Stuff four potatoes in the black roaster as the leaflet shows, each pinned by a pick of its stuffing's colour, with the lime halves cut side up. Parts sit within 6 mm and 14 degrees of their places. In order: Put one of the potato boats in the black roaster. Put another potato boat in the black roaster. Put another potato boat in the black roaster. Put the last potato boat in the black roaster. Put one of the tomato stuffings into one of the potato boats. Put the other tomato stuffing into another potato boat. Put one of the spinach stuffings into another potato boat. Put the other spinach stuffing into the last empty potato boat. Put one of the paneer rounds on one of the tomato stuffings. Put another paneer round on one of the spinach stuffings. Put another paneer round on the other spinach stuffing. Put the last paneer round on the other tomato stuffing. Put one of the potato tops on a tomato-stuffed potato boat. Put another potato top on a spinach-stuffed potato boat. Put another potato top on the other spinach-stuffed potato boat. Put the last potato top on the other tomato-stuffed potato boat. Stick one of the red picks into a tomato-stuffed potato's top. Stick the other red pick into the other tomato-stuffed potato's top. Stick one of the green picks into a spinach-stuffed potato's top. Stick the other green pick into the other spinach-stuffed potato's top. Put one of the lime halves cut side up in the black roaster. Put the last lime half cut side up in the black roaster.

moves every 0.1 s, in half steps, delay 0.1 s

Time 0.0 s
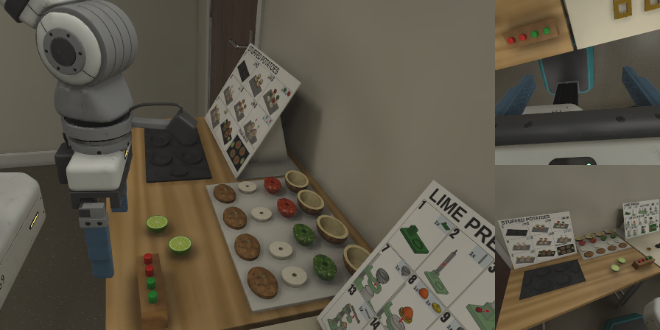C530 R462584348500600500512500401110e390468367

hold
B500500505
B501500519
B502500539
R501500503 B503500559
B504500574
B504501584
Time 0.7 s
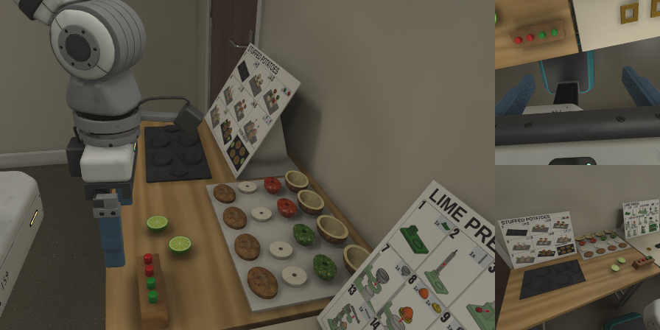C530 R464584356500600500519500402110e391468369

B504501587
R499500502 B504502583
B503501570
B502501550
R500500496
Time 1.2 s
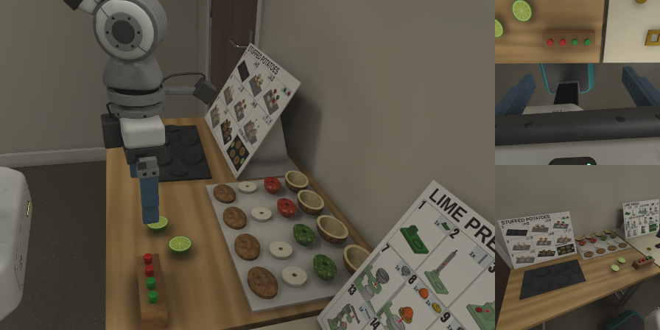C530 R466584374500600500538500407110e392468373

hold
hold
R497498497
hold
R500500500
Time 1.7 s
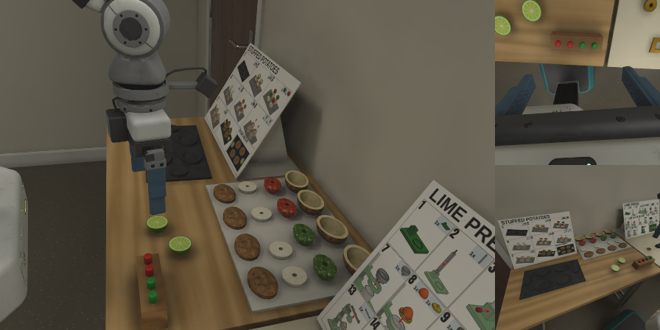C530 R466584377500600500541500409110e392468373

hold
hold
R503502503500498500460 B500500500
R517508520500490500460
R534516543500480500460
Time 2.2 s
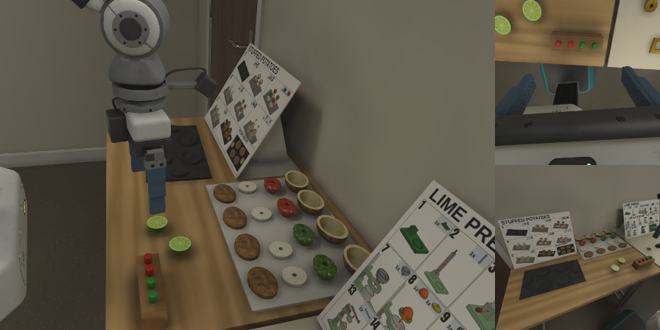C530 R466584377500600500542500409104e392468373

R552526563500476500463
R561530576500474500500
R567530582500472500500
R569530583500470500500
R567530582503470499500
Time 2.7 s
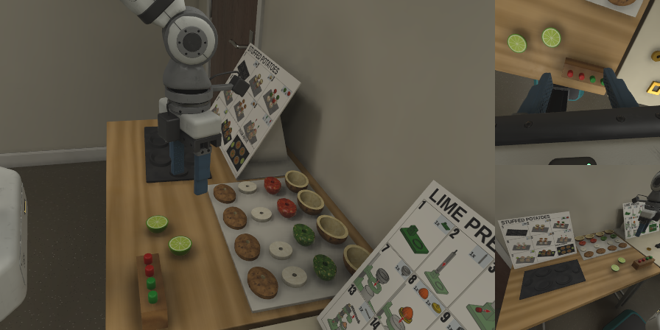C530 R483592398499600499564500423062e415473380

R567530582503470499500
R569530583501470498500
R568530585501468498500
R569528583501468498500
R567528582500468500500
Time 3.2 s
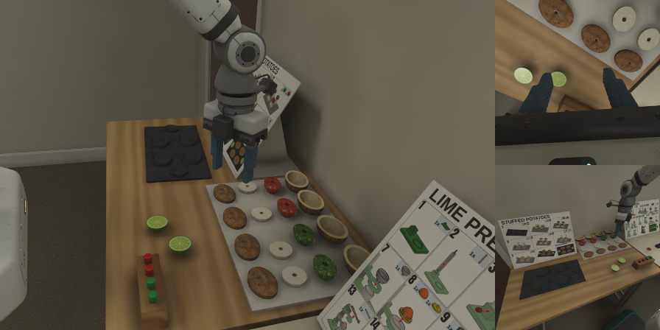C530 R500600421500600500583500444062e434483392

R569528583500468500500
R569530583503468499500
R569530583503468499500
R567530582501470498500
R567530582501470498500
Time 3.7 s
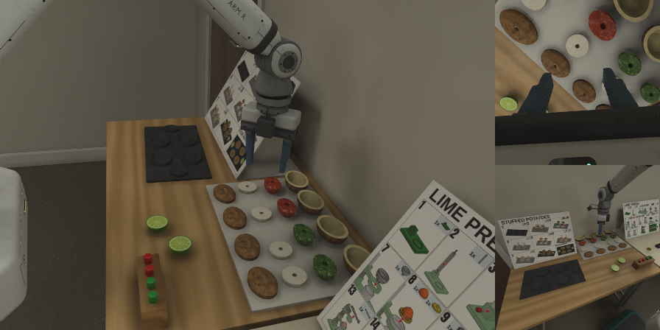C530 R518608443500600500595500470062e449499406

R567532582501470498500
R568534581500470500500
R566536580500470500500
R562538574501472498500
R554538564503474499500
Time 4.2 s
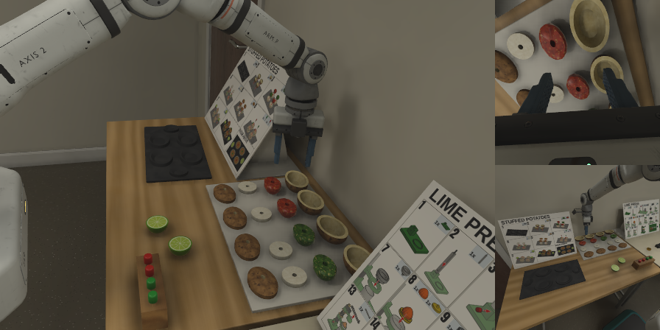C530 R535618464499600499600500497062e462523419

R539536547503474499500
R524532530501476498500
R512518514501486498500
hold
hold
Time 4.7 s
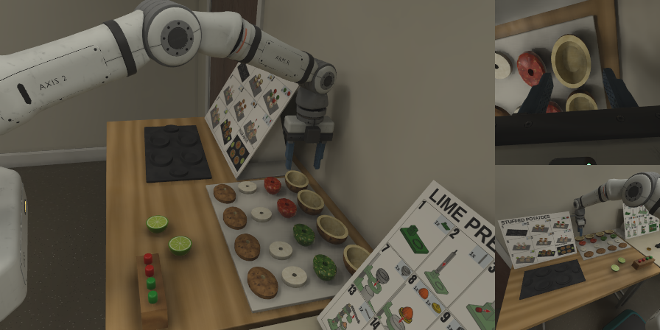C530 R541624472500600500599500513062e466537423

hold
hold
hold
R490506502500498500500
R482518506
R485536505
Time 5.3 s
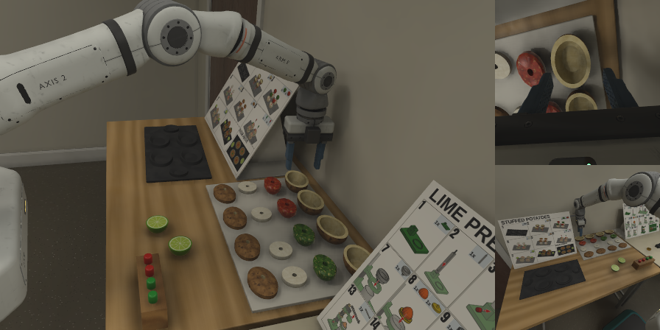C530 R539625472500600500599500514062e466536424

R495548502
R500544500
R500530500
R498514499
hold
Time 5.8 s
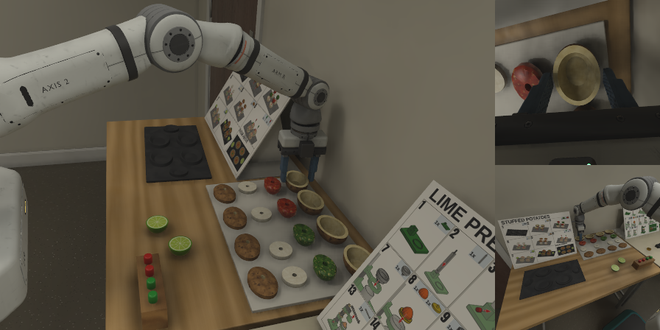C530 R538635472500600500599500514062e467540425

hold
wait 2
R500498500500500500484
hold
hold
R500500500
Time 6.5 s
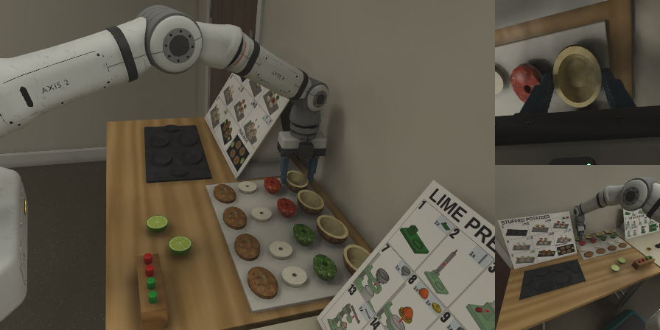C530 R538635472500600500599500514057e467540425

hold
hold
R500488500
R498466499
R480448490500498500500
R449446472
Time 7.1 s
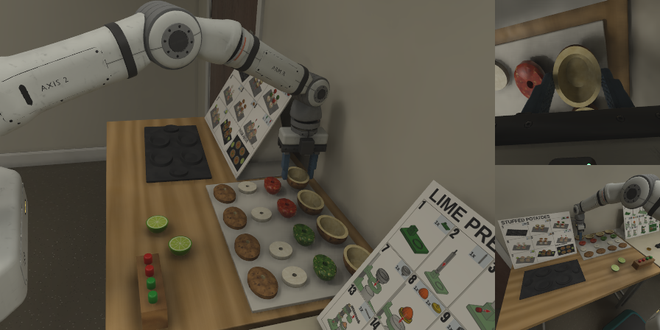C530 R537629472500600500599500515057e465535424

R421454460
R404462460500498500500
R395472471
R388478488499498502500
R390484510
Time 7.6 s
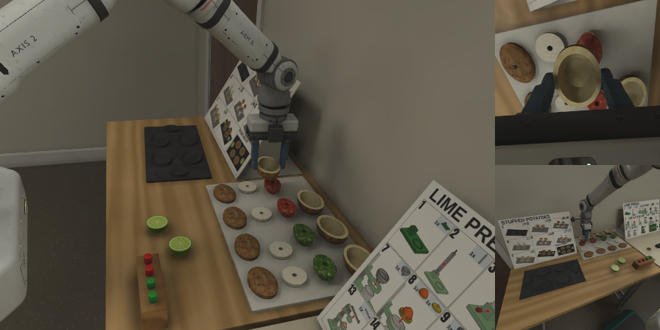C530 R512620464501600500599499516057e450507418

R393488533499498502500
R403494555
R413498572499498502500
R424502583
R432504591500498500500
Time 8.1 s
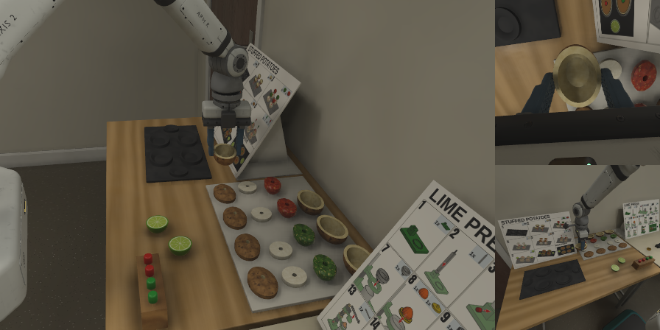C530 R489619476500600500599500517057e439501423

R438506596
R445506600502496501500
R451506601
R455508602
R456510605500498500500
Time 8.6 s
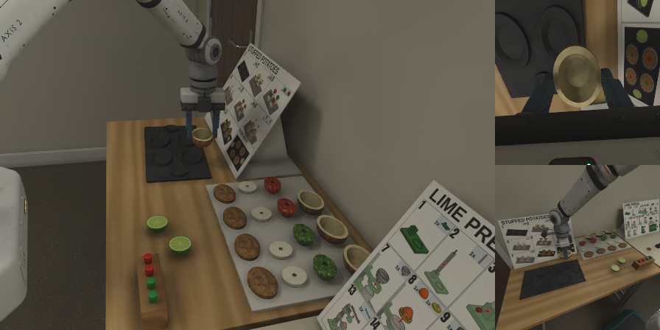C530 R473621505500600500598500519057e431509440

R458512606
R462512601
R468514593
R474516578503498499500
R482520558
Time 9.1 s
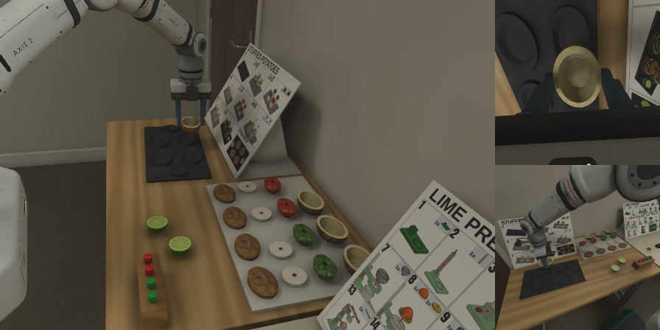C530 R463625530500600499598500521057e426525454

R491516533
R496508514
hold
hold
hold
hold
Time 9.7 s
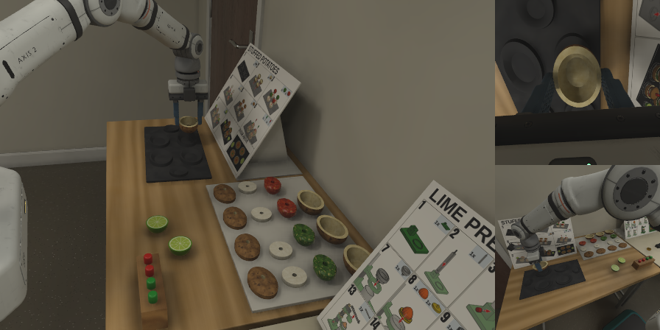C530 R461627534500600500598500521057e426530456

R495506496500498500500
R492516494
R493530497
R496538498499500502500
R498532499
R500518500
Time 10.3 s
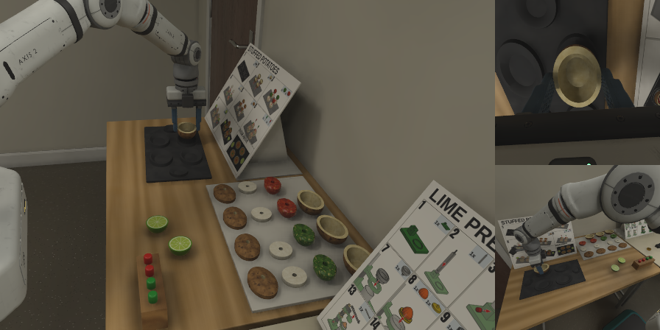C530 R460634533499600500598501522057e426533458

hold
R500502500
hold
hold
R500500500500500500533
hold
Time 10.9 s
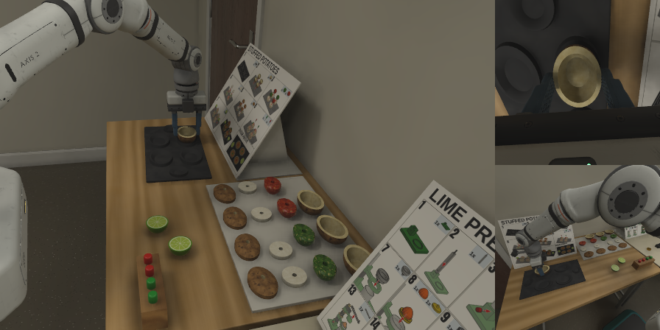C530 R460635533499600500598501522057e426534458

hold
hold
hold
hold
R500496496
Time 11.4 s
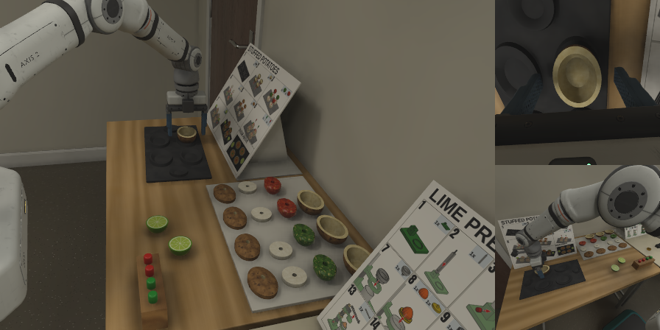C530 R460635534499600500598501522090e426534458

R503478484500508500500
R506462466500518500500
R513460432500526500500
R522468407500530500500
R532476394500532500500
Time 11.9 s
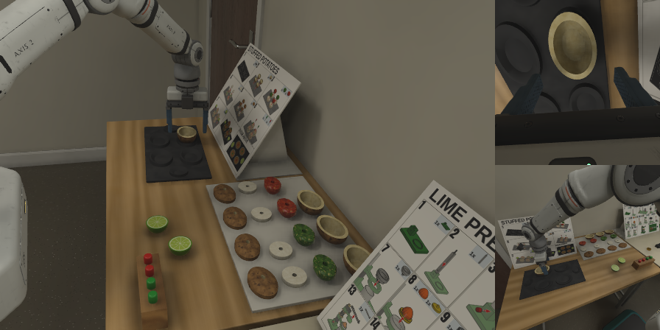C530 R463628520500600500600500505090e427519450

R538482394498534499500
R545486398498536499500
R551486400500536500500
R558488403500536500500
R562490404498538499500
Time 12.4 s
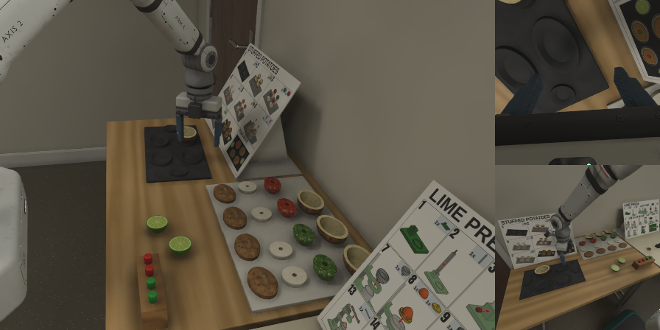C530 R476624494500600501596500473090e433506435

R568492409497538501500
R573494414499538502500
R577494420500538500500
R580494423498538499500
R587496428498538499500
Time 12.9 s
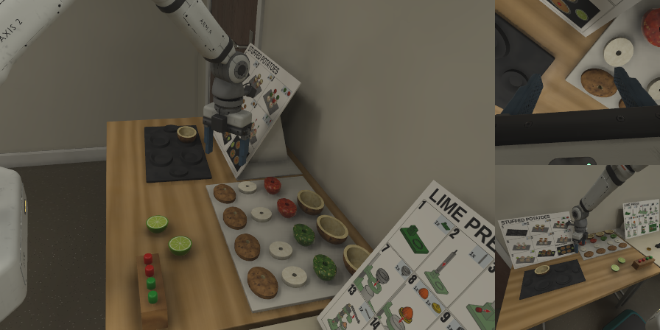C530 R494622473499600500583501444090e441503425

R591498432498538499500
R595500438500538500500
R598500443500538500500
R602502449499536497500
R603504456499534497500
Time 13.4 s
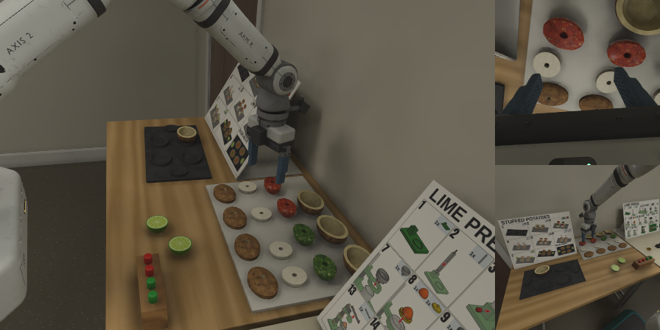C530 R522622456499600500556500417090e456511415

R596508467500534500500
R587512474500534500500
R568518483499532497500
R546518489499528497500
R523512497501516498500
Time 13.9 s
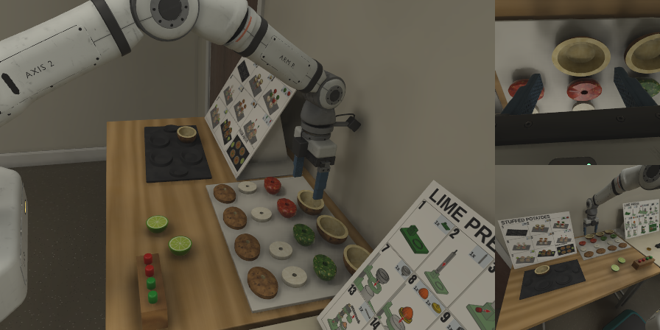C530 R542626450499600500529500404090e468526412

hold
hold
R498498499500500500500
hold
R500500500
R502508501
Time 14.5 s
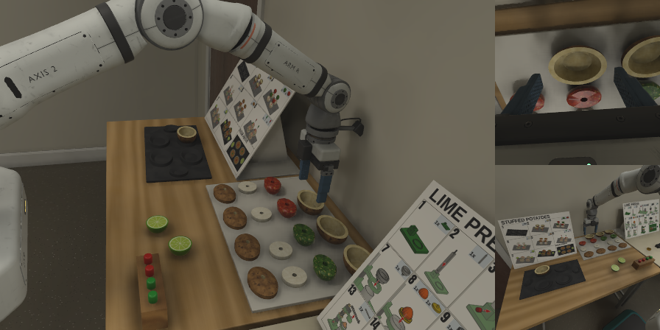C530 R543626449500600500526500404090e468527412

R504516500
R505530498
R501538498
R498536499
R500524500
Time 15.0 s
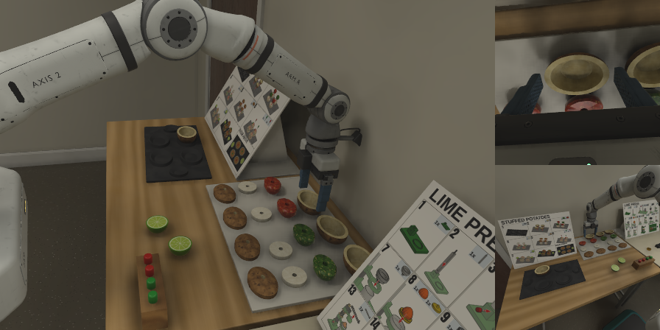C530 R544633449499600500526500404090e470531412

R500510500
hold
hold
R500500500498502499483
R500500500
R500500500500500500500
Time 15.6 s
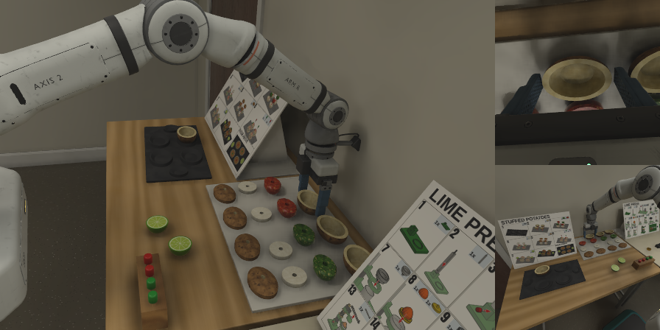C530 R544635449500600499526499403085e470533413

hold
R500496500
R498476499
R491454501
R466442503
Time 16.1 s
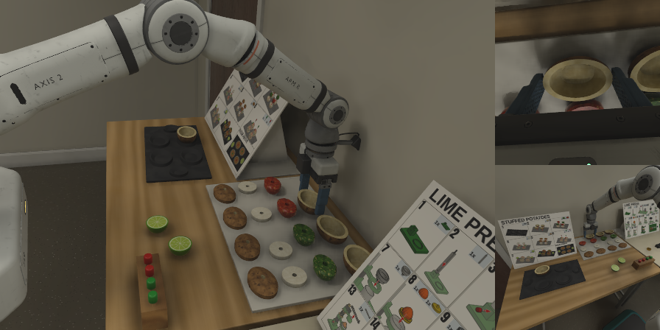C530 R544632449500600500526500403083e469530412

R440440509
R416450519500502500500
R406462528
R401474539
R403480546
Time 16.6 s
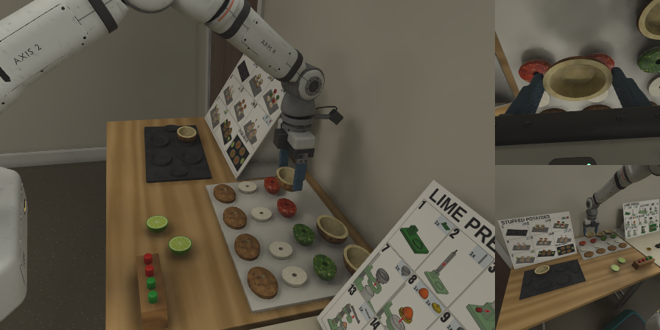C530 R528621453500600500525500403083e459513413

R405484551
R408486555
R408490559500502500500
R411492562
R414492566
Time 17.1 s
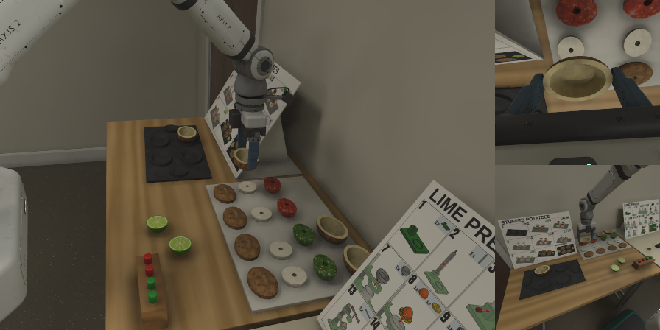C530 R500617468501600499524499403083e442501421

R416494567
R417496569
R420498573502502501500
R421498575
R423500576
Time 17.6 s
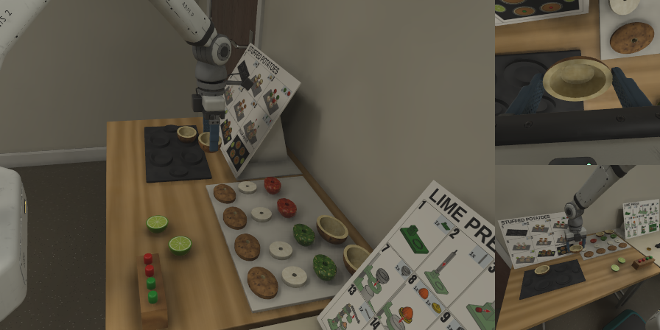C530 R478616486501600500523500403083e431499430

R424502579500500500500
R425504579
R427506580500502500500
R429510581
R430514584
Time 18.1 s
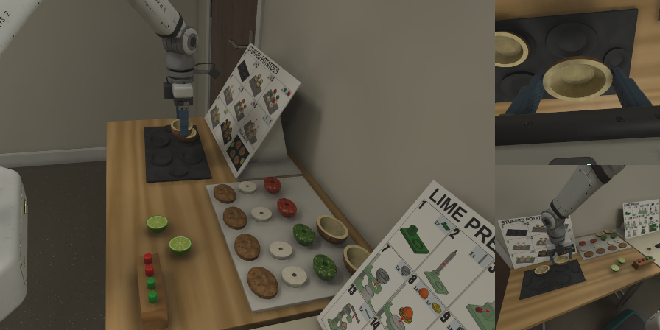C530 R457617507501600499522499402083e421504441

R435518583
R441524577502502501500
R450530568
R465534546
R480534526
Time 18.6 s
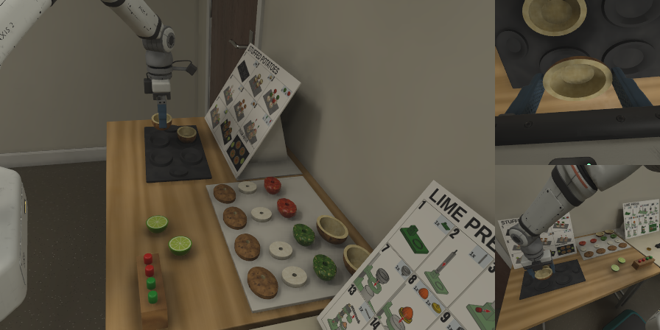C530 R441623527500600499521499402083e415515453

R494520510
R498506504
hold
hold
R500520496
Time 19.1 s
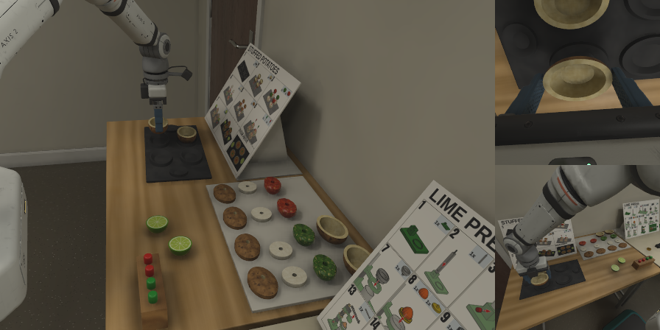C530 R440627529500600500521500402083e415518455

R500538496
R500540496
R501528498
R500516500
R500508500
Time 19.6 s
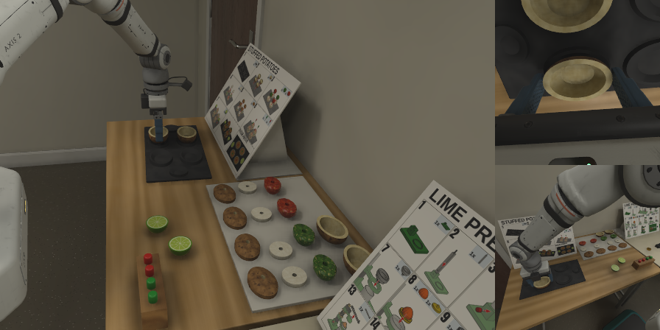C530 R440635528500600500521500402083e416522457

R500504500
hold
hold
R500500500499500502514
R500500500500500500507
hold
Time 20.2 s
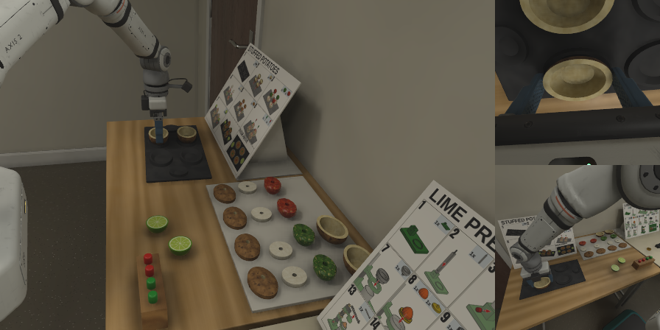C530 R440635528500600500521500402089e416522457

hold
hold
hold
R502486496500502500500
R506462490500506500500
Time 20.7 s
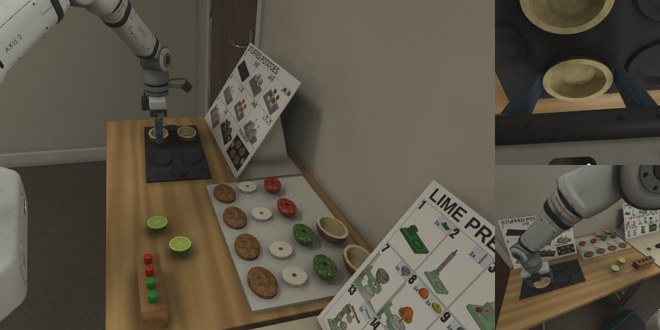C530 R440635528500600500521500402090e416521456

R521448470500512500500
R543452444500518500500
R560466423499522502500
R567476418499524502500
R568482416500524500500
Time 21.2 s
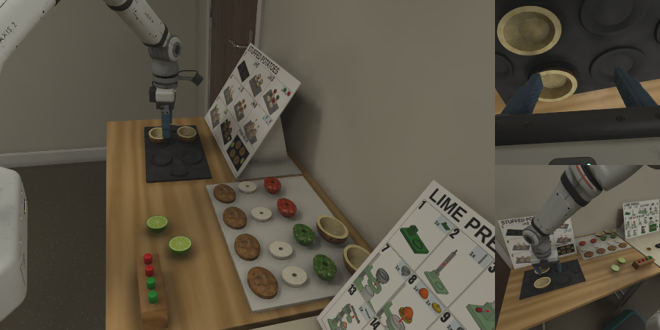C530 R452624514499600500504500400090e421509446

R568486416500526500500
R570488416500526500500
R572490417498526499500
R572492417498528499500
R572494417500528500500
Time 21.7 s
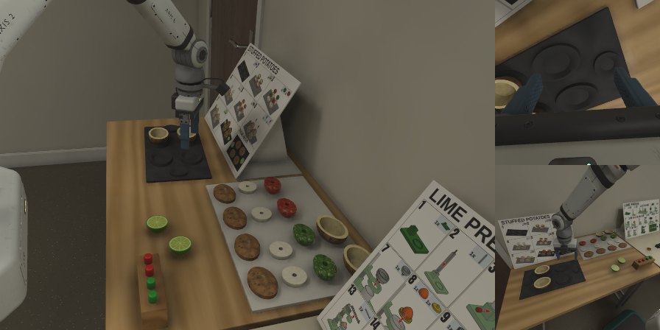C530 R471621492500600500480500402090e430502433

R573494418500528500500
R575494421498528499500
R575496421498528499500
R576496421500528500500
R576496421500530500500
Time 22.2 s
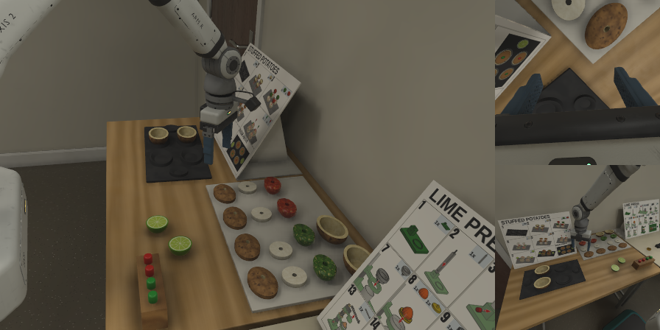C530 R491620471499600500455500410090e440500422

R577498424498530499500
R579500425498528499500
R579500425500528500500
R581500426501528498500
R582500428499528497500
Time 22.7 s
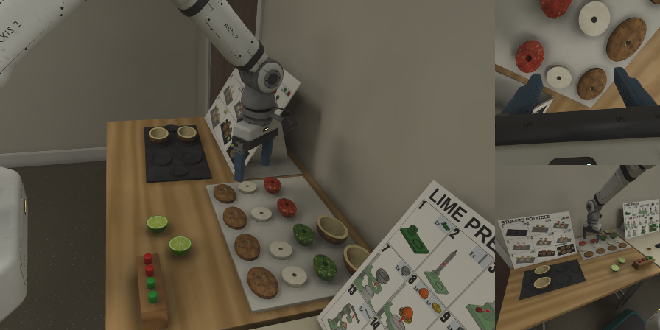C530 R513620451499600501433500426090e451503412

R581502430498526499500
R585504432500526500500
R587506432500526500500
R588506435500526500500
R587510443500526500500
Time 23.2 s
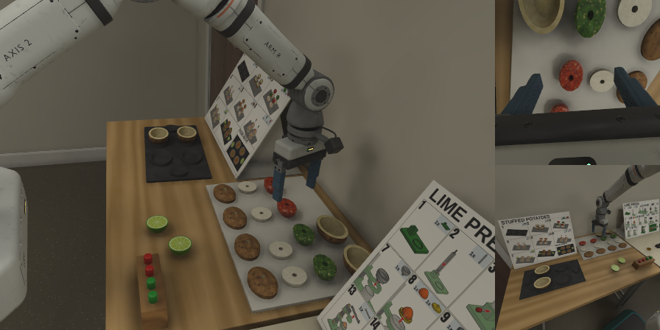C530 R536621433499600501417499444090e463513403

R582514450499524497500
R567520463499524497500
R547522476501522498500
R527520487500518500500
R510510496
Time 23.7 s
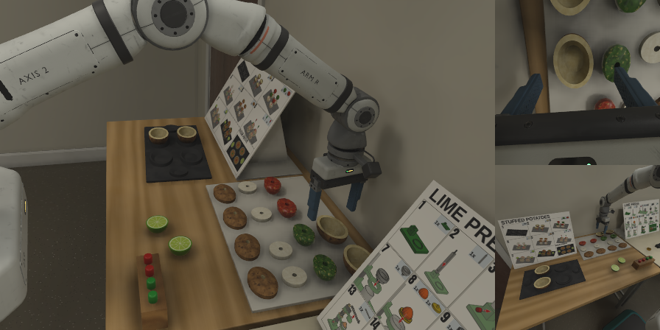C530 R551626424499600501407499462090e472525398

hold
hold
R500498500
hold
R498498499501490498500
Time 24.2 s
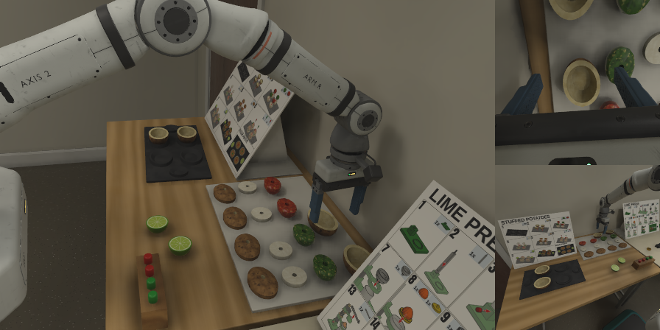C530 R552626424499600500407499463090e472526399

R494496498501476498500
R492494499500460500500
R488496497500448500500
R486498498500438500500
R483496499500432500500
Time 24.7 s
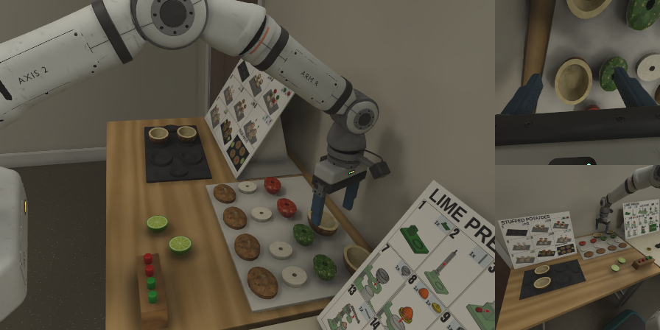C530 R549626424500600501428500430090e471523398

R488496504500426500500
R492500510500424500500
R497502512500424500500
R504502512500426500500
R506502511500430500500
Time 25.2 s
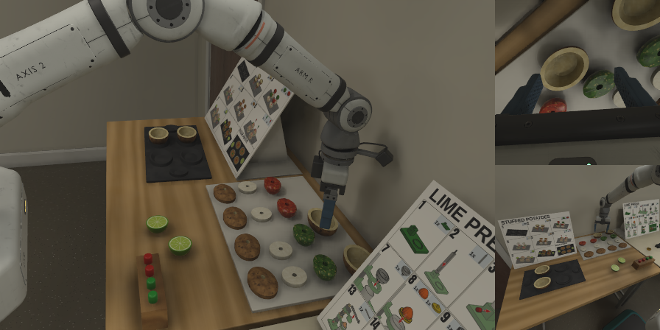C530 R548625426500600501489501401090e470522399

R507502509500434500500
R507502509500442500500
R506502507500452500500
R503502503500468500500
R500500500500484500500
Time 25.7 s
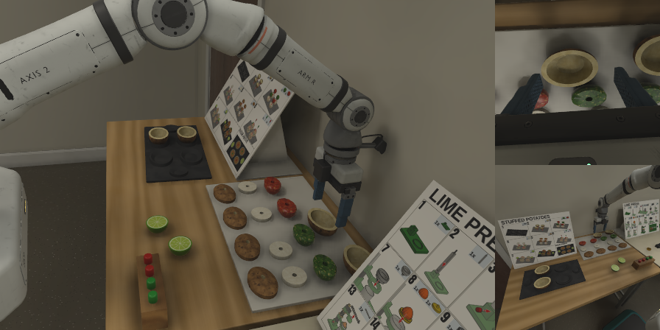C530 R549626428500600501536501407090e471524400

hold
hold
R500500500
R498504506500502500500
R494512515
R491524516498502499500
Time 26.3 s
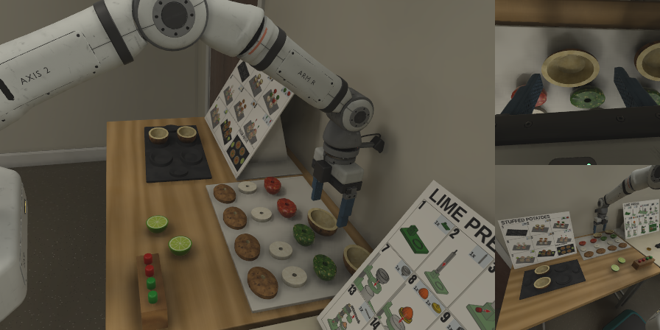C530 R549627429500600501537501407090e471525401

R495536511498502499500
R498538504
R500530500
R501516498
hold
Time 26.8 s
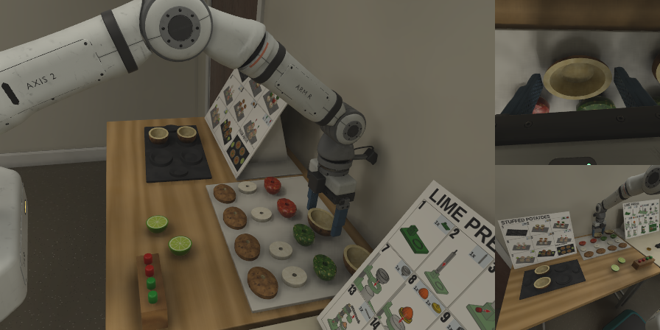C530 R548635431500600500536500407090e473529403

hold
R498500499
hold
hold
R500498500500500500483
hold
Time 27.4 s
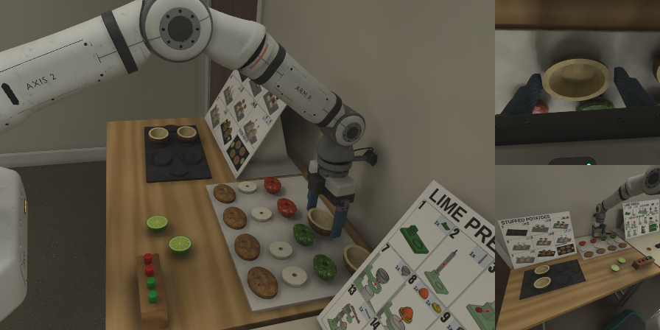C530 R548635431500600500536500407090e473529403

hold
R500500500
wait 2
R500488500
R497468501
R482452512500502500500
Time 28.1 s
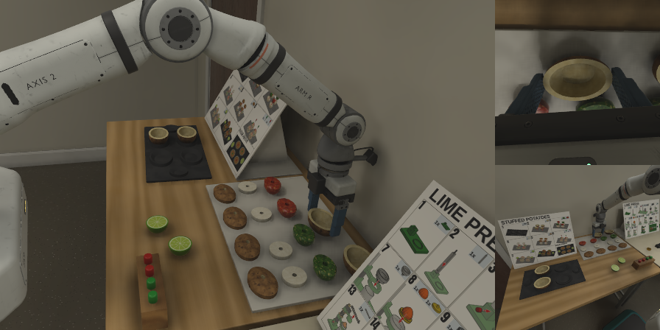C530 R548634431500600500536500407083e472527403

R453448528
R430456542500502500500
R417468552500504500500
R413478557
R412484561499504502500
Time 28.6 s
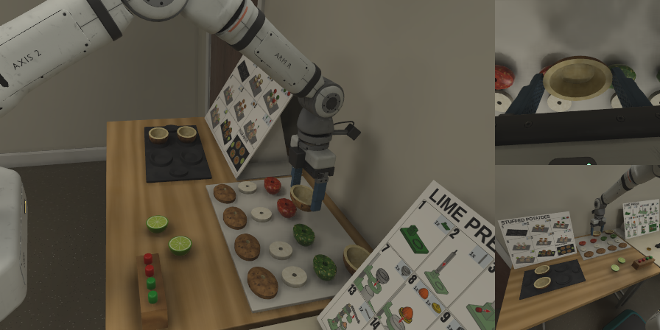C530 R533623440501600500534500406083e460512408

R414486561500504500500
R415490564502504501500
R415492564502504501500
R416494567499504502500
R417494569499504502500
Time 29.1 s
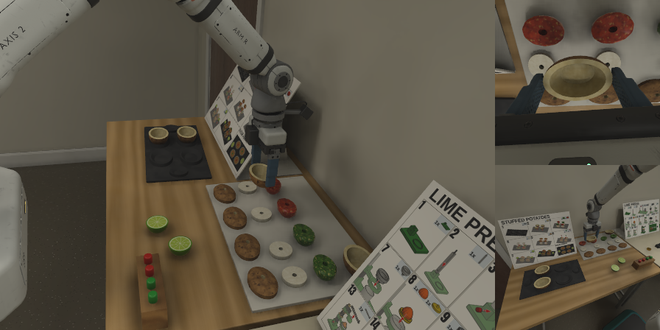C530 R510620457501600500530500405083e448503416

R420496571500504500500
R422498571502504501500
R421500573502504501500
R424502577500504500500
R426502577500504500500
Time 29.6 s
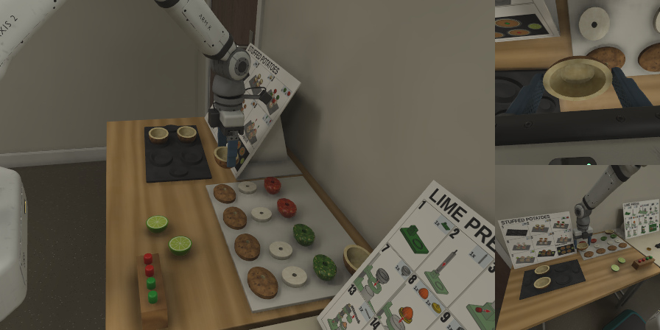C530 R488620476500600500527500404083e437501426

R430504579
R435506583502504501500
R441512584
R450516579500504500500
R464520565500504500500
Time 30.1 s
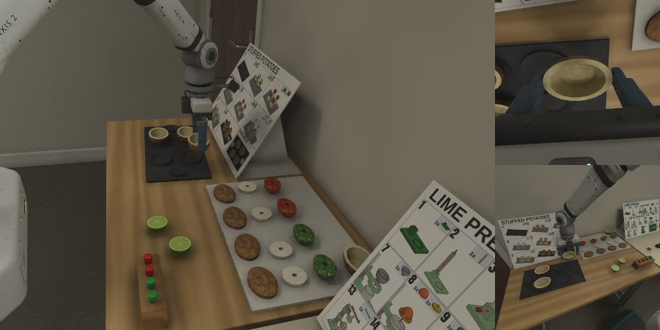C530 R471622497500600500524500403083e429506438

R479524545502504501500
R490522524
R498510510
R499500502500500500500
hold
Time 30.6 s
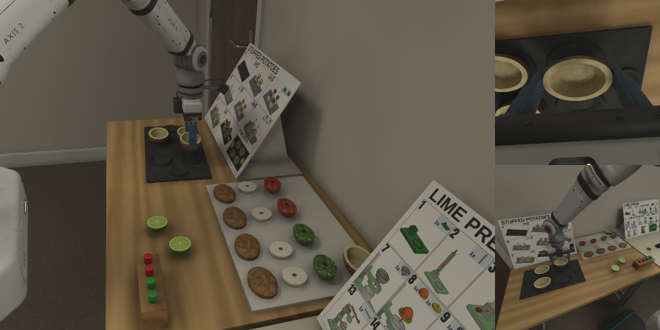C530 R467627506500600500521500402083e429510442

hold
R501508503
R503518503
R503532503
R502540501
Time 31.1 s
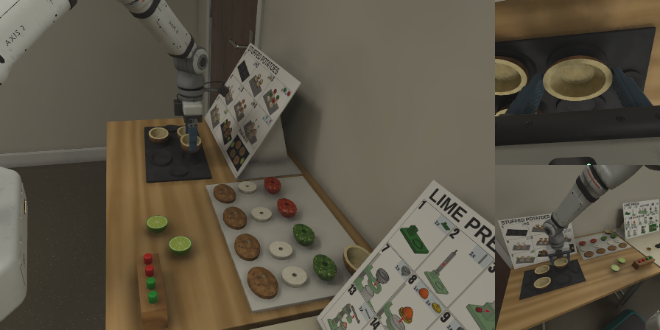C530 R467630506500600500521500402083e430513444

R500532500
R500520500
hold
hold
R498502499500500500514
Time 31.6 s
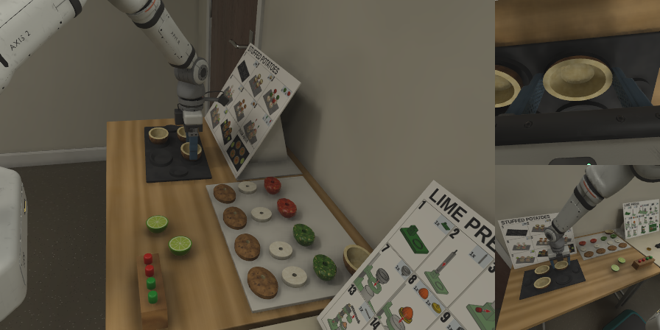C530 R467635506500600500521500402083e431516445

R498502499500500500507
hold
hold
R501494498500502500500
R503474493500506500500
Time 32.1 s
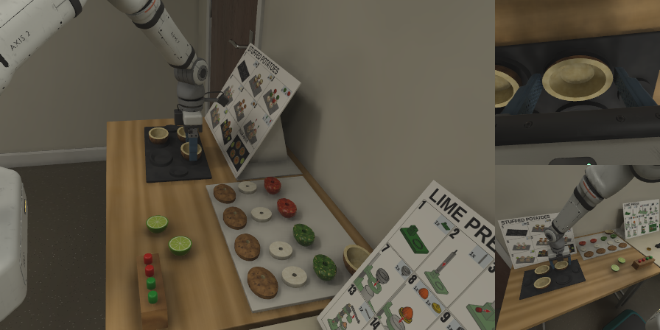C530 R467635506500600500521500402090e431515445

R508454482500512500500
R521452450500520500500
R536464420500526500500
R548476405500530500500
R553482405500532500500
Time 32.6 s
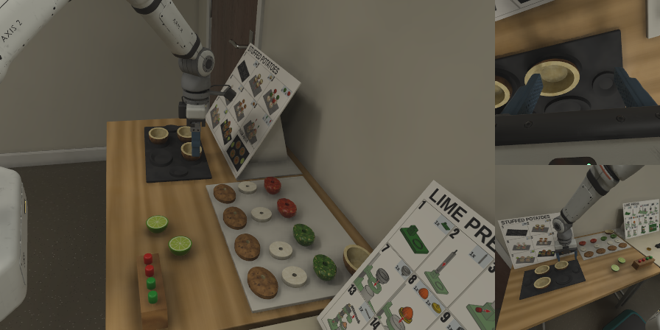C530 R473626494500600500505500400090e431507438

R556488408500532500500
R561490411500532500500
R565492412498534499500
R565494412498534499500
R566494415498534499500
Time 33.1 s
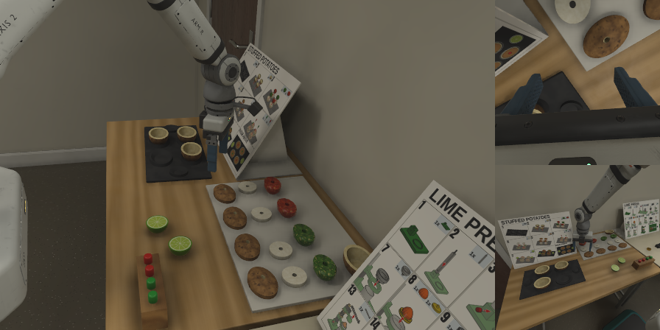C530 R491623468500600500471500404090e441500422

R568496416500534500500
R570496416500536500500
R572496417500536500500
R573496420498536499500
R573498420498536499500
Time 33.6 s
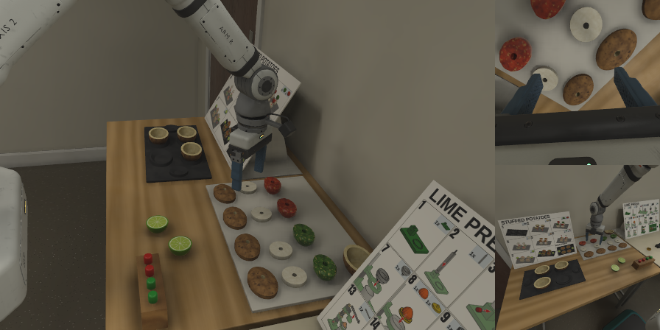C530 R508622448500600501445500417090e448501412

R575500421498536499500
R576500421500536500500
R576500423500536500500
R577500424500534500500
R577502424498534499500
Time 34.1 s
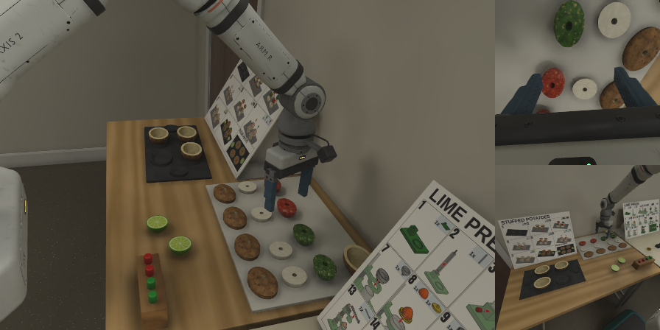C530 R530622425499600500419499442090e461508399

R579502425499534497500
R579504425499534497500
R579506427500532500500
R575510434500530500500
R568512442499530497500
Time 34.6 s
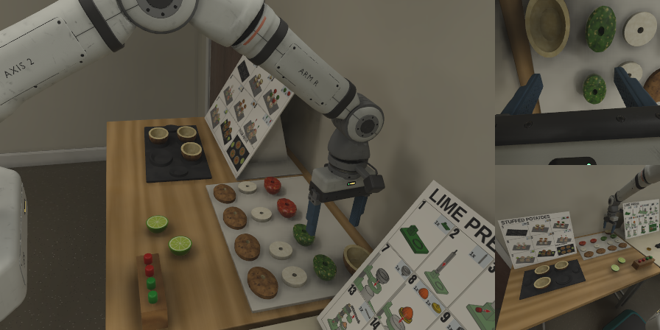C530 R552624406499600500405499469090e472520389

R551514456499530497500
R535514469500526500500
R517510485500516500500
R506504496
hold
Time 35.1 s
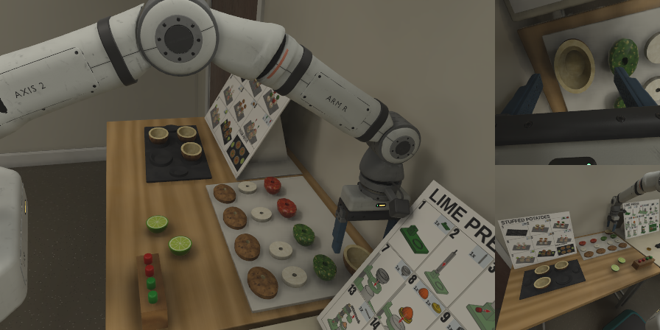C530 R560627399499600500401499487090e476529386

hold
R500500500500500500474
hold
hold
hold
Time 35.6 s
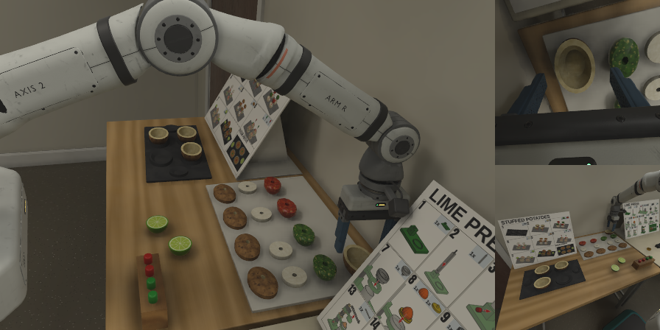C530 R560627400500600500401500487070e476529386

hold
hold
R500500500
R503506499
R504516500
R504530500501498498500
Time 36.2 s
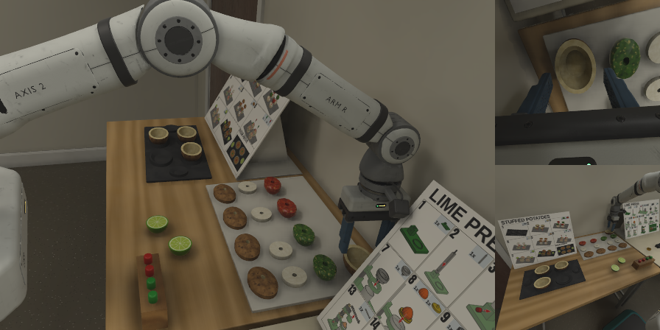C530 R560628399500600500401500487064e477530386

R502540501
R498534499
R500522500
hold
R500502500
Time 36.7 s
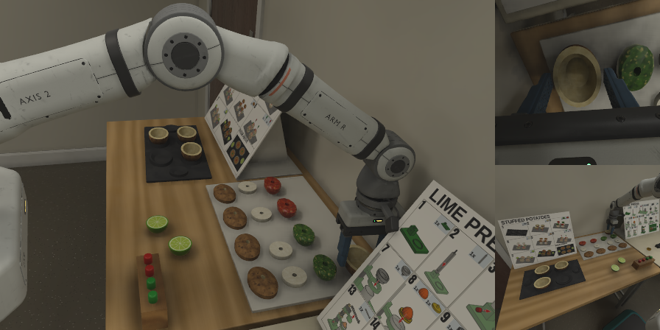C530 R561635399500600500401500486064e479534386

hold
hold
R500500500500500500483
hold
hold
hold
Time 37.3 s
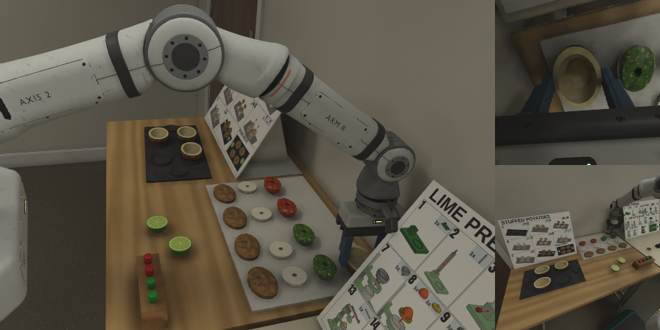C530 R561635400500600500401500486057e479534386

R497488501
R493468506
R480454522
R456454547
R440462566
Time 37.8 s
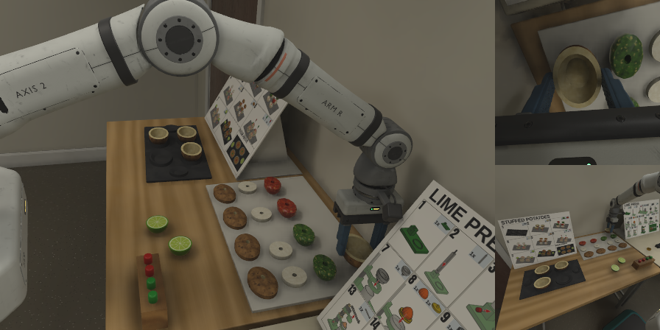C530 R556628404501600500401501486057e475526388

R429472576
R426480577499498502500
R424484579
R424486579500498500500
R422488578
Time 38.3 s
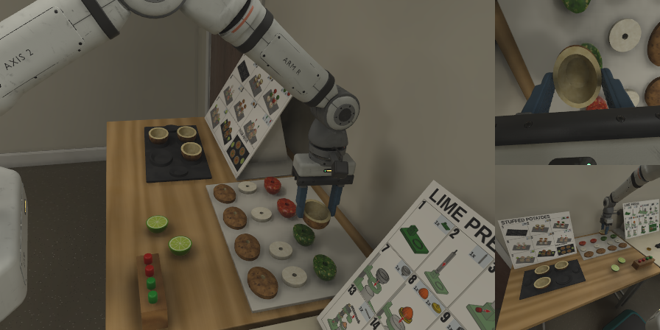C530 R537622425501600500401501485057e463511399

R420492577
R420494577
R421494575501498503500
R421494575
R421496575500498500500
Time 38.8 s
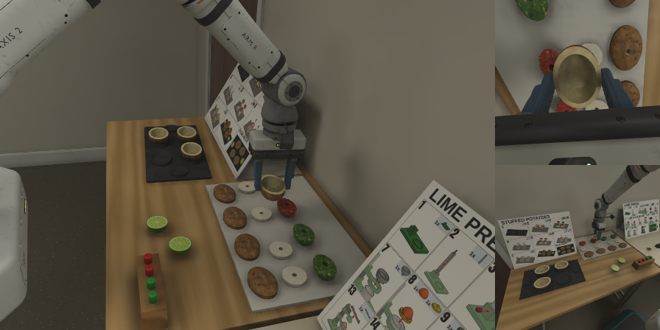C530 R515621445500600500401500484057e452503409

R418498576500498500500
R419498574
R418498572
R417500574500498500500
R417500574
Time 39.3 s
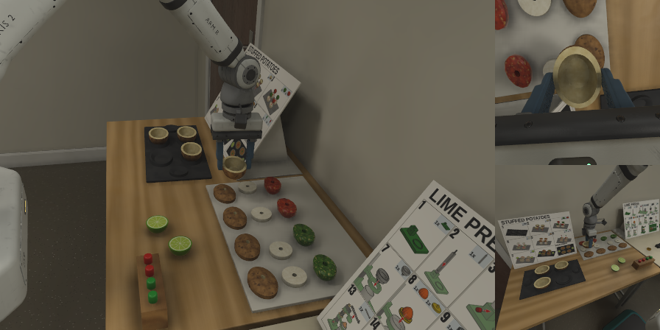C530 R493621464501600499402500482057e441499419

R418500572502498501500
R416502571
R414502570
R414504570500498500500
R415506568
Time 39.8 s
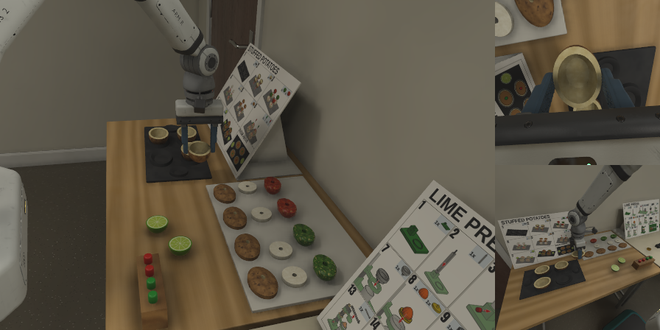C530 R473621481501600500402500482057e432498427

R415508568499498502500
R418510565
R422514561
R437516547502498501500
R454518533
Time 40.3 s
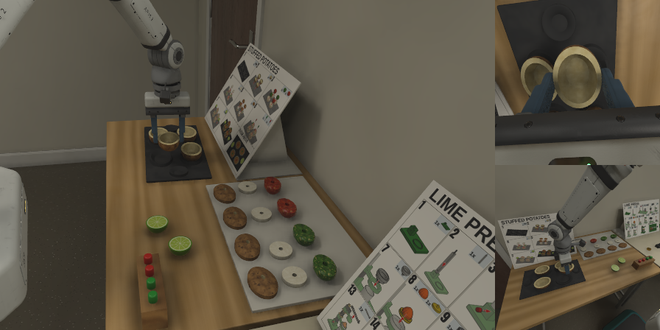C530 R451624498500600499402500480057e421500438

R474516520
R490508509
hold
hold
hold
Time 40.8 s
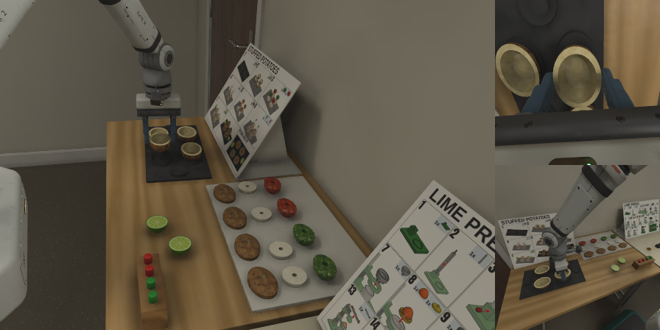C530 R446627502500600500402500479057e418502441

hold
R501518498500498500500
R502536496501496498500
R501540498
R500528500
R498516499
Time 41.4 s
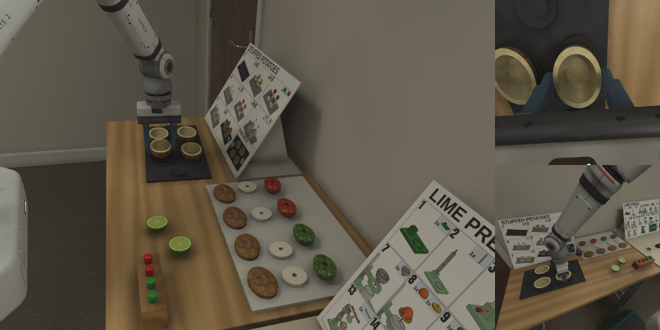C530 R446633501500600500403500478057e420506444

R500510500
hold
hold
R501500498500500500515
R501500498500500500507
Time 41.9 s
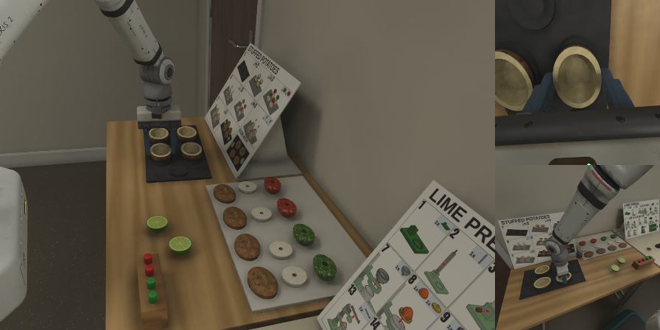C530 R446635501500600500403500478057e420507444

hold
hold
R498496499
R500482500500498500500
R503468497500494500500
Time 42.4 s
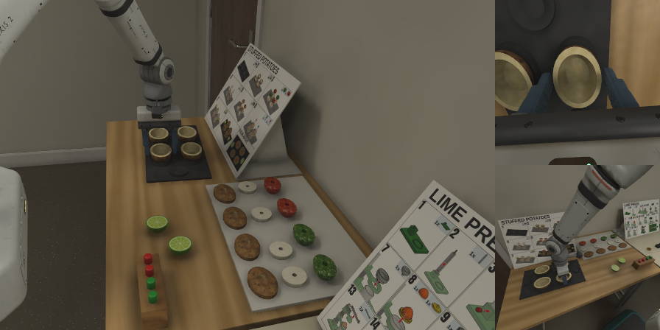C530 R446634501500600500403500477064e420506444

R517464485500484500500
R531468474500472500500
R543474466500462500500
R546480463500454500500
R548484464500448500500
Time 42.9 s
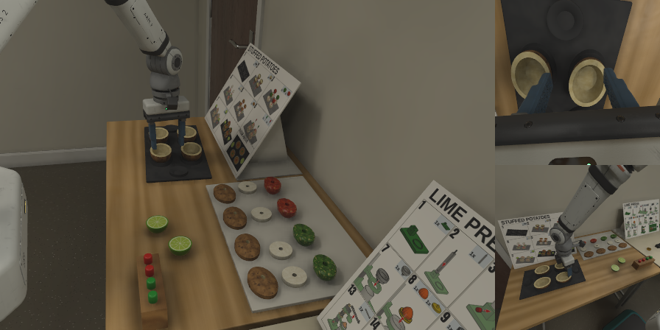C530 R455626495500600501413501451064e423501437

R550488464498446499500
R550490464498442499500
R551490465499436502500
R551492465499432502500
R553494466500430500500
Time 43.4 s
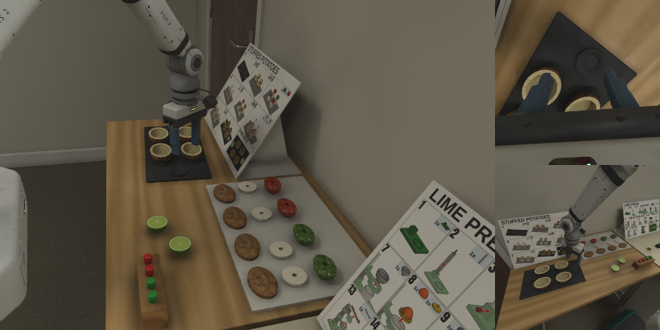C530 R468624485500600500452500412064e429499431

R553494468500428500500
R554492469498426499500
R554494470498426499500
R554496470500424500500
R555496471500424500500
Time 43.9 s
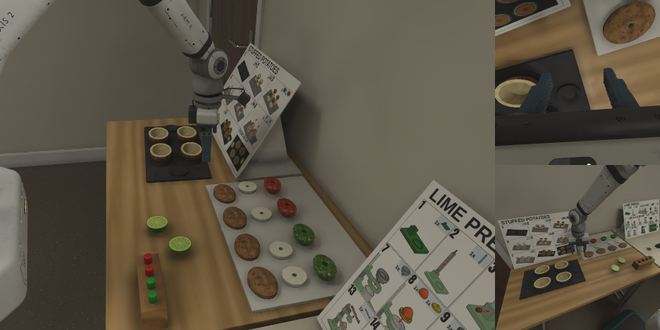C530 R483622477500600500517500402064e436500426

R557496472500424500500
R558496476500424500500
R558496476500424500500
R559498477500428500500
R559500479498430499500
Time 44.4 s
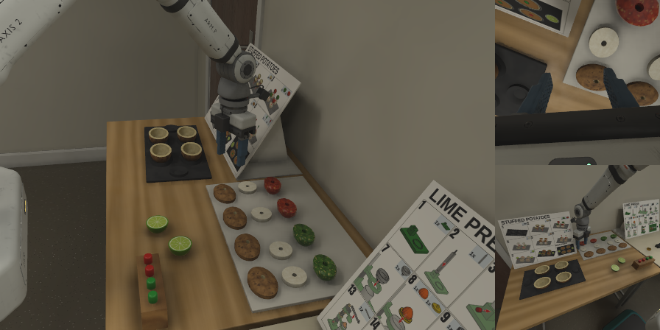C530 R498621471499600500576501435064e444504423

R561502484501432498500
R560502486501434498500
R561504489500440500500
R560506491498444499500
R555512497500448500500
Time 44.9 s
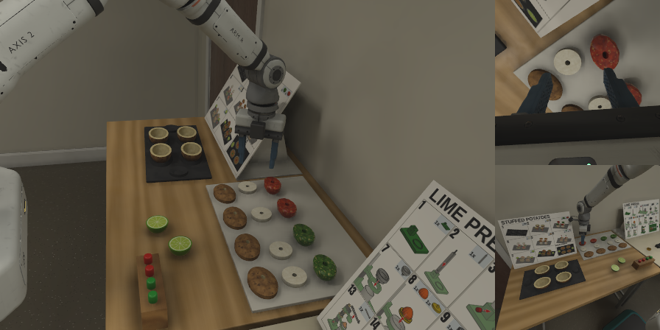C530 R515622468500600500599500488064e453512421

R548516500500452500500
R533520503501460498500
R518518503501466498500
R508510501500480500500
hold
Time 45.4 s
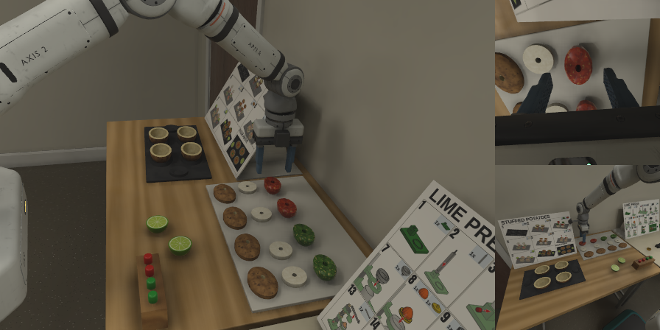C530 R522626468500600500598500521064e458519422

hold
R498498499501500498500
hold
hold
R499522502
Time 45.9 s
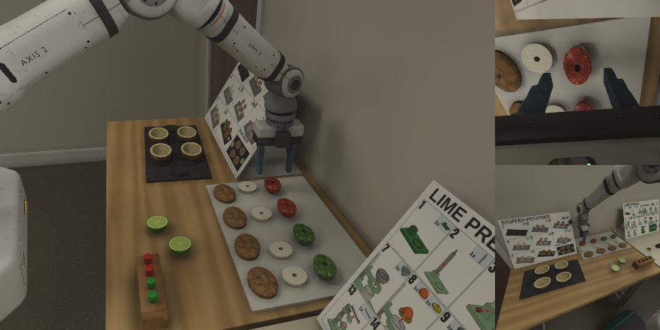C530 R523626468500600500598500522064e458519422

R499540502
R500540500
R500526500
R500516500
R500510500
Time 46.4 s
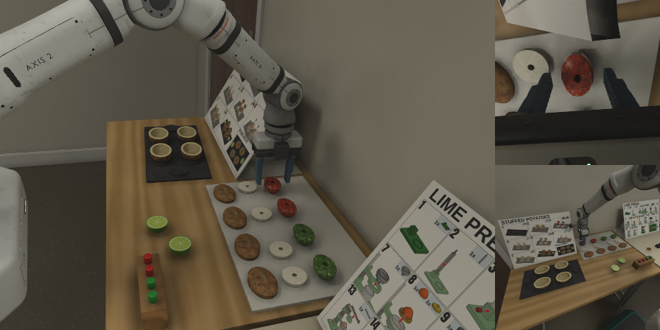C530 R522635468500600500598500522064e460523423

hold
hold
R500500500
hold
R500500500497500501467
hold
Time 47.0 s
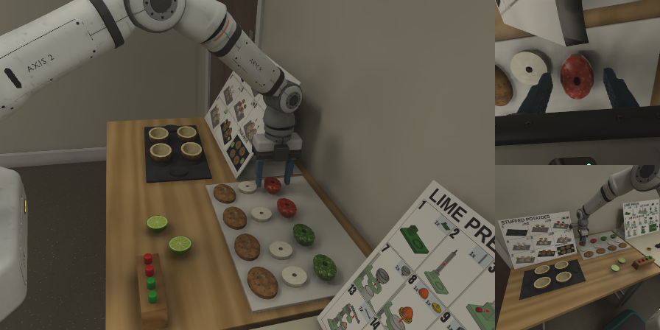C530 R523635468500600500598500522064e460524424

R500500500500500500500
hold
hold
hold
R498496499
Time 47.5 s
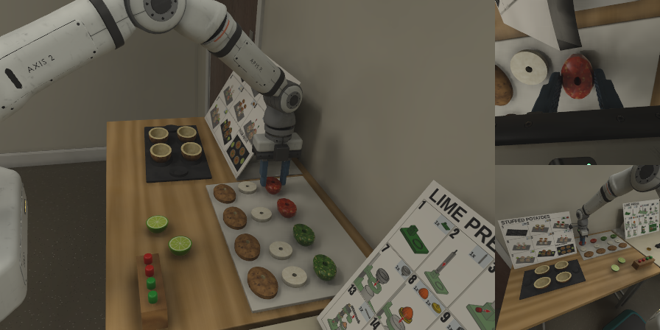C530 R523635468500600500598500521040e460524424

R493480497
R482462490
R457454480
R431456473
R412462483
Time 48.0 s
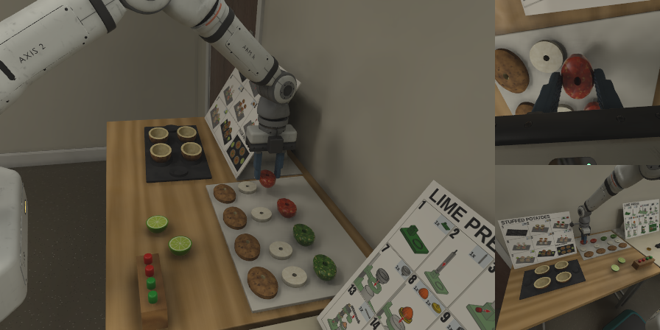C530 R514627465500600500598500521040e454512420

R403468498
R406478528
R415484553
R427490576
R438494587
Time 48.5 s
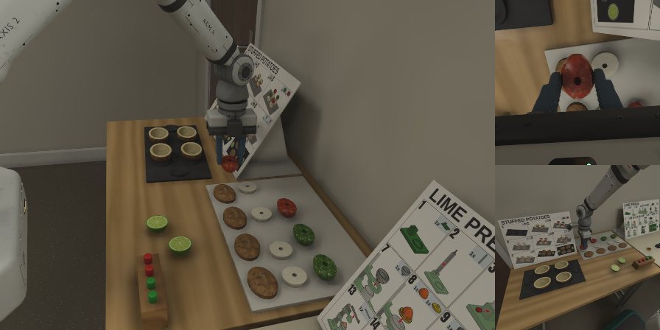C530 R491621473500600499598500521040e440502424

R446498592
R452498595
R453500595
R455500596
R456502599
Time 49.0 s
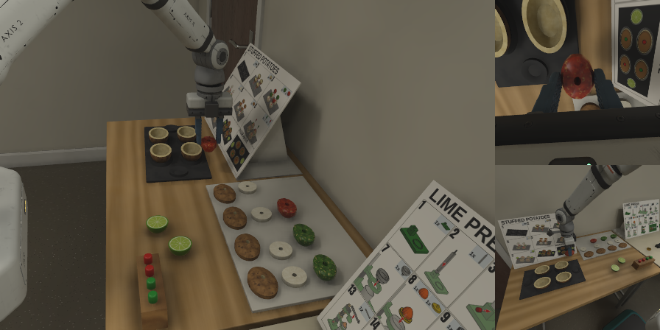C530 R477621498500600499598500521040e433508437

R456502599
R455504596
R456506594
R458508589500502500500
R461510581
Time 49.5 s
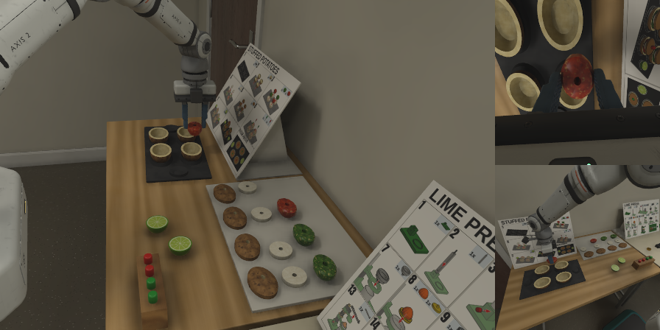C530 R466623523500600499598500521040e428521451

R470514561
R479516539
R490510520
hold
hold
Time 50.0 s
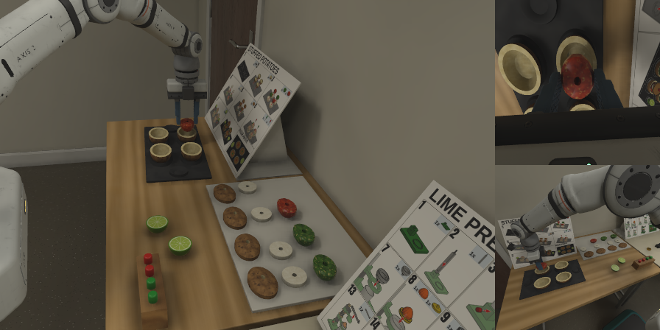C530 R461626533500600499598500521040e425529456

hold
hold
R499506502500498500500
R498516506502496501500
R498528506
R499532502503498499500
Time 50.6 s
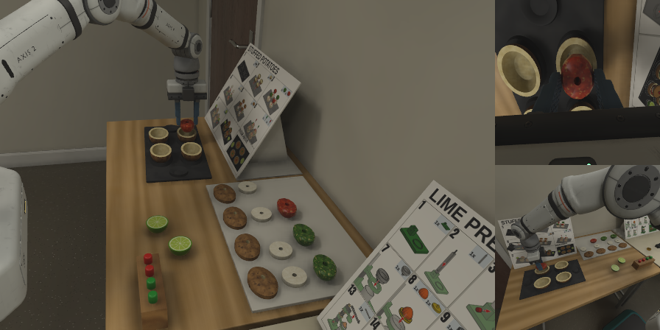C530 R460628534499600500597501522040e426531457

R500526500
R498514499
hold
hold
hold
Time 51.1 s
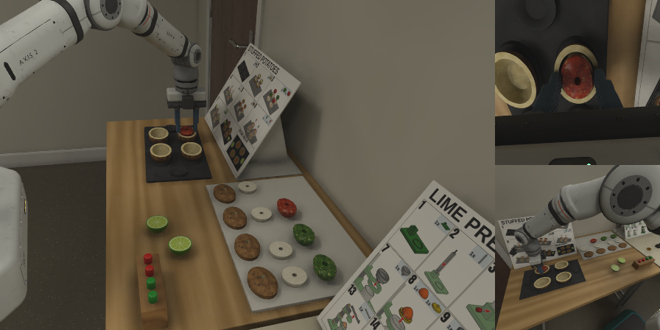C530 R460633534500600501597500523040e426532457

R501500498500500500514
hold
hold
R500498500
hold
hold
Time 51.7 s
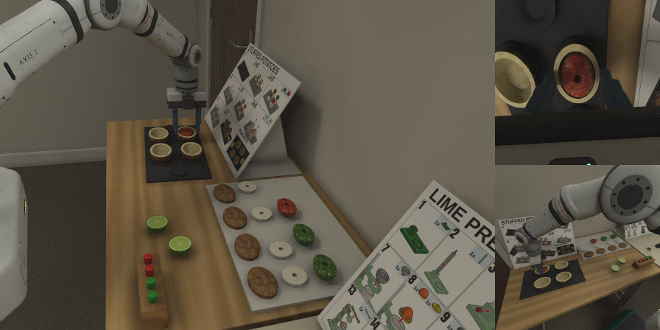C530 R460633534500600501597500523054e426532457

R501488492
R502470479
R510460454500498500500
R518466425
R528476408497498501500
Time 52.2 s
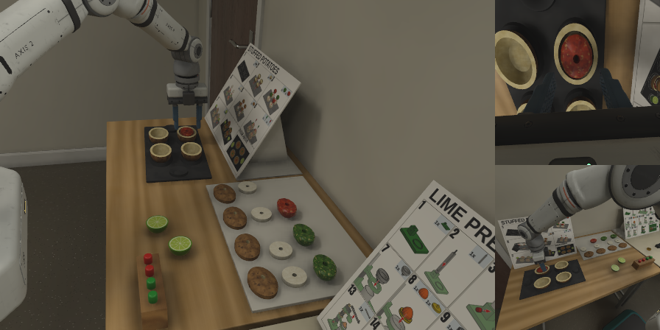C530 R463626525500600501597500524054e427521451

R535480402497496501500
R538486403
R541490402500498500500
R547492405500498500500
R549492408498496499500
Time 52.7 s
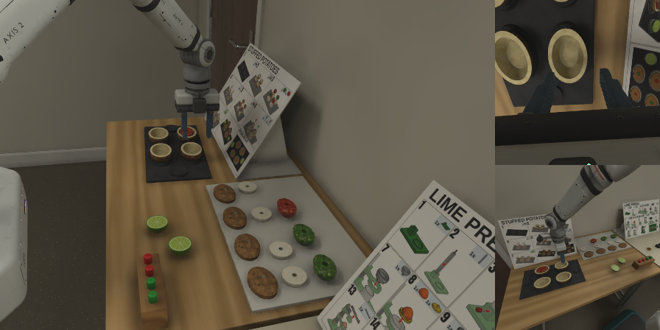C530 R474623499500600501597500526054e432507437

R555494410498496499500
R559494412
R562494413500498500500
R563496416499496502500
R566500419498496499500
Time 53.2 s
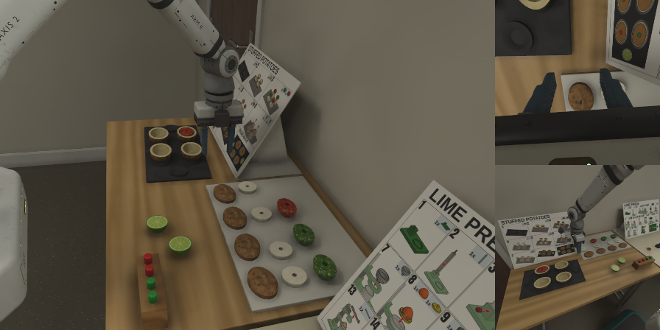C530 R490621476499600500596500529054e440502425

R569500423498496499500
R573500424
R576500428500498500500
R579504431498496499500
R582506435
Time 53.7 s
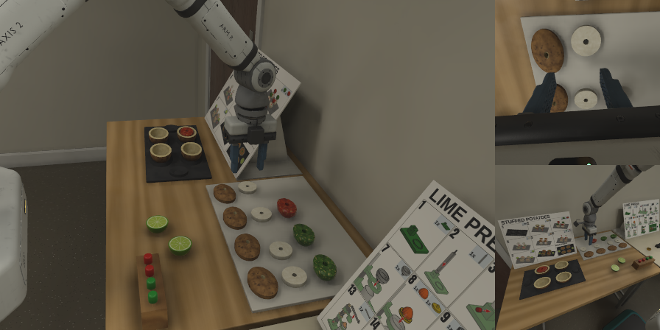C530 R510622457500600500595500532054e450504415

R581510441500498500500
R578512448500498500500
R565516460
R546520474499498497500
R528516486
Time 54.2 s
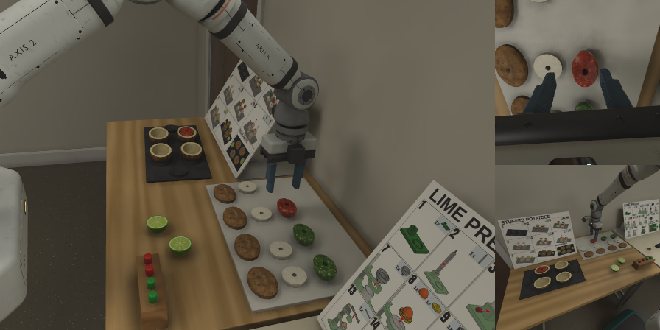C530 R528626445500600500594501534054e460513410

R511506494500498500500
R501502498
hold
hold
R499518502
R499536502501498498500
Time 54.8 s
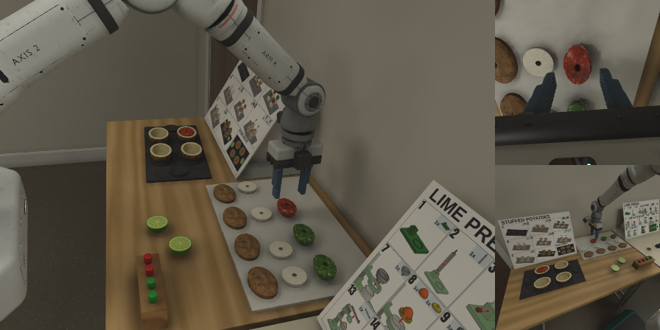C530 R530627444500600500594500535054e462515410

R499538502
R499528502
R500516500
R500510500
R500506500
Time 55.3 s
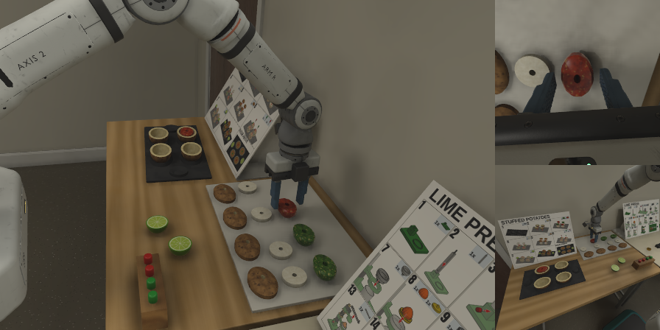C530 R530635444500600500593500536054e464518411

hold
hold
hold
R498498499500500500477
hold
hold
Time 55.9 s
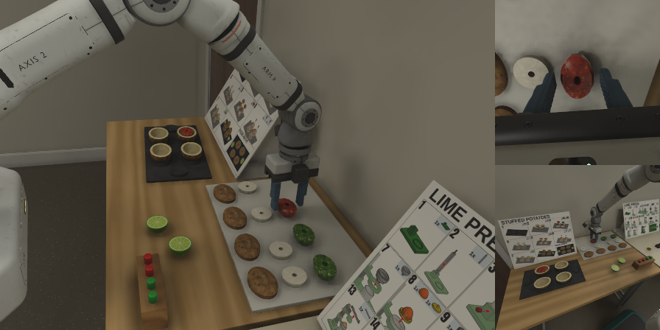C530 R529635444500600500593500536051e464519411

R500500500
hold
hold
R497490501
R491472505
R475460518
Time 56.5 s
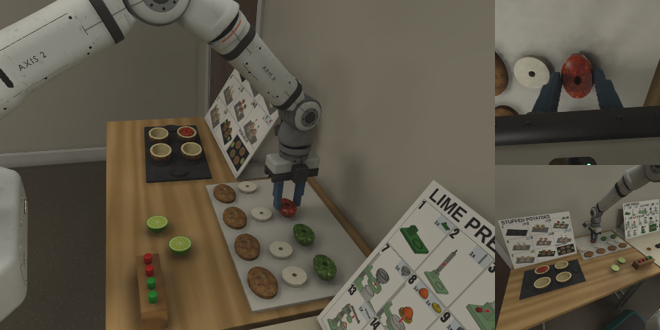C530 R529634444500600500593500536040e463517411

R450460536500502500500
R430468549500504500500
R418474555500504500500
R415480558500504500500
R416484560500504500500
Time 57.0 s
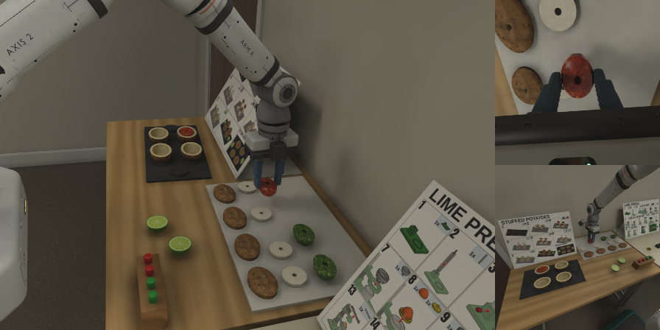C530 R513625455501600500594499533040e451506416

R416486560500504500500
R414488559499504502500
R414490559501504503500
R414492559502504501500
R414492559500504500500
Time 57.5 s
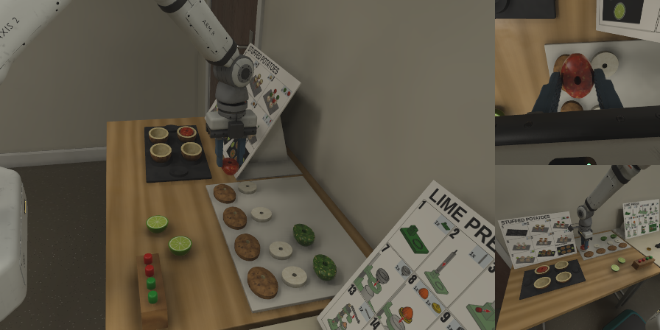C530 R490622471501600500596500530040e439500424

R414494559500504500500
R414496561
R414498559501504503500
R414498559
R416502560500504500500
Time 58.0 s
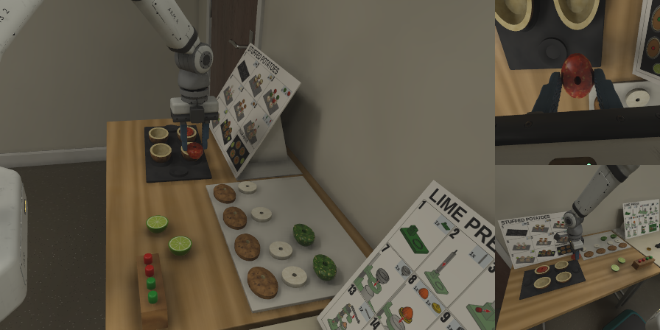C530 R467621487500600500597500526040e427498432

R417506558500504500500
R423508554500504500500
R438512544502504501500
R457518530
R476518516
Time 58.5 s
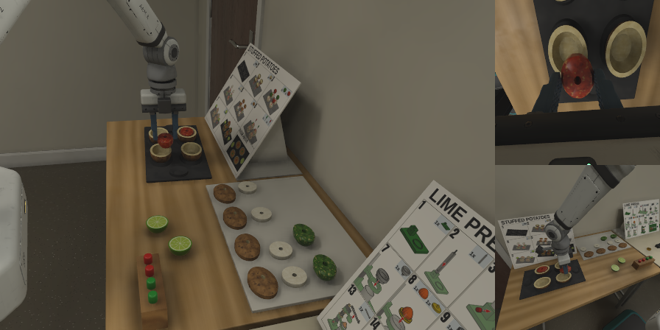C530 R448623500501600500597499523040e418501439

R491510507500502500500
hold
hold
hold
hold
R503506499
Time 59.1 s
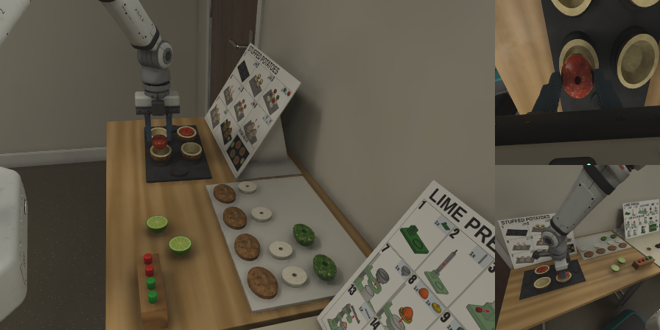C530 R446625502501600500598499522040e418501441

R504516500
R504528500499500502500
R502534501
R500528500
R500514500
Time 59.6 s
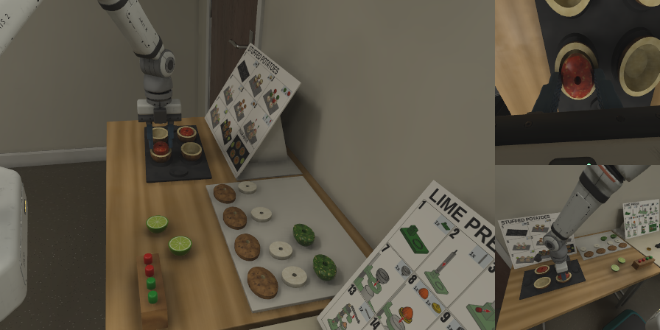C530 R446632502500600499598500522040e420505443

R498504499
hold
hold
hold
R500500500502500501514
hold
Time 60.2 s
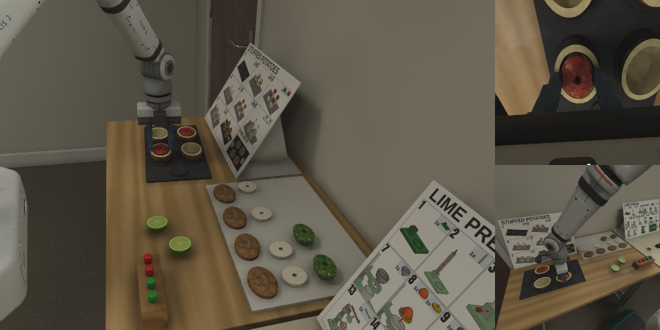C530 R446633502500600500598500522043e420506444

hold
hold
R507488494
R515470485
R534460466500498500500
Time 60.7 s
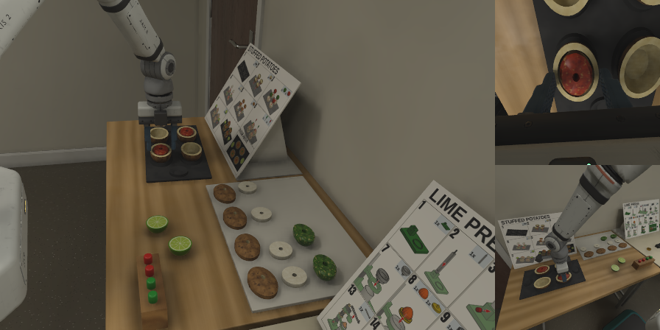C530 R448630500500600500598500522054e420504442

R557464446
R575476430500498500500
R579482425500498500500
R579486425498496499500
R579490427498496499500
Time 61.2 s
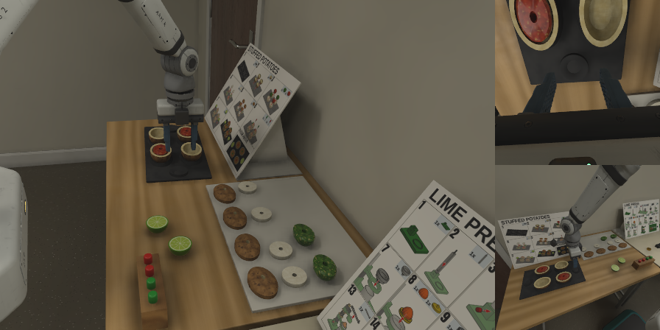C530 R466623483500600501597500524054e428498430

R579492425
R579492425500498500500
R579494425500496500500
R581496426
R581496426498496499500
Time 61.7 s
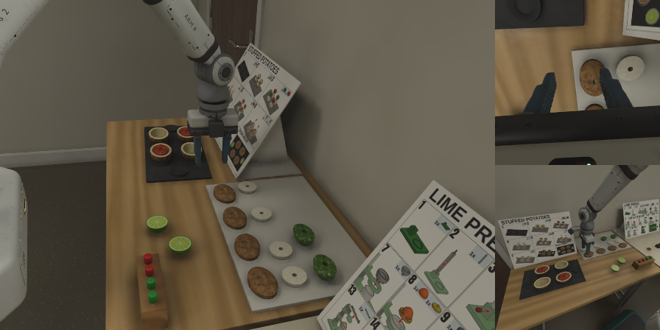C530 R486622466499600501596501527054e437497421

R579496425499496497500
R579498427501496498500
R579500427
R579500425498498499500
R579502425498496499500
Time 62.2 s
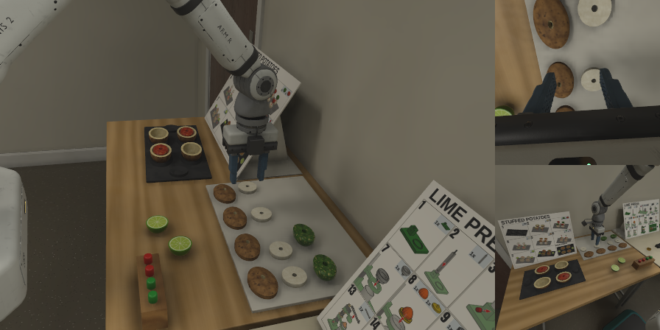C530 R510621444500600501595500530054e450500409

R579502425
R579506425500498500500
R578508429500498500500
R571512434500496500500
R557516446
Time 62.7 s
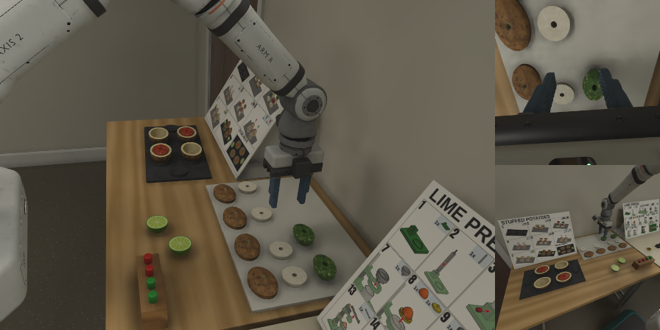C530 R529623427499600501595501532054e459506401

R540520462499498497500
R522516479499498497500
R508508490
hold
R499500502
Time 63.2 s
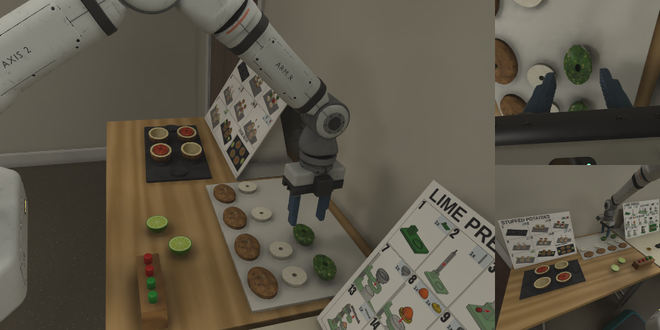C530 R536627420500600500594500534054e465512396

hold
hold
R500518500500498500500
R501536503500496500500
R501540503
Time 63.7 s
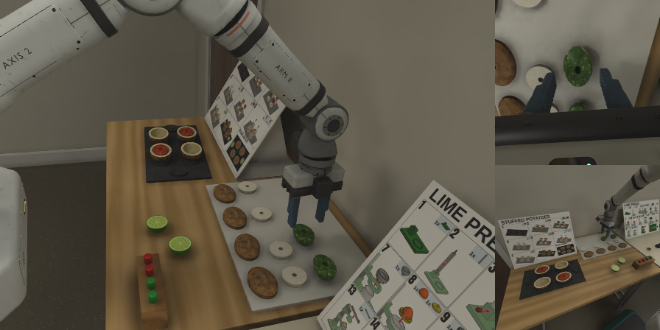C530 R536630420500600500594500535054e466514397

R500528500
R498516499
R498510499
hold
R500500500
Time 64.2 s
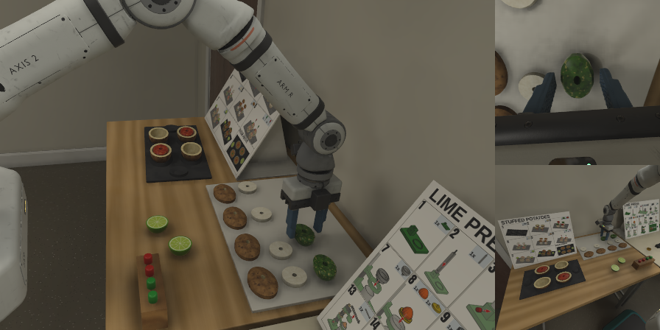C530 R536635420500600500593500536054e468517398

hold
hold
R500500500500500500477
hold
hold
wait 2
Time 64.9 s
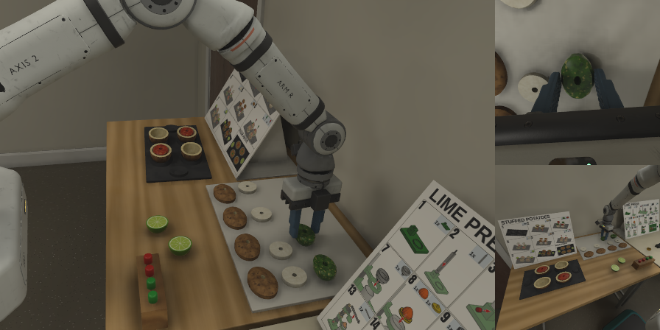C530 R536635420500600500593500536041e468517398

hold
R498496499
R493480506
R485464515
R466462540500502500500
R448468563
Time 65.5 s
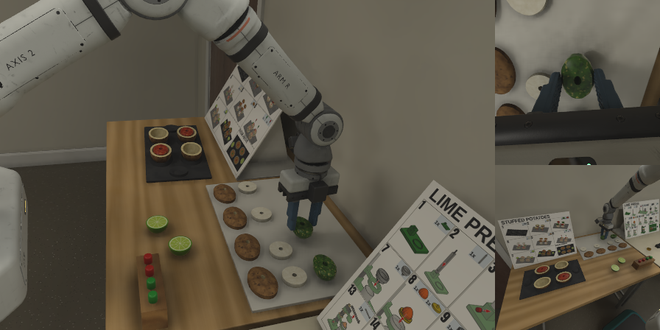C530 R533629424500600500594500535040e464512399

R433476578500502500500
R428480583500504500500
R427484582
R428486583499502502500
R428488585499502502500
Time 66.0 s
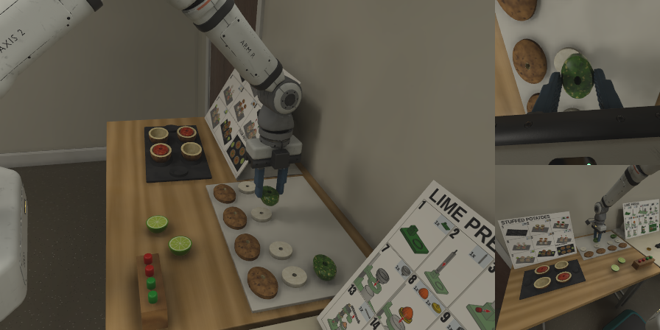C530 R514625445500600500594500533040e453504410

R428490585500504500500
R426492584502504501500
R426492584502504501500
R428492585
R428492585500502500500
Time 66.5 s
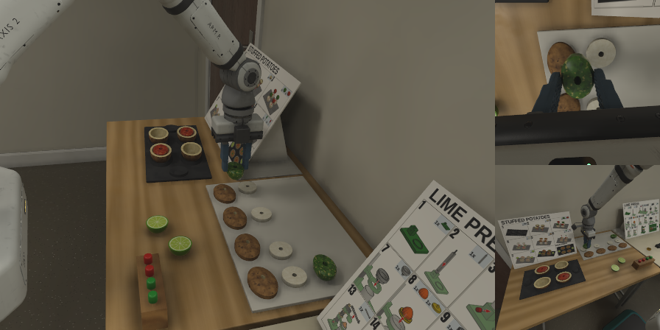C530 R494622468500600500595500530040e442501421

R428494585500504500500
R428496585
R428496585502502501500
R426496584502504501500
R426496584
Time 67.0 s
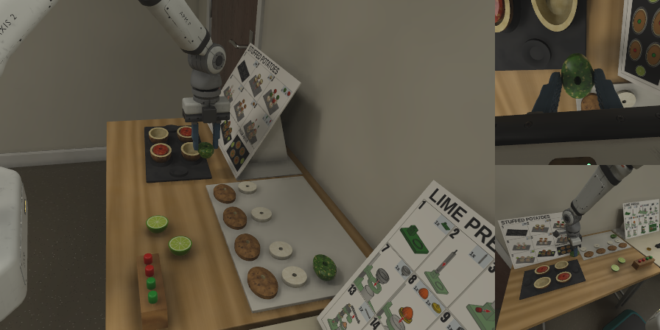C530 R475621490500600500596500527040e432502433

R428498585500502500500
R428500585499504502500
R428502585
R428502585502502501500
R428504583502504501500
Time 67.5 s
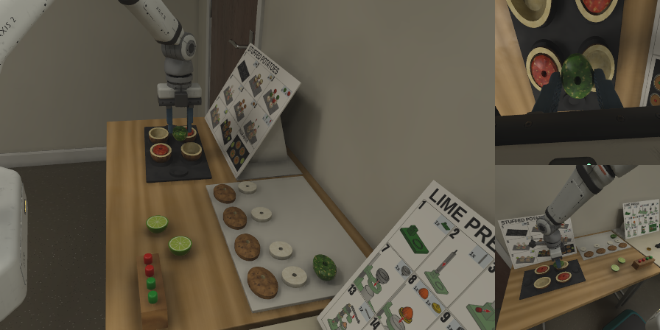C530 R455621512500600500597500524040e422508444

R433506578
R441510568500502500500
R454516552500502500500
R470518535
R486512518502502501500
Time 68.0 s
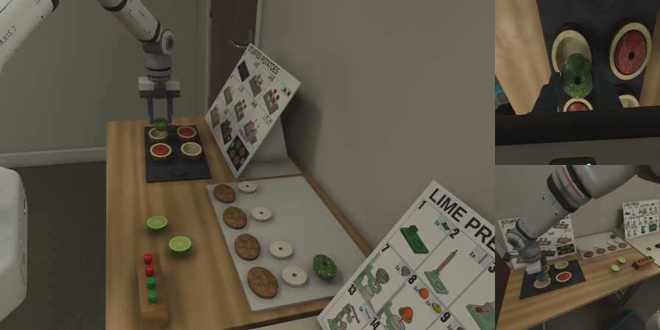C530 R441625528500600499598500522040e415516454

R496504505
hold
hold
R499518497
R497532497
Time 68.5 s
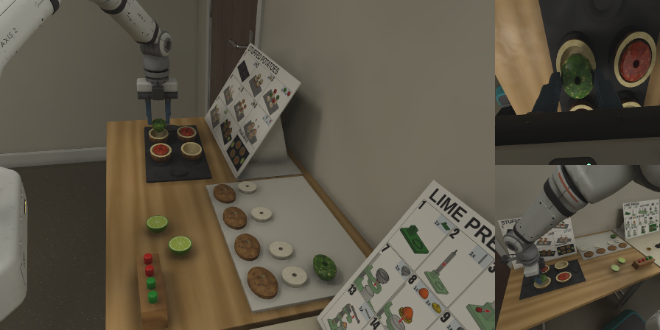C530 R440627529499600500598500521040e415517454

R496534498499500497500
R498524499
R500516500
hold
R500502500
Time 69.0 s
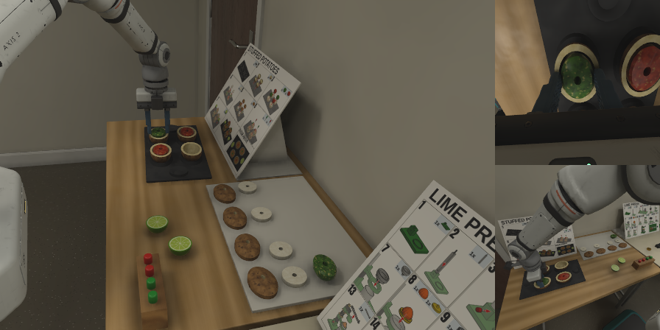C530 R440633529501600500598500521040e415520456

hold
hold
hold
R500500500500500500514
hold
hold
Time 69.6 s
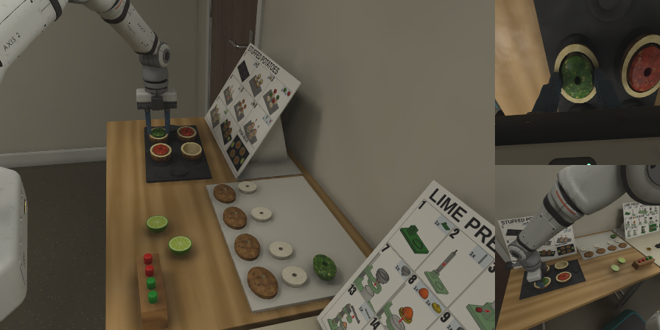C530 R440633528501600500598500521044e415520456

hold
R500500500
hold
R505490493
R514472482
R530460460
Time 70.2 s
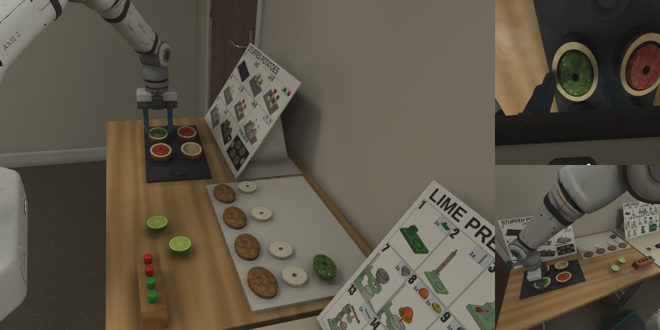C530 R441630527501600500598499521054e416518454

R549466434
R560478419
R565484412
R565488412500502500500
R565490412
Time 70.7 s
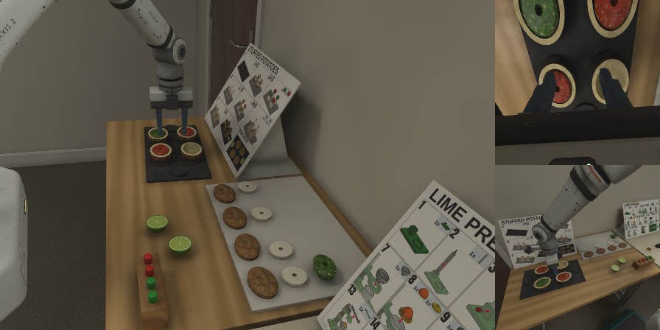C530 R455624509501600500598499521054e421508445

R565492412
R564492414
R564492414
R565494412
R567496413
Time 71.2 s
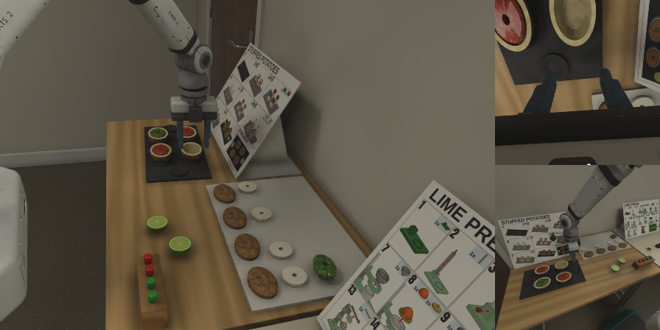C530 R474622484500600500598499520054e432500430

R567496413
R564496414499502502500
R565496412
R565498412
R565498412
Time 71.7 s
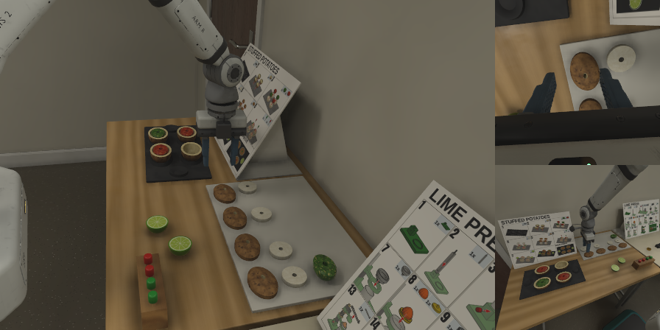C530 R492622461499600500598501520054e441498418

R564498414
R566498415
R567498413
R565500412
R565500412
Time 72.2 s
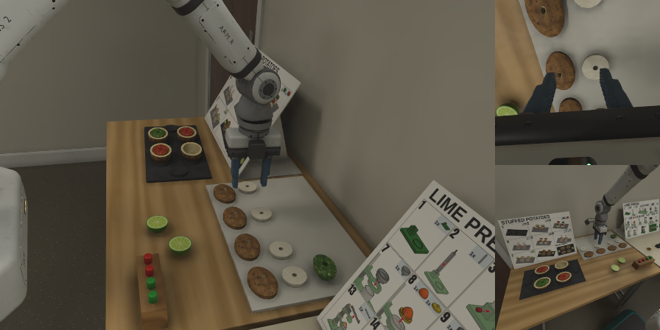C530 R508621440499600500598500520054e448498408

R564502414500502500500
R567502413
R565502412
R565504412
R564506414
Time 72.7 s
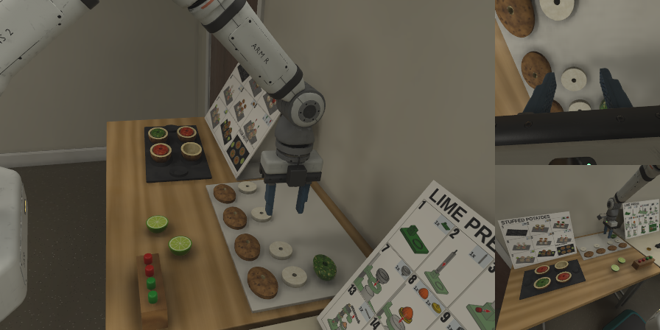C530 R528622415499600501598501519054e459504394

R563510418
R559510423
R548514438498502499500
R534518456
R519516475
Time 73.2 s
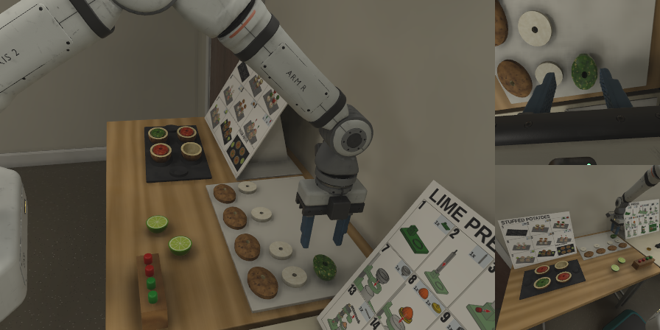C530 R542626397499600500598501518054e468512385

R507508488
R502500496501500498500
hold
hold
R501508503500498500500
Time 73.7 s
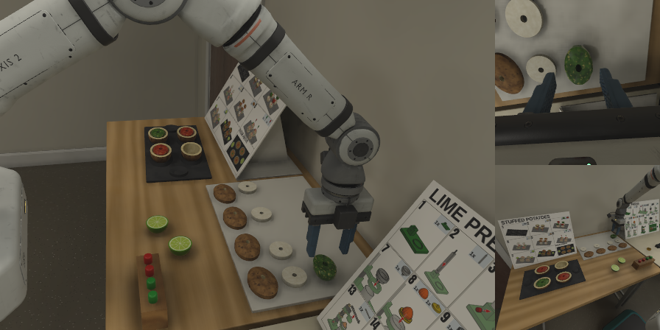C530 R543627396500600501598500518054e468513384

R503518503500494500500
R502530501
R500536500
R500530500
R500522500
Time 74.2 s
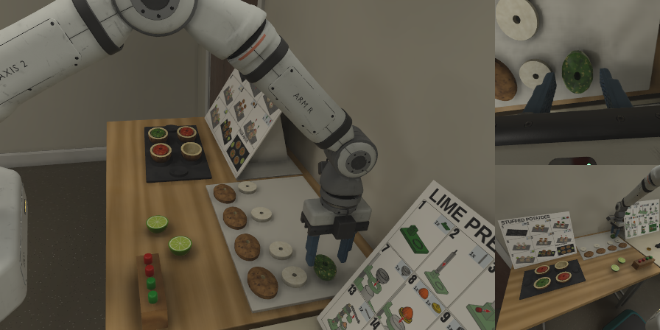C530 R543634396500600500598500521054e471517384

R500510500
hold
hold
R500500500498500499477
hold
R500498500500500500500
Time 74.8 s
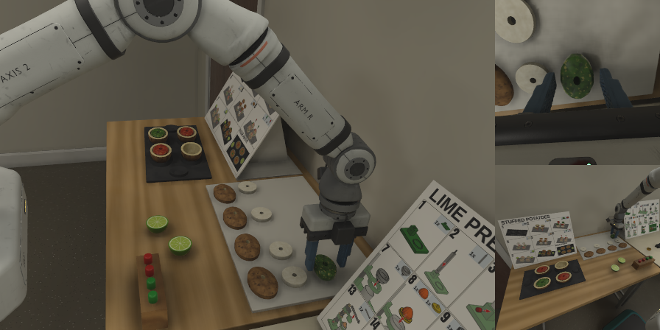C530 R543635396500600500598500521054e471518385

hold
hold
hold
R497496501
R494480508
R488464519
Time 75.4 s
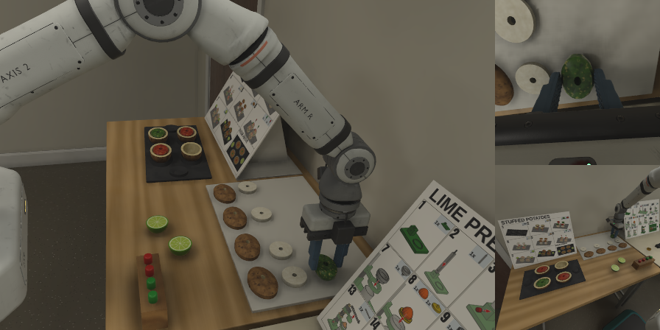C530 R543635396500600500598500521040e471517385

R471460544
R452468567
R441474584
R439480589
R438484591
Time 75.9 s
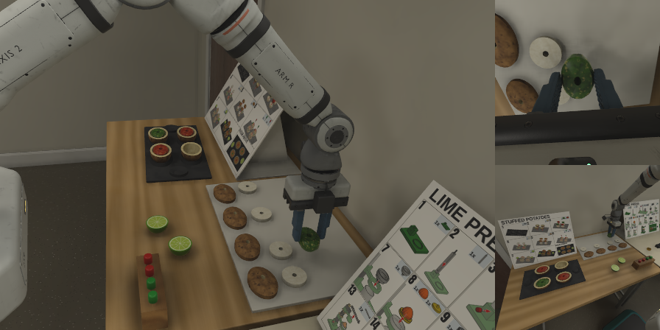C530 R534627409500600500598500521040e464509391

R435486592
R435488592
R435490592
R437492593
R437492593
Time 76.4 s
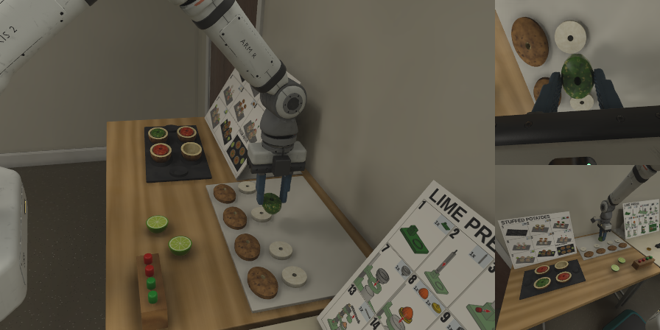C530 R515623436500600500598500521040e452501406

R437492593
R435494592
R437494593
R437494593
R437496593
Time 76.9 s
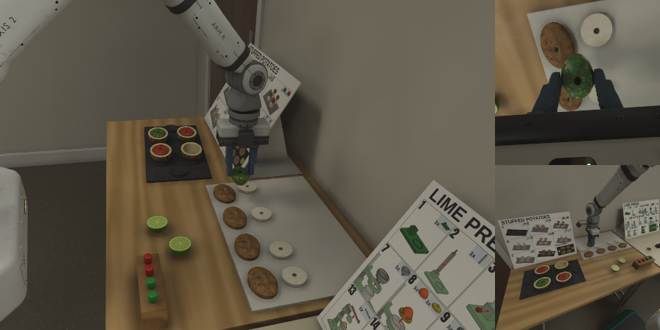C530 R498621461500600500598500520040e443500419

R435498592500498500500
R435498592
R437500593
R437502593
R438504591
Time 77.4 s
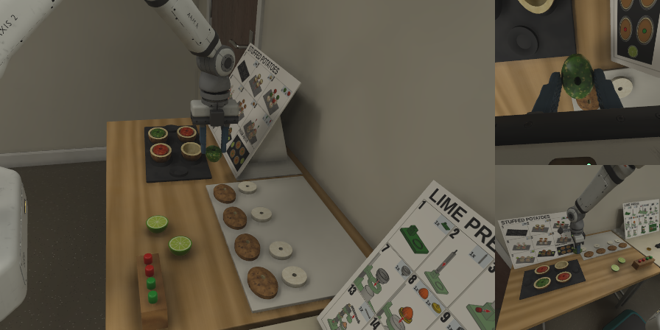C530 R481621485500600499598500521040e434503432

R440508586
R449510576
R461516557
R474518537
R488512519
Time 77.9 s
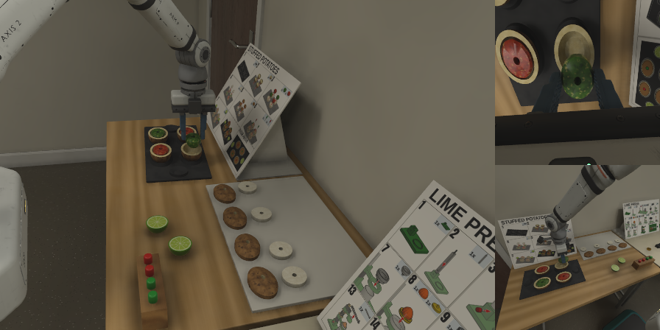C530 R467624504500600499598500521040e429509442

hold
R500500500
hold
hold
R502506501
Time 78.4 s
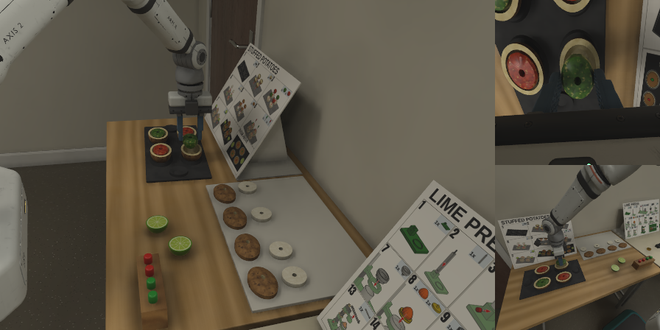C530 R466626506500600500598500521040e428510442

R504516502501502498500
R504528502
R502532501
R500524500
R500514500
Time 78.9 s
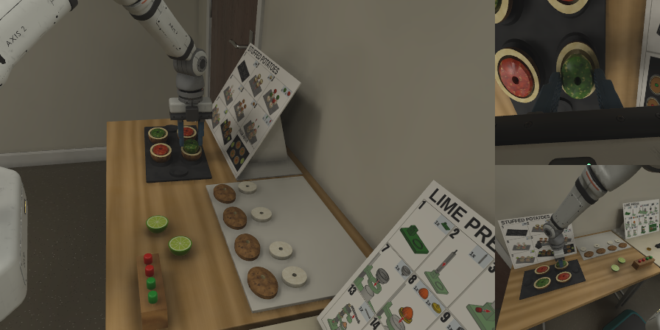C530 R467631506501600500598499521040e430513444

hold
hold
hold
R500500500500500500516
hold
hold
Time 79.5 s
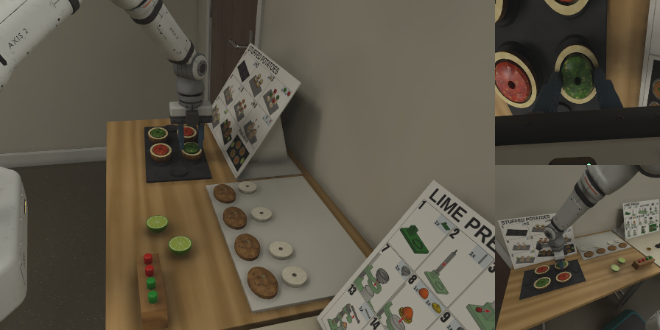C530 R467633506501600500598499521040e430514445

hold
hold
hold
R502488494500502500500
R508468486500508500500
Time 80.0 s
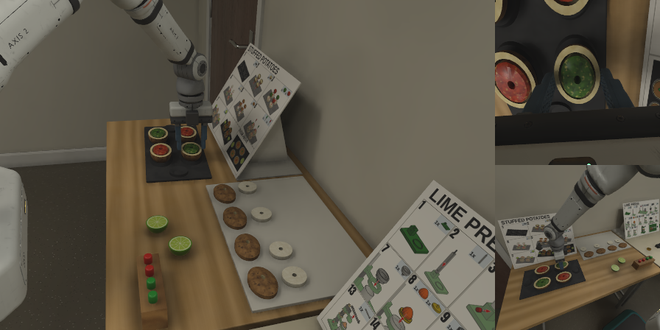C530 R467632506501600500598499520056e430513444

R523458466502514501500
R540462441502520501500
R555474426499522502500
R561482422499524502500
R565488423500524500500
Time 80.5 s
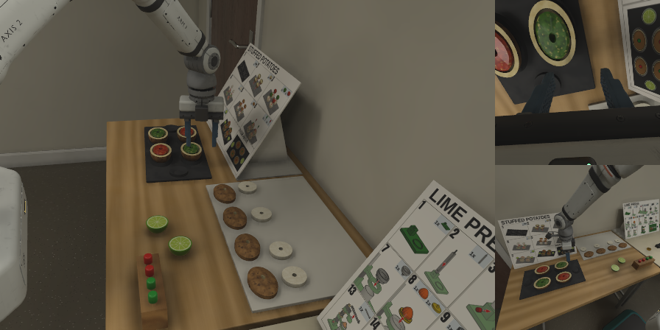C530 R478624491500600501600500503056e434505434

R568492426500524500500
R571496430498526499500
R574502431498526499500
R573508440500524500500
R571514450500524500500
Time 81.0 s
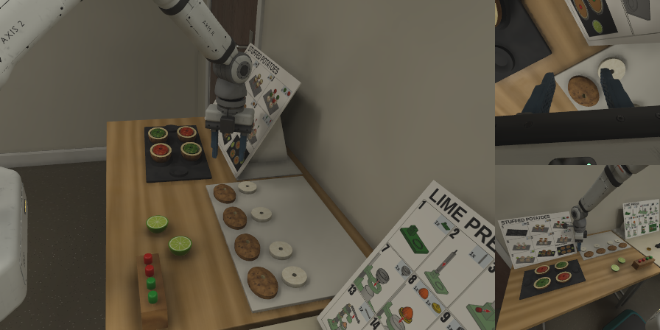C530 R498623473500600501598500480056e444505424

R558522466500522500500
R538530481500520500500
R521524491498516499500
R508512497
R500502500501502498500
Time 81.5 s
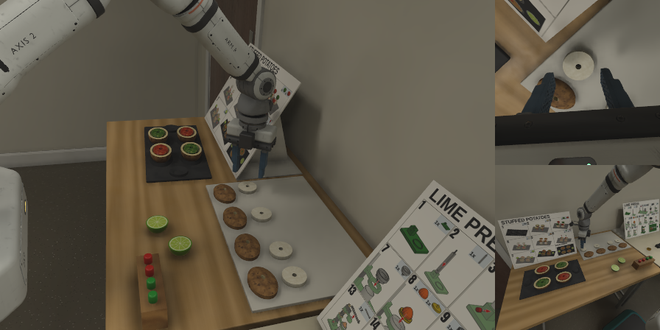C530 R507629468500600500594500465056e451511423

hold
hold
R500522500
R501542498
R501544498
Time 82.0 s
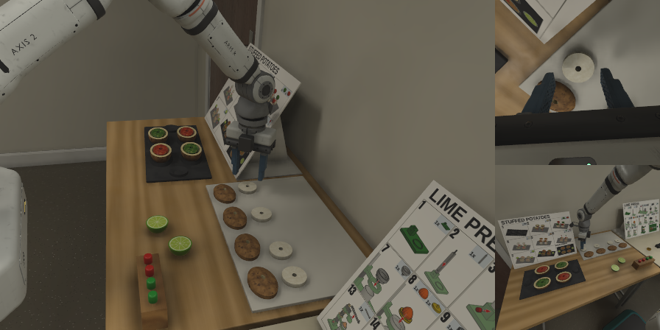C530 R507633468500600501594500465056e452513424

R500534500
R500522500
R500516500
hold
hold
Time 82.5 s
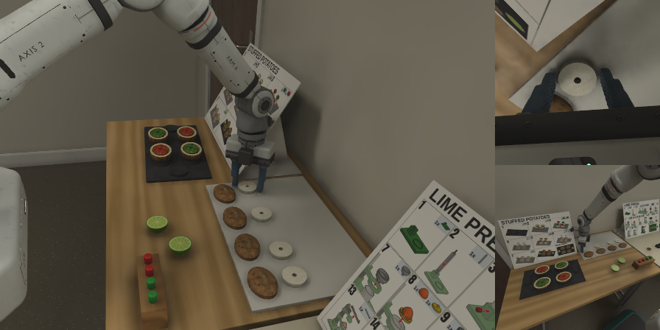C530 R507640468500600501594500465056e454517425

hold
hold
R500500500498500499479
hold
hold
hold
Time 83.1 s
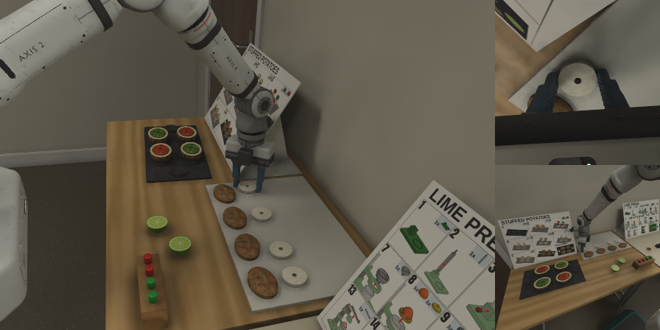C530 R507639468501600500594499465046e454517425

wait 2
R498496499
R498478499
R494458498
R472448495
R445448496499502502500
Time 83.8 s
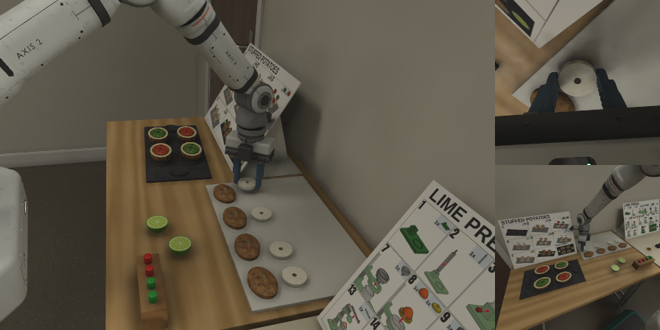C530 R506635468501600500594499465046e452514424

R429462520
R429476550
R439490574
R448494587500502500500
R455494592
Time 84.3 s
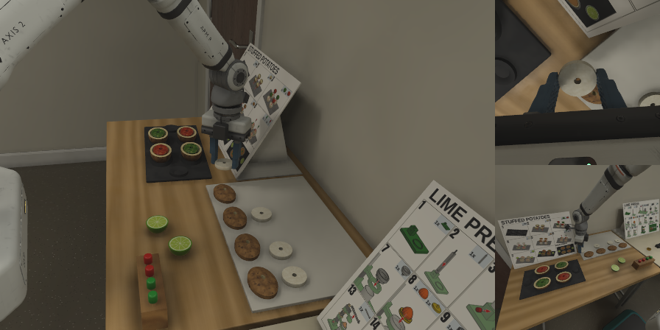C530 R489626479500600499593500464046e440506430

R458494595
R459494593502502501500
R459494593
R457494592
R455494592500502500500
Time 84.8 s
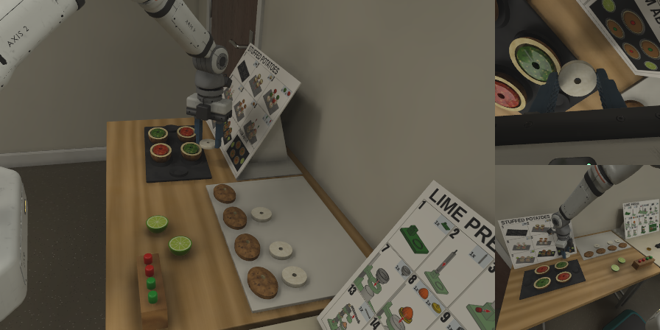C530 R477625503500600499593500462046e433513442

R455494592
R453494591
R454498585
R458500574500502500500
R468506556
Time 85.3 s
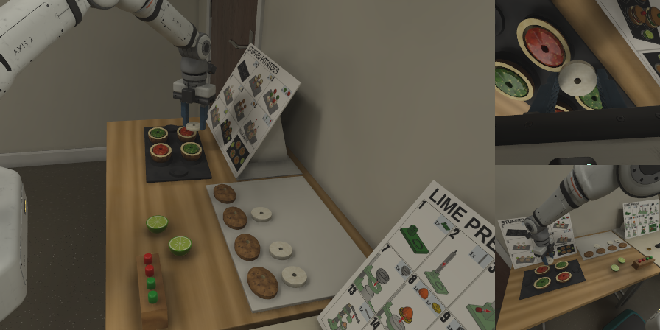C530 R465624526500600499592500461046e427525453

R477510538
R490508520
R498502506
hold
hold
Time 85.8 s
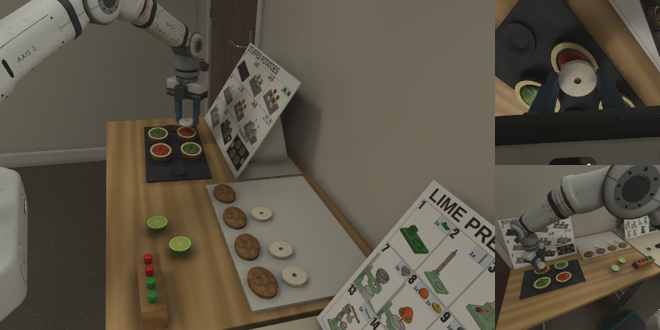C530 R461625533500600499592500460046e425529456

R497512501502502501500
R497524501
R497528501
R499520502501500498500
R500512500
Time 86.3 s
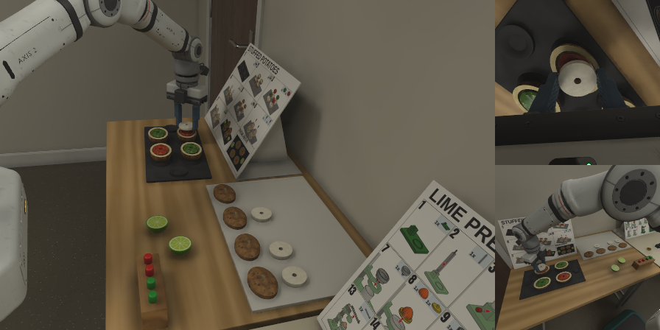C530 R460630534500600500591500460046e426531457

hold
R500502500
hold
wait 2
R500498500500500500515
R500498500500500500510
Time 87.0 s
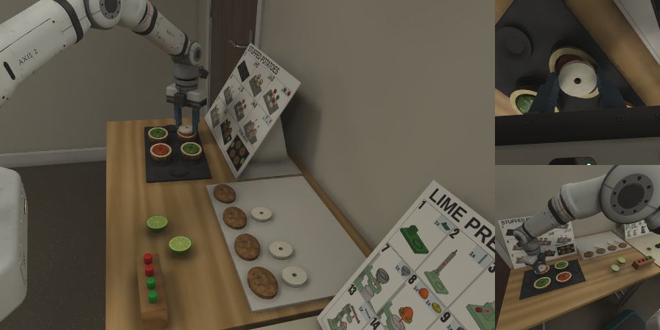C530 R460631534500600500591500460046e426532457

hold
hold
R502488494500502500500
R506466485500508500500
R520456463500516500500
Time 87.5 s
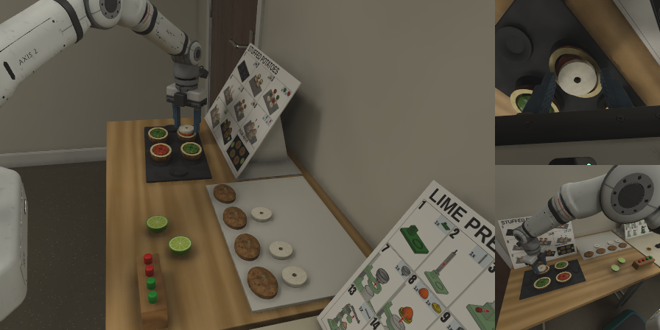C530 R461630533500600500591500459056e426529456

R538464431500524500500
R551476411500528500500
R553484405500530500500
R551490404500530500500
R551494404500532500500
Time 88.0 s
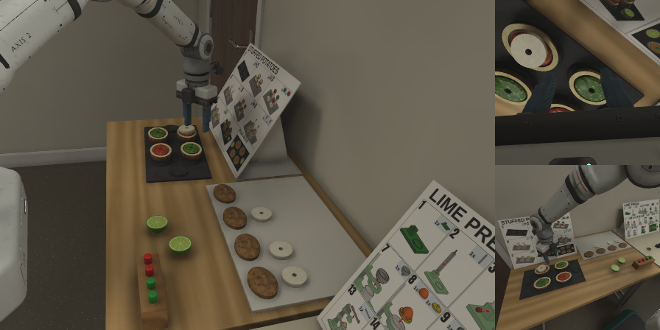C530 R472622514500600501579500438056e431514443

R554496403499532502500
R553498405499532502500
R553500405500534500500
R553500405498534499500
R553500405498534499500
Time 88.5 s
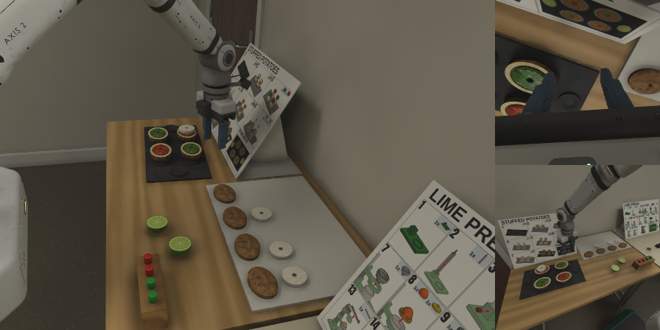C530 R487622488500600501557501418056e439506430

R553502405500534500500
R553504405500532500500
R553504405498532499500
R553508405498532499500
R553510405500532500500
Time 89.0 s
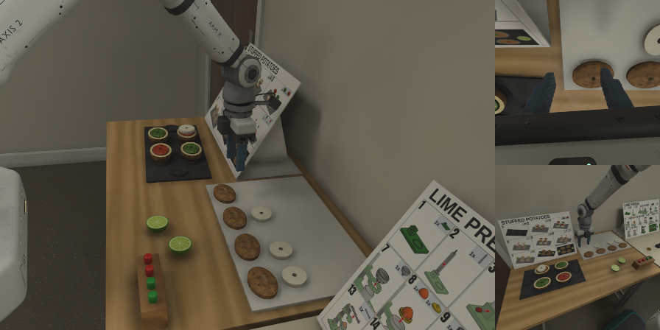C530 R500622466500600501532501405056e445503420

R551512409500530500500
R546516415500530500500
R537520433498528499500
R526524453498528499500
R515520474500520500500
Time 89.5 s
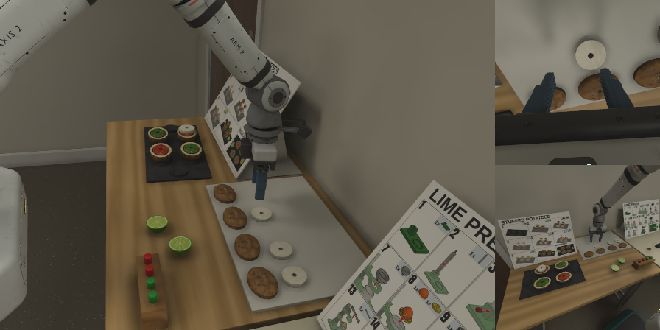C530 R513627442500600500502500400056e454505408

R505510489500510500500
hold
hold
hold
R503520499
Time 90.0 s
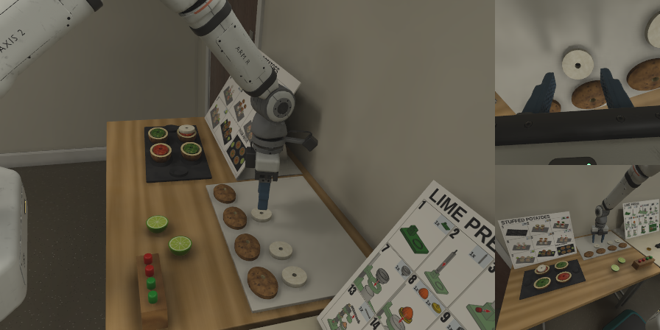C530 R515629440500600500495500400056e455505408

R503540499
R501546498498498499500
R501536498
R500524500
R500516500
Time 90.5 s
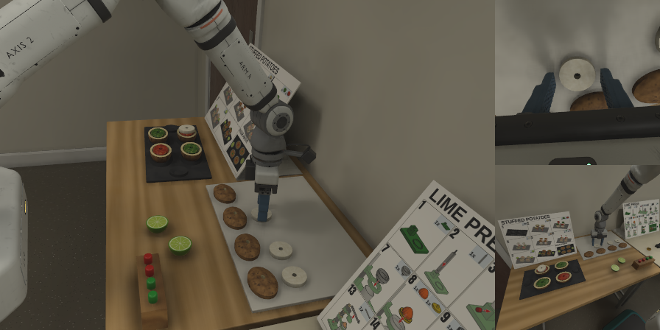C530 R515638440500600500496500400056e459511410

hold
hold
hold
R500500500
R500500500500500500479
hold
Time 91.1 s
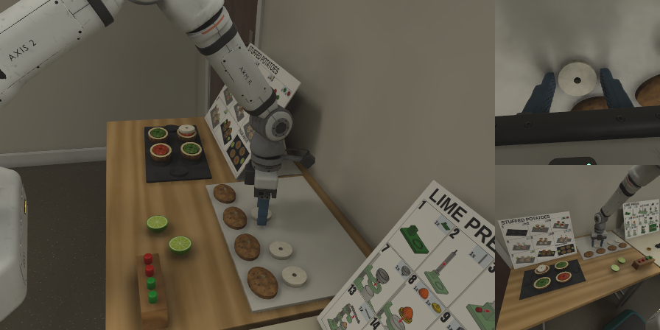C530 R515640440500600500496500400056e459512410

hold
hold
hold
hold
R500496500
R496480505
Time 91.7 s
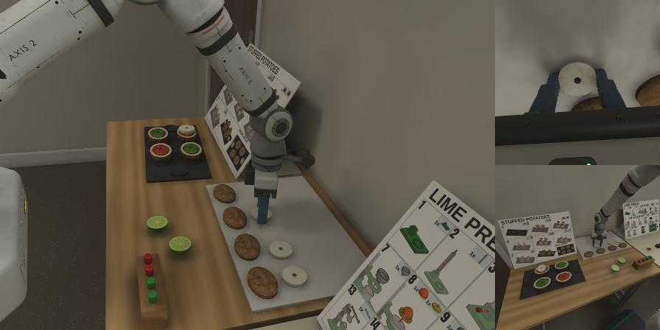C530 R515639440500600500496500400045e459512410

R487464514500502500500
R467458536
R449462559
R438470576
R434476581
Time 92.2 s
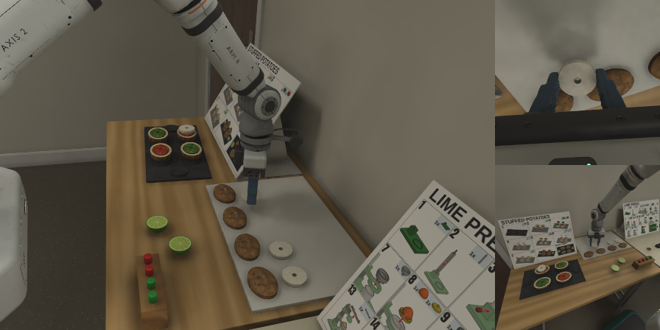C530 R507631449501600499495499400045e453506413

R431482582502502501500
R433482582
R433484582
R433486582
R430486584500502500500
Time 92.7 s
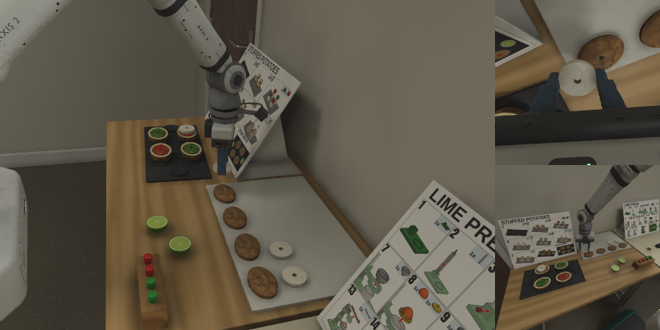C530 R487626473500600500494500400045e439502425

R430488584
R432490584
R433490582
R432490584502502501500
R430492584
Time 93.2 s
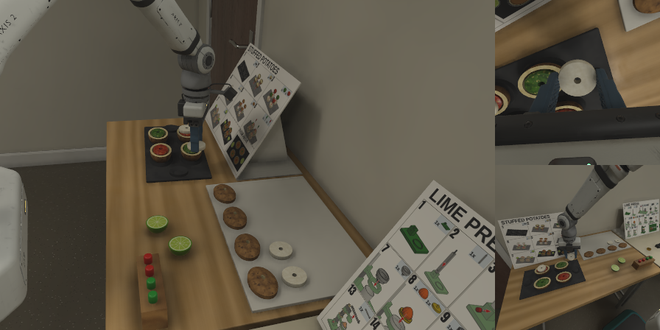C530 R468623495501600500493500400045e429503436

R430494584
R433496582
R433498582502502501500
R433500582
R437502578500502500500
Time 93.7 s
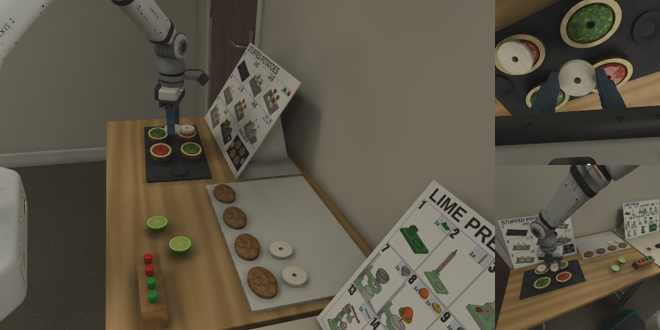C530 R450622517500600500491500400045e419509447

R443508569
R457514551
R473518534
R487512516
hold
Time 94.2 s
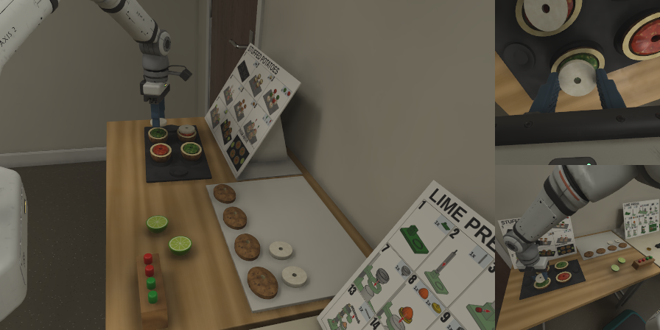C530 R440625529500600500491500400045e415517454

hold
hold
R501514498
R499528497
R499530497
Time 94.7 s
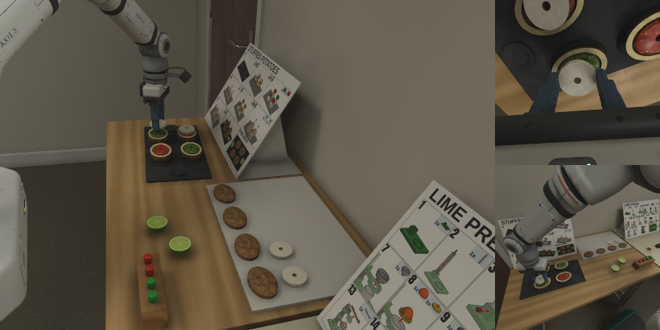C530 R440628528500600500491500400045e415518455

R498520499502502501500
R500512500
R500506500
hold
hold
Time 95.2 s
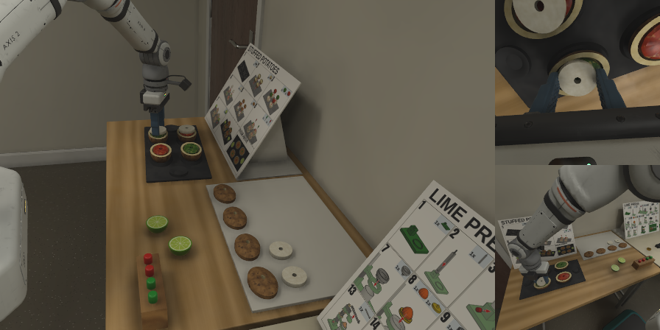C530 R440631528500600500490500400045e415519455

R500500500500500500514
R500500500500500500511
hold
hold
R501496498
R506478490
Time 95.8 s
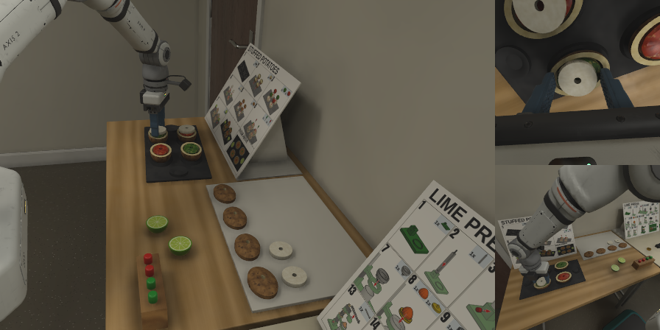C530 R440632528500600500490500400056e415519455

R517460475500498500500
R535460447
R551472424
R561484411
R562488409
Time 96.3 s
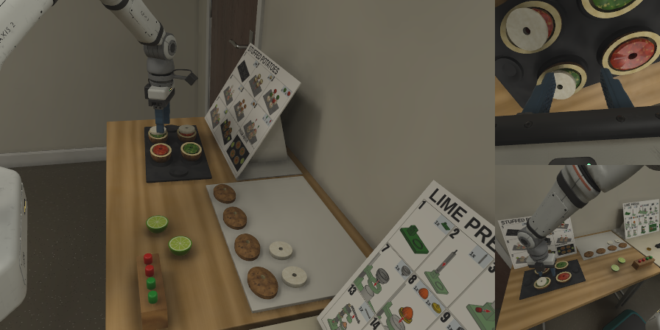C530 R448624516500600501491501400056e420508445

R560492408
R560494408498498499500
R562496409
R562496409
R562496409
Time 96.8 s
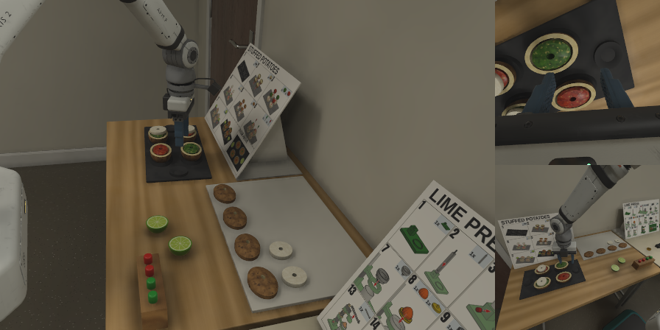C530 R465622492500600500492500400056e428500433

R562498409499498502500
R562498409
R562500409
R562500409
R560502408
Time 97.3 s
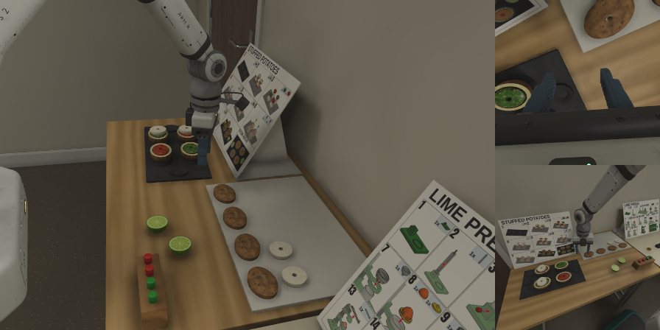C530 R482622468499600501493501400056e437496420

R560502408498498499500
R562502409
R562502409
R562504409
R562506409
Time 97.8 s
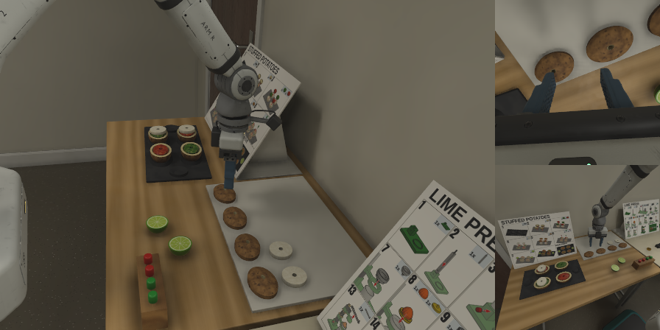C530 R499623444499600500494500400056e446496408

R561508411
R561508411498498499500
R561510411
R555512415
R551516426501498498500
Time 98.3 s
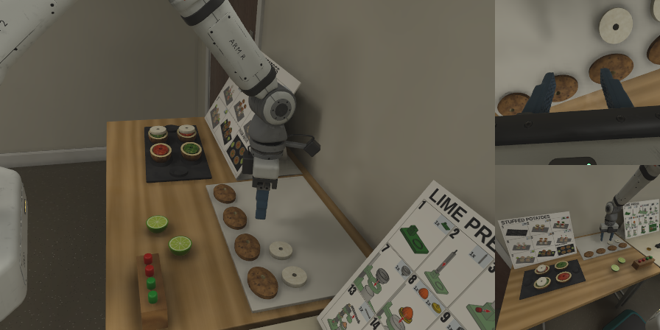C530 R516625420499600500495500400056e455500396

R538518445
R524520463
R512514481
hold
hold
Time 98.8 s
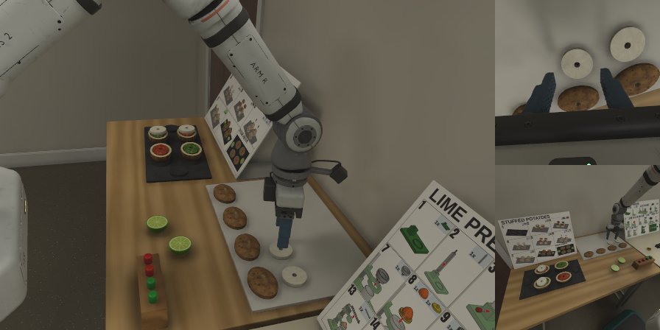C530 R523629409500600500496500400056e460504392

hold
hold
R502520501
R504540502
R504544502
R500536500
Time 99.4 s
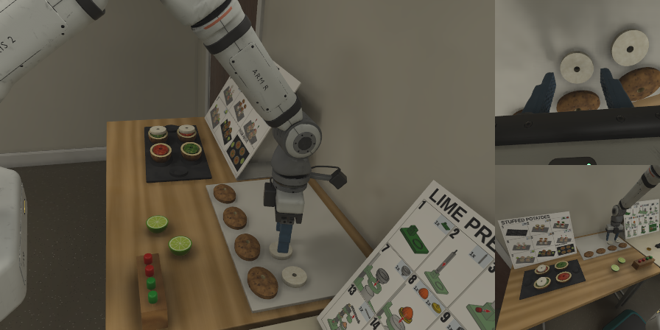C530 R524635410500600500496500400056e463508393

R498524499
R500516500
hold
hold
hold
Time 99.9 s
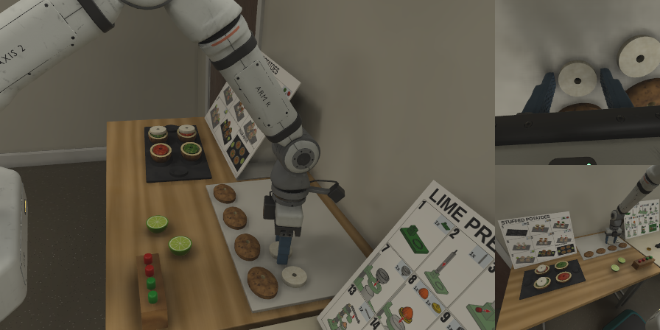C530 R524639410500600500496500400056e465510393

R498500499500500500479
hold
hold
hold
hold
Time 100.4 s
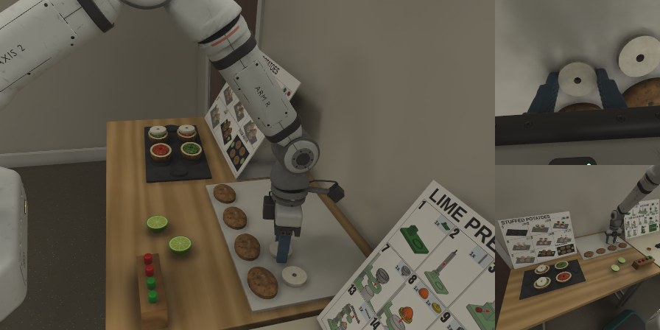C530 R524639410500600500496500400047e464510393

hold
R499490502
R495472507
R485458526500502500500
R469458552
R457466575
R452474584
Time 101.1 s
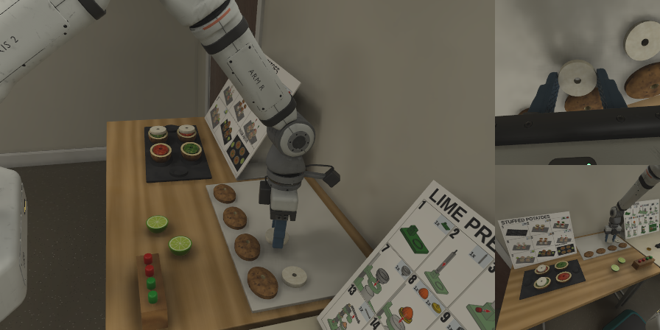C530 R519632417500600500495500400047e458504398

R448478587499502502500
R448482589
R448484589
R448486589
R448486589
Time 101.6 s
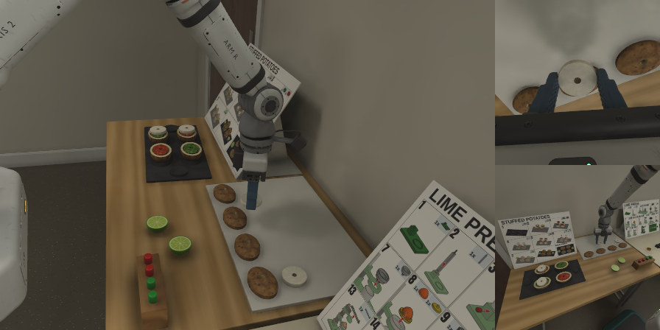C530 R505627440500600499494499400047e449500410

R449488589500502500500
R449488589
R448490589502502501500
R448490589
R448492589
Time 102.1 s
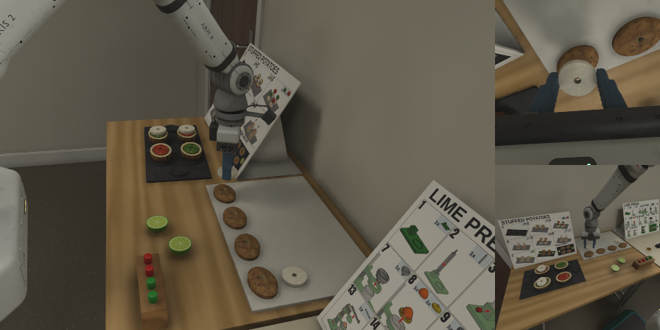C530 R491624464500600499492499400047e440500421

R449494591
R447496590500502500500
R447496590
R448498589
R451502586
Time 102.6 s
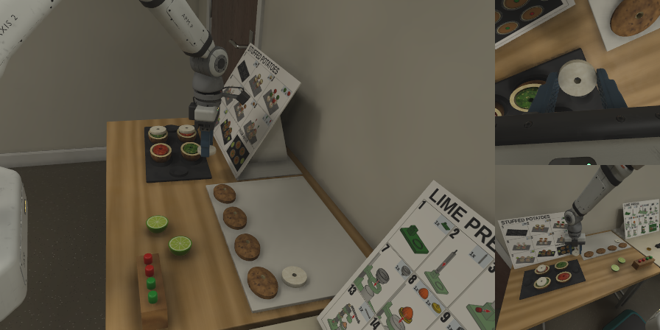C530 R477622488500600499491499400047e433504433

R453506580502502501500
R461510566
R472516545
R485516526
hold
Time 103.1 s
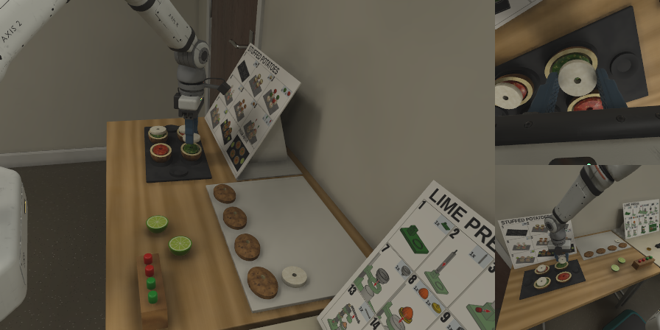C530 R467624504500600499491499400047e429509441

hold
hold
R500500500
R502504501
R503512503
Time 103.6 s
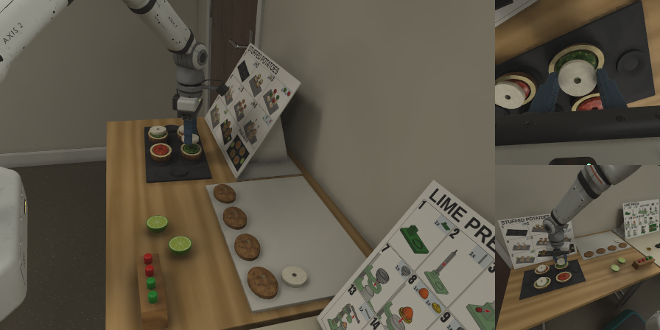C530 R466626506499600500490500400047e429510442

R505520504501500498500
R503526503
R500522500
R500514500
hold
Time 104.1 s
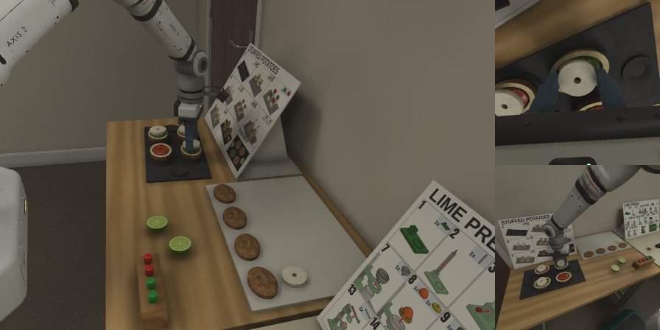C530 R467631506500600500490500400047e430513444

R500502500
hold
hold
R500500500500500500514
R500500500500500500509
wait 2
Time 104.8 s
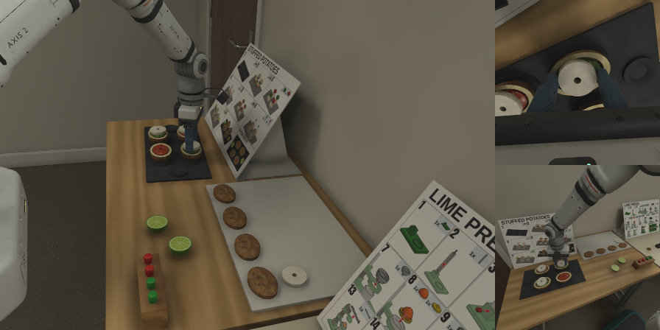C530 R467632506500600500490500400056e430513444

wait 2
R503488493
R507468483
R518458462
R535464432
R546478411
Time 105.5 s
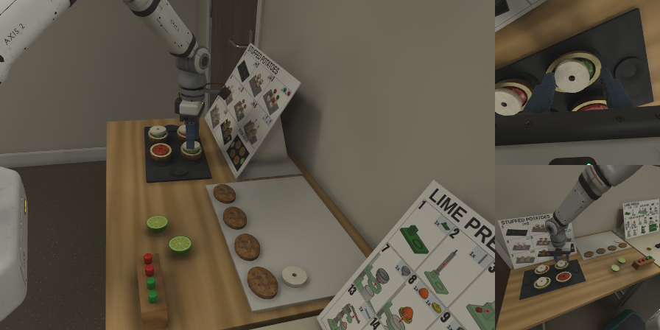C530 R470626501500600500491500400056e431507438

R548486405
R548490405498498499500
R548492405
R551494404
R549496404
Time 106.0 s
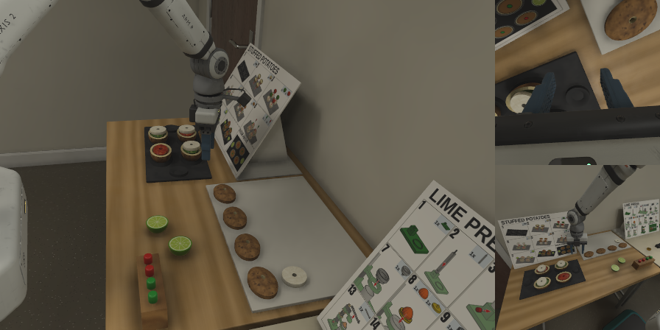C530 R483622476500600500491500400056e437499424

R549498404
R548498405500498500500
R548498405
R548500405
R550502406
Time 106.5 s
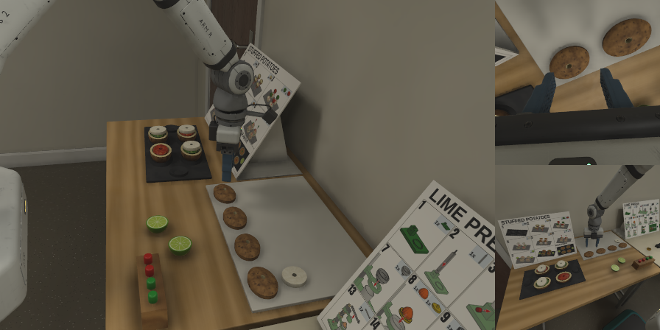C530 R497622450500600501492501400056e444496411

R550502406
R549502404498498499500
R549504404
R548506405
R548506405
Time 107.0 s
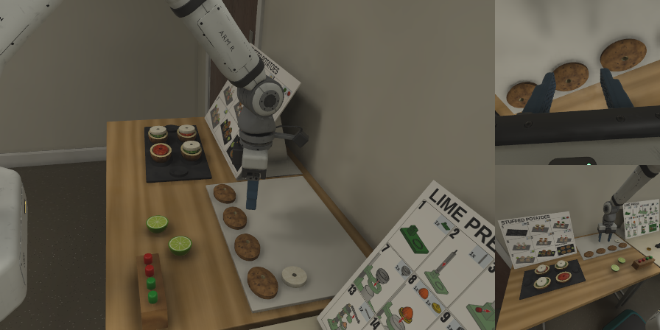C530 R511623425500600500493500400056e451497398

R548506405
R550508406500498500500
R547512409
R544514416
R535518432498500499500
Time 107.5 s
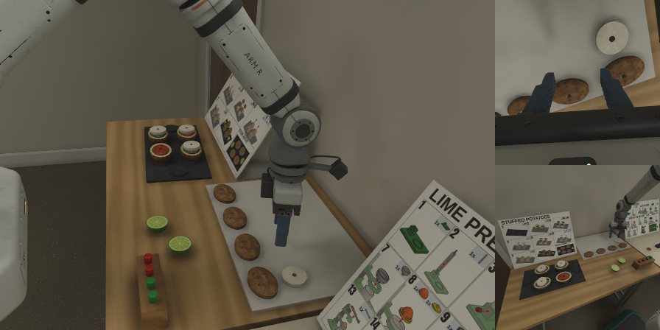C530 R524625401500600501494501400056e459502386

R525522452
R513518473
R505508489
hold
hold
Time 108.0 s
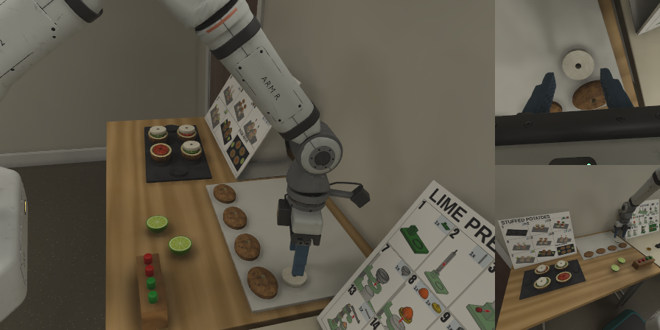C530 R528629392500600500494500400056e462505382

hold
R503522499500498500500
R503540497
R502546496
R500534500
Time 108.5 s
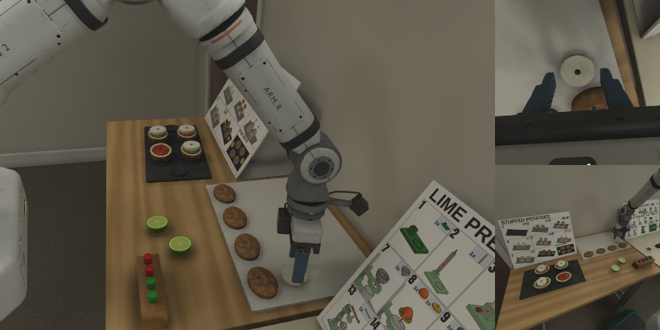C530 R529636391500600500495500400056e465509382

R497524501
R500516500
hold
hold
hold
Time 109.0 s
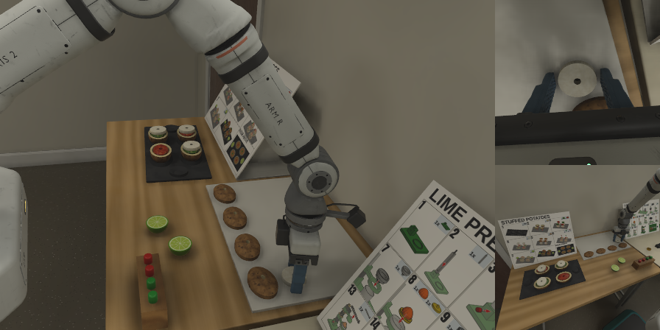C530 R529639391500600500495500400056e467511383

hold
R500500500499500502479
hold
hold
hold
R499496502
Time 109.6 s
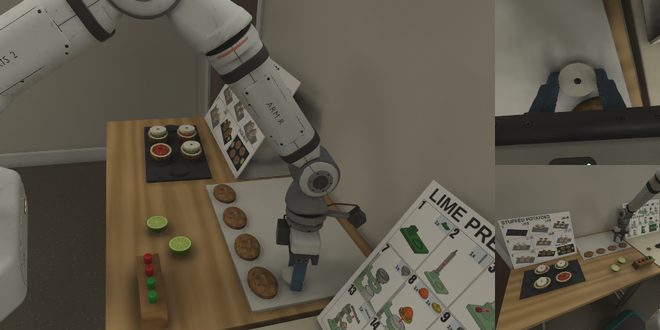C530 R529640391500600499495499400045e467511383

R495480507
R491464516
R476460542
R461466566
R450474583
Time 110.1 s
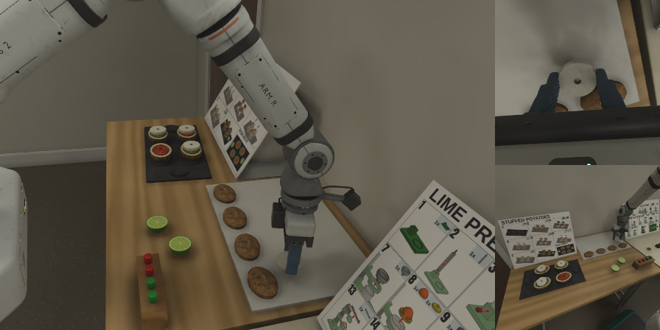C530 R524632400500600499495499400045e462505387

R446478588502502501500
R446480588
R443484589
R441486588
R441486588
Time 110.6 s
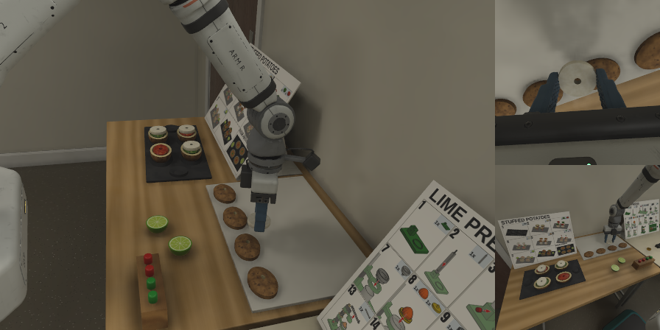C530 R509627423500600500494500400045e452498399

R441488588500502500500
R439490587
R439490587
R438490585
R437492584502502501500
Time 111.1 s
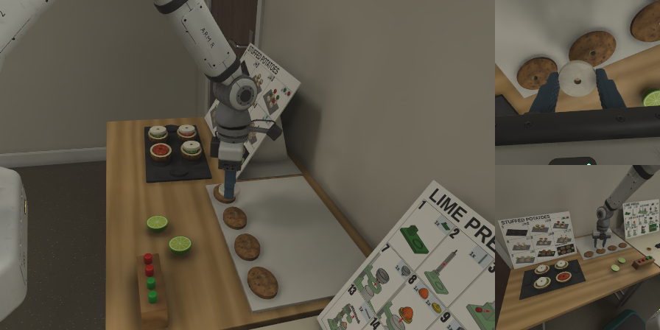C530 R493625446500600499493499400045e442495411

R437492584
R438492585
R436492586
R435494583
R435496583502502501500
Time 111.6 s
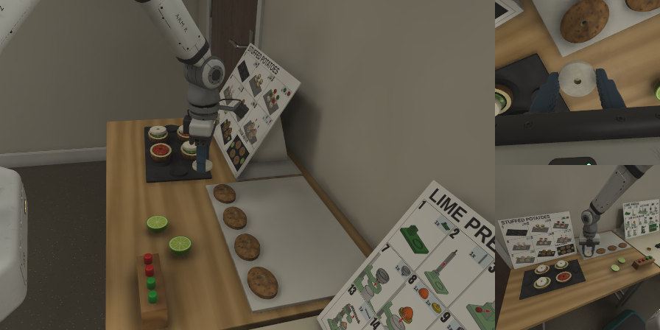C530 R477623466500600500493500400045e435495420

R435496583
R433496582
R431498582
R432502580
R437506573499502502500
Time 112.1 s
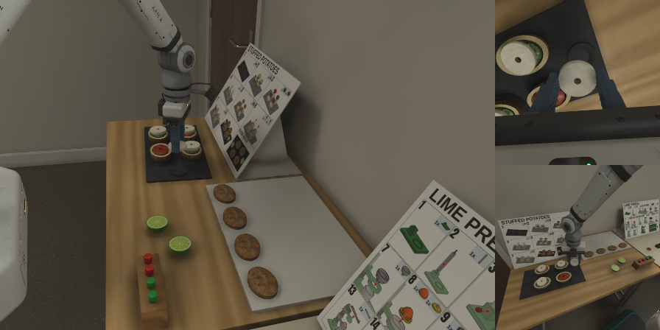C530 R459622488500600500492500400045e425497431

R442508565
R456514549
R469516533
R485512515
hold
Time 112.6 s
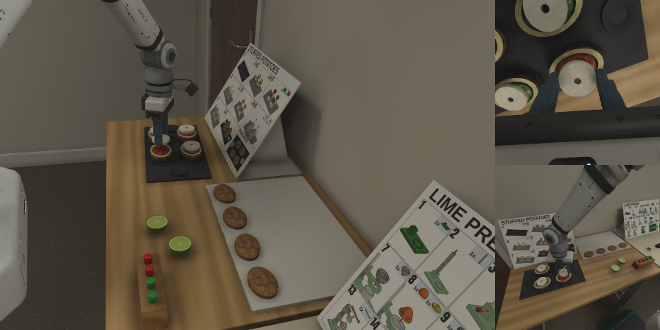C530 R447626501499600499491499400045e419502441

hold
hold
hold
R500512500501502498500
R500526500
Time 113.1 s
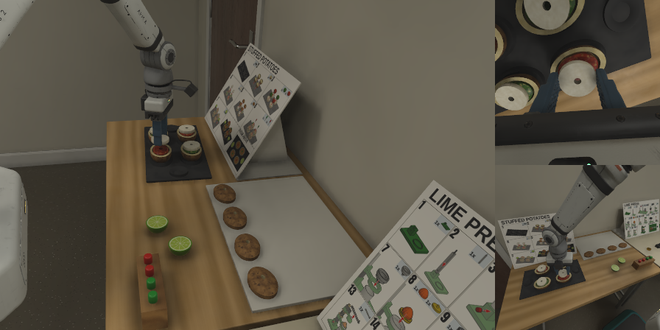C530 R447627501499600500490500400045e419502441

R500528500
R500520500
R500510500501500498500
R500506500
hold
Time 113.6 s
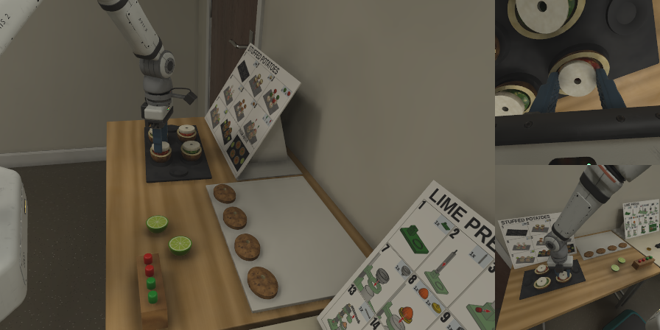C530 R447631501500600500490500401045e419505443

hold
hold
hold
R500500500500500500518
hold
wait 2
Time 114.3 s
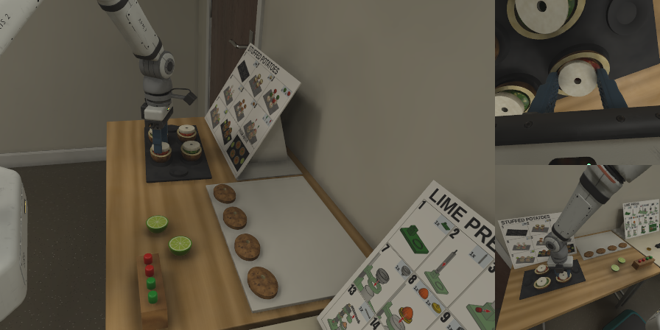C530 R447632501500600500490500401056e420505443

hold
hold
R504486495500504500500
R511462489500510500500
R529452473500520500500
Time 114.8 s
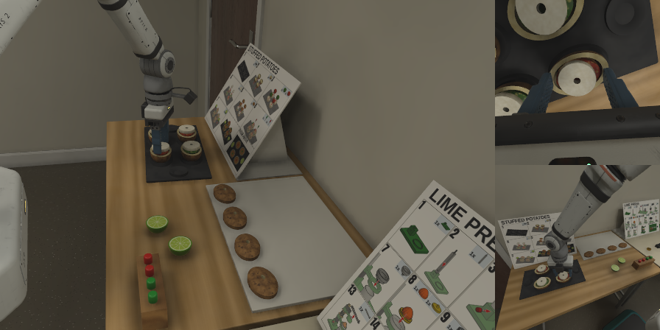C530 R448628501500600500487500401063e419503441

R554460449500530500500
R574476431499540502500
R581486426499548502500
R582494424500552500500
R582500424501556498500
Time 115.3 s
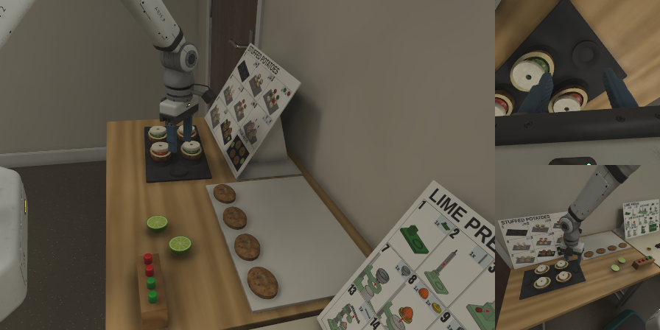C530 R466622484500600500451500413063e428497430

R582504424500556500500
R581508426498556499500
R578514429498552499500
R569520434500548500500
R555524447500544500500
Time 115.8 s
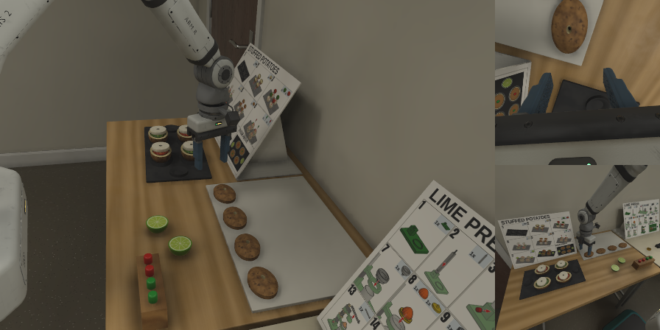C530 R487625465499600501415500447063e440499421

R538530466498536499500
R520524483499524497500
R508512492501512498500
hold
R500498500500500500500
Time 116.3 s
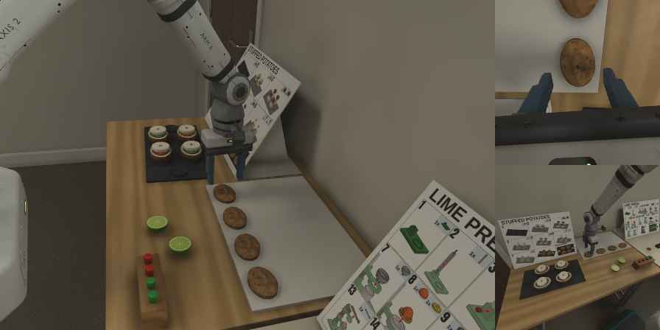C530 R493630460500600501407500464063e444502419

hold
hold
R499508497
R500518496
R500534496
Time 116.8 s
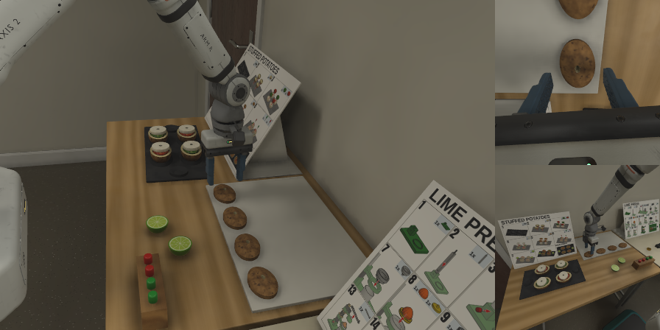C530 R493631460500600500407500464063e445503420

R501544498498498499500
R500540500
R500526500500500500500
hold
R500502500
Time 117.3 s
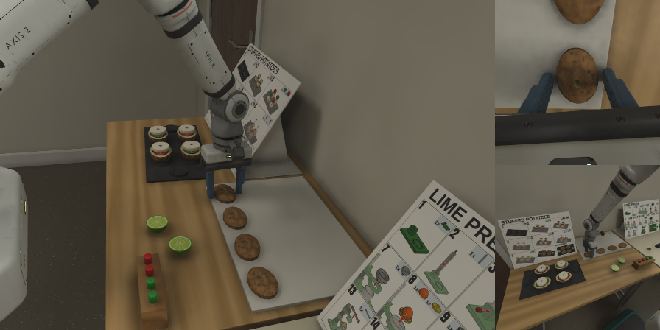C530 R493639459500600500407500464063e448507422

hold
hold
R500500500500500500478
hold
hold
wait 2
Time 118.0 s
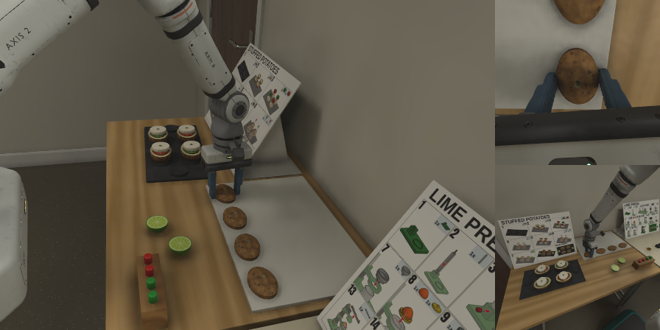C530 R493640459500600500407500464051e448508422

hold
R498496499
R496478505
R494460515500502500500
R483452541500504500500
R472456566500504500500
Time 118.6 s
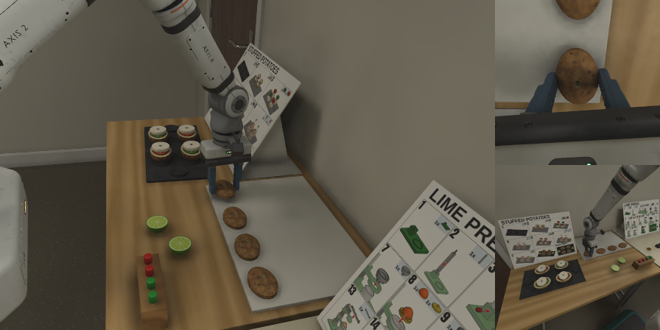C530 R492635461500600500407500464051e446505422

R464462587500504500500
R461468594500506500500
R460474596500506500500
R460478596500504500500
R459480598500504500500
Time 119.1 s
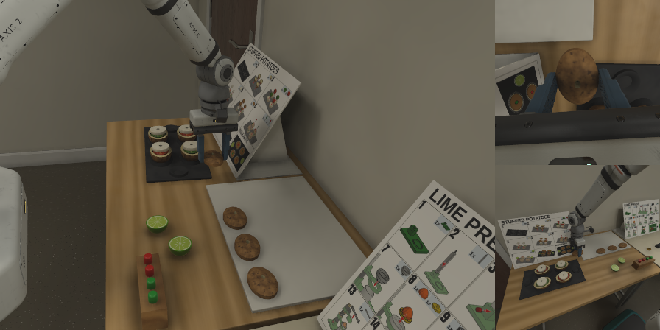C530 R482625485500600499405500469051e436505433

R459480598502506501500
R458484600502506501500
R460486600502506501500
R458490600500506500500
R459492598
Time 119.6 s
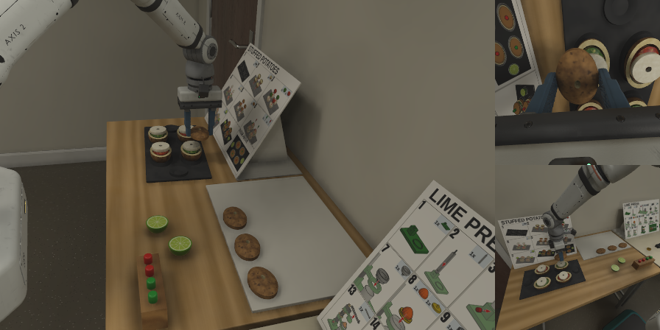C530 R470621511500600499403499474051e429514445

R461496592501504498500
R466502581503506499500
R474512561
R484518539502504501500
R492514518
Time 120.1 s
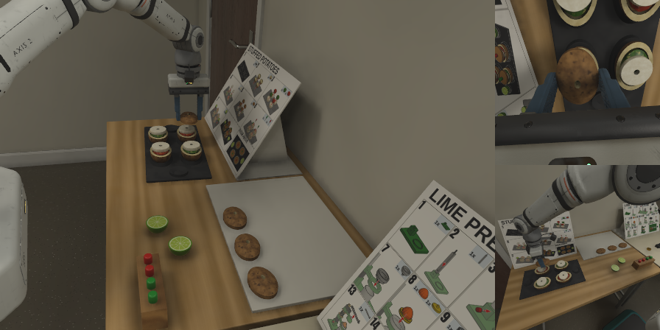C530 R461622532500600500403500478051e425526455

hold
R500500500
hold
R500502500
R498512499
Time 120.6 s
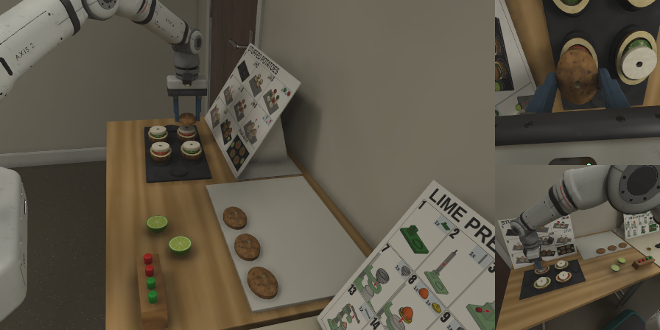C530 R461623533500600500402500479051e425527455

R497524501
R497526501
R499520502
R500510500
R500506500
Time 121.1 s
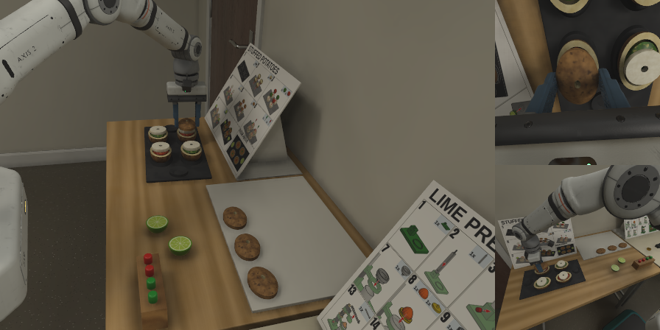C530 R460629533500600500402500479051e426530457

R500502500498500499500
hold
hold
hold
R501500498500500500514
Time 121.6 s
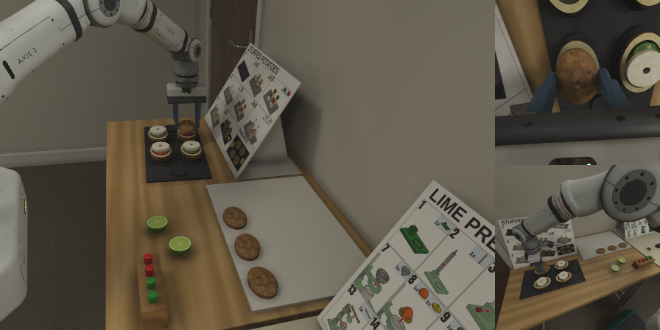C530 R460629533500600499402500479051e426530457

R500500500500500500512
hold
hold
R499484497
R500460494
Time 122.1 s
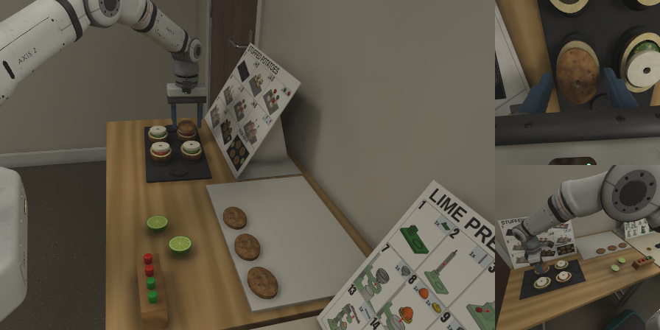C530 R460628533500600499402500479063e425530457

R510448472
R524456437500498500500
R536472409
R538486399
R538494399500498500500
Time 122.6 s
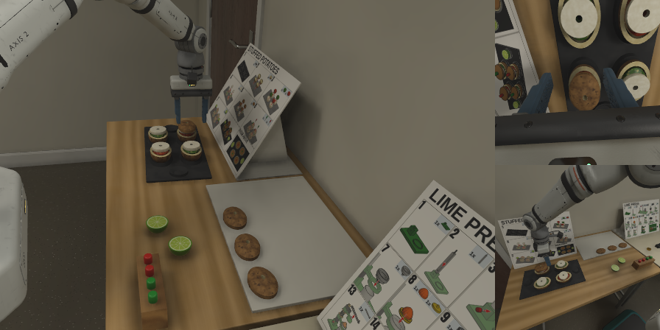C530 R467619516500600500402500478063e428514446

R538498399
R539500397
R538502399499498502500
R538502399
R538504399500498500500
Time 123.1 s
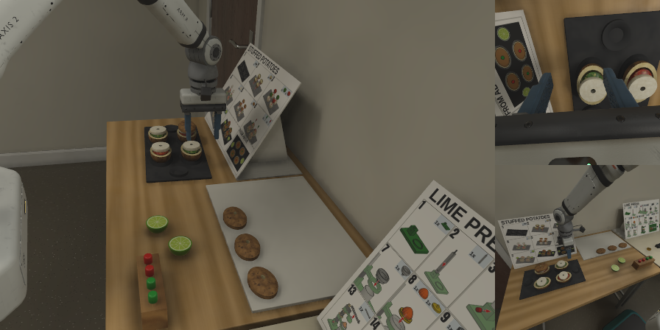C530 R478619490500600500403500476063e433502432

R538506399
R538508399
R540510400
R538510399500498500500
R538512399
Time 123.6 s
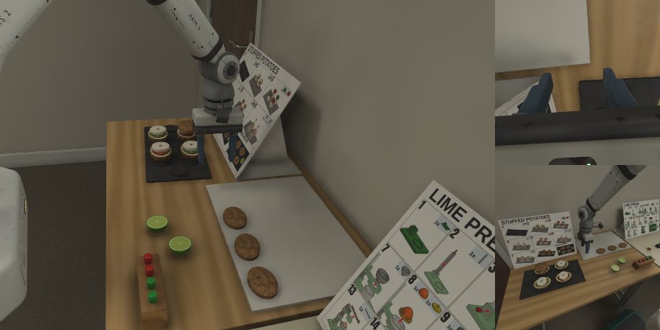C530 R489622463500600501403500475063e439497418

R537514401498498499500
R538518405
R535520413
R526522428500498500500
R518526451
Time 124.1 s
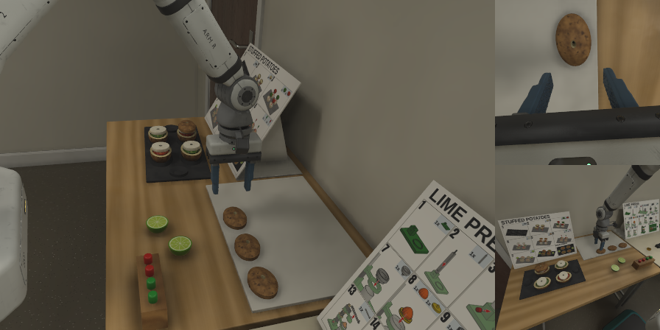C530 R498627439500600501404500474063e446497408

R510522472
hold
hold
hold
hold
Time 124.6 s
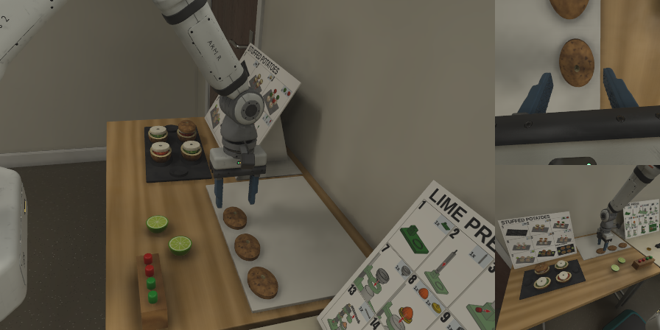C530 R499629436500600501404500473063e448498406

R503520499
R502540496
R502546496499502502500
R501534498
R498522499
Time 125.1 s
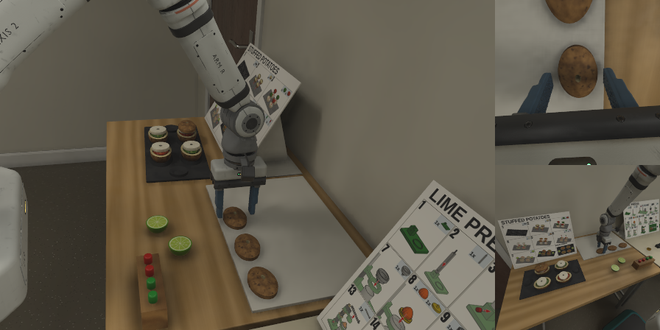C530 R500638435499600500403499474063e453503408

R498514499
hold
hold
hold
hold
hold
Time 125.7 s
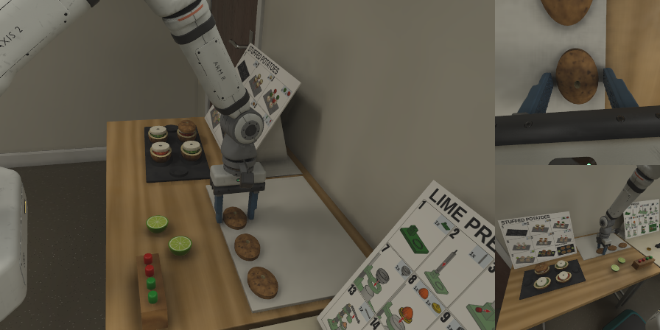C530 R500639435499600500403500474063e453504409

R500500500498500499478
hold
hold
hold
hold
hold
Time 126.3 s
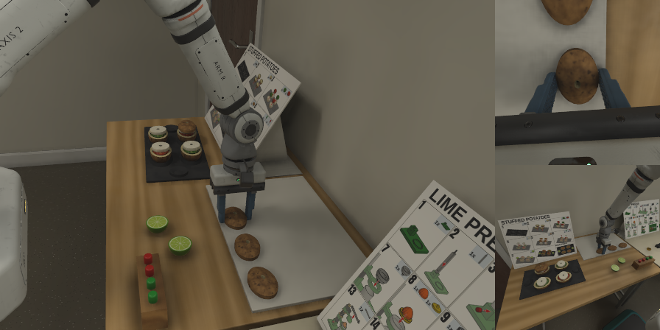C530 R500639435500600499403500474051e453504409

R498490504
R494472508
R483458525
R468458550
R457464571
R449472580
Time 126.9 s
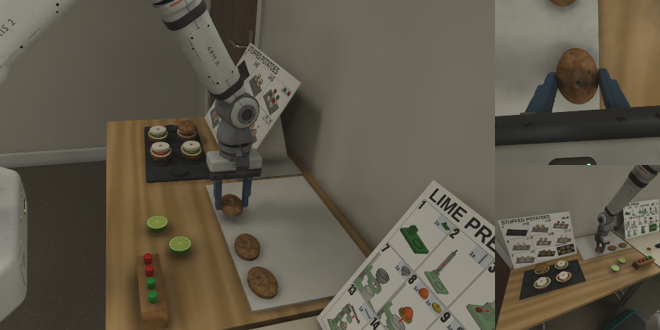C530 R495632443500600499403500474051e446499412

R447476586
R445480585502502501500
R447480586
R447482586
R446484588500502500500
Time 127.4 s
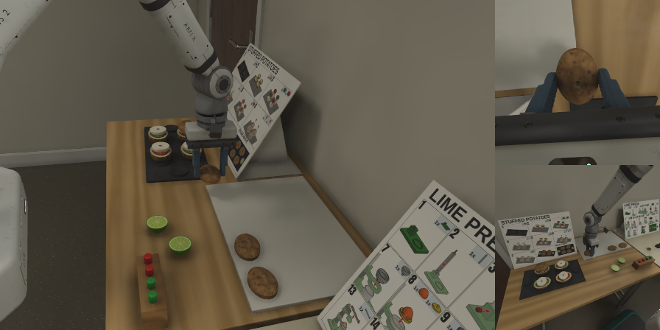C530 R481626465500600500403500475051e436497423

R446486588
R446486588
R446488588
R444490587
R446490588500502500500
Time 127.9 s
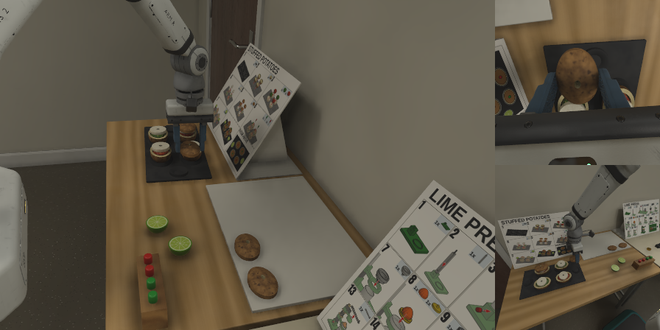C530 R466622488500600499403500476051e427500434

R446490588
R446492588
R446494588
R446496588503502499500
R447500584
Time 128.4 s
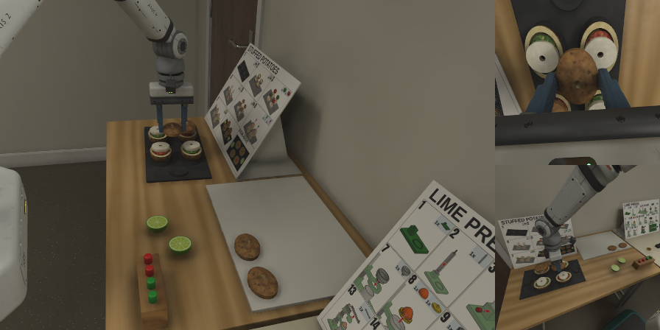C530 R451620512500600499403500477051e419507445

R450504577
R460510564
R472516545
R485514526
R494506510500502500500
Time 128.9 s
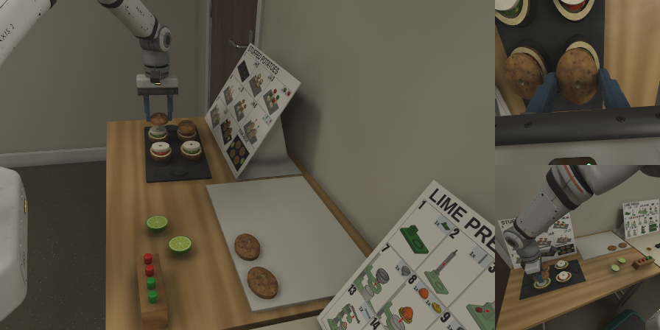C530 R440623528501600499403500478051e414515453

R499500502
hold
hold
hold
R497506497
R496516494
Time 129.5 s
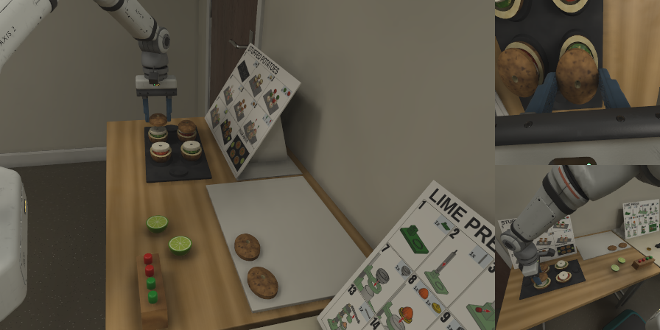C530 R440623529501600500402500479051e414516454

R497524497501502503500
R500526500
R502520501
R500510500
hold
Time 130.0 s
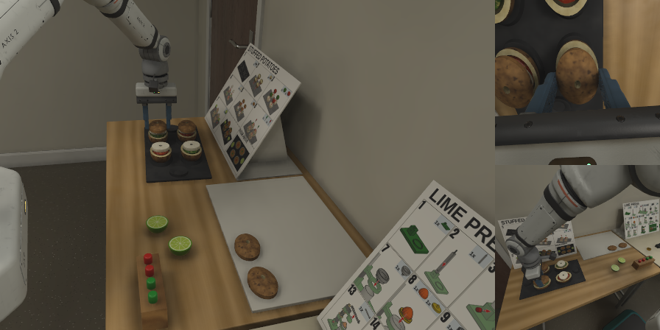C530 R439629528499600500402499479051e415518455

hold
hold
R500500500500500500515
R500500500500500500512
hold
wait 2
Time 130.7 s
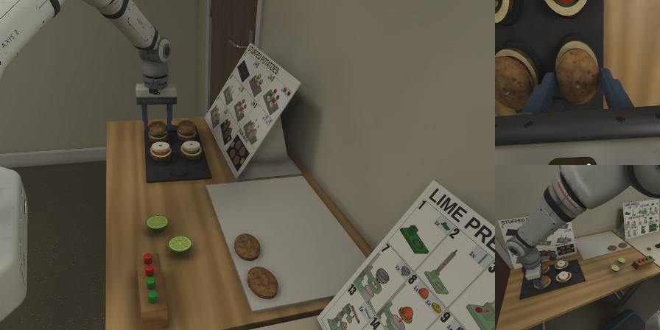C530 R439629528499600500402499479063e415518455

hold
R502484496
R503458493
R514448471
R533460436
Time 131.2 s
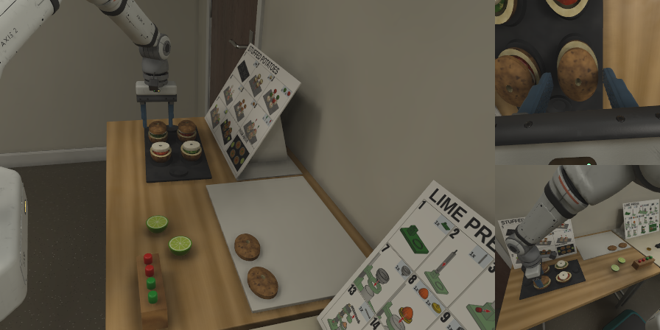C530 R440624527500600500402500479063e415513452

R551476411
R556486402
R554492401
R553496401
R553498399500502500500
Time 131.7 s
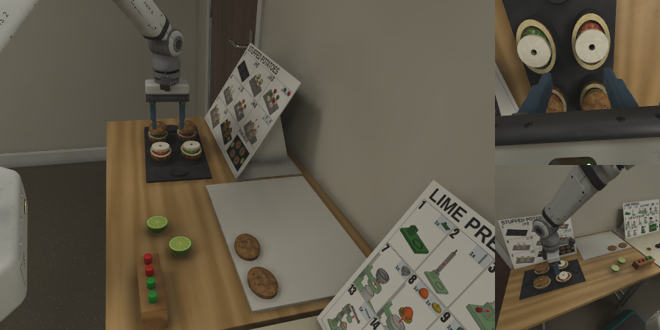C530 R454619504499600500402499479063e422500437

R555500400
R554500401
R554502401
R554504401498502499500
R554504401
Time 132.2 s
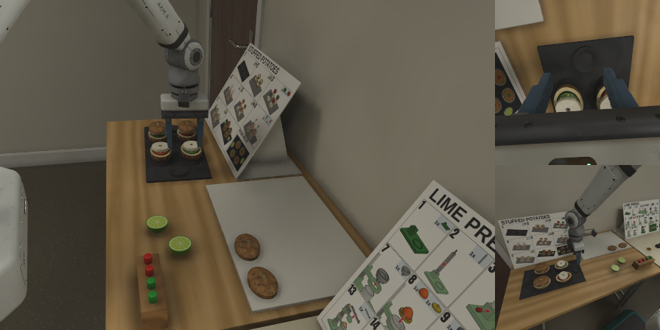C530 R468619477499600501402500480063e429494424

R554506401
R554506401
R554506401
R554508401
R554508401498502499500
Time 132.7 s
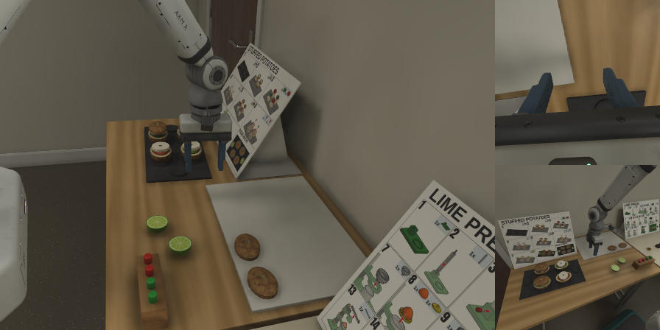C530 R484621451500600501402500481063e437491411

R554510401
R554510403
R554514403
R552516407500502500500
R547518414
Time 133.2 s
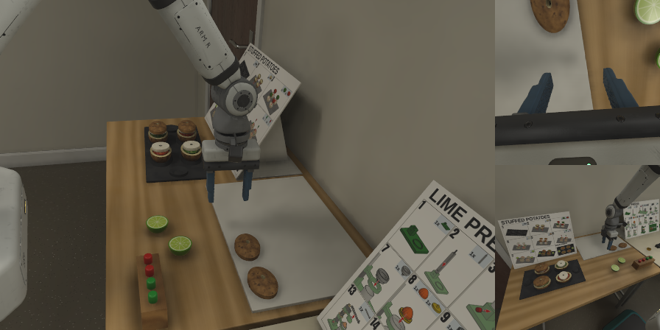C530 R498624425500600500402500482063e446493399

R538520429
R527524451
R516520472
R507510488
hold
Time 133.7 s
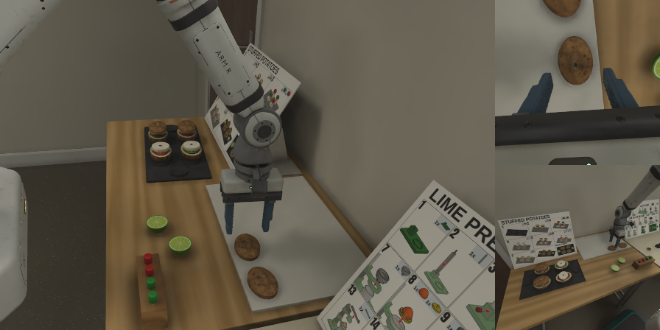C530 R506629411500600501401500483063e452497393

hold
hold
hold
R500520500500502500500
R501540498498504499500
R501542498
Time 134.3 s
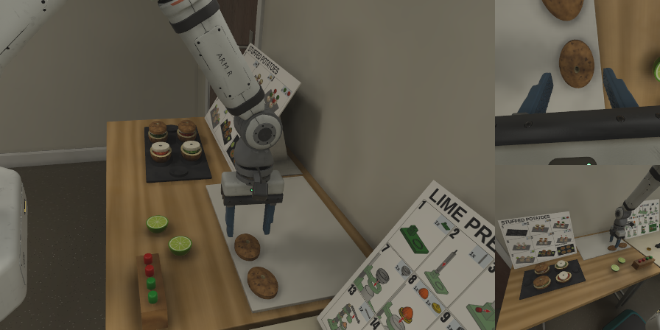C530 R506632411500600500401500484063e455499394

R500532500
R500520500501500498500
R500514500
R501506498
hold
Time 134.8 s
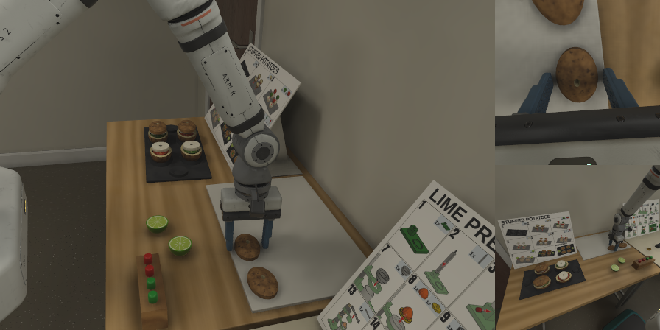C530 R507639411500600500401500485063e457502395

R500500500
hold
R500500500500500500478
hold
hold
hold
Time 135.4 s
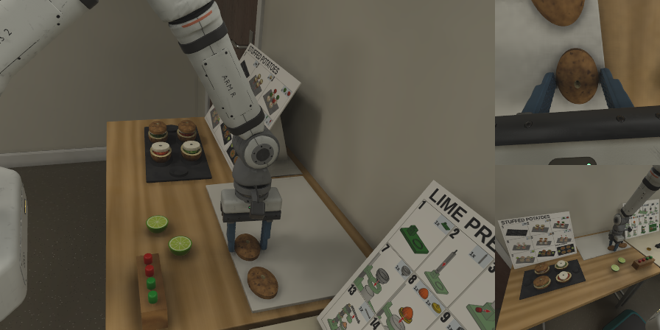C530 R507639411501600500401501485052e458502395

R497496501
R495480507
R493462517
R483456541500498500500
R471460568
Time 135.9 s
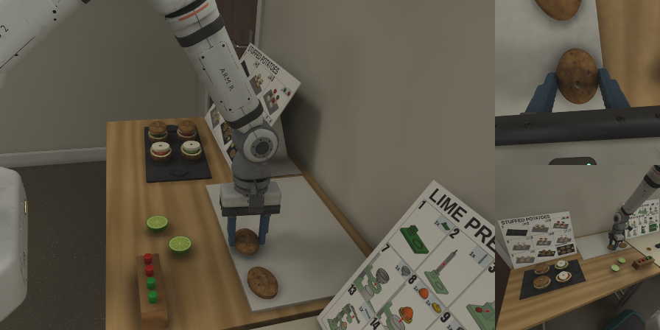C530 R505634414501600500401501485051e453498396

R464466587
R461472594
R460478596502498501500
R460480596
R462480597500498500500
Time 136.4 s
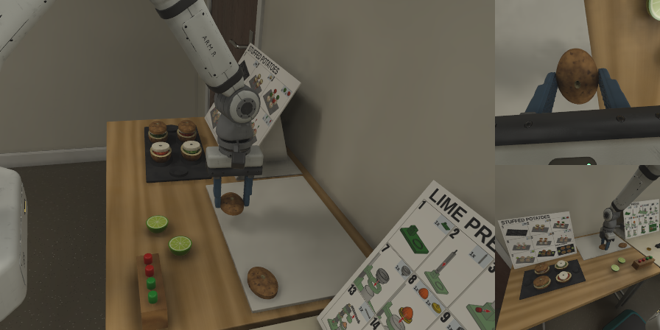C530 R495626437500600500401500483051e444495408

R461482599500498500500
R459486598
R459486598502498501500
R460486596
R459488598
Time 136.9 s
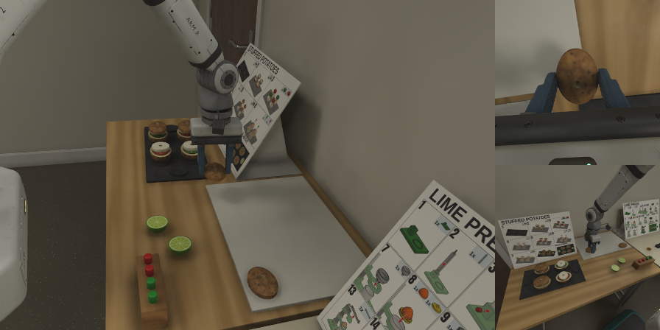C530 R484622463500600500402500481051e436496420

R461490599500498500500
R461492599
R461492599502498501500
R459496598
R462500590502498501500
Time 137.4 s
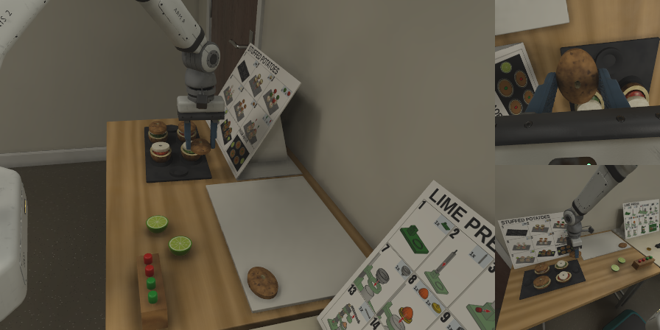C530 R473620489500600500402500480051e430502433

R466506581
R474512561
R484518539500498500500
R492512518
hold
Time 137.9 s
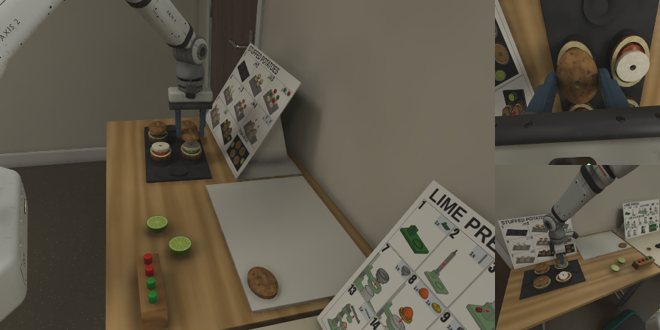C530 R466623505500600500402500478051e428508441

R500500500
hold
R500500500
hold
hold
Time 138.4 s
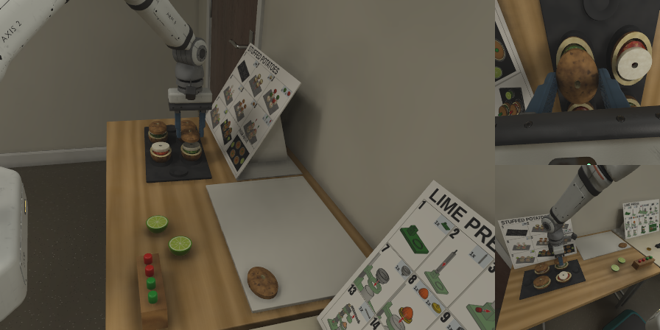C530 R466623506500600500402500478051e428508441

R498498499
hold
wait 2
R504506500
R507516499
R507524499
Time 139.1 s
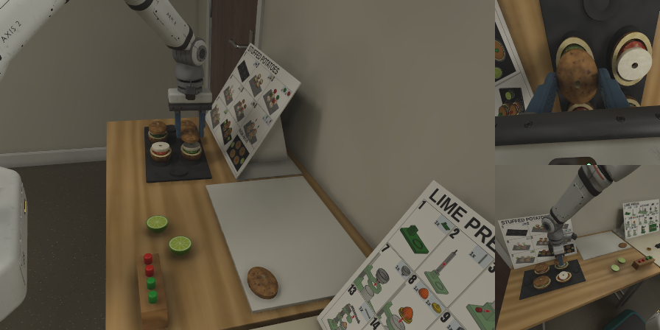C530 R467625505500600500402500478051e429509442

R504526502
R500518500
R498510499
hold
R500500500
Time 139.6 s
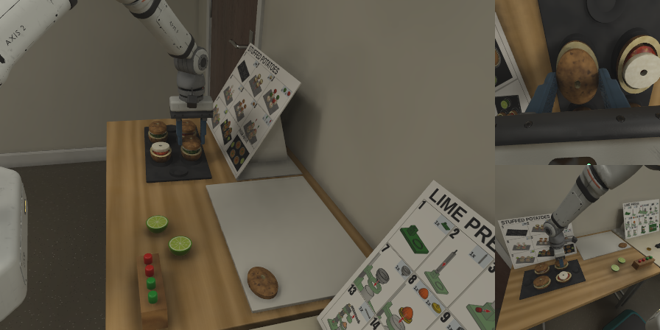C530 R467629505500600500402500478051e429512443

hold
R500500500
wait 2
R500500500500502500514
R500500500500502500512
hold
R500498500
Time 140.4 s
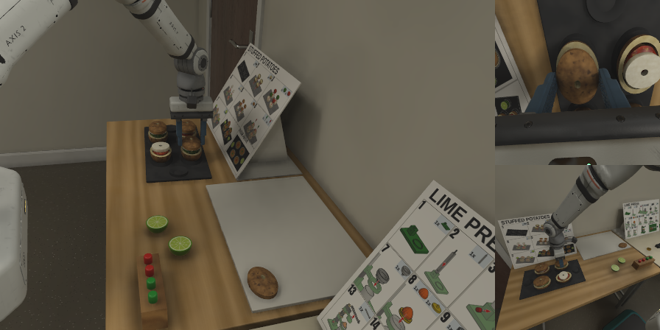C530 R467629506500600500402500479060e430512443

hold
hold
R501486498
R503462493
R511450470500498500500
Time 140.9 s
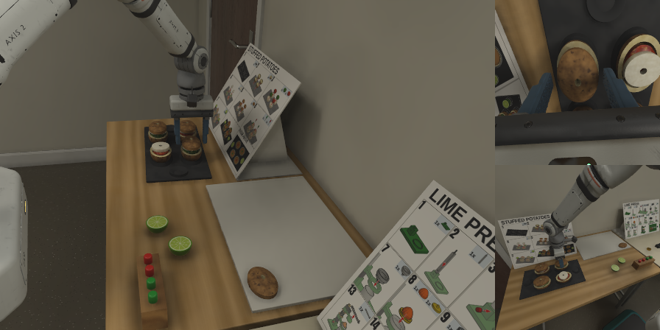C530 R467625505500600500402500479063e429510442

R523460434
R534476408500496500500
R536488400
R536494400500496500500
R537496401
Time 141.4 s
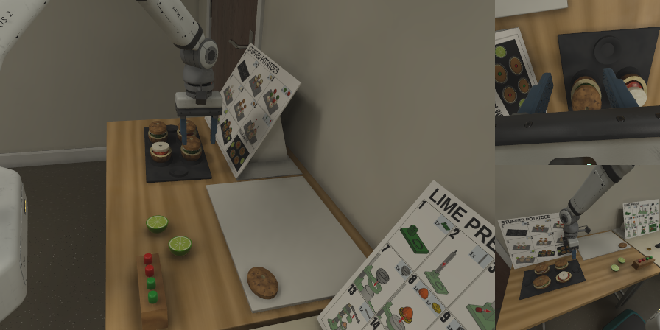C530 R476619483500600500403500476063e432499428

R538498399500496500500
R537500401
R536502400500496500500
R537502401
R538504399498496499500
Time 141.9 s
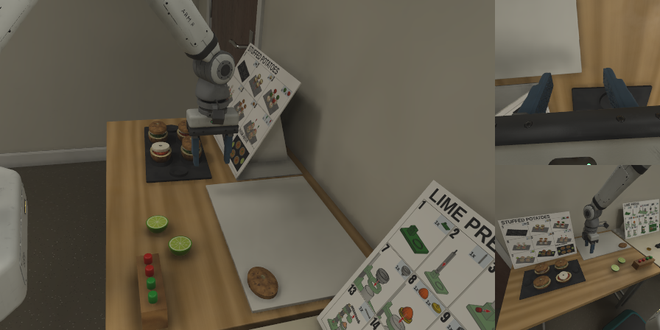C530 R485619459500600501404500473063e436494417

R537504401
R536504400498496499500
R536506400
R537506401499496502500
R537508401
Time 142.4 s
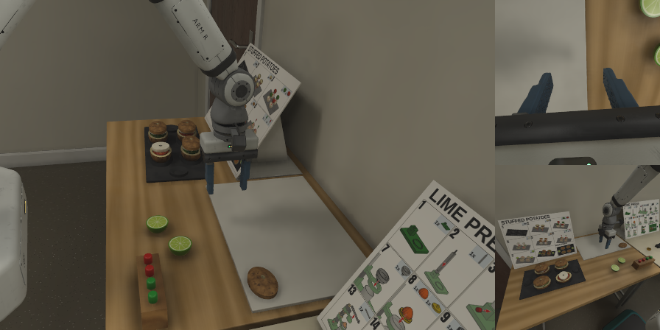C530 R496621430500600501405500470063e443491401

R537508401498496499500
R537510401
R537510401500496500500
R537514401500496500500
R536516404
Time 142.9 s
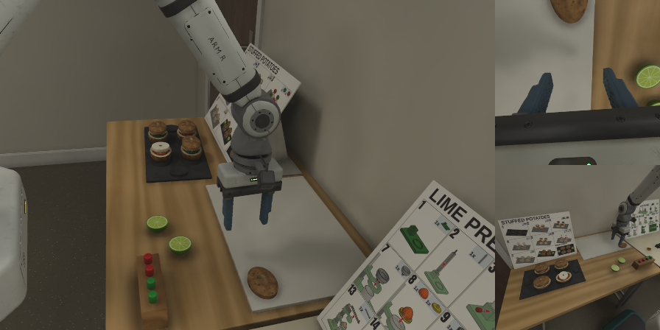C530 R507624404500600501406500467063e449493388

R532518414498498499500
R525520430498496499500
R518524451
R512520472500498500500
R505510489
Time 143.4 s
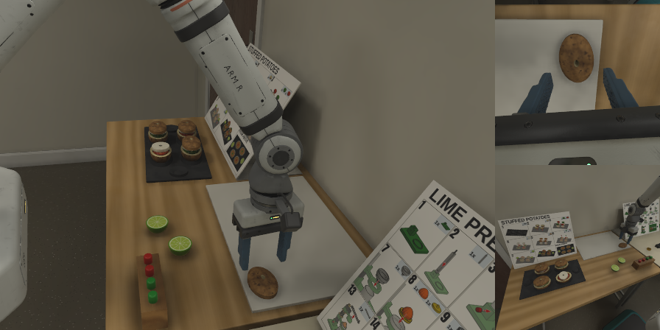C530 R513629388500600501406500465063e456497380

hold
R500498500
hold
R500512500
R500530500
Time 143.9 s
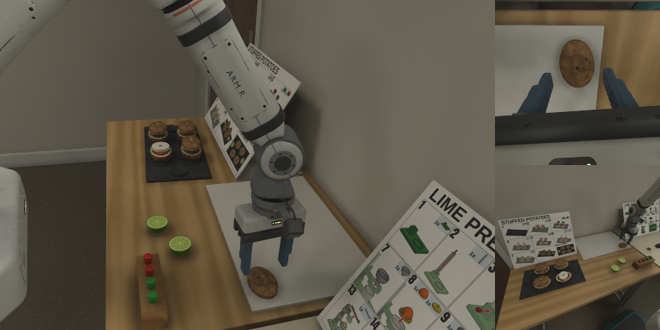C530 R513630387500600501407500464063e456498380

R501542498498498499500
R501538498
R498526499
R498516499
R500510500
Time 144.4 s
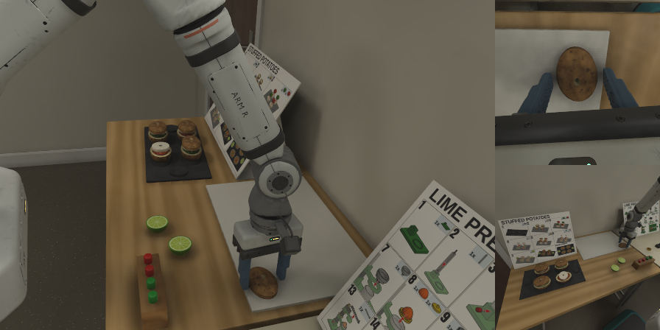C530 R513639387500600500407500464063e461503380

hold
hold
hold
R500500500500500500478
hold
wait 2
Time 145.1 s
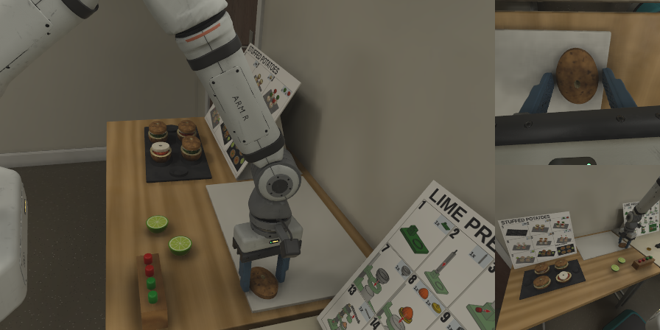C530 R514639387500600500407500464052e461503380

hold
hold
R497488503
R494470510500502500500
R481458531
R467460558500502500500
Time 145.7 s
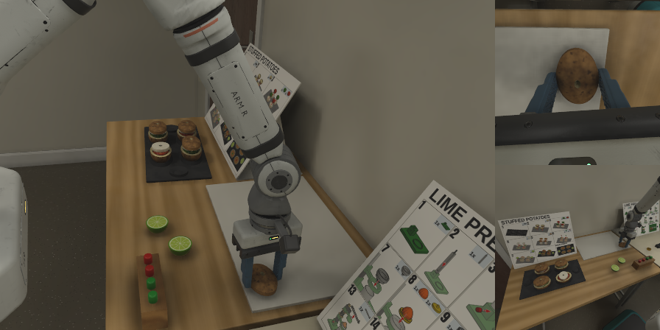C530 R513635389500600500407500464051e458499382

R454468578500504500500
R447474590
R445476594500502500500
R446478597502504501500
R445482596502504501500
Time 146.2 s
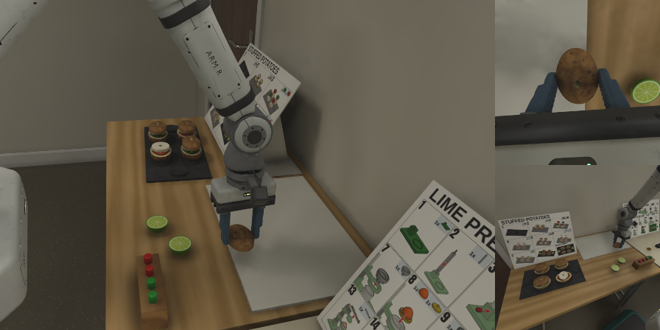C530 R499628411501600499406500467051e447492394

R445484596502504501500
R445486596
R446486597500504500500
R446488597500504500500
R445488596502504501500
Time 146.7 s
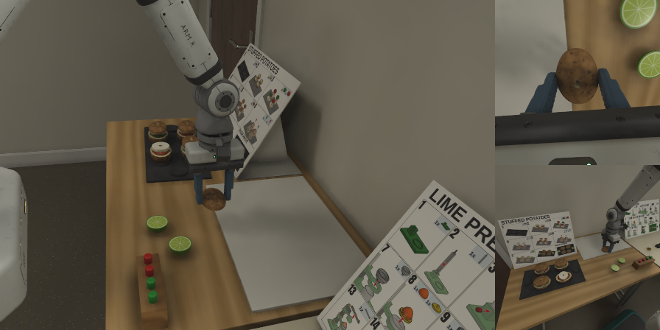C530 R485624436501600499405500470051e437490407

R445488596502504501500
R446490597
R444492598502504501500
R444492598
R445492596500504500500
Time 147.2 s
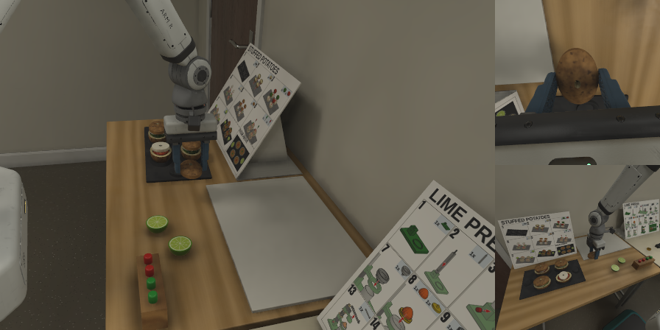C530 R469621462501600500404500474051e428490419

R446492597
R446494599502504501500
R445498596
R446502592502504501500
R451504586
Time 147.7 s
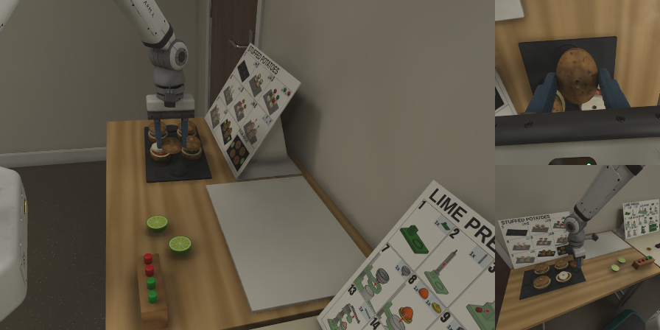C530 R456620485500600500403500476051e422494430

R461508573500502500500
R472516551500502500500
R483516530
R494508510502502501500
R499500502
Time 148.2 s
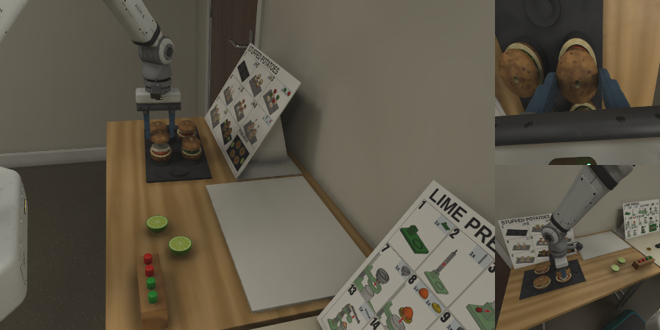C530 R446623502500600500402500478051e418500440

hold
hold
hold
R502512496
R502524496
R501528498500498500500
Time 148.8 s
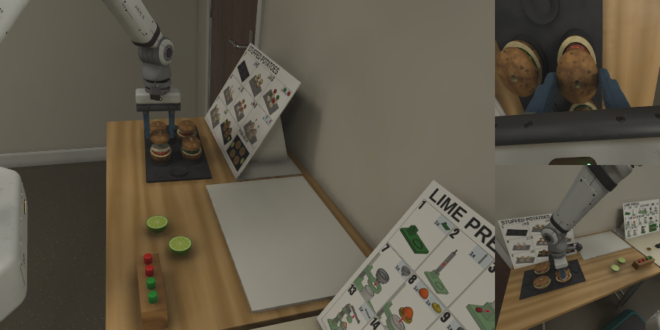C530 R446625501500600500402500479051e418502440

R500520500
R501510498500500500500
R501506498
hold
hold
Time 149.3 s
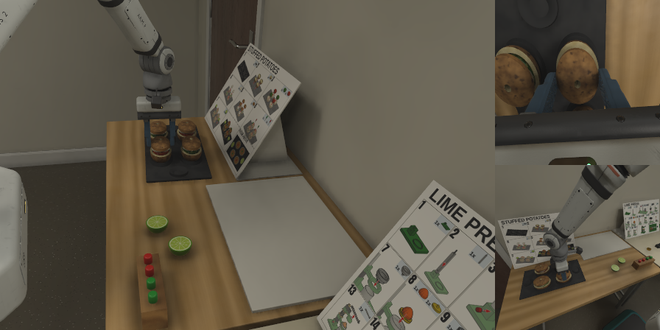C530 R446629501500600500402500479051e419503442

hold
R498498499500500500514
R500500500500500500510
R500500500
R500500500
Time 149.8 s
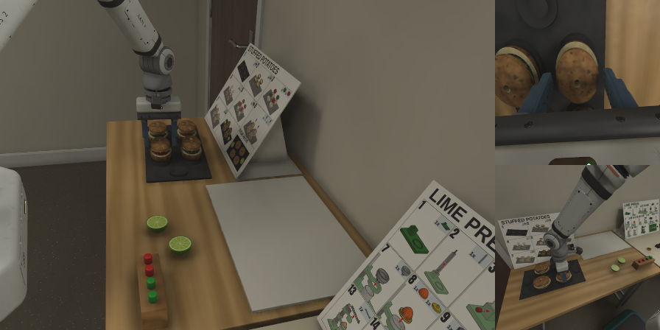C530 R446629501500600500402500479061e419503442

R499486497
R500460496
R503448473
R507454436
R510468409500498500500
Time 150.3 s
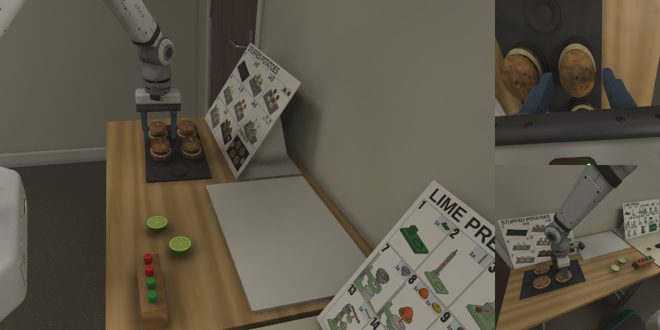C530 R447620495500600500402500479061e418496435

R512478399
R511486396
R511490396497498501500
R511490396
R511492396500498500500
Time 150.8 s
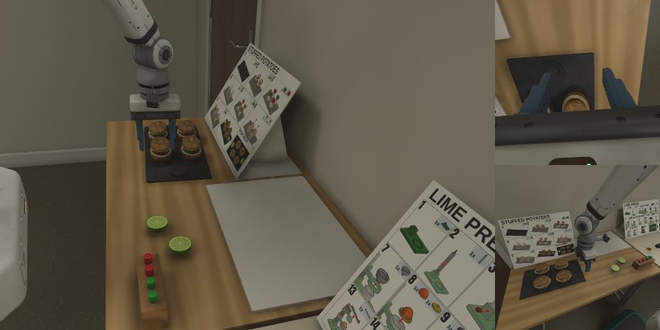C530 R450617470500600500403500477061e418487422

R512496394500498500500
R512496394
R511498396498498499500
R511498396
R511500396
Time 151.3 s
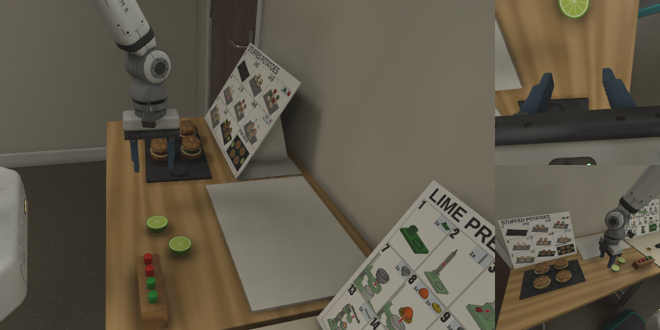C530 R454615440500600500403500475061e418478404

R513500397497498501500
R513502397
R513502397500498500500
R511504396
R511506396498498499500
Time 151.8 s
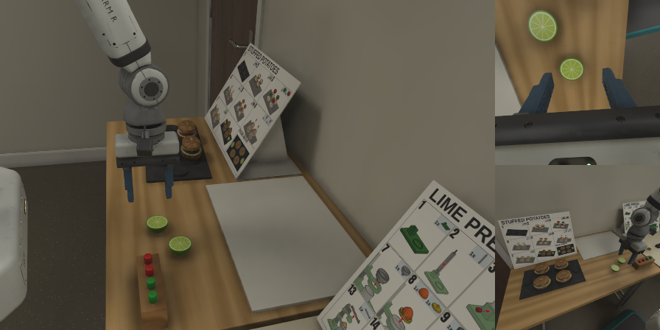C530 R458616412500600501403500474061e419475390

R511510401
R512514410
R509518426
R509520447498498499500
R506518470
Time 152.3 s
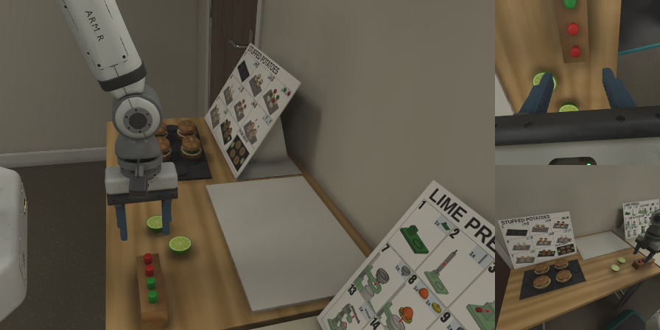C530 R460620391500600500404500473061e424476382

R503510488
hold
hold
hold
hold
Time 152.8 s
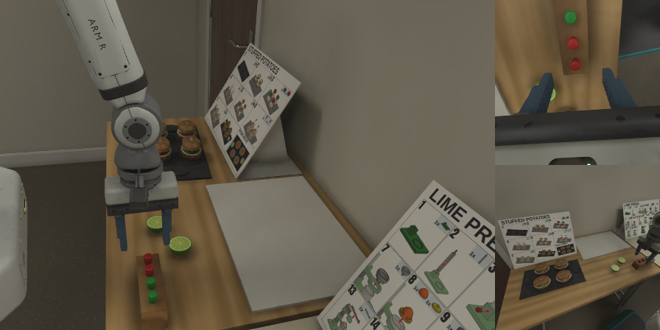C530 R461621389500600499404500472061e425477381

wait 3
R503508493502500501466
R506518485502502501500
R507530488
R503536497
R499532502
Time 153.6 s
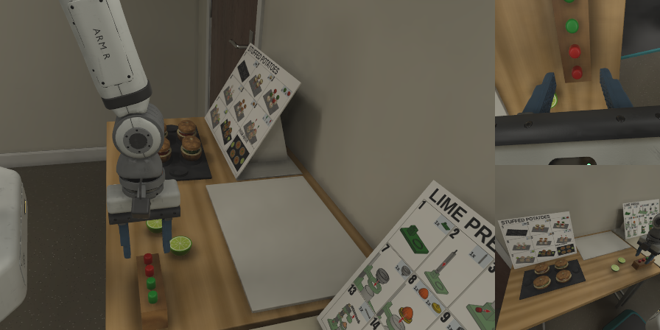C530 R462626387500600500404500473046e432480381

R500522500
hold
R500502500
hold
hold
R500500500500500500480
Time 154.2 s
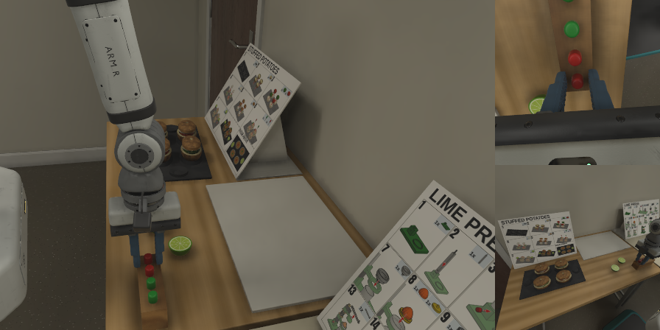C530 R462630387500600500404500473027e435482382

hold
hold
hold
hold
hold
R500496500
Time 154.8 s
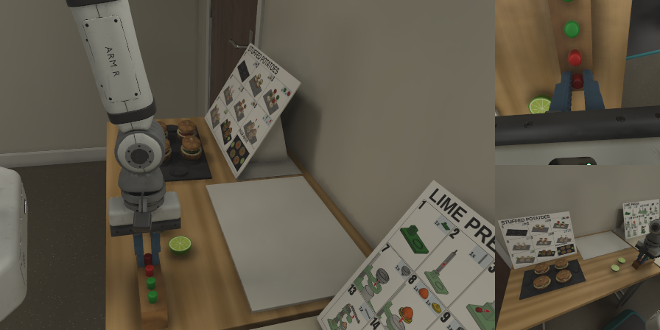C530 R462630387500600500404500473014e435482382

R500478500
R500454500
R499428502
R501412509
R505412530
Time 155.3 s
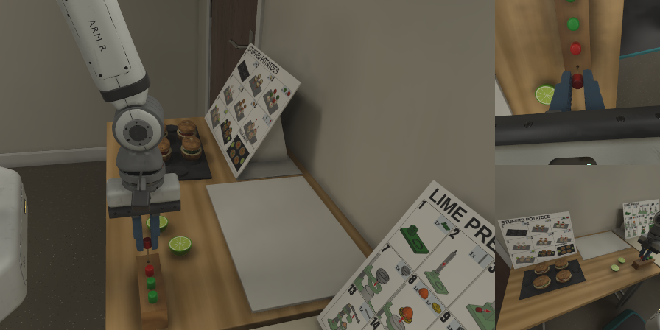C530 R462616388500600500404500473013e420474379

R509420556
R512440581
R513458594
R509474602
R507484607
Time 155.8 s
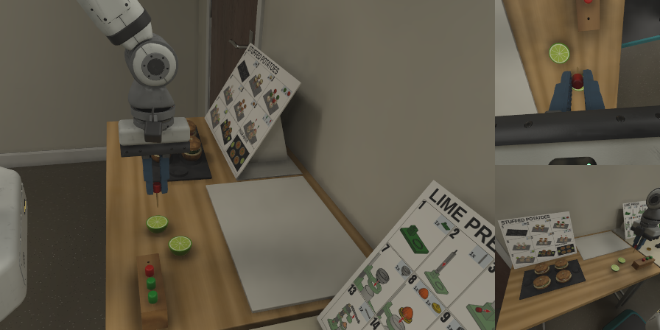C530 R464601409500600500404500473013e409471384

R506492609
R506496609
R506498609
R504500610
R502504609
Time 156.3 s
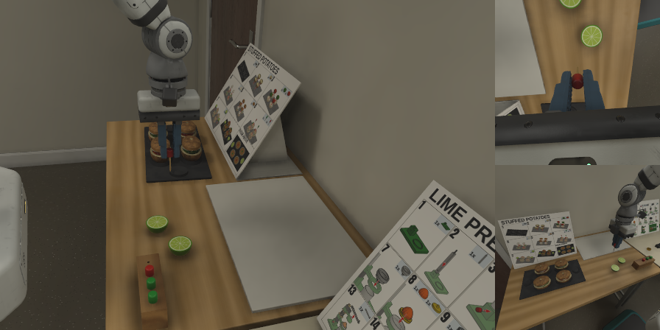C530 R465599438500600500404500473013e414475396

R502506609
R500508608
R500510608
R500510608
R498510608
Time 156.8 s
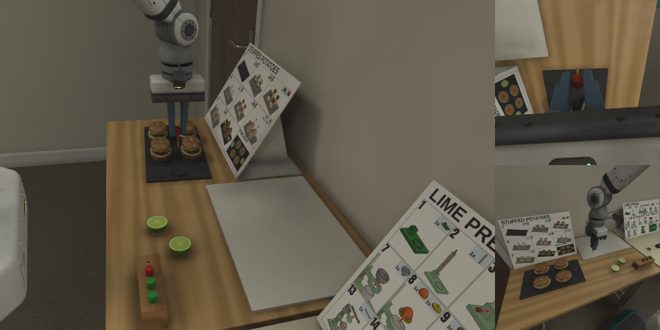C530 R465601466499600500404499473013e419482412

R497510610501500498500
R497512610
R496512607
R497512605
R496514607
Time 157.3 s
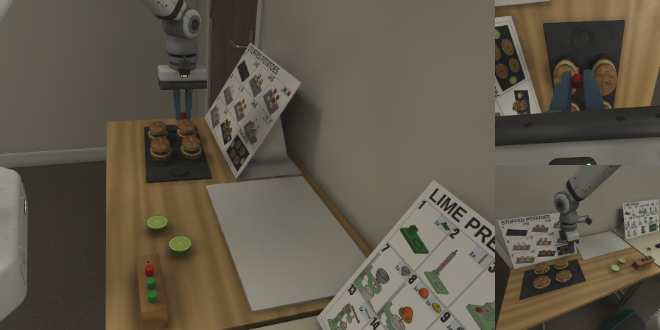C530 R464604492500600500404500473013e421491426

R494516606
R494516606
R495516604
R494520597
R494522586
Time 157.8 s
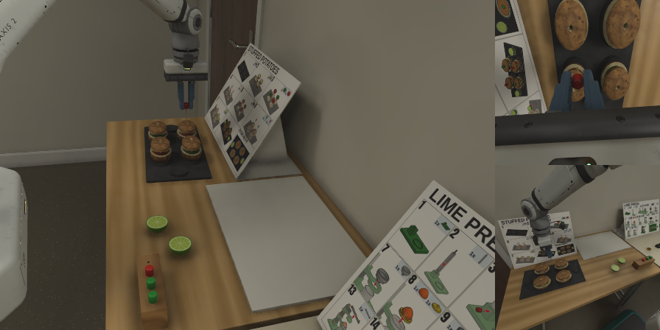C530 R462608520500600500404500473013e423508443

R496522566
R497520544
R497512523
R500504506
hold
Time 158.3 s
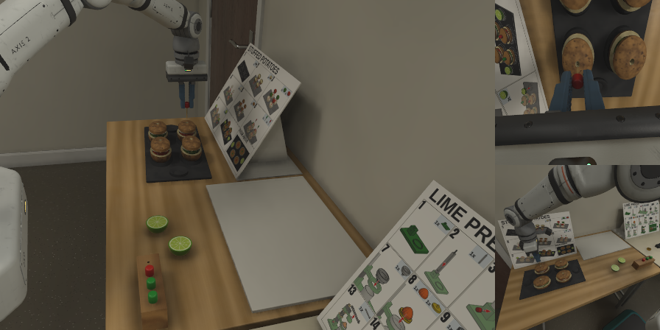C530 R461613533500600500404500473013e424522453

hold
hold
R500504500
R500508500
R500512500
R500512500
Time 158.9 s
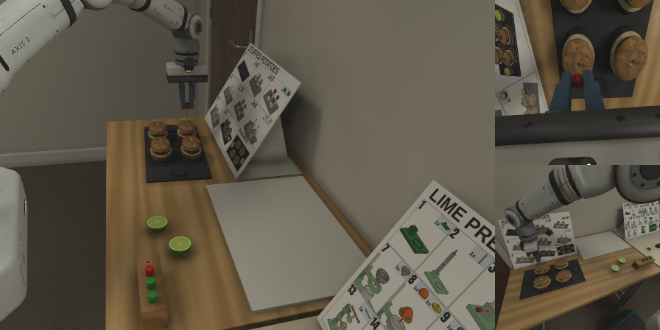C530 R461614533500600500404500473013e424523453

R500510500
R499510502
R499510502
R500512500
R498512499
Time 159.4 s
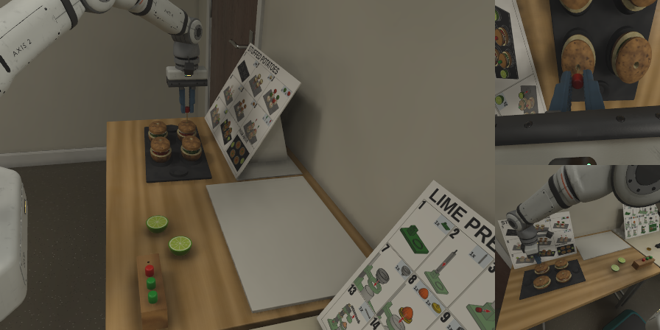C530 R461617533500600500404500473013e425524454

R498512499
R500510500
R500512500
R500512500
R500510500
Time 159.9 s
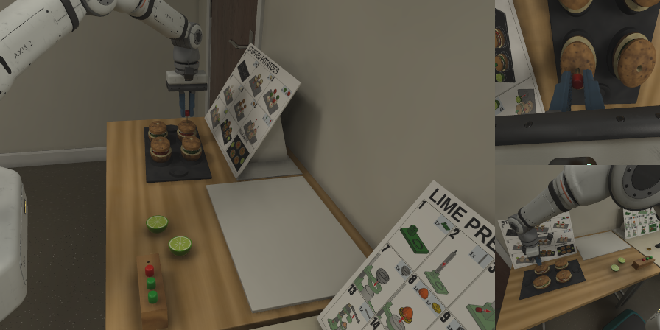C530 R461620533500600500404500473013e425526455

R500510500
R500510500
R500512500
R500512500
R500512500
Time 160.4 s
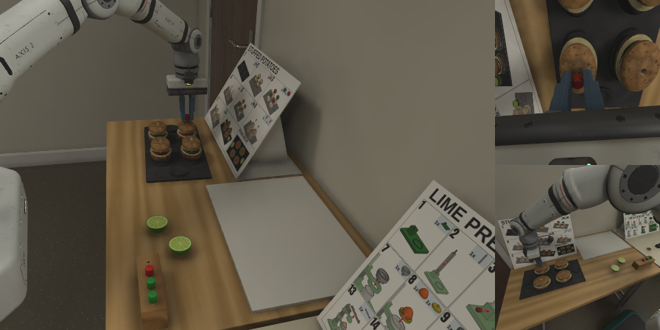C530 R461623533500600500404500473013e425527455

hold
R498502499
hold
R500500500
R500500500500500500514
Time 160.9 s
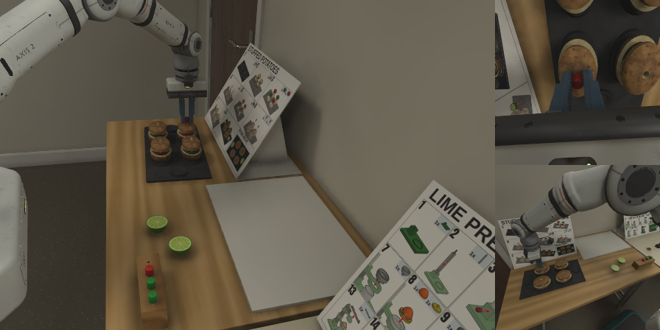C530 R460625533500600500404500473013e425528456

R501500498
hold
hold
hold
R499484497
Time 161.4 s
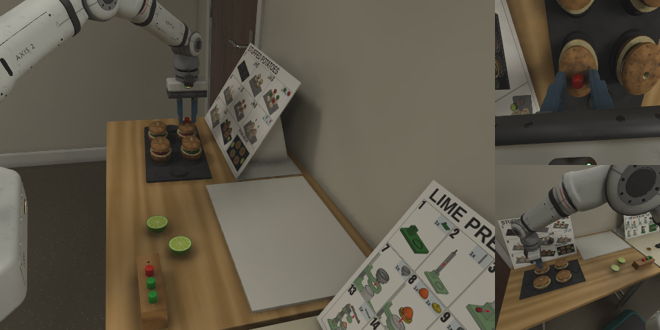C530 R461625533500600500404500473027e425527456

R499458491
R500450463
R501460426
R501474400
R500482392
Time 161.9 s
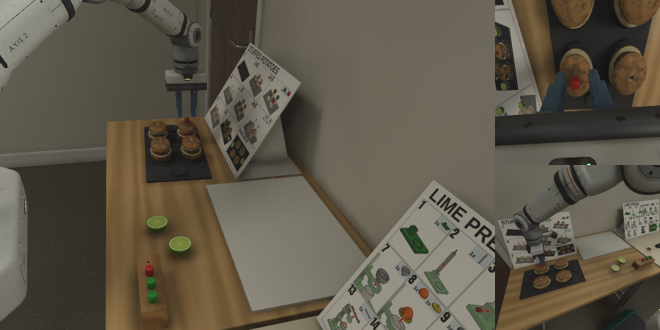C530 R461616523500600500404500473027e424512446

R501490390
R500494392
R500494392
R501496390
R501498390
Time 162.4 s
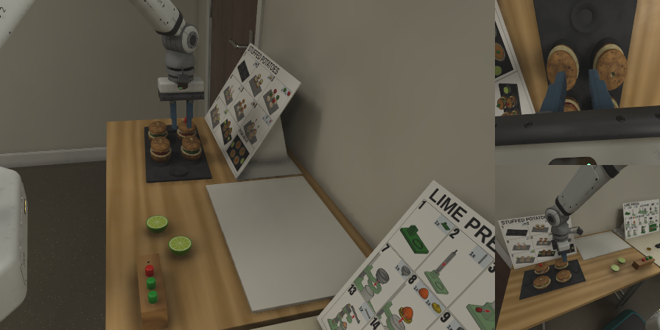C530 R461614494500600501404500473027e423495430

R500498392
R500498392
R500498392
R500500392
R500500392
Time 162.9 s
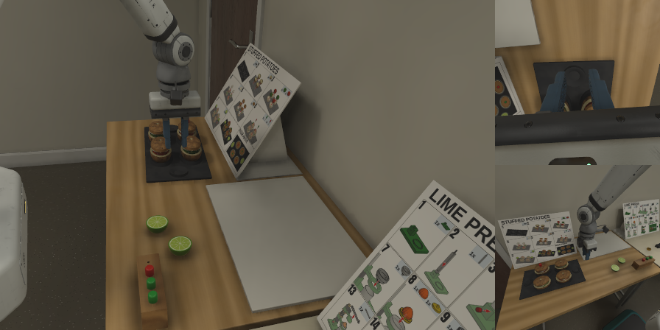C530 R462613465500600501404500473027e422484414

R500502392
R500502392
R500502392
R500504392
R500504392
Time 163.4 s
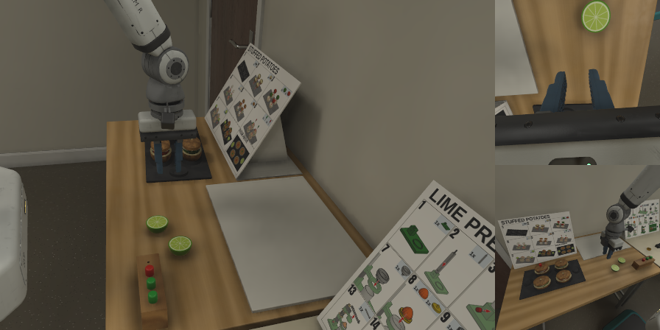C530 R463614438500600501404500473027e421479402

R500504392
R502506392
R502508392
R502508392
R502510392
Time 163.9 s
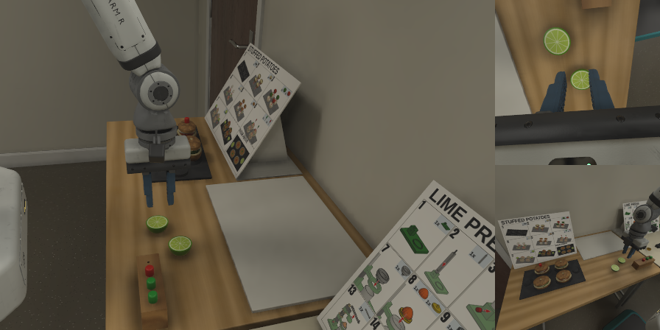C530 R463616410500600501404500473027e421476389

R500512396
R501516405497500501500
R502518423
R503522447
R502516470
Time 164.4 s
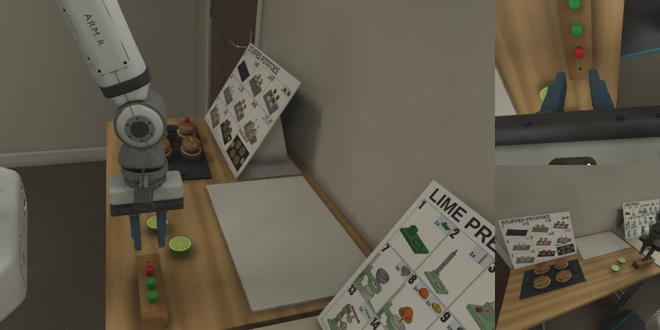C530 R464620383500600500404500473027e425477377

hold
hold
R500500500
hold
R501514498
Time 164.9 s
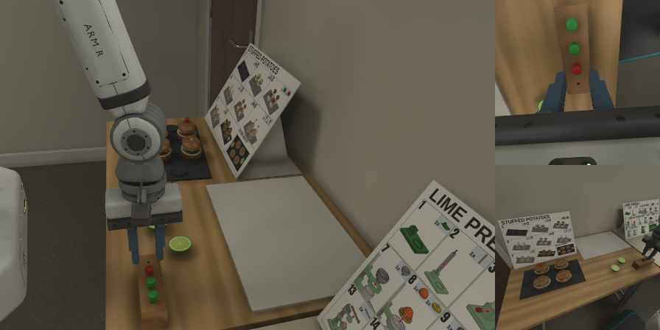C530 R464621380500600500404500473027e427477376

R503532499
R503538499
R502532501
R498520499
R500512500
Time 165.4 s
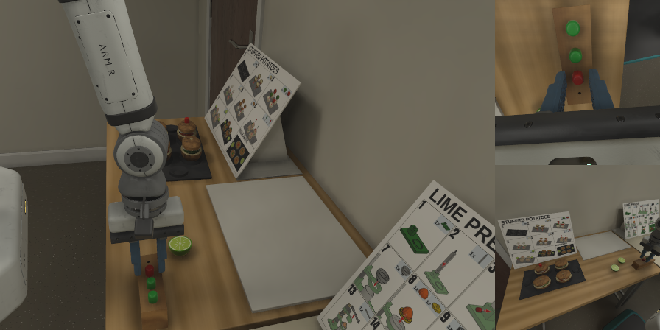C530 R464629380500600500404500473027e435481377

R500506500
hold
R500500500
hold
R500500500502500501479
hold
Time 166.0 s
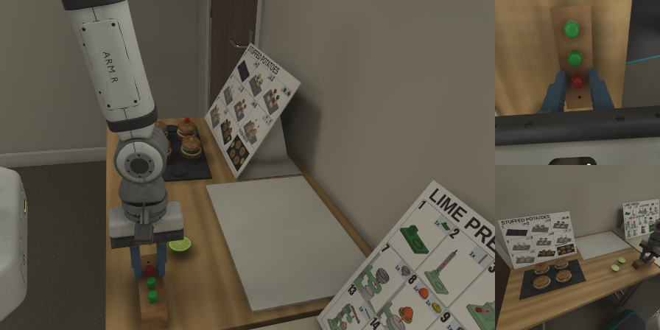C530 R464630380500600500404500473027e436482377

hold
hold
hold
R500486500
R500464500
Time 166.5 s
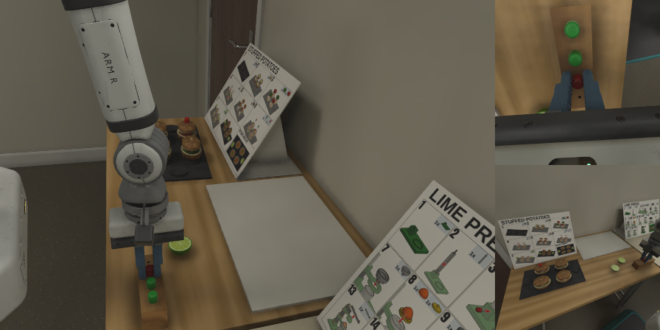C530 R464630380500600500404500473013e435481377

R497438501
R497418503
R492410518
R487412542
R480428568
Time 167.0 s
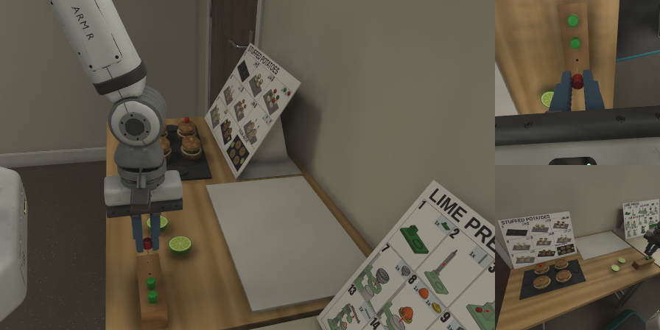C530 R463611383500600500404500473013e412472377

R477450586500500500500
R476470598
R477482605
R481490607
R481496607
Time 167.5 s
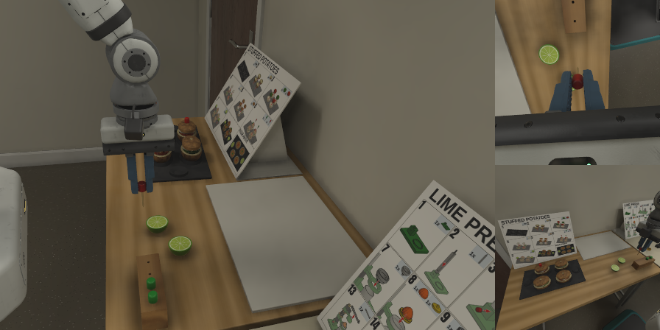C530 R457600407500600499404500473013e403470382

R483500608
R484504610
R487506609
R487508609
R487510609
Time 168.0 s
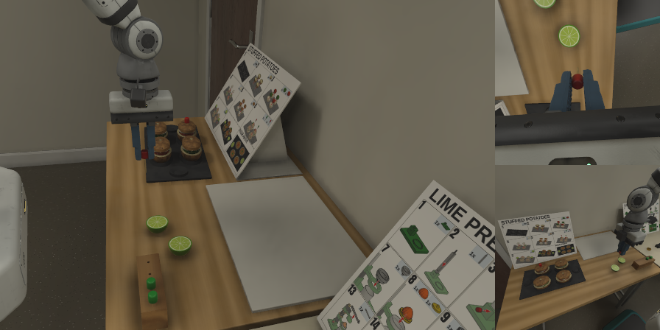C530 R452600435500600500404500473013e407473394

R488512610
R488514610
R491516609
R491518609
R491518609
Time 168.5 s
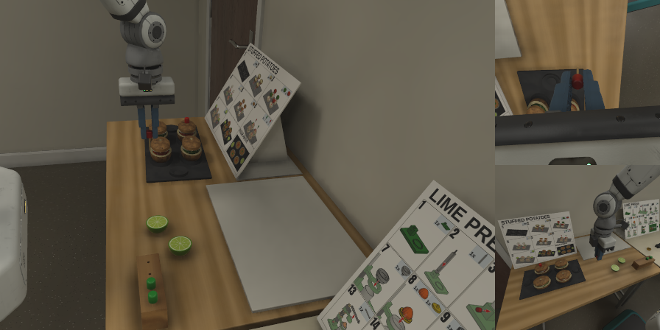C530 R449603464500600500404500473013e412479411

R491520609
R494520608
R496522602
R495524594
R496526576
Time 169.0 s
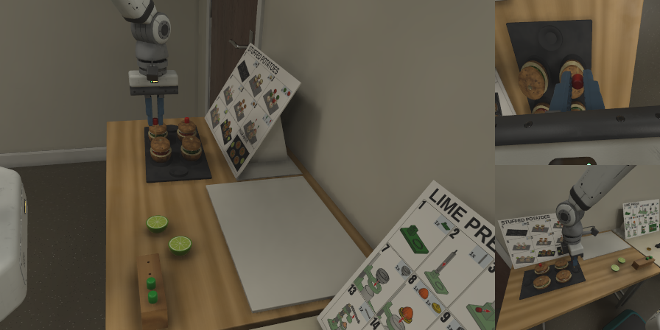C530 R447608491500600500404500473013e414490429

R497526553
R498518530
R500508511
hold
hold
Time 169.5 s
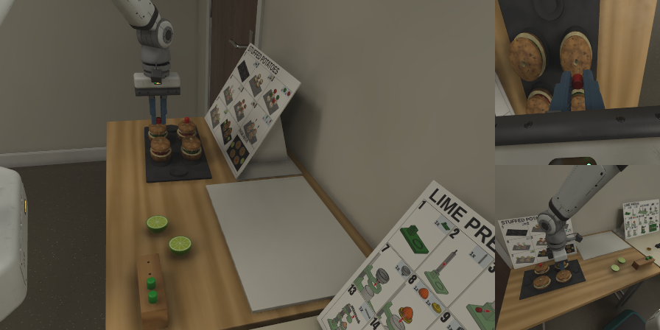C530 R446613501500600500404500473013e415495435

hold
R503504497
R504506495
R504508495
R501510498
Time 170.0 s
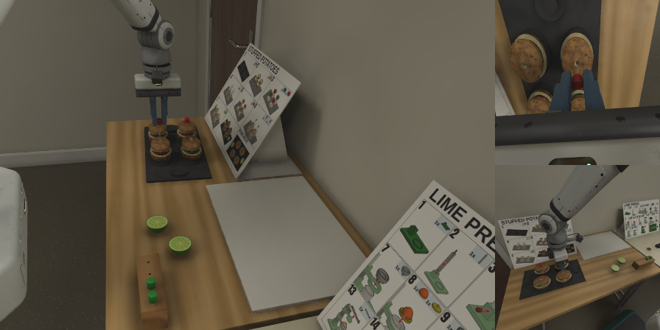C530 R447614501500600500404500473013e416496435

R500512500
R500512500
R500512500501500498500
R499512497
R498510499
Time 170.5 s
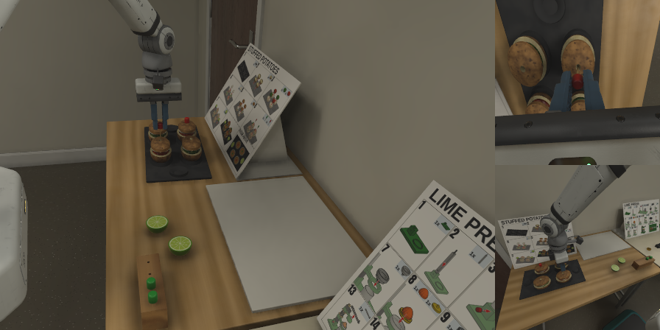C530 R447617501500600501404501473013e417497436

R500510500
R500510500
R500512500
R500512500
R500512500
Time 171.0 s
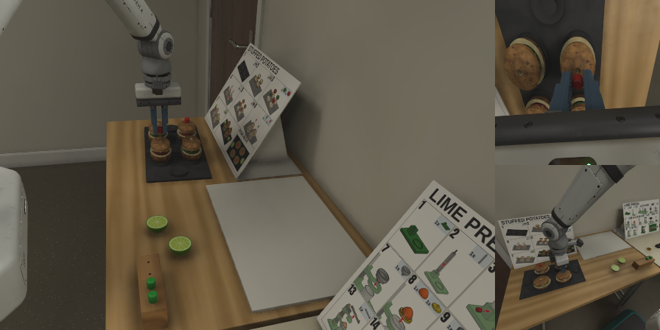C530 R447620500500600501404501473013e417498438

R500510500
R500510500
R500512500
R500512500
R500510500
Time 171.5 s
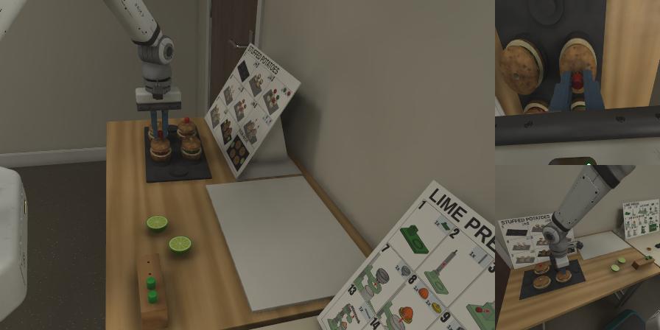C530 R447623501500600501404501473013e418500439

R500510500
hold
hold
hold
R501500498500500500515
R500500500500500500513
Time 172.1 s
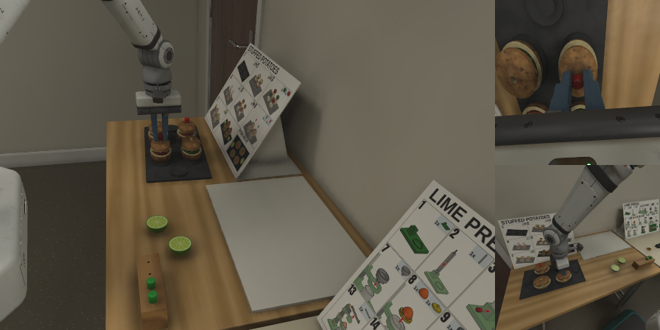C530 R447625501501600501404501473013e418501439

hold
R498500499
hold
hold
R501488498
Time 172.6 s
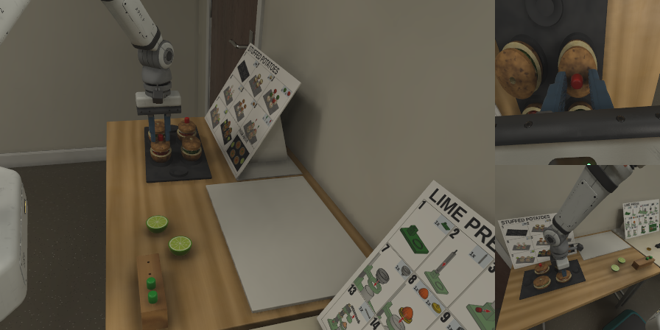C530 R447625500501600501404501473026e418501439

R500464494
R503450471
R510456435
R513470406
R514482395
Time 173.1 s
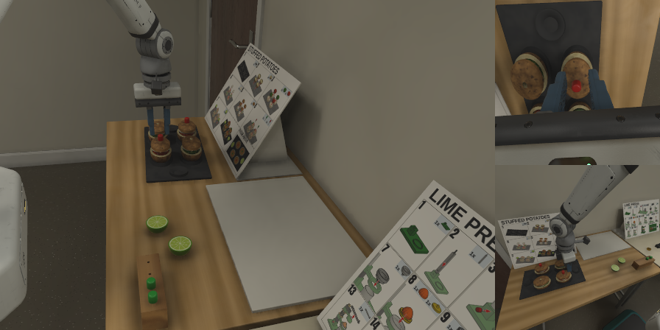C530 R449615488501600501404501473026e417491429

R513488392497500501500
R514492393
R515496391
R513498391
R513498392
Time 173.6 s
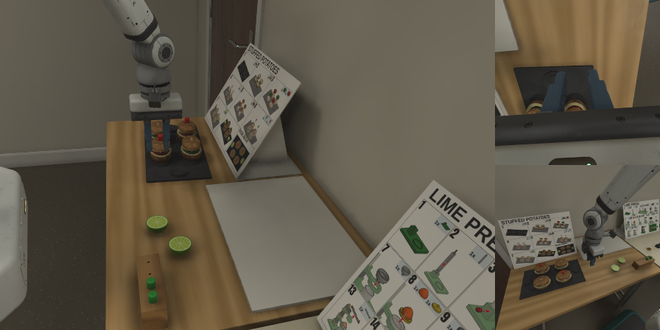C530 R453614460500600500404500473026e417482413

R514498393
R514500393
R514502393
R514502393
R514502393
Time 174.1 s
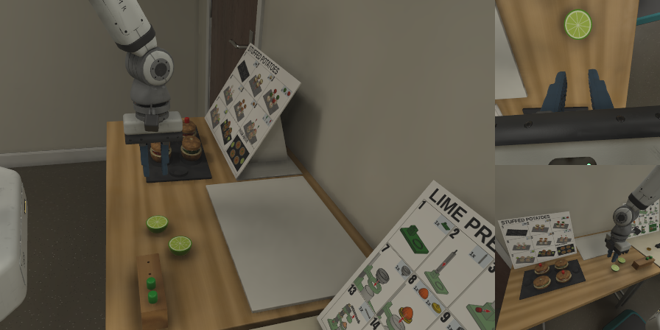C530 R457614434500600500404500473026e417478401

R515504391
R515504391
R514506393
R514506393
R516508394
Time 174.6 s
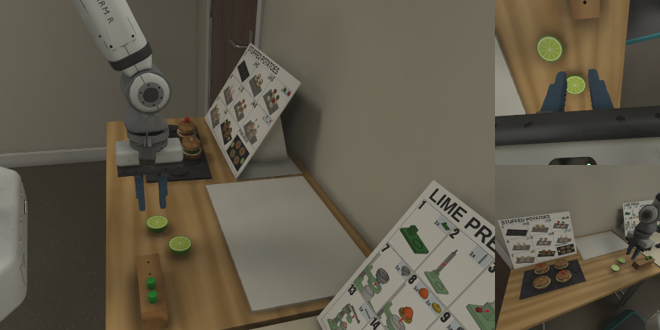C530 R461615403500600501404500473026e419475386

R515510391
R516512396497500501500
R514516404
R512520420
R509522443
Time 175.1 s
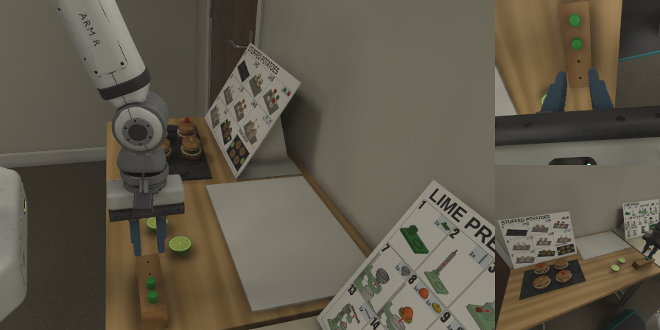C530 R465619377500600500404500473026e424476375

R508520466
R504510486
R502502496
hold
hold
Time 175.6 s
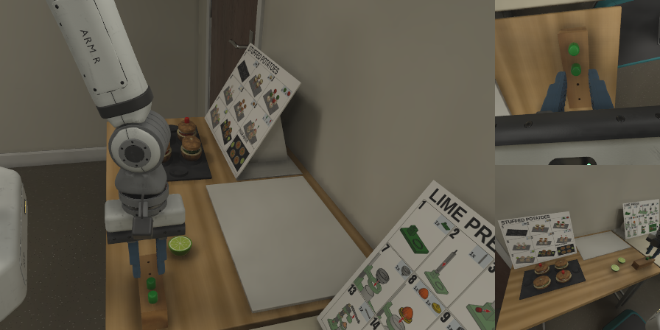C530 R466621373500600500404500473026e428477373

R502520501
R504538502
R502538501
R502526501
R498516499501500498500
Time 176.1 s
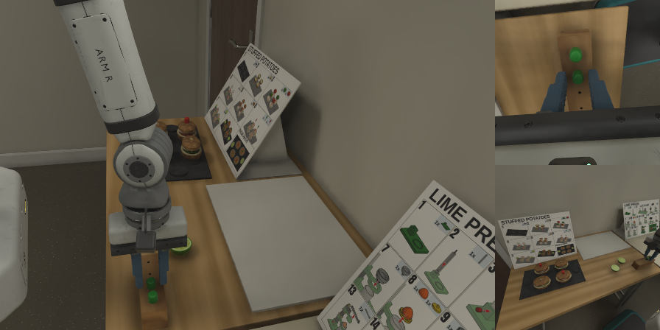C530 R466628373500600499404500473026e435481373

R500512500
hold
hold
hold
R500500500502500501480
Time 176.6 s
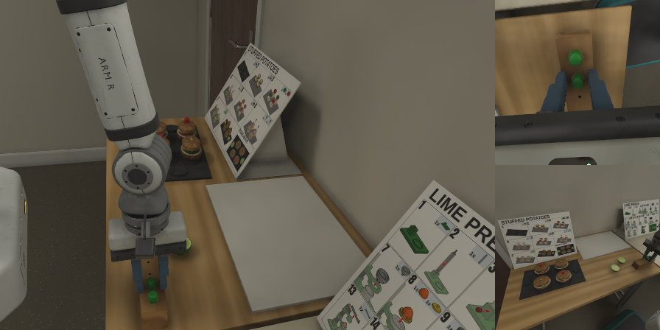C530 R466630373500600500404500473026e437482372

hold
R500500500500500500500
hold
hold
hold
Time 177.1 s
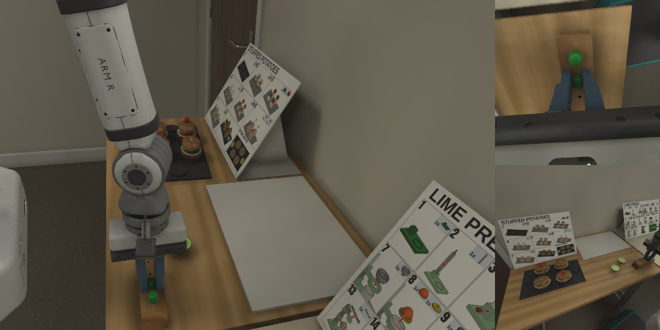C530 R466630373500600500404500473013e437482372

R498488499
R498466499
R500440500
R498420504
R494412519
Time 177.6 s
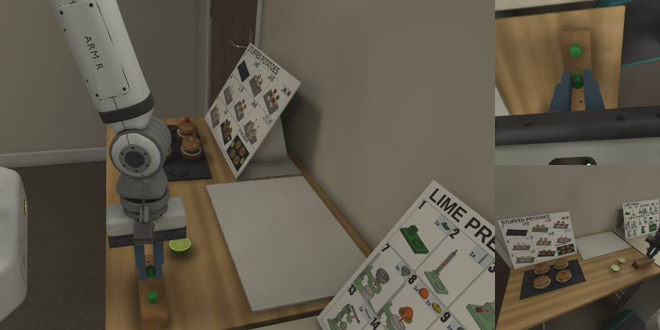C530 R466621373500600500404501473013e430478372

R484414543
R480430569
R476450588
R477468597
R476478603
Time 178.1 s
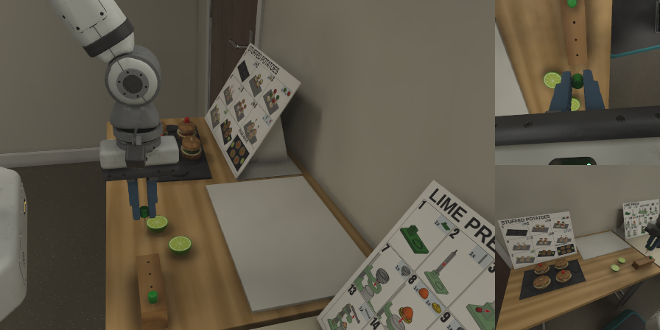C530 R461602392501600500404500473013e404470378

R477486605
R481492607
R481498607
R480500609
R480502609
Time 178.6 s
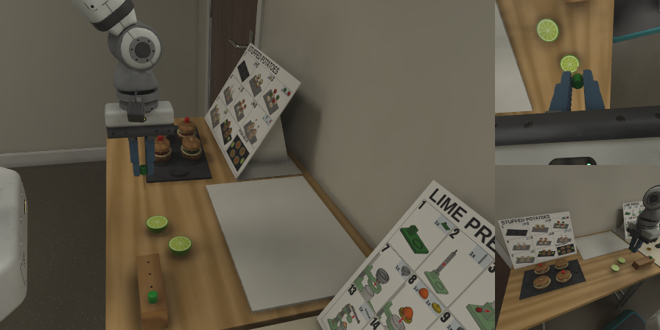C530 R455599417500600500404500473013e403470383

R483502608
R485504609
R485506609
R487508609
R487510609
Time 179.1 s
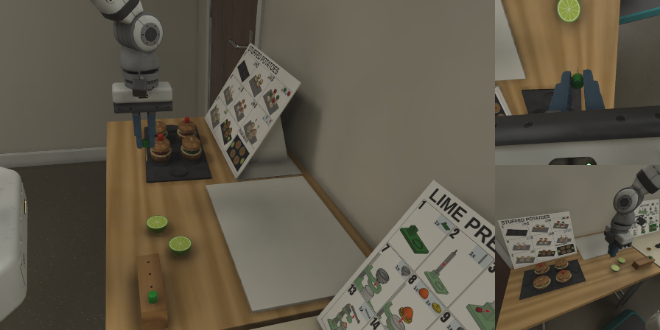C530 R450600448500600500404500473013e408474399

R487510609
R487510609
R487510609
R487512609
R487512608
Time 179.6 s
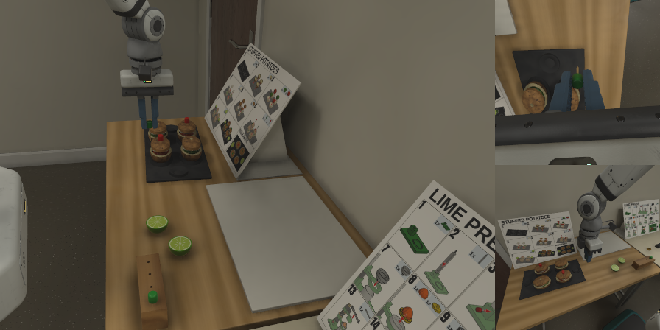C530 R446602476500600500404500473013e411481416

R489514608
R489514608
R490514606
R490514606
R490516606
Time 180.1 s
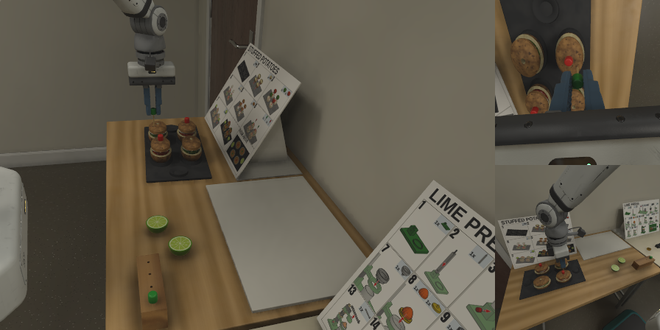C530 R442606505500600500404500473013e413494434

R490520602
R491520594
R493520578
R496522555
R499518532
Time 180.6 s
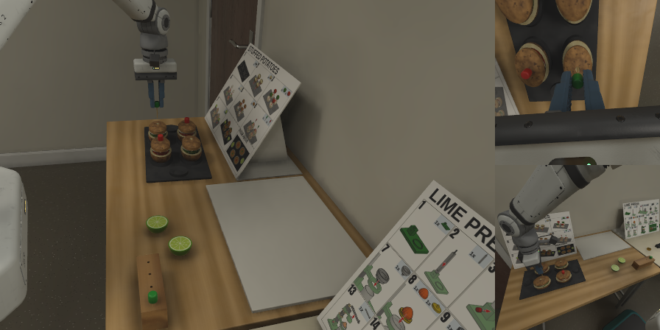C530 R440612527500600500404500473013e413509449

R501508513
hold
hold
hold
hold
R497502497
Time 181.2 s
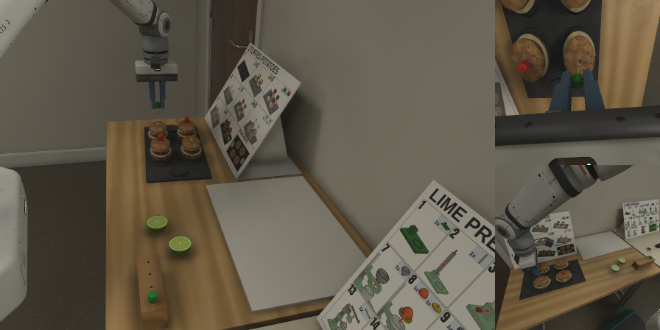C530 R440613529500600500404500473013e413510450

R495506496
R495510496
R499510497
R500512500
R500512500
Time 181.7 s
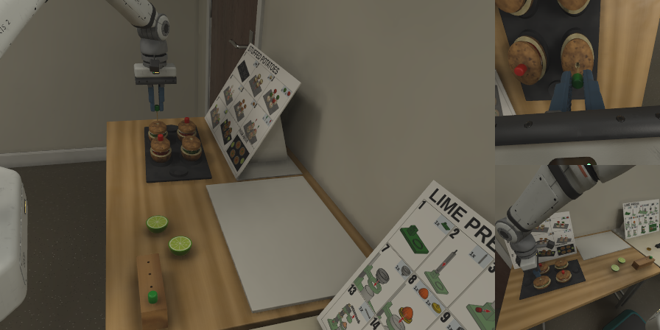C530 R439615528500600500404500473013e413511450

R500512500
R500510500
R500510500
R500510500
R500510500
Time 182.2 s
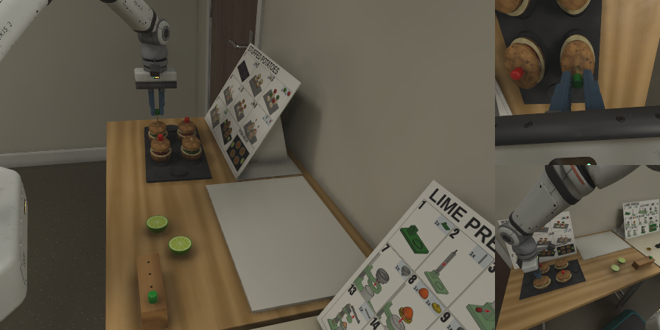C530 R439618528500600500404500473013e414512451

R500512500
R498512499
R498512499
R500510500
R500512500
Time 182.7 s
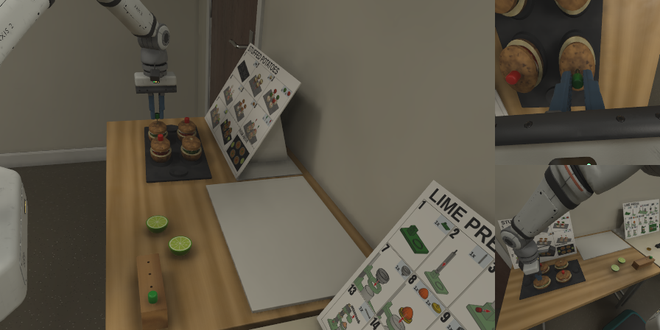C530 R439621528500600500404500473013e414513452

R500512500
R500512500
R500510500
R500510500
R501508498
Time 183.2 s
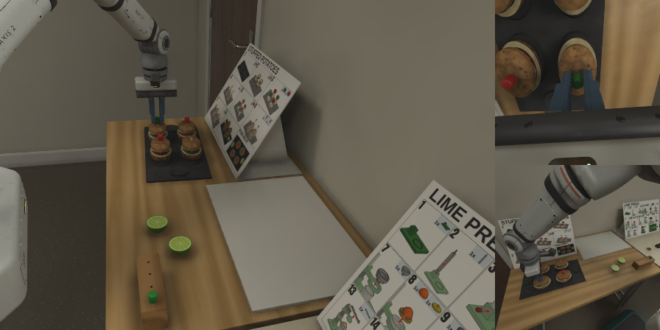C530 R439624528500600500404500473013e414515453

hold
hold
R498500499500500500514
hold
hold
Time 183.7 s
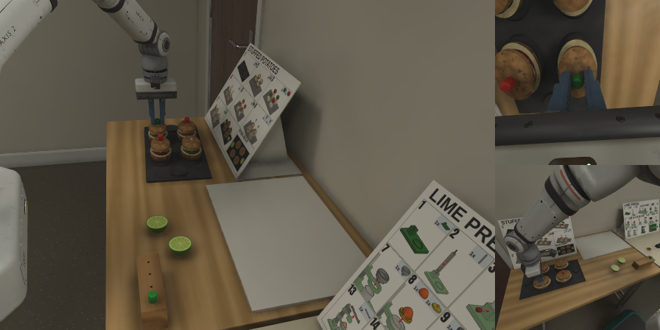C530 R439625528500600500404500473025e414515453

hold
R500498500
R501482498
R501458492
R507450464
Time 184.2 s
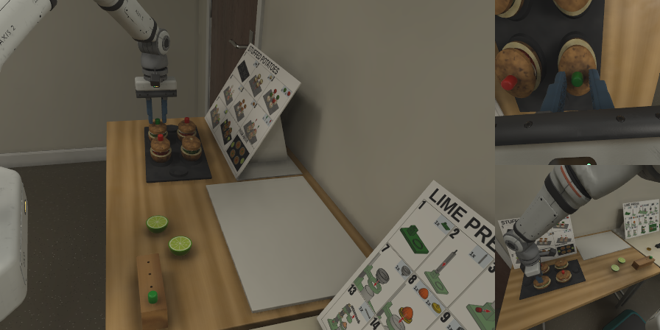C530 R440621527500600500404500473027e414513452

R511460427
R516474400
R516484394
R517490392498500499500
R517494392
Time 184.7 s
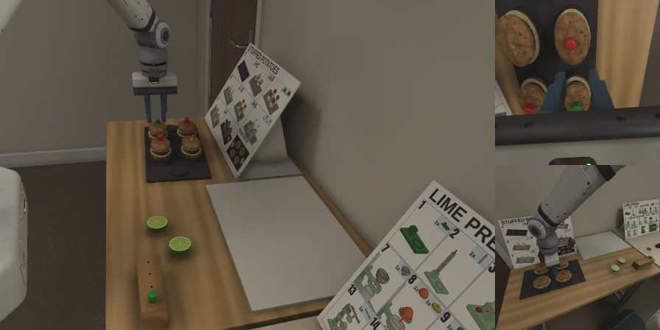C530 R444614503500600501404500473027e415496437

R517494392
R517496392
R517496392
R517498392
R517498392
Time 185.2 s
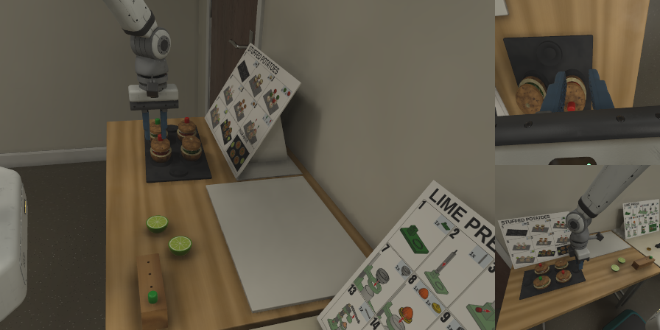C530 R448613477500600500404500473027e416487424

R516500394
R516500394
R517500392
R517500392
R517502392
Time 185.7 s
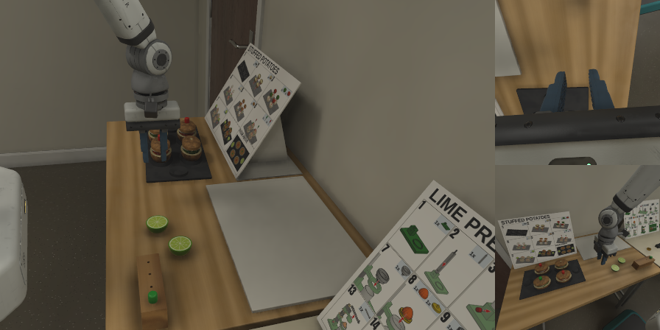C530 R454613446500600500404500473027e417479406

R517502392
R517502392
R516502394
R516504394
R519504393
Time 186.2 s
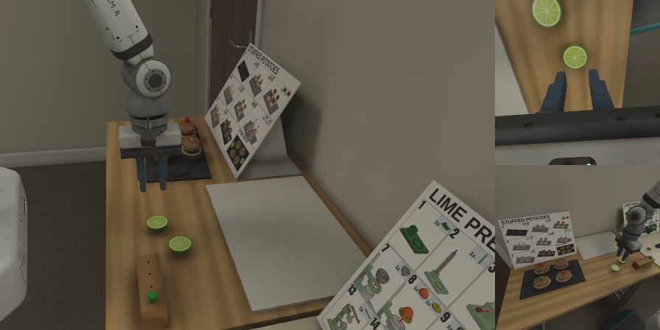C530 R459614418500600501404500473027e418475392

R519506393
R519506393
R517506392
R517508392
R519510393
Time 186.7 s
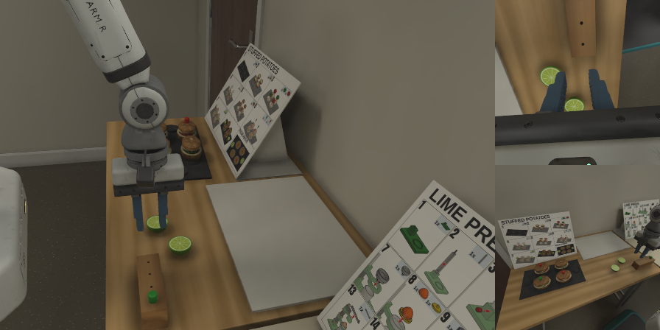C530 R463616389501600501404501473027e421475380

R518512399
R518514406
R515518424
R510520446
R507516468
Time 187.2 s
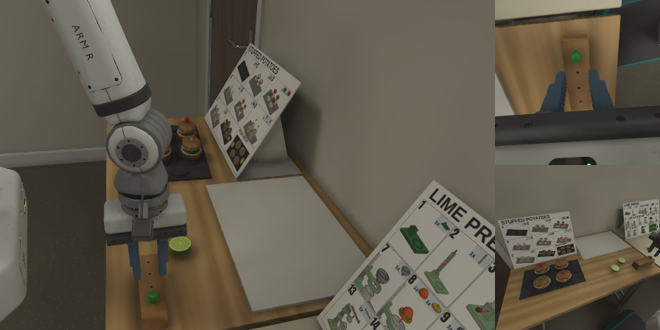C530 R467620367501600500404501473027e427477370

hold
hold
R502500501
hold
R502512501
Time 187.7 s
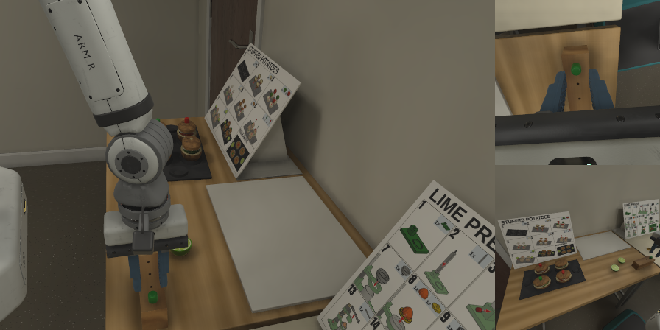C530 R468621366501600500404501473027e428478369

R502532501
R502538501499502502500
R503532499
R500520500
R500512500
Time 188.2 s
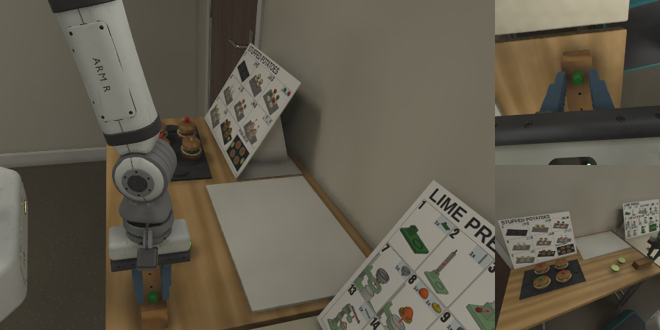C530 R468629366500600499403500474027e436482368

R500506500
hold
hold
R500500500502500501479
hold
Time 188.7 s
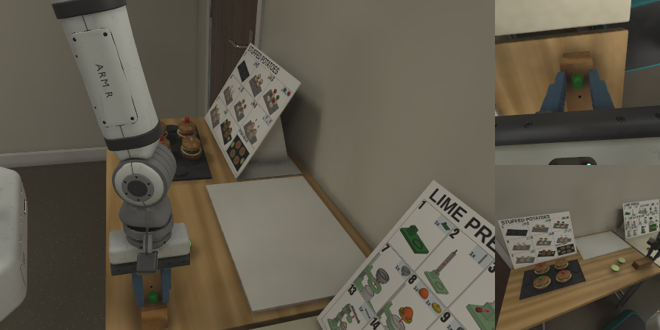C530 R468630366500600500403500474025e438483368

hold
hold
hold
R500486500
R500464500
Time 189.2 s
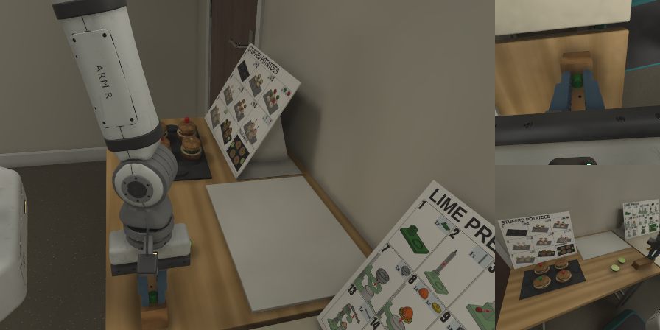C530 R468629366499600500403500474013e437482368

R497436503
R498414506
R494408524
R492414551500500500500
R489432578
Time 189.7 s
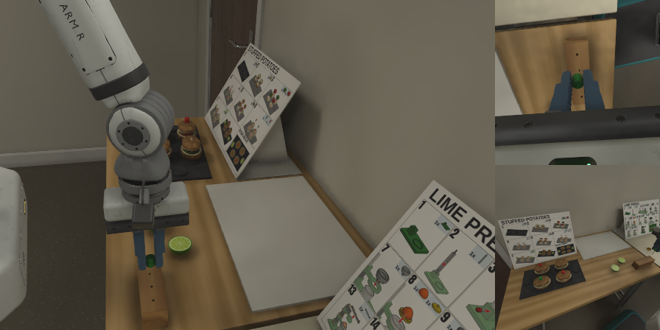C530 R467610369500600500403500474013e419474370

R488452595
R491470605
R493482610
R494490612
R496494613
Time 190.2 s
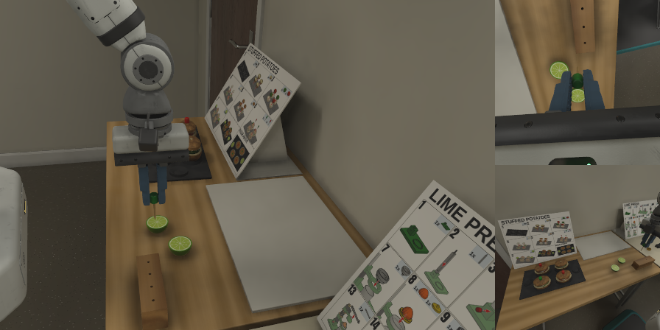C530 R464600398500600499403500474013e406470380

R498498612
R498502612
R500506613
R501508616
R501508616
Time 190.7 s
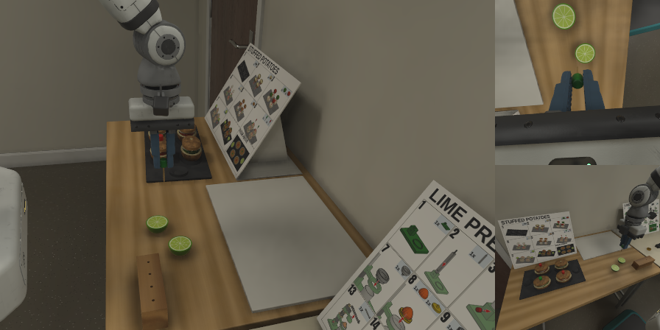C530 R464600428500600500403500474013e411473391

R502508614
R503510612
R505512613
R504514614
R504516614
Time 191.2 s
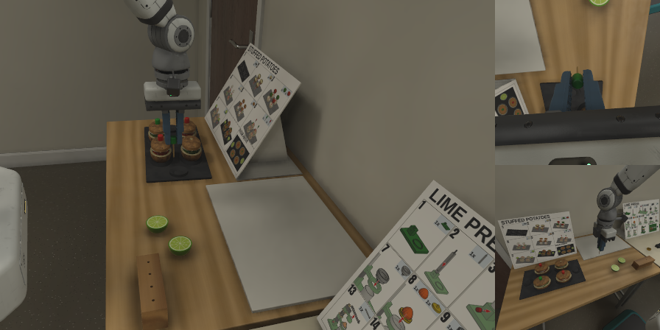C530 R464602458500600500403500474013e418480407

R505516613
R507516612
R507518612
R507520612501500498500
R508520605
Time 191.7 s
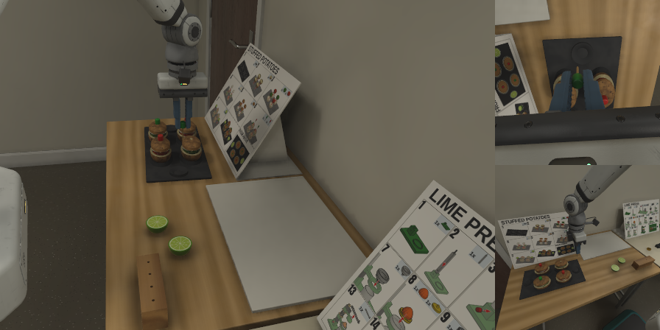C530 R465607487500600500403500474013e423492426

R507522596
R507524577
R505524556
R502516531
R500508511
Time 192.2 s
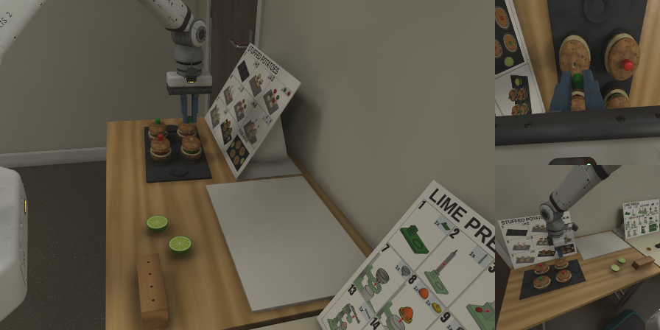C530 R466612506500600500403500474013e426503438

hold
hold
hold
R503500499
R506504500
R509508499
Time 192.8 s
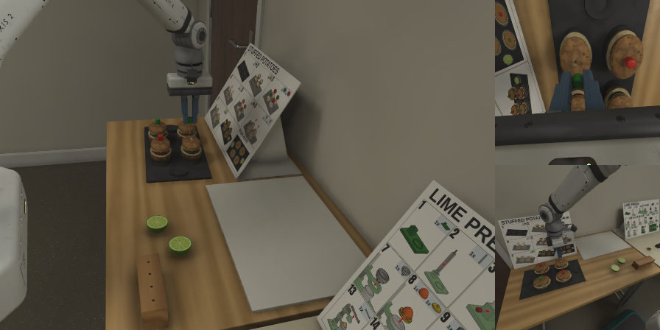C530 R467613506500600500403500474013e426504438

R504510500
R501508498
R498510499
R500512500
R500512500
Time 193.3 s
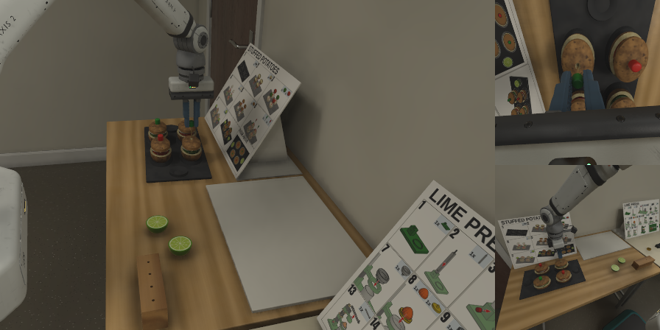C530 R467616506500600500403500474013e427505439

R500510500
R500510500
R500512500
R500512500
R500510500
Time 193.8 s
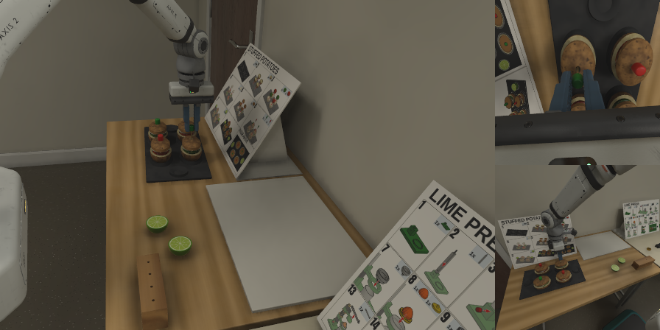C530 R467619506500600500403500474013e427506440

R500510500502500501500
R500512500
R500512500
R498512499
R498510499
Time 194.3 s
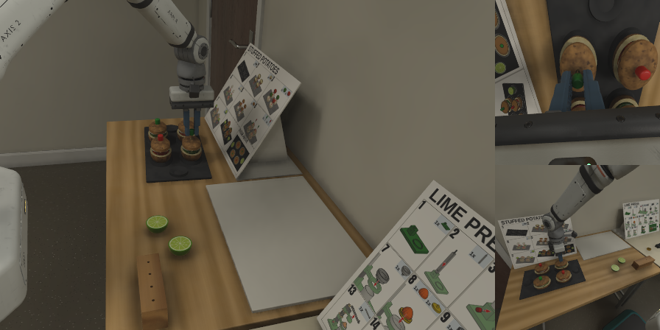C530 R467622506500600501403500474013e428508441

R500510500
R500512500
R500510500
hold
hold
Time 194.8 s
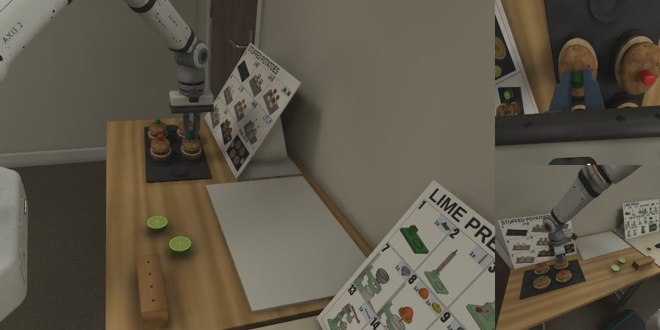C530 R467625506500600501403500474013e429509442

hold
R500498500500500500540
R500500500500500500540
R500500500500500500540
R500500500500500500540
hold
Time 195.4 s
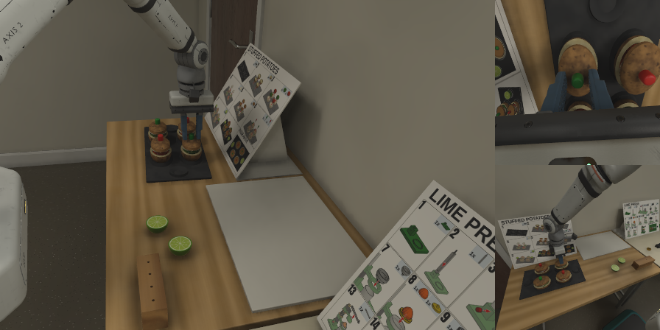C530 R467625506500600501403500474036e429509442

hold
hold
hold
R499488491
R501470477
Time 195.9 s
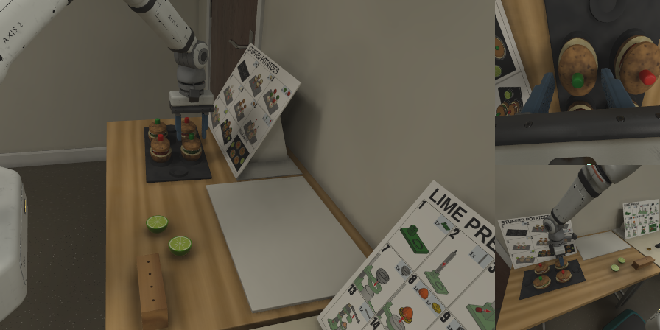C530 R467624505500600501403500474058e429509441

R501462451
R504472419
R504486398
R504494391
R504498391
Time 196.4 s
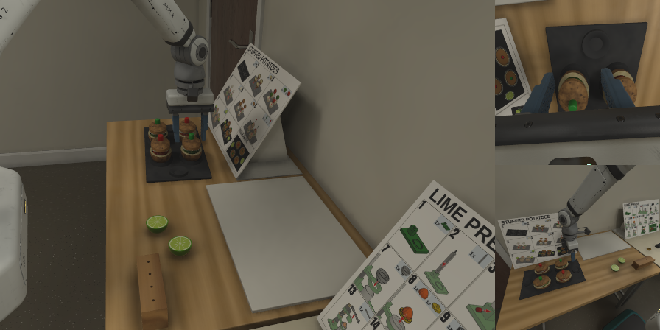C530 R468618484500600501403500474058e428496428

R504502391
R505504389
R503506389
R504508391
R504508393
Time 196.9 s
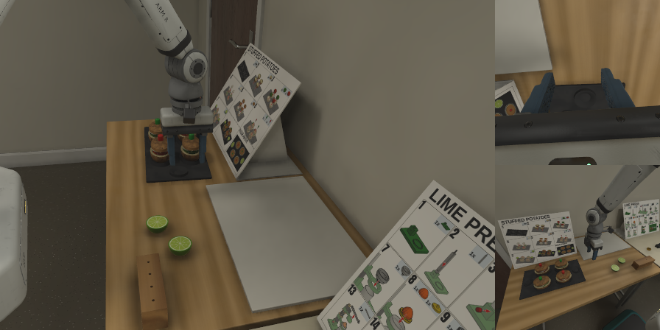C530 R470619455500600501403500474058e429487414

R504510391
R504512391
R504514391498500499500
R506518394
R504520398
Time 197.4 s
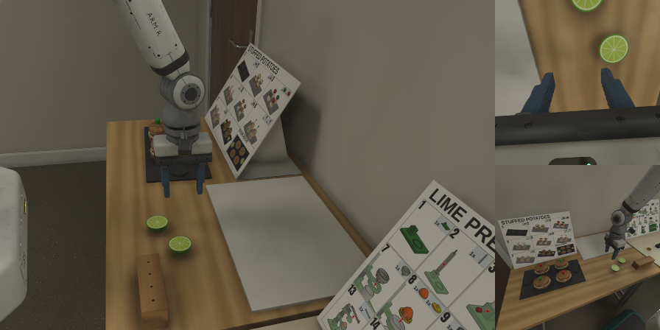C530 R472623426500600501403501474058e432484400

R503522406497500501500
R503524425
R502528449
R501524472
R501512487
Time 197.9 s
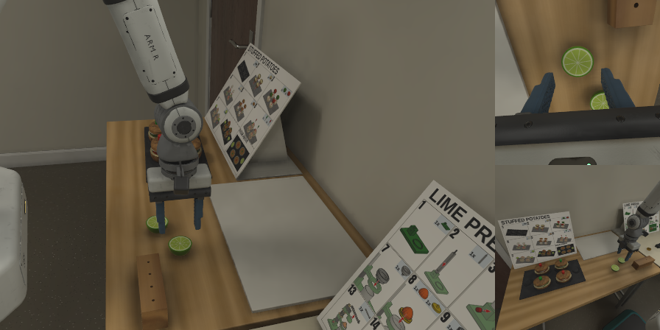C530 R473629409500600500403500474058e438485394

hold
R500498500
hold
hold
R501520498
R502540496
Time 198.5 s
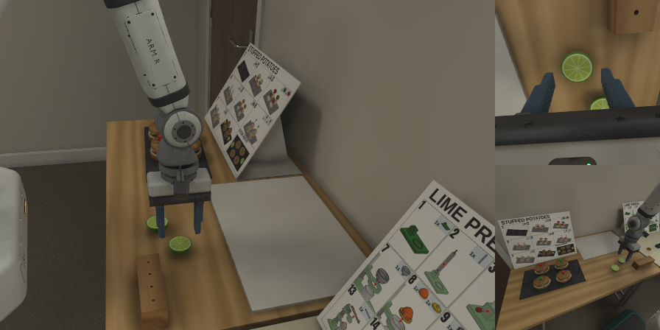C530 R473630408500600500403500474058e438485394

R501542498
R500528500
R498516499501500498500
R498512499
hold
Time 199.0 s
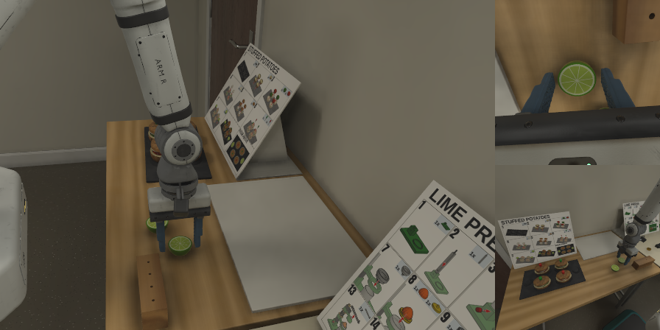C530 R473638408500600500403500474058e445491396

hold
hold
R500500500500500500477
hold
hold
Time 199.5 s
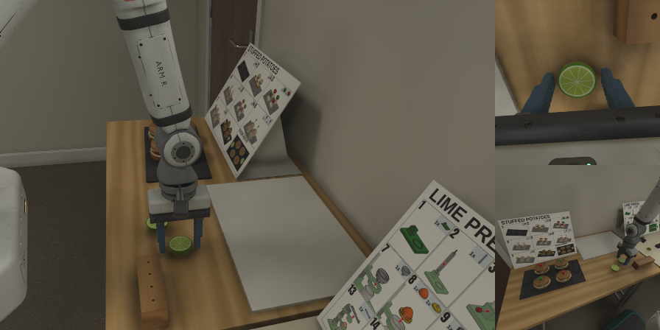C530 R473639408500600500403500474054e445491396

hold
hold
hold
R499488502
R500470506
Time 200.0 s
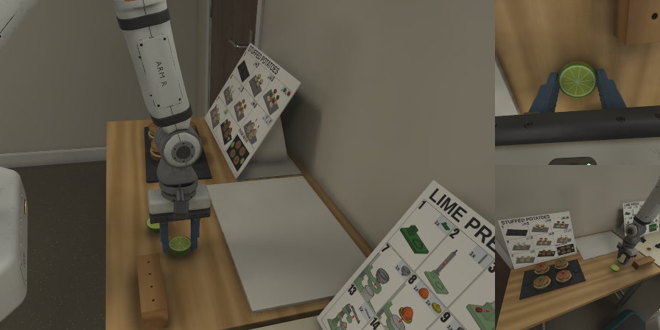C530 R473638408500600500403500474045e445491396

R495458526
R492458555
R489464582
R487472594
R485478598
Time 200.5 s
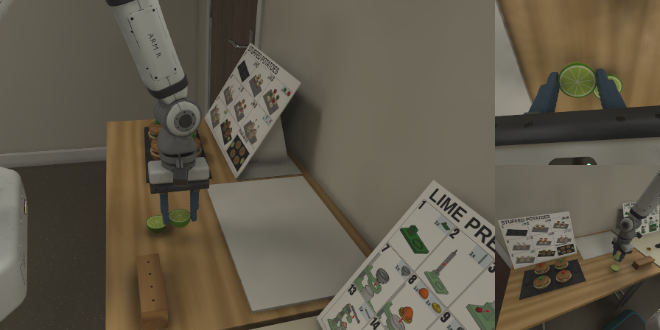C530 R470628424501600500403500474045e435486402

R486482600
R485486602
R485488602
R486490600
R486490600
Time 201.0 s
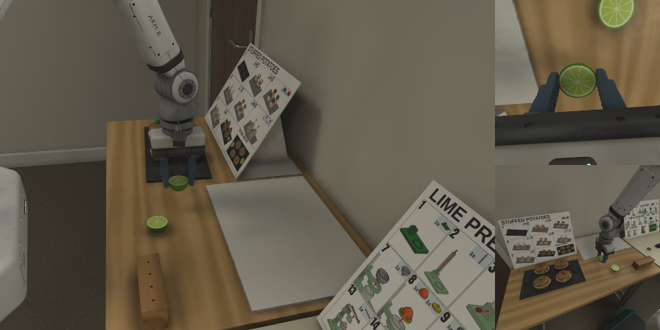C530 R466624451500600500403500474045e429488414

R486494600
R485498602
R485502598
R486506590
R489512572
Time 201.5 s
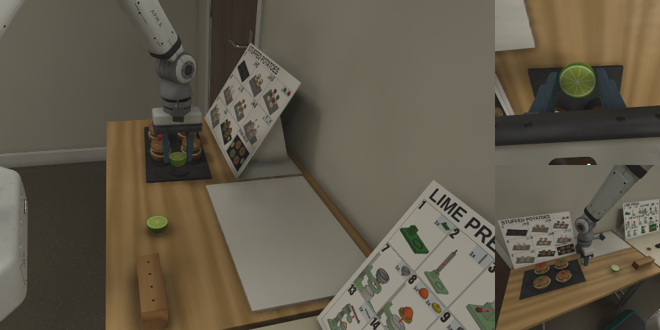C530 R462624477500600500403500474045e426495427

R494520550
R497518529
hold
hold
hold
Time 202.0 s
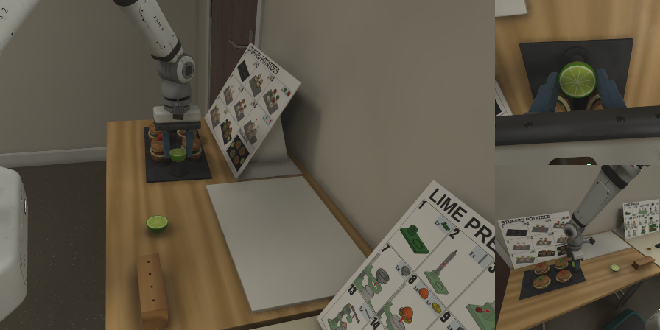C530 R461628484500600500403500474045e427499432

hold
R501522498
R503542497
R503544499
R500530500
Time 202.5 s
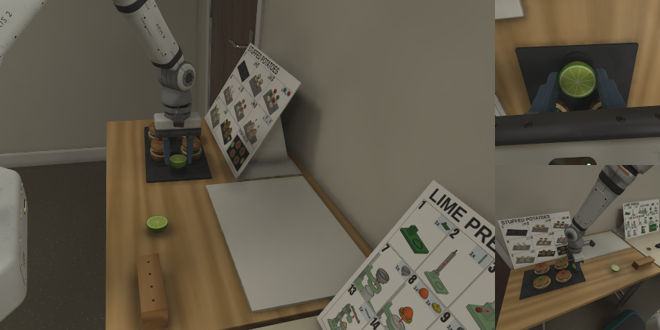C530 R461634484500600500403500474045e429502435

R500518500500500500500
R500510500
R500504500
hold
hold
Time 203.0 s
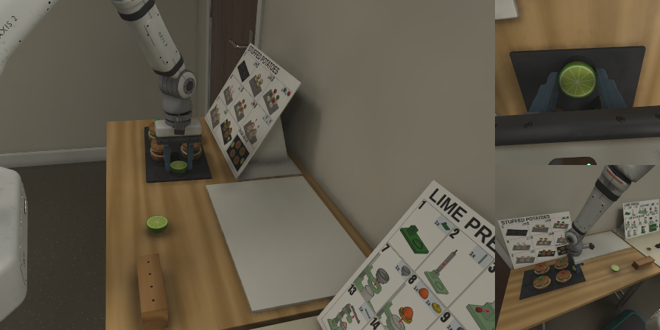C530 R461637484500600500403500474045e430504436

R500502500500500500515
R500502500500500500513
hold
R500500500
hold
hold
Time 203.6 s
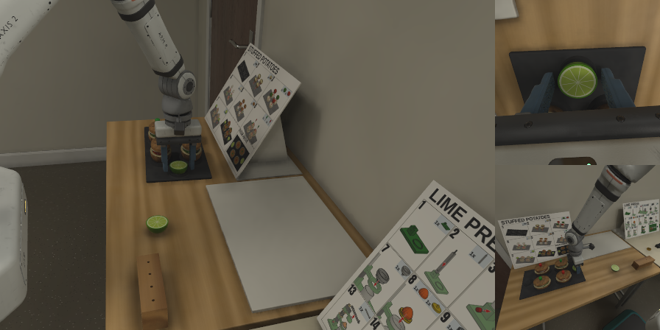C530 R461637484500600500403500474058e430504436

R499486497
R499462491
R498446469
R496450433
R494464406
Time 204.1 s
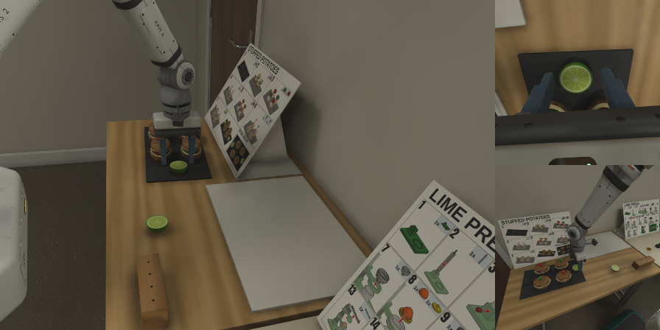C530 R461628477500600500403500474058e427496429

R494478396
R493486393
R491492392
R492496390
R494502391
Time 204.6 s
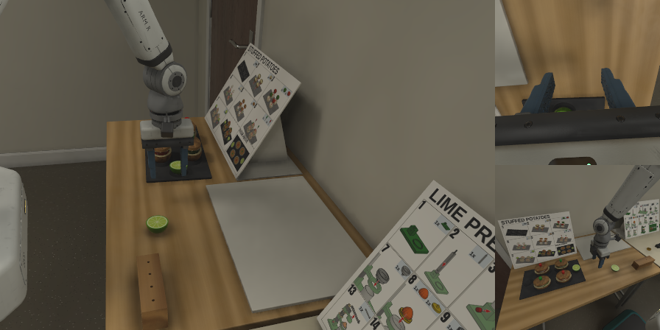C530 R460624448500600500403500474058e426486413

R493508397
R494512406
R495518424
R498526449
R498524473
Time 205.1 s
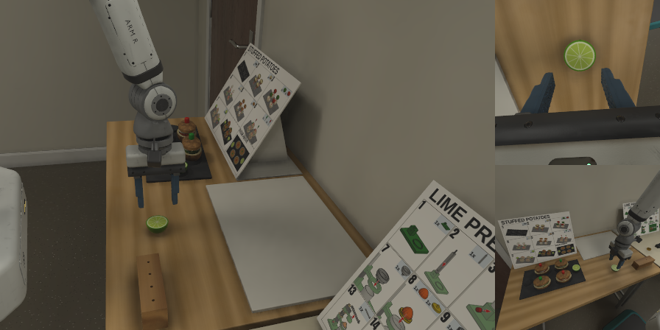C530 R458628426500600500403500474058e429484404

hold
hold
hold
R499508497
R500518496
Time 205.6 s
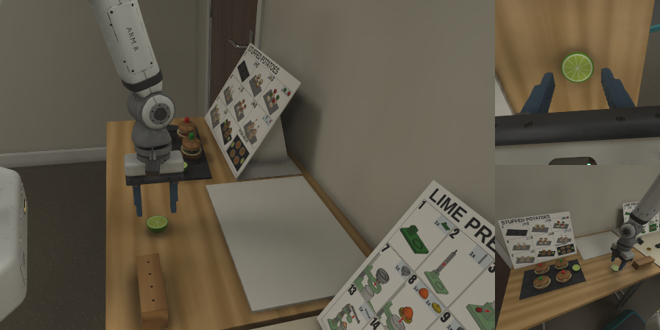C530 R458630425500600500403500474058e431485405

R500530496
R501538498
R500534500
R500522500
R500510500
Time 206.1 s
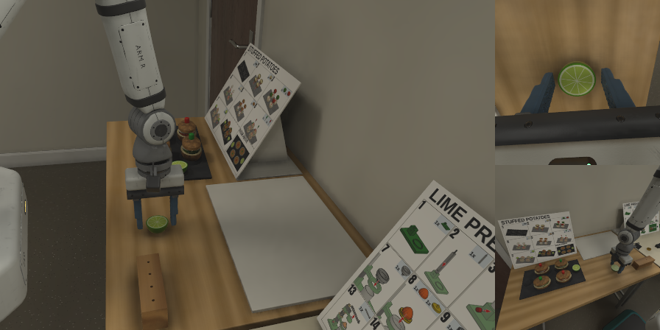C530 R458638424500600500403500474058e436489408

hold
hold
hold
R500498500500500500477
hold
R500500500
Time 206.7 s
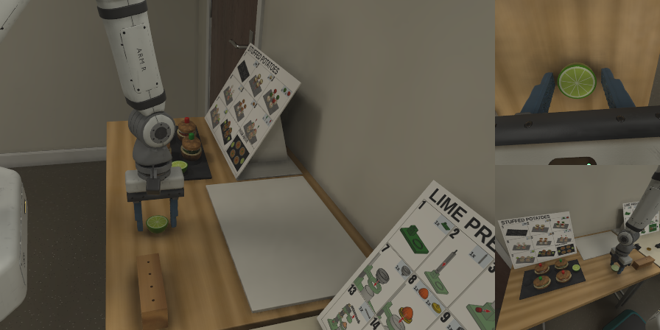C530 R458639424500600500403500474050e437490409

hold
hold
hold
R499490502
R500470506
R501452524
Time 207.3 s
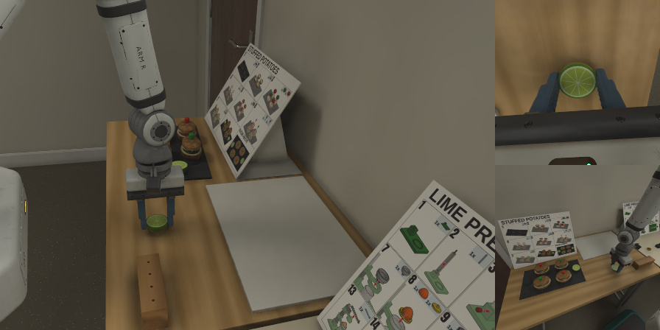C530 R458636425500600500403500474044e435488408

R502446551
R502450577
R503458592
R502464598
R500470602
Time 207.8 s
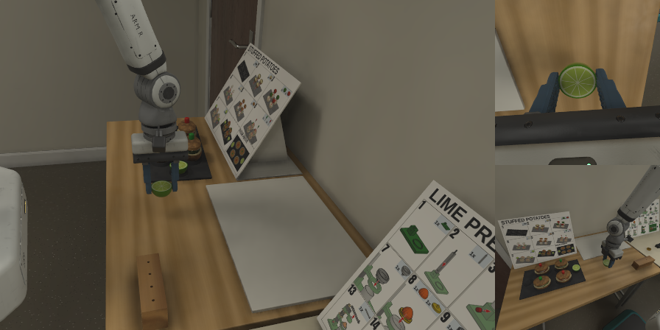C530 R459624445500600499403500474044e425485411

R498474603
R496476602
R496478602
R496480602
R495482604
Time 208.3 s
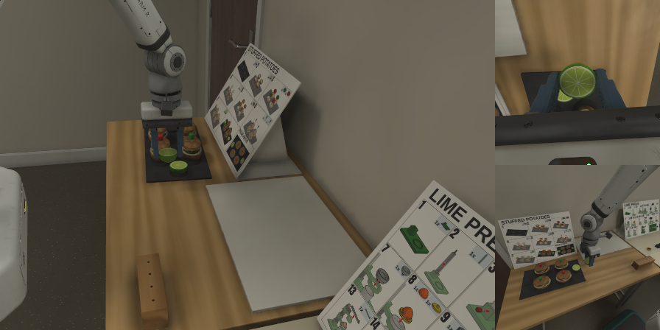C530 R457618472500600499403500474044e422489422

R493484604
R493484605
R493486605
R491490605
R489492604
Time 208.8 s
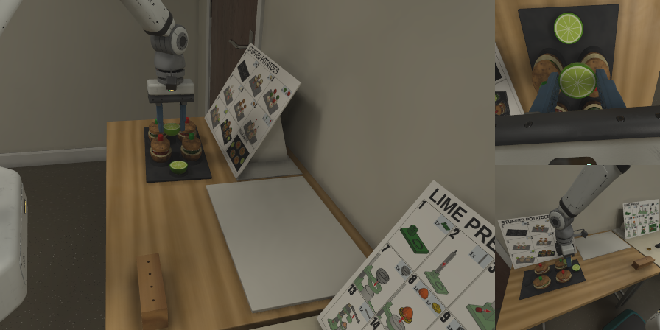C530 R455614500500600499403500474044e420498435

R489494604
R486496605
R486502605
R484506604
R485512602
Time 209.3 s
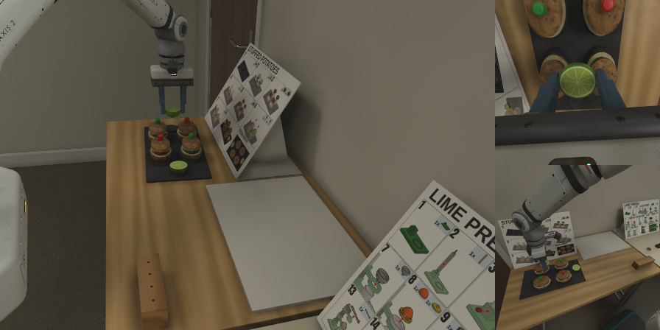C530 R451614528500600499403499474044e419514450

R483520601
R483534593
R487548577
R490552554
R495548528
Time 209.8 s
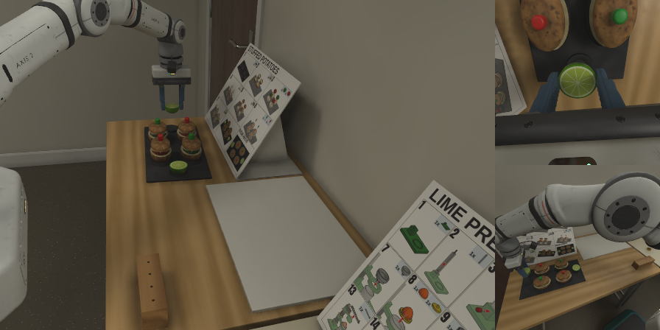C530 R447622548500600499404499474044e418536462

R497532512
R500514504
hold
hold
hold
hold
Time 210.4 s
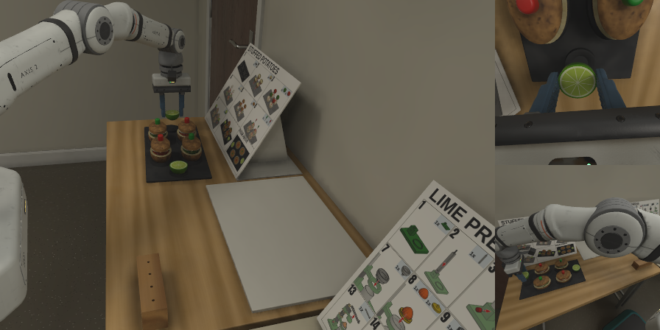C530 R447628551500600500404500474044e418546465

R495508496
R492518494
R493532497
R498542499
R500536500
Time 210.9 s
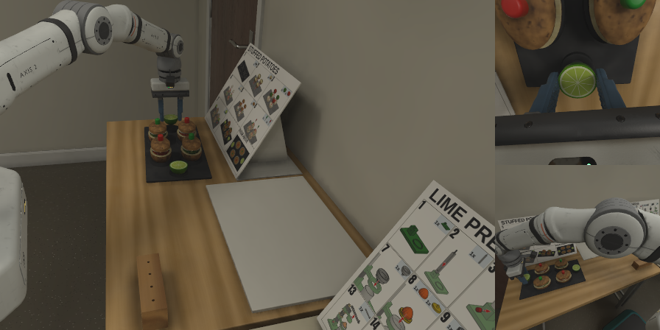C530 R445634550500600500403500474044e418548466

R500520500
R498508499503500499500
hold
R500500500500500500500
hold
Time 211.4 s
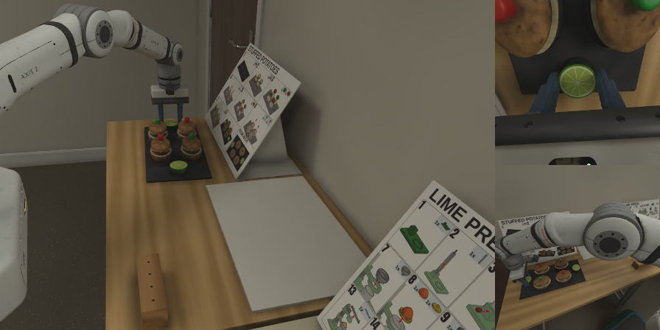C530 R445637550500600501403500474044e418548466

hold
R500500500500500500518
hold
hold
hold
R500500500
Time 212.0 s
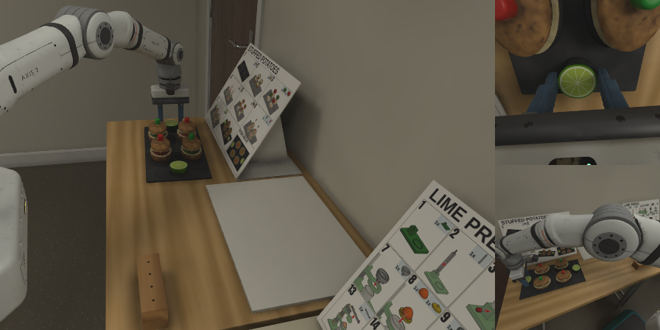C530 R445637550500600500403500474053e418549466

hold
R500496500
R500476500
R498452499
R499424497
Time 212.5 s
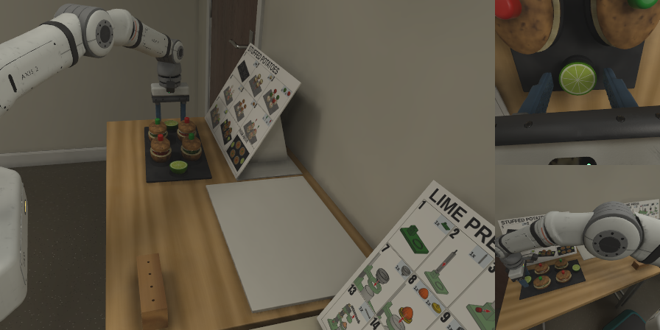C530 R445632550500600500403500474062e418546465

R498406495
R495398485
R491398475
R485400459
R480408448
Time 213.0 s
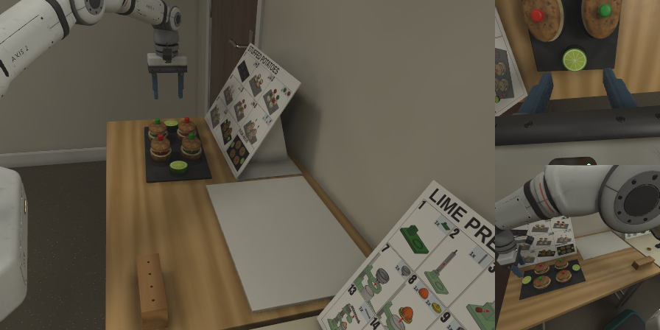C530 R444607545500600501403500474062e415525459

R481426447
R484446454
R491472475
hold
hold
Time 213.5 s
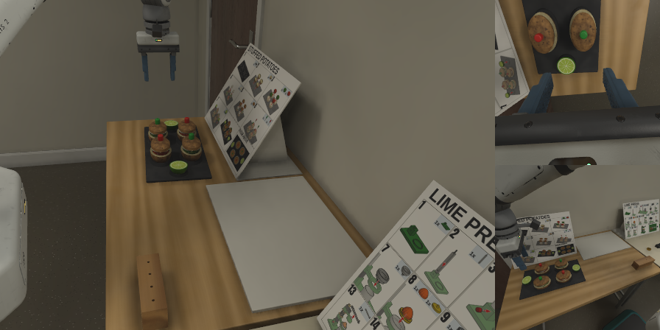C530 R441594536500600501403500474062e413510450

R500500500
hold
hold
hold
hold
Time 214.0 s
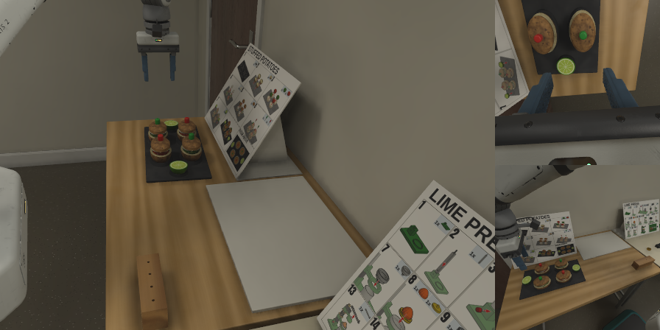C530 R441594536500600500403500474062e413510450

hold
hold
hold
hold
hold
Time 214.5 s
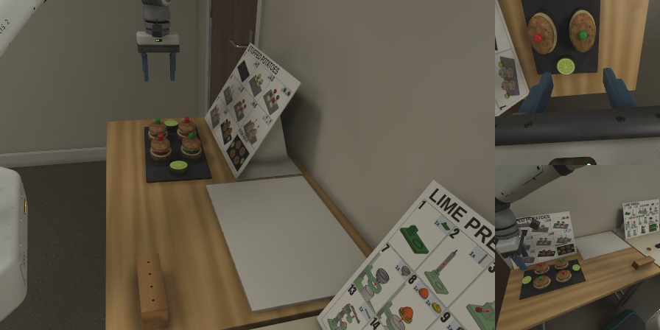C530 R441594536500600500403500474062e413510450

done
